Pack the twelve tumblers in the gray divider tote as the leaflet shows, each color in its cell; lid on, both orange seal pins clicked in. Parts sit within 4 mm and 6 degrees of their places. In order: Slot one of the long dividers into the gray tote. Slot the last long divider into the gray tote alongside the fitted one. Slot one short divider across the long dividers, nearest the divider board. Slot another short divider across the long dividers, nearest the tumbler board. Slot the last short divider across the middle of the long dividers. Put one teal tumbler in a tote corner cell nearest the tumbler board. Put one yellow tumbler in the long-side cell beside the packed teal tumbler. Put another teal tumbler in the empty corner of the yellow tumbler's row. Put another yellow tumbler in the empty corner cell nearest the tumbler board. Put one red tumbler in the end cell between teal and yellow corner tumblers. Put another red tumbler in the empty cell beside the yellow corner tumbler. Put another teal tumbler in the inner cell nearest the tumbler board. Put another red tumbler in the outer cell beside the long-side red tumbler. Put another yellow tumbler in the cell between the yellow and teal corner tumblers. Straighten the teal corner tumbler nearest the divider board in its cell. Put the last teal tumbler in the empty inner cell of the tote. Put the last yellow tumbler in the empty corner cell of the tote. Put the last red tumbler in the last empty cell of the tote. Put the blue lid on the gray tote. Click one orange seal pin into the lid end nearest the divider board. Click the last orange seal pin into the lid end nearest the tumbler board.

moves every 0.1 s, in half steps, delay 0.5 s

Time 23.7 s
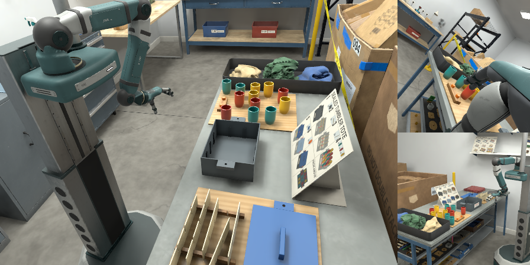C537 R442675543531588537563452561096t515488623i521606624m504606625e436562531

hold
B501500495
B504500484
B508500468
R503500497 B512499453
B516499441
B518499435
R501500498 B518499432
B517499432
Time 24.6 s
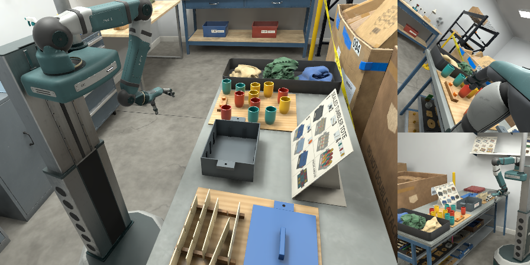C537 R447675539533588535566452558096t515488623i521606624m504606625e441562527

B516499436
B515499444
B512499456
B508500472
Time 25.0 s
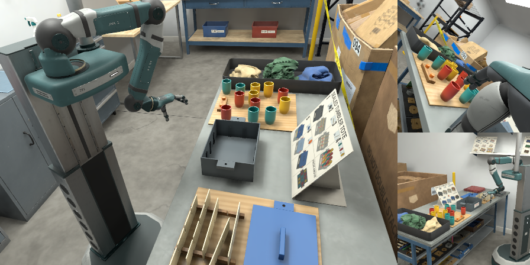C537 R464675518539588528576452544096t515488623i521606624m504606625e456562507

B503500487
R496498505
hold
R500500500
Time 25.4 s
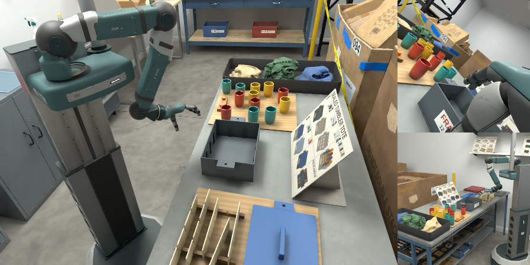C537 R477675495543588521583452530096t515488623i521606624m504606625e465562488

hold
hold
hold
hold
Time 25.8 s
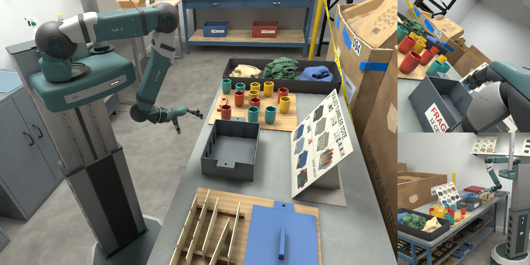C537 R477675495543588520583452529096t515488623i521606624m504606625e466562486

Rt511507502i500505498m500502500
Rt543533499i502515493m500510498
Rt559563483i504530481m500524494
Rt545585463i505529479m500538483
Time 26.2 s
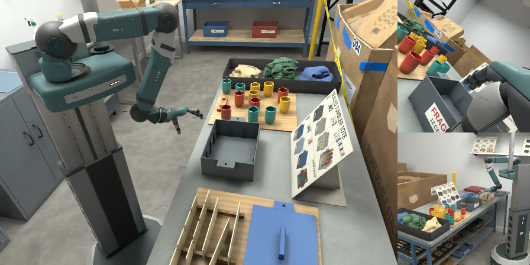C537 R477675495543588520583452529096t515488623i521606624m504606625e466562486

Rt501586452i504524478m500535480
Rt483557467i502511488m500517488
Rt484525484i501504495m500508492
Rt491508495i500496503m501501499
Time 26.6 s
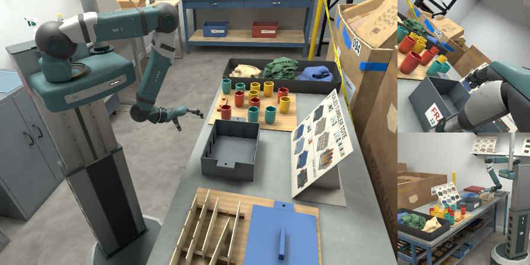C537 R477675495543588520583452529088t556516622i523621617m504618624e466562486

Rt497501500i498477512m501487509
Rt501498502i497456509m501459516
Rt504496503i497451500m500445509
Rt505495503i499466491m500451495
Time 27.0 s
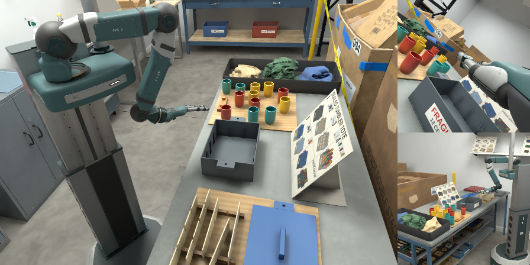C537 R477675494543588520583452529031t563599577i526640601m504650606e466562486

Rt504497501
Rt502498501i500494496m500489494
hold
Ri499490495m500488494
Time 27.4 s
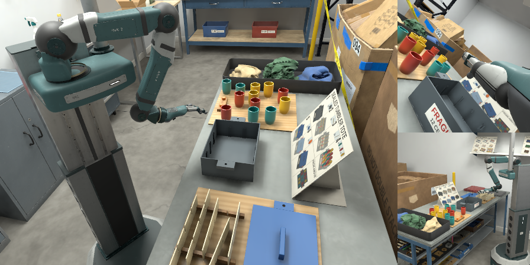C537 R477675495543588520583452529000t562598579i523590611m505603619e466562486

R500498494503504503500i499487493m500485492
R500496494i500488492m500486492
Ri500489491m500488491
Ri500498498m500497498
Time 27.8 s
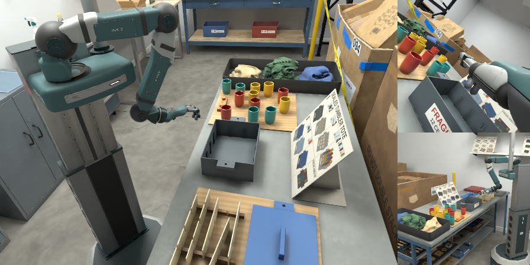C537 R477675495543588520583452529000t565596580i523580605m505585611e466562486

R500500500t499501500i500497498m500497497
Rt497501499i500496497m500496496
R503498499m500495495
R520482509498500506500i500495495m500495494
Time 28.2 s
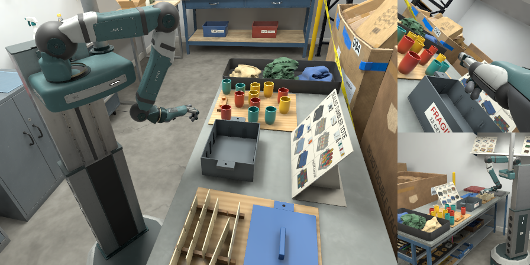C537 R477675494542588521584453527000t565596580i523564594m505566600e467562485

R546460519495500515500t502499500i500499498m500499499
R569440528491500522500
R580426534490500526500i500501501
R578422519497508530500
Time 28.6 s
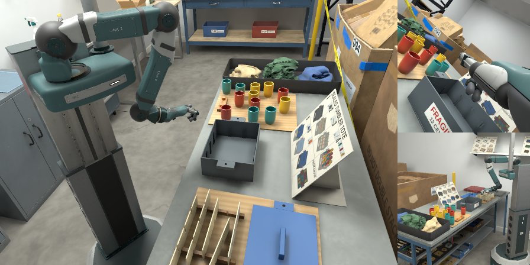C537 R477674494542588520585454527000t562597579i522560591m505562596e467561485

R568426497506520535500
R545442470512532533500
R519460447518540529500
R502476435521544526500
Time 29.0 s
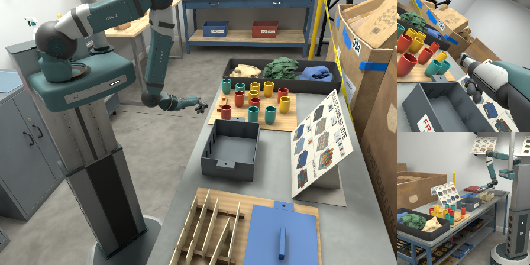C537 R490663499529594516590468529000t564596579i522560590m505561595e461535483

R493482431522546522500
R489486429522546517500
R487488429522548517500
R487488429522548517500
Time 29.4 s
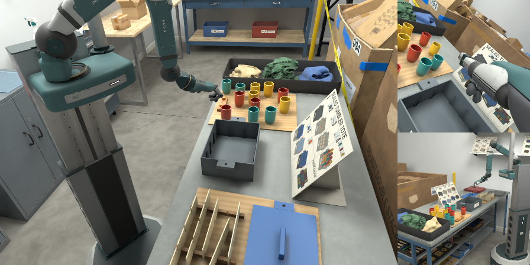C537 R500650493508597522600491502000t564596579i522560590m505561595e454516474

R486488431520548515500
R486488431521548513500
R486488431519548512500
R486488431519548512500
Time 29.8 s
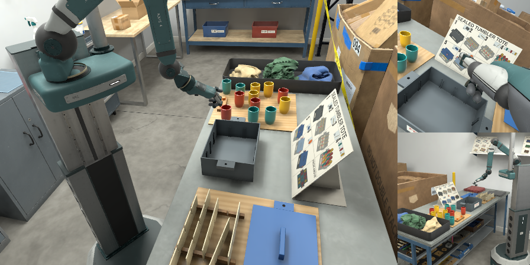C537 R497647479505593537594508466000t564596579i522560590m505561595e451510465

R484488432519550512500
R484488432519550512500
R486488433517550512500
R483488434518550510500
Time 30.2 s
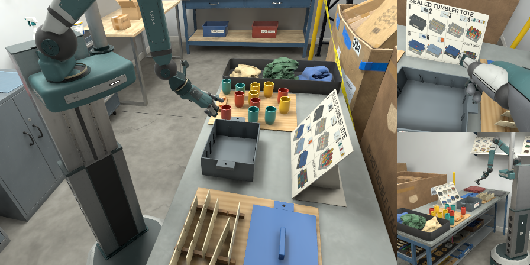C537 R494644465512587548574525438000t564596579i522560590m505561595e448506456

R483488434518550510500
R483488434518550510500
R485488434516550509500
R485488434517552507500
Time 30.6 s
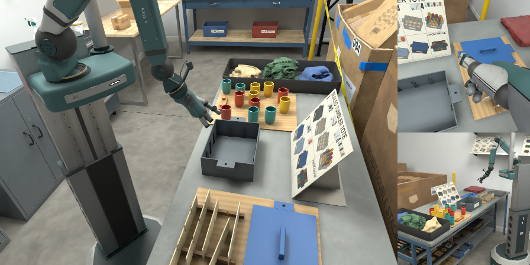C537 R492641453522581554547539421000t564596579i522560590m505561595e444503449

R483488434517552507500
R483486434516552509500
R483486436514552509500
R483486436515552507500
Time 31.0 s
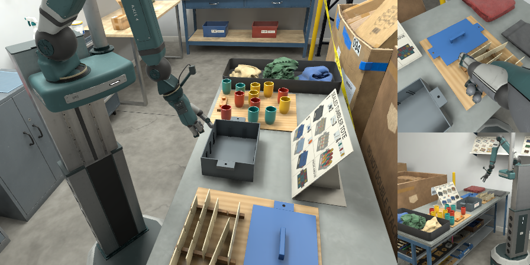C537 R489638438540576552507554416000t564596579i522560590m505561595e440500442

R485486436514552509500
R485488436514552509500
R485486436512552508500
R485486436512552508500
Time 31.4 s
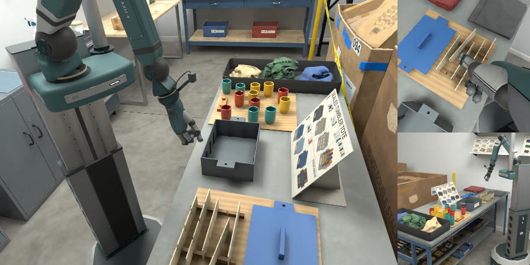C537 R487635426553573544476562425000t564596579i522560590m505561595e435497437

R485486436512552508500
R485486436510552507500
R487484435510554507500
R487484435510554507500
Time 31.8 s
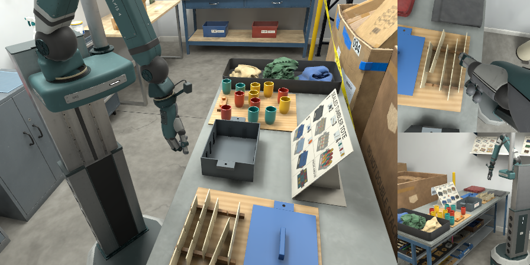C537 R484632410564573526443567452000t564596579i522560590m505561595e431496432

R487486437510552509500
R487486441510548509500
R490488446508544509500
R494492465505530506500
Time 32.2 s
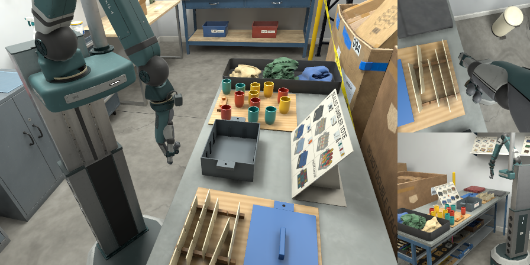C537 R481629395566575505426565485000t564596579i522560590m505561595e428496428

hold
hold
hold
Rt504496501
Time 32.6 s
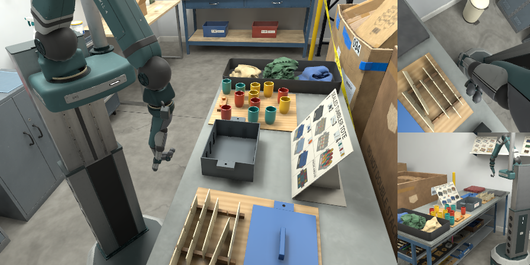C537 R478626383560579490422561513000t564596579i522560590m505561595e427497423

Rt506486508
Rt507485508
Rt518474509
Rt524466507
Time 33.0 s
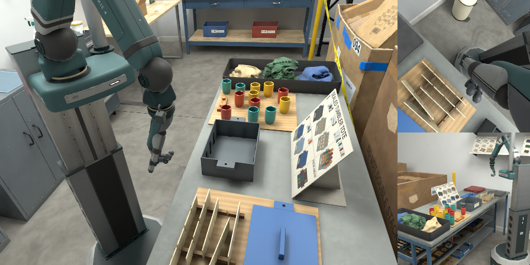C537 R478626382559580487422560517000t564596579i522560590m505561595e427498422

Rt522465505
Rt514467503
Rt507471503
Rt503472502
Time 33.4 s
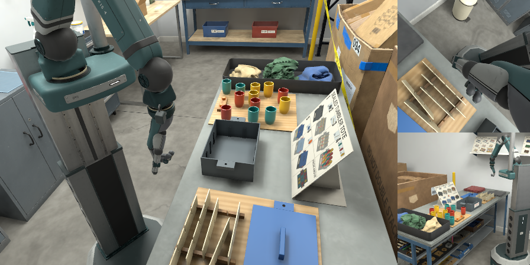C537 R478626382559580487422560517000t573579588i522560590m505561595e427498422

Rt500473502
Rt495473504
Rt494477503
Rt491484505
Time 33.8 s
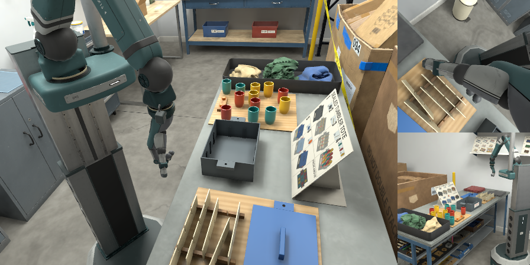C537 R478626382559580487422560517012t596534595i522560590m505561595e427498422

R500504500t487490508
R500514500t486494509e500514500
R500524500t481495511e497526501
R500532500t478496511e497534501
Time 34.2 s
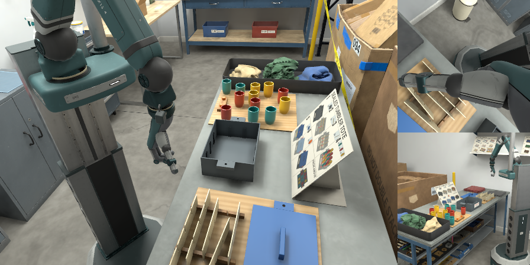C537 R478626382559580487422560517040t593506599i522560590m505561595e427498422

R500540500t475497511e500538500
R500548500t473498509e503544497
R500550500t473499507e503546497
R500548500t473501505e503544499
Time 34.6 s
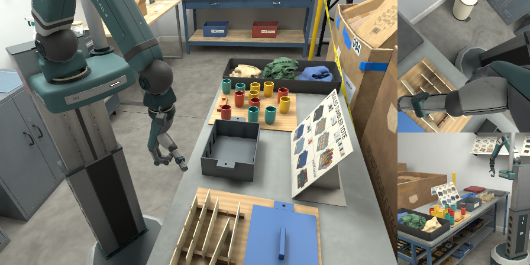C537 R478629382559580487422560517050t576495609i522560590m505561595e427501422

R498542499t475502503e500542500
R498540499t481502501e500540500
R500540500e500540500
R500540500e500540500
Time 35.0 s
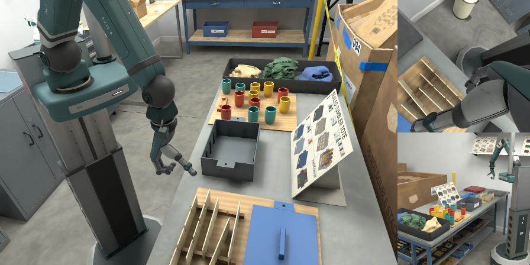C537 R478639382559580487422560517054t543492622i522560590m505561595e428510421

R500540500t498500500e500540500
R500538500e500540500
R500538500e499538502
R500540500e500540500
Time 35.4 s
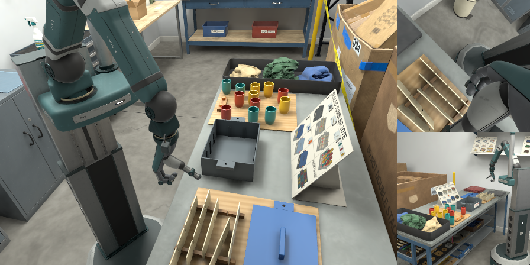C537 R478648382559580487422560517052t517494625i522560590m505561595e428519421

R500538500e500540500
R500540500e500540500
R500538500e499540502
R500542500e500542500
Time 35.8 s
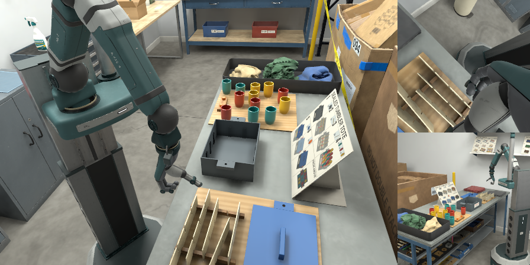C537 R478658382559580487422560517052t515494625i522560590m505561595e428528421

R500542500e500542500
R500542500e500542500
R500540500e500540500
R498538499e500538500
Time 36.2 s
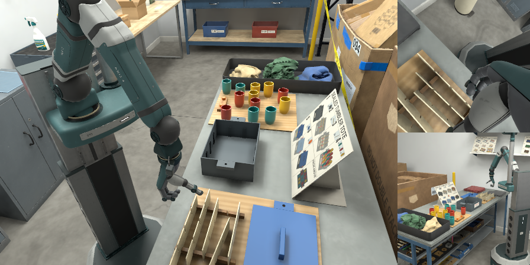C537 R478666382559580487422560517052t515494625i522560590m505561595e428537421

R500538500e500538500
R500538500e500538500
R500534500e497536501
R500526500e494534505
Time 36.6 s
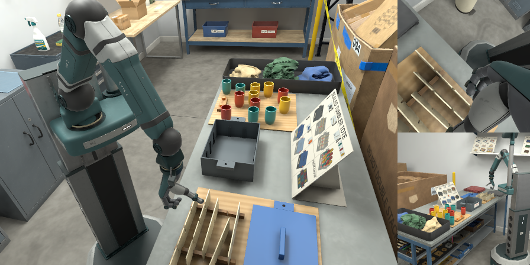C537 R478675382559580487422560517052t515494625i522560590m505561595e428546421

R500518500e494524505
hold
hold
hold
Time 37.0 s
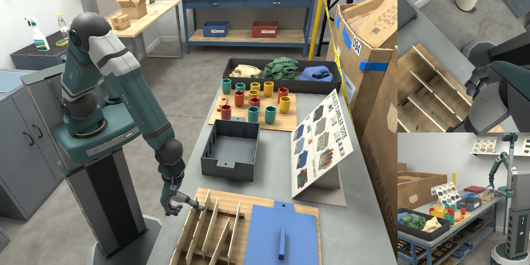C537 R478683382559580487422560517052t515494625i522560590m505561595e428554421

hold
Rt500504500
Rt500518500
Rt499528501
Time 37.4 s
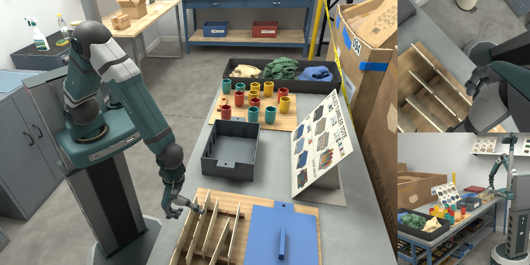C537 R478685382559580487422560517052t515494625i522560590m505561595e427557422

Rt499534501
Rt501530499
Rt502522498
Rt502511498
Rt500503500
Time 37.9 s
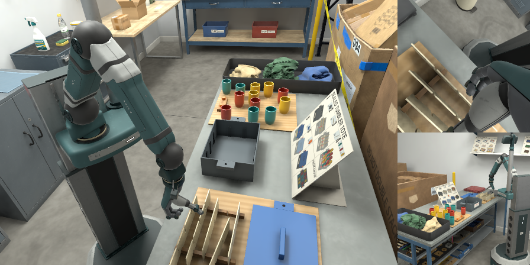C537 R478685382559580487422560517036t514509625i522560590m505561595e427557422

Rt500501500
Rt500502499
hold
Rt501503499
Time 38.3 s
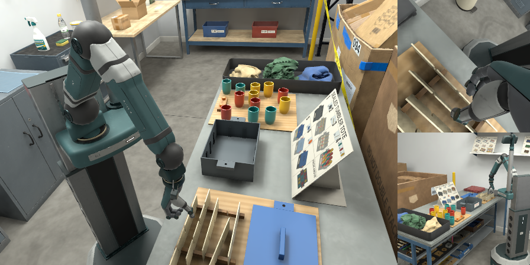C537 R478685382559580487422560517006t515539624i522560590m505561595e427557422

R498506499
R495536496500502500500
R491570495
R493586496500502500500
R497586497
R501568498
R502546501
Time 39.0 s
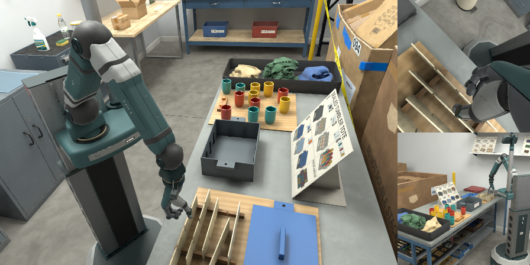C537 R477689382559580487422560518003t516543623i522560590m505561595e429559420

R500524500
hold
hold
hold
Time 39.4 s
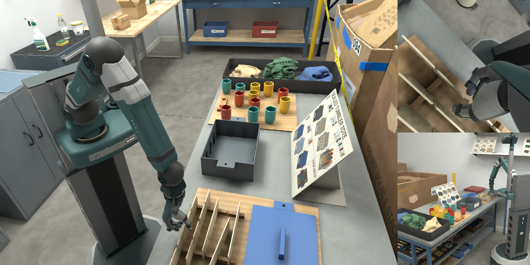C537 R477706381558580486422560518002t516544623i522560590m505561595e437569413

Rt504518491
hold
Rt503514492
Rt501507495
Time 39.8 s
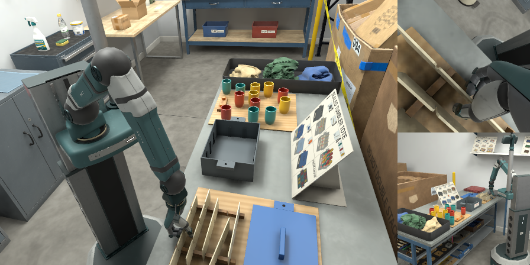C537 R477709381558580486422560518002t516544623i522560590m505561595e438572412

Rt501506494
Rt501504495
hold
Rt501507494
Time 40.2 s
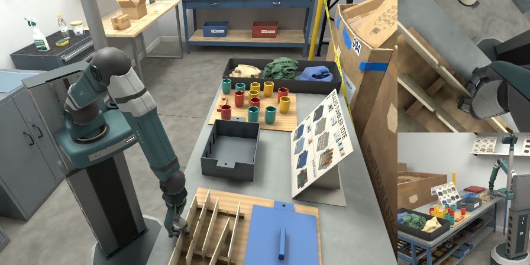C537 R477709381559580486422560518000t519557617i523560590m505562595e438572412

Rt502510492
Rt502513491
hold
hold
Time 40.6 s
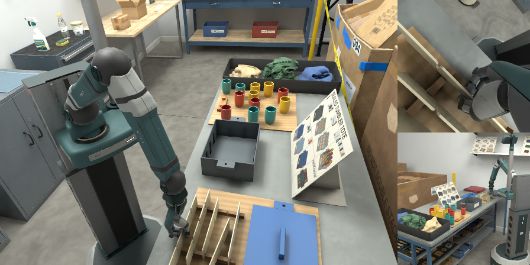C537 R477709381559580486422560518000t519557615i523560590m505562595e438572412

R497476501t512511492
R499450502t514510492
R497426501
R500408500t508508493
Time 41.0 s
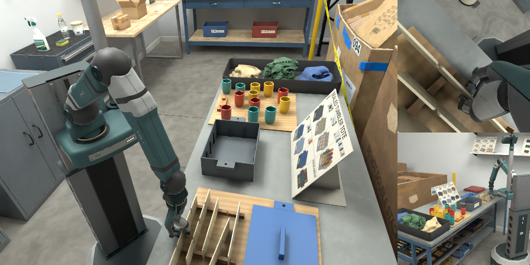C537 R478709381559580486422560518000t519558614i523560590m505562595e438572412

R502394507500494500500
R507394519500482500500t500506495
R511426537500466500500
R517466552500452500500
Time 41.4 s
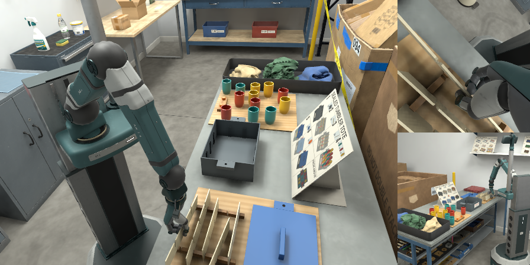C537 R477700381559580486422560518000t530560612i523561589m505562595e434565416

R522490557500444500500
R521500559500442500500
R521502559500444500500
R521502559500444500500
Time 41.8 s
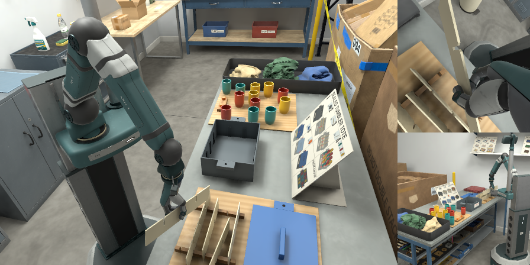C537 R478679386560580494421560507000t534561611i523561589m505562595e424554426

R521502559500444500500
R522500557500444500500
R522500557500444500500
R522502557500444500500
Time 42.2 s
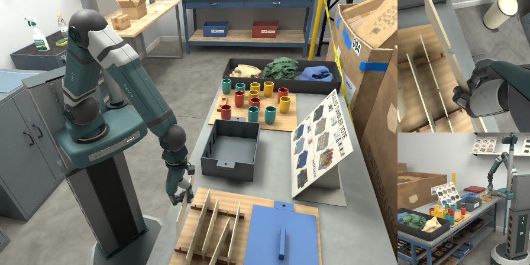C537 R484678401556580522426560470000t533561611i523561589m505562595e424552431

R522502557500444500500
R522500557500444500500
R522500557500444500500
R524500558500444500500
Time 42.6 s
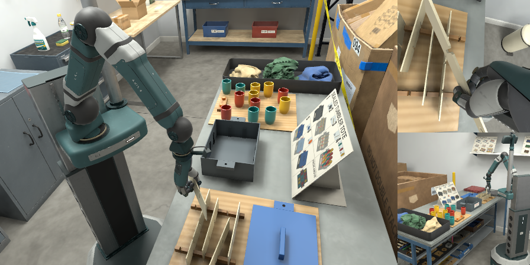C537 R488678415542580544445560442000t533561611i523561589m505562595e427552435

R524502558500444500500
R523502560500444500500
R523500560500444500500
R523500560500444500500
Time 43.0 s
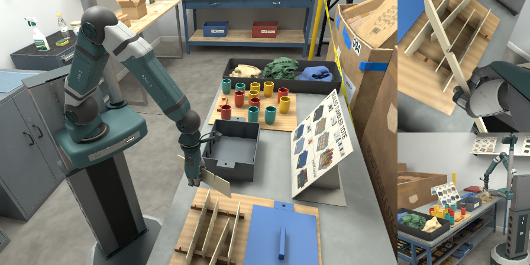C537 R492679428519580557475560424000t533561611i523561589m505562595e430553439

R523500560500446500500
R523500560500446500500
R523500560500444500500
R522502562500444500500
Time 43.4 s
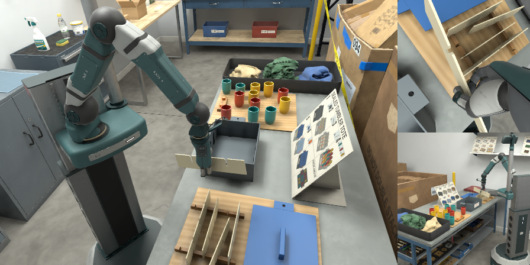C537 R496679442493580560509560421000t533561611i523561589m505562595e434554444

R522502562500444500500
R520502561500444500500
R520500563501444498500
R522500564501446498500
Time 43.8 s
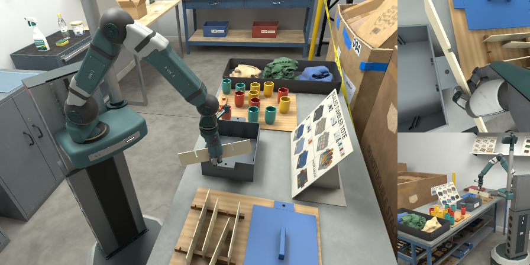C537 R499679453472580553537560429000t533561611i523561589m505562595e438557450

R522500564500446500500
R519502565500444500500
R519502565500444500500
R518504562500446500500
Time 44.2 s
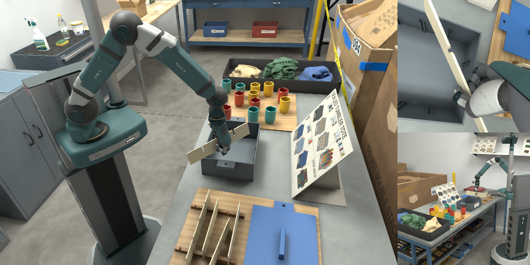C537 R503680466452580537563560451000t533561611i523561589m505562595e443561456

R516512555500452500500
R513520546501462498500
R507514525501480498500
R502504507500494500500
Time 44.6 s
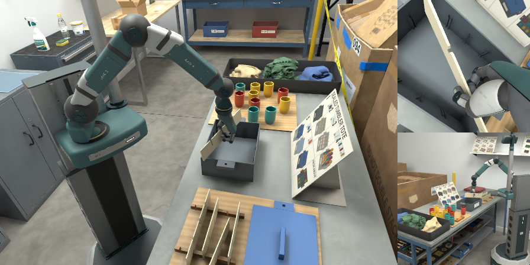C537 R507680480441580513577561482000t533561611i523561589m505562595e447565464

hold
hold
R499484496
R497468491501498498500
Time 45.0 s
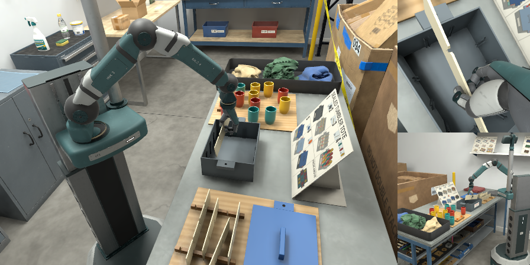C537 R510683489440580497579561504000t533561611i523561589m505562595e450570469

R495472477501496498500
R494488467500494500500
R496506467500494500500
R495520475500494500500
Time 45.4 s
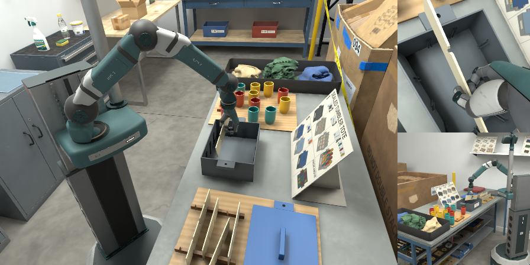C537 R510681488440580496579561505000t533561611i523561589m505562595e450569469

R495530488
R499536497
R500534500
R500528500
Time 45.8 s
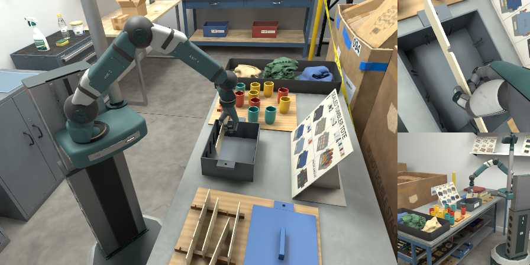C537 R509679483440580494580560508000t533561611i523561589m505562595e448567466

hold
R498504499
hold
hold
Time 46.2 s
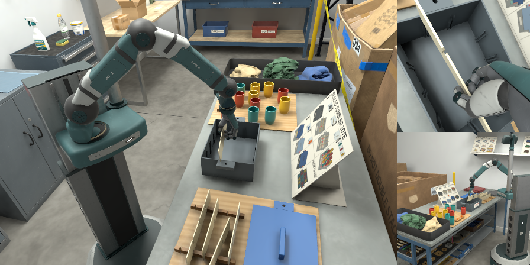C537 R509686481440580493579560509000t532561611i523561589m505562595e451570466

R500484500
R501470503500496500500
R504472508500486500500
R508486515500478500500
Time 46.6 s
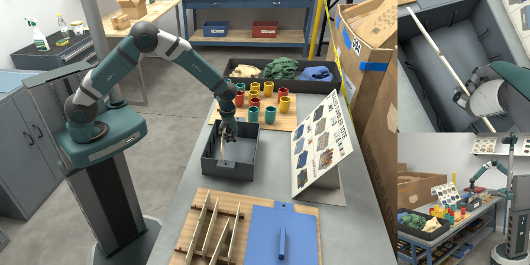C537 R508688481440580493579560509000t532561611i523561589m505562595e452571466

R508496519500474500500
R507498517500474500500
R505498510500484500500
hold
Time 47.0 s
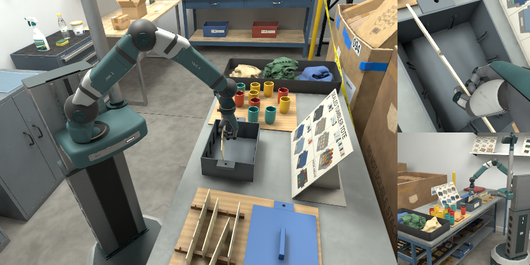C537 R509683482441580489579560515000t533561611i523561589m505562595e450569466

R498500499
hold
R498500499500502500500
R497510501498512506500
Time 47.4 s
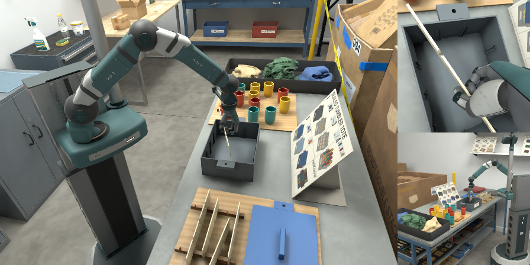C537 R511683485443580480576560526000t533561611i523561589m505562595e451570469

R495520503496520513500
R497528503497516510500
R499528502499508504500
R499518502500512500500
R497512501498520499500
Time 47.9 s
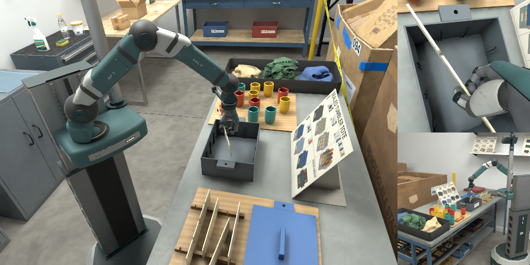C537 R510684485441579482575562523000t533561611i523561589m505562595e451571469

R497508501498526499500
R497506503498526499500
R497506503499520497500
R499506502501512498500
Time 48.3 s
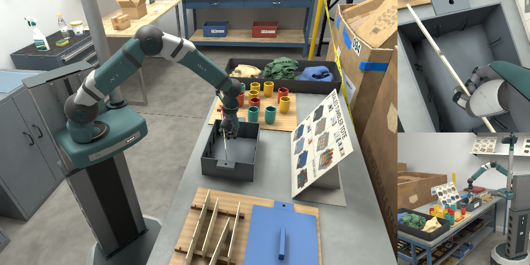C537 R510689486436576488574566514000t533561611i523561589m505562595e455575469

R500506500500506500500
R500506500
hold
hold
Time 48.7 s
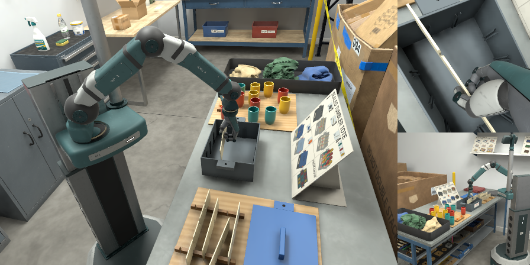C537 R509691487435576498576565500000t533561611i523561589m505562595e455575469

hold
R500504500
R501508498499502502500
R499514497
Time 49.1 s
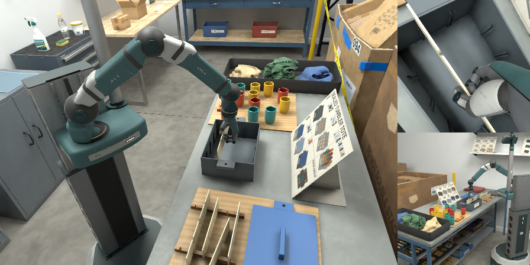C537 R509692487435576500576565497000t533561611i523561589m505562595e455576469

R498520499
R500526500
R500528500
R503530499
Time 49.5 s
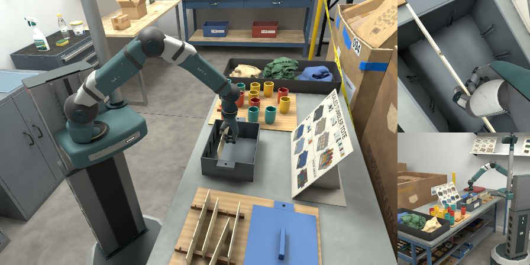C537 R509693487434575500575566497000t533561611i523561589m505562595e456577469

R503532499
R503520499
hold
hold
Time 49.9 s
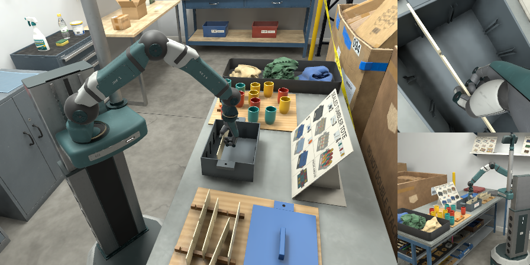C537 R509698487434575500575566497000t533561611i523561589m505562595e458580470

hold
hold
R502518501
R502534501
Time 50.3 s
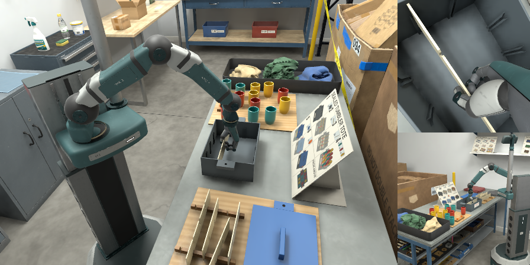C537 R509703487434575500575566497000t533561611i523561589m505562595e460583470

R502536501
R500530500501500498500
R498522499
R500512500
R500506500
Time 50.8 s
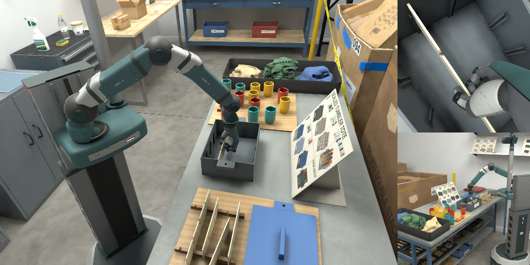C537 R510706487434575500575566497000t533561611i523561589m505562595e461585470

hold
hold
Rt492480512i500499500
Rt485462516
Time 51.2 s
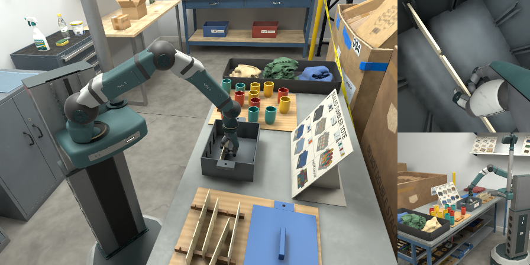C537 R510711487435576500576565497000t533561611i523561589m505562595e462589471

Rt480453513
Rt495482505i500501500
Rt506508498
Rt510520496
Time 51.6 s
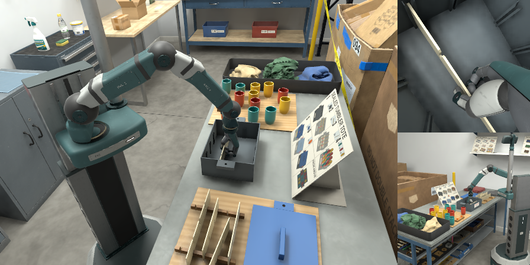C537 R510711487435576500576565497000t529553617i523560589m505562595e462589471

Rt503516497
Rt496509499
Rt493506499
Rt494503499
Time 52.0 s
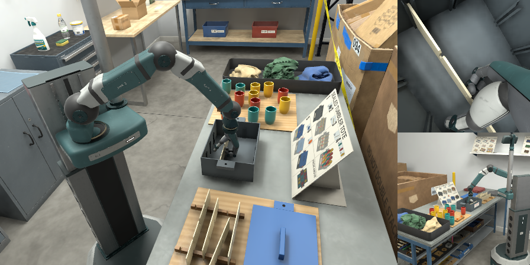C537 R510712487435576501576565497017t522530626i523561589m505562595e462589471

Rt496501500
Rt498500500
R500494500
R500464500t499500500
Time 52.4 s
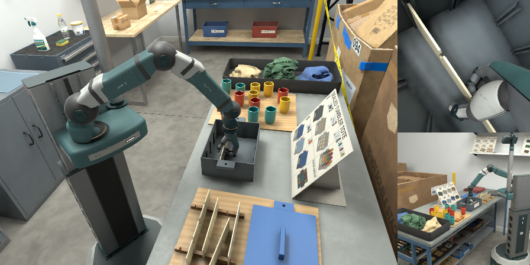C537 R510712487435576500576565497005t520542624i523561589m505562595e462589471

R500430500
R500400500
R499386497
R497386484499512502500
R495400469497526501500
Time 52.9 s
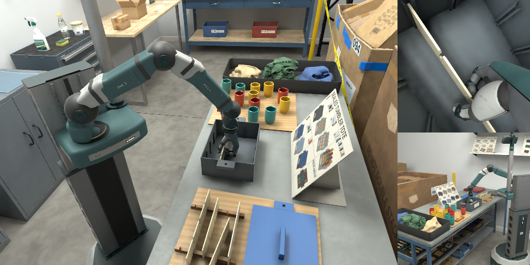C537 R510710487435576500576565497003t517543623i523561589m505562595e461587471

R492436453498540499500
R489470442498552499500
R488490439497556501500
R485498441498556499500
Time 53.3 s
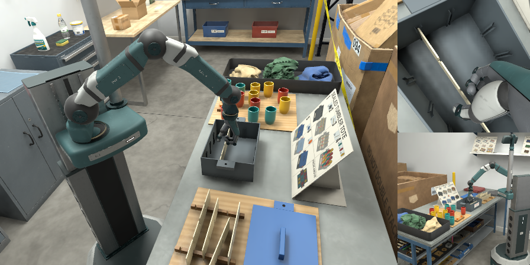C537 R510685486435576503576565494003t516543623i523561589m505562595e453572468

R485500441498554499500
R485498441498554499500
R485500441498556499500
R485500443498556499500
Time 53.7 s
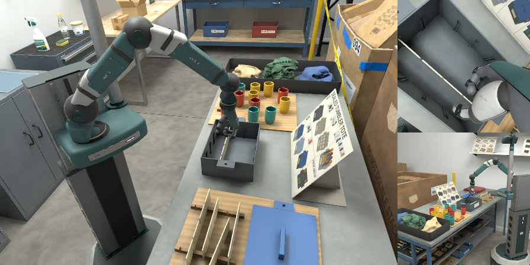C537 R508676476439577521571564470003t516543623i523561589m505562595e447564461

R483500442498554499500
R483500442498554499500
R482500444498556499500
R484498445498556499500
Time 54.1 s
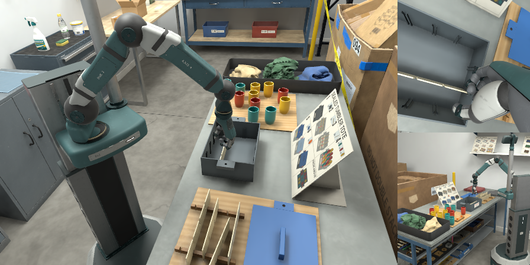C537 R505676463456578545549563440003t516543623i523561589m505562595e443561454

R484500445498554499500
R482500444498554499500
R482500444498554499500
R483500446498554499500
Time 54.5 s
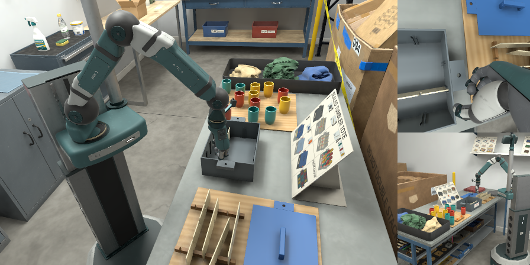C537 R503676452476579557524562425003t516543623i523561589m505562595e439558448

R483498446498556499500
R483500446498556499500
R484500445498556499500
R484500445498556499500
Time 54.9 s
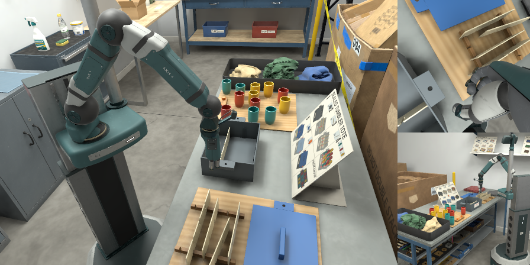C537 R500676439502579561491561421003t516543623i523561589m505562595e435555443

R483500446498554499500
R483500446498554499500
R486500445498556499500
R486500445498556499500
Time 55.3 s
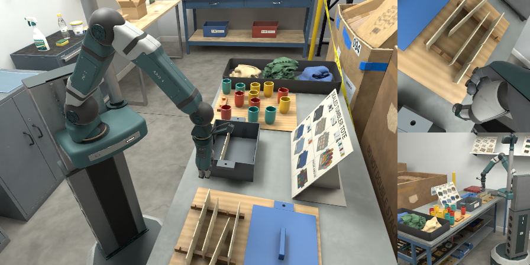C537 R498676427527580553459560431003t516543623i523561589m505562595e432554439

R486500445498556499500
R486502445498556499500
R486506445498554499500
R488512446498554499500
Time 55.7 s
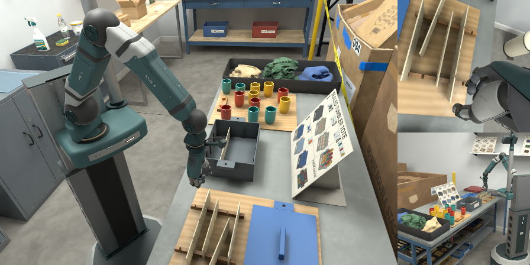C537 R495676414547580537435559453003t516543623i523561589m505562595e430554435

R488526446500556500500
R489540448500552500500
R493550464498536499500
R495552482498518499500
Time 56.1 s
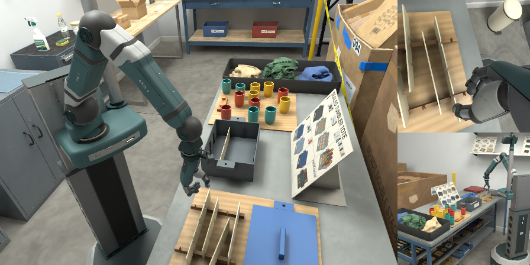C537 R492677401558580513421560483003t516543623i523561589m505562595e429554431

R497532495500506500500
R498510499500502500500
hold
hold
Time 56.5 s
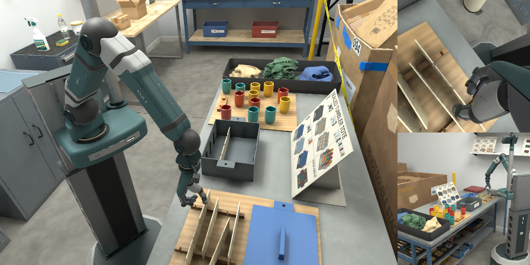C537 R490685388559580488421560516003t516543623i523561589m505562595e433559425

R500532500
R497564501
R498574499
R500570500499500497500
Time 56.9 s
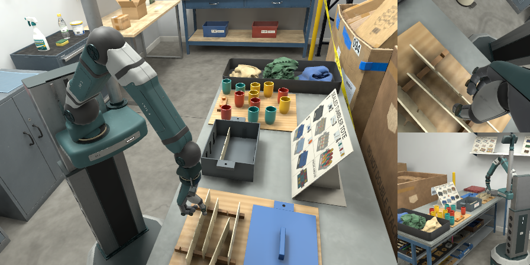C537 R489689387558580486422560518003t516543623i523561589m505562595e435562423

R500556500
R502540501500500500500
R502520501
R500506500
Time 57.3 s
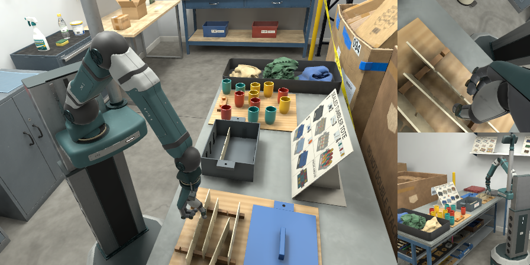C537 R489700387558580487422560518003t516543623i523561589m505562595e440568420

hold
hold
Rt504518491
hold
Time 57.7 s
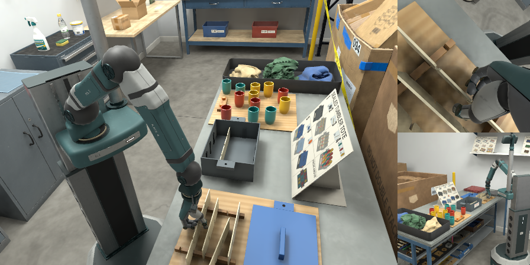C537 R490709387559580486422560518003t516543623i523561589m505562595e444574417

Rt503515492
hold
Rt502508493
Rt501507494
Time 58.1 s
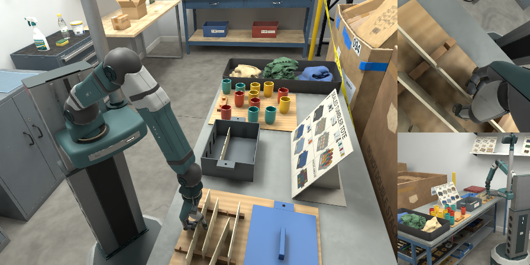C537 R489709387559580486422560518003t516543623i523561589m505562595e444574417

Rt501507494
Rt501508493
Rt502510492
Rt502511492
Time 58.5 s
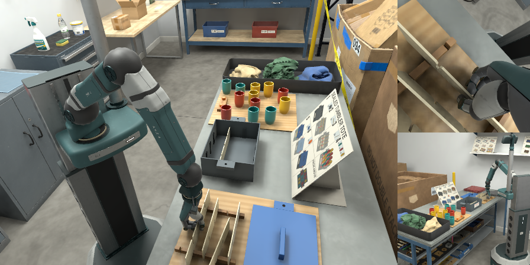C537 R490709387559580486422560518000t519558616i523561589m505562595e444574417

hold
hold
R498476499
R498448499
R497424501
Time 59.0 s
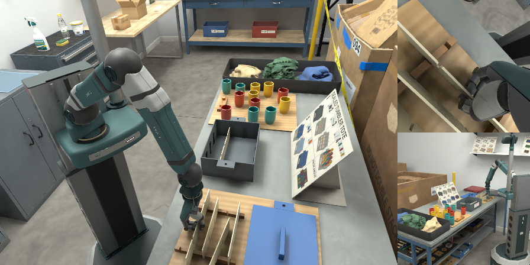C537 R490709387559580486422561518000t519559614i523561589m505562594e444574417

R501408503500498500500t501503499
R505398506500490500500t501506495
R507400511500478500500t501509492
R511430518500462500500t501509492
R514464523500450500500t502510492
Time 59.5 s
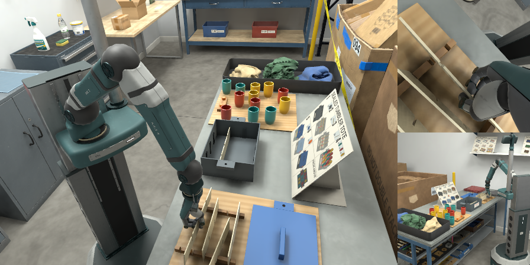C537 R490702387559580486422561518000t519560613i523562589m505562594e440568420

R517486524499444502500t502511491
R519496527499442502500
R519500527500442500500
R517500526500444500500
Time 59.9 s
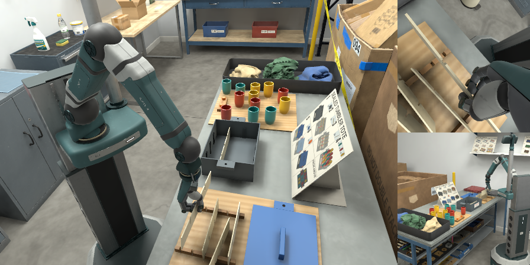C537 R491681389560579493421561508000t520561612i523562589m505562594e431557427

R517500526500444500500
R519502527500444500500
R519502527500444500500
R519500527500444500500
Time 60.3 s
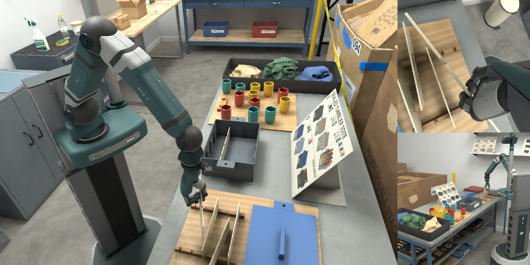C537 R494678396557580519424560475000t520561611i523562588m505562593e431557429

R521500528500442500500
R521500528500442500500
R521500528500444500500
R520502529500444500500
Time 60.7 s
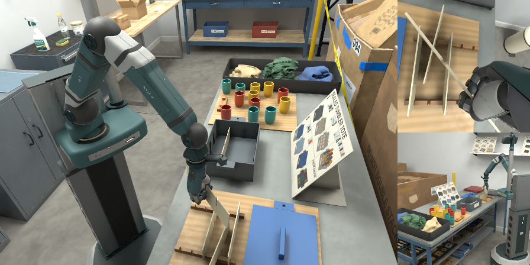C537 R498678403542580543444560443000t520561611i523562588m505562593e433558430

R520500529500444500500
R520500529501444498500
R520500529501444498500
R520500529500444500500
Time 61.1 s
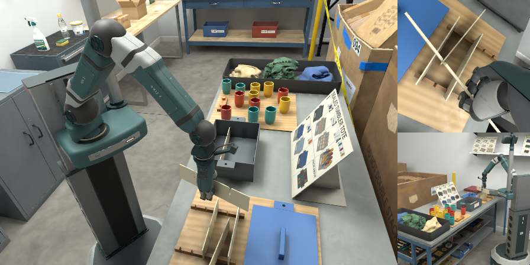C537 R502678410519580557474560425000t520561611i523562588m505562593e436560431

R520500529500444500500
R519500531500442500500
R519502533500442500500
R519500531500444500500
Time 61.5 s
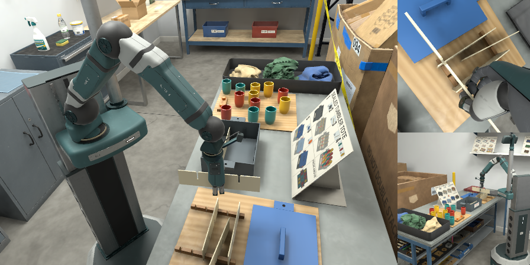C537 R505679416497580560504560420000t520561611i523562588m505562593e440562433

R519500531500444500500
R517500533500444500500
R517500533501444498500
R517500533501444498500
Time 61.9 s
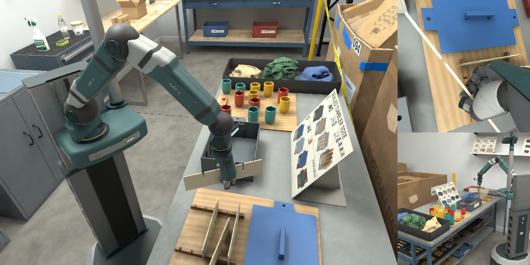C537 R509679424469580552541560431000t520561611i523562588m505562593e444564436

R517502533500444500500
R516500535500444500500
R514500534500444500500
R514500534500444500500
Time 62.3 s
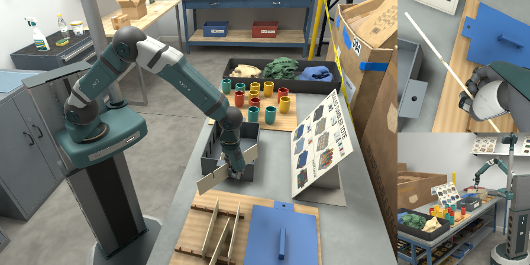C537 R512679430450580534566560455000t520561611i523562588m505562593e448567439

R514500534500444500500
R514500534500444500500
R512502533500444500500
R512500533500444500500
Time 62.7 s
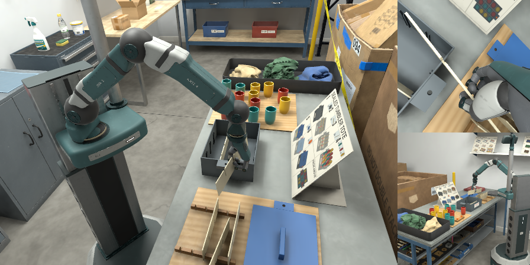C537 R515679437441580510579560487000t520561611i523562588m505562593e451570444

R512500533500444500500
R512500533500444500500
R511502533500444500500
R511500533500444500500
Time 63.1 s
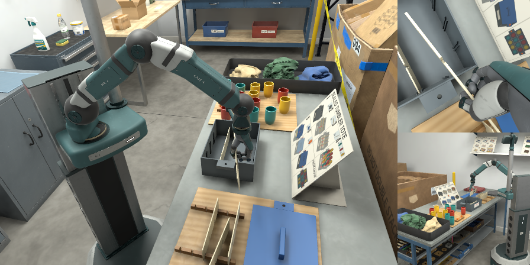C537 R518679443442580484577560521000t520561611i523562588m505562593e453572448

R509500532500444500500
R509500532500444500500
R511500533500444500500
R511500533500444500500
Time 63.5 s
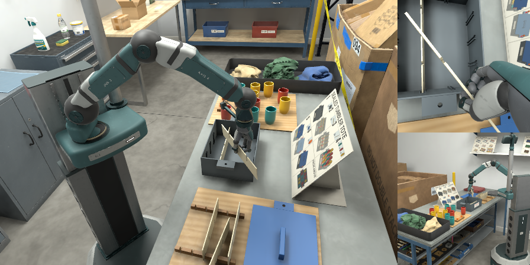C537 R522680450454580461561560551000t520561611i523562588m505562593e455574453

R509502532500444500500
R507502530500444500500
R509500530500442500500
R510500528500444500500
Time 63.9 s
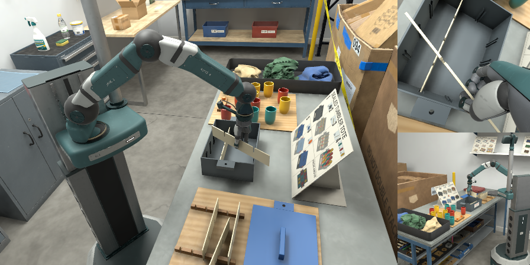C537 R525680456474580446534560572000t520561611i523562588m505562593e456575458

R509500530500444500500
R510500528500444500500
R510500528500444500500
R510500528500444500500
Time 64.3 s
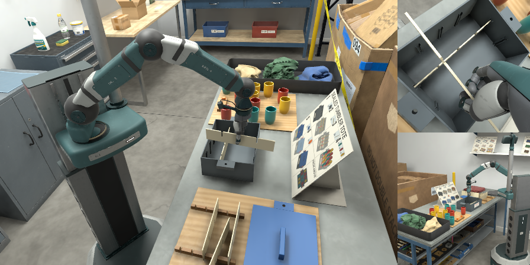C537 R527680462496580440505560580000t520561611i523562588m505562593e456575462

R510500528500442500500
R512500529500442500500
R512500527500444500500
R511502525500448500500
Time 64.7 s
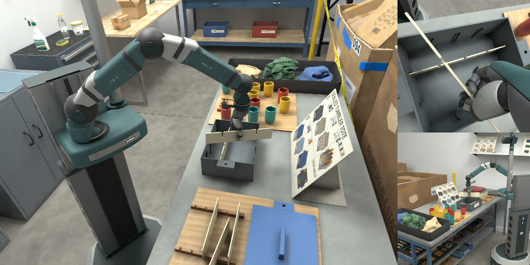C537 R530680469521580444471560574000t520561611i523562588m505562593e456576466

R505502516500468500500
R500500506500488500500
R500500500
hold
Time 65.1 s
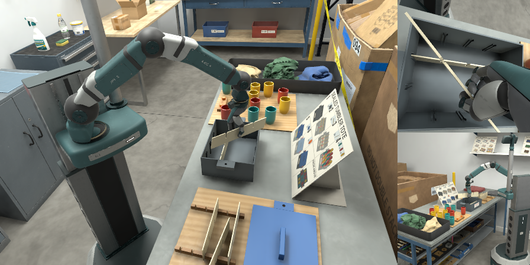C537 R534680476543580458442560555000t520561611i523562588m505562593e456576469

R500502500500498500500
R504510508500482500500
R508518515500468500500
R506514513500476500500
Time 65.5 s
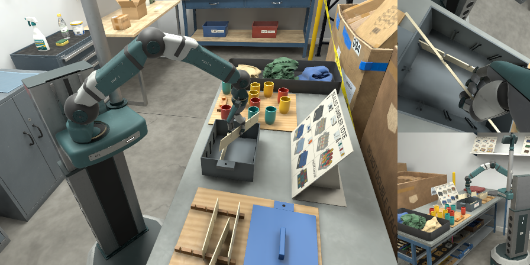C537 R535681479551580468432560542000t520561611i523562588m505562593e456577470

hold
hold
hold
hold
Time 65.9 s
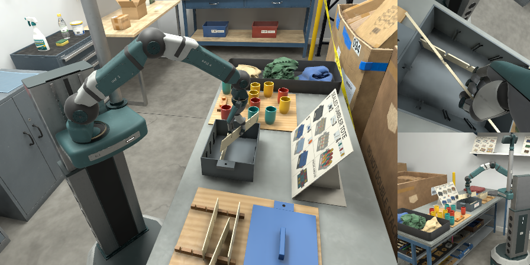C537 R536683481554580475427560534000t520561611i523562588m505562593e456578471

R503508499502490492500
R503518497502482488500
R501524496501488492500
R501526498501494496500
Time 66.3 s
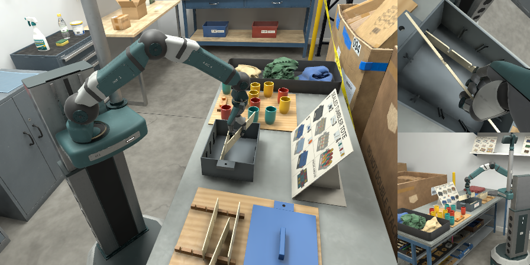C537 R537684482555580477426560531000t520561611i523562588m505562593e457579471

R502520501500490500500
R501512503500482500500
R499508504498476499500
R499506504498476499500
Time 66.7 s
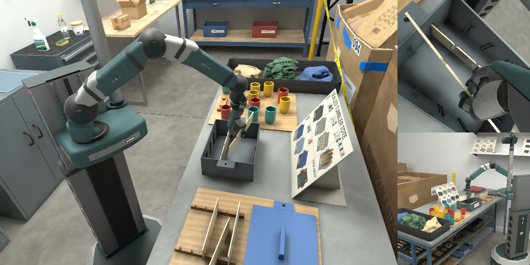C537 R538688481561577482427564525000t520561611i523562588m505562593e456578470

R499506502500482500500
R500506500500488500500
R500506500500494500500
R500506500
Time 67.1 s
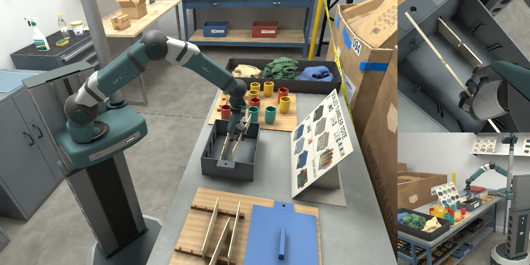C537 R538690482563577490425564516000t520561611i523562588m505562593e457579471

hold
hold
hold
hold
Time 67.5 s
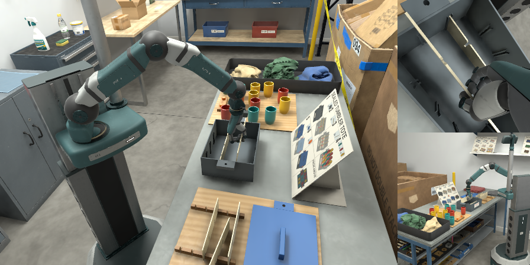C537 R538692483564577496424564508000t520561611i523562588m505562593e457580471

R498502499
R498506499
R500512500499500502500
R500520500
R498524499
R498526499
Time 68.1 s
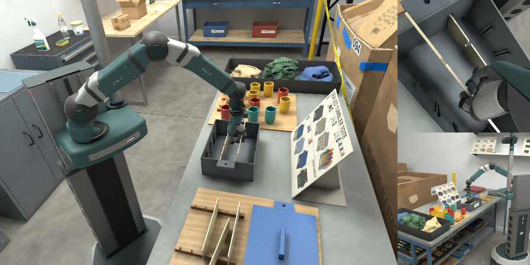C537 R538692483564576495424564508000t520561611i523562588m505562593e458580471

R496530501
R494532500
R496522501
hold
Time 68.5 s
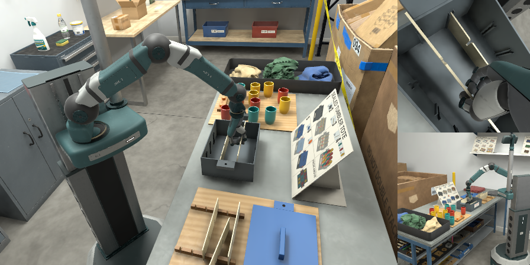C537 R538696483564577495423564508000t520561611i523562588m505562593e459583471

hold
R496516501
R495534503500502500500
R495536503
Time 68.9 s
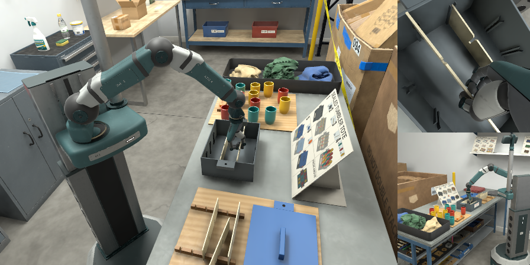C537 R537703483564577495423564508000t520561611i523562588m505562593e461586471

R496528501
R496520501
R498514499
hold
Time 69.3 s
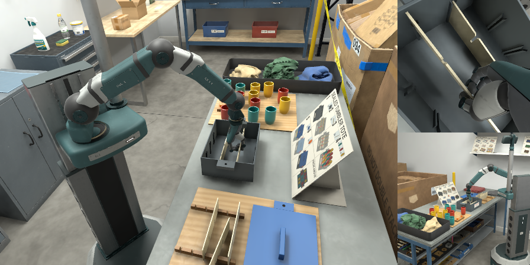C537 R537707483564577495424564509000t520561612i523562588m505562593e462588472

R497502501
hold
hold
Rt507490507i500499500m500499500
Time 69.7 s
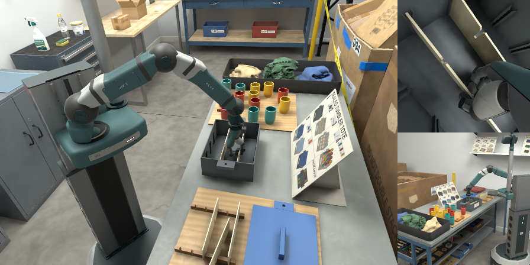C537 R537711483564577495424564509000t520561612i523562588m505562593e463591472

Rt509480511
R498500499t508473512
Rt501487506i500501500m500501500
Rt494504499
Rt491512497
Rt493510497
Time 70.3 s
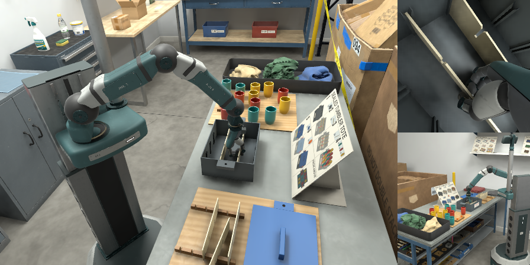C537 R537711483564577495424564509000t525553618i523561588m505561594e463591472

Rt496506498
hold
Rt499501499
hold
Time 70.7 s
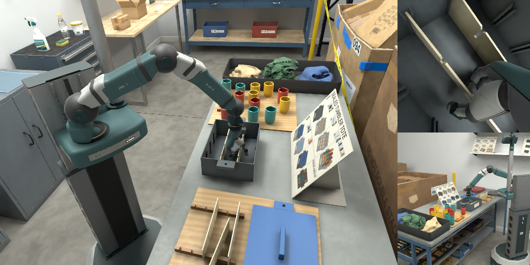C537 R537711483564577495424564509000t521547622i523562588m505562594e463591472

hold
R500464500
R500428500
R498400499
R499388497500502500500
R497386489500510500500
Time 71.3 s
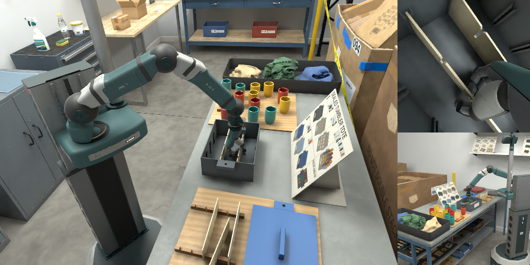C537 R537711483564577495424564509000t518551620i523562588m505562594e463591472

R493398475502522501500
R488432458501538503500
R486470445501550503500
R487492441502554501500
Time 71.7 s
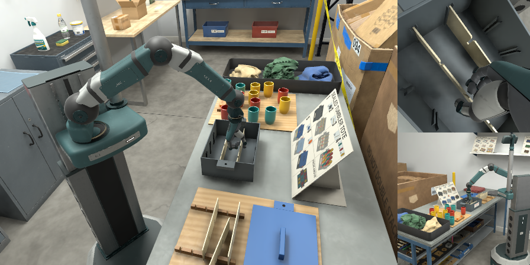C537 R536691483564577495424564509000t518551620i523562588m505562594e457579471

R487498441502556501500
R485498443501556503500
R485500443501554503500
R487502441502554501500
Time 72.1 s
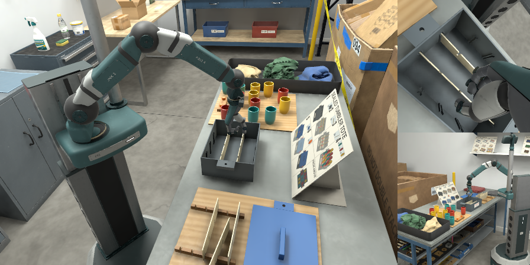C537 R534676476561577482427564525000t518551620i523562588m505562594e451570466

R487500441502554501500
R487500441502554501500
R489500442502554501500
R489500442502556501500
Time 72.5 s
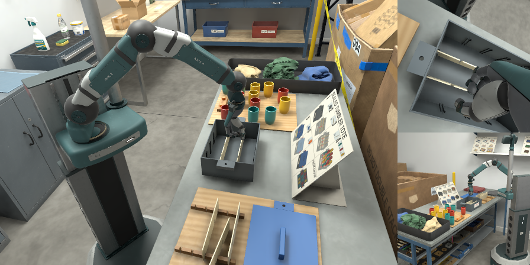C537 R531676462548578460444562554000t518551620i523562588m505562594e451569461

R489500442501556503500
R489500442501554503500
R489500442502554501500
R489498442500554500500
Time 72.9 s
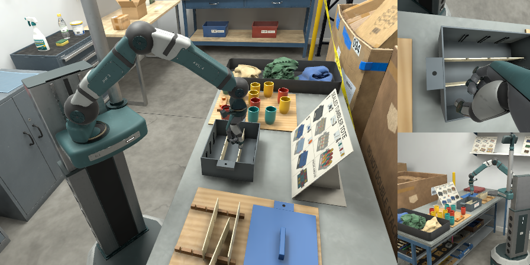C537 R527676447525579444474561575000t518551620i523562588m505562594e451568455

R489498442502554501500
R489500442502554501500
R490500440500554500500
R488500439500554500500
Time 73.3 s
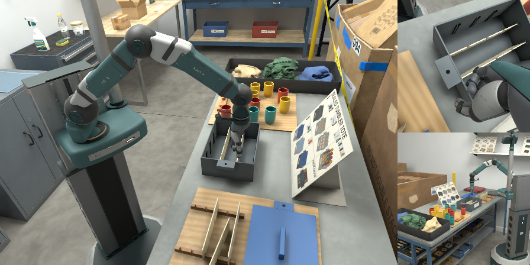C537 R524676436502580440502560580000t518551620i523562588m505562594e452570449

R488500439502554501500
R488500439500554500500
R488500439500554500500
R488500439500554500500
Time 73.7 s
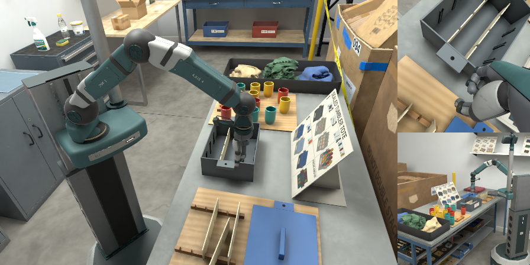C537 R521676423477580445534560573000t518551620i523562588m505562594e452571442

R488500439500554500500
R486502439502554501500
R486502439502554501500
R486506439500554500500
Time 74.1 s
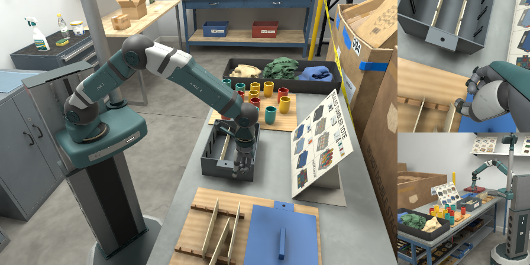C537 R518676410456580459560559553000t518551620i523562588m505562594e451573434

R486512439500554500500
R484526438500554500500
R485540443500550500500
R489550461500534500500
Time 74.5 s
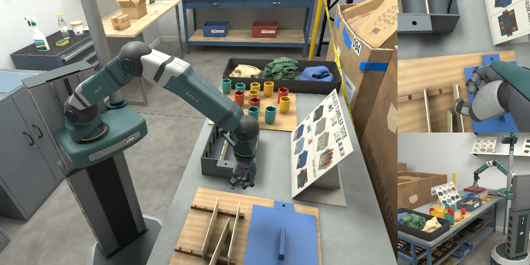C537 R514676398443580481576560524000t518551620i523562588m505562594e451576427

R495550482500518500500
R498532493
hold
R500500500
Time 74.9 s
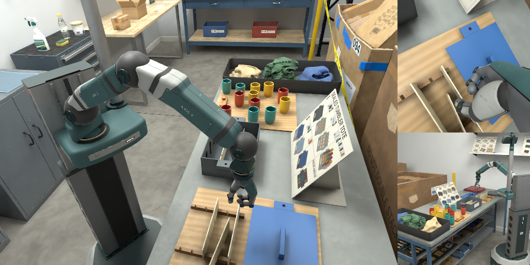C537 R511681385440580506580560492000t518551620i523562588m505562594e450581418

hold
hold
hold
Rt500504498
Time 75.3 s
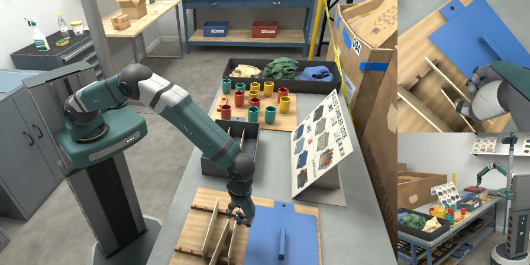C537 R510689382441580514578560482000t518551620i523562588m505562594e452585416

hold
hold
hold
hold
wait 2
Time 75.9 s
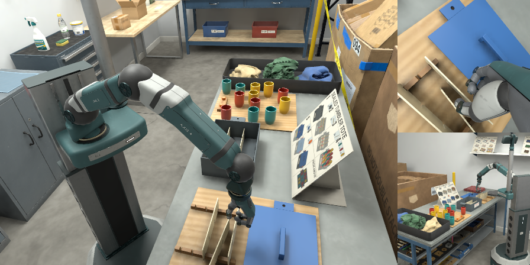C537 R510689382442580513578560482000t518553619i523562588m505562594e452585416

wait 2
R502532501
R504564501500502500500
R504576501
R502572501
R498558499
R498542499
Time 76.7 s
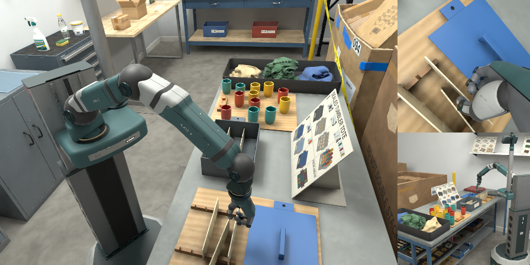C537 R510691382442580513578560482000t518554618i523562588m505562594e452586415

R498522499
hold
hold
hold
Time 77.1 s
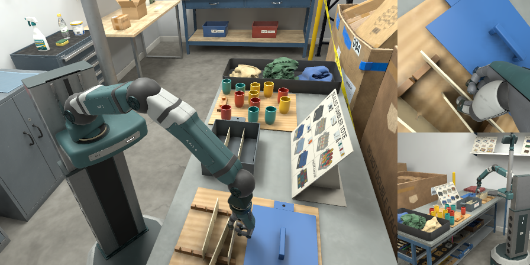C537 R511707382441580514578560481000t518554618i523562588m505562594e456596413

Rt502509495
hold
hold
Rt502508494m500499500
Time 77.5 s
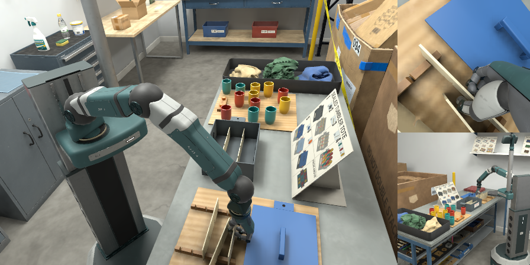C537 R510709382442580514578560481000t518554618i523562588m505562594e456598413

Rt501506495
Rt500504495
hold
Rt501505495
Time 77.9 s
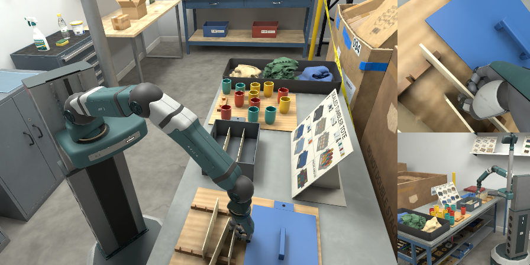C537 R510709382442580514578560481000t519559615i523562588m505563593e456598413

Rt501507494
hold
hold
R500476500
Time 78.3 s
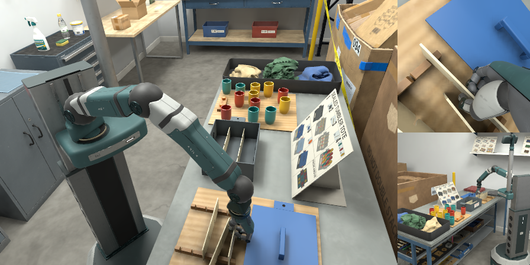C537 R510709382441580514578560481000t519559614i523562588m505563593e456598413

R500450500
R500424500
R499408502t502504500
R501394511500494500500t501509496
R501392523500486500500t502513491
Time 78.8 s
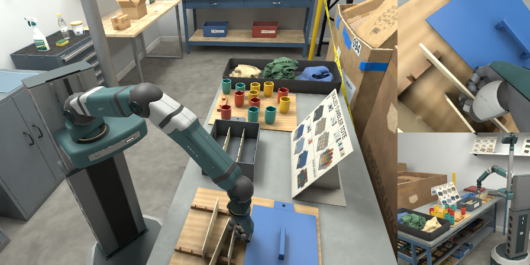C537 R510708382441580514578560482000t519559613i523562588m505562592e456596413

R504424552501468503500
R509466578501452503500t501512490
R511492590499446502500t501511491
R511500592500444500500
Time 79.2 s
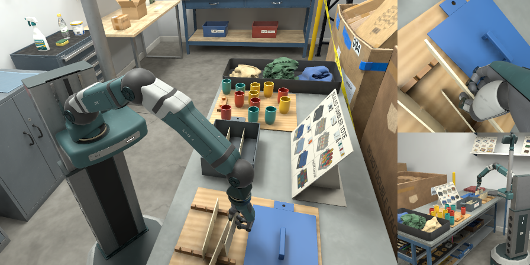C537 R510685383442580512579559484000t519561613i523563588m505563593e451584416

R507502590500444500500
R507502588500444500500
R507502588500444500500
R507502588500446500500
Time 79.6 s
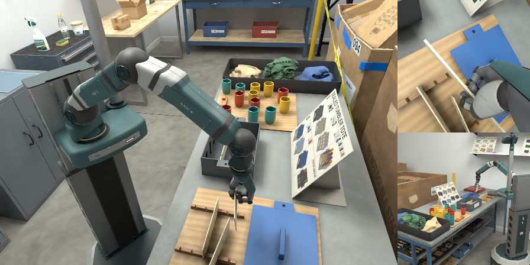C537 R512678399441580490579560512000t519563612i523563588m505564592e450575426

R506502586500446500500
R504502585500444500500
R504502585500444500500
R504502585500444500500
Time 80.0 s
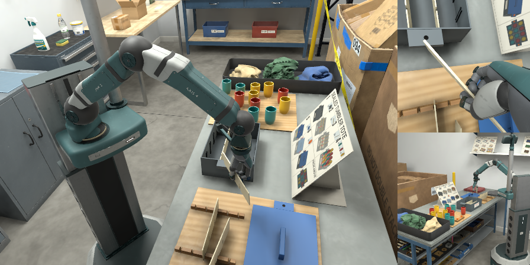C537 R514679418451580466567560544000t519563612i523563588m505564592e451571437

R504502585499444502500
R506502586500446500500
R504504585500446500500
R504506581500446500500
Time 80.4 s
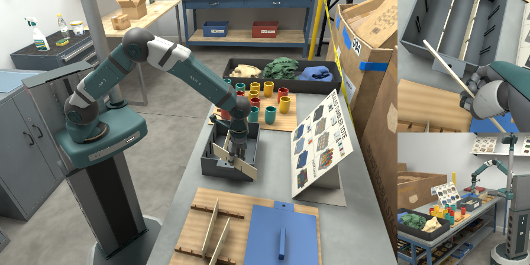C537 R516679434466580450546560566000t519563612i523563588m505564592e451569447

R502514568500456500500
R501520549500468500500
R502514526500482500500
hold
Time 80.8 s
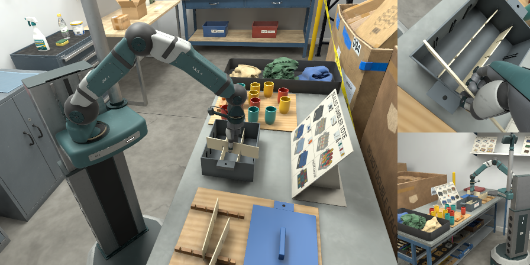C537 R518680455493580440510560579000t519563612i523563588m505564592e451568457

R500500500
hold
R499502497
R498512493500498500500
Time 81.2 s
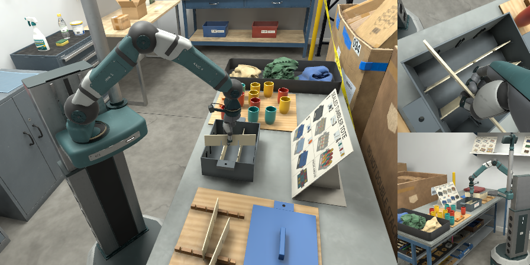C537 R519683464505580440494560580000t519563612i523563588m505564592e452570463

R497524491
R498530493500498500500
R499528497500500500500
R498518499500510500500
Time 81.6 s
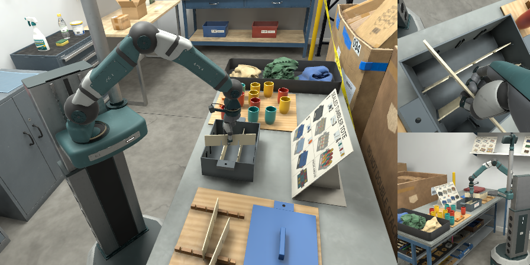C537 R519684464505580440494560580000t519563612i523563588m505564592e452570463

R496512499500522500500
R496508499500528500500
R497506501500528500500
R497506501500522500500
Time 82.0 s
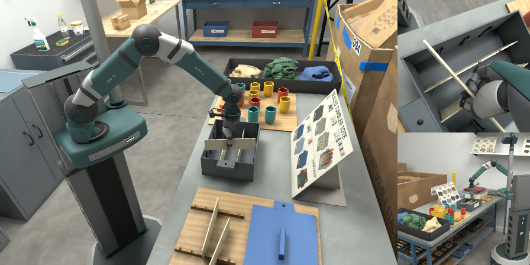C537 R518690463505580440494560580000t519563612i523563588m505564592e454573463

R497506501501512498500
R498506499501506498500
R498506499500502500500
R500504500
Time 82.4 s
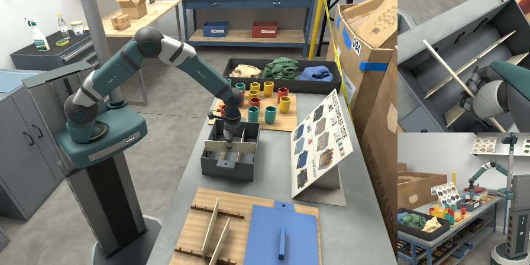C537 R518691463494580440508560580000t519563612i523563588m505564592e455574463

hold
hold
hold
R500502500
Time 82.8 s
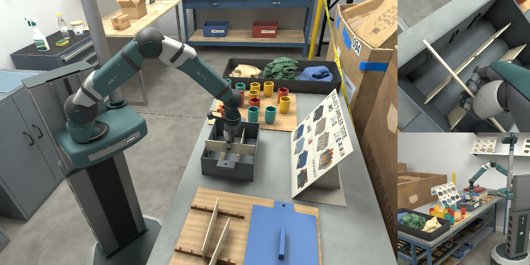C537 R517693463491580441513560579000t519563612i523563588m505564592e455575462

R499506502
R499514502
R500520500
R500524500
R500526500
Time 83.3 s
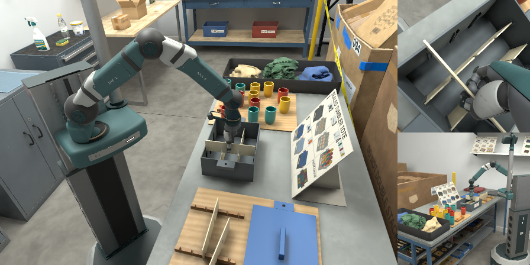C537 R517693463491580441513560579000t519563612i523563588m505564592e456575463

R501530504
R501534504
R501540504
R501540504
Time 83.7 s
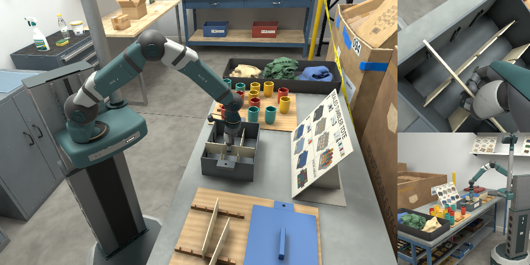C537 R517697463491580441513560579000t519563612i523563588m505564592e457578463

R499536502
R499528502
R500522500
R500516500
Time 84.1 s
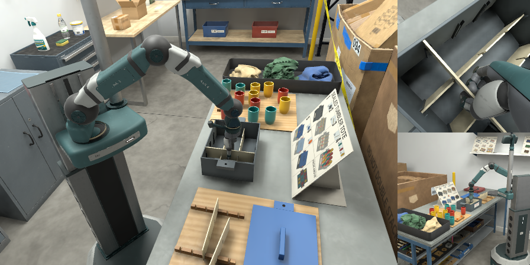C537 R517705464491580441513560579000t519562612i523563588m505564592e460582464

hold
hold
hold
Rt511475512i500499500m500499500
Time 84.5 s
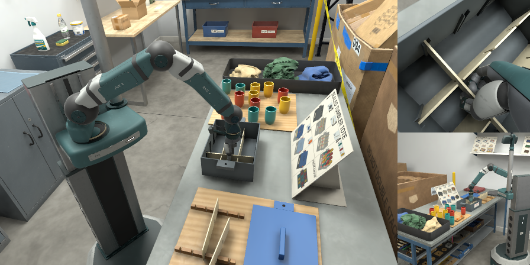C537 R517711464491580441513560579000t518562612i523563588m505563592e463587464

Rt509456515
Rt510449513
Rt499484504i500501500m500501500
R500500500t492513498
Rt490524496
Rt493519496
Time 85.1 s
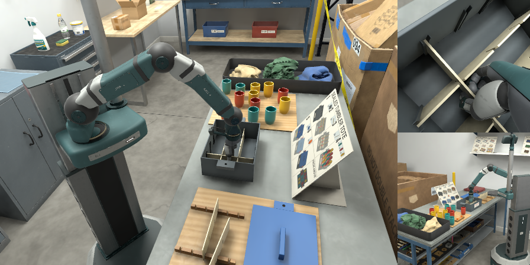C537 R517712464491580441513560579004t525543623i523562588m505562592e463587464

Rt496510497
Rt498506498
hold
hold
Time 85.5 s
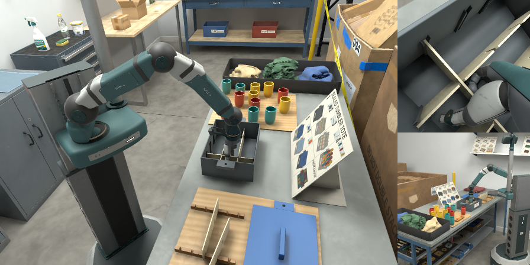C537 R517712464491580441513560579018t522530626i523563588m505563592e463587464

R500464500
R498426499
R498398499
R497384495
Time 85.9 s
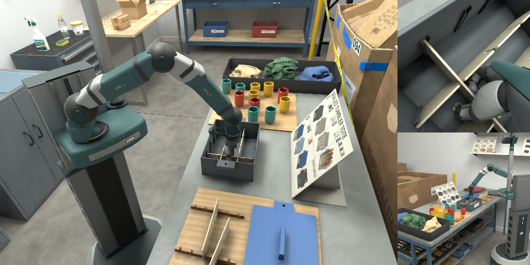C537 R517712464491580441513560579003t517545622i523563588m505563592e463587464

R497384482500508500500
R493396462500520500500
R488432431499536502500
R484472407499550502500
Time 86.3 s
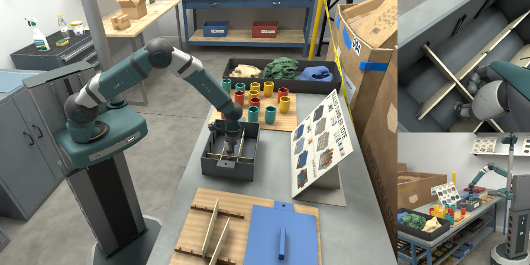C537 R517698464492580441513560579003t517546622i523563588m505563592e458578463

R483494396500556500500
R483498394500556500500
R481500395500556500500
R481502395500556500500
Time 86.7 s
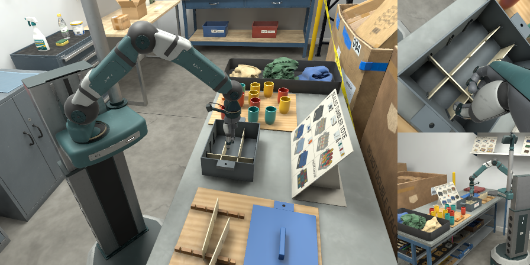C537 R516678458486580442521560577003t517546622i523563588m505563592e449566458

R483500396500556500500
R483500396500556500500
R481500395500554500500
R479500395500554500500
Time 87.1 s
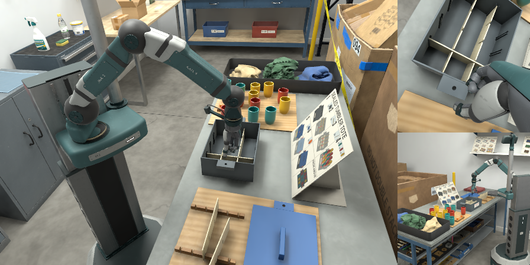C537 R511676433461580455554560559003t517546622i523563588m505563592e447565446

R478500392500556500500
R478502392500556500500
R478504392500554500500
R477508394500554500500
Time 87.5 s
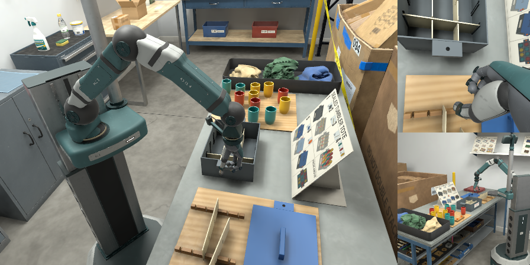C537 R507676414447580473572560535003t517546622i523563588m505563592e446567434

R478526398500550500500
R479546409500544500500
R487558441500528500500
R495556475498512499500
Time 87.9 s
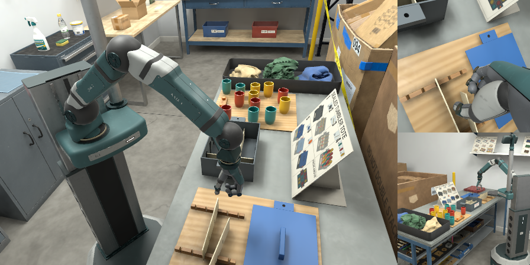C537 R502677391440580498580560502003t517546622i523563588m505563592e444571422

R499534496
R500510500
R500500500500500500500
hold
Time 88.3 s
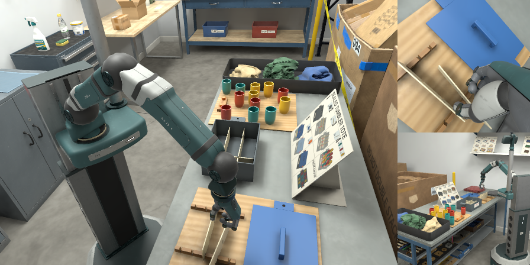C537 R497686370443580521575561473003t516546622i523563588m505563592e444580410

hold
R499528497
R498558493
R500568494
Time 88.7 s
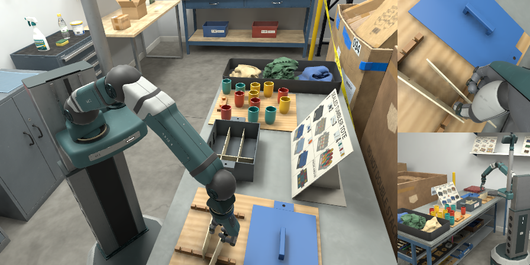C537 R497690369444580521575560472003t516546622i523563588m505563592e445582409

R501562496
R497550501
R496536501
R497518501
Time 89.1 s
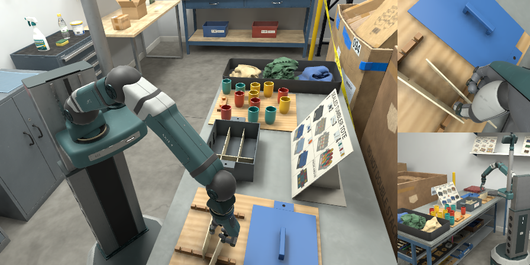C537 R497696369444580521575560472003t516546622i523563588m505563592e447586407

hold
R499500502
hold
Rt504517490
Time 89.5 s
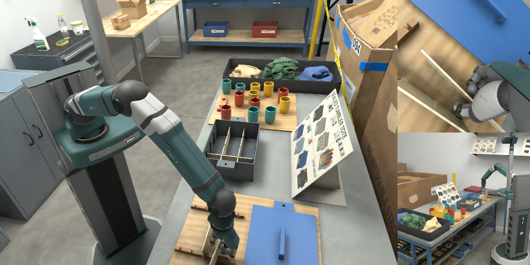C537 R497706369443580521575561472003t516546622i523563588m505563592e449593405

Rt504519489
hold
hold
Rt502508493
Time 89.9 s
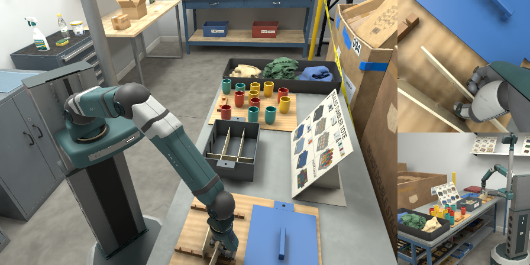C537 R497708369444580521575560472003t516546622i523563588m505563592e449593405

Rt501509492
Rt501509492
Rt501510492m500499500
Rt501511491
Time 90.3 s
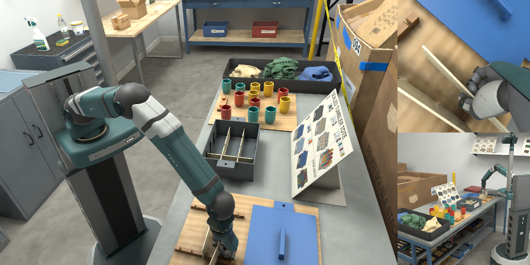C537 R496708369444580521575560472000t520561614i523563588m505564592e449593405

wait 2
R498476499499502497500
R494452500
R496422501
R499402504
R503390511500502500500t503501500
R504392527500508500500t500504496
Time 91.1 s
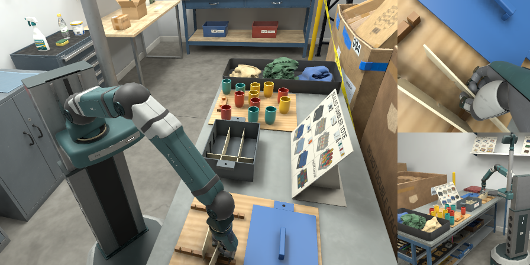C537 R496707369444580522575560472000t519562612i523563587m505564591e448592405

R515426564500518500500t501506494
R525466600502526501500t501505494
R530492617502530501500t501506494
R529500619500530500500t501506493
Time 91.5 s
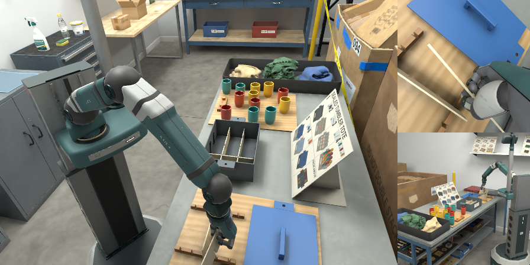C537 R495687370445580521575559471000t519564611i523563587m505564591e443579410

R527502620501530498500
R527500620501530498500
R529502620500528500500
R529502620500526500500
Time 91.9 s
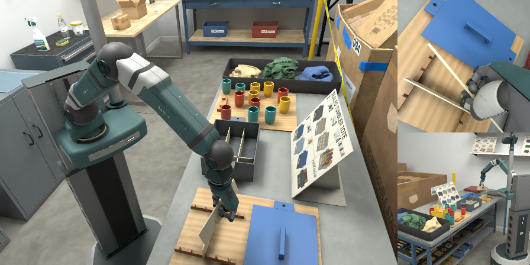C537 R500677390449581531569559458000t519564610i523563587m505563591e442569421

R529502620501526498500
R529500620501528498500
R529502620502528501500
R529502620502526501500
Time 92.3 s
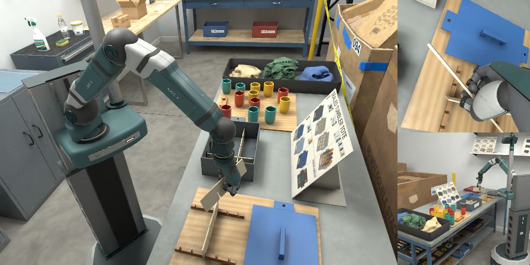C537 R507677420459581542557559443000t519564609i523563587m505563590e443564433

R529502620501526498500
R527500620501526498500
R527500620501528498500
R529502620503528499500
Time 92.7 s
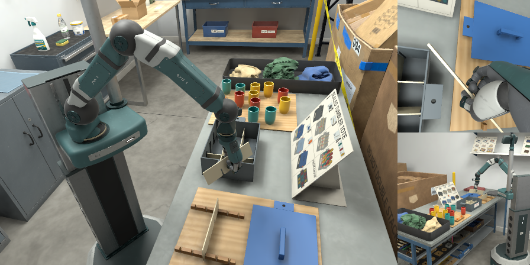C537 R513678443468581549546559434000t519564609i523563587m505563590e445563445

R529502620503528499500
R528502622503528499500
R526502617503528499500
R524504608502526501500
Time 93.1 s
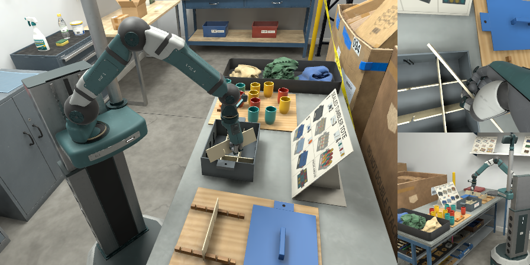C537 R520678474480580556531559426000t519564609i523563587m505563590e447565457

R519512584502522501500
R513520557501516498500
R506514527
hold
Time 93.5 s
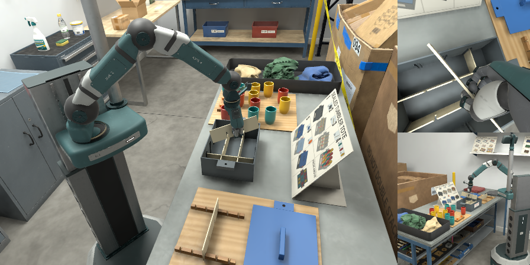C537 R526679497491580560517560422000t519564609i523563587m505563590e450570470

R500498500500500500500
hold
hold
R491494501499514502500
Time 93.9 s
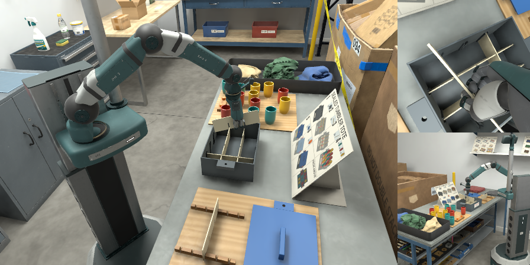C537 R529682510498579561508561421000t519564609i523563587m505563590e453576477

R482488503499528504500
R480492504499530504500
R484502505499526504500
R491516501499516502500
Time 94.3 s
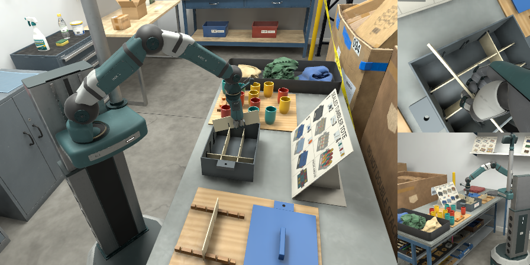C537 R530682511498579561508561421000t519564609i523563587m505563590e453576477

R496530499499506502500
R500532500
R500526500
R500514500
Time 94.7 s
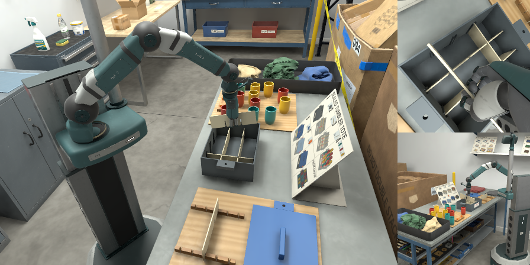C537 R526681512509580560490560421000t519564609i523563587m505563590e451574478

R500504500501500498500t503503502
Rt501507498
Rt501510494
R500496500t501512490
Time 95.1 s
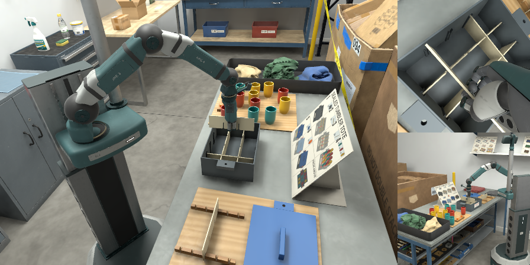C537 R526687512509580559487560421000t519563609i523563587m505563590e453577479

R501482498500498500500t501511491
R501468498500494500500t501509492
R507472498500484500500
R514488496500474500500
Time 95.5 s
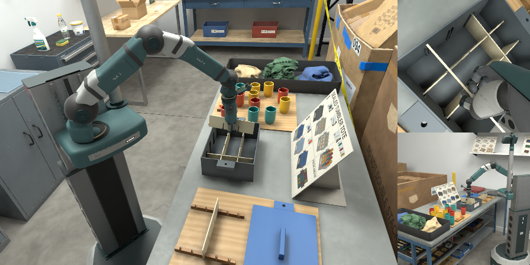C537 R526687512510580559487560421000t519564611i523564587m505564591e453577479

R516498497500470500500
R514500496500472500500
R507498498500482500500
hold
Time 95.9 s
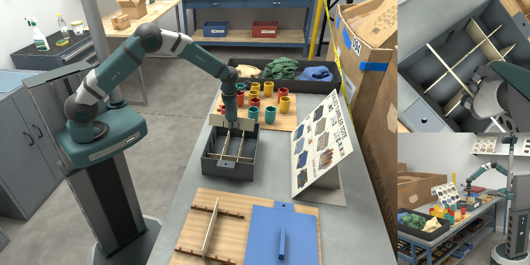C537 R527682511505580560494560420000t519565610i523564587m505564590e452575478

hold
R500510500502498494500
R500518500503494490500
R498524499502496492500
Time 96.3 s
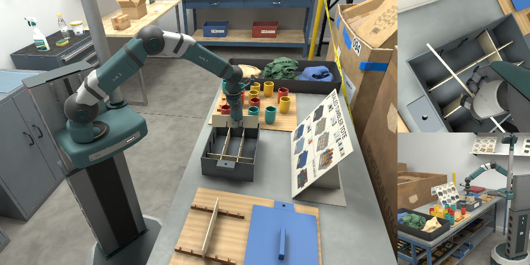C537 R529682511494580560508560421000t519565610i523564587m505564590e454577477

R498526499501502498500
R502520501500512500500
R504512499502522501500
R505508497502528501500
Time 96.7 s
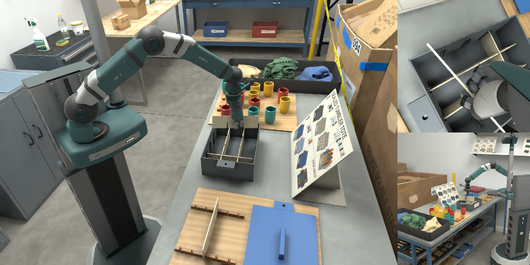C537 R529684511496579561511561421000t519565610i523564587m505564590e454577477

R503506497502528501500
R503506499500520500500
R503506499500512500500
R501506498500506500500
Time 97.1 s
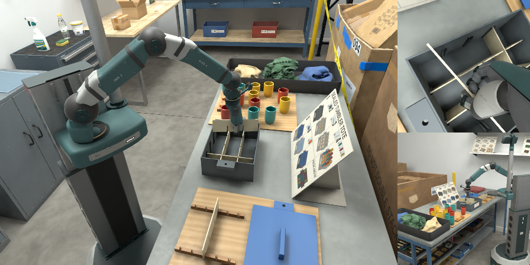C537 R530689511503579561503561421000t519565610i523564587m505564590e455579478

R501506498
hold
R500500500
hold
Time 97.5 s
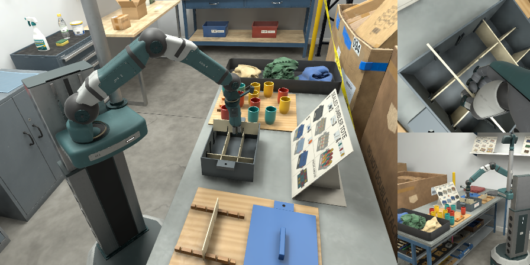C537 R531690510511578561493562422000t519565610i523564587m505564590e455580478

hold
R498502499
R498506499
R498514499
R500520500
R500524500
R499526497
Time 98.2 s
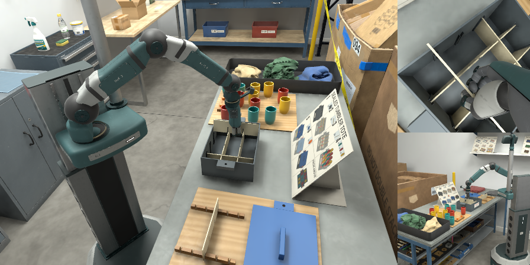C537 R531691510512578561492562422000t519565610i523564587m505564590e456580478

R498530493
R499532491
R498522493
hold
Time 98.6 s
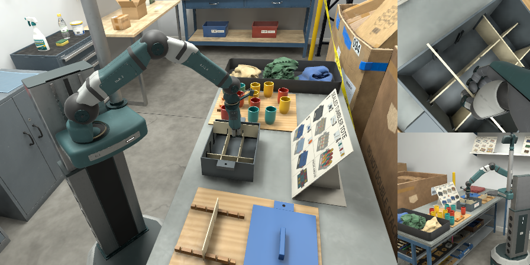C537 R531695510511578561492562422000t519565610i523564587m505564590e457582479

Rt503502499
Rt500505495
R499504497t501505495
R499520497t500504495
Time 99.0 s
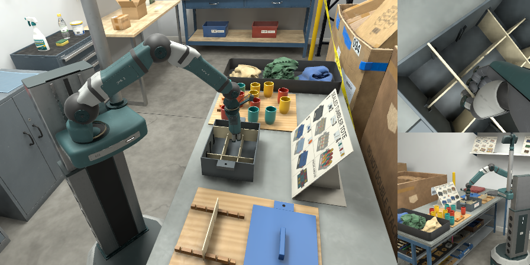C537 R530701509512578561493562422000t519564610i523564586m505564590e458585479

R499536497t501505494
R499538497t501506494
R501530498
R500520500
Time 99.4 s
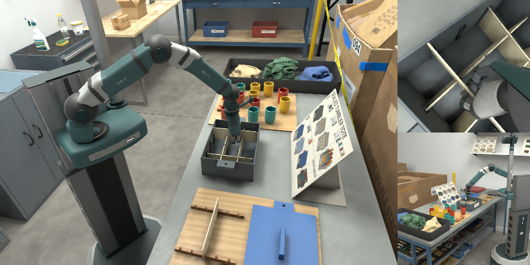C537 R530702509512578561492562422000t519563611i523563587m505563591e459585479

R500512500
R500506500
hold
hold
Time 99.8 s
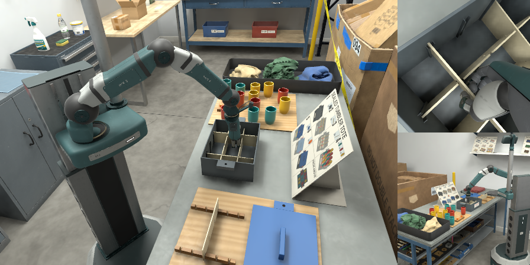C537 R530709509512578561492562422000t519562610i523563587m505563591e461590479

Rt509480512i500499500m500499500
Rt507470515
Rt506464514
Rt500492503i500501500m500501500
Rt497510497
Rt497517495
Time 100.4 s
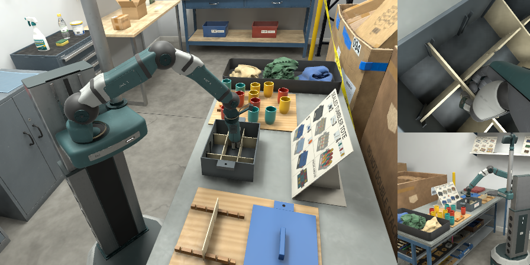C537 R530710509512578561492562422000t519562611i523563586m505563590e461591479

Rt498511496
Rt499506497
hold
hold
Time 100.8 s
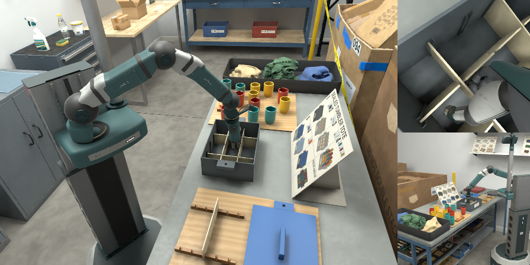C537 R530710509512578561492562422014t525534625i523563586m505563590e461591479

R500464500
R500426500
R500396500t498499501
R499384497t497499502
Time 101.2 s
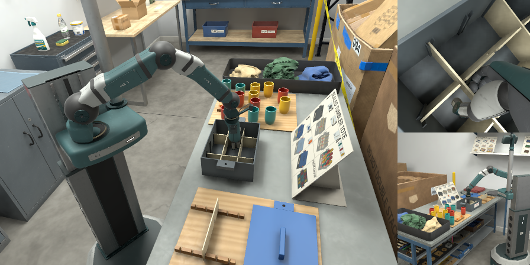C537 R530710509512579561492562422000t523549619i523564586m505564590e461591479

R492388479499492502500t496499502
R485402453497482501500t496499501
R476440419497470501500t497499501
R469478394497460501500
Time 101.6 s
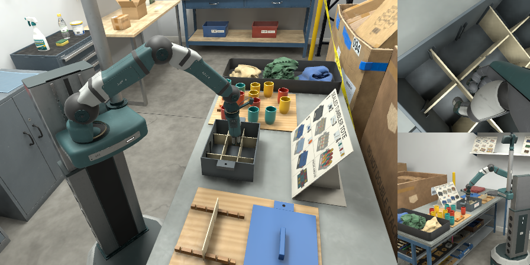C537 R530693509512578561492562422000t522549620i523564586m505564590e457582478

R466496384497458501500
R464498383497458501500
R462498383497458501500
R462500383497458501500
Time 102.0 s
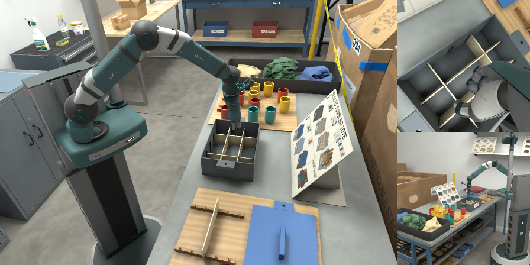C537 R526676495501579561505561421001t517547621i523564586m505564590e449569471

R464500383497460501500
R466498384497460501500
R463500385499460502500
R461500385499460502500
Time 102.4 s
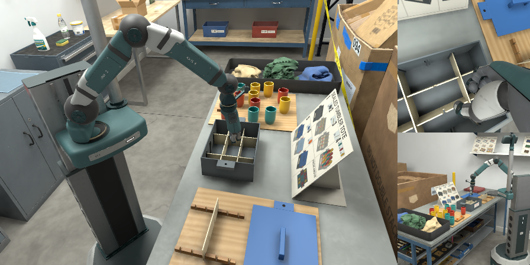C537 R517676470482580557530559425002t517547622i523564586m505564590e445563458

R462500383499458502500
R463498385499458502500
R463498385499460502500
R463500385499460502500
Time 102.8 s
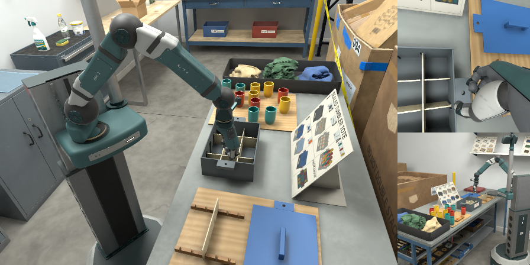C537 R510676447467581549548559435002t517547622i523564586m505564590e442560447

R461502385499458502500
R462508389499458502500
R463524398499460502500
R470542411500466500500
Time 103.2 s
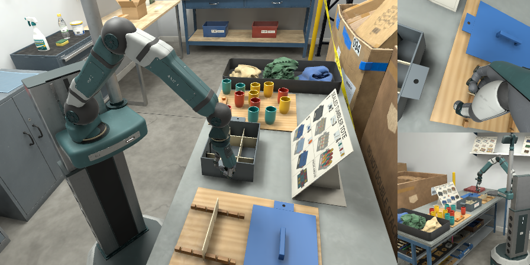C537 R501676421453581536564559451002t517547622i523564586m505564590e440561436

R483554442500478500500
R491554474500490500500
R498534493500496500500
hold
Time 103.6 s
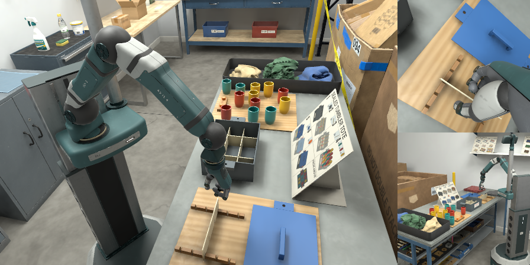C537 R493678396443580520575560473002t517547622i523564586m505564590e439564425

R499500502
hold
R500506500
R504532499
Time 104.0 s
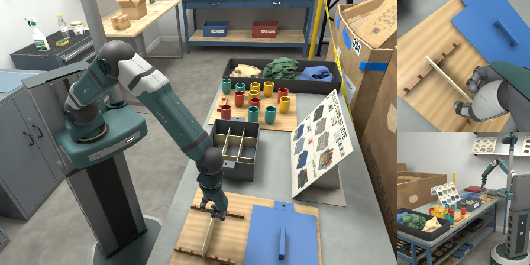C537 R490688388441580514577561481002t517547622i523564586m505564590e442570418

R509562499
R507576498
R503574499499500497500
R496560499
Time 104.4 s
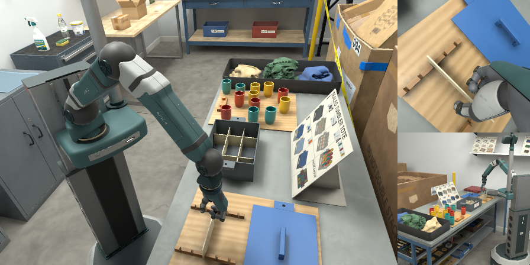C537 R490689388441580514578560481002t517547622i523564586m505564590e442571418

R496542501
R497522501
hold
hold
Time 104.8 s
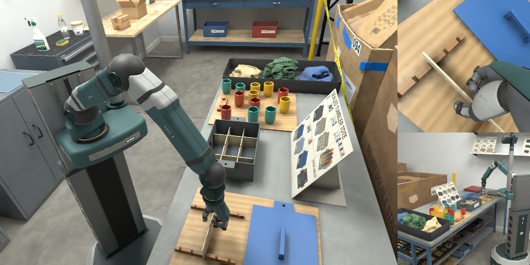C537 R491704388441580514578560481002t517547622i523564586m505564590e448580415

hold
Rt504519488
hold
hold
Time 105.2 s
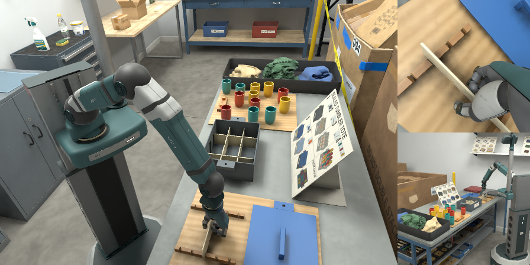C537 R491710388442580514578560481002t517547622i523564586m505564590e449583414

Rt502507495
Rt502509492
Rt501509492
hold
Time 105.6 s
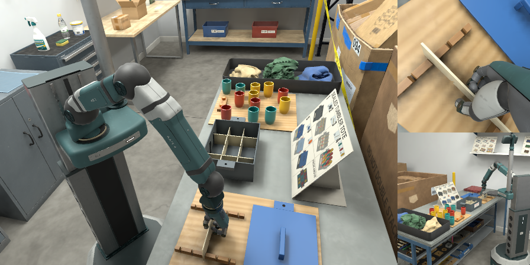C537 R491709388442580514578560481000t519561614i523564586m505564590e449583414

Rt501509492
Rt501510491m500499501
hold
hold
R501476498
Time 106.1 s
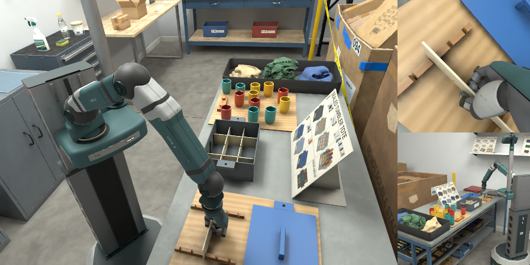C537 R490710388442580514578560481000t519563612i523564586m505564590e449583414

R498448499
R500422500
R501406503500500500500t503502500
R502392513500494500500t501505496
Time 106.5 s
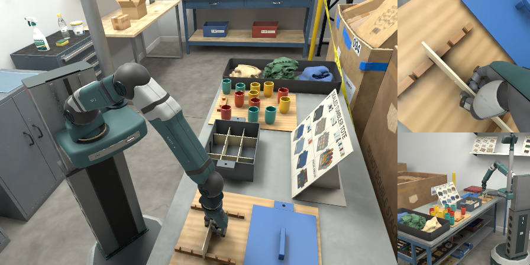C537 R490709388441580514578560482000t519563611i523564586m505564589e449583414

R508392528500484500500t501508492
R522428557501468503500t501507493
R531470586501452503500t501507493
R537496596499444502500t501507492
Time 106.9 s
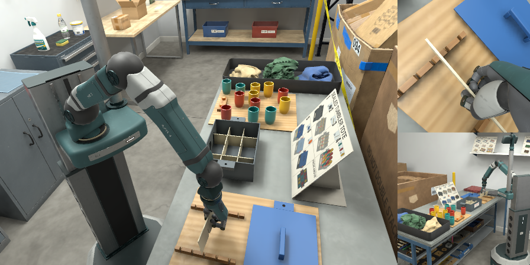C537 R490691388442580513578559482000t520564611i523564586m505564590e444573417

R534502597500442500500
R532504596500444500500
R532504596500444500500
R532504596500444500500
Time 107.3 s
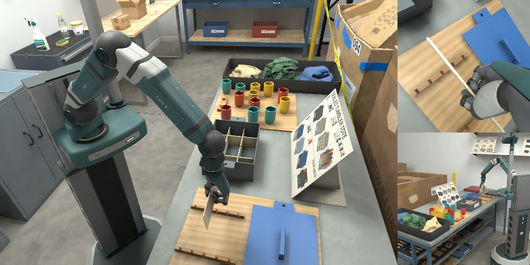C537 R495678402440580496580560504000t520565609i523564585m505564589e440564427

R530502596500444500500
R530502596500444500500
R532504598500444500500
R532504598500444500500
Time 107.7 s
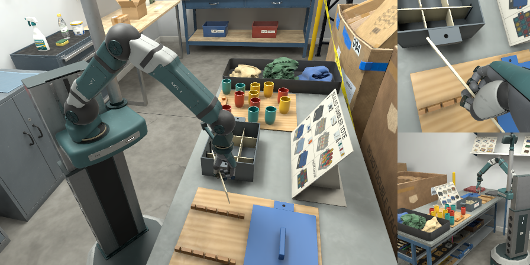C537 R502679420446580474573560534000t520565609i523564585m505564589e444564438

R530504598500444500500
R532504598500444500500
R532504598500444500500
R531504600500444500500
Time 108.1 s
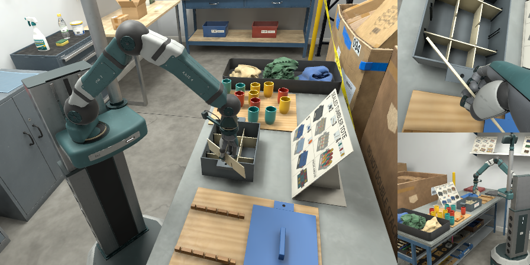C537 R509680441462580454551560561000t520565608i523564585m505564589e448565450

R530506596500446500500
R524514575500458500500
R517520552500472500500
R509514526500486500500
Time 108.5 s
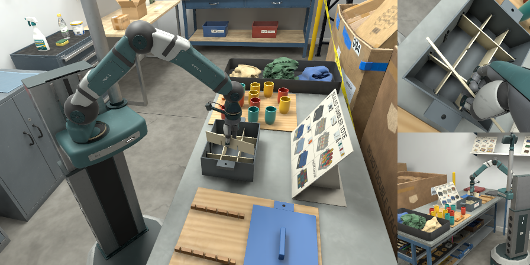C537 R518681465488580441516560578000t520565608i523564585m505564589e451569461

R502506507
R498500499501500498500
hold
hold
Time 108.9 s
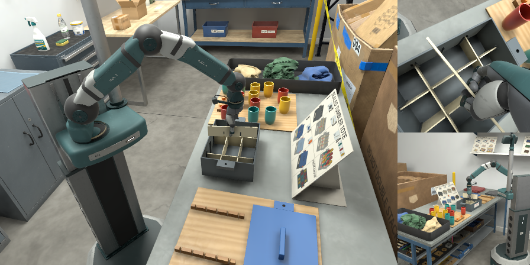C537 R523683479503580440495560580000t520565608i523564585m505564589e454575470

R502508494500494500500
R501518490500488500500
R500524494500490500500
R499526497500498500500
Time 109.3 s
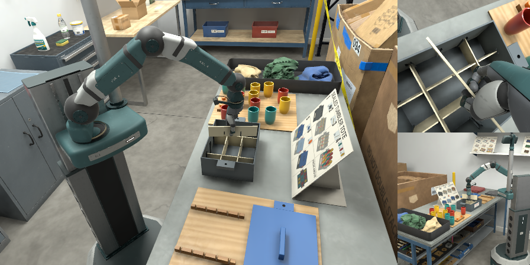C537 R523684480505580440494560580000t520565608i523564585m505564589e455576471

R498520499500510500500
R496514499500522500500
R496508501500528500500
R496506501501528498500
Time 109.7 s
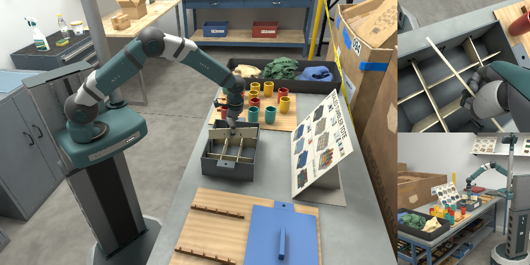C537 R524688478508580440489560579000t520565608i523564585m505564589e456577471

R496506501501522498500
R496506501500512500500
R498506499500506500500
R500506500500502500500
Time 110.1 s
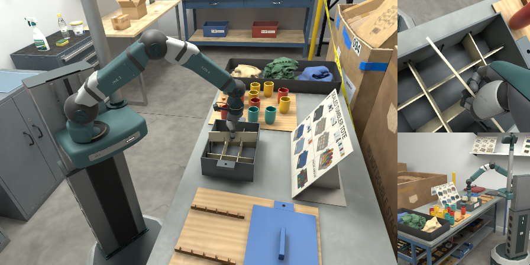C537 R523691479499580440502560580000t520565608i523564585m505564589e457579471

hold
hold
hold
R498504499
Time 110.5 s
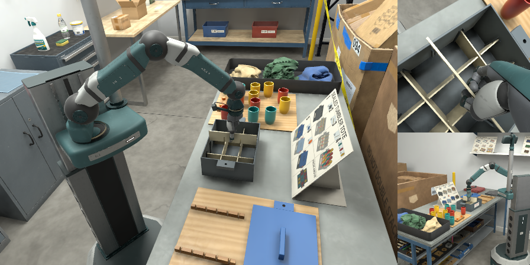C537 R522693479494580440509560579000t520565608i523564585m505564589e457580471

R498508499
R498514499
R500520500
R500524500
R501526503
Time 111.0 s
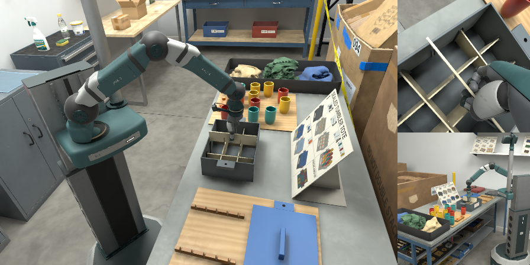C537 R522693479494580440509560579000t520565608i523564585m505564589e458580471

R500530506
R501536509
R502540507
R501544504
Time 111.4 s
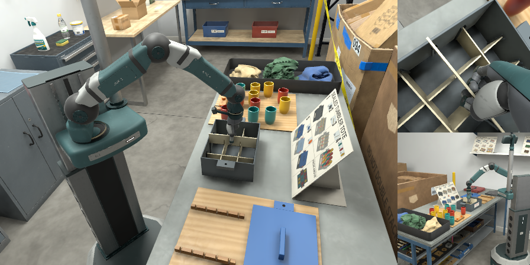C537 R522698479494580440509560579000t520565608i523564585m505564589e459582471

R499538502500500500500
R500532500
R500524500
R500516500
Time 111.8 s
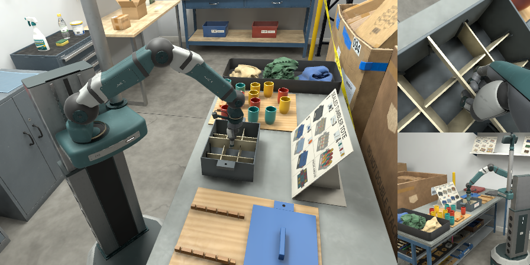C537 R522706480493580440509560579000t519563609i523564585m505564589e462588472

Rt512507493
hold
Rt510507494
Rt506505497
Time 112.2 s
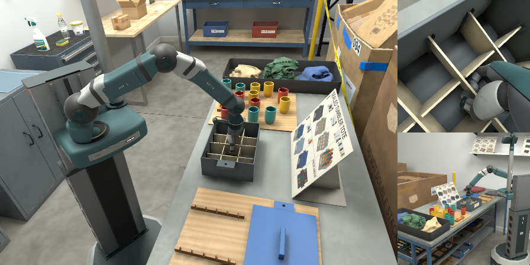C537 R522712480493580440509560579000t519563609i523564585m505564589e464592473

R498500499t512489506i500499500m500499500
Rt508475513
Rt499469515
Rt489490507i500501500m500501500
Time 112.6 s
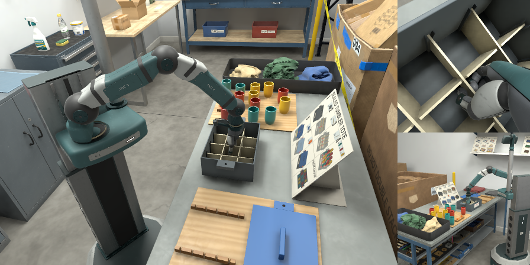C537 R522712480493580440509560579000t529563609i523564585m505564590e464593473

Rt489506499
Rt493513496
Rt497509496
hold
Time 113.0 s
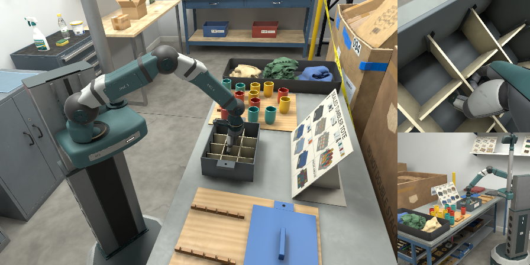C537 R522713480493580440509560579006t537543620i523564585m505563590e464593473

Rt497501500
Rt495500501
Rt494499502
hold
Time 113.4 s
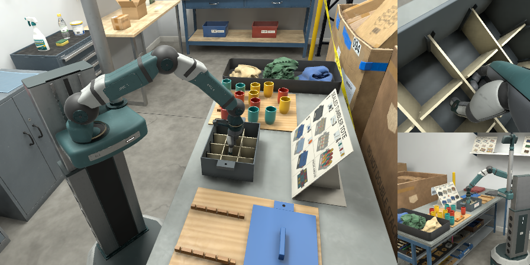C537 R522712480493580440509560579000t525550619i523565585m505564590e464593473

Rt497499501
R500494500
R500464500
R498428499t499500500
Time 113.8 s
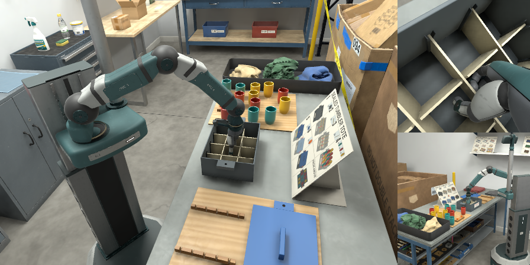C537 R522712480493580440509560579000t520550620i523565585m505564590e464593473

R498396499
R498382499500502500500
R500384500502514494500
R500396500504528489500
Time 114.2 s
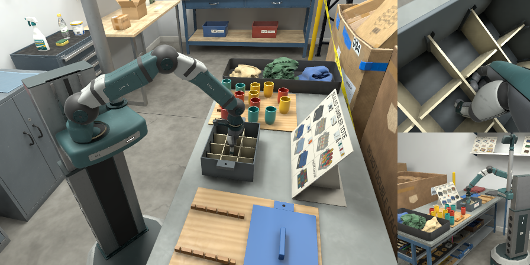C537 R522709480494580440509560579000t518549621i523565585m505564590e463590473

R501424498507540483500
R501452496509546480500
R501470496512550476500
R501476496516552478500
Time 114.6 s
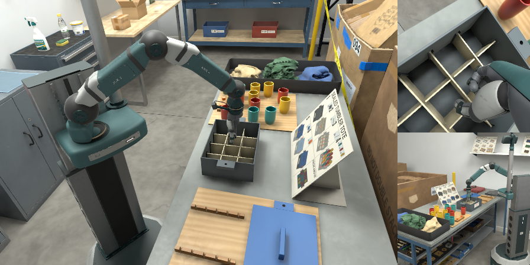C537 R522683481493581442517559579000t517549621i523565585m505564590e454576471

R499480496517550478500
R499482496518548476500
R499484496520548477500
R499482496524548478500
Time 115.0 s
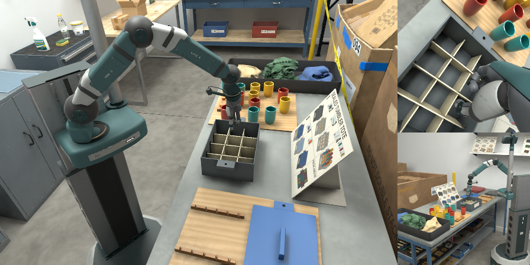C537 R522673480487586450548549573000t517549621i523565585m505564590e446565467

R497482495526546479500
R497484495526544479500
R497484495528544479500
R497486495529540482500
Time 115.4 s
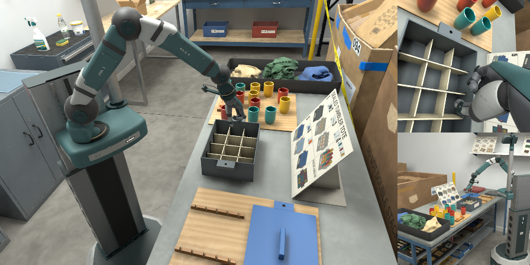C537 R522670480487594468579529554000t517549621i523565585m505564590e439558465

R497490495518524489500
R499496497506508495500
hold
R500502500500500500500
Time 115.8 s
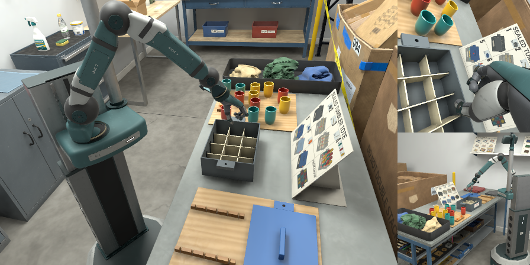C537 R522666480496600491596507527000t517549621i523565585m505564590e432553462

hold
hold
Rt499493503i499499511m500500503
Rt498475506i499508529m500506515
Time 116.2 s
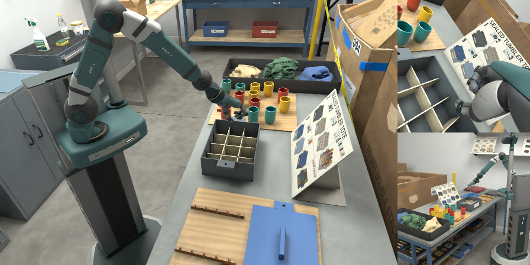C537 R522665480500600500599500516000t517549621i523565585m505564590e430552461

Rt497455505i499526537m499521529
Rt498448500i499536526m499537530
Rt500461497i499531509m500536519
Rm500522506
Ri500506499
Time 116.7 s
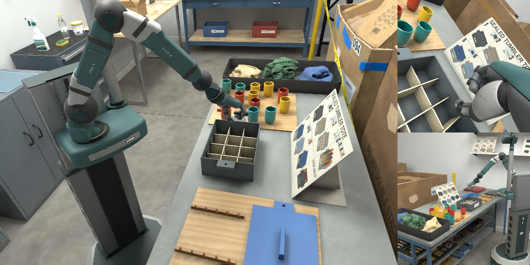C537 R522665480500600500599500516004t517546622i522564593m505564592e430552461

Rt500497499
hold
B500500498
B500500492
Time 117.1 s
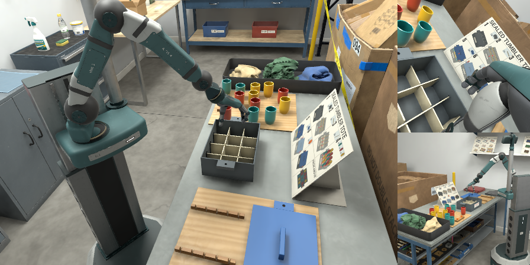C537 R522665480500600500599500516095t515493624i521603625m504602626e430552461

B500500482
B500500472
R501500496 B500500463
B500500454
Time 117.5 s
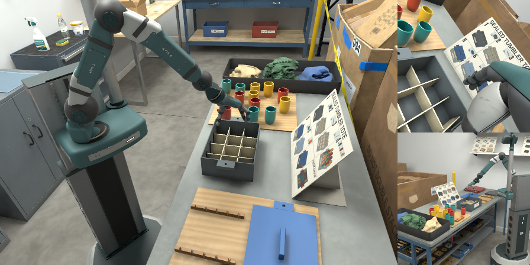C537 R522665480500600500599500516096t515488623i521604625m504606625e430552461

B500500446
B500500439
R498498499 B500500433
B500500428
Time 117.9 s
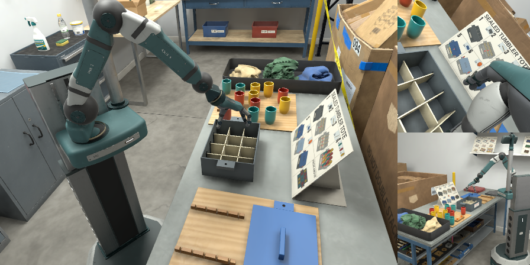C537 R522665471500600500599500510096t515488623i521604625m504606625e430552457

R499500497 B500500424
B500500422
B500500420
B500500420
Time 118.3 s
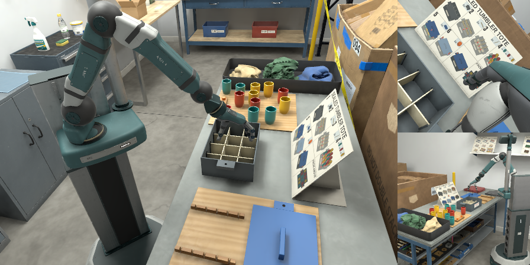C537 R521665442500600500600500490096t515488623i521604625m504606625e427552448

B500500421
B500500424
B500500427
B500500431
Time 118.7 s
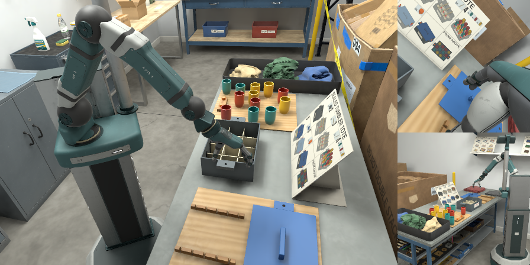C537 R511665409500600500594500467096t515488623i521604625m504606625e422552436

B500500437
B500500444
B500500451
R500500500 B500500460
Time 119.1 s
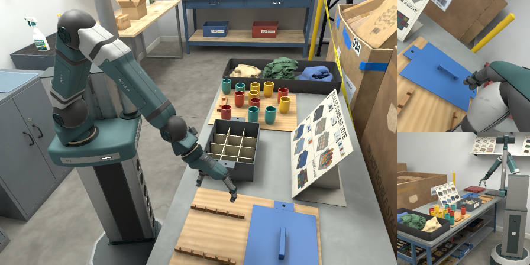C537 R496665382500600500586500448096t515488623i521604625m504606625e414552427

B500500469
R501500503 B500500478
B500500488
B499500496
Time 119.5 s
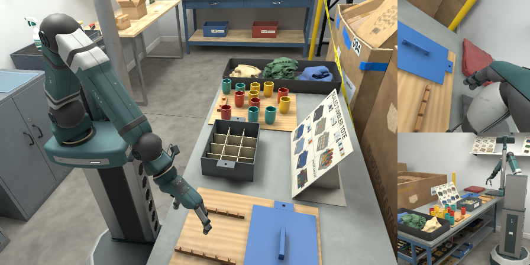C537 R479665362500600500574500433096t515488623i521604625m504606625e406552421

R500498500 B494500500
B486500501
B478500501
B470500501
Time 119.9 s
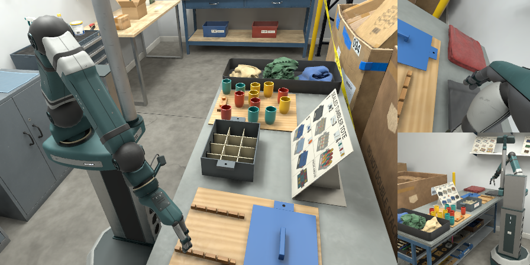C537 R470665354500600500568500427096t515488623i521604625m504606625e403552419

B463500500
B457500500
B451500500
B445500500
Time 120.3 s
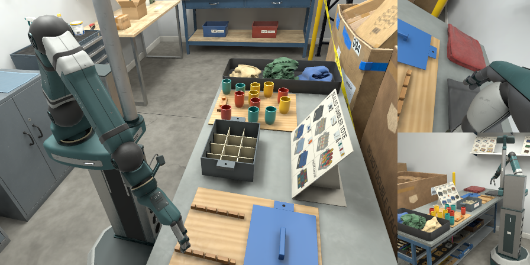C537 R471665357500600500568500427096t515488623i521604625m504606625e405552424

B440500500
B436500500
B433500500
B431500500
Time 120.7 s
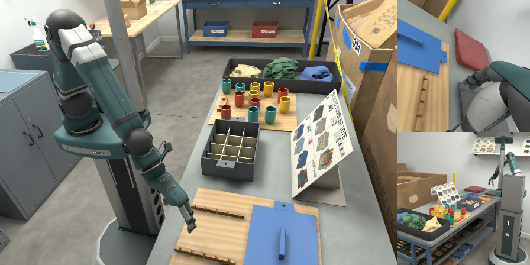C537 R476665376500600500568500427096t515488623i521604625m504606625e409552442

B430500500
B430500500
B430500500
B431500500
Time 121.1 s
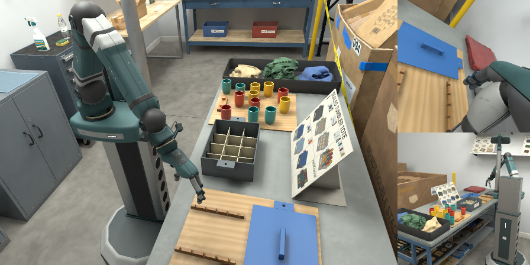C537 R482665399500600500568500427096t515488623i521604625m504606625e417552469

B433500500
B436500500
B440500500
B444500500
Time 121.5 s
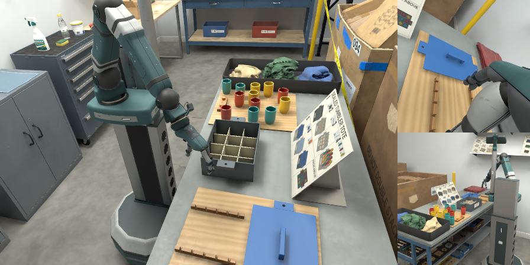C537 R491665433500600500568500427096t515488623i521604625m504606625e425552499

B449500500
B456500500
B463500500
B470500500
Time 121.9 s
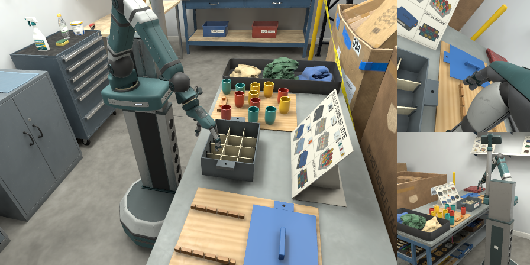C537 R498665457500600500568500427096t515488623i521604625m504606625e432552526

B476500500
B484500500
B492500500
B498500504
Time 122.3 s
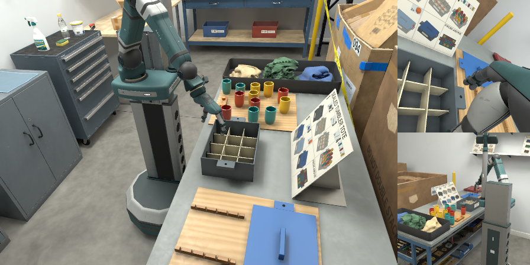C537 R504665478500600499568500427096t515488623i521604625m504606625e438552545

B500500513
B501500527
R503500503 B500500540
R501500503 B500500551
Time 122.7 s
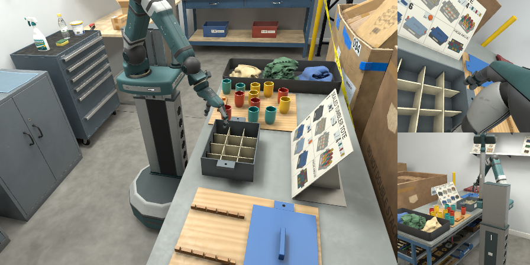C537 R506665487500600499568500427096t515488623i521604625m504606625e440552552

B500500560
B500500568
R502500501 B500500572
R501500503 B500500574
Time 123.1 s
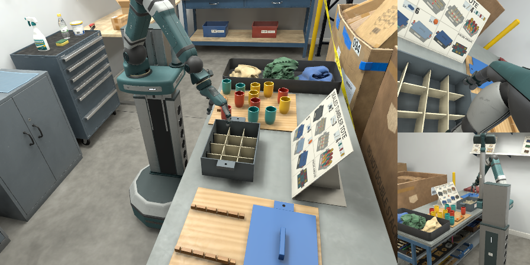C537 R512665492500600500572500431096t515488623i521604625m504606625e443552554

B500500574
B500500571
B500500566
B500500558
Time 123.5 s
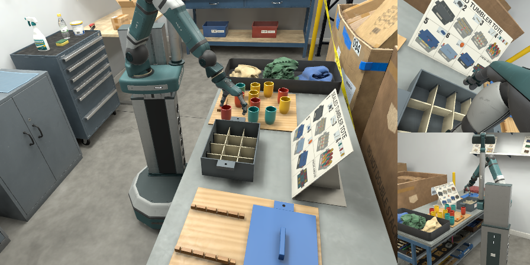C537 R533665516500600500586500448096t515488623i521604625m504606625e452552561

B500500548
B500500537
R499500497 B500500525
B500500511
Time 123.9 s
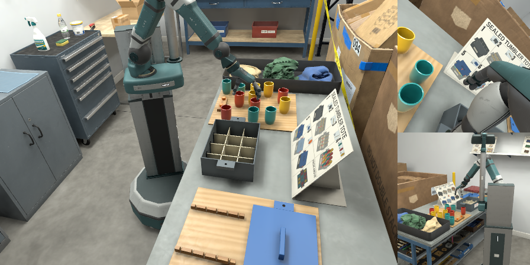C537 R547665541500600500594500466096t515488623i521604625m504606625e459552570

R499500497
hold
hold
hold
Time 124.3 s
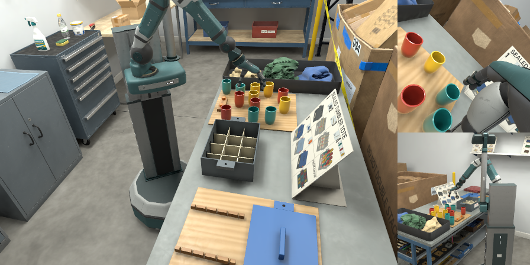C537 R554665559500600500598500479096t515488623i521604625m504606625e462552576

hold
R491506529500494500500t500512502i500493501m500493500
R482514562500488500500t500517502i500488501m500488500
R477520585500484500500t500515501m500488500
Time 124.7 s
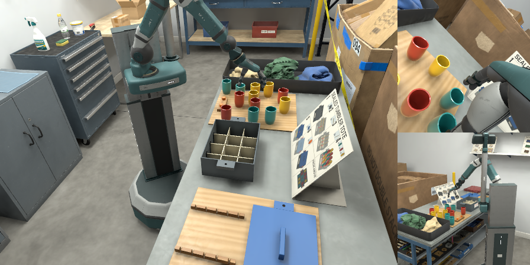C537 R554665560500600500598500480096t515488623i521604625m504606625e462552576

R473524598500480500500t500510500i500495499m500488500
R471526604500478500500t500509500i500494499m500488500
R472526609500476500500t500511500i500491500m500488500
R471524610502476501500t500511500i500491500m500488500
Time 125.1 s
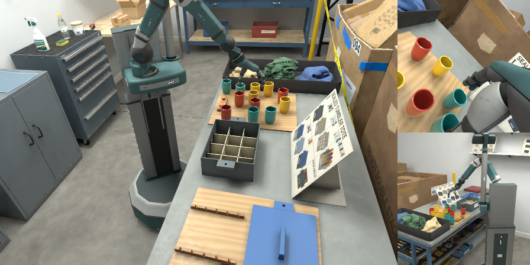C537 R552666566500600500599500484086t515498625i521597627m504600625e461551578

R471526610502476501500t500509500i500490500m500488500
R469526612502476501500t500508500i500490500m500488500
R470526612502476501500t500509500i500488500m500488500
R470526612502474501500t500511500i500486500m500489500
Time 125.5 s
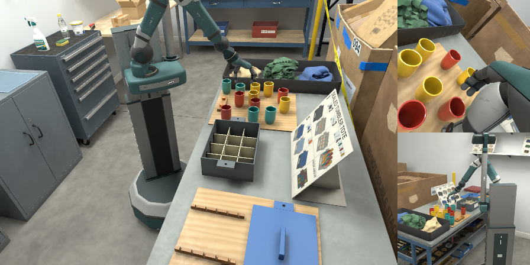C537 R545673591500600499600500503056t515513625i521585626m504583625e461551585

R471526610500474500500t500510499i500492499m500494499
R470524606500476500500t500505499i500493499m500496499
R473522598502478501500t500503499i500496499
R476518581502482501500t501511497i500491498m500496499
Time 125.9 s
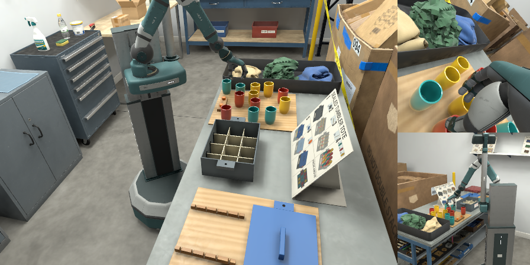C537 R540678611500600500598500518035t515522625i521574626m504570626e463552593

R483512560502488501500t500503499i500498499m500499500
R489506534502494501500t501513496i500492498m500496499
Rt500499500i500500501m500500501
Rt500507498i500495499m500497499
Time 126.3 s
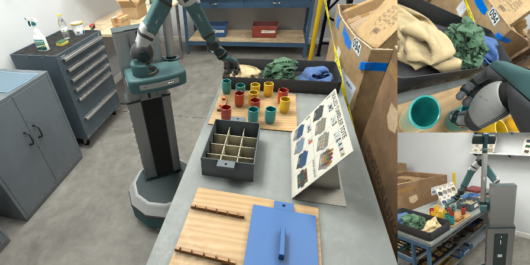C537 R534683633500600499593500536018t516531624i521564625m504563625e465555602

Rt499491503i500506502m500503501
hold
hold
R507512490500502500500
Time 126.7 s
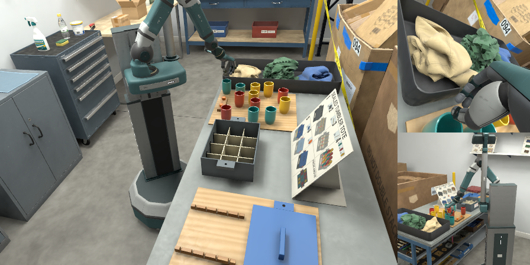C537 R531685641500600500591500541004t516540622i521557624m504560625e465557606

R514526481500504500500
R517538480500504500500
R514542481500504500500
R508538488
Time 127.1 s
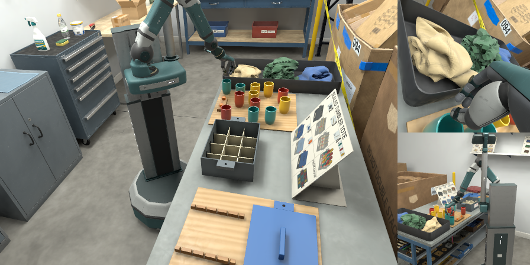C537 R531685641500600500591500541014t515533624i521562626m504562625e465557606

R502532494
R499518497
hold
R500500500
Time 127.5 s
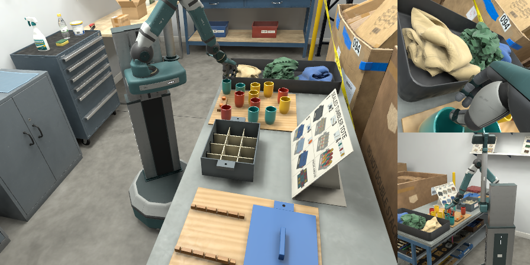C537 R535693637500600500592500538016t515532624i521562626m504562625e471561607

R500500500
Rt500505500i500494500m500495500
hold
Rt500505500i500493500m500495500
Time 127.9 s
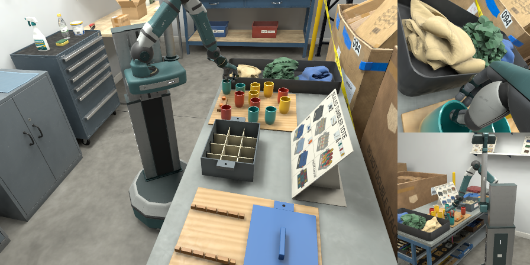C537 R535697636500600500592500538016t515532624i521562626m504562625e474564608

Rt500504500i500493500m500495500
Rt500504500i500493499m500495500
Rt500504500i500495499m500495500
R500496500500500500500t500504498i500495498m500499499
R500476500499500504500t501516493i499488495m500496497
R500450500498500506500t503526487i498481491m501493495
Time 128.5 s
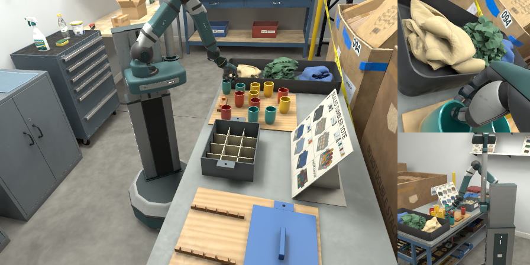C537 R535697636500600500592500538005t515537624i521556626m504557625e474564608

R500424500499500504500t504530485i498480490m501492495
R497408495t505528486
R495408471499506502500t505527487i498480490m500493496
R491418443499512502500m500493497
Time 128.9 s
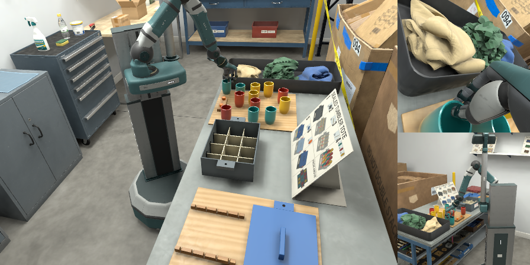C537 R535696636499600500592501538000t515538624i521552626m504553625e473563607

R489444415500518500500
R485472395500522500500
R484492386500526500500
R485500382499526502500
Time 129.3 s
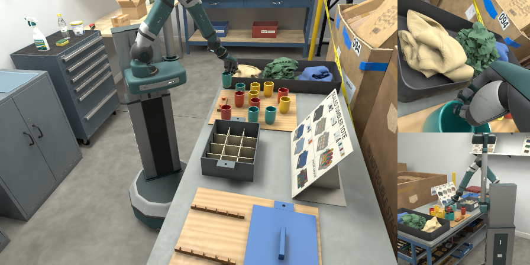C537 R534679635497600499593503538000t514541623i520551625m505552624e461553601

R486502380497528501500
R486500380498528499500
R484502379498530499500
R484502377500530500500
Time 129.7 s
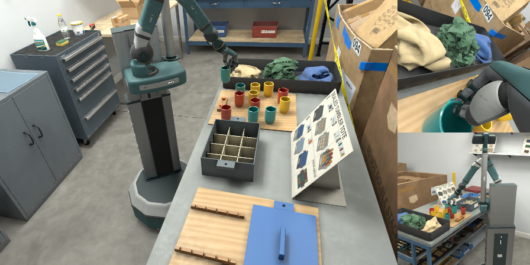C537 R531669614497600500598503521000t515541623i522551625m505552624e451547592

R484502377499530502500
R483502377497530501500
R483502377498530499500
R483502377498532499500
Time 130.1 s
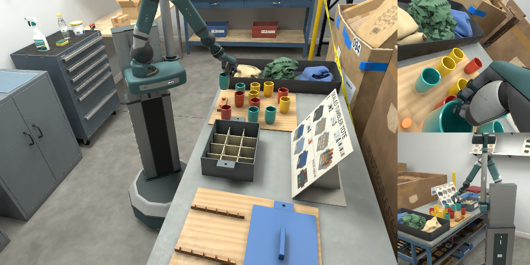C537 R528669589497600501600503500000t515541623i522551625m505552624e448545585

R483502377499530502500
R481502376499530502500
R481502376498530499500t506527487m500492496
R481502376498528499500
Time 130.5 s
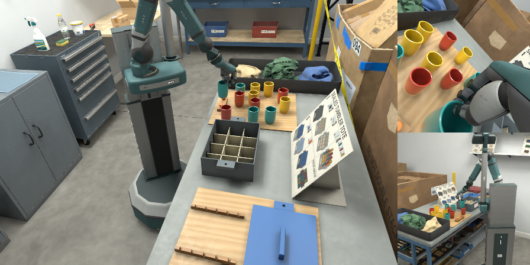C537 R525669565497600501597503477000t515541623i522551625m505552624e447545578

R481502381498526499500
R483502388498524499500
R484502407497518501500
R487500429499512502500
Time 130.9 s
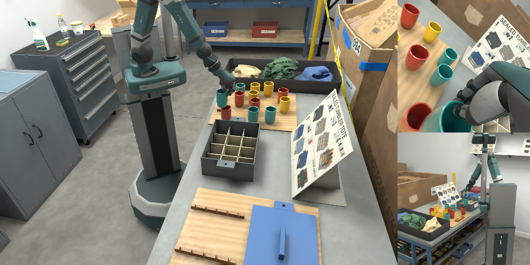C537 R521670540497600502590504456000t515541623i522551625m505552624e447546571

R492500460500508500500
hold
hold
hold
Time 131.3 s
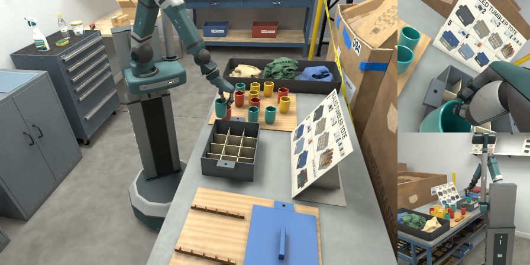C537 R519670519498600502581503442000t515540623i522551625m505552624e449548563

R499500497
hold
R499500497
hold
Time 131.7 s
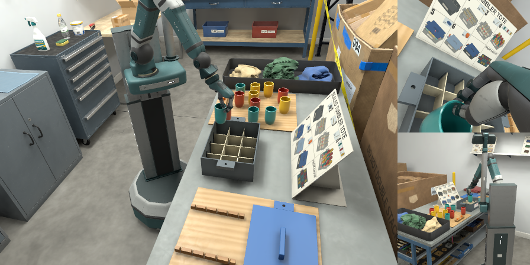C537 R518670513498600502578503438000t515540623i522551625m505552624e449549561

hold
hold
R501530503497500495500
R505562506496502492500
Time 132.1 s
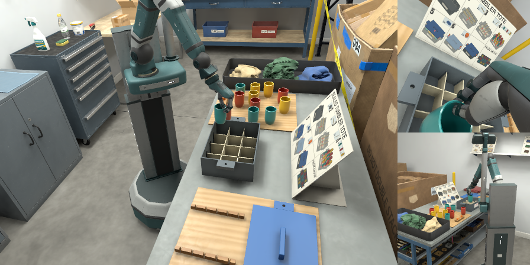C537 R518670512498600502578503438000t515540623i522551625m505552624e449549561

R505578504497502495500t507527487m500493496
R502580501499500497500
R500574500
R498564499
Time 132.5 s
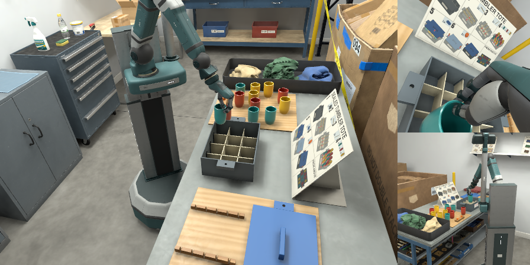C537 R518673512499600501578501438000t515541623i522551625m505552624e451550560

R497550501
R499534502
R500516500
hold
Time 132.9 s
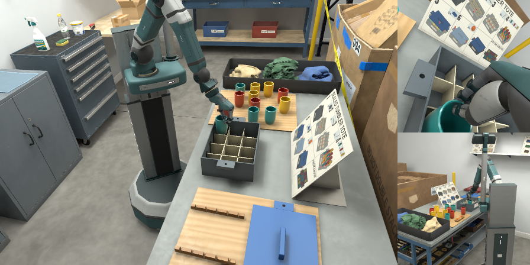C537 R518692513501600500578499438000t516541623i522551625m504551624e461559552

hold
Rt505521491i498484493m500495498
Rt502507498i499494498m500498499
Rt500499500i501501500m500501500
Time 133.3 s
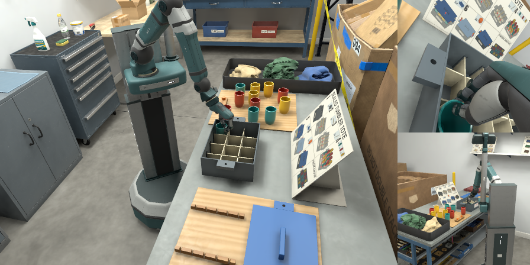C537 R518698513502600500578499438000t516541623i522551625m504551624e466564548

Rt500497500i501503500m500503500
Rt500495500i501505500m500505500
Rt500492500i500511499m500509501
Ri500508499
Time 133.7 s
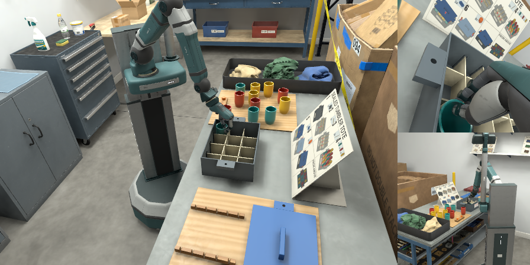C537 R518698513502600500578499438000t515540624i520552626m504551624e466564548

Rt500496501i500505500
hold
Rm500501500
Rt500501500
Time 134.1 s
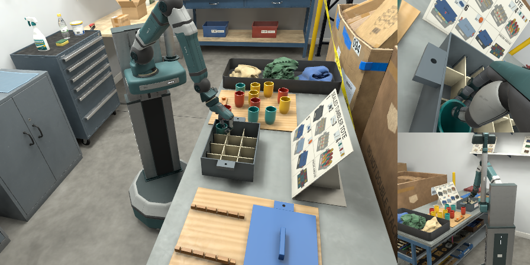C537 R518698513502600500578499438011t515533624i522560625m504559624e466564548

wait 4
R499500502
hold
hold
hold
R500466500
R503432505
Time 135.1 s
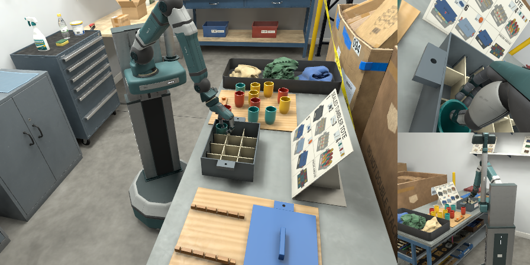C537 R518698513502600500578499438016t515531625i522563626m504562625e466564548

R517424526500492500500
R537436549500484500500
R557464573500478500500
R568490589502474501500
R572502596502474501500
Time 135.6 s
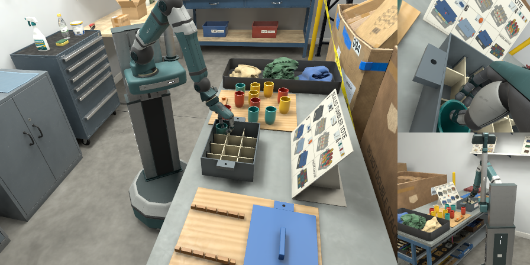C537 R519693513502600500578499438016t515531625i522563626m504562625e462559552

R573504599500472500500
R575504601500472500500
R575504601500474500500
R573504601500476500500
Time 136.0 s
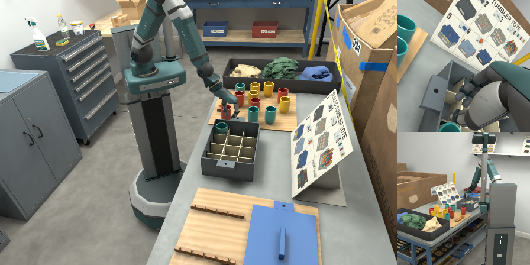C537 R527682525502600500586499448016t515531625i522563626m504562625e461555561

R572504603502476501500
R574502603501478498500
R573502601501478498500
R573502601500478500500
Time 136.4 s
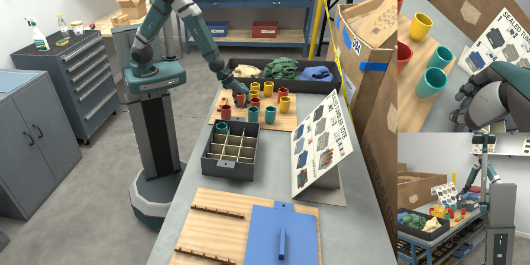C537 R545683548501600500595499469016t515531625i522563626m504562625e468557569

R573504601500480500500
R571504600501482498500
R571502600501482498500
R572502598500482500500
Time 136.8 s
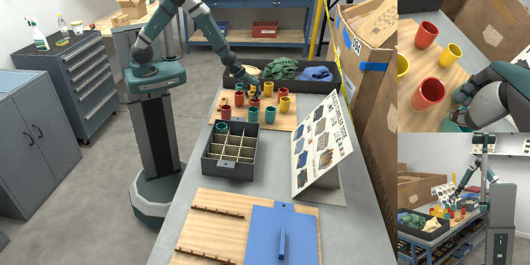C537 R560683569500600500599500486016t515531625i522563626m504562625e476562577

R572502598500484500500
R568502595501486498500
R563502587501486498500
R551502571501490498500
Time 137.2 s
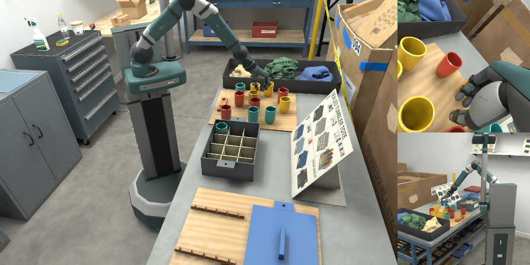C537 R576684590500600500600500501016t515531625i522563626m504562625e484570586

R537502554501492498500
R518500529
R505500510
hold
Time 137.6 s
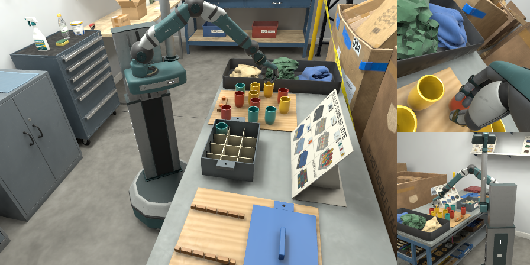C537 R589684608500600500599500511016t515531625i522563626m504562625e491581594

hold
R500524500
R500550500
R500558500
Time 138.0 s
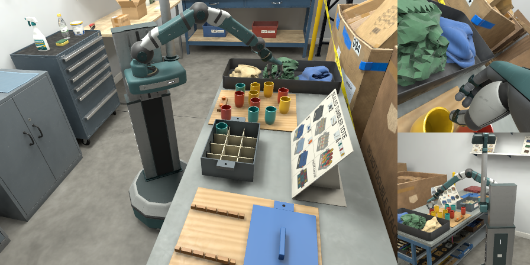C537 R596685618500600500599500516016t515531625i522563626m504562625e494586597

R500548500
R500526500
R500508500
hold
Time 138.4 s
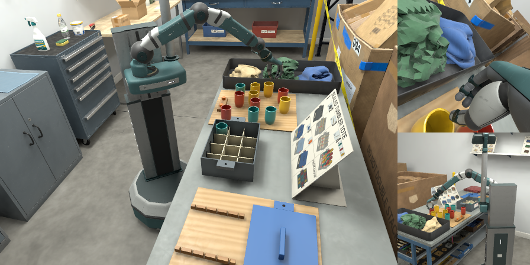C537 R596690618500600500599500516016t515531625i522563626m504562625e495589597

hold
Rt500506500i499494500m500496500
hold
Ri500494500m500496501
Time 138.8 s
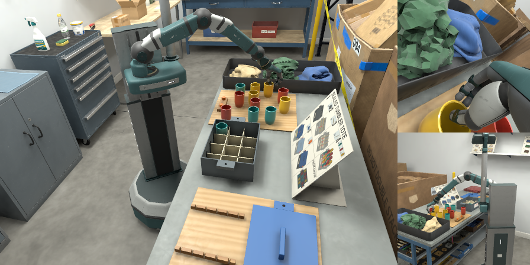C537 R596697618500600500599500516016t515531625i522563626m504562625e497593598

Rt500505500i500494500m500496501
Rt500505500i500494500m500495500
Rt500505500i500494500m500494500
R500486500499500502500t501505498i500495498m500498499
R500460500500500506500t502517493i499488494m500496497
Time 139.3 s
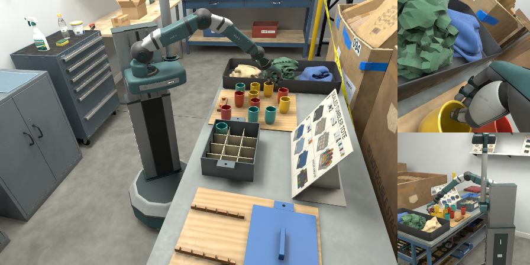C537 R596697618500600500599500516007t515536625i521558626m504559625e497593598

R500430500500500506500t504528486i498483491m501493495
R499406497t505532484i498482490m501492495
R487402481499502502500i497481490m501491496
R468410454499506502500t505529486i497480490
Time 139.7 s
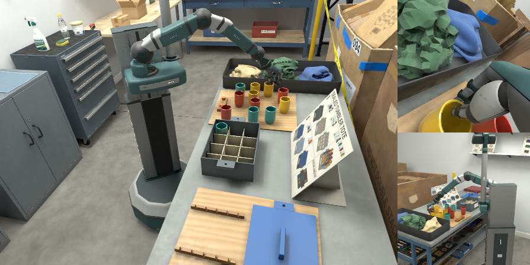C537 R596696618500600500599500516000t515539625i521553627m504553626e497593598

R450436427500512500500
R437464408500514500500
R431488400499516502500
R432498398499516502500
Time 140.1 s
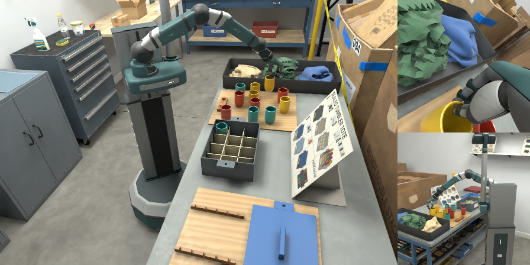C537 R595678616497600500599503515000t514541624i522552625m505553624e492583596

R430502398499518502500
R430502396499520502500
R430502396499520502500
R430502396499520502500
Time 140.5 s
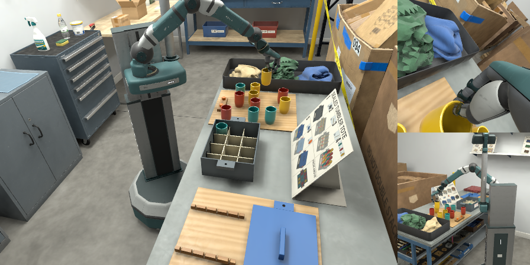C537 R585669601497600500600503507000t514541624i521552625m505553625e482567588

R431500394499522502500
R431500394500522500500
R431500394500522500500
R431502394499524502500
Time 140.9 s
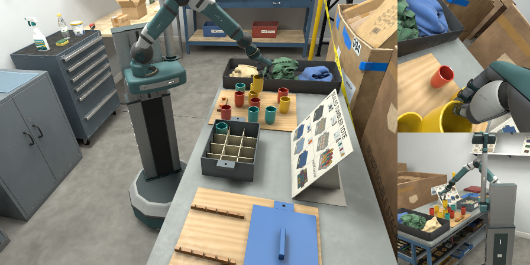C537 R570669579497600501600503493000t514541624i521552625m505553625e473559580

R429502393499524502500
R429500393499526502500
R429500393499526502500
R429500393499526502500
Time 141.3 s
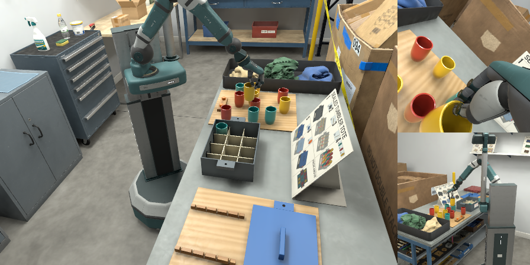C537 R553669555497600501597503474000t514541624i521552625m505553625e465554573

R427502393500526500500t506529486
R428502391498528499500
R429500393500526500500
R430500396499526502500
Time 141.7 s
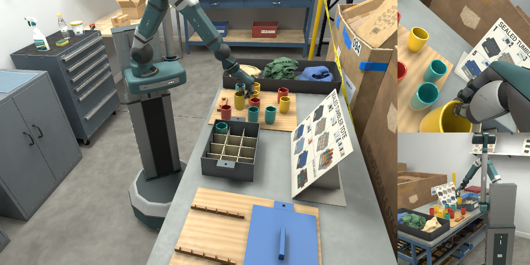C537 R538670533497600502590504456000t514541624i521552625m505553625e458551566

R439500407499522502500
R450500425500518500500
R465500451498512499500
R483500476
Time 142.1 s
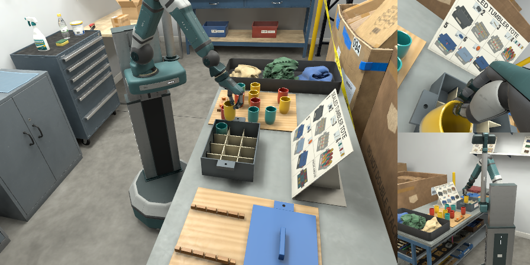C537 R525670514498600503581503441000t514541624i521552625m505553625e453551559

hold
hold
hold
R500530500497496501500t507529485
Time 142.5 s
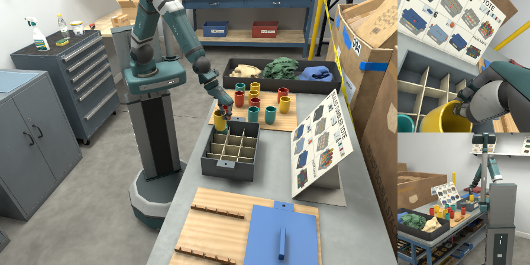C537 R513670496498600503570503429000t514542624i521552625m505553625e449552554

R502562501496494501500
R504578501497496501500
R502578501
R499572502
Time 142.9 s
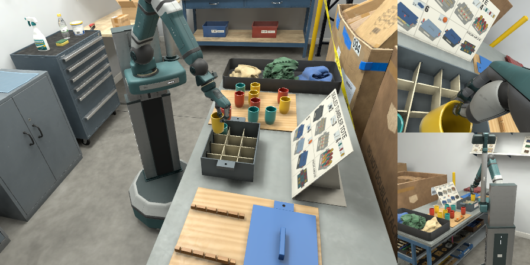C537 R513671495498600502570503428000t514542624i521552625m505553625e449552554

R500562500
R500548500
R497534501
R497516501
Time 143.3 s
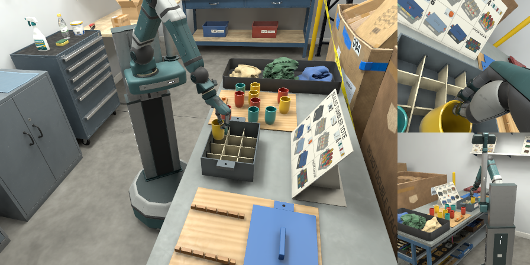C537 R513686495497600501572503431000t515542624i521552626m505553625e457559546

R500504500
hold
hold
Rt504515494i499489495m500496498
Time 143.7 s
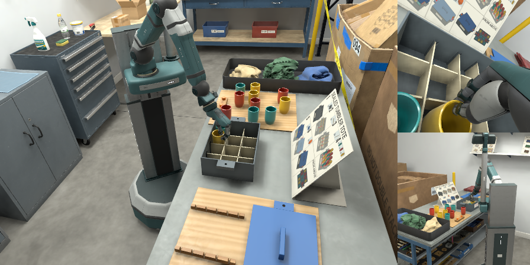C537 R513697495497600501572503431000t515542624i521552626m505553625e462566541

Rt500499500i500499500m500499500
Rt500498500i500502500m500502500
Rt500497500i500504500m500504500
Rt500492500i500510500m500509500
Rt501491500i500510499m499509500
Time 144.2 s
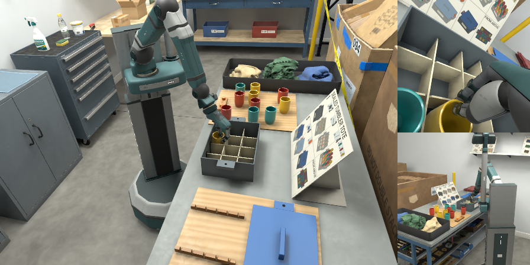C537 R513698495497600500572502431000t515542624i521552626m505553625e462566541

Rt501494500i500506499m499505500
Ri500501500
hold
hold
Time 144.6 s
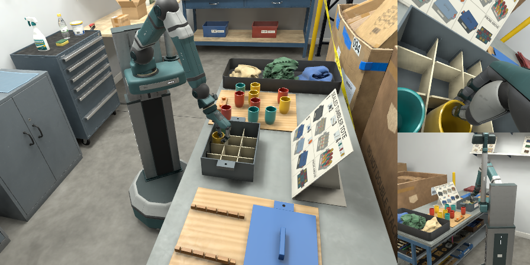C537 R513698495497600501572502431005t515537624i521557626m505557625e462566541

R500466500
R501432504500498500500m500500501
R509424532497490501500
R519436565495480503500
R530466591493472502500
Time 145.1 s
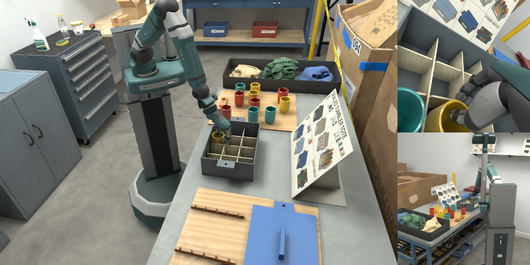C537 R513698495497600500572502431016t515531624i521562625m504562625e462566541

R534492610492466504500
R538502617492462504500
R539504622493460502500
R539504622491458501500
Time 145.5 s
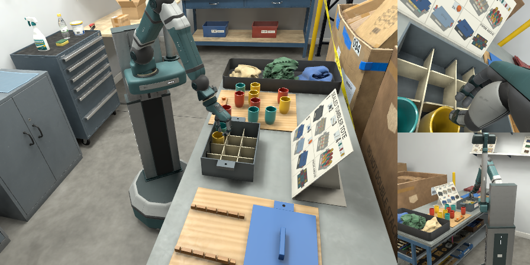C537 R515683502497600498577501436016t515531624i521562626m504562626e456557551

R539504622491458501500
R540504624493458502500
R540504626494458500500
R538504625492458499500
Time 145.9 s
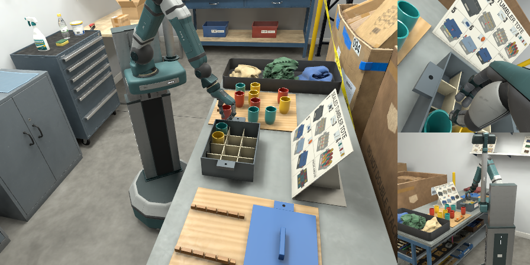C537 R521682522496600492590500457016t516531624i521562626m504562626e459553561

R538504625492458499500
R538504625492458498500
R538504625492460498500
R536504625492460498500
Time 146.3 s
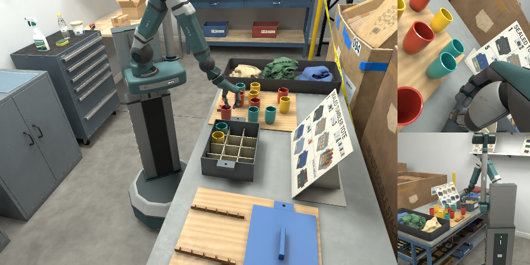C537 R530683550499599483600499491016t516531624i521562626m504562626e462553571

R536504625492460498500
R536504625493460496500
R536504625493462496500
R533504620493464496500
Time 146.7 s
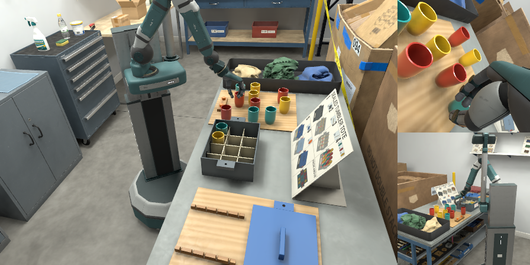C537 R538684576506597477598499522016t516531624i521562626m504562626e466554581

R531502613493468496500
R525502594495474496500
R518502569497482497500
R509502538499490497500
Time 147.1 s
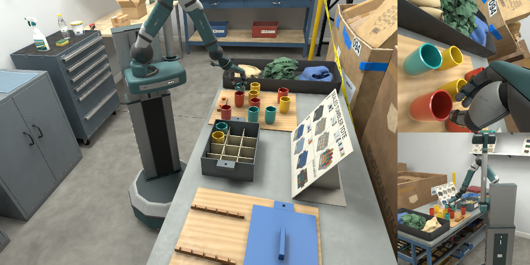C537 R545684598514595474589499546016t516531624i521562626m504562626e470557592

hold
hold
hold
hold
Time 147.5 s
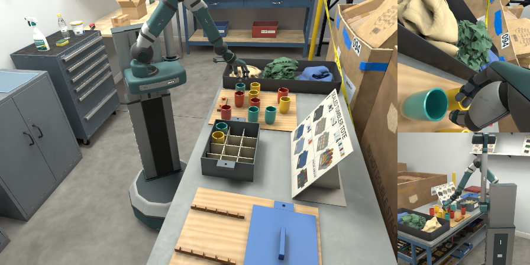C537 R552685620523593473576501566016t516531624i521562626m504562626e473561600

hold
R499500502
hold
hold
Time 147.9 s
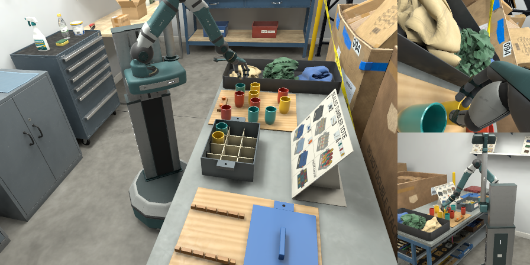C537 R552685622524593473575500567016t516531624i521562626m504562626e473561601

hold
R501526498
R501550498500502500500
R503554499
R501546498
R498526499501500498500
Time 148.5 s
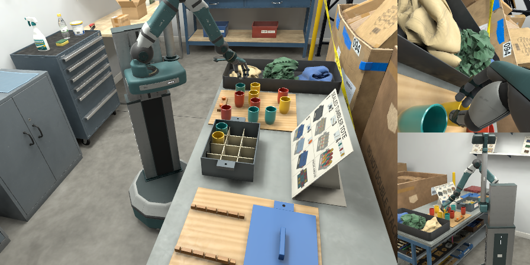C537 R552685622524593473575500567016t516531624i521562626m504562626e473561601

hold
hold
R500500500
Rt500504501i500495500m500494500
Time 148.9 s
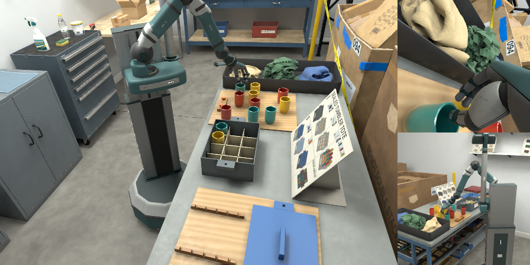C537 R552696622523593473575500566016t516531624i521562626m504562626e480568602

hold
Rt500505500i500494500m500494500
Rt500506500i500494500m500494500
Rt499506500i500494500m500494500
Rt499505500i500494500
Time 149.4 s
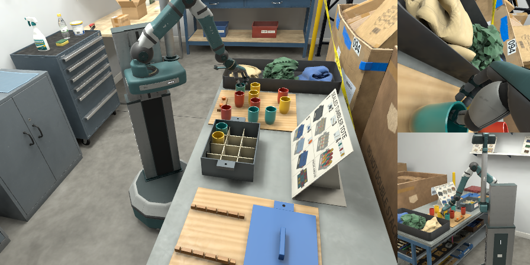C537 R552697622524593473575499566015t516531624i521561626m504561626e480569603

R498496499t500502499i500497499m500499499
R500476500497498503500t502513495i499491496m500496497
R499450502496496505500t503525489i498485493m500492496
R499422502497498503500t504532484i498480490m501491495
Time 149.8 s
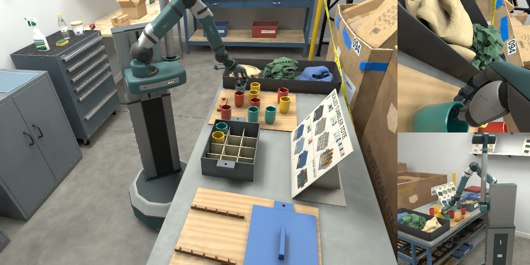C537 R552697622524593473575499566003t516537625i521555626m504554626e480569603

R497406495
R491404470499504502500i500479490m501492496
R483416442499510502500
R475446414500516500500
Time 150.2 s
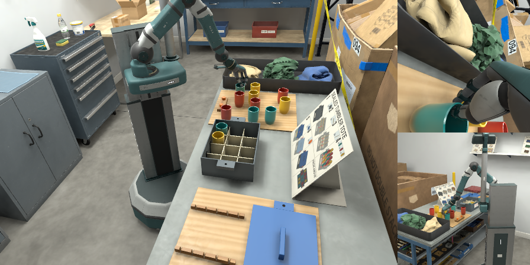C537 R552693622523593472574501567000t516539625i521553626m504551625e477565602

R471476394500522500500
R469494387500524500500
R467500385500524500500
R468500383499526502500
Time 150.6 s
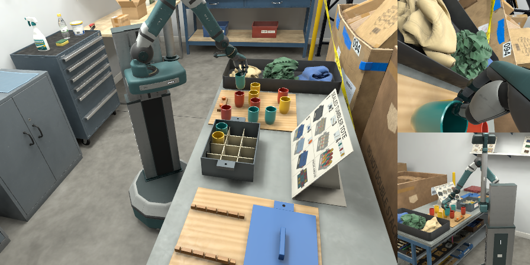C537 R551674618521593471575503566000t516541624i521553626m506550625e464554596

R469502381499526502500
R467502378498528499500
R467502380498528499500
R467500380500528500500
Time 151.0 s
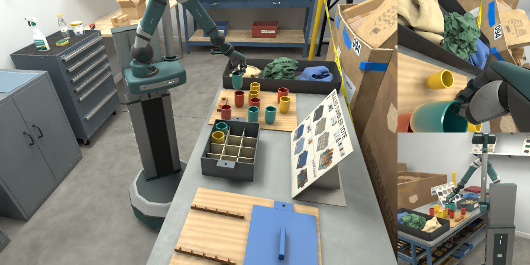C537 R543669593516593468586502551000t516541624i521553626m506550625e457549588

R467500380499530502500
R467502378499530502500
R465502378498528499500
R465502378498528499500
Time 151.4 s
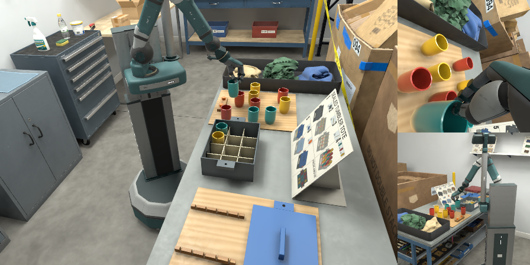C537 R537669572510593466594503535000t516541624i521553626m506550625e453547581

R465502380498528499500
R465502380500528500500
R463500379500528500500
R464500377498528499500
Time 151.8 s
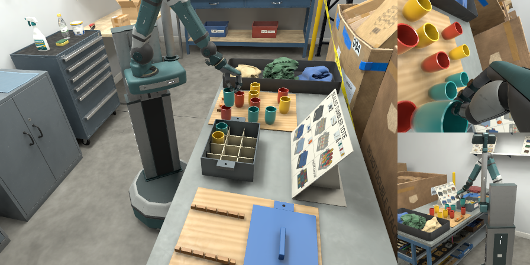C537 R529670545501594465599503511000t516541624i521553626m506550625e451547574

R463502379497526501500
R465502380499524502500
R465502380500524500500t502529485i498478489
R462502381498524499500
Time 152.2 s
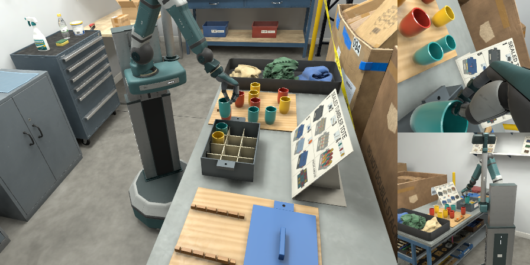C537 R523670523495594465600503493000t516541624i521553626m506550625e451548565

R462500381498522499500
R464500383498520499500
R464502390499518502500t502529486i497480490
R470502411500514500500
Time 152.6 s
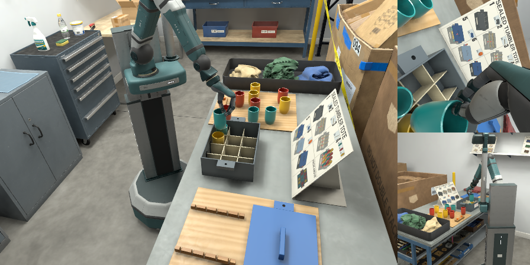C537 R515670495487594467596504472000t516541624i521552626m506550625e451551556

R477502434498510499500
R486500464498506499500
hold
R499498497
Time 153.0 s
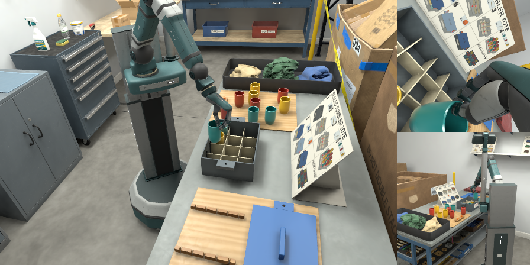C537 R508671474482593469591503459000t516540624i522552626m506551625e451556545

hold
hold
hold
hold
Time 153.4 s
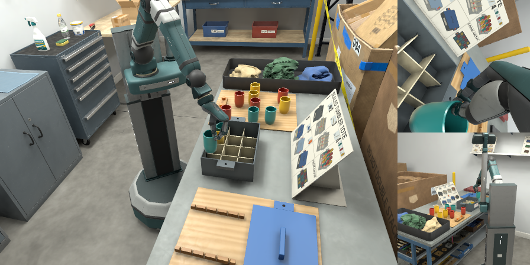C537 R505671463480593470588503453000t516540624i522552626m506550625e450559541

R501500498
hold
hold
hold
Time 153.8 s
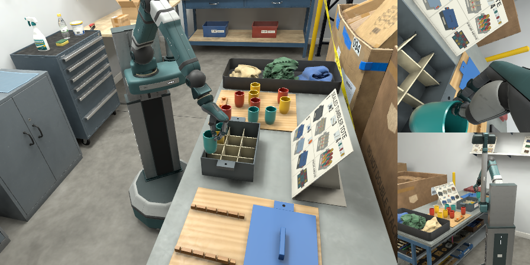C537 R505671463481593470588503453000t516540624i522552626m506550625e450559541

R500530500501502498500
R503562497499504496500
R503578497
R501578498
R497570501
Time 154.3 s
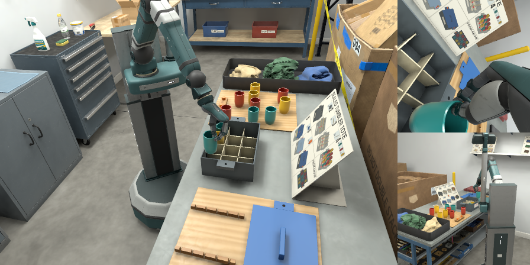C537 R505671462481593470588503453000t516540624i522552626m506550625e450559541

R499562502
R500548500
R500532500
R499516502
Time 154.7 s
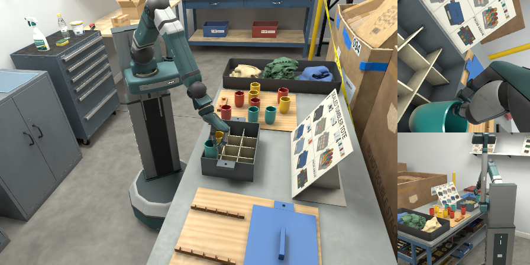C537 R505688462482594470587502451000t516540624i522552626m506550625e455567534

hold
hold
R500496500
R500490500
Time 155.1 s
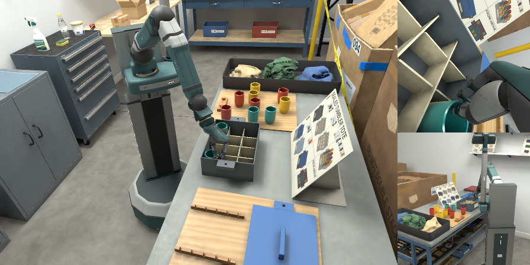C537 R505697462482594470587501451000t516540624i522552626m506550625e459574529

R501490503
R503496505500498500500
R501502504
R499506502
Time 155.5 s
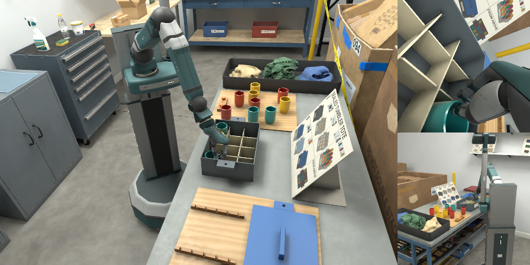C537 R505698462482594470587501451000t516540624i522552626m506550625e459574529

R500506500
R500504500
hold
hold
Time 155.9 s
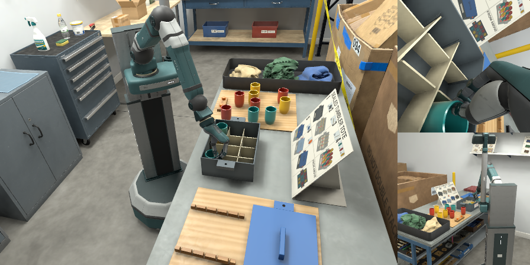C537 R505697463482594470588501452000t516540624i522552626m506550625e459573530

Rt501515494i499489495m500496497
Rt500499500i500499500m500499500
Rt500498500i500502500m500502500
Rt500496500i500504500m500504500
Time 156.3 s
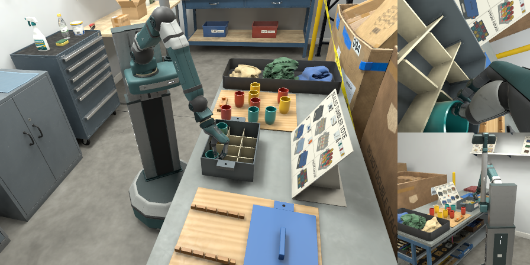C537 R505698463482594470588501452000t516540624i522552626m506551625e459574530

Rt500492500i500511500m500511500
Rt499491500i499510500
Rt499495500i500508500m499507500
Rt499499500i499502500
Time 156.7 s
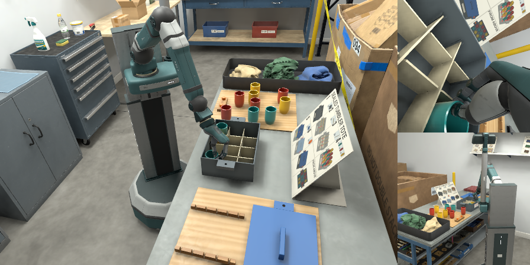C537 R505698463482594470588501452000t516538625i522553626m506551625e459574530

Rt500502500
Rm499500500
Rt500501500i500499500
hold
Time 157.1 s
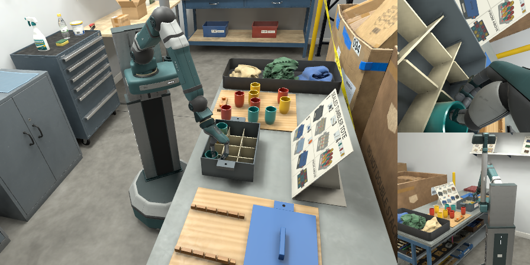C537 R505698463482594470588501452018t515530624i522563625m505562625e459574530

hold
R498474499
R498446499
R499436502496498501500
R499444504493492502500
R500476506488486505500
R499512508484484505500
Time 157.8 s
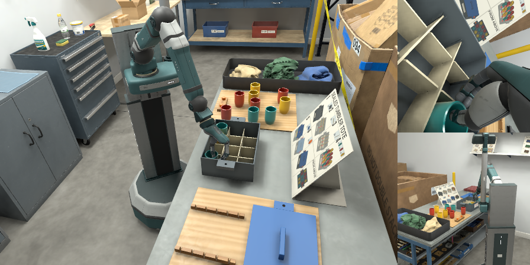C537 R505698463482594470588502452016t515531624i521562626m504562625e458573530

R500542506488488505500
R499556502
R500552500
R500540500
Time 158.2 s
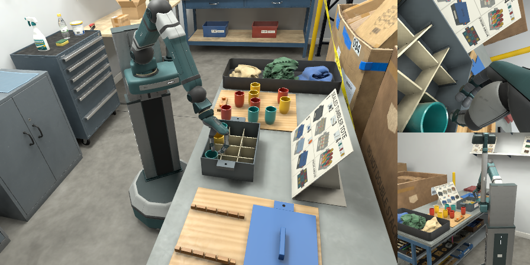C537 R505685463482592465590500456016t515531624i521562626m504562625e455566535

R499520502
R499506502
hold
hold
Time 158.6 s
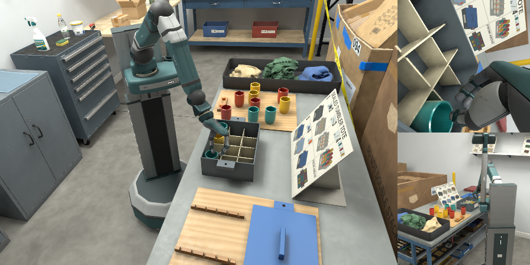C537 R505694464483589458593500462016t515531624i521562626m504562625e459572531

Rt500505500i500494500m500495500
hold
Rt500505500i500494500m500495500
Rt500505500i500498500m500495500
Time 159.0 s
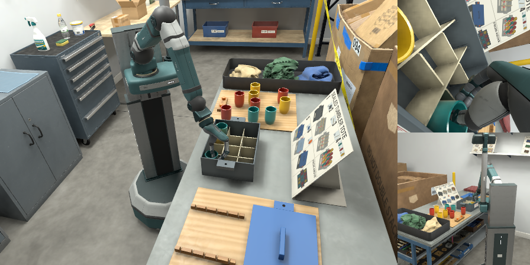C537 R505698464483589458592500462016t515531624i521562626m504562625e459574530

Rt500505500i500499499m500495500
Rt500505500m500495500
Rt500501500i500496499m500500499
R500498500t501511496i499489497m500497498
R500494500t503522490i498481493m501494496
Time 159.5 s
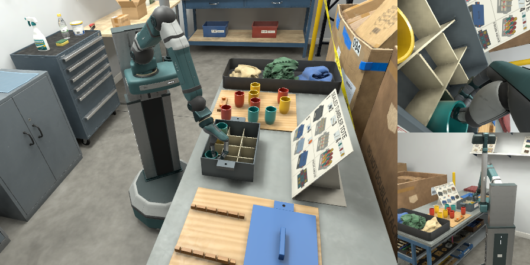C537 R505698464483589458592500462006t515536625i521558626m504557625e460574530

R499492496t504528485i498477490m501490495
R501490492i499481491
R502496494t503527486i500480490
R501502498
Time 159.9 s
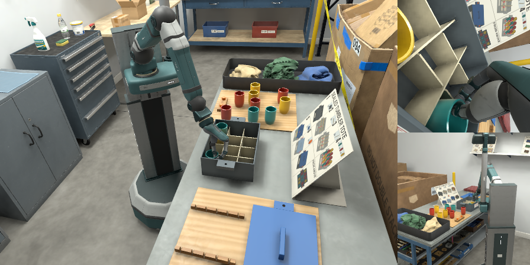C537 R505698464483589458592500462000t515541624i521558626m504554625e459574530

R500504500
R500504500
R500504500
R500504500
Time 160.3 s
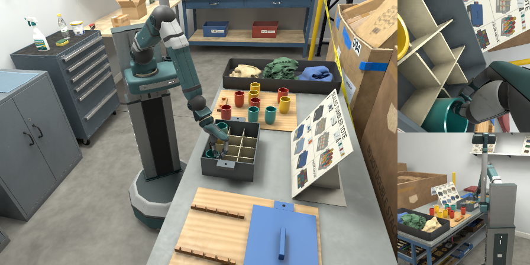C537 R506697463483589458592500462000t516543623i520555625m504552624e459573530

hold
hold
R498502499t502521491i501483493m500495498
Rt501507497i501495498m500498499
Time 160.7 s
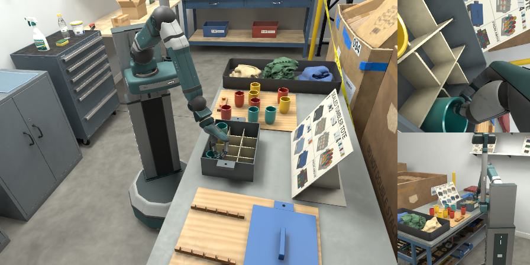C537 R506698463483589458592500462000t515543623i518555625m504551624e459574530

Rt500499500i501501500m500501500
Rt500497500i501503500m500503500
Rt500495500i499505500m500505500
Rt500491500i501507500m500509500
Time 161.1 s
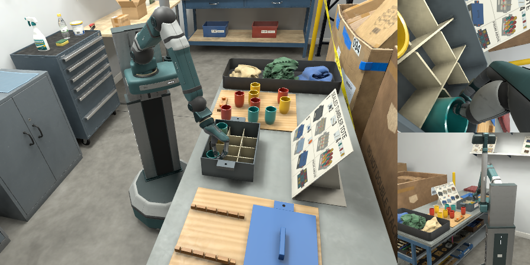C537 R506698463483589458592500462000t515543623i518555625m504551624e460574530

Ri502506500
Rt500495501i503502500m500505501
hold
hold
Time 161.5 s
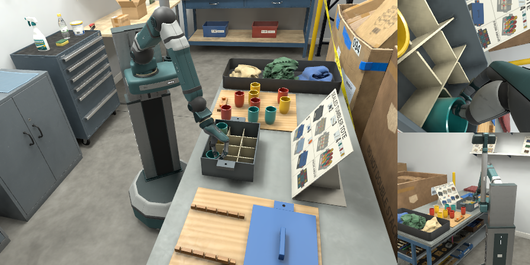C537 R506698463483589458592500462001t515540624i518557625m504554624e460574530

Rt500505500i501496500m500495500
Rt500506500
Ri500496500m500495500
Rt500505500i500495500m500495500
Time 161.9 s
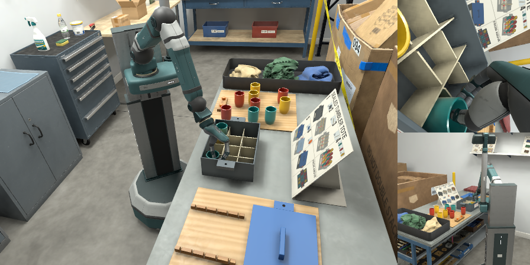C537 R506698463483589458592500462016t515532624i521563625m504563625e460574530

Rt500505500m500495500
Ri500495500m500495500
Rt500502499i500498499m500499499
Rt501511495i499492497m500497498
Rt503521491i499486494m500495497
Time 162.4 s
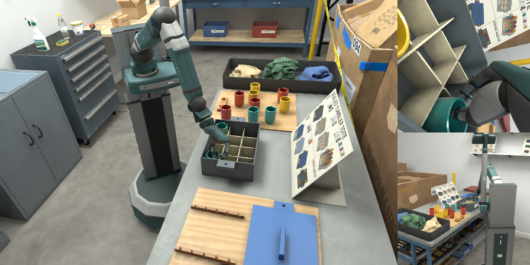C537 R506698463483589458592500462005t515538624i521558625m504557625e460574530

Rt503524488i498483492m501492496
R497496501t502517493i499486494m501494497
R497492501t502520491i499483492m501493496
R496490499t502519492i500485493m500494497
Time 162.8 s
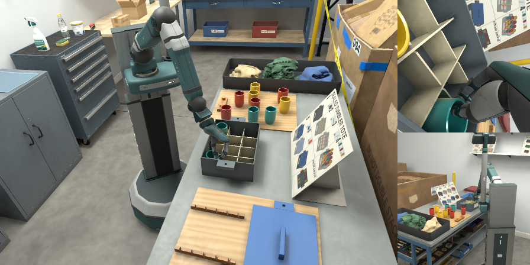C537 R506698463483589458592500462000t515540624i521556626m504553625e460574530

R493494496500502500500t501518492i498486494
R494498494
R497502497t502520491
R500504500t503522490i499484493m500493497
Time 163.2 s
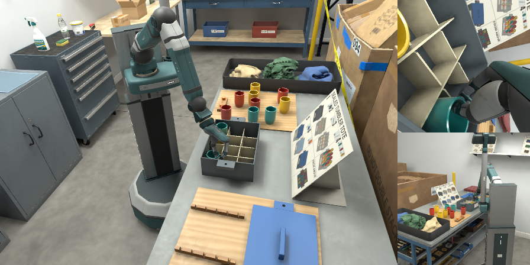C537 R506698463483589458592500462000t515543623i521555625m505552624e459574530

R500506500t503525488i499482492m501492496
Rt503526487i498481491
hold
Ri495484492m500491495
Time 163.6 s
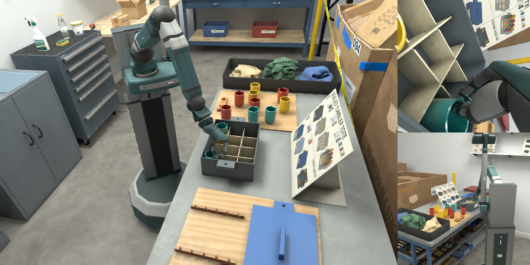C537 R505697462482589458592500461000t515542623i521555625m504552624e459573530

hold
hold
Rt502514495i502489496m500496498
Rt501500500i504498499m501501500
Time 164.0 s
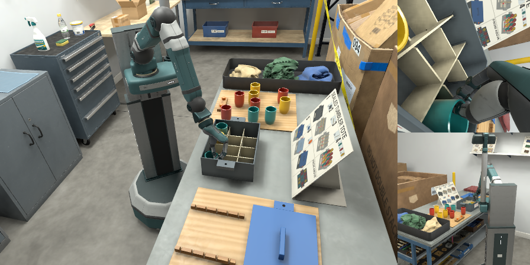C537 R505698462482589458592500461000t516542623i525553625m505553625e459574529

Rt501498500i503501500m500503501
Rt500496500i501503500m501505500
Rt500493500i501507500m500508500
Rt500492500i501508500m500507500
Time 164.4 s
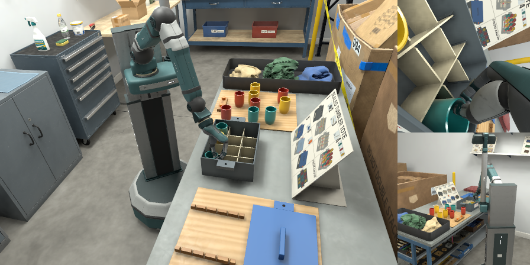C537 R505698462482589458592500461000t514542623i518555625m504552624e459574529

Ri500505500
Ri500501500m499502500
hold
hold
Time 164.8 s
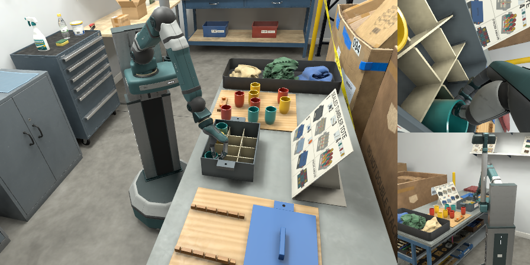C537 R505698462482589458592500461003t515539624i521557625m505556625e459574529

hold
R500464500
R503428505
R522424530503496499500
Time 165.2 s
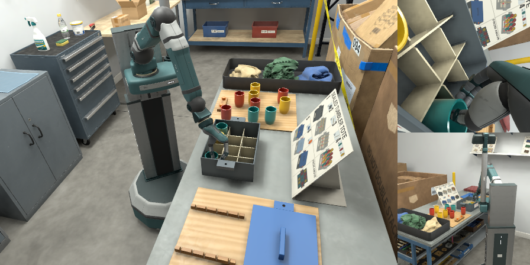C537 R505698462482589458592500461016t515532624i521562625m504562625e459574529

R549440558505492497500
R567468578506488495500
R578492590506486494500
R582502598508486494500
R584502598508484494500
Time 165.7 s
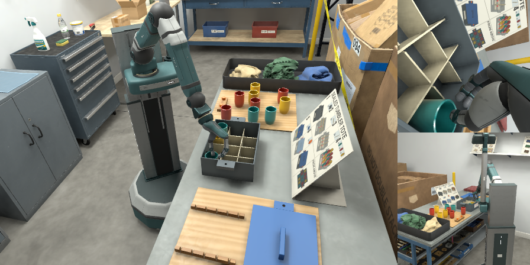C537 R507686465484589458593499462016t515532624i521562625m504562625e456566536

R584502598508484496500
R586502599509484497500
R586502599509486497500
R585502601510486495500
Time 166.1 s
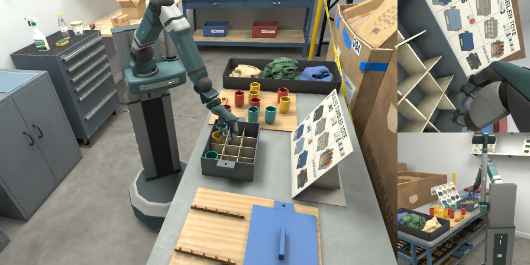C537 R520682481490591461595498470016t515532624i521562625m504562625e461562545

R585502601509486497500
R585502601509486497500
R584502600508486496500
R584502600509486497500
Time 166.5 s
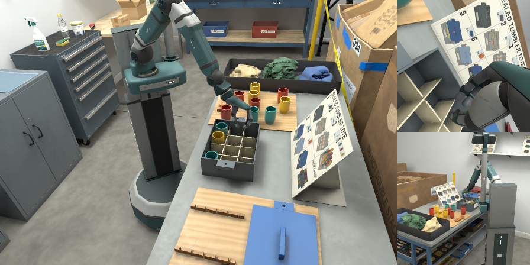C537 R538683502497594466598497481016t515532624i521562625m504562625e468563553

R585500601509488499500
R584502600509488499500
R584502600509490499500
R584502600509490499500
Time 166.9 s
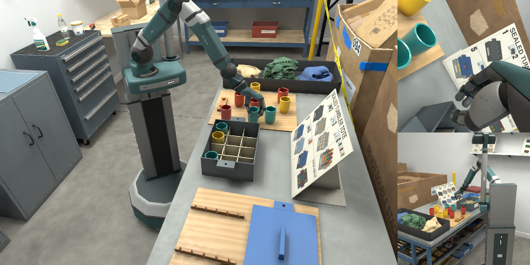C537 R557684523502596472600495491016t515532624i521562625m504562625e476566561

R582502598509492499500
R576500591509492499500
R562500574506494500500
R546500554504496499500
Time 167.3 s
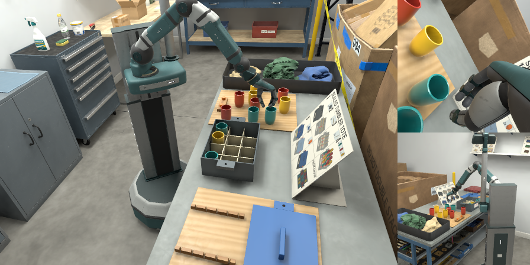C537 R575684544505598478600495500016t515532624i521562625m504562625e484572569

R524500531
hold
R499498502501500498500
hold
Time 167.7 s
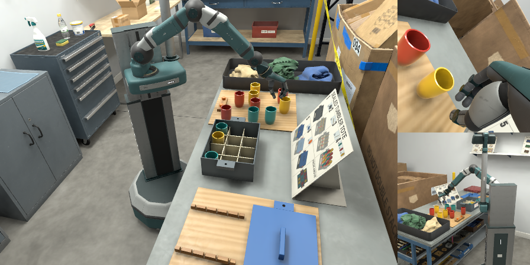C537 R592684565506599485600495506016t515532624i521562625m504562625e491581576

R499502502
R498516499
R497532497
R497542497
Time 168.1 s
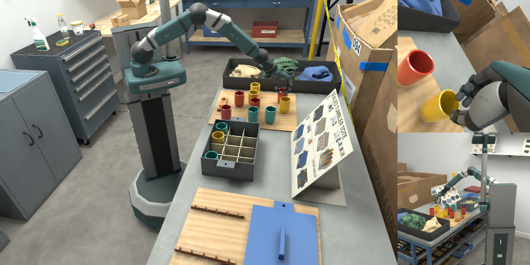C537 R596684570506599487600495508016t515532624i521562625m504562625e493583578

R496544499
R498538499
R500530500
R500516500
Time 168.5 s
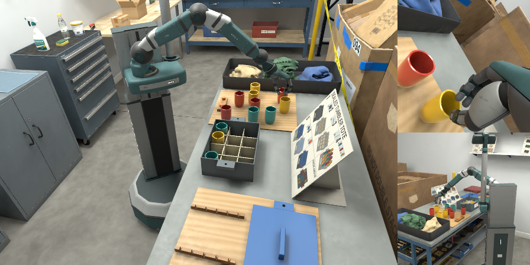C537 R596688570507599487600494507016t515532624i521562625m504562625e494584578

hold
hold
hold
hold
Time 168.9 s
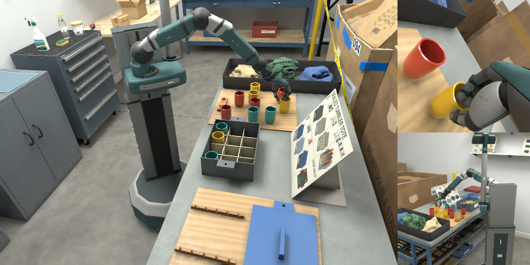C537 R596696570507599487600494507016t515532624i521562625m504562625e496589577

hold
Rt500503501i500497501m500496501
hold
Rt500504500i500496500m500495500
Rt500505500i500494500m500494500
Rt500505500i500494500m500494500
Rt500505500i500494500m500494500
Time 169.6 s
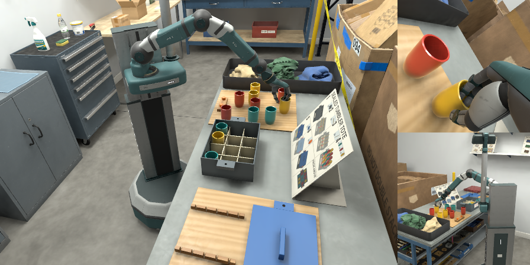C537 R596697570507599487600494507015t515532624i521562625m504562625e496590577

Rt500503499i499497499m500498499
Rt501512495i499493496m500497497
Rt502519492i499489495m501494496
Rt502521491i499487494m501493496
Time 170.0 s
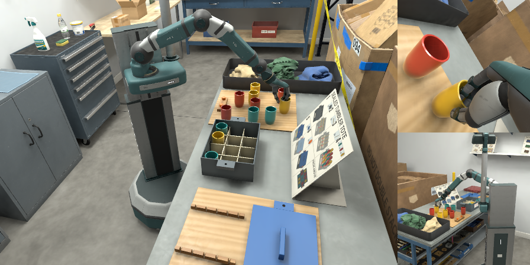C537 R596697570507599487600494507004t515537625i522556626m504555626e496590577

R498486499501502492500
R496464501500504479500t502519492m500492496
R494436500501504477500
R496410501
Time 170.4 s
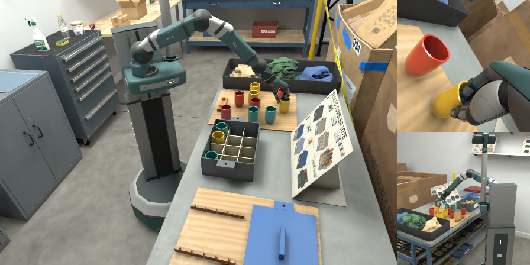C537 R596697570507599487600494507001t515538624i521554625m504555625e496590577

R485402487501504496500
R465410464500508500500
R444432440500510500500
R428464423500514500500
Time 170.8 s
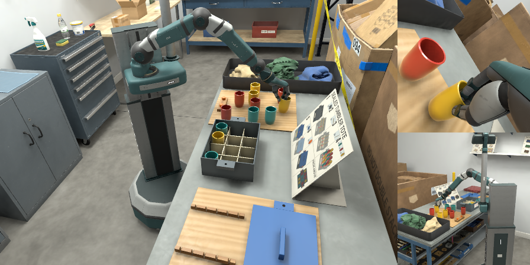C537 R596692570516598487599485506000t515539624i521554625m504555626e493583578

R421488412500518500500
R420498409499518502500
R418502409499518502500
R416502408500520500500
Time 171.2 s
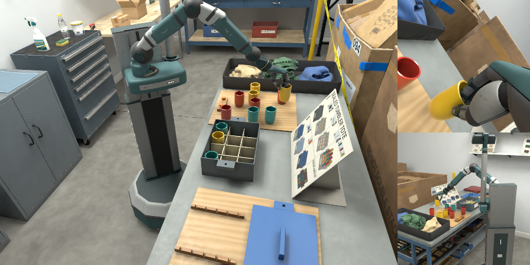C537 R589671563519597486598481500000t515539624i521554625m504555626e483569576

R417502406500522500500
R418504407499522502500
R418504409499522502500
R419502411499522502500
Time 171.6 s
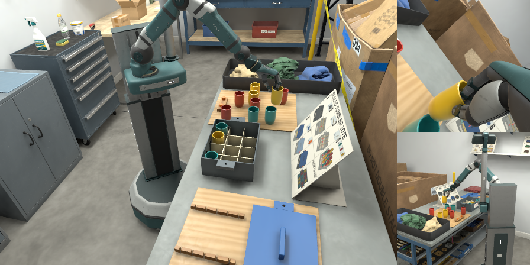C537 R574669546517597484598481489000t515539624i521554625m504555626e474561569

R429502421500520500500
R445500436500516500500
R463500459499510502500
R481500479
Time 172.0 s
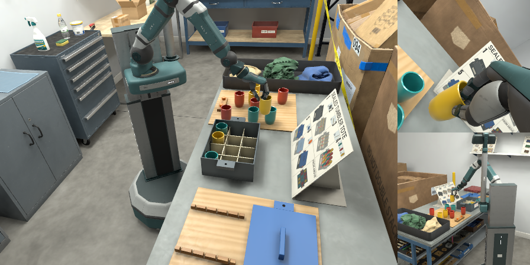C537 R554670525514597482594481472000t515539624i521554625m504555626e466557563

hold
hold
hold
R501530498497498501500
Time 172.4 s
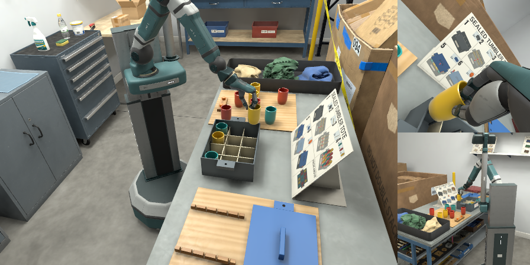C537 R542671512511597481590482461000t515539624i521554625m504555626e461556559

R503564497497496503500
R503580497
R501580498
R500572500
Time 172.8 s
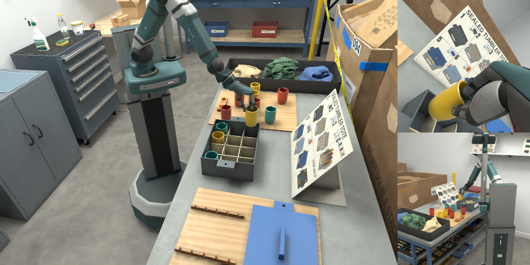C537 R541671511511597480590482461000t515539624i521554625m504555626e461556558

R500562500
R499548502
R499532502
R500516500
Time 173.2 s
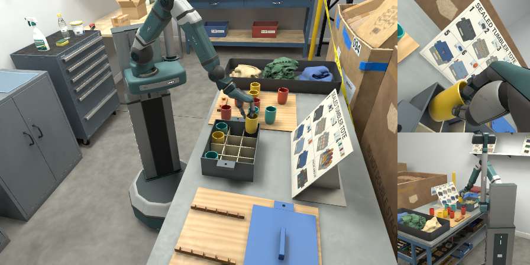C537 R542687510509597479591483462000t515539624i521554625m504555626e470564553

hold
hold
hold
Rt501509497i500494498m500495498
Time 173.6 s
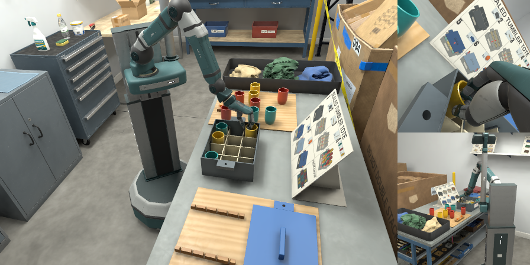C537 R542698510510597479591483462000t515539624i521554625m504555626e475572549

Rt500499500i500499500m500499500
Rt500498500i500502500m500502500
Rt500496500i500504500m500504500
Rt500494500i500507500m500508500
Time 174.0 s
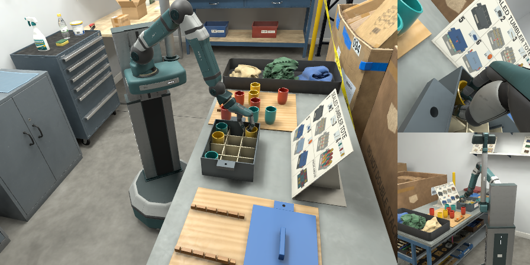C537 R542698510510597479591483462000t515539624i521554625m504555626e476572549

Rt500493500i500507500m500507499
Rt500493500i500504500m500504499
Rt500494501m500500499
Rt500500501m500499500
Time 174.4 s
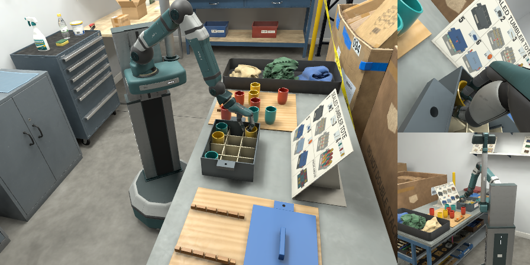C537 R542698510510597479591483462005t515537624i521556625m504557626e476572549

hold
hold
hold
hold
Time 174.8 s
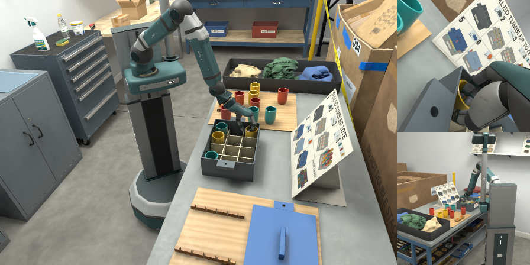C537 R542698510510597479591483462019t515529624i521562625m504563625e476572549

R498470499
R497440503502502501500
R492426518507504498500
R485430541513506498500
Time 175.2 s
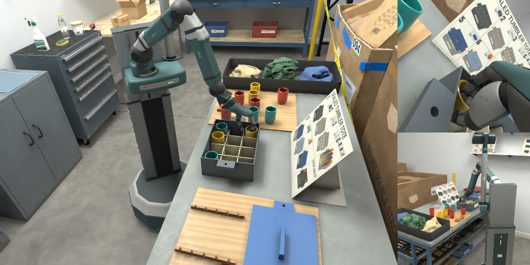C537 R542698510510597479591483462017t515531625i521562625m504563625e476572549

R477458566520510496500
R470490587527514494500
R467506597531516495500
R467508598530516497500
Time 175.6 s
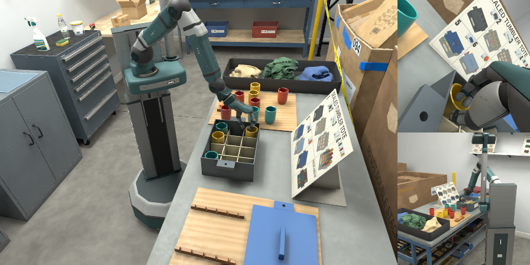C537 R541688512510598481590483461017t515531625i521562625m504563625e470565553

R467506597530514497500
R470506589526514498500
R478506571521510500500
R484504551515506500500
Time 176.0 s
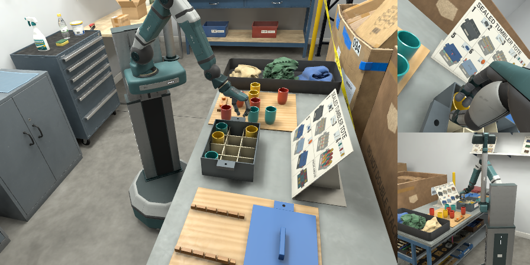C537 R535683530513599498585488449017t515531625i521562625m504563625e465557561

R492502531508504501500
hold
hold
hold
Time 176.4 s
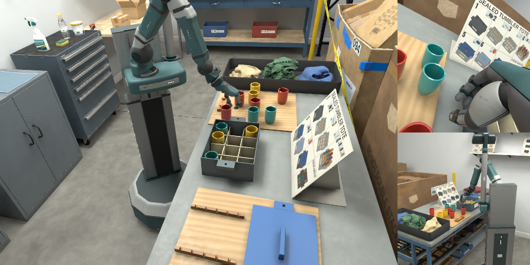C537 R528685548515598516580498440017t515531625i521562625m504562625e463554568

R500500500500500500500
hold
hold
R497526501
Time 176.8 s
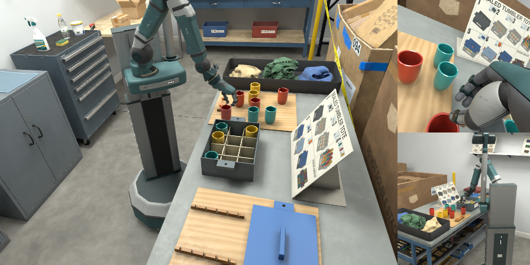C537 R527685552515597519579500438017t515531625i521562625m504562625e462553569

R497550503
R499556502
R500548500
R498528499
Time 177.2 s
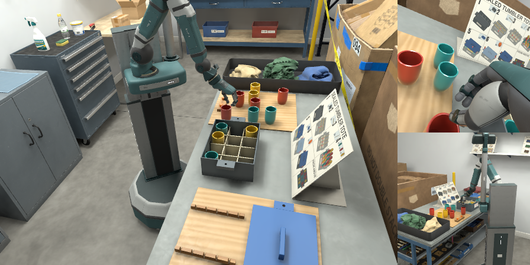C537 R527685552515597519579500438017t515531625i521562625m504562625e462553569

hold
hold
hold
Rt500506500i500495500m500496500
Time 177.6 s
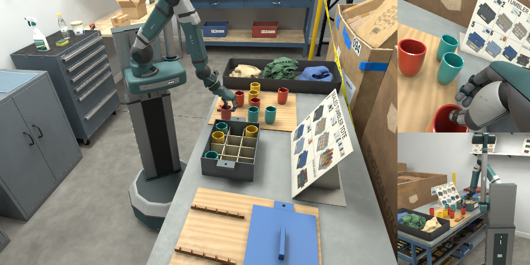C537 R527696553515597519579500438017t515531625i521562625m504562625e471561566

hold
Rt500506500i500495500m500495500
Rt500506500i500495500m500495500
Rt500506500i500495500m500495500
Rt500506500i500494500m500495500
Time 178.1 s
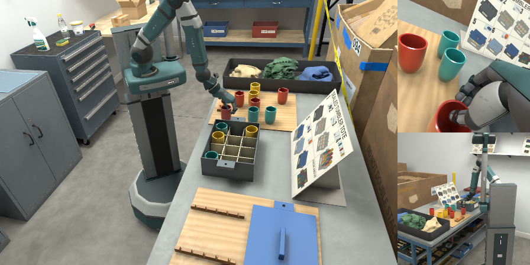C537 R527697553515597519579500438015t515532625i521561625m504562625e472561565

R500488500501500503500t500502499i500497500m500495500
R501466498503502505500t501513495i499493496m500498498
R501442498503502503500t503524489i498486493m500495496
R498420499501502503500t505534483i498481490m501492495
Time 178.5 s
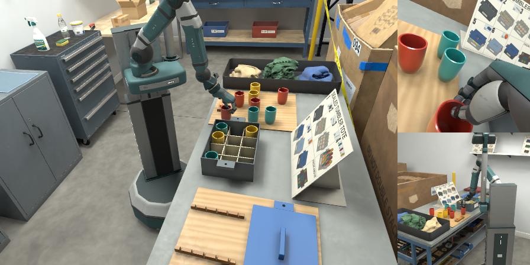C537 R527697553515597519579500438000t515539625i521554626m504555625e472561565

R500410487502504501500t505531485
R505410464500508500500m501491495
R510428436500514500500
R513458412500518500500m500490495
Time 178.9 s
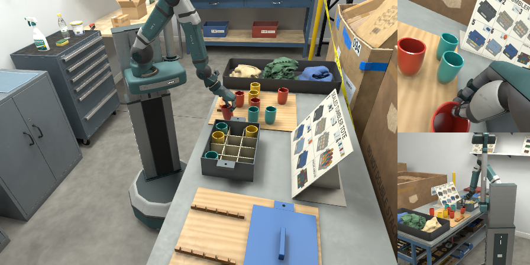C537 R527688552513597521578503437000t514542624i520553625m504554625e466556567

R514482395499520502500
R514496389499520502500
R512502390500520500500
R511504392500518500500
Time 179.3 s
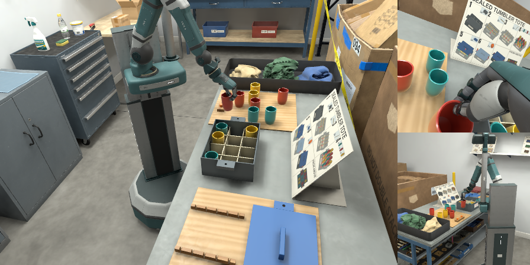C537 R528672545514597520574503433000t514542624i521553625m504554625e452548571

R509504406498514499500
R507502427498512499500
R503502453
R499500477
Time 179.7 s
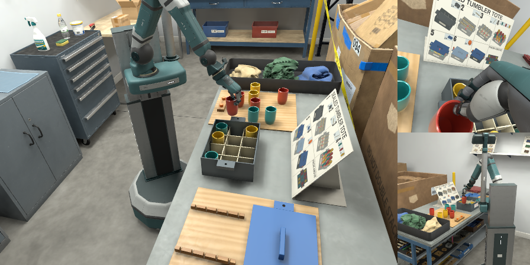C537 R532670523516597518563504422000t514543624i521553625m504554625e454551563

hold
hold
hold
R499530502505502504500
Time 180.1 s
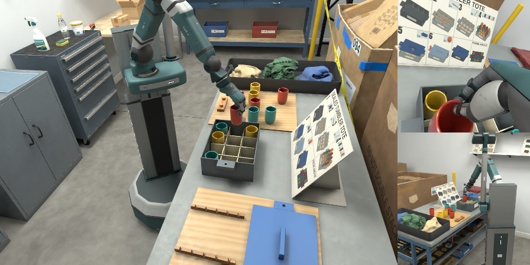C537 R534670507518597517556504417000t514543624i521553625m504554625e457555556

R501562504508502507500
R503578503t506529485
R501580503
R497574501
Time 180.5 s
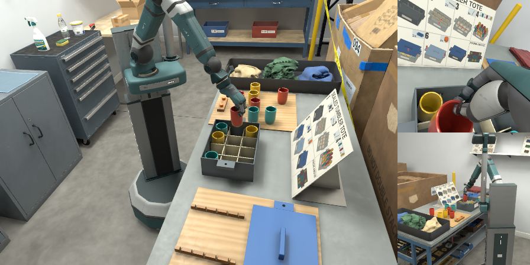C537 R534670506518597516556504417000t514543624i521553625m504554625e457555556

R498564499
R500550500
R500534500
R498516499
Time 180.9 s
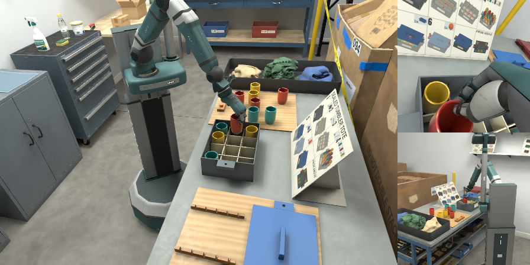C537 R534686507515597520555508417000t514543624i521553625m504554625e465563550

hold
hold
hold
R500500500
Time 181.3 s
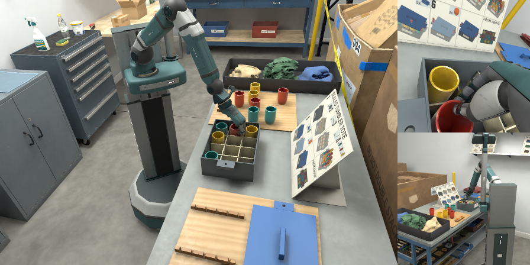C537 R534698507515597519555508417000t514543624i521553625m504554625e471570546

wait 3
R500500500
Rt507528486i498480490
hold
hold
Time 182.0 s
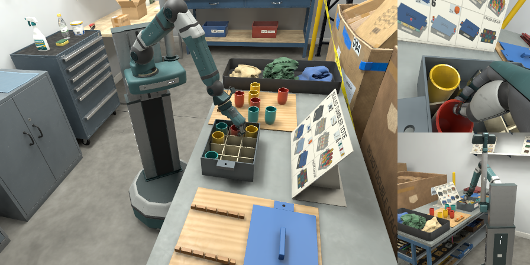C537 R534698507515597520555508417000t514543624i521553625m504554625e471570546

Rt504521491i498486493m501493496
Rt501506498i499496498m500498499
Rt500499500i500501500m500501500
Rt500497500i501503500m500504500
Rt500494500i500505500m500506500
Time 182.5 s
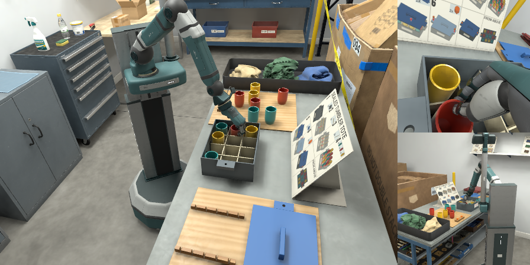C537 R534698506515597520555508417000t515543624i522553625m504553625e471570546

Rt501490500i500509500m500509501
Ri500506500m500505501
Rt500495500i500503500
Rt500499500
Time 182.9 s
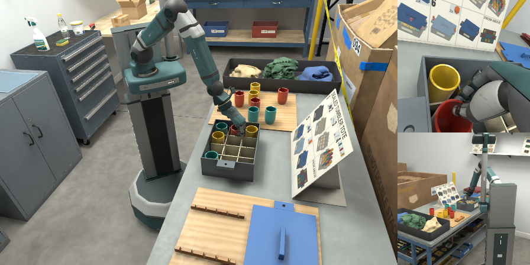C537 R534698507515597520555508417002t514540624i522556625m504556624e471570546

hold
hold
hold
R499466502
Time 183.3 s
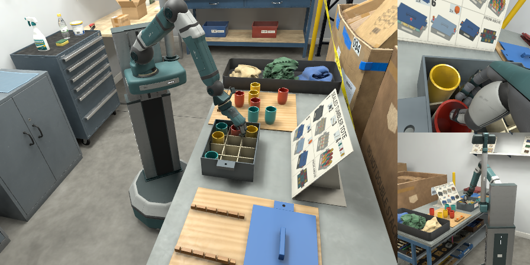C537 R534698506515597520555508417016t515531624i521562625m504562625e471570546

R502434507500498500500
R518426529497490501500
R541438555496480501500
R562466581495470503500
R575492595493466502500
R577502600491464501500
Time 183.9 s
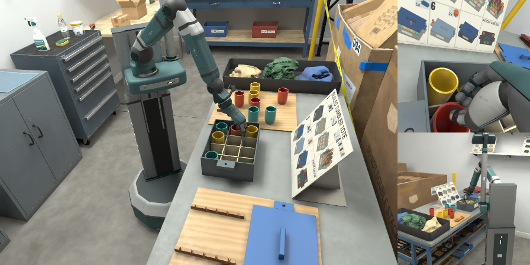C537 R534691507515597520556508417016t515531624i521562625m504562625e468565548

R577504602492464499500
R578502605492464499500
R577504607492464499500
R577502607492466499500
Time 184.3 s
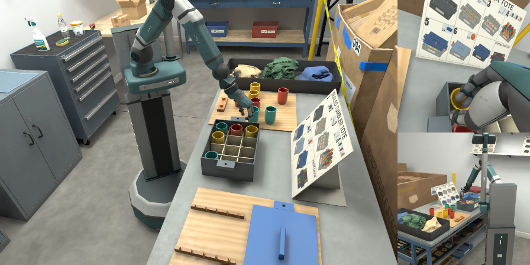C537 R546683522510598518571505430016t515531624i521562625m504562625e469562557

R575502606492468498500
R576502604492468498500
R576504604492468498500
R576504604492470498500
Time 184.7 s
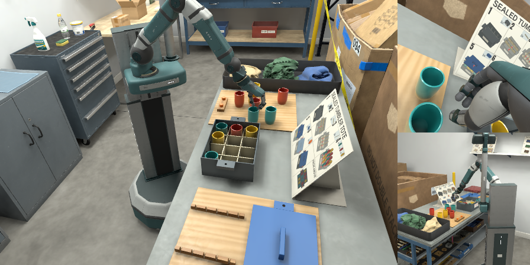C537 R564683547505599513589502455016t515531624i521562625m504562625e477565566

R574502603493470496500
R571502600491472495500
R566502595493474496500
R555502578495480496500
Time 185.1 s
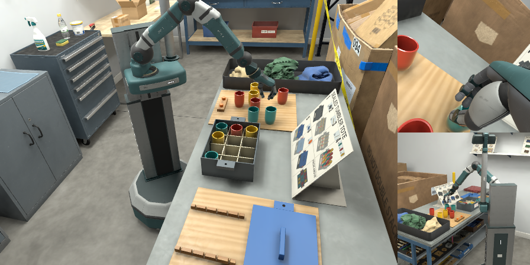C537 R578684566503600508597499475016t515531624i521562625m504562625e484571575

R539502556497486497500
R520500529499492497500
R505500510
hold
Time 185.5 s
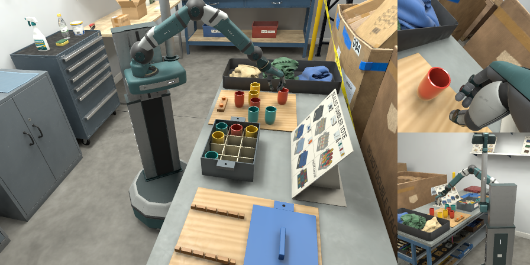C537 R594684587504600502600496496016t515531624i521562625m504562625e492581584

R500500500500500500500
R500498500
hold
hold
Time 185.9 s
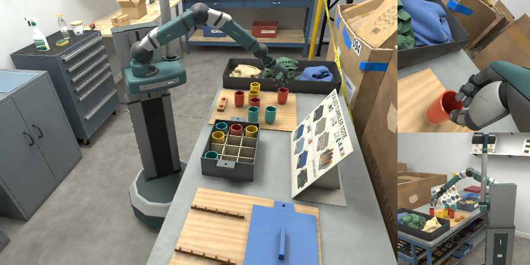C537 R599685594505600500600495503016t515531624i521562625m504562625e494585587

hold
R498516499
R498532499
R499542497
R499544497
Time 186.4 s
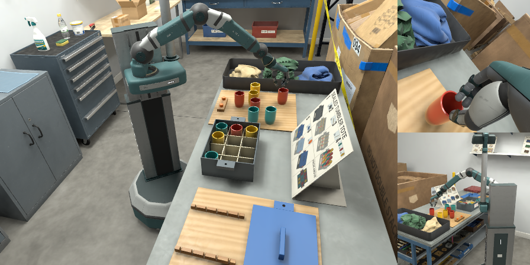C537 R599685594505600500600495503016t515531624i521562625m504562625e494585587

R500538500
R500528500
R500514500
hold
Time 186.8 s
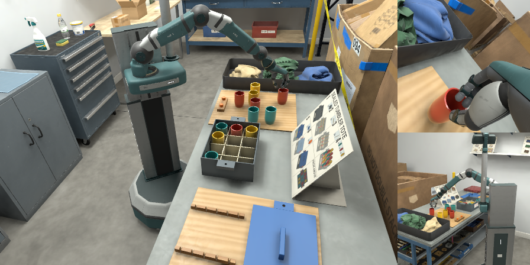C537 R599691594505600500600495503016t515531624i521562625m504562625e496588587

R500500500
hold
Rt500505500i500496500m500495500
hold
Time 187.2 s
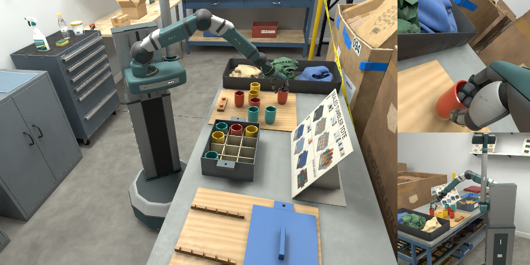C537 R599697594505600500600495503016t515531624i521562625m504562625e498592587

Rt500505500i500495500m500495500
Rt500505500i500495500m500494500
Rt500505500i500495500m500494500
Rt500505500i500495500m500499500
R498500499t500504499i499497499m500498499
Rt501512495i499493497m501496497
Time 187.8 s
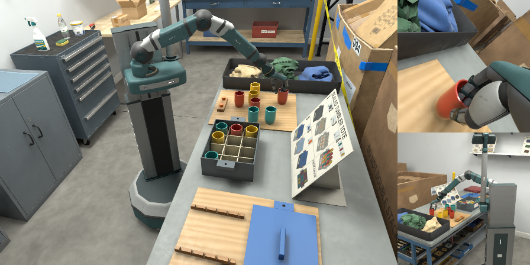C537 R599697594505600500600495503008t515536624i521558625m504558626e498592587

Rt502519492i499489495m501492496
Rt502520491i499488495m501491496
R500494500501500498500t502520492i499488495
R498476499500500485500
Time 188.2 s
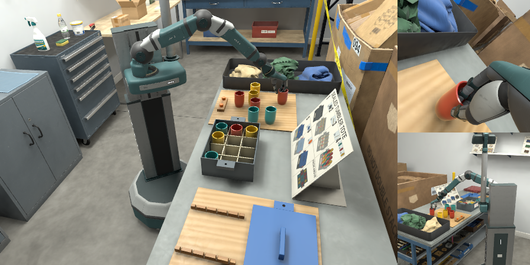C537 R599697594505600500600495503002t515538625i521555626m504556626e498592587

R494452500500500475500
R494424500500500481500
R493406496
R483406474501504498500
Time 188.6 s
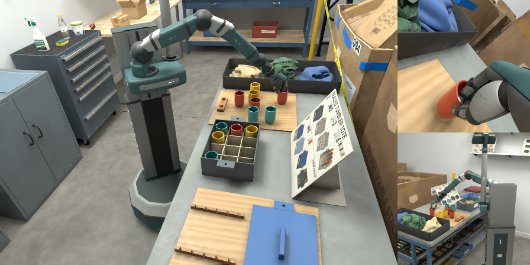C537 R599697594505600500600495503000t516540624i521554625m505554626e497592587

R467416445500510500500
R452444422500514500500
R443474408500516500500
R439494401499518502500
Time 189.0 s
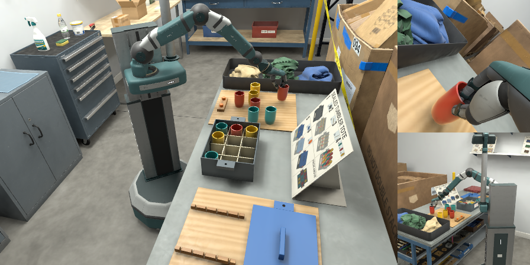C537 R598682594518598501598482503000t516540624i521554625m505554626e492580587

R439500396499518502500
R437502396499520502500
R437500396500520500500
R437500396500520500500
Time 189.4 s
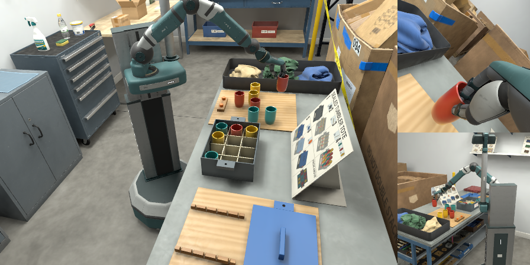C537 R591670581519598500598481495000t516540624i521554625m505555626e482568581

R437502396499520502500
R437502396499520502500
R437502396500522500500
R437502396500522500500t501518492m500491495
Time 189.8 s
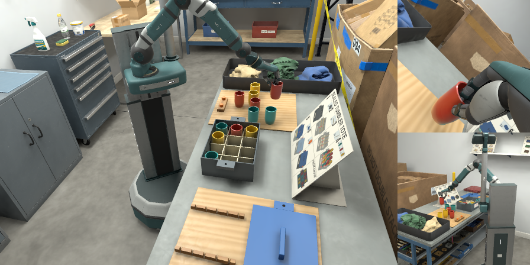C537 R577670560518598497597482481000t516540624i521554625m505554626e475562573

R437502396499522502500
R435500395498522499500
R435500395498522499500
R438500398500522500500
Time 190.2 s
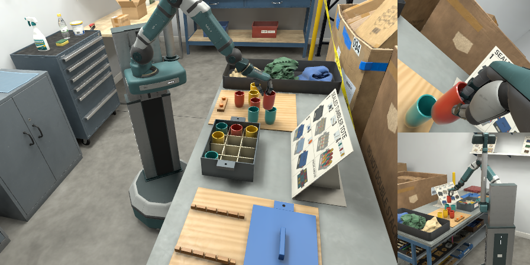C537 R562670535517598494592482464000t516540624i521554625m505555626e469559566

R441502403499522502500
R450502419499518502500
R463500440500512500500
R479498468498506499500
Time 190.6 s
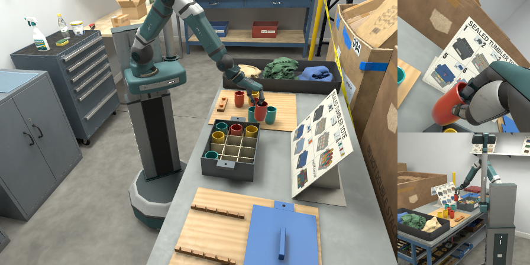C537 R549670513516598491584482450000t516540624i521554625m505554626e464558558

hold
R497498497
hold
R499498497500500500500
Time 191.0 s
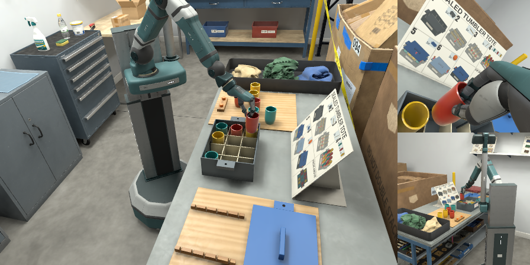C537 R539671496514598490577483439000t516540624i521554625m505554626e461558552

R500498500
R501516503498500499500
R503546503497498497500
R504570501497498497500
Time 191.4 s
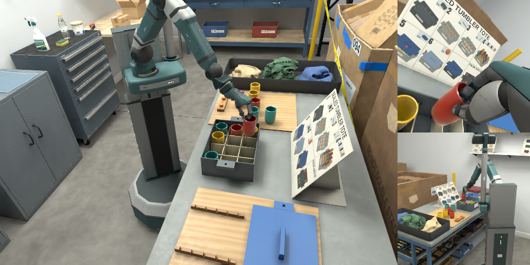C537 R538671495514598489577482438000t516540624i521554625m505554626e460558552

R502578501
R499576502
R499568502
R499554502
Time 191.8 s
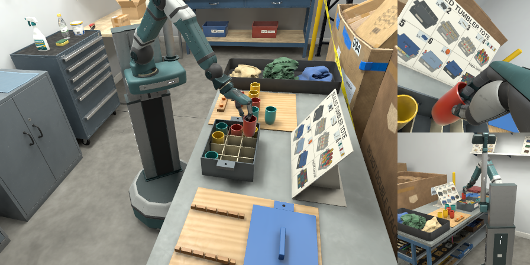C537 R538675495515598488577481439000t516540624i521554625m505554626e463561550

R500540500
R498524499
hold
hold
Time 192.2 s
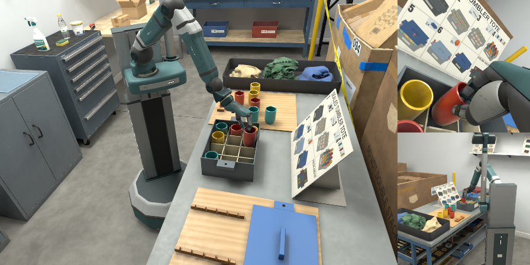C537 R538690495516598487577480439000t516540624i521554625m505554626e470570544

R500500500
hold
Rt500509497i500494498m500495498
Rt500501500i500499500m500500501
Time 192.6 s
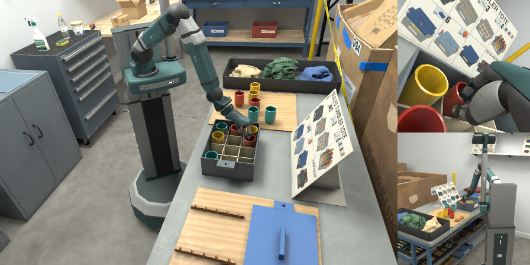C537 R538698495516598487577480439000t516540624i521554625m505554626e473575542

Rt500498500i500502500m500502500
Rt500496500i500504500m500504500
Rt500493500i500507500m500508499
Rt500492500i500507500m500507499
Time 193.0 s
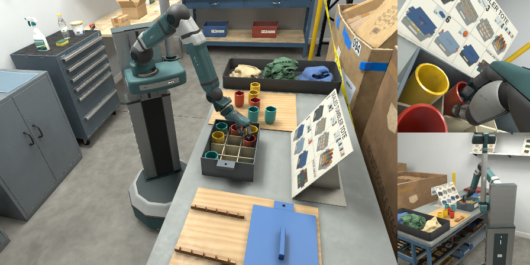C537 R538698495516598487577480439000t516540624i521554625m505554626e473575542

Rt500496500i500504500m500504499
hold
Rt499499501
hold
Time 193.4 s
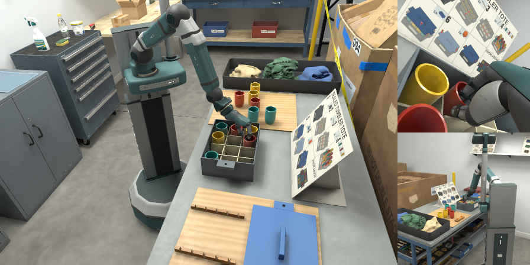C537 R538698495516598487577480439008t516536624i521559625m504559626e473575542

hold
Rt499498500
hold
R500482500
R498450499
R511430512503500499500
R531430533507498498500t500501500
R555450557511494499500
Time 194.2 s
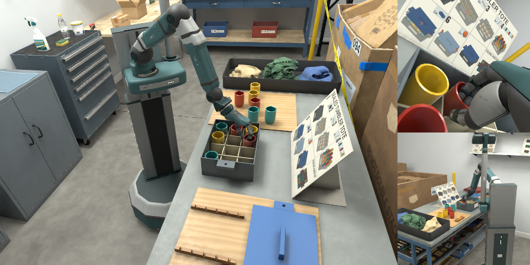C537 R538698495516598487577480439016t515532624i521563625m504563625e473575542

R573480574515494499500
R581498582517494499500
R584506586517494499500
R585506588516494501500
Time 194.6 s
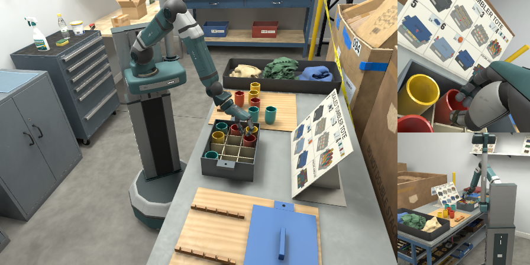C537 R540687497517598489577480439017t515531624i521563625m504563625e469567548

R585504588516494501500
R581504587516496501500
R578504584516498501500
R569504572514498502500
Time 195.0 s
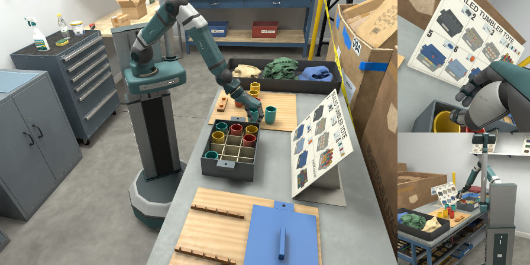C537 R556683513517599501580486441016t515532624i521563625m504563625e474567555

R553502557510498501500
R533500536506500500500
R514500517
hold
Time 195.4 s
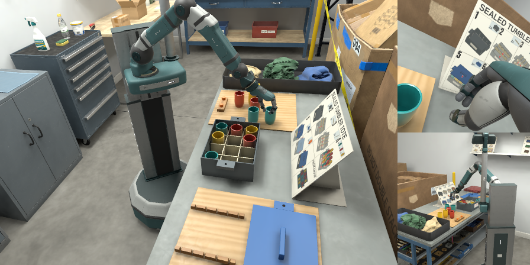C537 R573684532515598513582495443016t515532624i521563625m504563625e483573562

hold
hold
R500526500
R500550500499498502500
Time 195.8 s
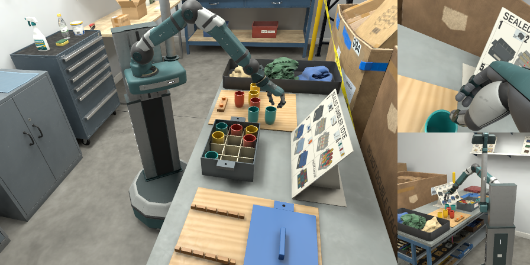C537 R583685543514597520582500443016t515532624i521563625m504563625e486577565

R500556500
R500548500
R498528499
hold
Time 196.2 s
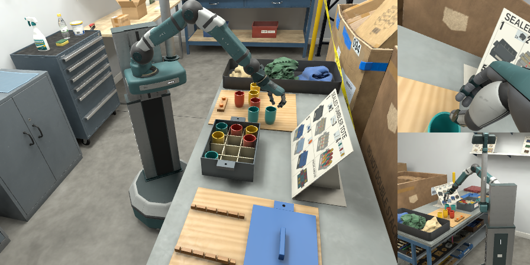C537 R583689543514597520582500443016t515532624i521563625m504563625e487578564

hold
hold
Rt500504500i500495500m500496500
hold
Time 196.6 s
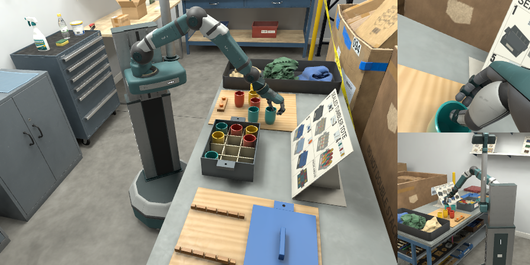C537 R583697543513597520583500444016t515532624i521563625m504563625e491584564

Rt500504500i500494500m500496500
Rt500504500i500494500m500496500
Rt500504500i500494500m500496500
Rt500504500i500494499m500496500
Rt500504500i500498499m500495500
Rt500499500m500495500
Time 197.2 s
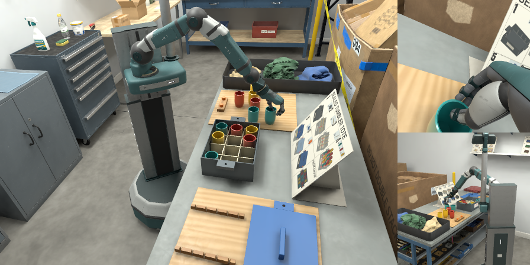C537 R583697543513597520583500444009t515535624i521558626m504559625e491584563

Rt501506498i500495498m500499499
Rt502518493i499488495m500497497
Rt503524490i499485494m500496497
Rm500495497
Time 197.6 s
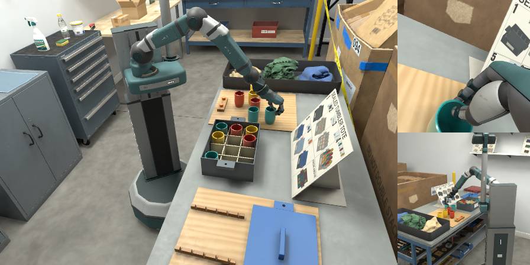C537 R583697543513597520583500444001t515538625i521553626m504555625e491584563

R500486500502502501500t503521491
R501462498503502503500
R501436498503502505500
R498412499t503522490m500493497
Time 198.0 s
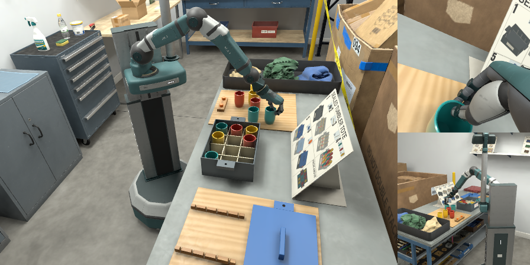C537 R583697543513597520583500444000t515540624i521552625m504553625e491584563

R487404488502504501500t503525488i497485492m501492496
R466408468500508500500t504528487i496483492m501491496
R444432446500512500500t505529486i498481491
R426462430499516502500m500491495
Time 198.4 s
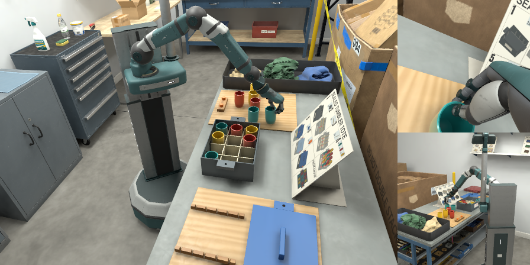C537 R583692543512597521582502443000t515540624i523551625m504554625e488580564

R418484421499518502500
R417496419499520502500
R415502416500520500500
R413504416499520502500
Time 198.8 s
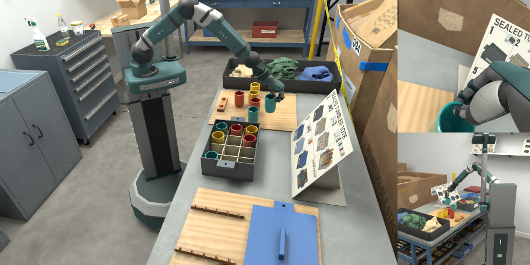C537 R577671536513597521579503438000t514540624i522551625m505554625e478567564

R415502416499520502500
R415502416500522500500
R413502416500522500500
R417502419499522502500
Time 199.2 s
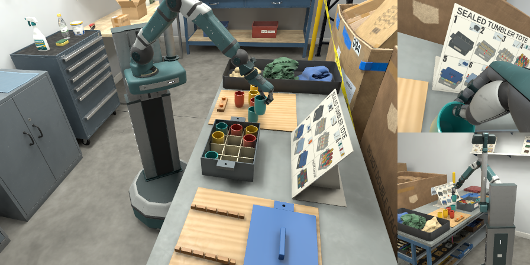C537 R561669521515597519570503429000t514540624i520551625m504553624e469561559

R426500428499518502500
R442500444499514502500
R462500463500510500500
R480500483
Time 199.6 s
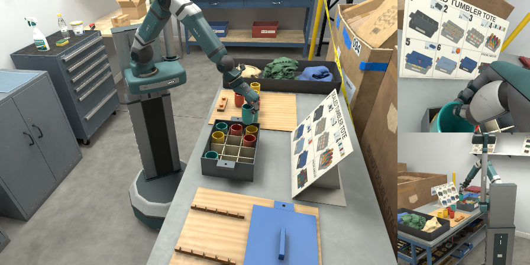C537 R543670504518597517558503418000t514540624i520551625m504553624e461558553

hold
hold
hold
R503532499499494504500
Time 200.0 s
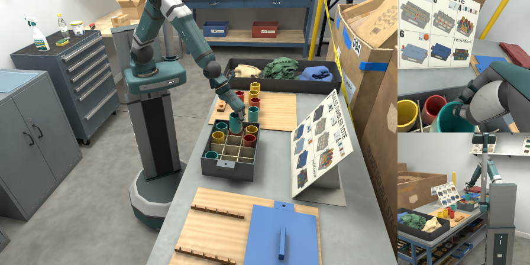C537 R530670490520597514547503412000t514540624i520551625m504553624e456557549

R506564500498490506500
R506580500499494504500
R504578501
R499572502
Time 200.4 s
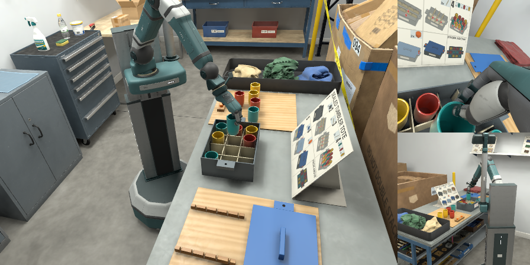C537 R528671489520597514547503412000t514540624i520551625m504553624e456557549

R497564501
R497550501
R500534500
R500516500
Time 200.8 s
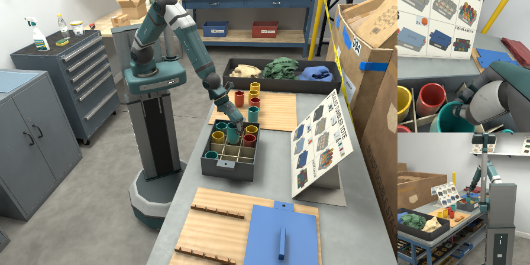C537 R529688489517598514550504413000t514540624i520551625m504553624e463565543

hold
R497504501
hold
R497502501
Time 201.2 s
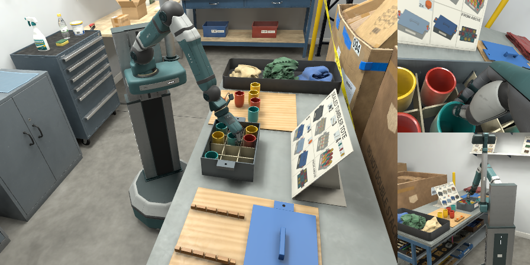C537 R529698489517598514550503413000t514540624i520551625m504553624e468572539

R499498502
R500494500
R501494503500498500500
R503496503
R503500503
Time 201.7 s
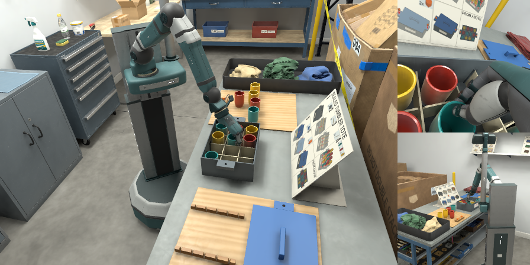C537 R529698489517598513550503413000t514540624i520551625m504553624e468573538

R500504500i499481490m501492496
R500504500
R500504500
hold
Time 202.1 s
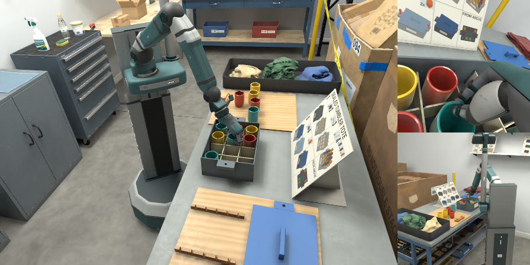C537 R529697489517598513550503414000t514540624i520551625m504553624e468572539

hold
R497504501t504523490i498486494m500494497
Rt501508497i499495498m500498499
Rt500499500i499501500m500501500
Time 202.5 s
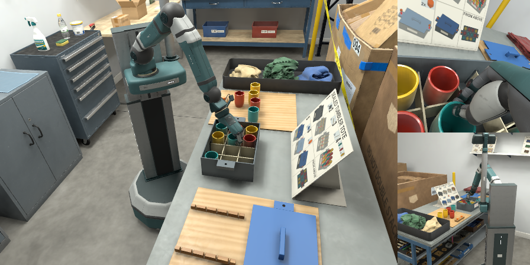C537 R530698490517598513550503414000t514540624i522550625m504553624e468573539

Rt499497500i497504500m500503500
Rt500495500i499505500m500505500
R500502500t500492500i499511500m500509500
Rt500494500i498510500m500506500
Ri499506500
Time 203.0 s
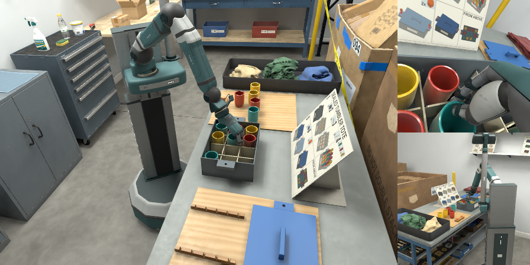C537 R530698490517598513550503414000t515539624i524551625m504554625e468573539

hold
Rt501500500
hold
Rm500500501
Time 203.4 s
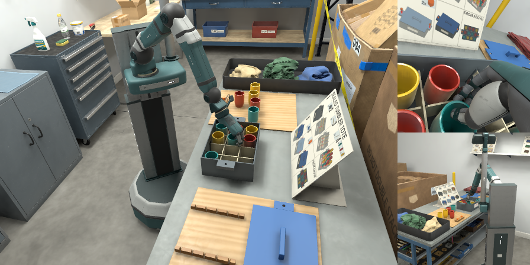C537 R530698490517598514550503414015t515532624i522560625m504562625e468573539

hold
R500494500
R500468500
R501438504500498500500
R507426525497492501500
R515432551497484503500
R528460578495476503500
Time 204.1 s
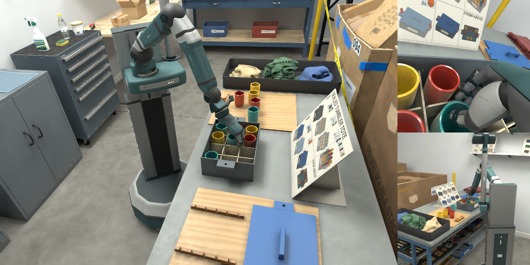C537 R530698490517598514550503414017t515531624i522562625m504562625e468573539

R535490601493470502500
R540502611492466504500
R539504613492466504500
R539504615493466502500
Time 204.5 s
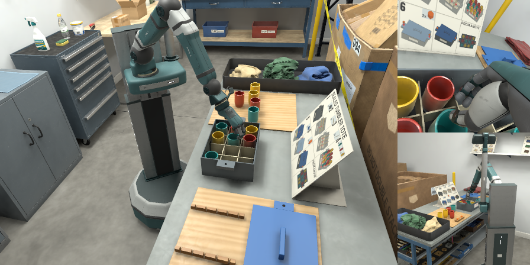C537 R531684495515598513556502417017t515531624i522562625m504563625e463563546

R541504616493464502500
R539504615493464502500
R539504615491464501500
R539504615492464499500
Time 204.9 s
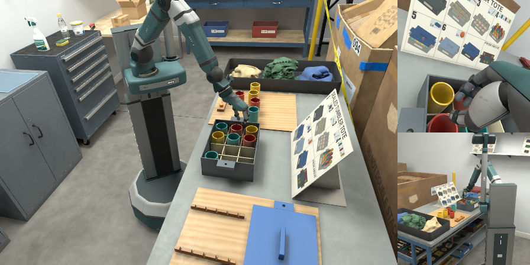C537 R538683517510599510574500433017t515531624i522562625m504563625e466560556

R538504617494464500500
R538504613494466500500
R534504603494468500500
R528502584494474500500
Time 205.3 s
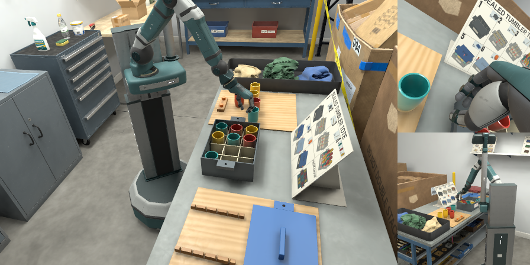C537 R546684541506600506589497455017t515531624i522562625m504563625e470559565

R520500563496482499500
R509500537498490499500
hold
hold
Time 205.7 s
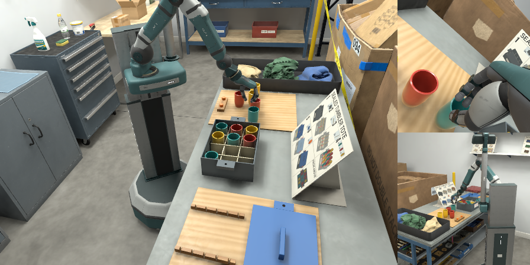C537 R553685562505600501597495477017t515531624i522562625m504563625e474560575

hold
R499516502
R499532502503502499500
R499542502
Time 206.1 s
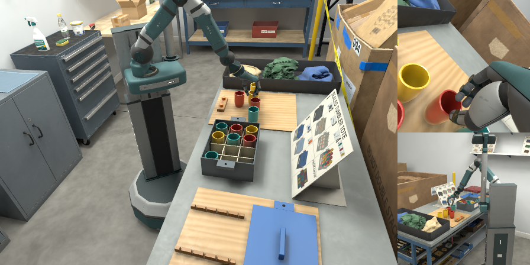C537 R556685572505600499599495489017t515531624i522562625m504563625e475561578

R497544501
R498536499
R500528500
R500516500
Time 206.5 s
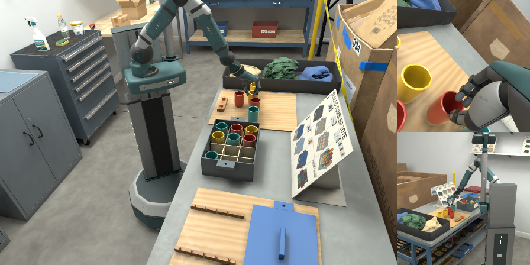C537 R556688573505600500599495488017t515531624i522562625m504563625e477563578

hold
R498500499
hold
Rt500504500i499496500m500495500
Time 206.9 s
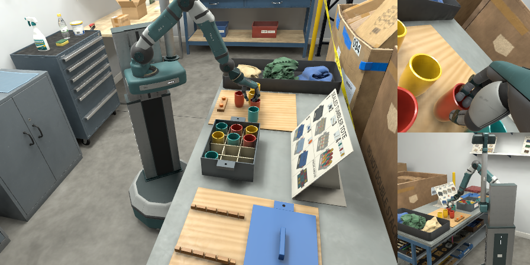C537 R556696573505600500599495488017t515531624i522562625m504563625e482568578

hold
Rt500504500i500496500m500494499
Rt500504500i500496500m500494499
Rt500504500i500496500m500495500
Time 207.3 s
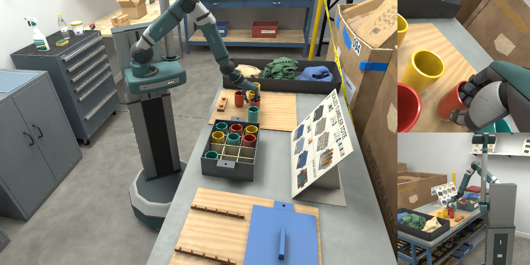C537 R556697573506600500599494488017t515531624i522562625m504563625e482569578

Rt500504500i500495500m500495500
Rt500502499i500498499m501500499
Rt501510496i500494497m501498498
Rt502518493i499490495m501496497
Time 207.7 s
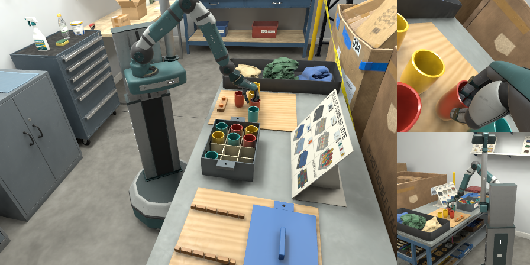C537 R556697573506600500599494488008t515535624i521558625m504557625e482568578

Rt502520492i499488495m500493497
R500496500501500498500t501515494i499491496m500494497
R498478499499500485500t501511496i500493498m500495498
R494454500498500474500
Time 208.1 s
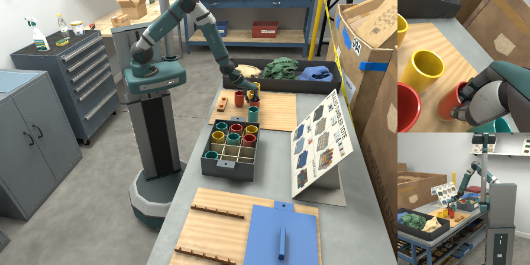C537 R556697573506600500599494488004t515536624i521556625m504554625e482568578

R494428500498500480500
R497412497m500494497
R495406477500504500500t501513495i499491496m500493496
R489412455500510500500t501515494i499490495m500492496
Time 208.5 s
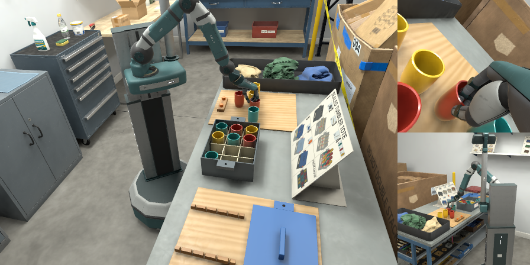C537 R556696573507600500599493488001t516539623i521555624m504555625e481568578

R480442424500516500500t502517493i499489495
R475472402500522500500m501492496
R476492390500524500500
R475500387499524502500
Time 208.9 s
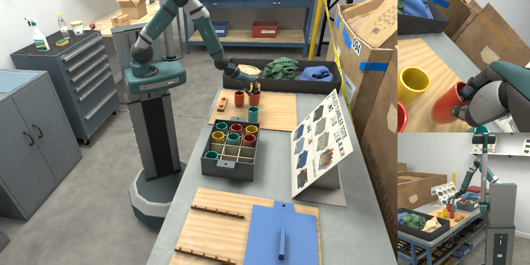C537 R556680572519598498597481487001t516539623i522555625m504555625e470557578

R471502386499524502500
R469502385498524499500
R471502386498524499500
R471502386500522500500
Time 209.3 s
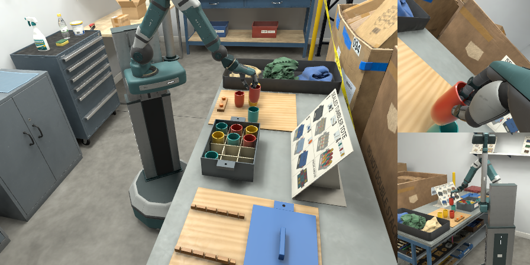C537 R552669555518598496595481474001t516539623i522554625m504555625e462553573

R471502386498522499500
R469502385498522499500
R469502385500522500500
R469502385500520500500
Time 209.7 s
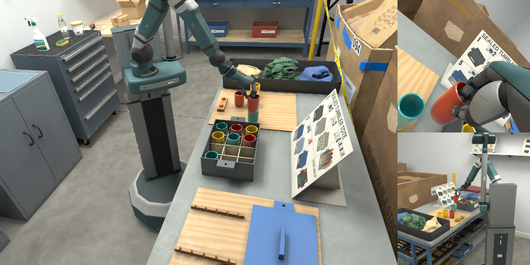C537 R546670531517598493589482458001t516539623i522554625m504555625e461554565

R471502388497518501500
R473502395498518499500
R477500415500514500500t501516494m500491495
R481500440500510500500
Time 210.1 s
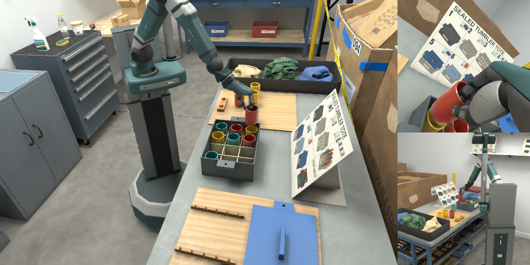C537 R540671504515598490579482442001t516539623i522554625m504555625e460556556

R489498467
R495500488
R497500497498500499500
hold
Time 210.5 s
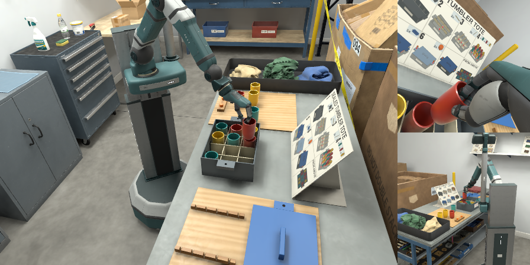C537 R535671484514598489572482433001t516539623i522554625m504555625e460561547

hold
R502528501
R504560499497498501500
R505578497
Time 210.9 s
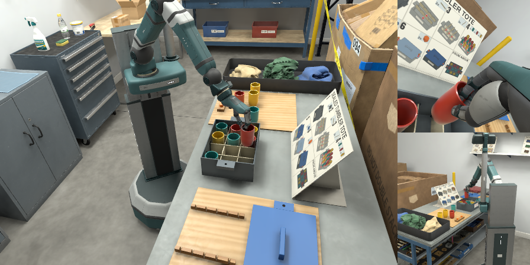C537 R533671478513598488570482431001t516539623i522554625m503555625e460562545

R503578499
R499570502
R499560502
R500546500
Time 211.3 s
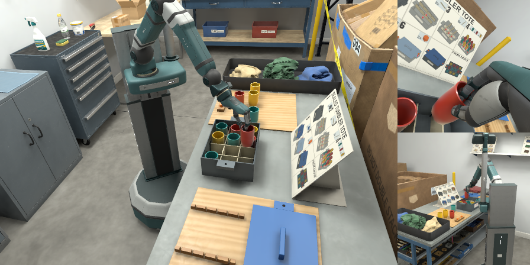C537 R533676478513598487570482431001t516539623i522554625m503554625e462565542

R500532500
R499516502
hold
hold
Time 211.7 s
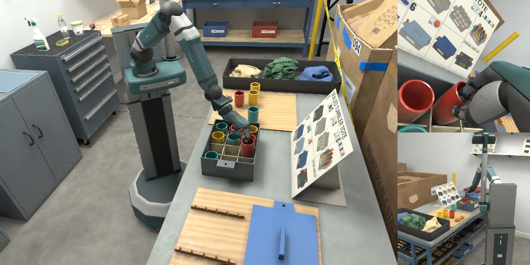C537 R534694478513598487571482432001t516539623i522554625m503554625e468575537

hold
Rt501513495i499493497m501493496
R498500499500500500500t500504499i500497499m500498499
Rt500499500i500501500m500501500
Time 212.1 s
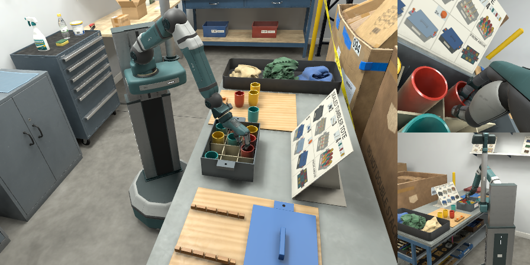C537 R534698478513598487571482432001t516539623i522554625m503554625e470578535

Rt500497500i500503500m500503500
R500500500t500495500i500505500m500505500
Rt500496500
Rt500498500i500502500
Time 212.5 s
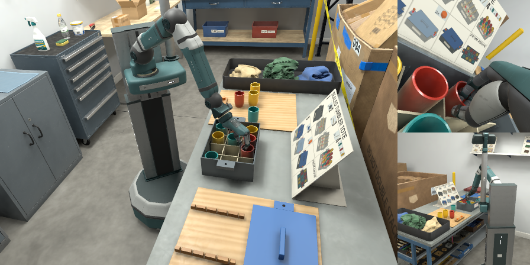C537 R534698478513598487571482432002t516538624i522555625m503555625e470578535

Rt500499500i500502500m500502500
Rt500499500m500502500
hold
Rt500498501i500501501
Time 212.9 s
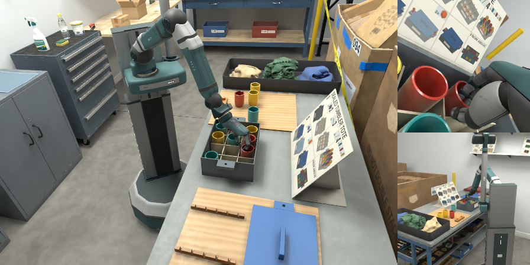C537 R534698478513598487571482432011t516534624i522559625m503559625e470578535

Rm501501500
hold
R500494500t500499500
R500466500
R501436504
R509426532502494501500i499501500
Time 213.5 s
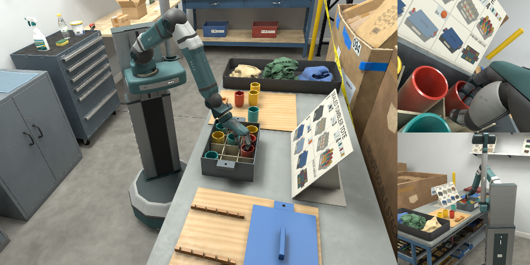C537 R534698478513598487571482432015t515532624i522562626m504562625e470578535

R520436563501490503500
R530464589503484503500
R537490608503480503500
R539500615503478503500
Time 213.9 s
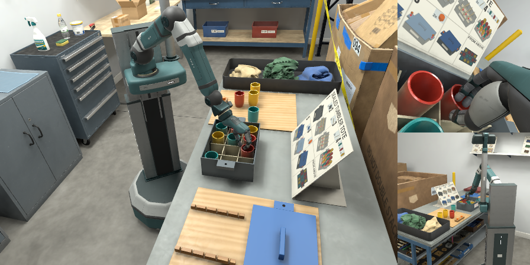C537 R534691478513598487571481432016t515531624i522562626m504563625e467573538

R540502618505478506500
R540502620505476506500
R540504620503476505500
R540504620503476505500
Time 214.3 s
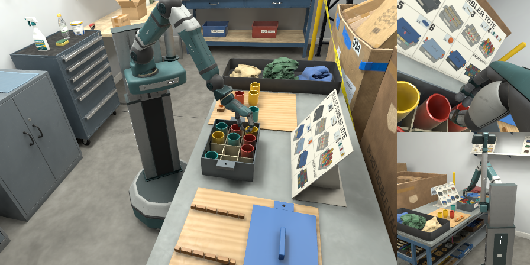C537 R539682496513599490578484440017t515531624i521563626m504563625e466564548

R541502620503476505500
R541502622503476505500
R541502622503476505500
R539502622503476505500
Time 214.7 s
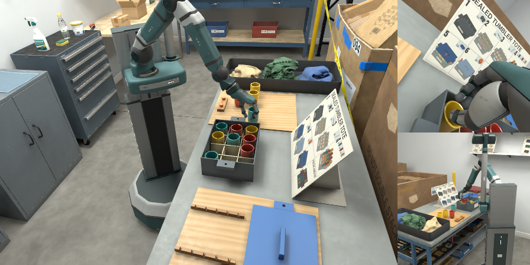C537 R548683525510599494589489456017t515531624i521563626m504563625e470562558

R539502622503476505500
R539502622503476505500
R539502622503476505500
R538504619501478504500
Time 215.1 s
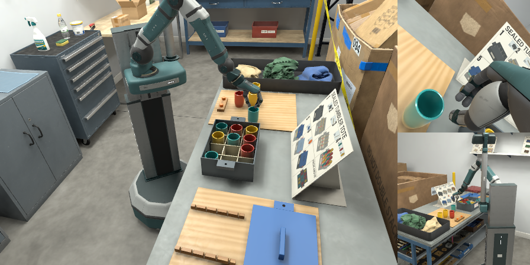C537 R555684547507600497596493472017t515531624i521563626m504563625e474562568

R534502610501480503500
R528500591501484503500
R521500567501488503500
R511500537
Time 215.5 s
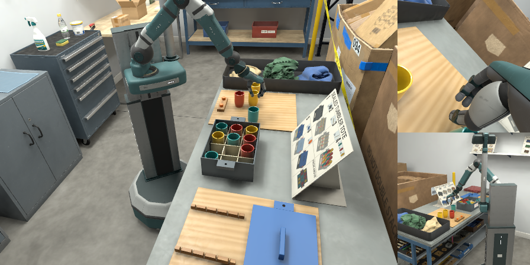C537 R564684573503600499599497489017t515531624i521563626m504563625e478564578

R502500513500498500500
hold
hold
R499516502
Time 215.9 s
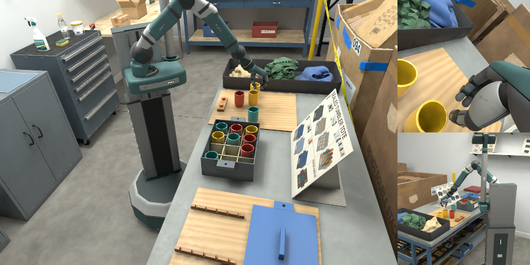C537 R570684593500600500600500503017t515531624i521563626m504563625e481567586

R500532500
R500542500
R498544499
R500538500
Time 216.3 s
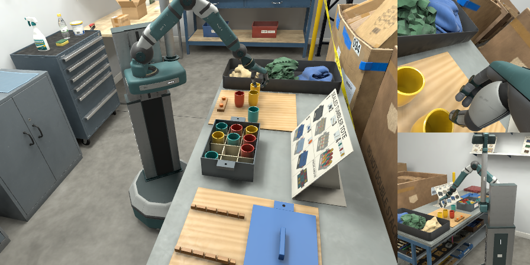C537 R570685593500600500600500503017t515531624i521563626m504563625e481567587

R500528500
R500516500
hold
hold
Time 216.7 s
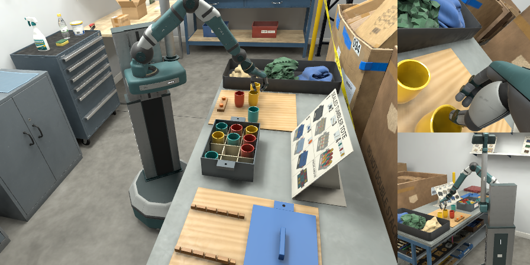C537 R570693594500600500600500503017t515531624i521563626m504563625e485572587

hold
Rt500505500i500494500m500495500
hold
Ri500493499m500495500
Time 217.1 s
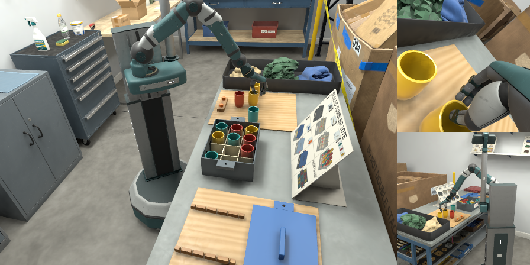C537 R570697594500600500600500503017t515531624i521563626m504563625e488574587

Rt500504500i500493499m500495500
Rt500504500i500494500m500495500
Rt500504500m500495500
Rt500504500i500501500m500495500
Rt501510496i500493496m500498498
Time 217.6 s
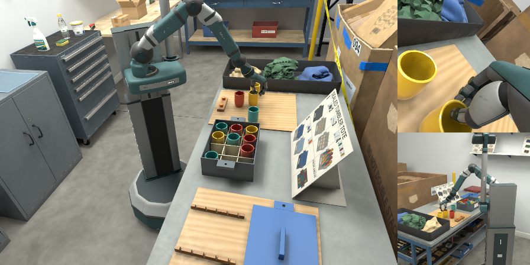C537 R570697594500600500600500503006t516536624i521556625m504558625e487574587

Rt502521491i499485493m500495496
Rt502522490i499484493m500495496
R500486500501500503500t502519492i498485494
R500460500500500506500
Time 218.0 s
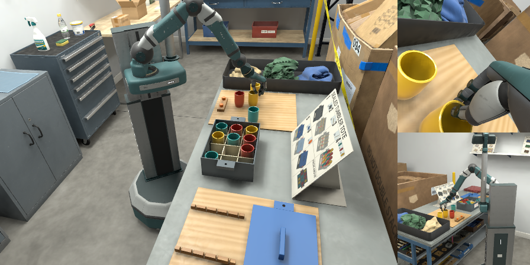C537 R570697594500600500600500503000t515538625i521553626m504552626e487574587

R501432498500500506500
R499410497t504521491i498485493m501494497
R489404482499504502500t504524489i499483492m501493497
R475410454500508500500t505526487i498481490
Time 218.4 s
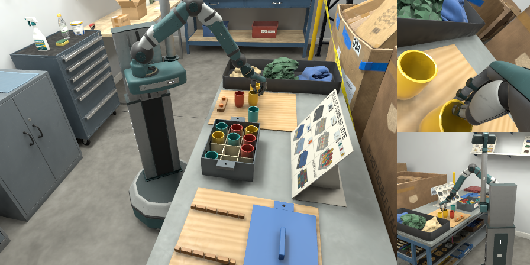C537 R570695594499600500600501503000t515540624i523551625m504552624e487574587

R462434427500514500500t505527486i498480490m500492496
R450464406499518502500
R445486396499522502500
R444498394500524500500
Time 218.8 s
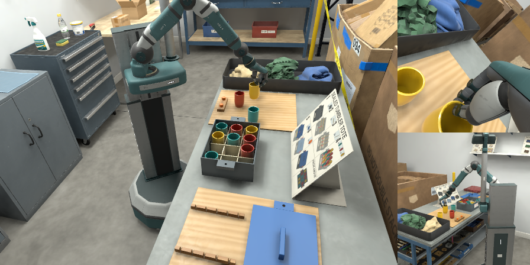C537 R569679592497600500600503502000t515540624i521551625m504552624e478564586

R442502391500524500500
R441502389499524502500
R441502389499524502500
R441502389499526502500
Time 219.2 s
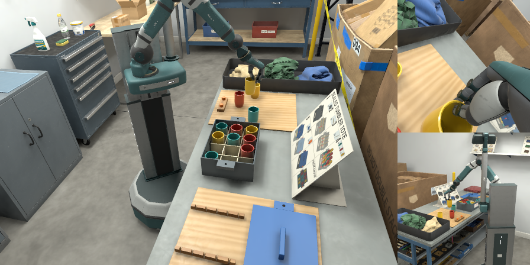C537 R558669571497600501599503487000t514541623i521551625m503551624e468555580

R441500389500526500500
R441502389500526500500
R441502389499526502500
R442502387499526502500
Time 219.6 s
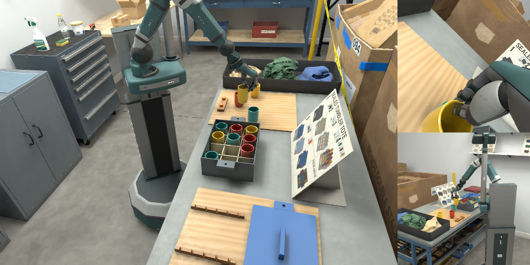C537 R545670548497600502595503468000t514541623i521551625m503551624e461552572

R439502388498526499500
R439500388498526499500
R439500388499526502500
R439502388499526502500
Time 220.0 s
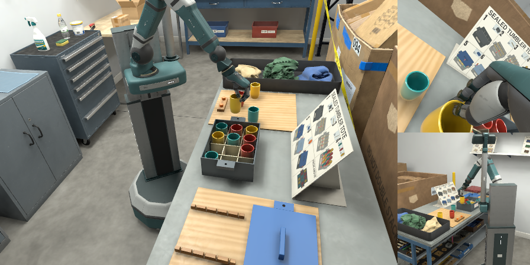C537 R535670528497600503588504452000t514541623i521551625m503551624e457551565

R438504390499524502500t506527487i498479489m501494497
R442500391498524499500
R448500406498520499500
R457502425499516502500
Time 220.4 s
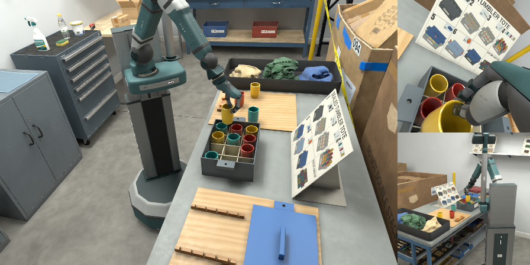C537 R523670505498600503577504436000t514541623i521551625m503551624e453552557

R472502449499510502500
R486500477
R494498494
hold
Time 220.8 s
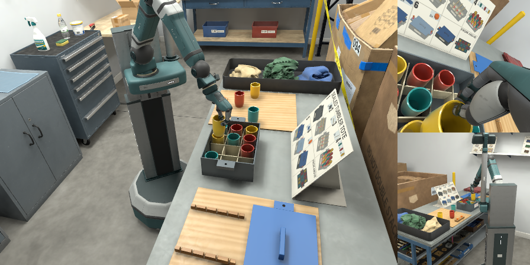C537 R511671484498600503565504424000t515541623i521551625m504551624e450554549

hold
hold
R501530498497504495500
R501562498496506492500
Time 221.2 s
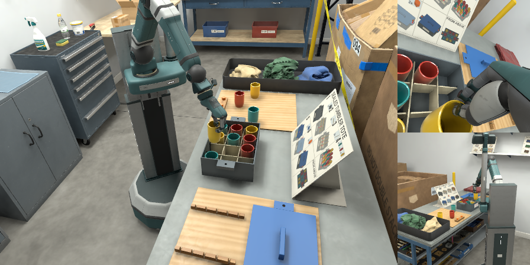C537 R508671477498600503561504421000t515541623i521551625m504551624e449555546

R501580498499504496500
R500580500501502498500
R500572500
R500562500
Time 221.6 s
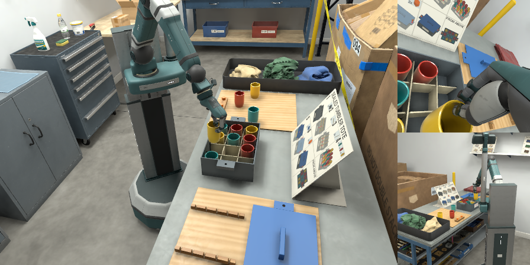C537 R508675477500600502560501420000t515541623i521551625m504551624e450556545

R500548500
R499534502
R499516502
hold
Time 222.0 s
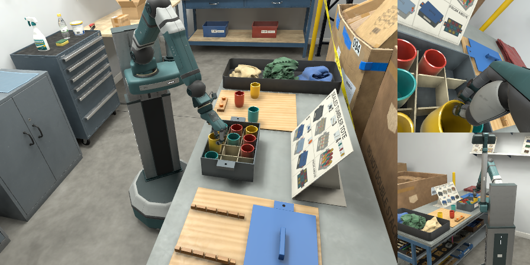C537 R508692477501600502559501419000t515541623i521551625m504551624e456565537

R497504501500500500500t507527487m501495498
hold
hold
R500500500
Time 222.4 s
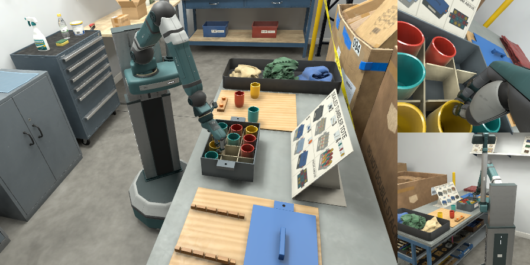C537 R508698477502600502559500419000t514541623i521551625m504551624e459570533

hold
hold
hold
R500500500
hold
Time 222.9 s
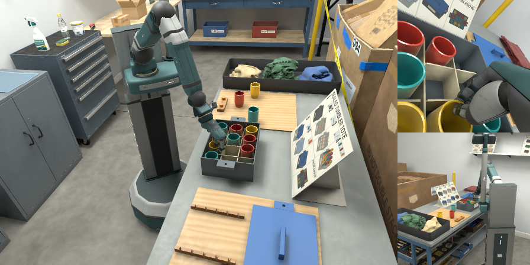C537 R508698477502600502559500419000t515541623i521551625m505552624e459570533

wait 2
Rt507526487
Rt504513495i499490496m500497499
Rt500499500i500501500m500501500
Rt500498500i500502500m500502500
Rt500496500i500504500m500505500
Rt500492500i500510500m500509500
Rt501491501
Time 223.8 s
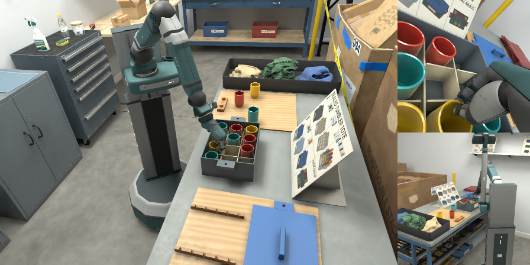C537 R508698477502600502559500419000t515541623i521551625m505551624e459570533

Rt501495501
Ri500502500m500502501
Rt500501500
hold
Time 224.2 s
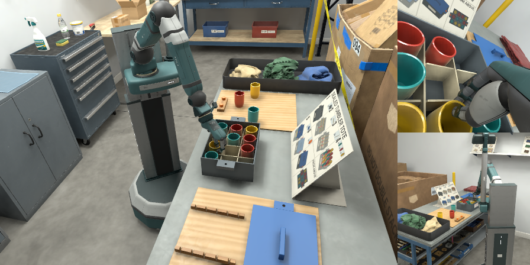C537 R508698477502600502559500419006t514536624i521556625m505557624e459570533

hold
R500472500
R498448499498498499500
R497446491494490505500
R496460480488482511500
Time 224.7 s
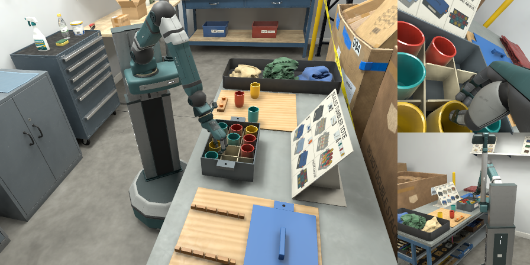C537 R508698477502600502559500419016t515531624i521563625m505562625e459570533

R496478472485476514500
R495494469482474515500
R495500469481474515500
R493502468480474517500
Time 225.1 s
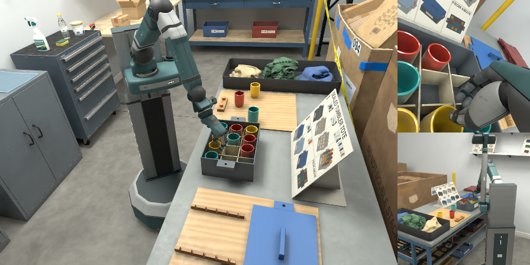C537 R508688475499600498563499422016t515531624i521563625m505562625e456565537

R493504468482474517500
R495510471482474517500
R496530480486480512500
R498550487491488508500
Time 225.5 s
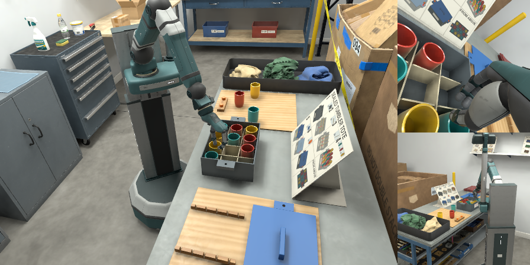C537 R507687469491599486575497434016t515531624i521563625m505562625e455565536

R498552493
R499542497
R500522500
hold
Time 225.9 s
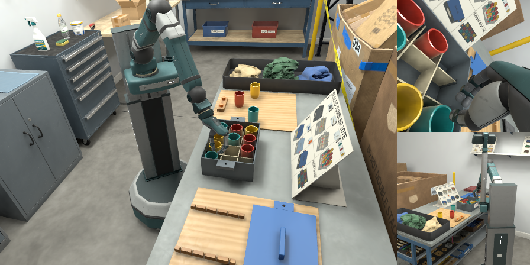C537 R505691462483594470587500450016t515531624i521563625m505562625e456569533

hold
Rt500505500i500495500m500495500
hold
Rt500505500i500495500m500495500
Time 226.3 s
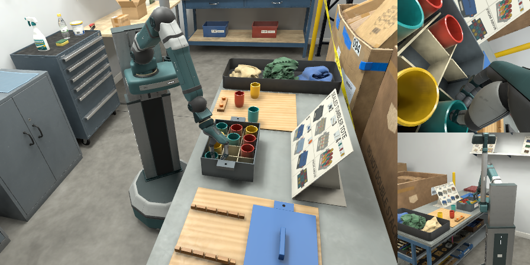C537 R505698462483593469587500451016t515531624i521563625m505562625e459575529

Rt500505500i500494500m500494500
Rt500504500i500495500m500495500
Rt500504500i500499500m500494500
Rt500505500i500500499
R498494499t500506498i500493498m500498499
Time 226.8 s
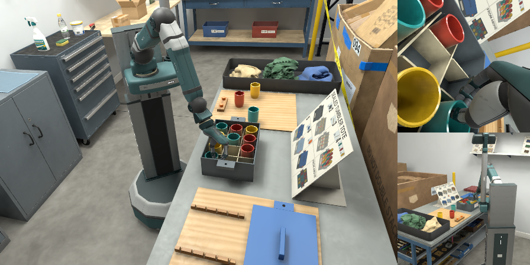C537 R505698462483593469587500451007t515536624i521558626m505557626e459575529

R500488500t502516493i499485495m500495496
R501490503498498499500t502521490i499483493m500492494
R503494505i499486494m500493496
R501500503t502522491i499485494
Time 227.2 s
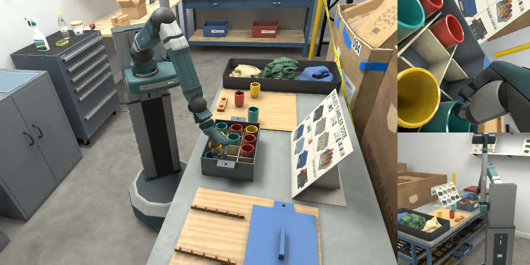C537 R505698462483593469587500451000t515539625i521556626m505552626e459575529

R500506500
R500506500t502522490m501493497
R500502500t502523489i497485493
Rt503524489
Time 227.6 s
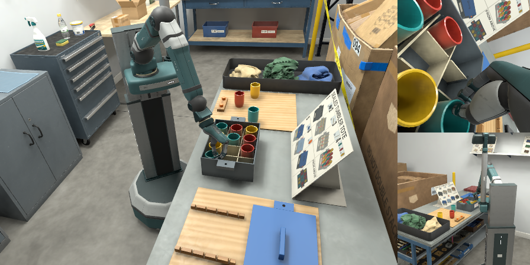C537 R505697462483593468588499452000t515541624i521553625m504551624e458573530

Ri498484493m500492496
Rt503525489i500483492
R500500500t503525488
Rt503526488i498483492
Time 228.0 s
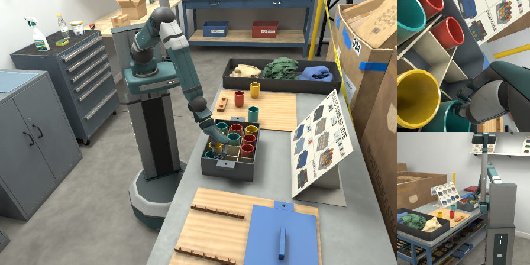C537 R505698462483593468588499452000t515541624i522552626m505551625e459574529

R500496500t504527487i501481491
R498494499502502501500m501493496
R497496495508508496500i501480491
R496498492511514493500t503528486
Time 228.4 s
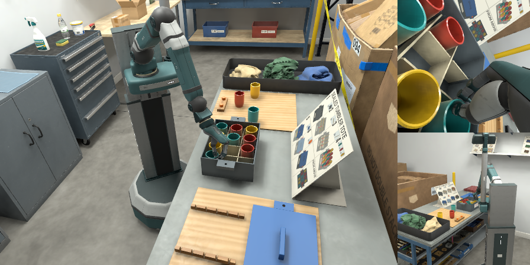C537 R505698462483593468588499452000t514541624i517553625m504550625e459574529

R495502494508512496500m500491495
R497504497503504499500t503529485i497481490
R500504500
R500502500
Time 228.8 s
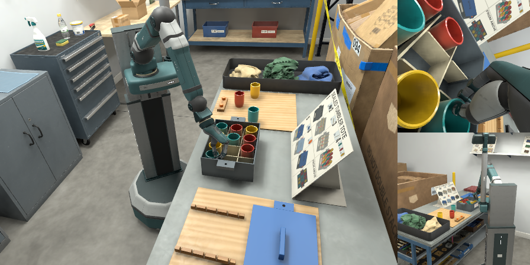C537 R505697462483594471586500449000t516541624i522552625m505551625e459574529

hold
hold
R499498502
R501498503
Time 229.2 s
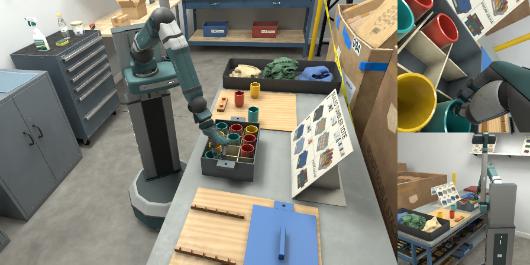C537 R505698461484595475584500445000t515541624i520552625m503550625e458575529

hold
R499500502
R499502502
hold
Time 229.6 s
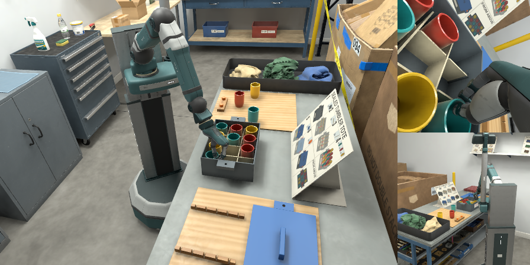C537 R505698462484595475584500445000t515541624i520553625m503550625e458574529

R500500500
hold
Rt503522491i500484493m501493497
Rt501508497i500494498m501498499
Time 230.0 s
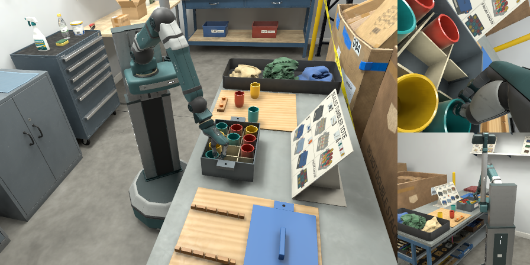C537 R505698462484595475584500445000t515541624i520553625m503550625e459574529

Rt500499500i499501500m500501500
Rt500497500i498504500m500503500
Rt500496500i500505500m499505500
Rt500491500i499510500m500512500
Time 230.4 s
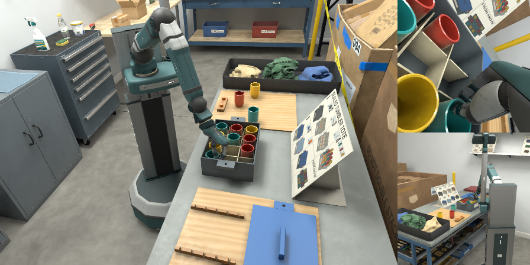C537 R505698462484595475584500445000t515541624i521552625m503551625e459575529

Ri500511500m500509500
Rt500496500i500511500m501505500
Ri501503500
Ri501499500
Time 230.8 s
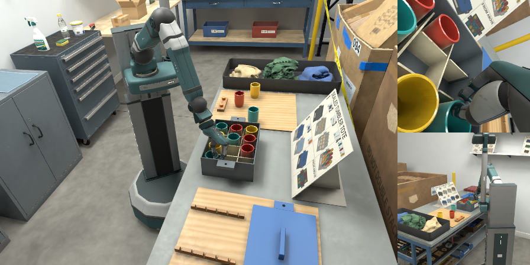C537 R505698462484595475584500445003t515537624i521555625m503555625e459574529

Ri500497500
hold
hold
R500466500i500499500
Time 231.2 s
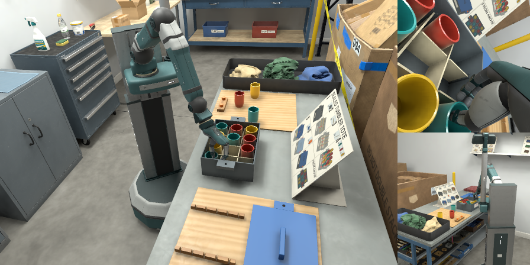C537 R505698462484595475584500445018t515531624i521566625m504562625e459575529

R501434503500500500500
R514424523503500497500
R531432548506498495500
R549460570506496494500
R561488586509498490500
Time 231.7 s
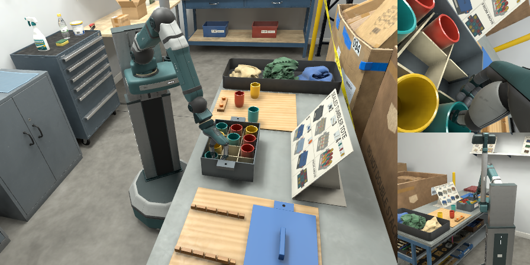C537 R505698462484595475584500445016t515531624i521563625m504562625e458573530

R567502593512498489500
R568504597511496491500
R568504597511494491500
R568504597513496492500
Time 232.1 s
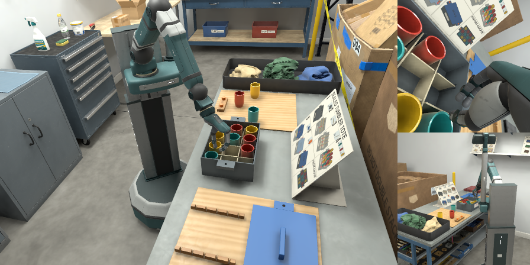C537 R511682471487597477585498447016t515531624i521562625m504562625e456563539

R570502598513496492500
R570502598513494494500
R567504599513494494500
R567504599514496494500
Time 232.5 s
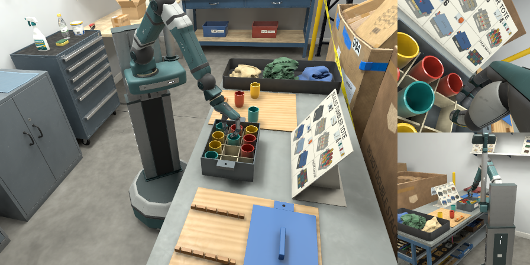C537 R526683492495599485586497449016t515531624i521562625m504562625e461561547

R570502598514496494500
R570502598513496494500
R566504595512496495500
R560504588512496495500
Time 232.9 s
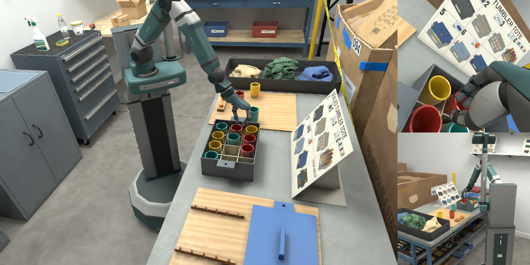C537 R538683510500600494587497451016t515531624i521562625m504562625e467562555

R548502572511498497500
R535502553509498499500
R520500529
hold
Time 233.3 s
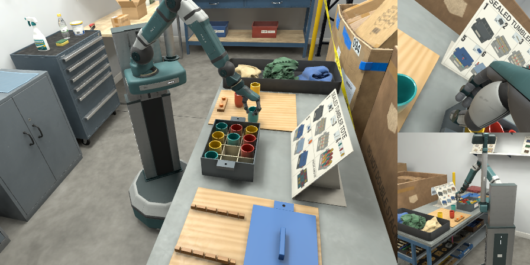C537 R553684531504600504589498454016t515531624i521562625m504562625e474564562

hold
hold
R497526501
R496550501501502498500
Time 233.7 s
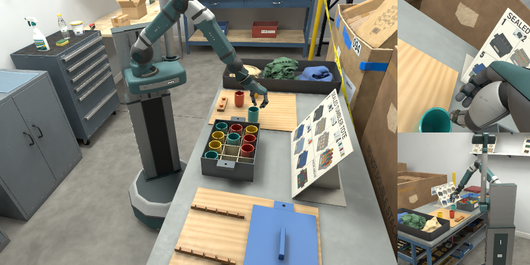C537 R563685545505599511590500456016t515531624i521562625m504562625e478566566

R498556499
R498548499
R498528499
hold
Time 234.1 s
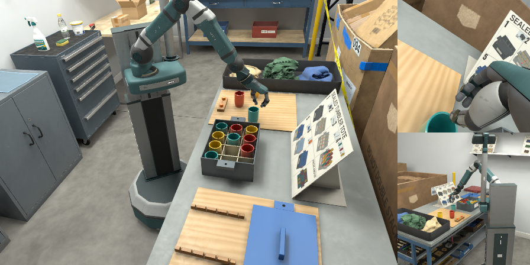C537 R562689546505599511590500455016t515531624i521562625m504562625e479567566

hold
hold
Rt500504500i500496500m500495500
hold
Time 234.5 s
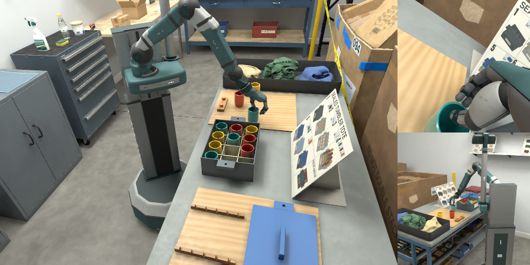C537 R562697546506599511589499455016t515531624i521562625m504562625e483573565

Rt500504500i500496500m500495500
Rt500504500i500496500m500495500
Rt500504500i500496500m500495500
Rt500504500i500496500m500495500
Rt500504500i500495500m500496500
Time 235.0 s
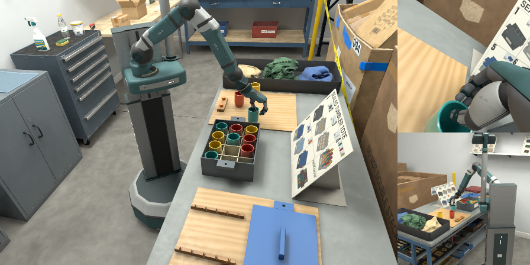C537 R562697546506599511589499455009t515534624i521559625m504558625e483573565

Rt500499500i500495500m500499500
Rt501509497i500496498m501496498
Rt502519492i499491495m501494496
Rt503523490i499490494m501493496
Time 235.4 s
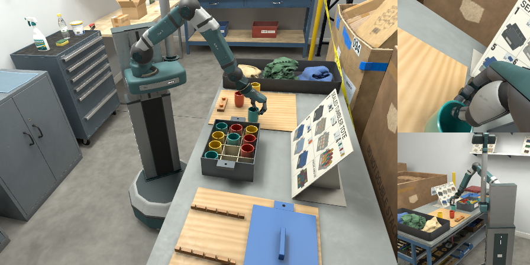C537 R562697546506599511589499455001t515538625i521554625m504553626e483573565

Ri499489495m500492496
R500484500501500503500t502520492i499488495
R501460498503502505500
R501430498503502505500
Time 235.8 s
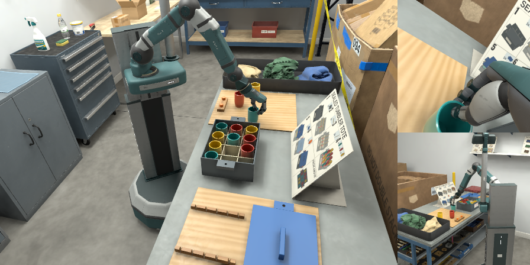C537 R562697546506599511589499455000t515539624i521552625m504552625e483573565

R499406497t502522491i500486494
R487402481501504503500t503525489i500485493m501492496
R472412451500510500500t503527487i500483492m501491495
R460436422500516500500t503528486i501482491m501490495
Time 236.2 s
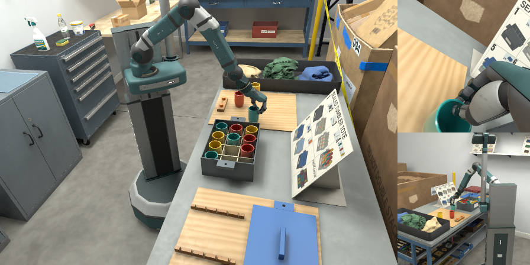C537 R562693546504599512589502454000t515540624i519553625m503551625e482571565

R449468402502522501500
R444490394502524501500i496484492
R440500391499524502500
R441502389499524502500
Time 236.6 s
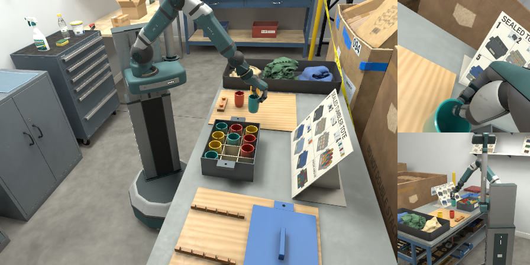C537 R558672538504599512586502449000t515540624i522552625m503551625e471560566

R439502388500524500500
R440502386498524499500
R440502386499522502500
R441504389499522502500
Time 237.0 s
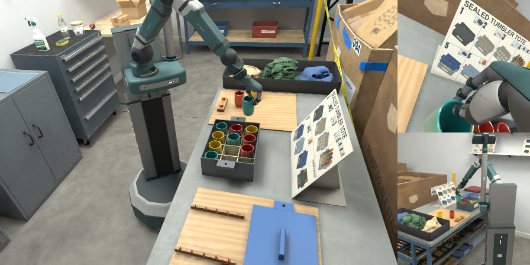C537 R547669516506599512576503435000t516540624i523552625m502551625e464557560

R442502391500522500500
R446502405500518500500
R457500425498514499500
R472500451498510499500i497483491m503490494
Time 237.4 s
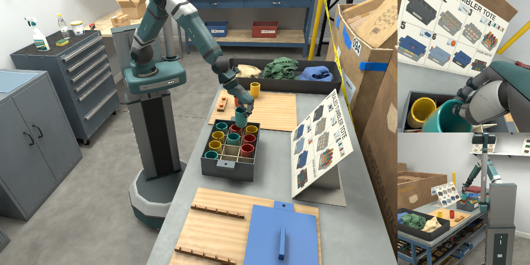C537 R536670495507599511565504424000t516541624i523552625m502551625e460558551

R486500479
hold
R498498499
hold
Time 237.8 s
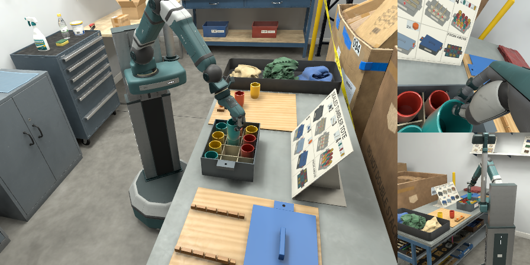C537 R525671474509599510552503415000t516541624i522552625m502551625e457561543

hold
R501524498492490504500
R503550499486482506500
R502572501491486503500
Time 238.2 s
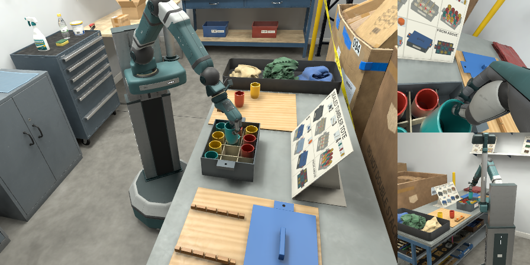C537 R524671472509599509551503414000t516540624i521552624m505552625e456562542

R501580503496496501500
R499580502
R500570500
R500554500
R499536502
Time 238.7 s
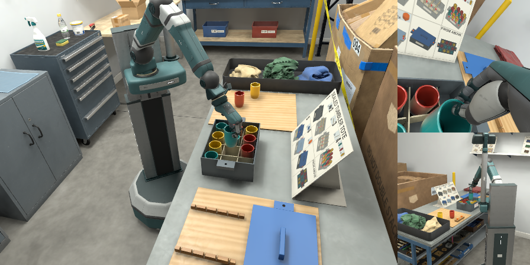C537 R524678472506600504558499419000t516540624i521552624m505552625e460566538

R499518502
hold
hold
Rt500521491i499487494m500492496
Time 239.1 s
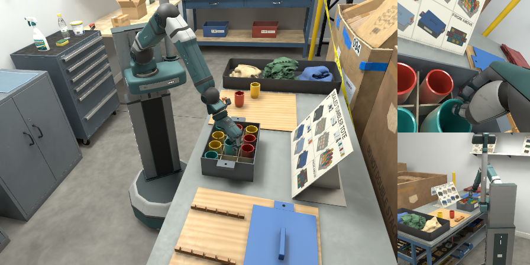C537 R524696472506600503559499419000t516540624i521552624m505552625e464575533

Rt500507498i500496499m500497499
Rt500499500i500501500m500501500
Rt500497500i500503500m500503500
R500502500t500495500i500505500m500505500
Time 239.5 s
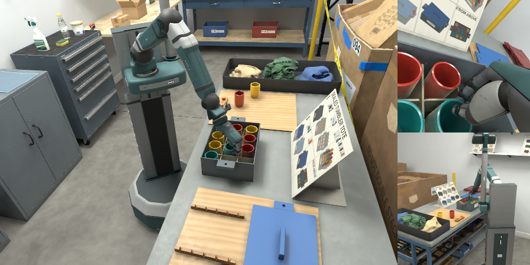C537 R524698472507600503559498419000t516541624i521552624m505551625e465576532

Rt499492500i500509500m500510500
Rt499494500i500507500m499509500
Rm499505500
hold
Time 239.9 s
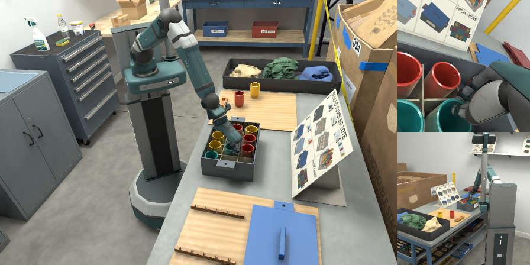C537 R524698472506600503559499419000t517539624i521554625m505553626e465576532

hold
hold
R500464500
R501430504
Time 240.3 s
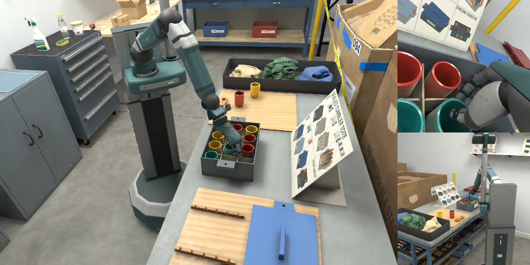C537 R524698472506600503559499419016t516531624i522562625m505563625e465577532

R507422532500494500500
R517436564499488502500
R528464591499482502500i500500501
R534490610499478502500
R536502618498476499500
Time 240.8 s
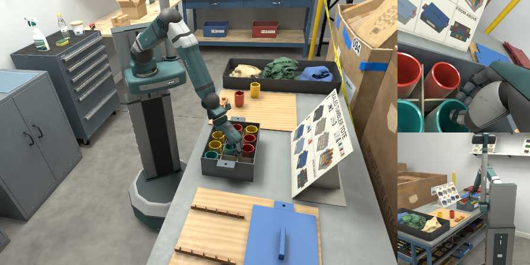C537 R524691472507600503559498419016t515531624i522562625m504562625e463572535

R535502620498476499500
R535502622500474500500
R536502623499474502500
R537502621500472500500
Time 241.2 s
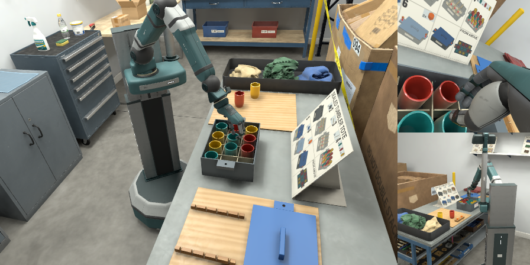C537 R528682487505600503567498426017t515531624i522563625m504562625e462563546

R536504623500472500500
R536502623500472500500
R538502625498472499500
R536502625498472499500
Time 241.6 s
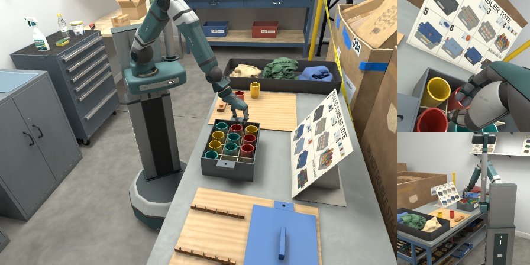C537 R536682516505600502581497442017t515531624i522563626m504562625e465559556

R536502625500472500500
R536502623500472500500
R536502625499470497500
R536502625499472497500
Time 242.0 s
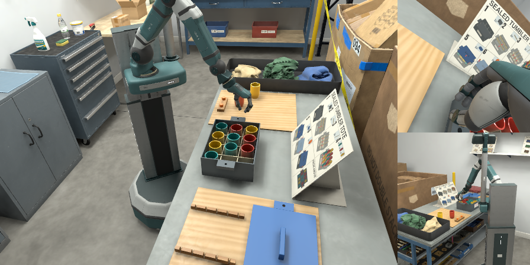C537 R543683538504600502591497458017t515531624i522563626m504562625e468558566

R536502625500472500500
R536502625500472500500
R535502622499474497500
R533502620499476497500
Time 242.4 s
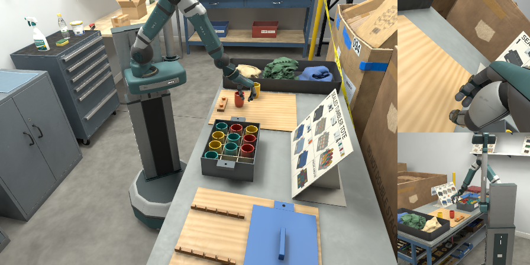C537 R551684567504600501598496482017t515531624i522563626m504562625e472559576

R529502612501476498500
R525500594500482500500
R518500569500488500500
R507500536501492498500
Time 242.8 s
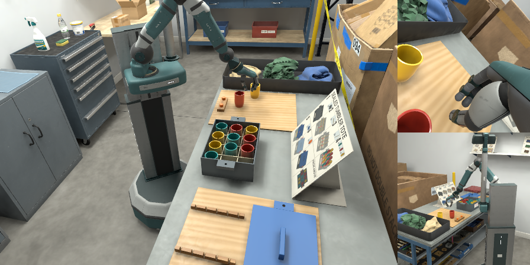C537 R557684590504600501600496500017t515531624i522563626m504562625e475561587

R500500513
R499500504
hold
R499502502
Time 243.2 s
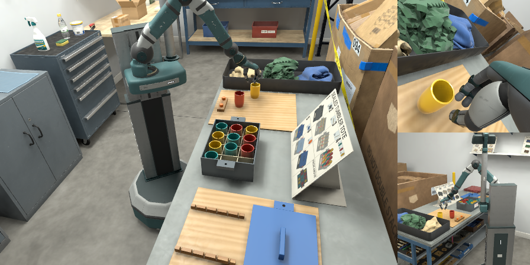C537 R564684613505600501599495516017t515531624i522563626m504562625e478565595

R497516501
R497532501
R499542504
R499544504
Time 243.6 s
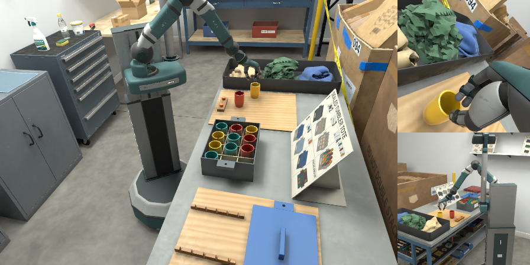C537 R564684615505600501598494518017t515531624i522563626m504562625e479565595

R497538501
R498528499
R500516500
hold
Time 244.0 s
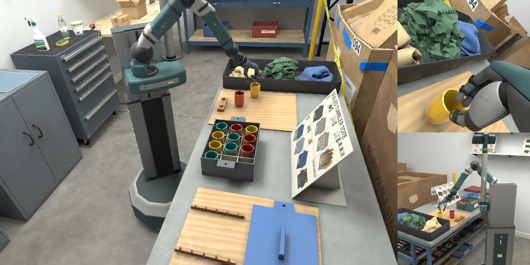C537 R564690615505600501598495518017t515531624i522563626m504562625e482568596

hold
hold
Rt500504501i500494500m500495500
hold
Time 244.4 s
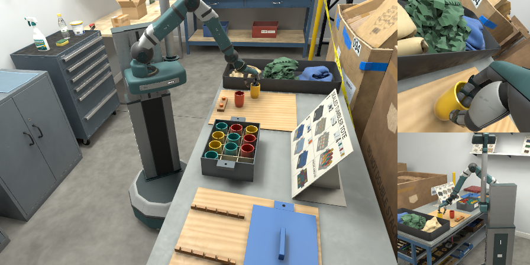C537 R563697615505600501598494518017t515531624i522563626m504562625e485572597

Rt500505500i500493499m500495500
Rt500506500i500493500m500495500
Rt500506500i500494500m500495500
Rt500503500m500499500
Rt500508497i499494497m500498498
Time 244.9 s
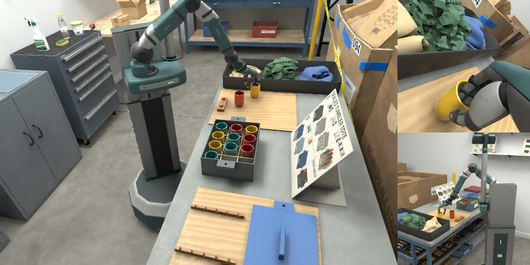C537 R563697615505600501598494518010t515533625i522559626m504559626e485572597

Rt501516493i498490495m500495497
Rt502522490i498486493m500492496
Rt503521491i499487494
R498486499502500492500m500492496
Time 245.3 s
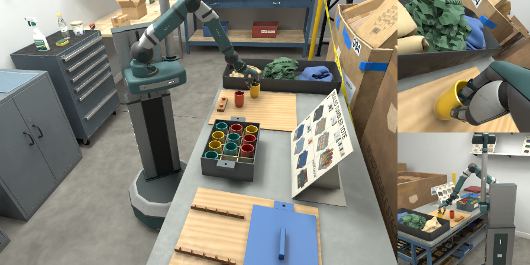C537 R564697615505600501598494518003t515537626i522554627m504555626e485572597

R496464499504500480500
R494436498505500477500t502520492
R496412499
R495404482501504498500
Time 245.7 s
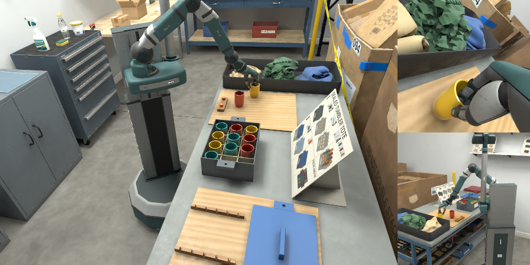C537 R563697615505600501598494518001t515539624i521552625m504556625e485572597

R490410453500508500500
R483432421500514500500
R476462398500520500500
R473486387500522500500
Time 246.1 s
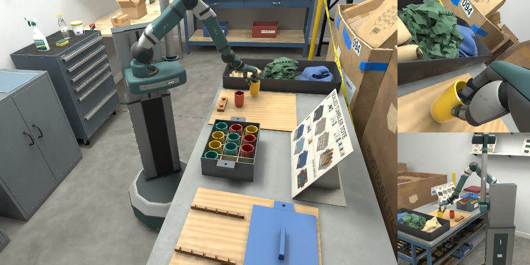C537 R563684615518598504597482517001t515539624i522553625m504556625e478565596

R474496383500524500500
R475500381499524502500
R474502378499524502500
R472502378498526499500
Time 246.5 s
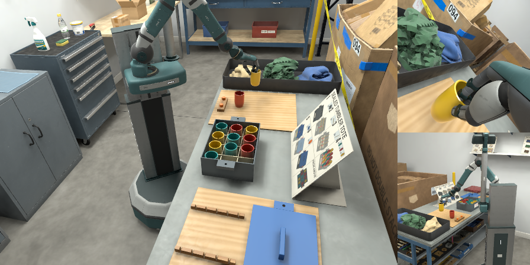C537 R561670603518598502598482509001t515539624i522553625m504556625e467555589

R474502378498526499500
R472502378500526500500
R472502376500526500500
R474502376498526499500
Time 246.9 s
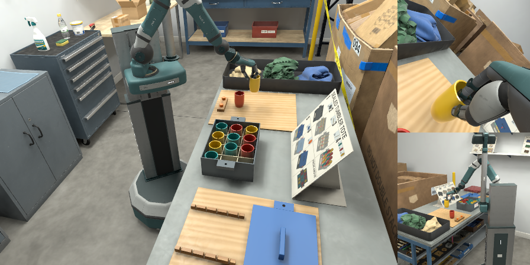C537 R554669575518598499598482489001t515539624i522553625m504556625e463552580

R472502378497524501500
R472500378499524502500
R472500376500526500500
R472502376498524499500
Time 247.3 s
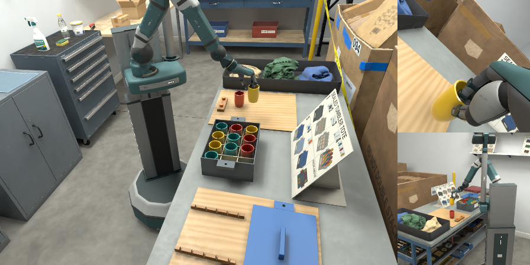C537 R549670550517598496594482470001t515539624i522553625m504556625e461552572

R472502378498524499500
R470502377498522499500
R470502377498522499500
R471502380500522500500
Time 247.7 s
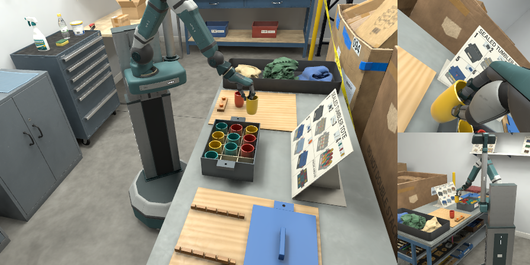C537 R544670528516599493588483456001t515539624i522553625m504556625e460554563

R471502380500520500500
R471500380498518499500
R470500383498518499500i498486494m501491495
R474502397498516499500
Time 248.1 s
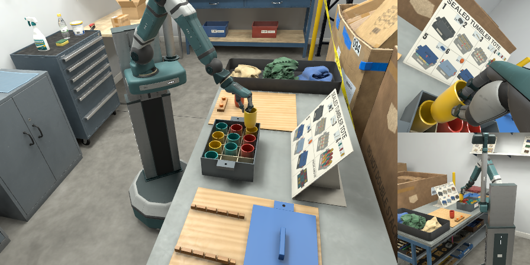C537 R538671499514598490578482440001t515539624i522553625m504556625e460557553

R479502420498512499500
R487500448
R493498477
R495496494500500500500
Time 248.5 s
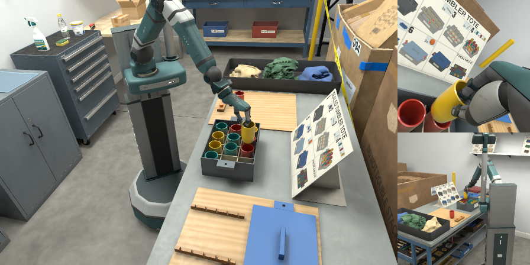C537 R532671473512598488568483429001t515539624i522553625m504556625e459563543

R496498499500500500500
hold
R500500500
R500504500
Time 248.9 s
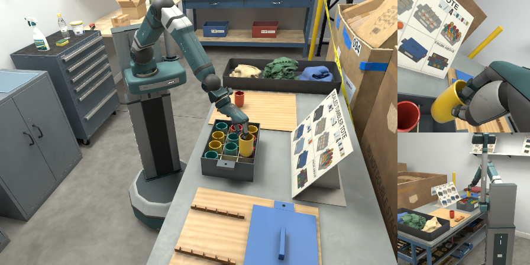C537 R529671461512598487564482425001t515539624i522553625m505556625e459566538

R501530498
R501558496500502500500
R501576496
R501578498
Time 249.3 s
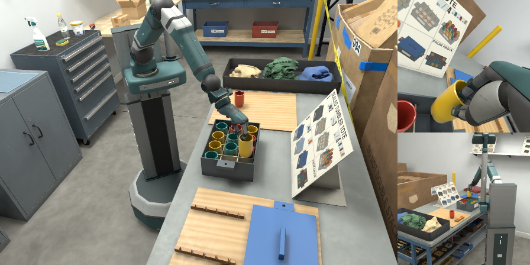C537 R529671461511598487564482425001t515539624i522553625m505556625e459566538

R500572500
R499562502
R499548502500500500500
R500532500
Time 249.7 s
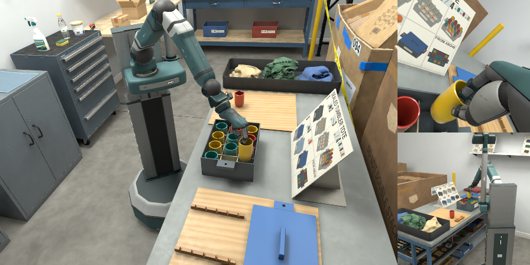C537 R529682461511599487563483425001t515539624i522553625m505556625e462572534

R500514500
R498504499
hold
hold
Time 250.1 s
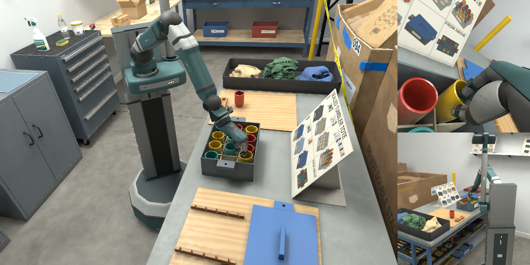C537 R529695461511599487563483425001t515539624i522552625m505556625e466581529

Rt502515495i498490496m500493497
R499502502t501505499i499496499m500498499
Rt500499500i500501500m500501500
Rt500497500i501503500m500503500
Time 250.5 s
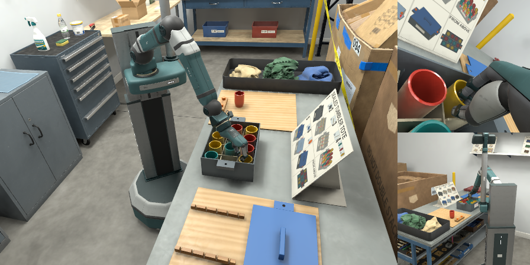C537 R529698461511598487563483425000t515539624i522552625m505556625e467582528

Rt500495500i501505500m500505500
Rt500493500i500510500m500507500
Rt500496500i499508500
Rt499496500i499504500m500502500
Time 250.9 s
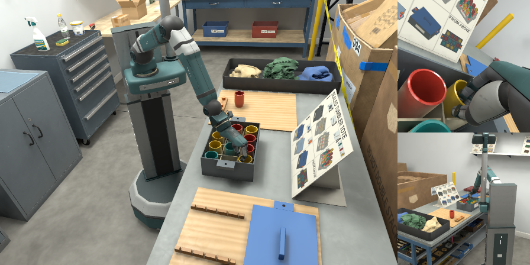C537 R529698461511598487563483425002t516538624i522553626m505556625e467582529

Rm500499500
hold
Rt499497501
hold
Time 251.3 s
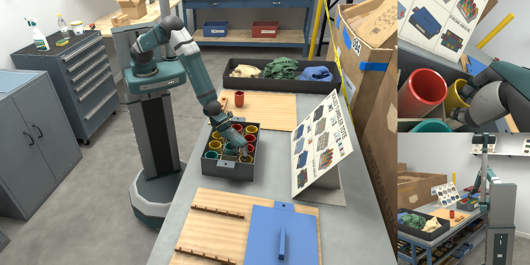C537 R529698461511599487563483425013t516534624i522561626m505562625e467582528

hold
R498466499
R499432504t499497501
R503422530500496500500t501500500
R505434563502492501500t500501500
R509462591502488501500
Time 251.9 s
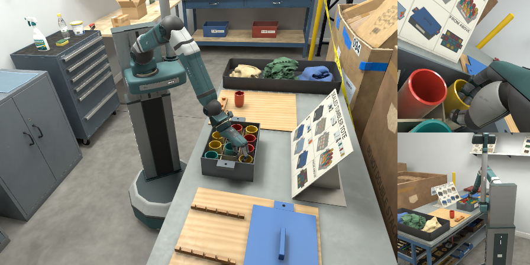C537 R529698461511599487563483425016t515531624i521563626m505562625e467582529

R508490612503484503500
R510502621503482503500
R511502623503482503500
R511504623503480503500
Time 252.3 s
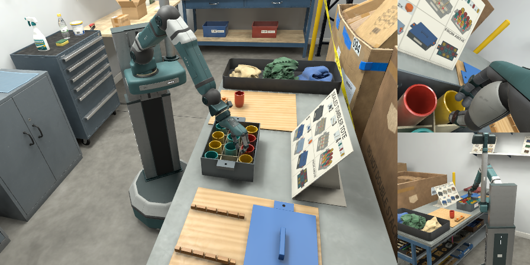C537 R530684467512599488566483426018t515530625i521563626m505562625e463571536

R511504623503480503500
R513502624503478503500
R513502624503478503500
R512504626503476503500
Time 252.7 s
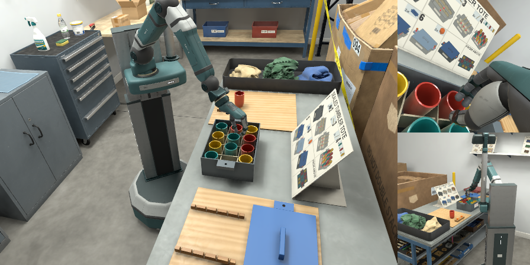C537 R531682492511599490575485435017t515531625i521563626m505562625e463563547

R512502626503476503500
R512502626501474503500
R512502626501472503500
R512504628503472503500
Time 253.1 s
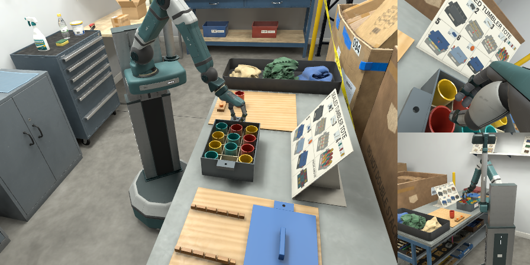C537 R533683522510599494585488449017t515531625i521563626m505562625e464558557

R514502628503472503500
R512502628501472503500
R512504628501470503500
R512504626501472503500
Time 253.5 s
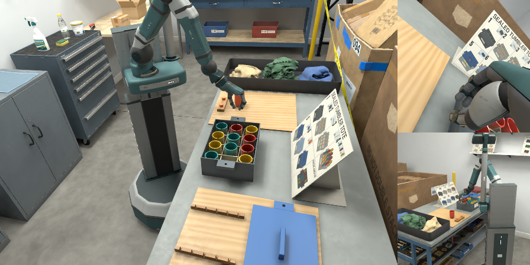C537 R534684545509600496593490465017t515531625i521563626m505562625e465555567

R510502619501474503500
R509502597501478503500
R507502571501484503500
R504500541502492501500
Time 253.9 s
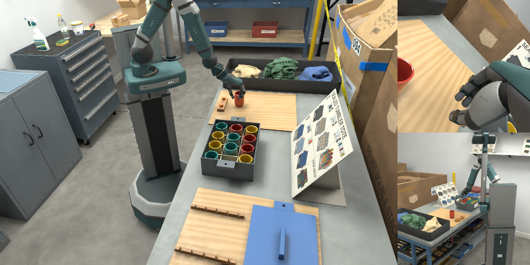C537 R537684574507600499599493489017t515531625i521563626m505562625e466554578

R501500517
R500500506
hold
hold
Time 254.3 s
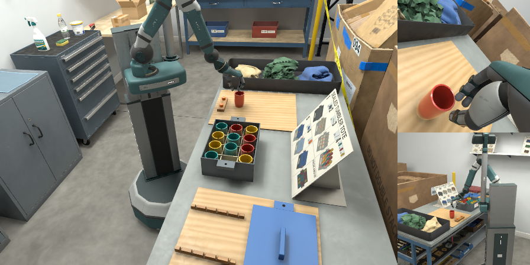C537 R538685591505600500600495502017t515531625i521563626m505562625e467555586

hold
R497516501
R496532501
R498540499
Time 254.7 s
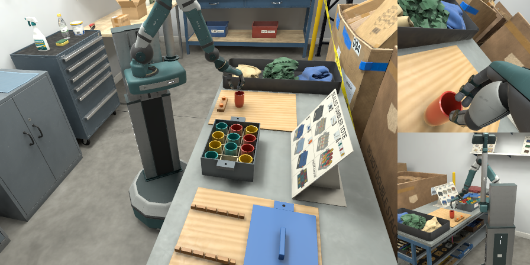C537 R538685593506600501600494503017t515531625i521563626m505562625e467555587

R498542499499498502500
R498538499
R500530500500500500500
R500516500
hold
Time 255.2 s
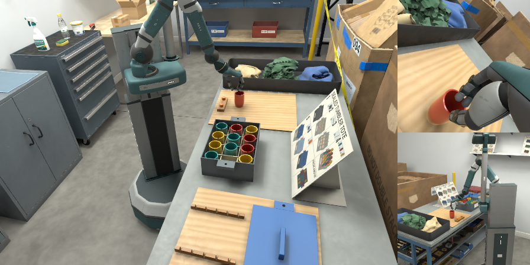C537 R538690593505600501600495503017t515531625i521563626m505562625e472558587

hold
Rt500507500i500494500m500495500
R500500500
Rt500507500i500493500m500495500
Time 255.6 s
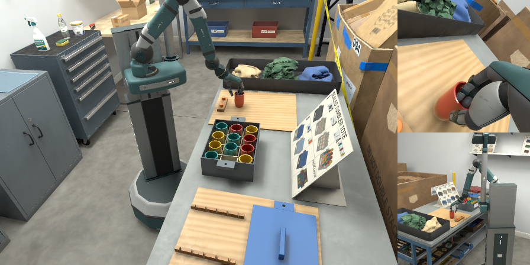C537 R537697593505600500600495504017t515531625i521563626m505562625e477562587

Rt500506500i500493500m500495500
Rt500506500i500493500m500495500
Rt500502499i499498499m500497500
Rt501511496i499493497m500498498
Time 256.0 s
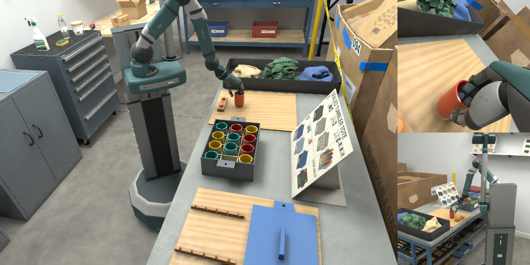C537 R537697593505600500600495504012t515534625i522560626m505560626e477562587

Rt502519492i499489495m500496497
R500496500499500497500t503526489i499488494m500494496
R496476499500500485500t503519493i499494497m500494497
R494452500502500473500t503518494i499494497
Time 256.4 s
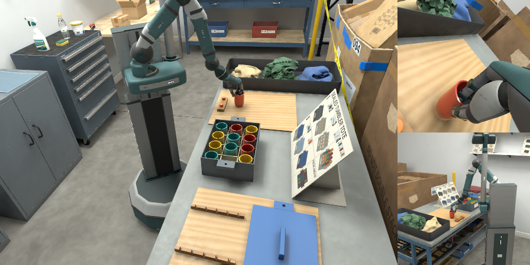C537 R537697593505600500600495504002t515538626i522554627m505555626e477562587

R496426501500500479500t504518494
R497408495t504520493i500493497
R493406468500508500500t504522492i500492496m500493497
R488416439500516500500t505524490i499491495m500493496
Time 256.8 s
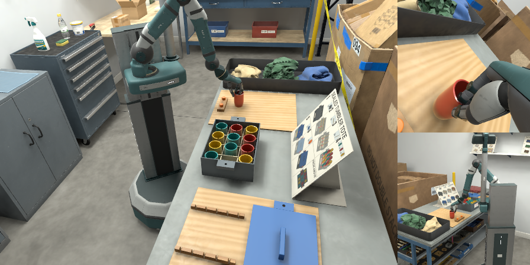C537 R537696593507600500600493504000t514538625i521550625m505556625e476561587

R482446412500522500500t505525490m500492496
R480474393500526500500i498489494
R478492384500528500500t503522491i499486494
R478498379499530502500
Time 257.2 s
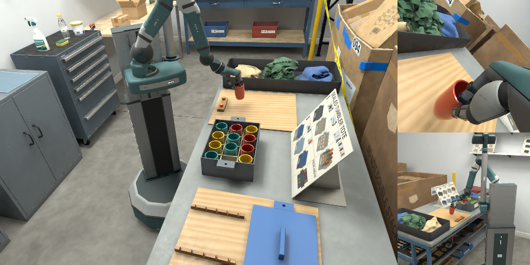C537 R537679592518598500598482503000t514538625i521550625m504556625e461551585

R476500379499530502500
R476502377498530499500
R476502377498530499500
R476502377498528499500
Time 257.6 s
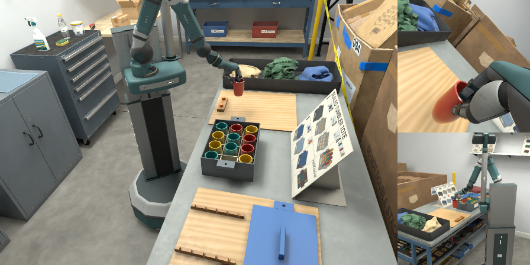C537 R533669570518598497597482483000t515541624i520554626m504556625e451546579

R474502376498528499500
R474502376498528499500
R474502376499526502500
R474502376499526502500
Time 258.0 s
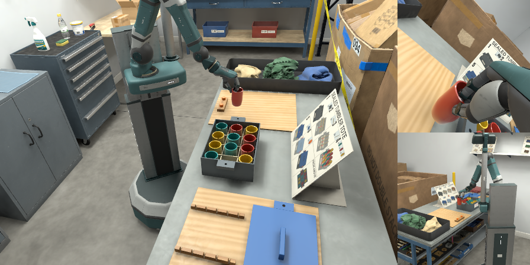C537 R529669548517598494592482465000t515541624i522554626m504556626e450547572

R474502376498524499500
R472502378498524499500
R472502378498522499500
R474502378498520499500
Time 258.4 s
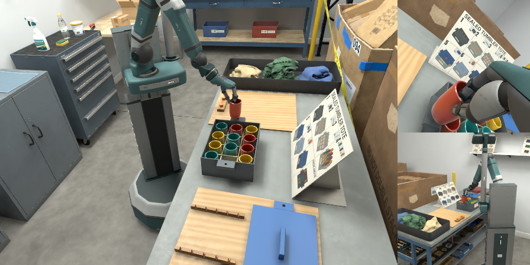C537 R523670519515598491581483444000t515541624i522554626m504556626e450549564

R475502381498520499500t502520491i498484493
R474502389498518499500
R477502409500514500500
R484502432500510500500
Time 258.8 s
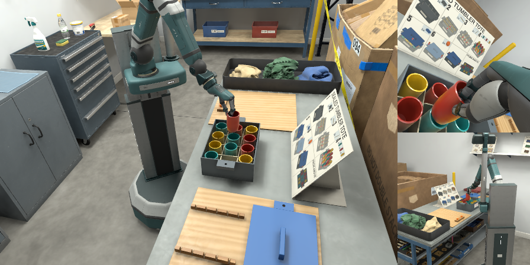C537 R519670497513598488572482432000t515541624i522554626m504556626e451552554

R491500462
hold
R497498497498500499500
hold
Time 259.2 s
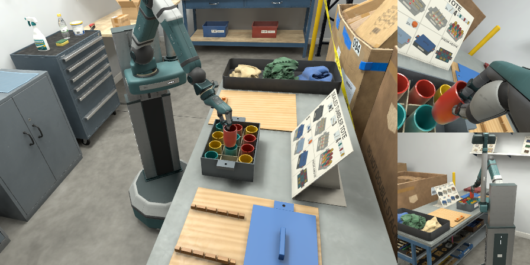C537 R514670471511598487561483422000t515541624i521554626m504556625e451557544

R498506499
R498532499498500499500
R499560497
R499578497499500497500
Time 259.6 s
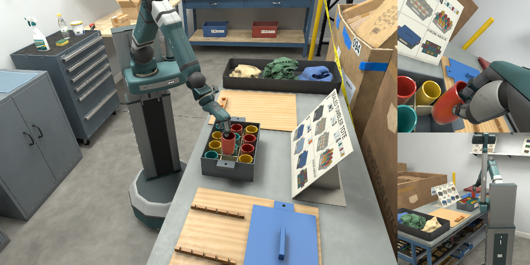C537 R513670466511598486559482421000t515541624i521554626m504556625e451559542

R501580498
R500574500
R500564500
R498550499t501520492m501491495
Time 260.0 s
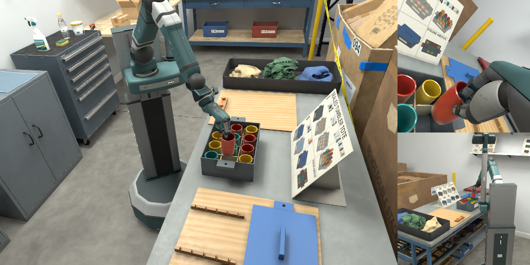C537 R513675466511598485559482421000t515541624i521554626m504556625e454562538

R498534499500500500500
R497516501
R499504502
hold
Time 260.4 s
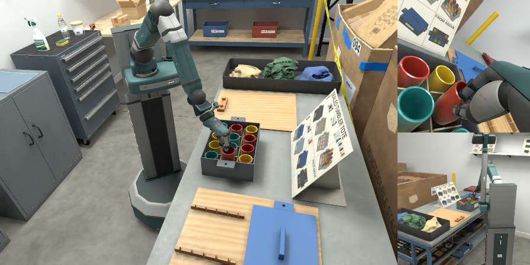C537 R513692466512598485558481421000t515541624i521554626m504556625e459572531

hold
Rt501515494i499489495m500493497
Rt500505499i500496499m500498499
Rt500499500i500501500m500501500
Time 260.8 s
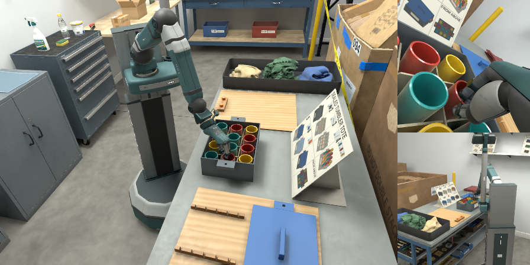C537 R513698466512598485558481421000t515540624i521553626m505556625e460576529

Rt500497500i500503500m500503500
R500502500t500495500i500505500m500505500
Rt500492500i500509499m500508500
Ri500509499m499505500
Rt501496500i500504500m499501500
hold
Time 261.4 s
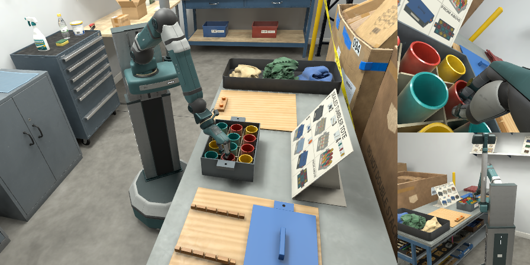C537 R513698466512598485558481421003t515538625i521555626m505558625e460576529

Ri500498500
hold
hold
R500466500t500498500
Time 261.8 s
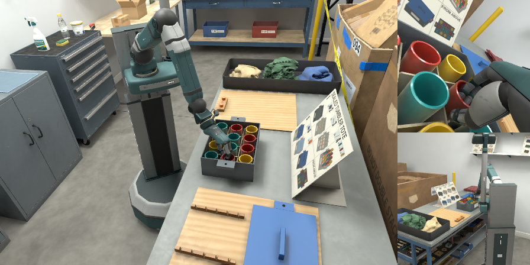C537 R513698466512598485558481421016t515532624i521564626m504563625e461576529

R500432500502500501500
R500410500510500507500t500499500
R501402496522500516500t500501500
R504412493532500525500
R505428491539500529500
R504438493541500530500
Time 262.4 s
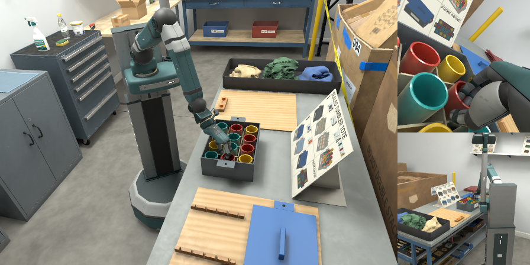C537 R513693465512598485558481421017t515531624i521562625m504563625e458571532

R504448495536500526500
R501468498522500516500
hold
hold
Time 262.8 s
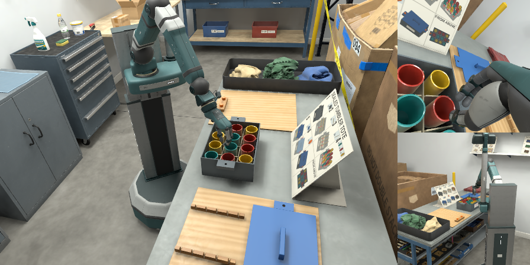C537 R513672465495600507559508420016t515531624i521562625m504563625e454563538

hold
hold
hold
R500500500
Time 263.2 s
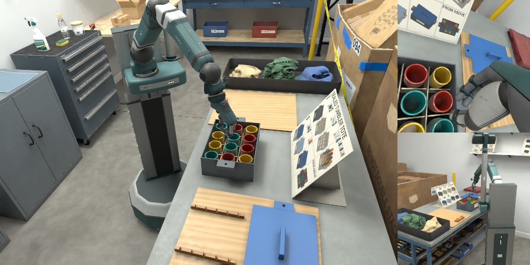C537 R513665465483596524557529423016t515531624i521562625m504563625e455565536

hold
hold
hold
Rt503501500i500504501
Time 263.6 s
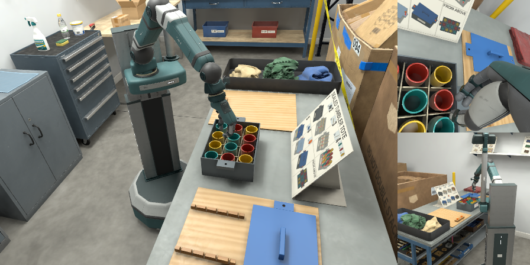C537 R513665465483596524557529423016t515531624i521562625m504563625e455565536

Rt524512498i501523502m499512504
Rt544529486i503550494m499538505
Rt546546470i504563481m500567493
Rt524554458i504555473m501573475
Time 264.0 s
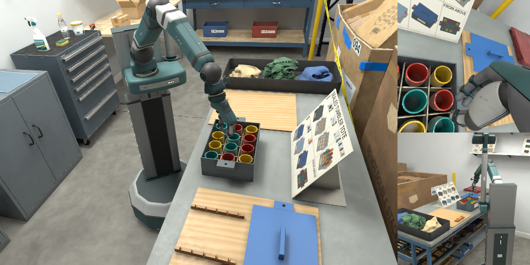C537 R513665465483596523557529423016t515531624i521562625m504563625e455566536

Rt498547461i502529481m501546478
Rt489529476i501512490
Rt498510488i500503496m500507494
Rt500501499i499488507m500496503
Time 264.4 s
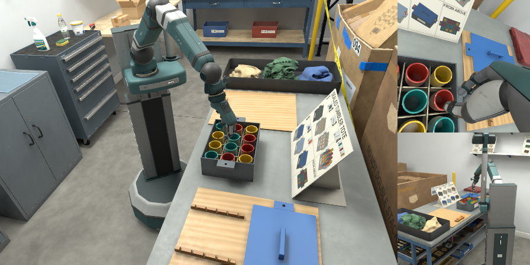C537 R513665465483596523557529423030t549548619i523598625m503588631e455566536

Rt503497503i498463512m500472512
Rt502495505i497452507m500448510
Rt502496505i498459497m500446498
Rt502497502i499476492
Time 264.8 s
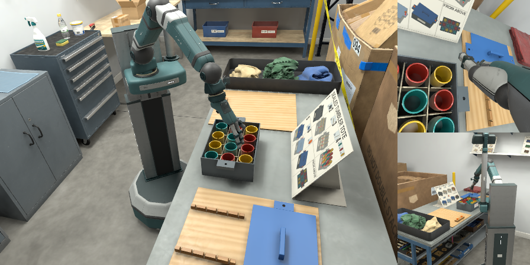C537 R513665465483596523557529423027t560602574i526640601m504647608e455566536

hold
Rt501499500i500496497m500496498
Rt500499501
R498500499503508499500i500494495m500493494
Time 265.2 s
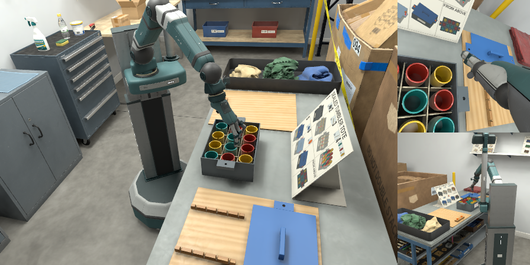C537 R513665465483596523557529423000t563598579i523591611m504598618e455566536

R496500499508530494500t499500500i500492495m500491494
R496500499513546492500t498501499i500492495m500491494
R494500498516550490500t497501499i500492495m500491495
R494500498514552490500t496502499i499491494m500490494
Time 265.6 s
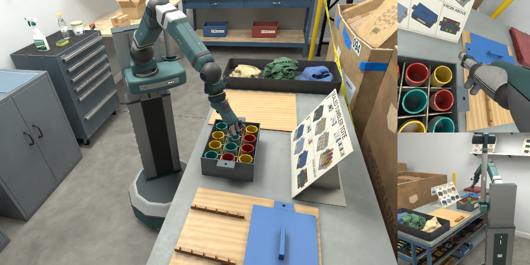C537 R513665465483596523557529423000t565596579i523580605m504584612e455566536

R494500498514552490500t502499501i499497499m500496499
R494500498513552492500
R494502500513552492500
R494502500513552492500
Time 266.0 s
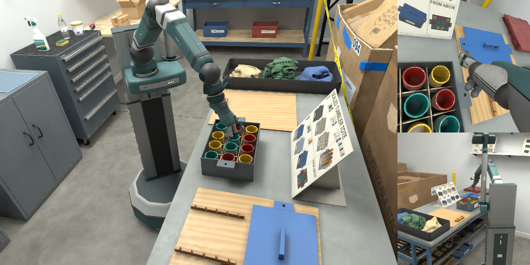C537 R513665465494594533538533414000t563596579i523572599m504575605e455566535

R494500500513552494500
R493500502513552494500
R495502503513552494500
R495500503513552494500
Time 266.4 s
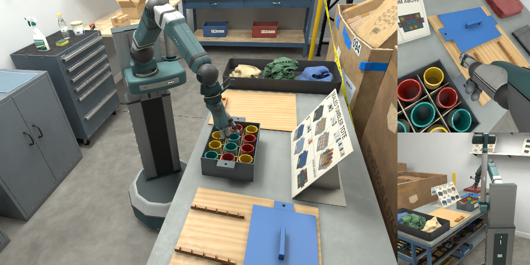C537 R512665465516590541505541409000t564596580i522567597m504569603e454565535

R495500503512552495500
R494502505512552495500
R496502505512554495500
R497500503509554497500
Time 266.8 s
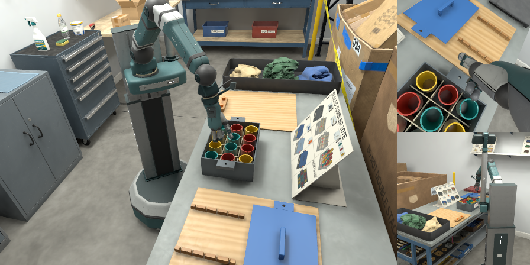C537 R512665466539584538468551420000t564596580i522568597m504569603e453565535

R497500503509552497500
R496500505509552497500
R498500506511554499500
R498500506511554499500
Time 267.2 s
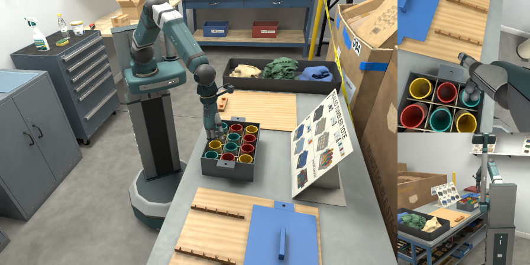C537 R512665466555579526442559443000t564596580i522568597m504569603e453564536

R498500506509554499500
R500500506508552501500
R500500506508554501500
R501500504508554501500
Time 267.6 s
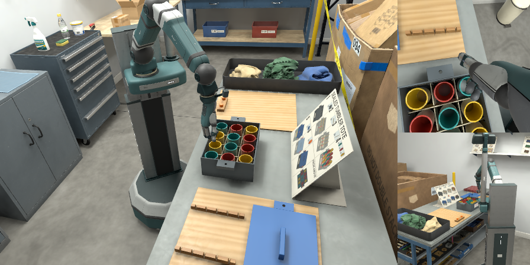C537 R511665467564577507427563475000t564596580i522568597m504569603e453564537

R501498504508554502500
R501500504508554502500
R503500505505554504500
R503500503505542504500
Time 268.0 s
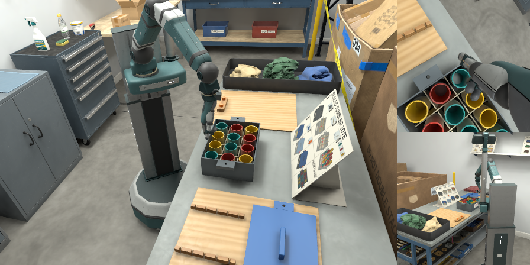C537 R511665467562577486424564510000t564596580i522568597m504569603e455564537

R502500501502522501500
R500500500500506500500
hold
hold
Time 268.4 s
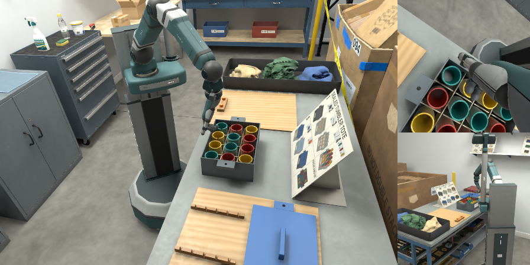C537 R511665467551579466434561543000t564596580i522568597m504569603e457565537

Rt505489505
Rt503488506
Rt513480509
Rt524468508
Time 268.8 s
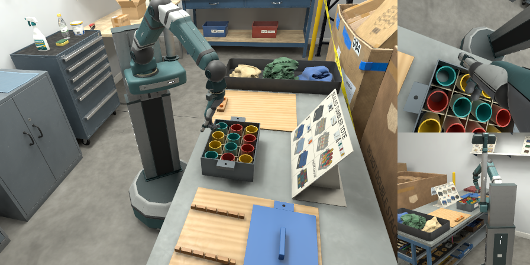C537 R511665467547580462438560550000t564596580i522568597m504569603e457566537

Rt524465507
Rt516467505
Rt508471504
Rt504472503
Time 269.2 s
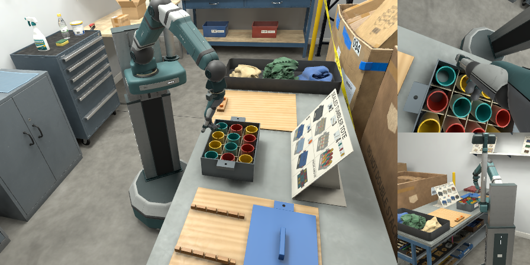C537 R511665467547580462438560550000t567586585i522568597m504569603e457566537

Rt502473502
Rt499473502
Rt498473500
Rt495479502
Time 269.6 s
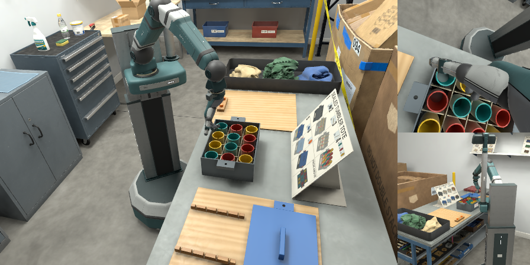C537 R511665467547580462438560550009t593544595i522568597m504569603e457566537

Rt492486504 B500500499
Rt490493507 B500500493
Rt487495509 B500500481
R496500499t482496511 B500500467
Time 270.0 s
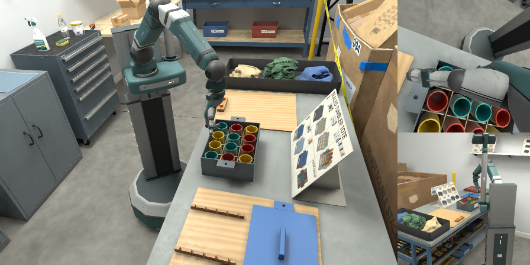C537 R511665467547580462438560550038t594515598i522568597m504569603e457566537

Rt479496511 B500500454
Rt477497510 B500500444
R498500499t474498509 B500500436
Rt473499508 B500500430
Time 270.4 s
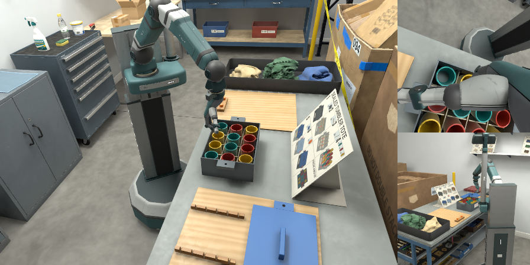C537 R508665465546580461439560551057t583497605i522568597m504569603e456566536

R498500499t474500506 B500500426
Rt476501503 B500500425
R498500499t478502501 B500500427
B500500432
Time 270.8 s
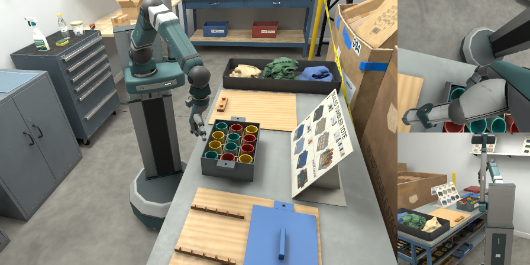C537 R488665453540580455447560559061t559492617i522568597m504569603e445565530

B500500439
R502498501 B500500448
B500500459
R502500501 B500500471
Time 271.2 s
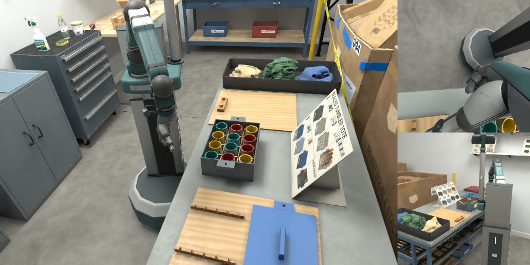C537 R449665439528580447463560571060t523493625i522568597m504569603e428566525

R502500501 B500500484
R504500501 B502500496
B506500501
B513500502
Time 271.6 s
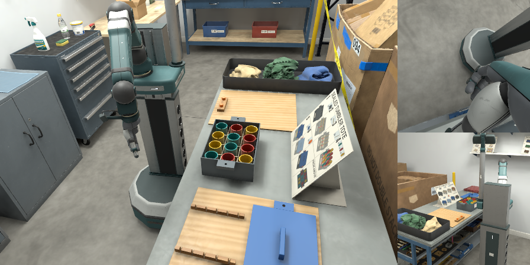C537 R423665436519580443475560576060t516493624i522568597m504569603e416565524

B521500501
B528500500
B534500500
B540500500
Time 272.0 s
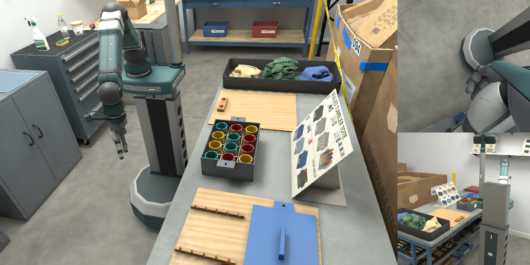C537 R419665435517580442477560576060t515493624i522568597m504569603e414565523

B547500501
B552500501
B556500501
B560500500
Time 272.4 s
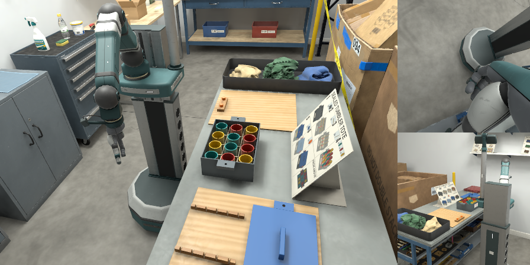C537 R417665425517580442477560576060t515493624i522568597m504569603e411565511

B564500500
B567500501
B569500501
B571500501
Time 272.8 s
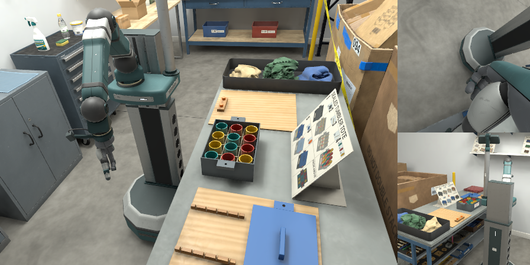C537 R411665402517580442477560576060t515493624i522568597m504569603e406565490

B572500501
B572500501
B571500501
B570500501
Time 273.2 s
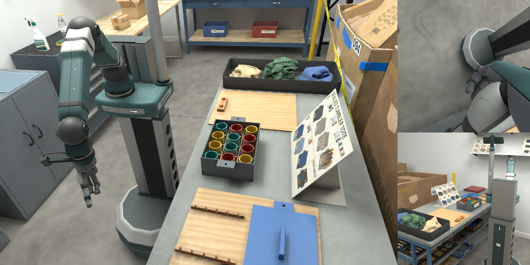C537 R405665378517580442477560576060t515493624i522568597m504569603e399565462

B567500501
B564500500
B561500500
B558500501
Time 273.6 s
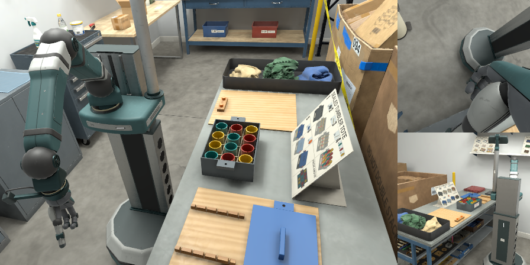C537 R396665343518580442477560576060t515493624i522568597m504569603e391565431

B553500501
B547500500
B542500500
B536500501
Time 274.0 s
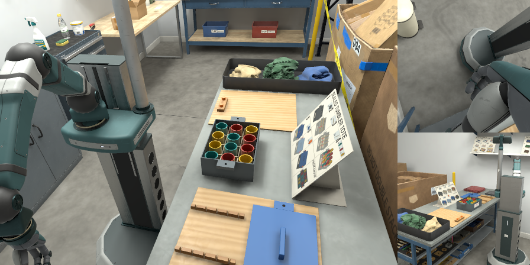C537 R390665319518580442477560576060t515493624i522568597m504569603e384565404

B529500501
B522500500
B516500500
B509500500
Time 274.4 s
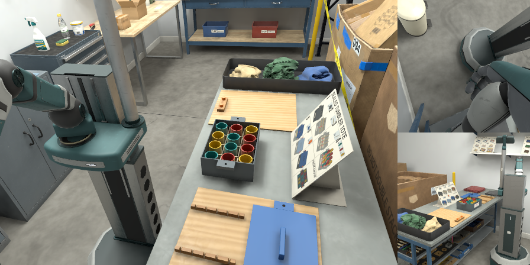C537 R384665295518580442476560576060t515493624i522568597m504569603e379565383

B503500501
B500500505
B499500512
B500500520
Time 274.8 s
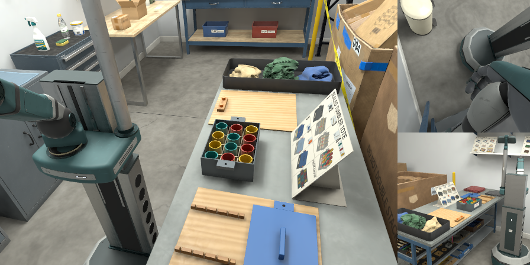C537 R382665285518580443476560576060t515493624i522568597m504569603e376565373

B500500526
R503500499 B500500533
B500500539
B500500545
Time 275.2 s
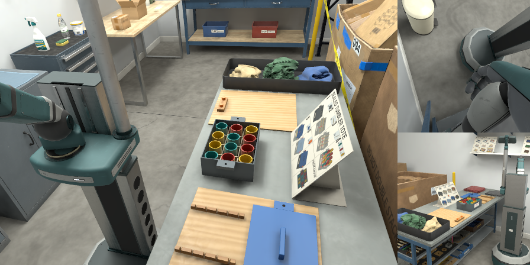C537 R384665284519580443475560576060t515493624i522568597m504569603e377565372

B500500550
B500500555
B500500560
R502500501 B500500565
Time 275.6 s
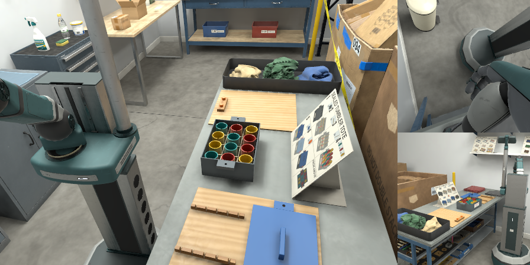C537 R400665286524580445468560573060t515493624i522568597m504569603e385566373

B500500570
B500500573
B500500576
B500500578
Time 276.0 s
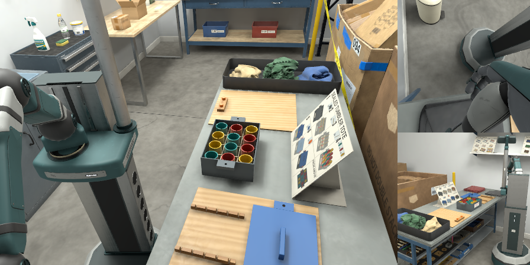C537 R427665292533580450456560567060t515493624i522568597m504569603e397566375

B500500581
B500500582
R499498502 B500500584
B500500585
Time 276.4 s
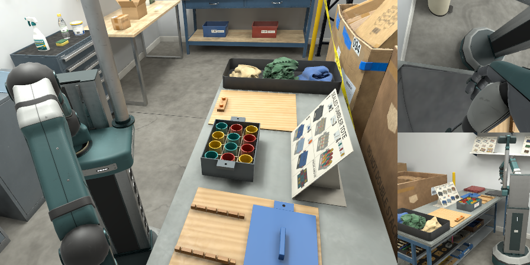C537 R456665305542580457444560557060t515493624i522568597m504569603e412566382

B500500584
R500500500 B500500583
B500500582
B500500581
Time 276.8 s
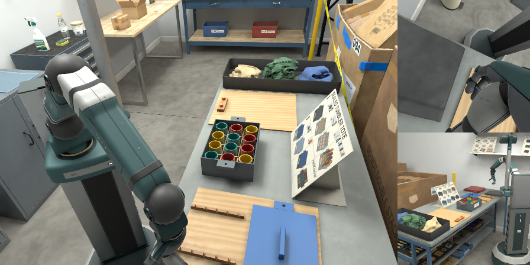C537 R492665333552580470431560540060t515493624i522568597m504569603e427566394

B500500578
B500500576
B500500572
B500500568
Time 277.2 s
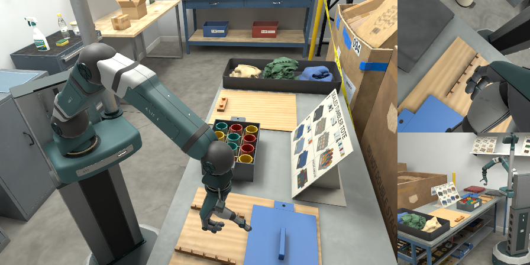C537 R514665362558580483424560523060t515493624i522568597m504569603e439566409

B500500564
B500500559
R499500497 B500500554
B500500548
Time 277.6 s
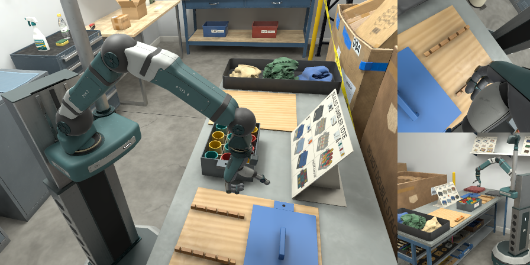C537 R530665398560580497420560504060t515493624i522568597m504569603e447566425

B500500542
B500500537
R501500498 B500500530
B500500524
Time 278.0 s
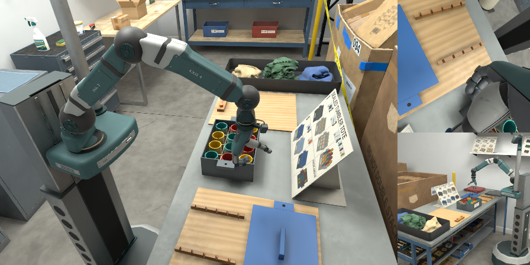C537 R537665428560580508421560489060t515493624i522568597m504569603e449566438

B500500517
R499500497 B500500510
B501500504
R501500498 B509500500
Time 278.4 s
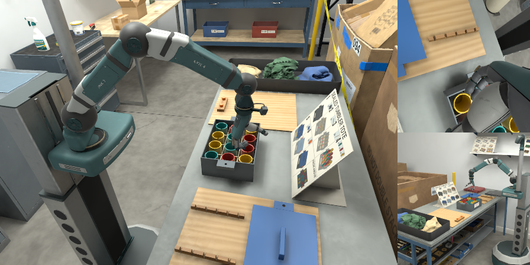C537 R538665448558580515423560480060t515493624i522568597m504569603e450566447

B518500500
B520500500
B512500500
R496496501
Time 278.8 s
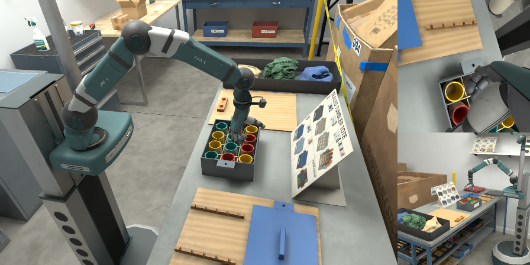C537 R538665455558580518424560476060t515493624i522568597m504569603e450565449

hold
hold
hold
hold
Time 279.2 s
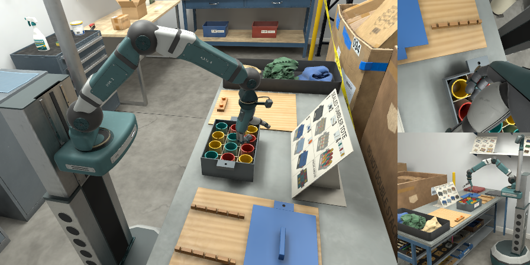C537 R546666453557580518424560476060t515493624i522568597m504569603e457566448

hold
hold
hold
R503506470500506500500
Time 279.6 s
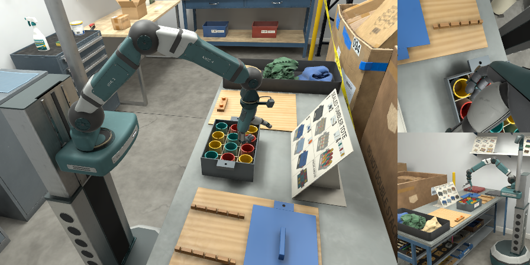C537 R545665454557580518424560476060t515493624i522568597m504569603e456566448

R506514435500512500500
R510520409500518500500
R512522397500520500500
R511524392500520500500
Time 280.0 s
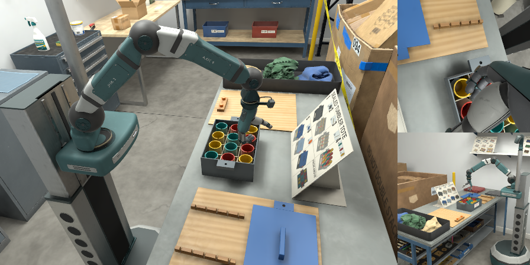C537 R545665454557580518424560476060t515493624i522568597m504569603e457566448

R512522390500520500500
R512524390500520500500
R512526390500520500500
R514528391500520500500
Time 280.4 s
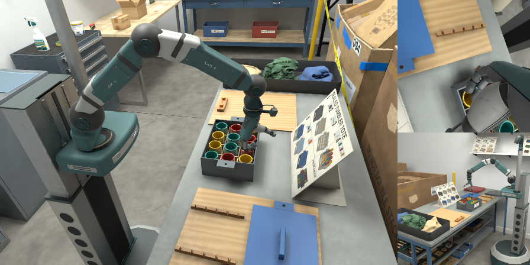C537 R546668438559580512422560484060t515493624i522568597m504569603e459568440

R514530391501520498500
R511534392501518498500
R513536395500518500500
R511536399500516500500
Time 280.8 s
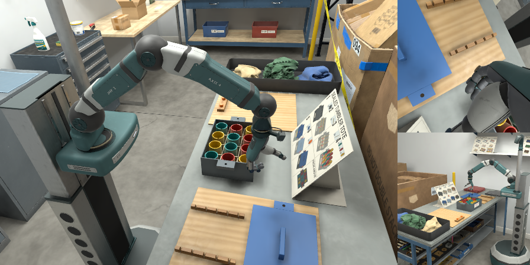C537 R549674414560580503420560496060t515493624i522568597m504569603e463575429

R511536407499514497500
R509532427499512497500
R506524447500510500500
R503512472
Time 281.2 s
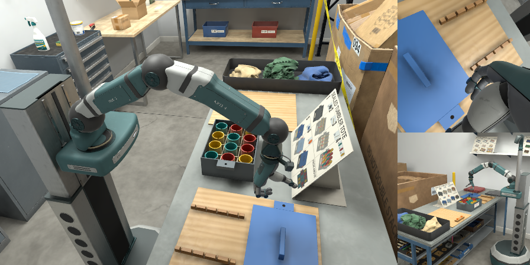C537 R552682387559580494420560508060t515493624i522568597m504569603e468587418

hold
R500498500499500497500
hold
hold
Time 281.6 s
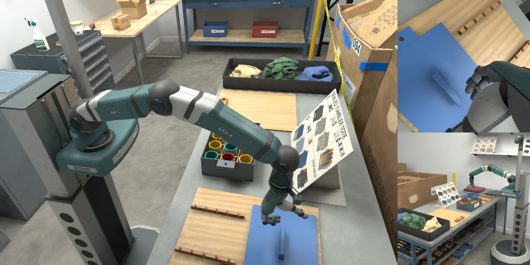C537 R554689370558580489421560516060t515493624i522568597m504569603e470600409

R497532501
R495562503
R497574501
R500568500500498500500
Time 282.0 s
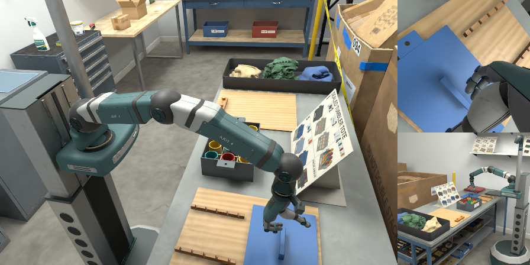C537 R554689369559580488422560516060t515493624i522568597m504569603e470600409

R503552499
R509532499
R506514500
hold
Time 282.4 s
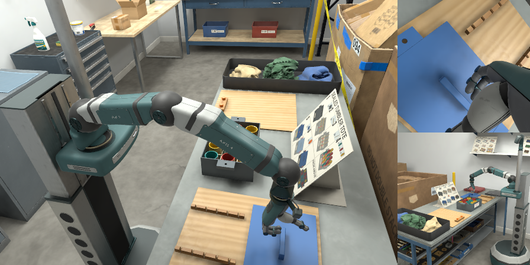C537 R554700369559580488422560516060t515493624i522568597m504569603e472606408

hold
hold
Rt500509500
Rt500525500
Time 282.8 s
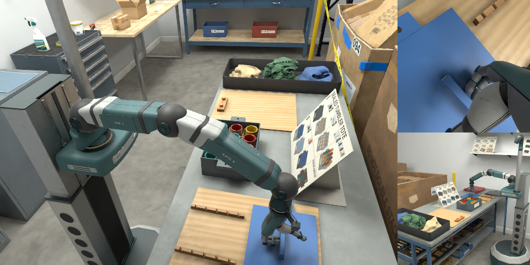C537 R555708369559580489421560515060t515493624i522568597m504569603e473613408

Rt500539500
Rt501540497
Rt503536493
Rt504529491
hold
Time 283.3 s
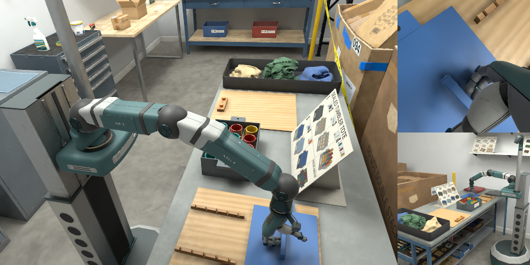C537 R555708369559580488422560515055t515499625i522568597m504569603e473613408

Rt503518492
R500502500t504526486
Rt505532481
Rt506534477
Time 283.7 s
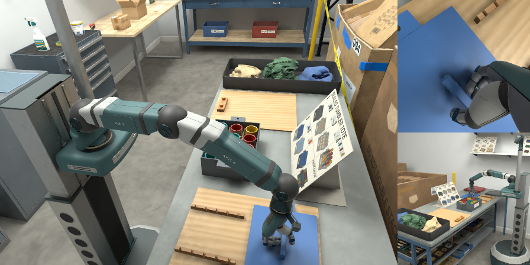C537 R555708369559580488422560515008t517546620i522568597m504570603e473613408

Rt506536472
R500502500t506536469i500496500
R500482500
R500456500
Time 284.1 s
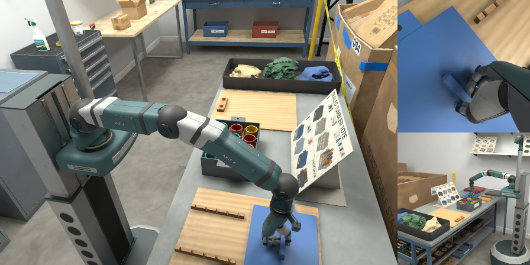C537 R555707369559580488422560515006t518550620i522570597m504572603e473613408

R500424500
R496404501
R489396501500494500500
R478400503500486500500
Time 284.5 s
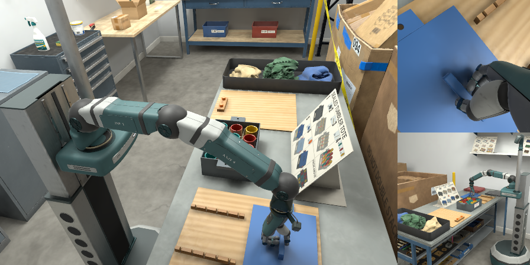C537 R555707369559580489421560515006t518553619i522573597m504575603e473612408

R460424508500476500500t505531472m501490499
R444454511501466503500t500523478i500499501m502486496
R439478512501462503500t495516485m502486493
R439492512500462500500t490514487i500499502m502490494
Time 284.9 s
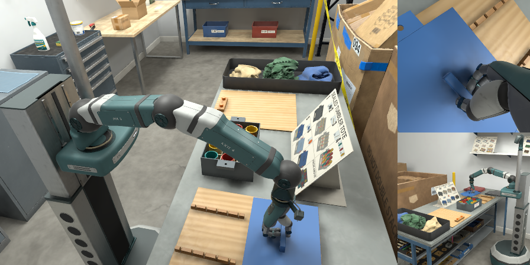C537 R555690369559580489422560515005t519555618i522572597m504577603e470599409

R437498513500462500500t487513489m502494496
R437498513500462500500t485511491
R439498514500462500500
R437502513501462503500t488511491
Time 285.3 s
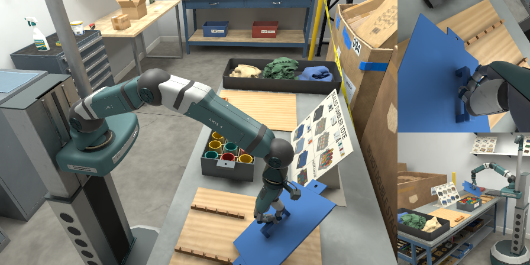C537 R544676372560580503420560496000t527567610i522570596m503576606e462581411

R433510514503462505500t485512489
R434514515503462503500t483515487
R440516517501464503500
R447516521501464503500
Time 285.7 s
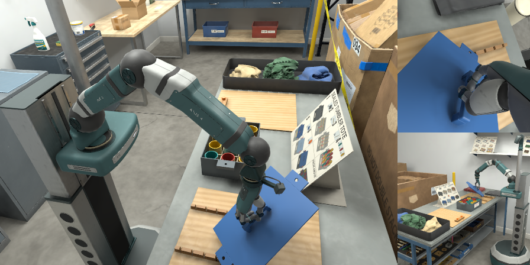C537 R531674376558579520426561472000t527566612i522570596m502573605e453570412

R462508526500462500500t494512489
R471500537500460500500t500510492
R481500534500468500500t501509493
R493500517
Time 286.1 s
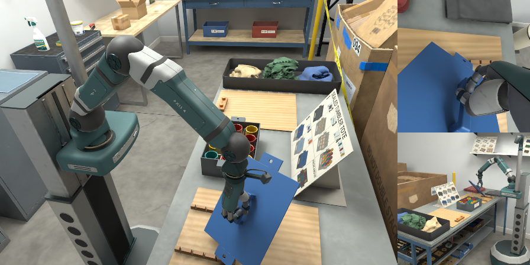C537 R518675381549580535436560453000t516567611i522570597m504570602e447563414

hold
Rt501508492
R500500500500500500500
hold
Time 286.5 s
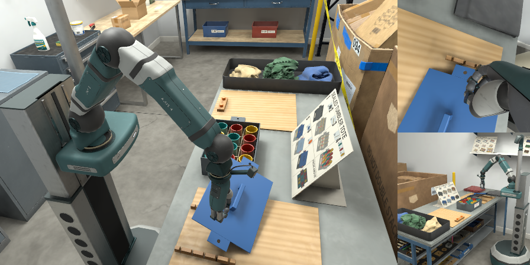C537 R511676387538580546449560438000t514569610i522571596m504571602e443559416

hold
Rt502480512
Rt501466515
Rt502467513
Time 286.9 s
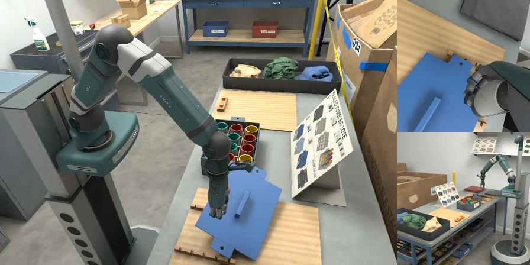C537 R511676388537580548452560436000t515569609i522570596m504571602e443559416

Rt501461508
Rt498454503
Rt498460500
hold
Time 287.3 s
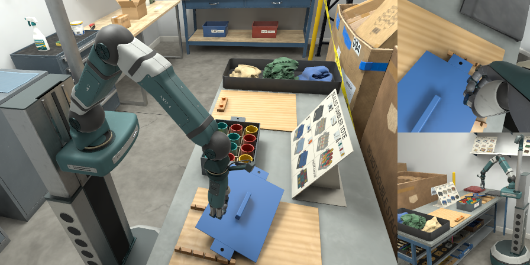C537 R511676388537580548452560436000t516554618i522569597m505570602e443559416

hold
hold
R508502502501478503500
R517502505503454505500
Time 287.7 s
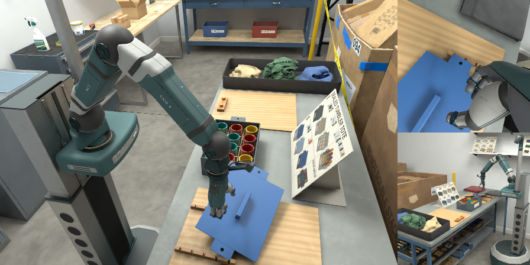C537 R511676388537580548452560436051t516503627i522569597m505570602e443559416

R522504505505446506500
R520504504505446506500
R519504506506446506500
R519504506506448506500
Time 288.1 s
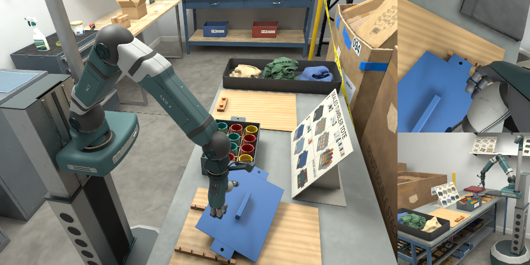C537 R511676389533580550455560434061t515494624i522569597m505570602e444560416

R519504506507448504500
R518504508508448502500
R520504509508448502500
R520506509510446503500
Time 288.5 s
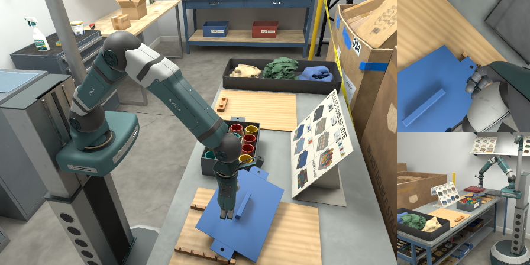C537 R515677390506579562483562423061t515494624i522569597m505570602e449565414

R518506508510446503500
R518504508510448503500
R518504510510448503500
R518504510510448503500
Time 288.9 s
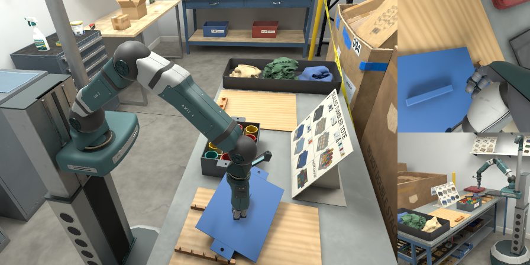C537 R517677392482575563508565424061t515494624i522569597m505570602e455571413

R516504509511448504500
R516504509511448504500
R517504512512448502500
R515504511512452502500
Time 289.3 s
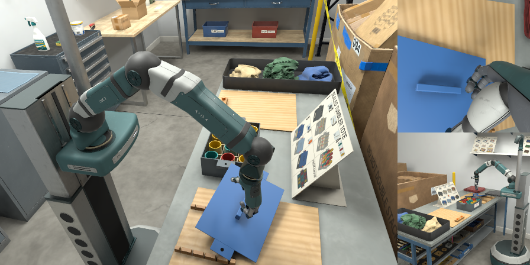C537 R521678394455570555534571438061t515494624i522569597m505570602e461579413

R509504505508470501500
hold
hold
R498498499500500500500
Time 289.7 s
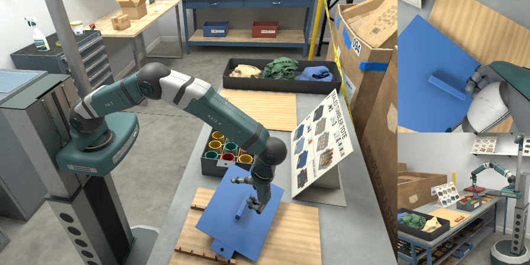C537 R524679396435565539553576462061t515494624i522569597m505570602e466587414

hold
R500504500
R494528505500502500500
R489554509
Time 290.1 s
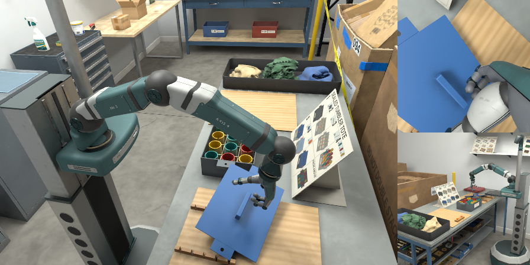C537 R525679396428563529558578476061t515494624i522569597m505570602e468590414

R488564513498502499500
R489560515
R487544515
R486526510
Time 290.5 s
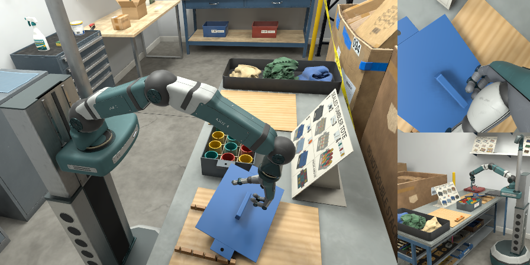C537 R524683397428563529558578476061t515494624i522569597m505570602e468590414

R490510505
hold
R500500500
hold
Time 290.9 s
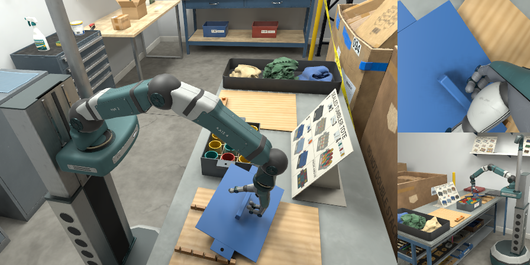C537 R522694400428563529558577475061t515494624i522569597m505570602e470593415

Rt500508500
Rt500523500
Rt500537500
Rt501541497
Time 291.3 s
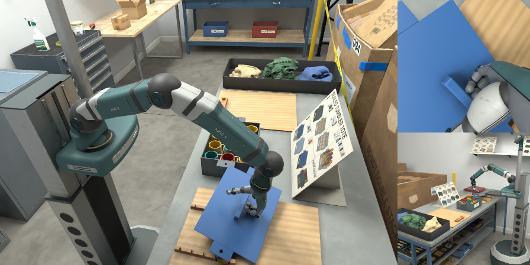C537 R521696400428563529558577475061t515494624i522569597m505570602e470592415

Rt502537493
Rt504530491
hold
Rt503516493
Rt504523488
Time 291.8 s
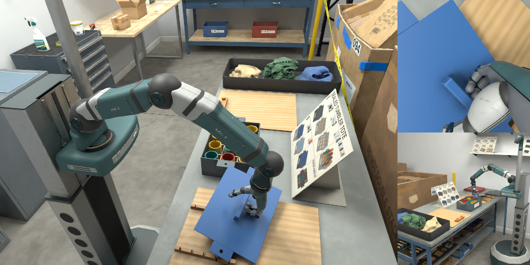C537 R521696400428563529558577475034t515521625i522569597m505570602e470592415

Rt506530482
Rt506533478
Rt507535473
Rt507536469
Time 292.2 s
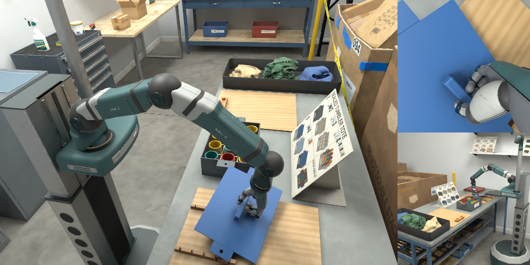C537 R521695400428563529558577475007t517548620i522570597m505571601e470592415

R500502500t507536468
R500488500
R500470500500500500500
R497450503497500495500
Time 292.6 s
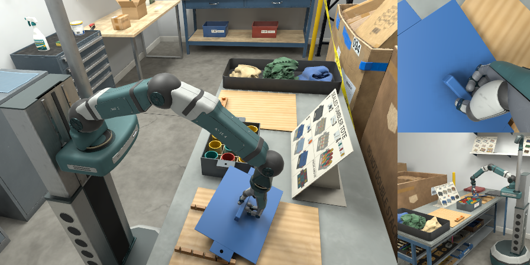C537 R521695400429564529558577475006t518552620i522572597m505573601e470592415

R492436504497498491500t507534469
R487430506493496481500
R484430510491496474500
R482436511491496476500
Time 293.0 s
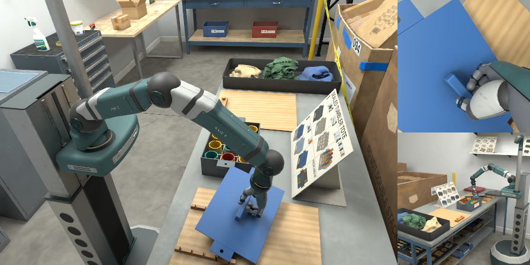C537 R521691400429564529559577475006t519555619i522575597m505576601e469590415

R484448510492496479500t506534469
R492470506
R499490502499500497500
hold
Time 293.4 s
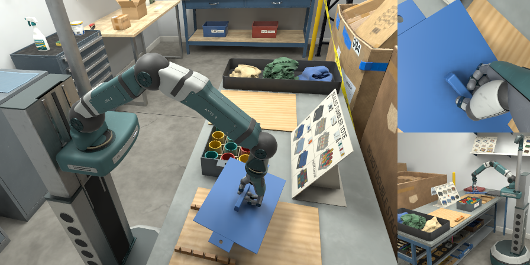C537 R518677402439575524570566473006t519555619i522575597m505575601e460574419

hold
R500498525500498500500
R501496551500496500500
R502498574500494500500
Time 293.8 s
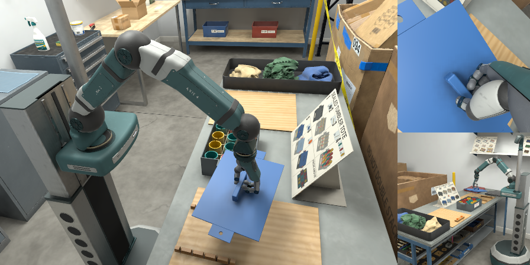C537 R517672403444580521575560472006t519555619i522575597m505576601e453565422

R504498587500494500500
R504498592500494500500
R504498594501492498500
R503498595500492500500
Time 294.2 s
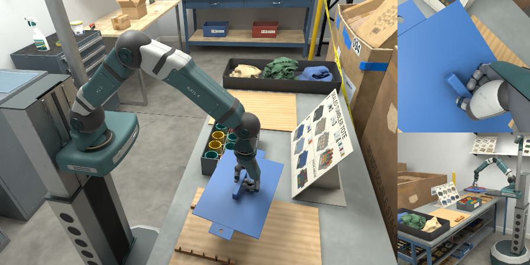C537 R517672408444580520575560473006t519555619i522575597m505576601e453564424

R503498595500492500500
R503498595500492500500
R503498595500492500500
R504498594500492500500
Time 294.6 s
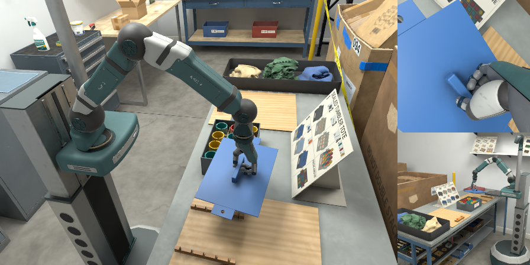C537 R518672428443580517577560477006t519555619i522575597m505576601e452562433

R504498594500494500500
R504498594501494498500
R504498592501492498500
R504498579500494500500
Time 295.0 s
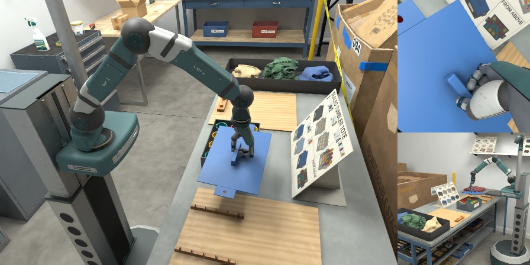C537 R518672449441580513578560482006t519555619i522575597m505576601e453562443

R504498560500496500500
R500498532
hold
R500498500
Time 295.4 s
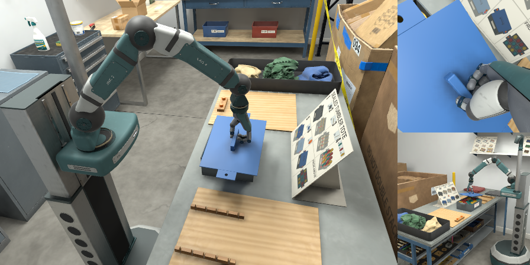C537 R519672472441580509579560488006t519555619i522575597m505576601e454563452

hold
R499498502
R498502512
R498504527
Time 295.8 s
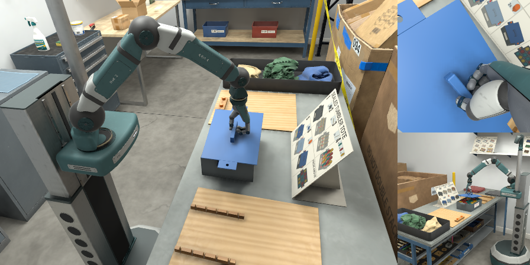C537 R519672478441580509579560488006t519555619i522575597m505576601e454565456

R500506534501500498500
R499508535
R499512531
R499518523
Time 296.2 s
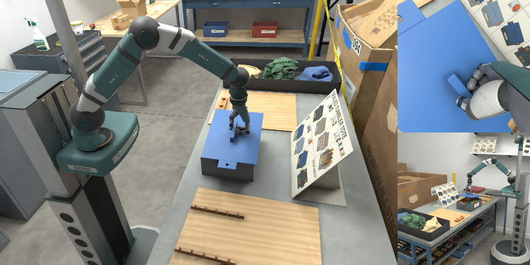C537 R519672479441580509579560488006t519555619i522575597m505576601e454565456

R500526513
R501530504
R500526500
R498520499
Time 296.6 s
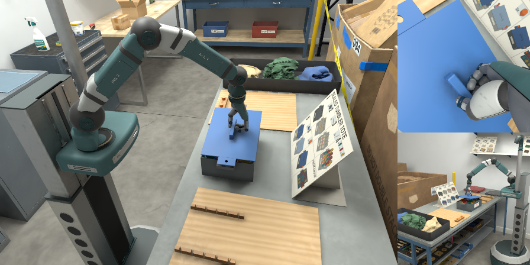C537 R519674486441580509580560489006t519555619i522575597m505576601e455567460

R500510500
hold
R501500498
hold
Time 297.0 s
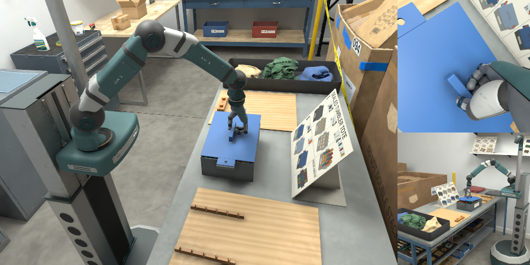C537 R519681488441580509579560488006t519555618i522575597m504575601e458570461

hold
hold
R498504499
R498512499
R500514500
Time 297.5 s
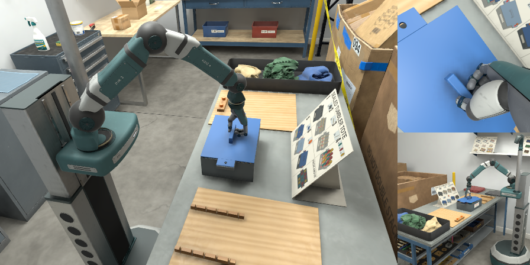C537 R519682488441580509580560488006t519555618i522576597m504575600e458570462

R502510501
R500504500
hold
hold
R500502500t502515491i500499500m500499500
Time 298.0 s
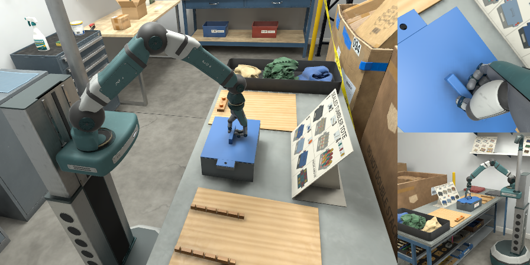C537 R519684488441580509579560488006t519555618i522576597m504575600e459571462

Rt496474507
Rt498467507
Rt499464506
Rt498469501
Rt498487500
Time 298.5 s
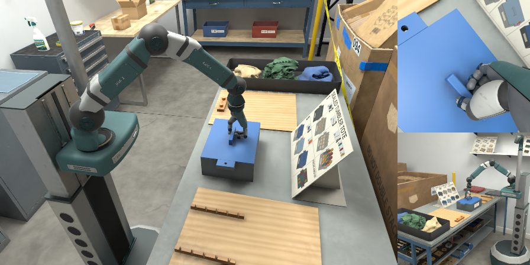C537 R519685488441580509580559489006t519554619i522576597m504575600e459572462

Rt498498500
Rt499505500
hold
hold
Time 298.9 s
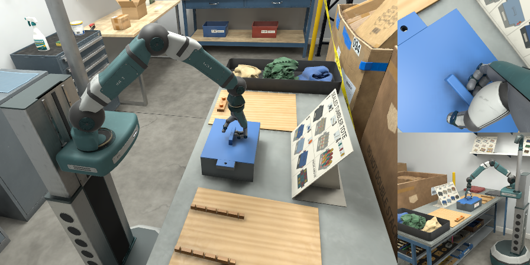C537 R519685488441580509580559488041t517518626i522575597m504574600e459572462

R504480499500502500500
R507458498t500501500
R505440497
R503432499t500502499
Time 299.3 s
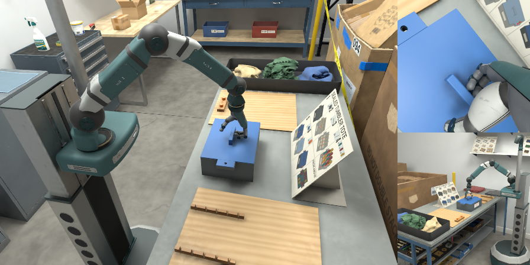C537 R519685488441580509580559488043t515517625i522575597m504574600e459572462

R500432500
R500440500
R500464500
hold
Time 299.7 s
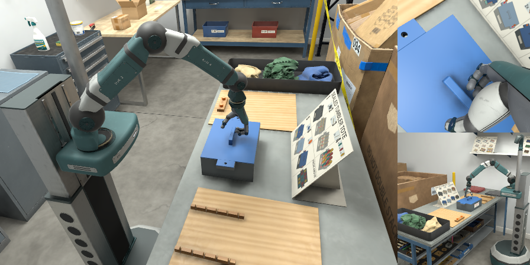C537 R520677488442581510580559488042t515518625i522575597m504574600e457569461

hold
hold
hold
Rt500497501i499502509m500498499
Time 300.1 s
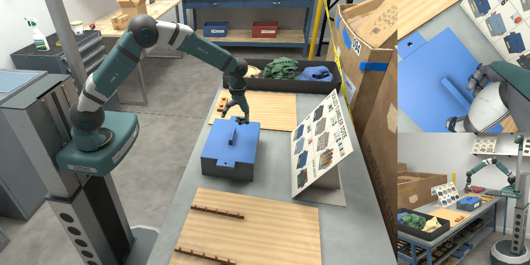C537 R520665488442581510580559488040t515519624i522575597m504574600e452564460

Rt500487502i497511522m500489495
Rt501477500i495523525m501478487
Rt501474498i495525516m501476481
Rt500480497i496515505m502482483
Ri498507500m501491489
Rt500496499m500497495
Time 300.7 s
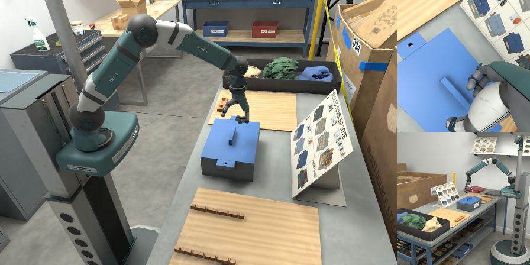C537 R520665488441580510580559488045t515515625i521579609m504571598e453564460

Rm500498496
B499500500
B492500500
B478500500
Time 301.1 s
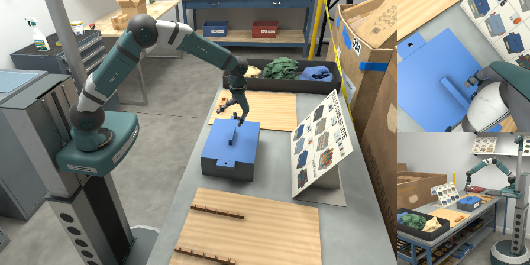C537 R520665488441580510580559488071t515489623i516604624m506546579e453564460

B463500500
B451500500
B445500500
B445500501
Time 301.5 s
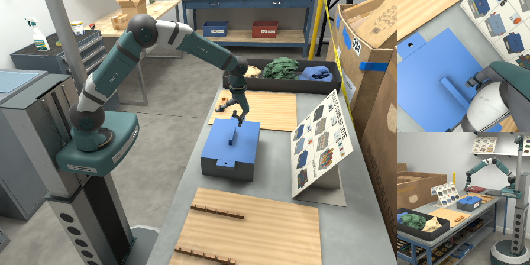C537 R520666488441580510579560488071t515488623i515603624m506544575e451564460

B449500501
B458500501
B471500500
B487500500
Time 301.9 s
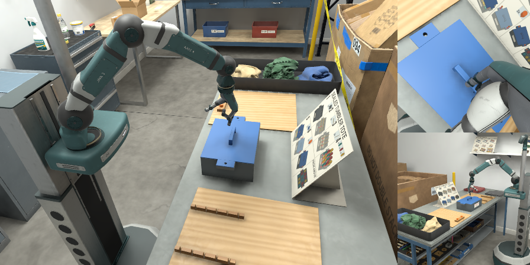C537 R500665493441580510580559488071t515488623i515603624m506544575e432564465

B499500504
B505500512
B507500523
R497498503 B509500533
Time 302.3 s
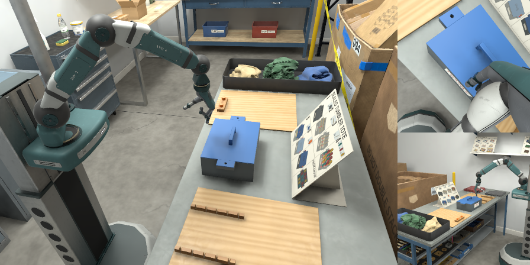C537 R481665498442581509580559488071t515488623i515603625m506544575e414564469

B511500542
B514501550
B516501558
R499500502 B518501564
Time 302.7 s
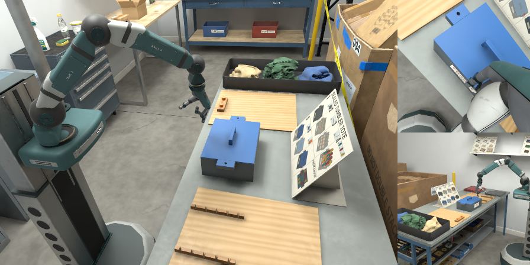C537 R482666500441580508580559490071t515488623i515603625m506544575e415564472

B519501570
B521502575
B522502578
B522502578
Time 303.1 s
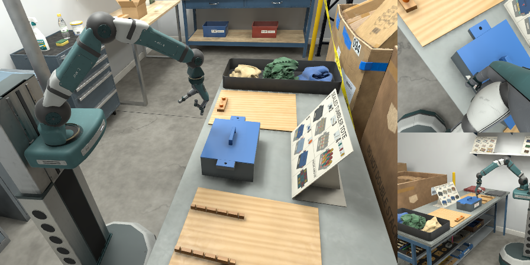C537 R478665521441580499580559503071t515488623i515603625m506544575e417564481

R500500500 B522502578
B522502577
B521502575
B520502572
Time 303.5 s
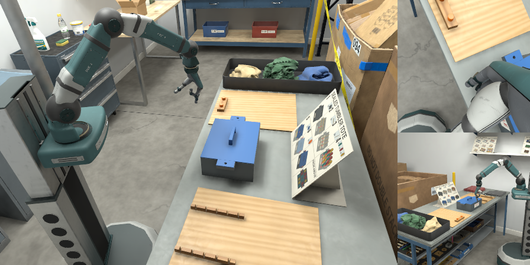C537 R470665546442580487578559518071t515488623i515603625m506544575e418564496

B519502568
B518501562
B516501555
B513501548
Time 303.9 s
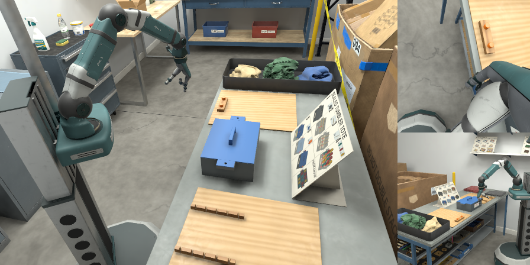C537 R453665576448580472571559538071t515488623i515603625m506544575e416564512

R501498498 B510501540
R501498498 B508501530
B506501520
R503500499 B503501510
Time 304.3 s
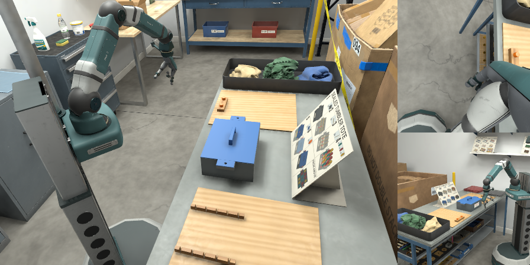C537 R435665593454580462562559551071t515488623i515603625m506544575e412564524

R503500499
hold
hold
hold
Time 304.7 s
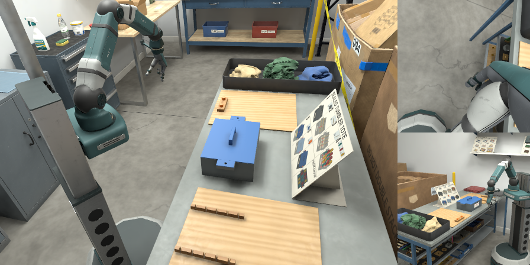C537 R426665600458580458557559557071t515488623i515603625m506544575e409564530

R532508493505502497500t500507502i500492501 B500500500
R566516485512506495500t500512502i500487501
R589522478515506492500t500511501
R602526476518506491500t500511500i500495499
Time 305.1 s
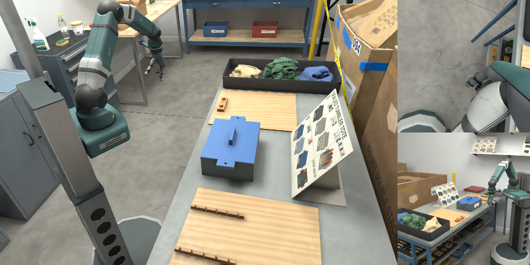C537 R425665601458580458556559557071t515488623i515603625m506544575e409564530

R607528475518508489500t500509499i500493499
R609528474516508488500t500510500i500490500
R611528474517506486500t500511500i500490500
R611528474516506484500t500511500i500489500
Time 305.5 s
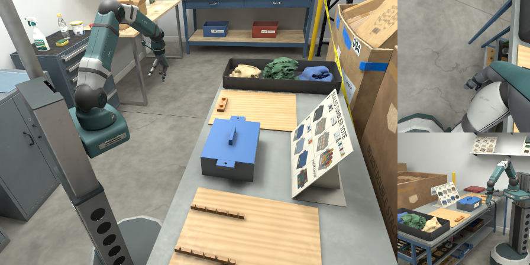C537 R435668599459584464559555559057t515496625i515592627m506544575e413563527

R611528474516506484500t500510500i500495500
R611528474514504483500t500508500i500494500
R611530474512504481500t500500499i500495499m500500499
R611530474512504481500t500506499i500488498m500500497
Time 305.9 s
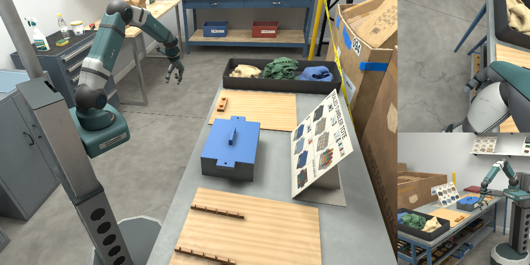C537 R461675594466591479568540562038t515510625i516581626m506544575e422565524

R609528474510504480500t500502500i500497500m500500499
R609530474510502480500t501509499i501492499m500500499
R607528475509502480500t500500501i500505501m500500502
R600526477509502480500
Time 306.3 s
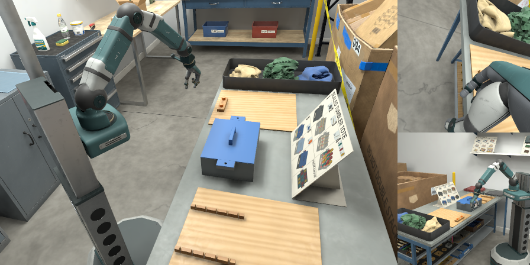C537 R482681590475596488573527563025t515519625i516574626m506544575e432570522

R579522481505502483500
R557516487504500487500i499502500
R532508493
hold
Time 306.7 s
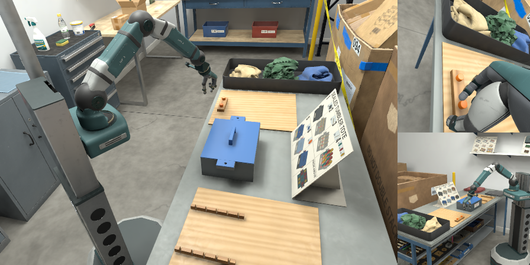C537 R506687586489599496577511562016t516524624i516566625m506544573e442577520

hold
hold
R489524509500498500500
R479550521500496500500
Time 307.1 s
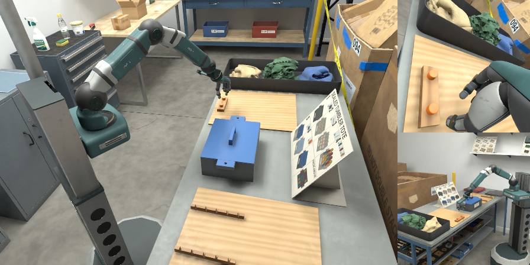C537 R522691582499600500579501562021t515522625i515572626m506544574e448583519

R476560522501496498500
R482556517501496498500
R489546509
R495534503
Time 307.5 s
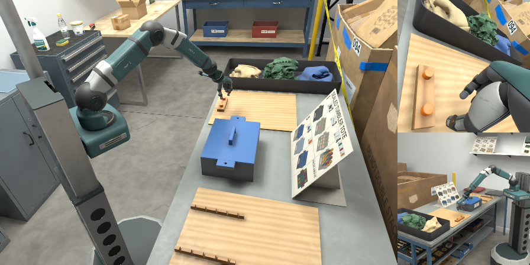C537 R521695584500600500578500563022t515522625i515572625m506544574e448584520

R497518501
hold
R500500500
R500500500500500500500
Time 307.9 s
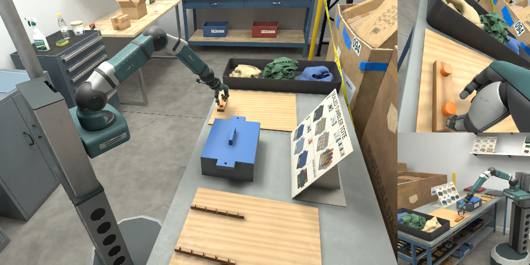C537 R518705587500600500576500564022t515522625i515572625m506544574e449592524

Rt500507500i500495500
hold
Rt500507500i500494500
Rt500506500i500494500
Rt500505500i500494500
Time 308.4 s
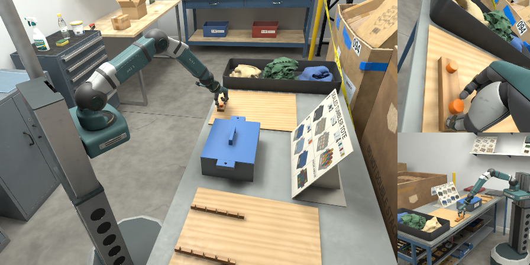C537 R518708587500600500576500564022t515522625i515572625m506544574e450593525

Rt499506500i500494500
Rt500505499i501495499
Rt501512496i502489496m500500497
Rt502519493i503482493
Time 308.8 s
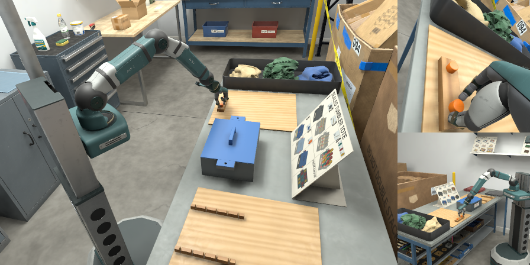C537 R518707587500600500576500564011t515529625i515566626m506544574e450593525

Rt502520492i503481493m500500497
R500496500t502521493i503480493m500500497
R500478500t502520493m500500497
R500454500m500500497
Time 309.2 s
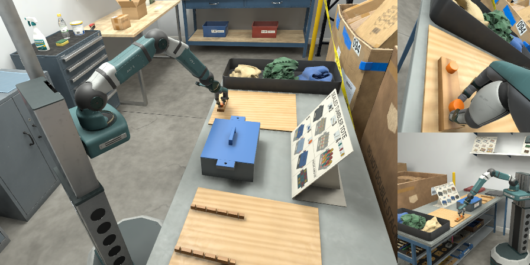C537 R518707587500600500576500564007t515532625i516563626m506544574e450593525

R501428498m500500497
R499408497
R499394491500502500500m500500497
R498390479
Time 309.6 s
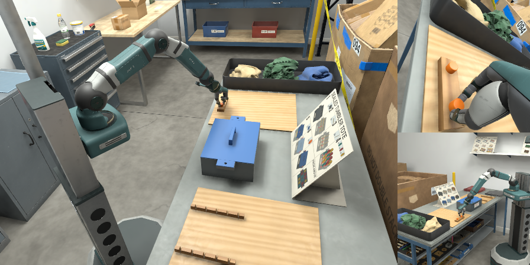C537 R518704587500600500576500564006t515533624i515563625m506544569e449592524

R499410445499506502500m500500497
R496436413499512502500
R497464392500516500500
R495486383500516500500m500501498
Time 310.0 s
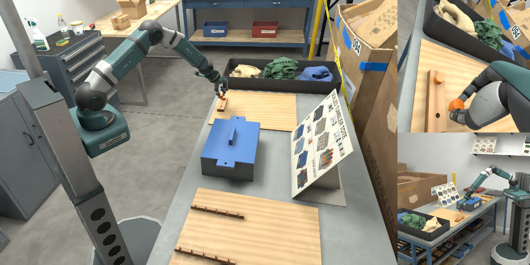C537 R517687586501600501577499564006t515533624i515563625m506544567e445579520

R496498379499518502500
R497500377499518502500
R497502377497520501500
R497502377499520502500
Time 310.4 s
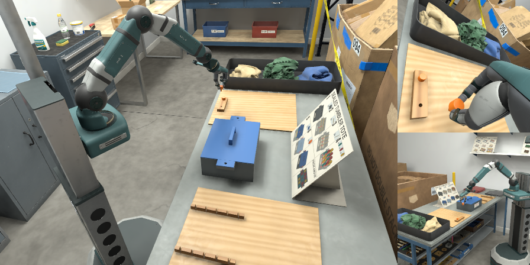C537 R516671566501600501582499557006t515533624i515563625m506544564e439565509

R498502375500522500500
R498500375500522500500
R498500375497524501500
R498500375497524501500
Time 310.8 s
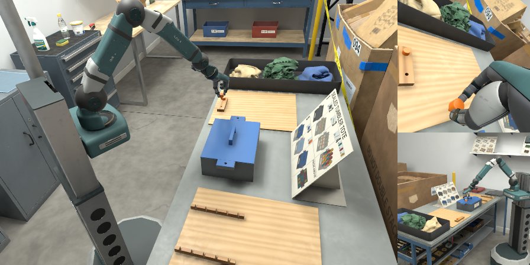C537 R515671540500600501590499544006t515533624i515563625m506545562e435557497

R496502375498526499500
R496500373500526500500
R496502373499526502500
R498500374498526499500
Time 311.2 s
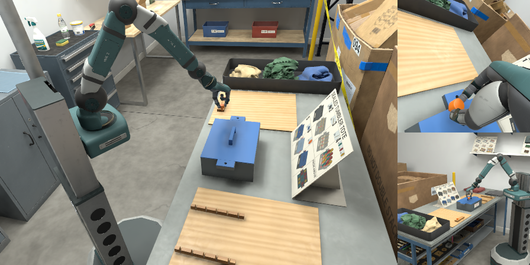C537 R515671518500600501595499530006t515533624i515563625m506545562e433553487

R498502374498528499500
R496500373500528500500
R495500372499528502500
R496502373497528501500
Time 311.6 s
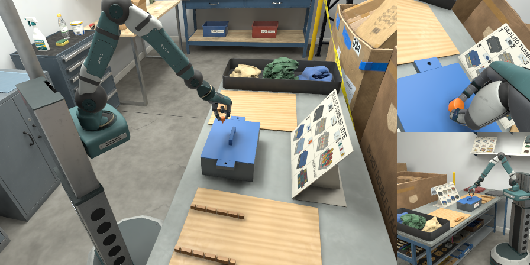C537 R513672488500600501600500508006t515533624i515563625m506545562e430550478

R497510377498526499500
R496520387498524499500
R496536421500516500500
R499544458500508500500
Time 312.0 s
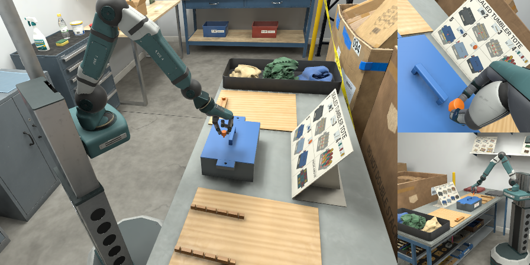C537 R512672462500600501599500487006t515533624i515563625m506545562e429550470

R500532481
hold
hold
hold
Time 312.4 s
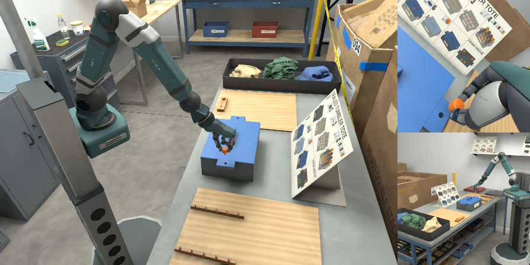C537 R512676444500600501596500473006t515533624i515563625m506545562e433552462

R501506509500498500500
R502512520500494500500
R502516521500494500500
R503518518500496500500
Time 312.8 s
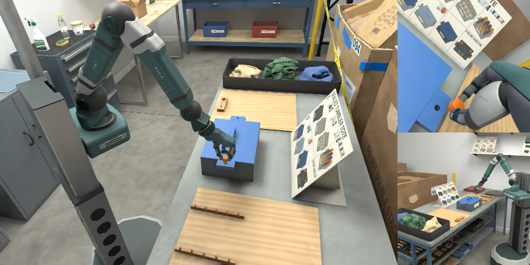C537 R512680442500600500596500472006t515533624i515563625m506545562e435555460

R501522509
R501522503
R502514501
hold
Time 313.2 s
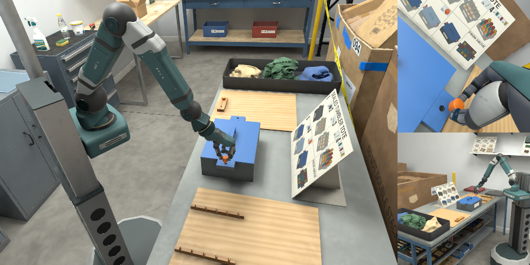C537 R512682445500600500597500475006t515533624i515563625m506545562e437556461

R497502501
hold
Rt503523491i504477491m500500501
R500506500t504532485i506468485
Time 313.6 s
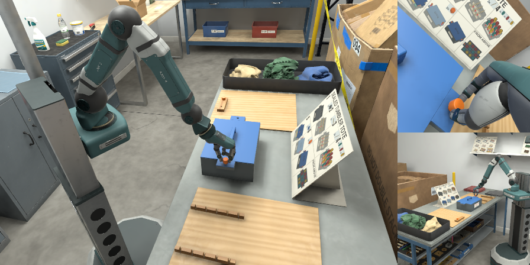C537 R512686446500600500597500475006t515533624i515563625m506545562e440558461

R500512500t505533484i507467484
R497514501
R499516502
R500520500
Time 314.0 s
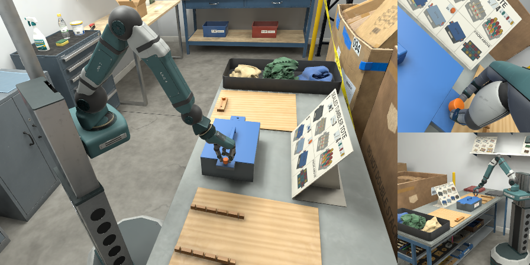C537 R512686446500600500597500475006t515533624i515563625m507545563e440558461

R498522499
hold
R499518502
hold
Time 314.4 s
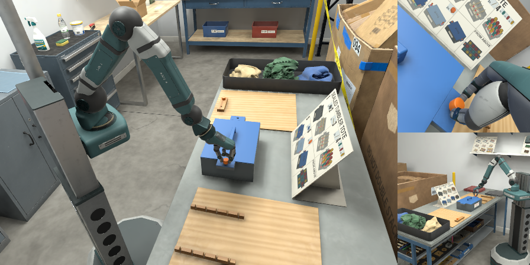C537 R512687446501600500597499475005t516534624i515563625m507545563e441558460

hold
R500508500
R500504500
R500504500
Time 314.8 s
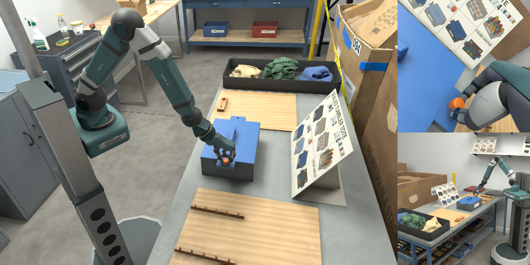C537 R512688446501600500597499475005t516534624i515563625m507545563e442559460

hold
hold
R500500500500500500500
hold
hold
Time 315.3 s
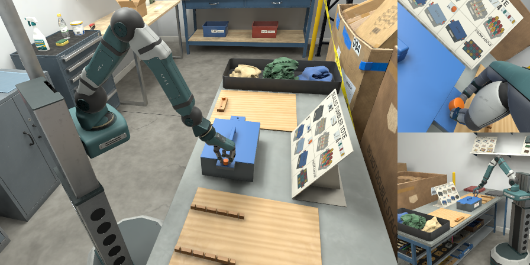C537 R512688446500600500597500475005t516534624i515562625m507545563e441559460

hold
Rt502521492i504479492
Rt500504499i500496499
Rt500498500i500502500
Rt500496500i500503500
Rt500491500i500507500m500499502
Rt500488500i500510500m500501504
Rt499492500i500507500m500498507
Ri500502500m500499508
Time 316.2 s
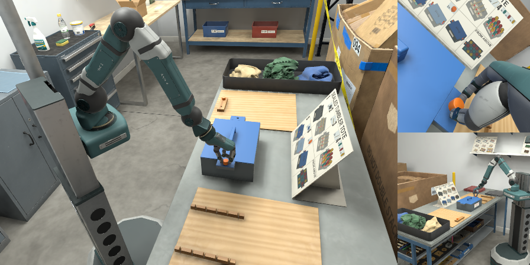C537 R512688446501600500597499475007t516532624i515564625m507545563e441559460

Rt499500500m500499506
Rm500500504
hold
hold
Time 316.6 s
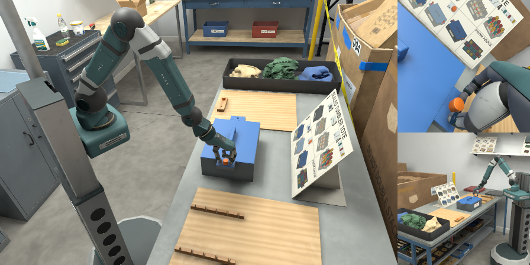C537 R512688446500600500597500475023t516521624i515573625m507545567e441559460

R499466502
R500434513500496500500
R501438551499488502500
R504460592499480502500
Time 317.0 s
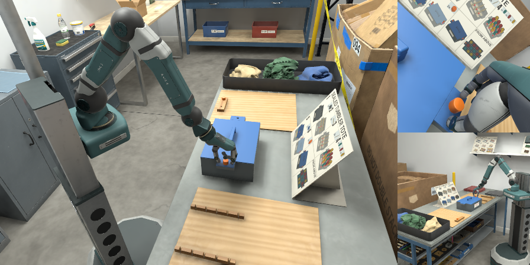C537 R512688446500600500597500475022t515521624i515573625m507543574e441559460

R511480617500474500500
R511494625500472500500
R509500629502472501500
R509500631502472501500
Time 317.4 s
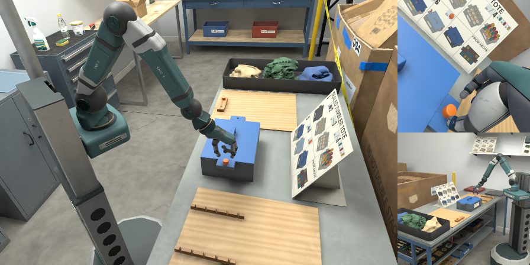C537 R512678451500600500598500479022t515521624i515573625m507543574e434553464

R508500633500472500500
R508500633500472500500
R508500633502472501500
R507502635502474501500
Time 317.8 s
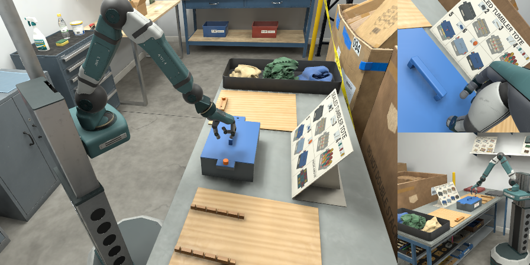C537 R514675476500600500600500500022t515521624i515573625m507543574e433552473

R507502635503474499500
R507500635503476499500
R508500633502476501500
R508502633500476500500
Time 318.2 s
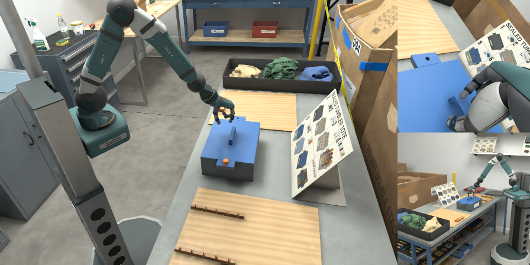C537 R516675503500600499598501521022t515521624i515573625m507543574e435554483

R508502633501478498500
R506500632503480499500
R505500630502482501500
R507500630502482501500
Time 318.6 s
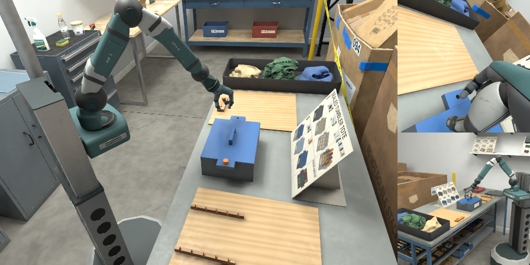C537 R518675531500600500592501539022t515521624i515573625m507543574e438558493

R507500630501482498500
R507502628501482498500
R507506628503484499500
R507516624502486501500
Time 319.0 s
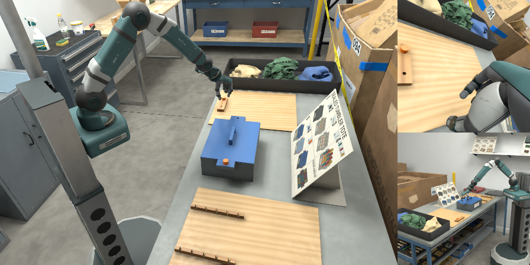C537 R520675559499600500585501553022t515521624i515573625m507543574e441565505

R505540609502488501500
R505562590503490499500
R503568556
R502560521
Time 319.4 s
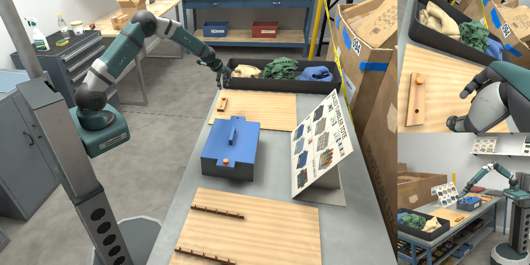C537 R521676586500600500577500563022t515521624i515573625m507543574e444576518

R501536504
hold
R500502500
hold
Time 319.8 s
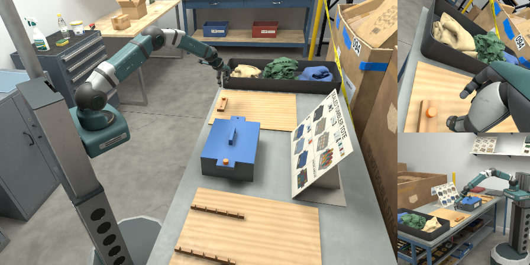C537 R522688606499600500573501569022t515521624i515573625m507543574e447594528

R500504500
R499526502500498500500
R499550502
R499560502
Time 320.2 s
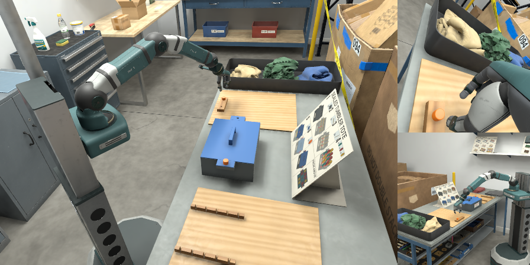C537 R522691606500600500573500569022t515521624i515573625m507543574e448597529

R499554502500500500500
R498542499
R500532500
R500518500
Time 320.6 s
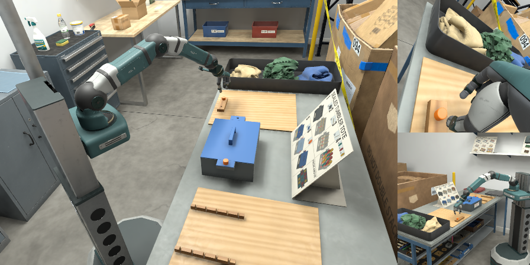C537 R522697606500600500572500569022t515521624i515573625m507543574e449601530

hold
hold
hold
hold
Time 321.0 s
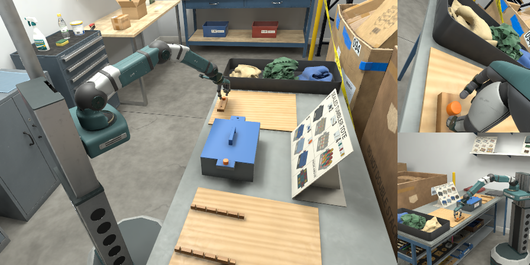C537 R522707606500600500572500569022t515521624i515573625m507543574e450608531

Rt500504500i500495500
hold
Rt500504500i500495500
Rt500503500i500495500
Rt500503500i500495500
Rt500503500i500495500
Rt500503500i500495500
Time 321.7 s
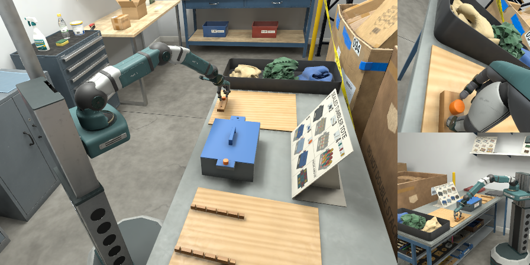C537 R522707606500600500572500569018t515524624i515569625m507543574e450609531

Rt500503500i500494500
Rt500504500i500499499
Rt500503499i501495498
Rt501510497i502488496m500500498
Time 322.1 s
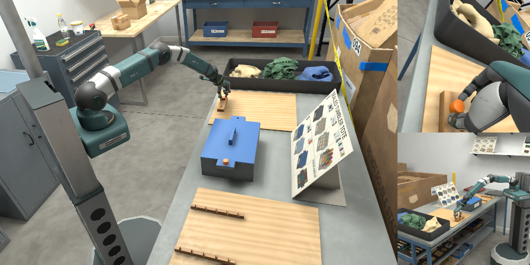C537 R522707606500600500572500569011t515527624i515564626m507543574e450609531

Rt501517495i503481494m500500497
R500490500t501518494i503480493m500500497
R501468498t501518494m500500497
R499444497m500500497
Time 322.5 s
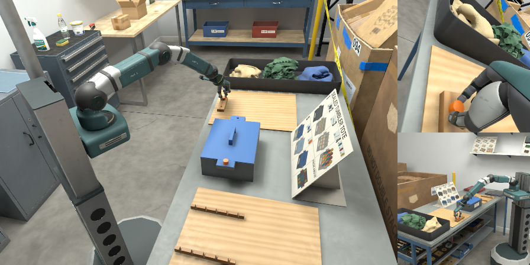C537 R522707606500600500572500569009t515529624i515562625m507543574e450609531

R498426499t502518494m500500497
R501412492m500500497
R505402478500502500500
R508414450500506500500m500500497
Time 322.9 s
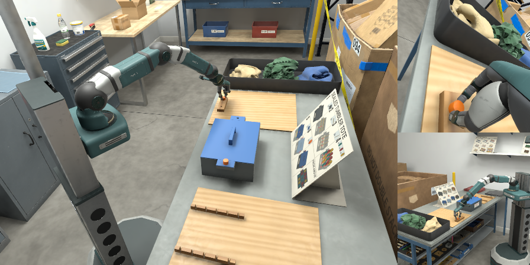C537 R522704606500600500572500569007t515530624i515560625m507544571e449606531

R511442420499510502500
R514470397499514502500m500500497
R516488390499516502500
R517496388500516500500
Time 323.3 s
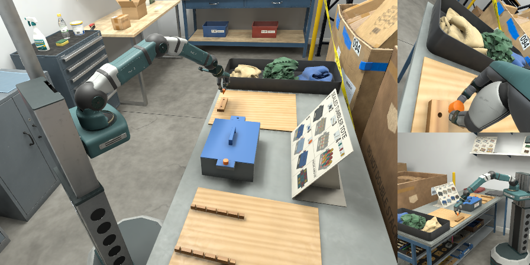C537 R522689605500600500572500569007t515530624i515560625m507544568e447593528

R517500386498516499500m500501498
R517500386497516501500
R517500386499518502500
R517500386500518500500
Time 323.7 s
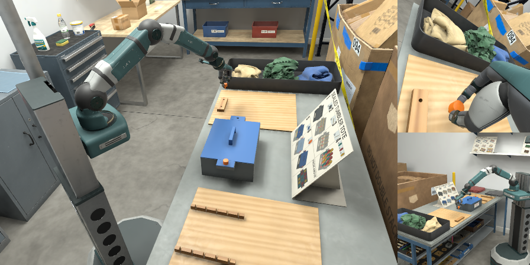C537 R525678584500600500579500561007t515530624i515560625m507544564e446578517

R518500384500518500500
R517500386499518502500
R516502390499518502500
R513506406500516500500
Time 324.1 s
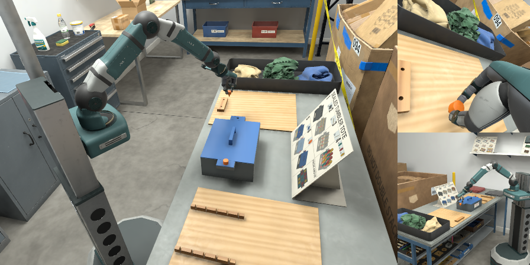C537 R528677563500600500585500552008t515530624i515560625m507545562e446570507

R512512428500512500500
R508512454498508499500
hold
R502500494
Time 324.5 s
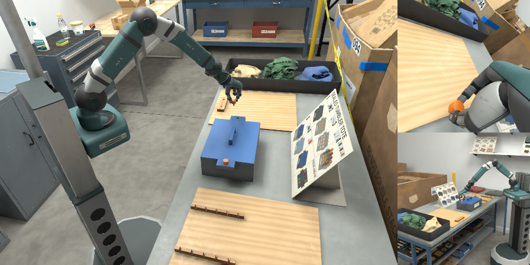C537 R532677539500600500592500539008t515530624i515560625m507545562e446566497

hold
hold
R501510498
R501518498499502502500
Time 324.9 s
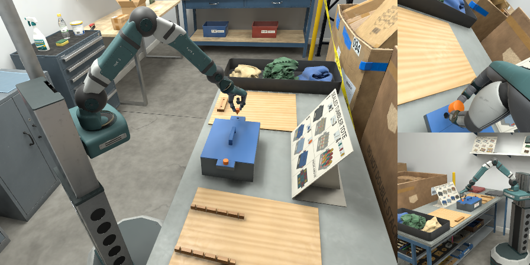C537 R534680526500600500595500532008t515530624i515560625m507545562e447566493

R500522500
R500522500500500500500
R500520500
R500516500
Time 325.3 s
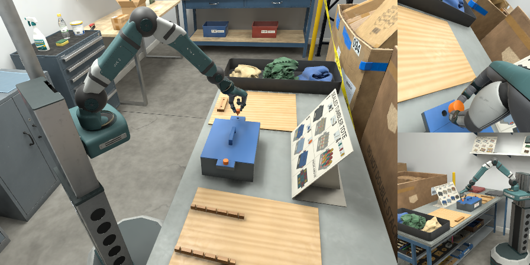C537 R534680525500600500595500532008t515530624i515560625m507545562e448566493

R500510500
hold
hold
R500506500t502522493i504477491m500500501
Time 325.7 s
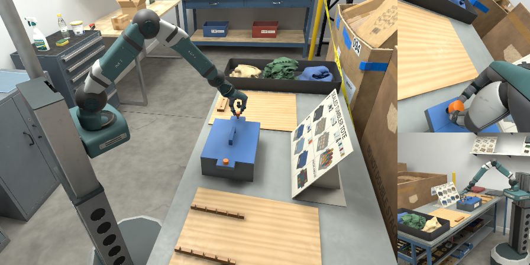C537 R534685525500600500595500531008t515530624i515560625m507545562e450569493

R500512500t503531487i506469484
R498514499t503532487i506468484
R498518499t503533486i506467484
R498520499
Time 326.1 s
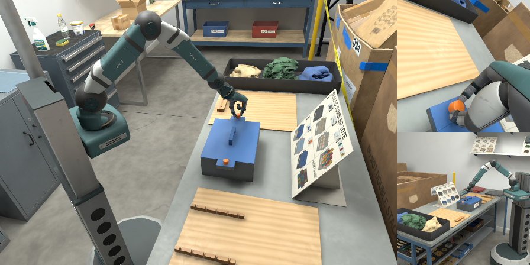C537 R534686525500600500595500531008t516530624i515560625m507545562e451569494

R498522499
Rt504532486i506466482
hold
hold
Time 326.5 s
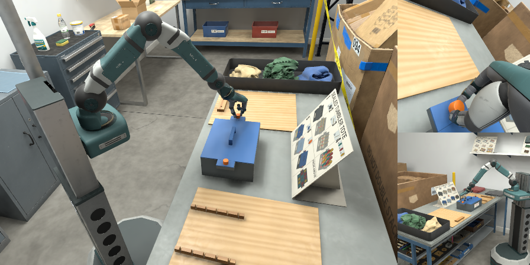C537 R534687525500600500595500531007t515531624i516560625m507545563e451570494

R499508497
R499504497
R499504497
hold
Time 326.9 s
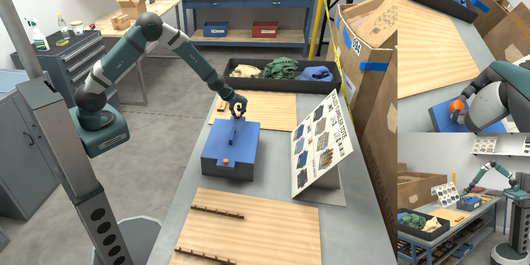C537 R534688526500600500595500531007t515531624i516560625m507545563e452571494

hold
R500500500
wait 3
Rt503520493i504479492
Rt500504499i500496499
Rt500498500i499502500
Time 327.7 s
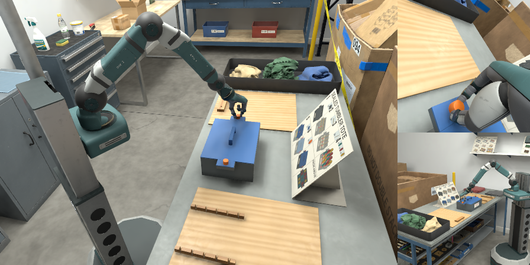C537 R534688526500600500595500531007t515531624i516560625m507545563e451570494

Rt500496500i499503500
Rt500493500i499508499m500500502
Rt500489500i499512499m500501504
Rt500494500i499509499m499500506
Ri499504500m499500506
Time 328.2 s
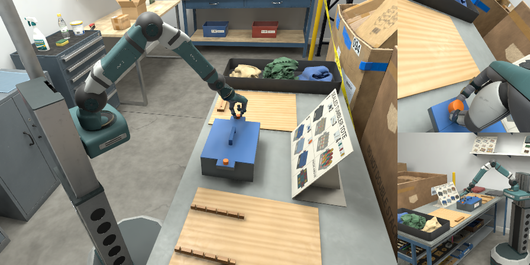C537 R534688526500600500595500531010t515529624i516562626m507545563e451570494

Rm500499505
Rt500501500m500499504
Ri500499500m500499503
Rm500500502
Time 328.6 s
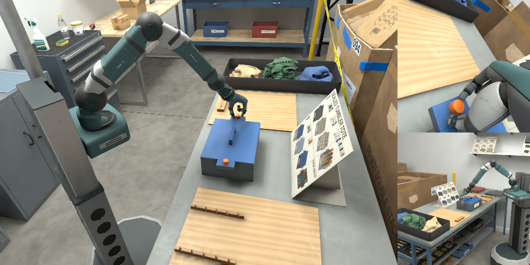C537 R534688525500600500595500531024t515520624i515573625m507545567e451570494

hold
R498488499t500489500i500510500m500500501
R495458496t500487500i500512500
R485430493i500511500
R466416487
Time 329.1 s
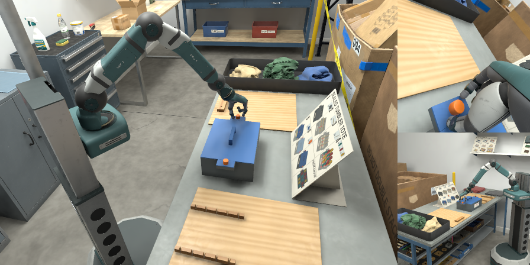C537 R534688526500600500595500531022t515521624i515573625m506544573e451570494

R451416482
R438424478
R436436477
R445448480
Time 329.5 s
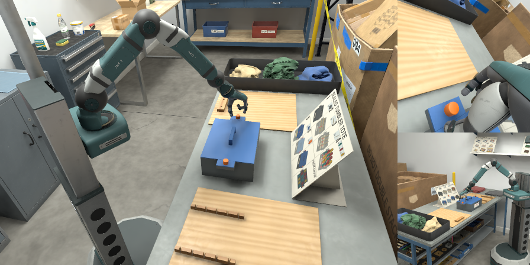C537 R533680525500600500595500531039t515510624i515584625m506544574e447565492

R461464485
R482484492
hold
hold
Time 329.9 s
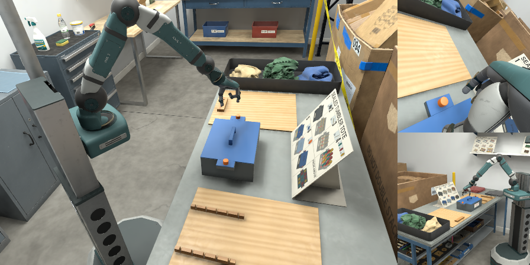C537 R519661520501600500595500531042t515508624i515586625m506544574e431552487

hold
hold
hold
hold
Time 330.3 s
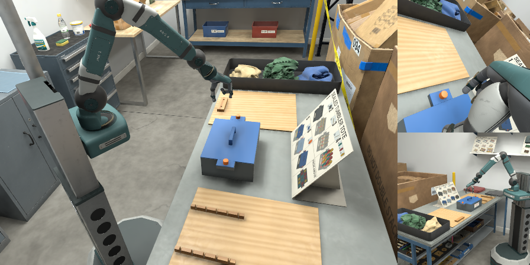C537 R515658518500600500595500531042t515508624i515586625m506544574e425548485

hold
hold
hold
hold
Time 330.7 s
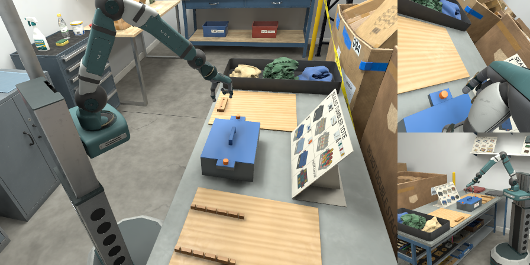C537 R515658518500600500595500531042t515508624i515586625m506544574e425549485

hold
hold
hold
hold
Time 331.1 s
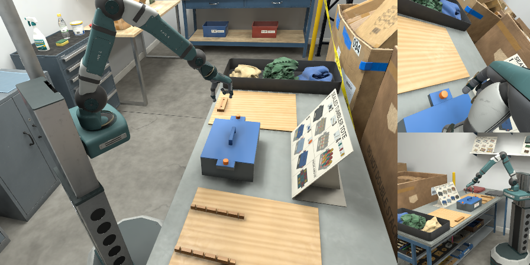C537 R515658518500600500595500531042t515508624i515586625m506544574e425549485

done
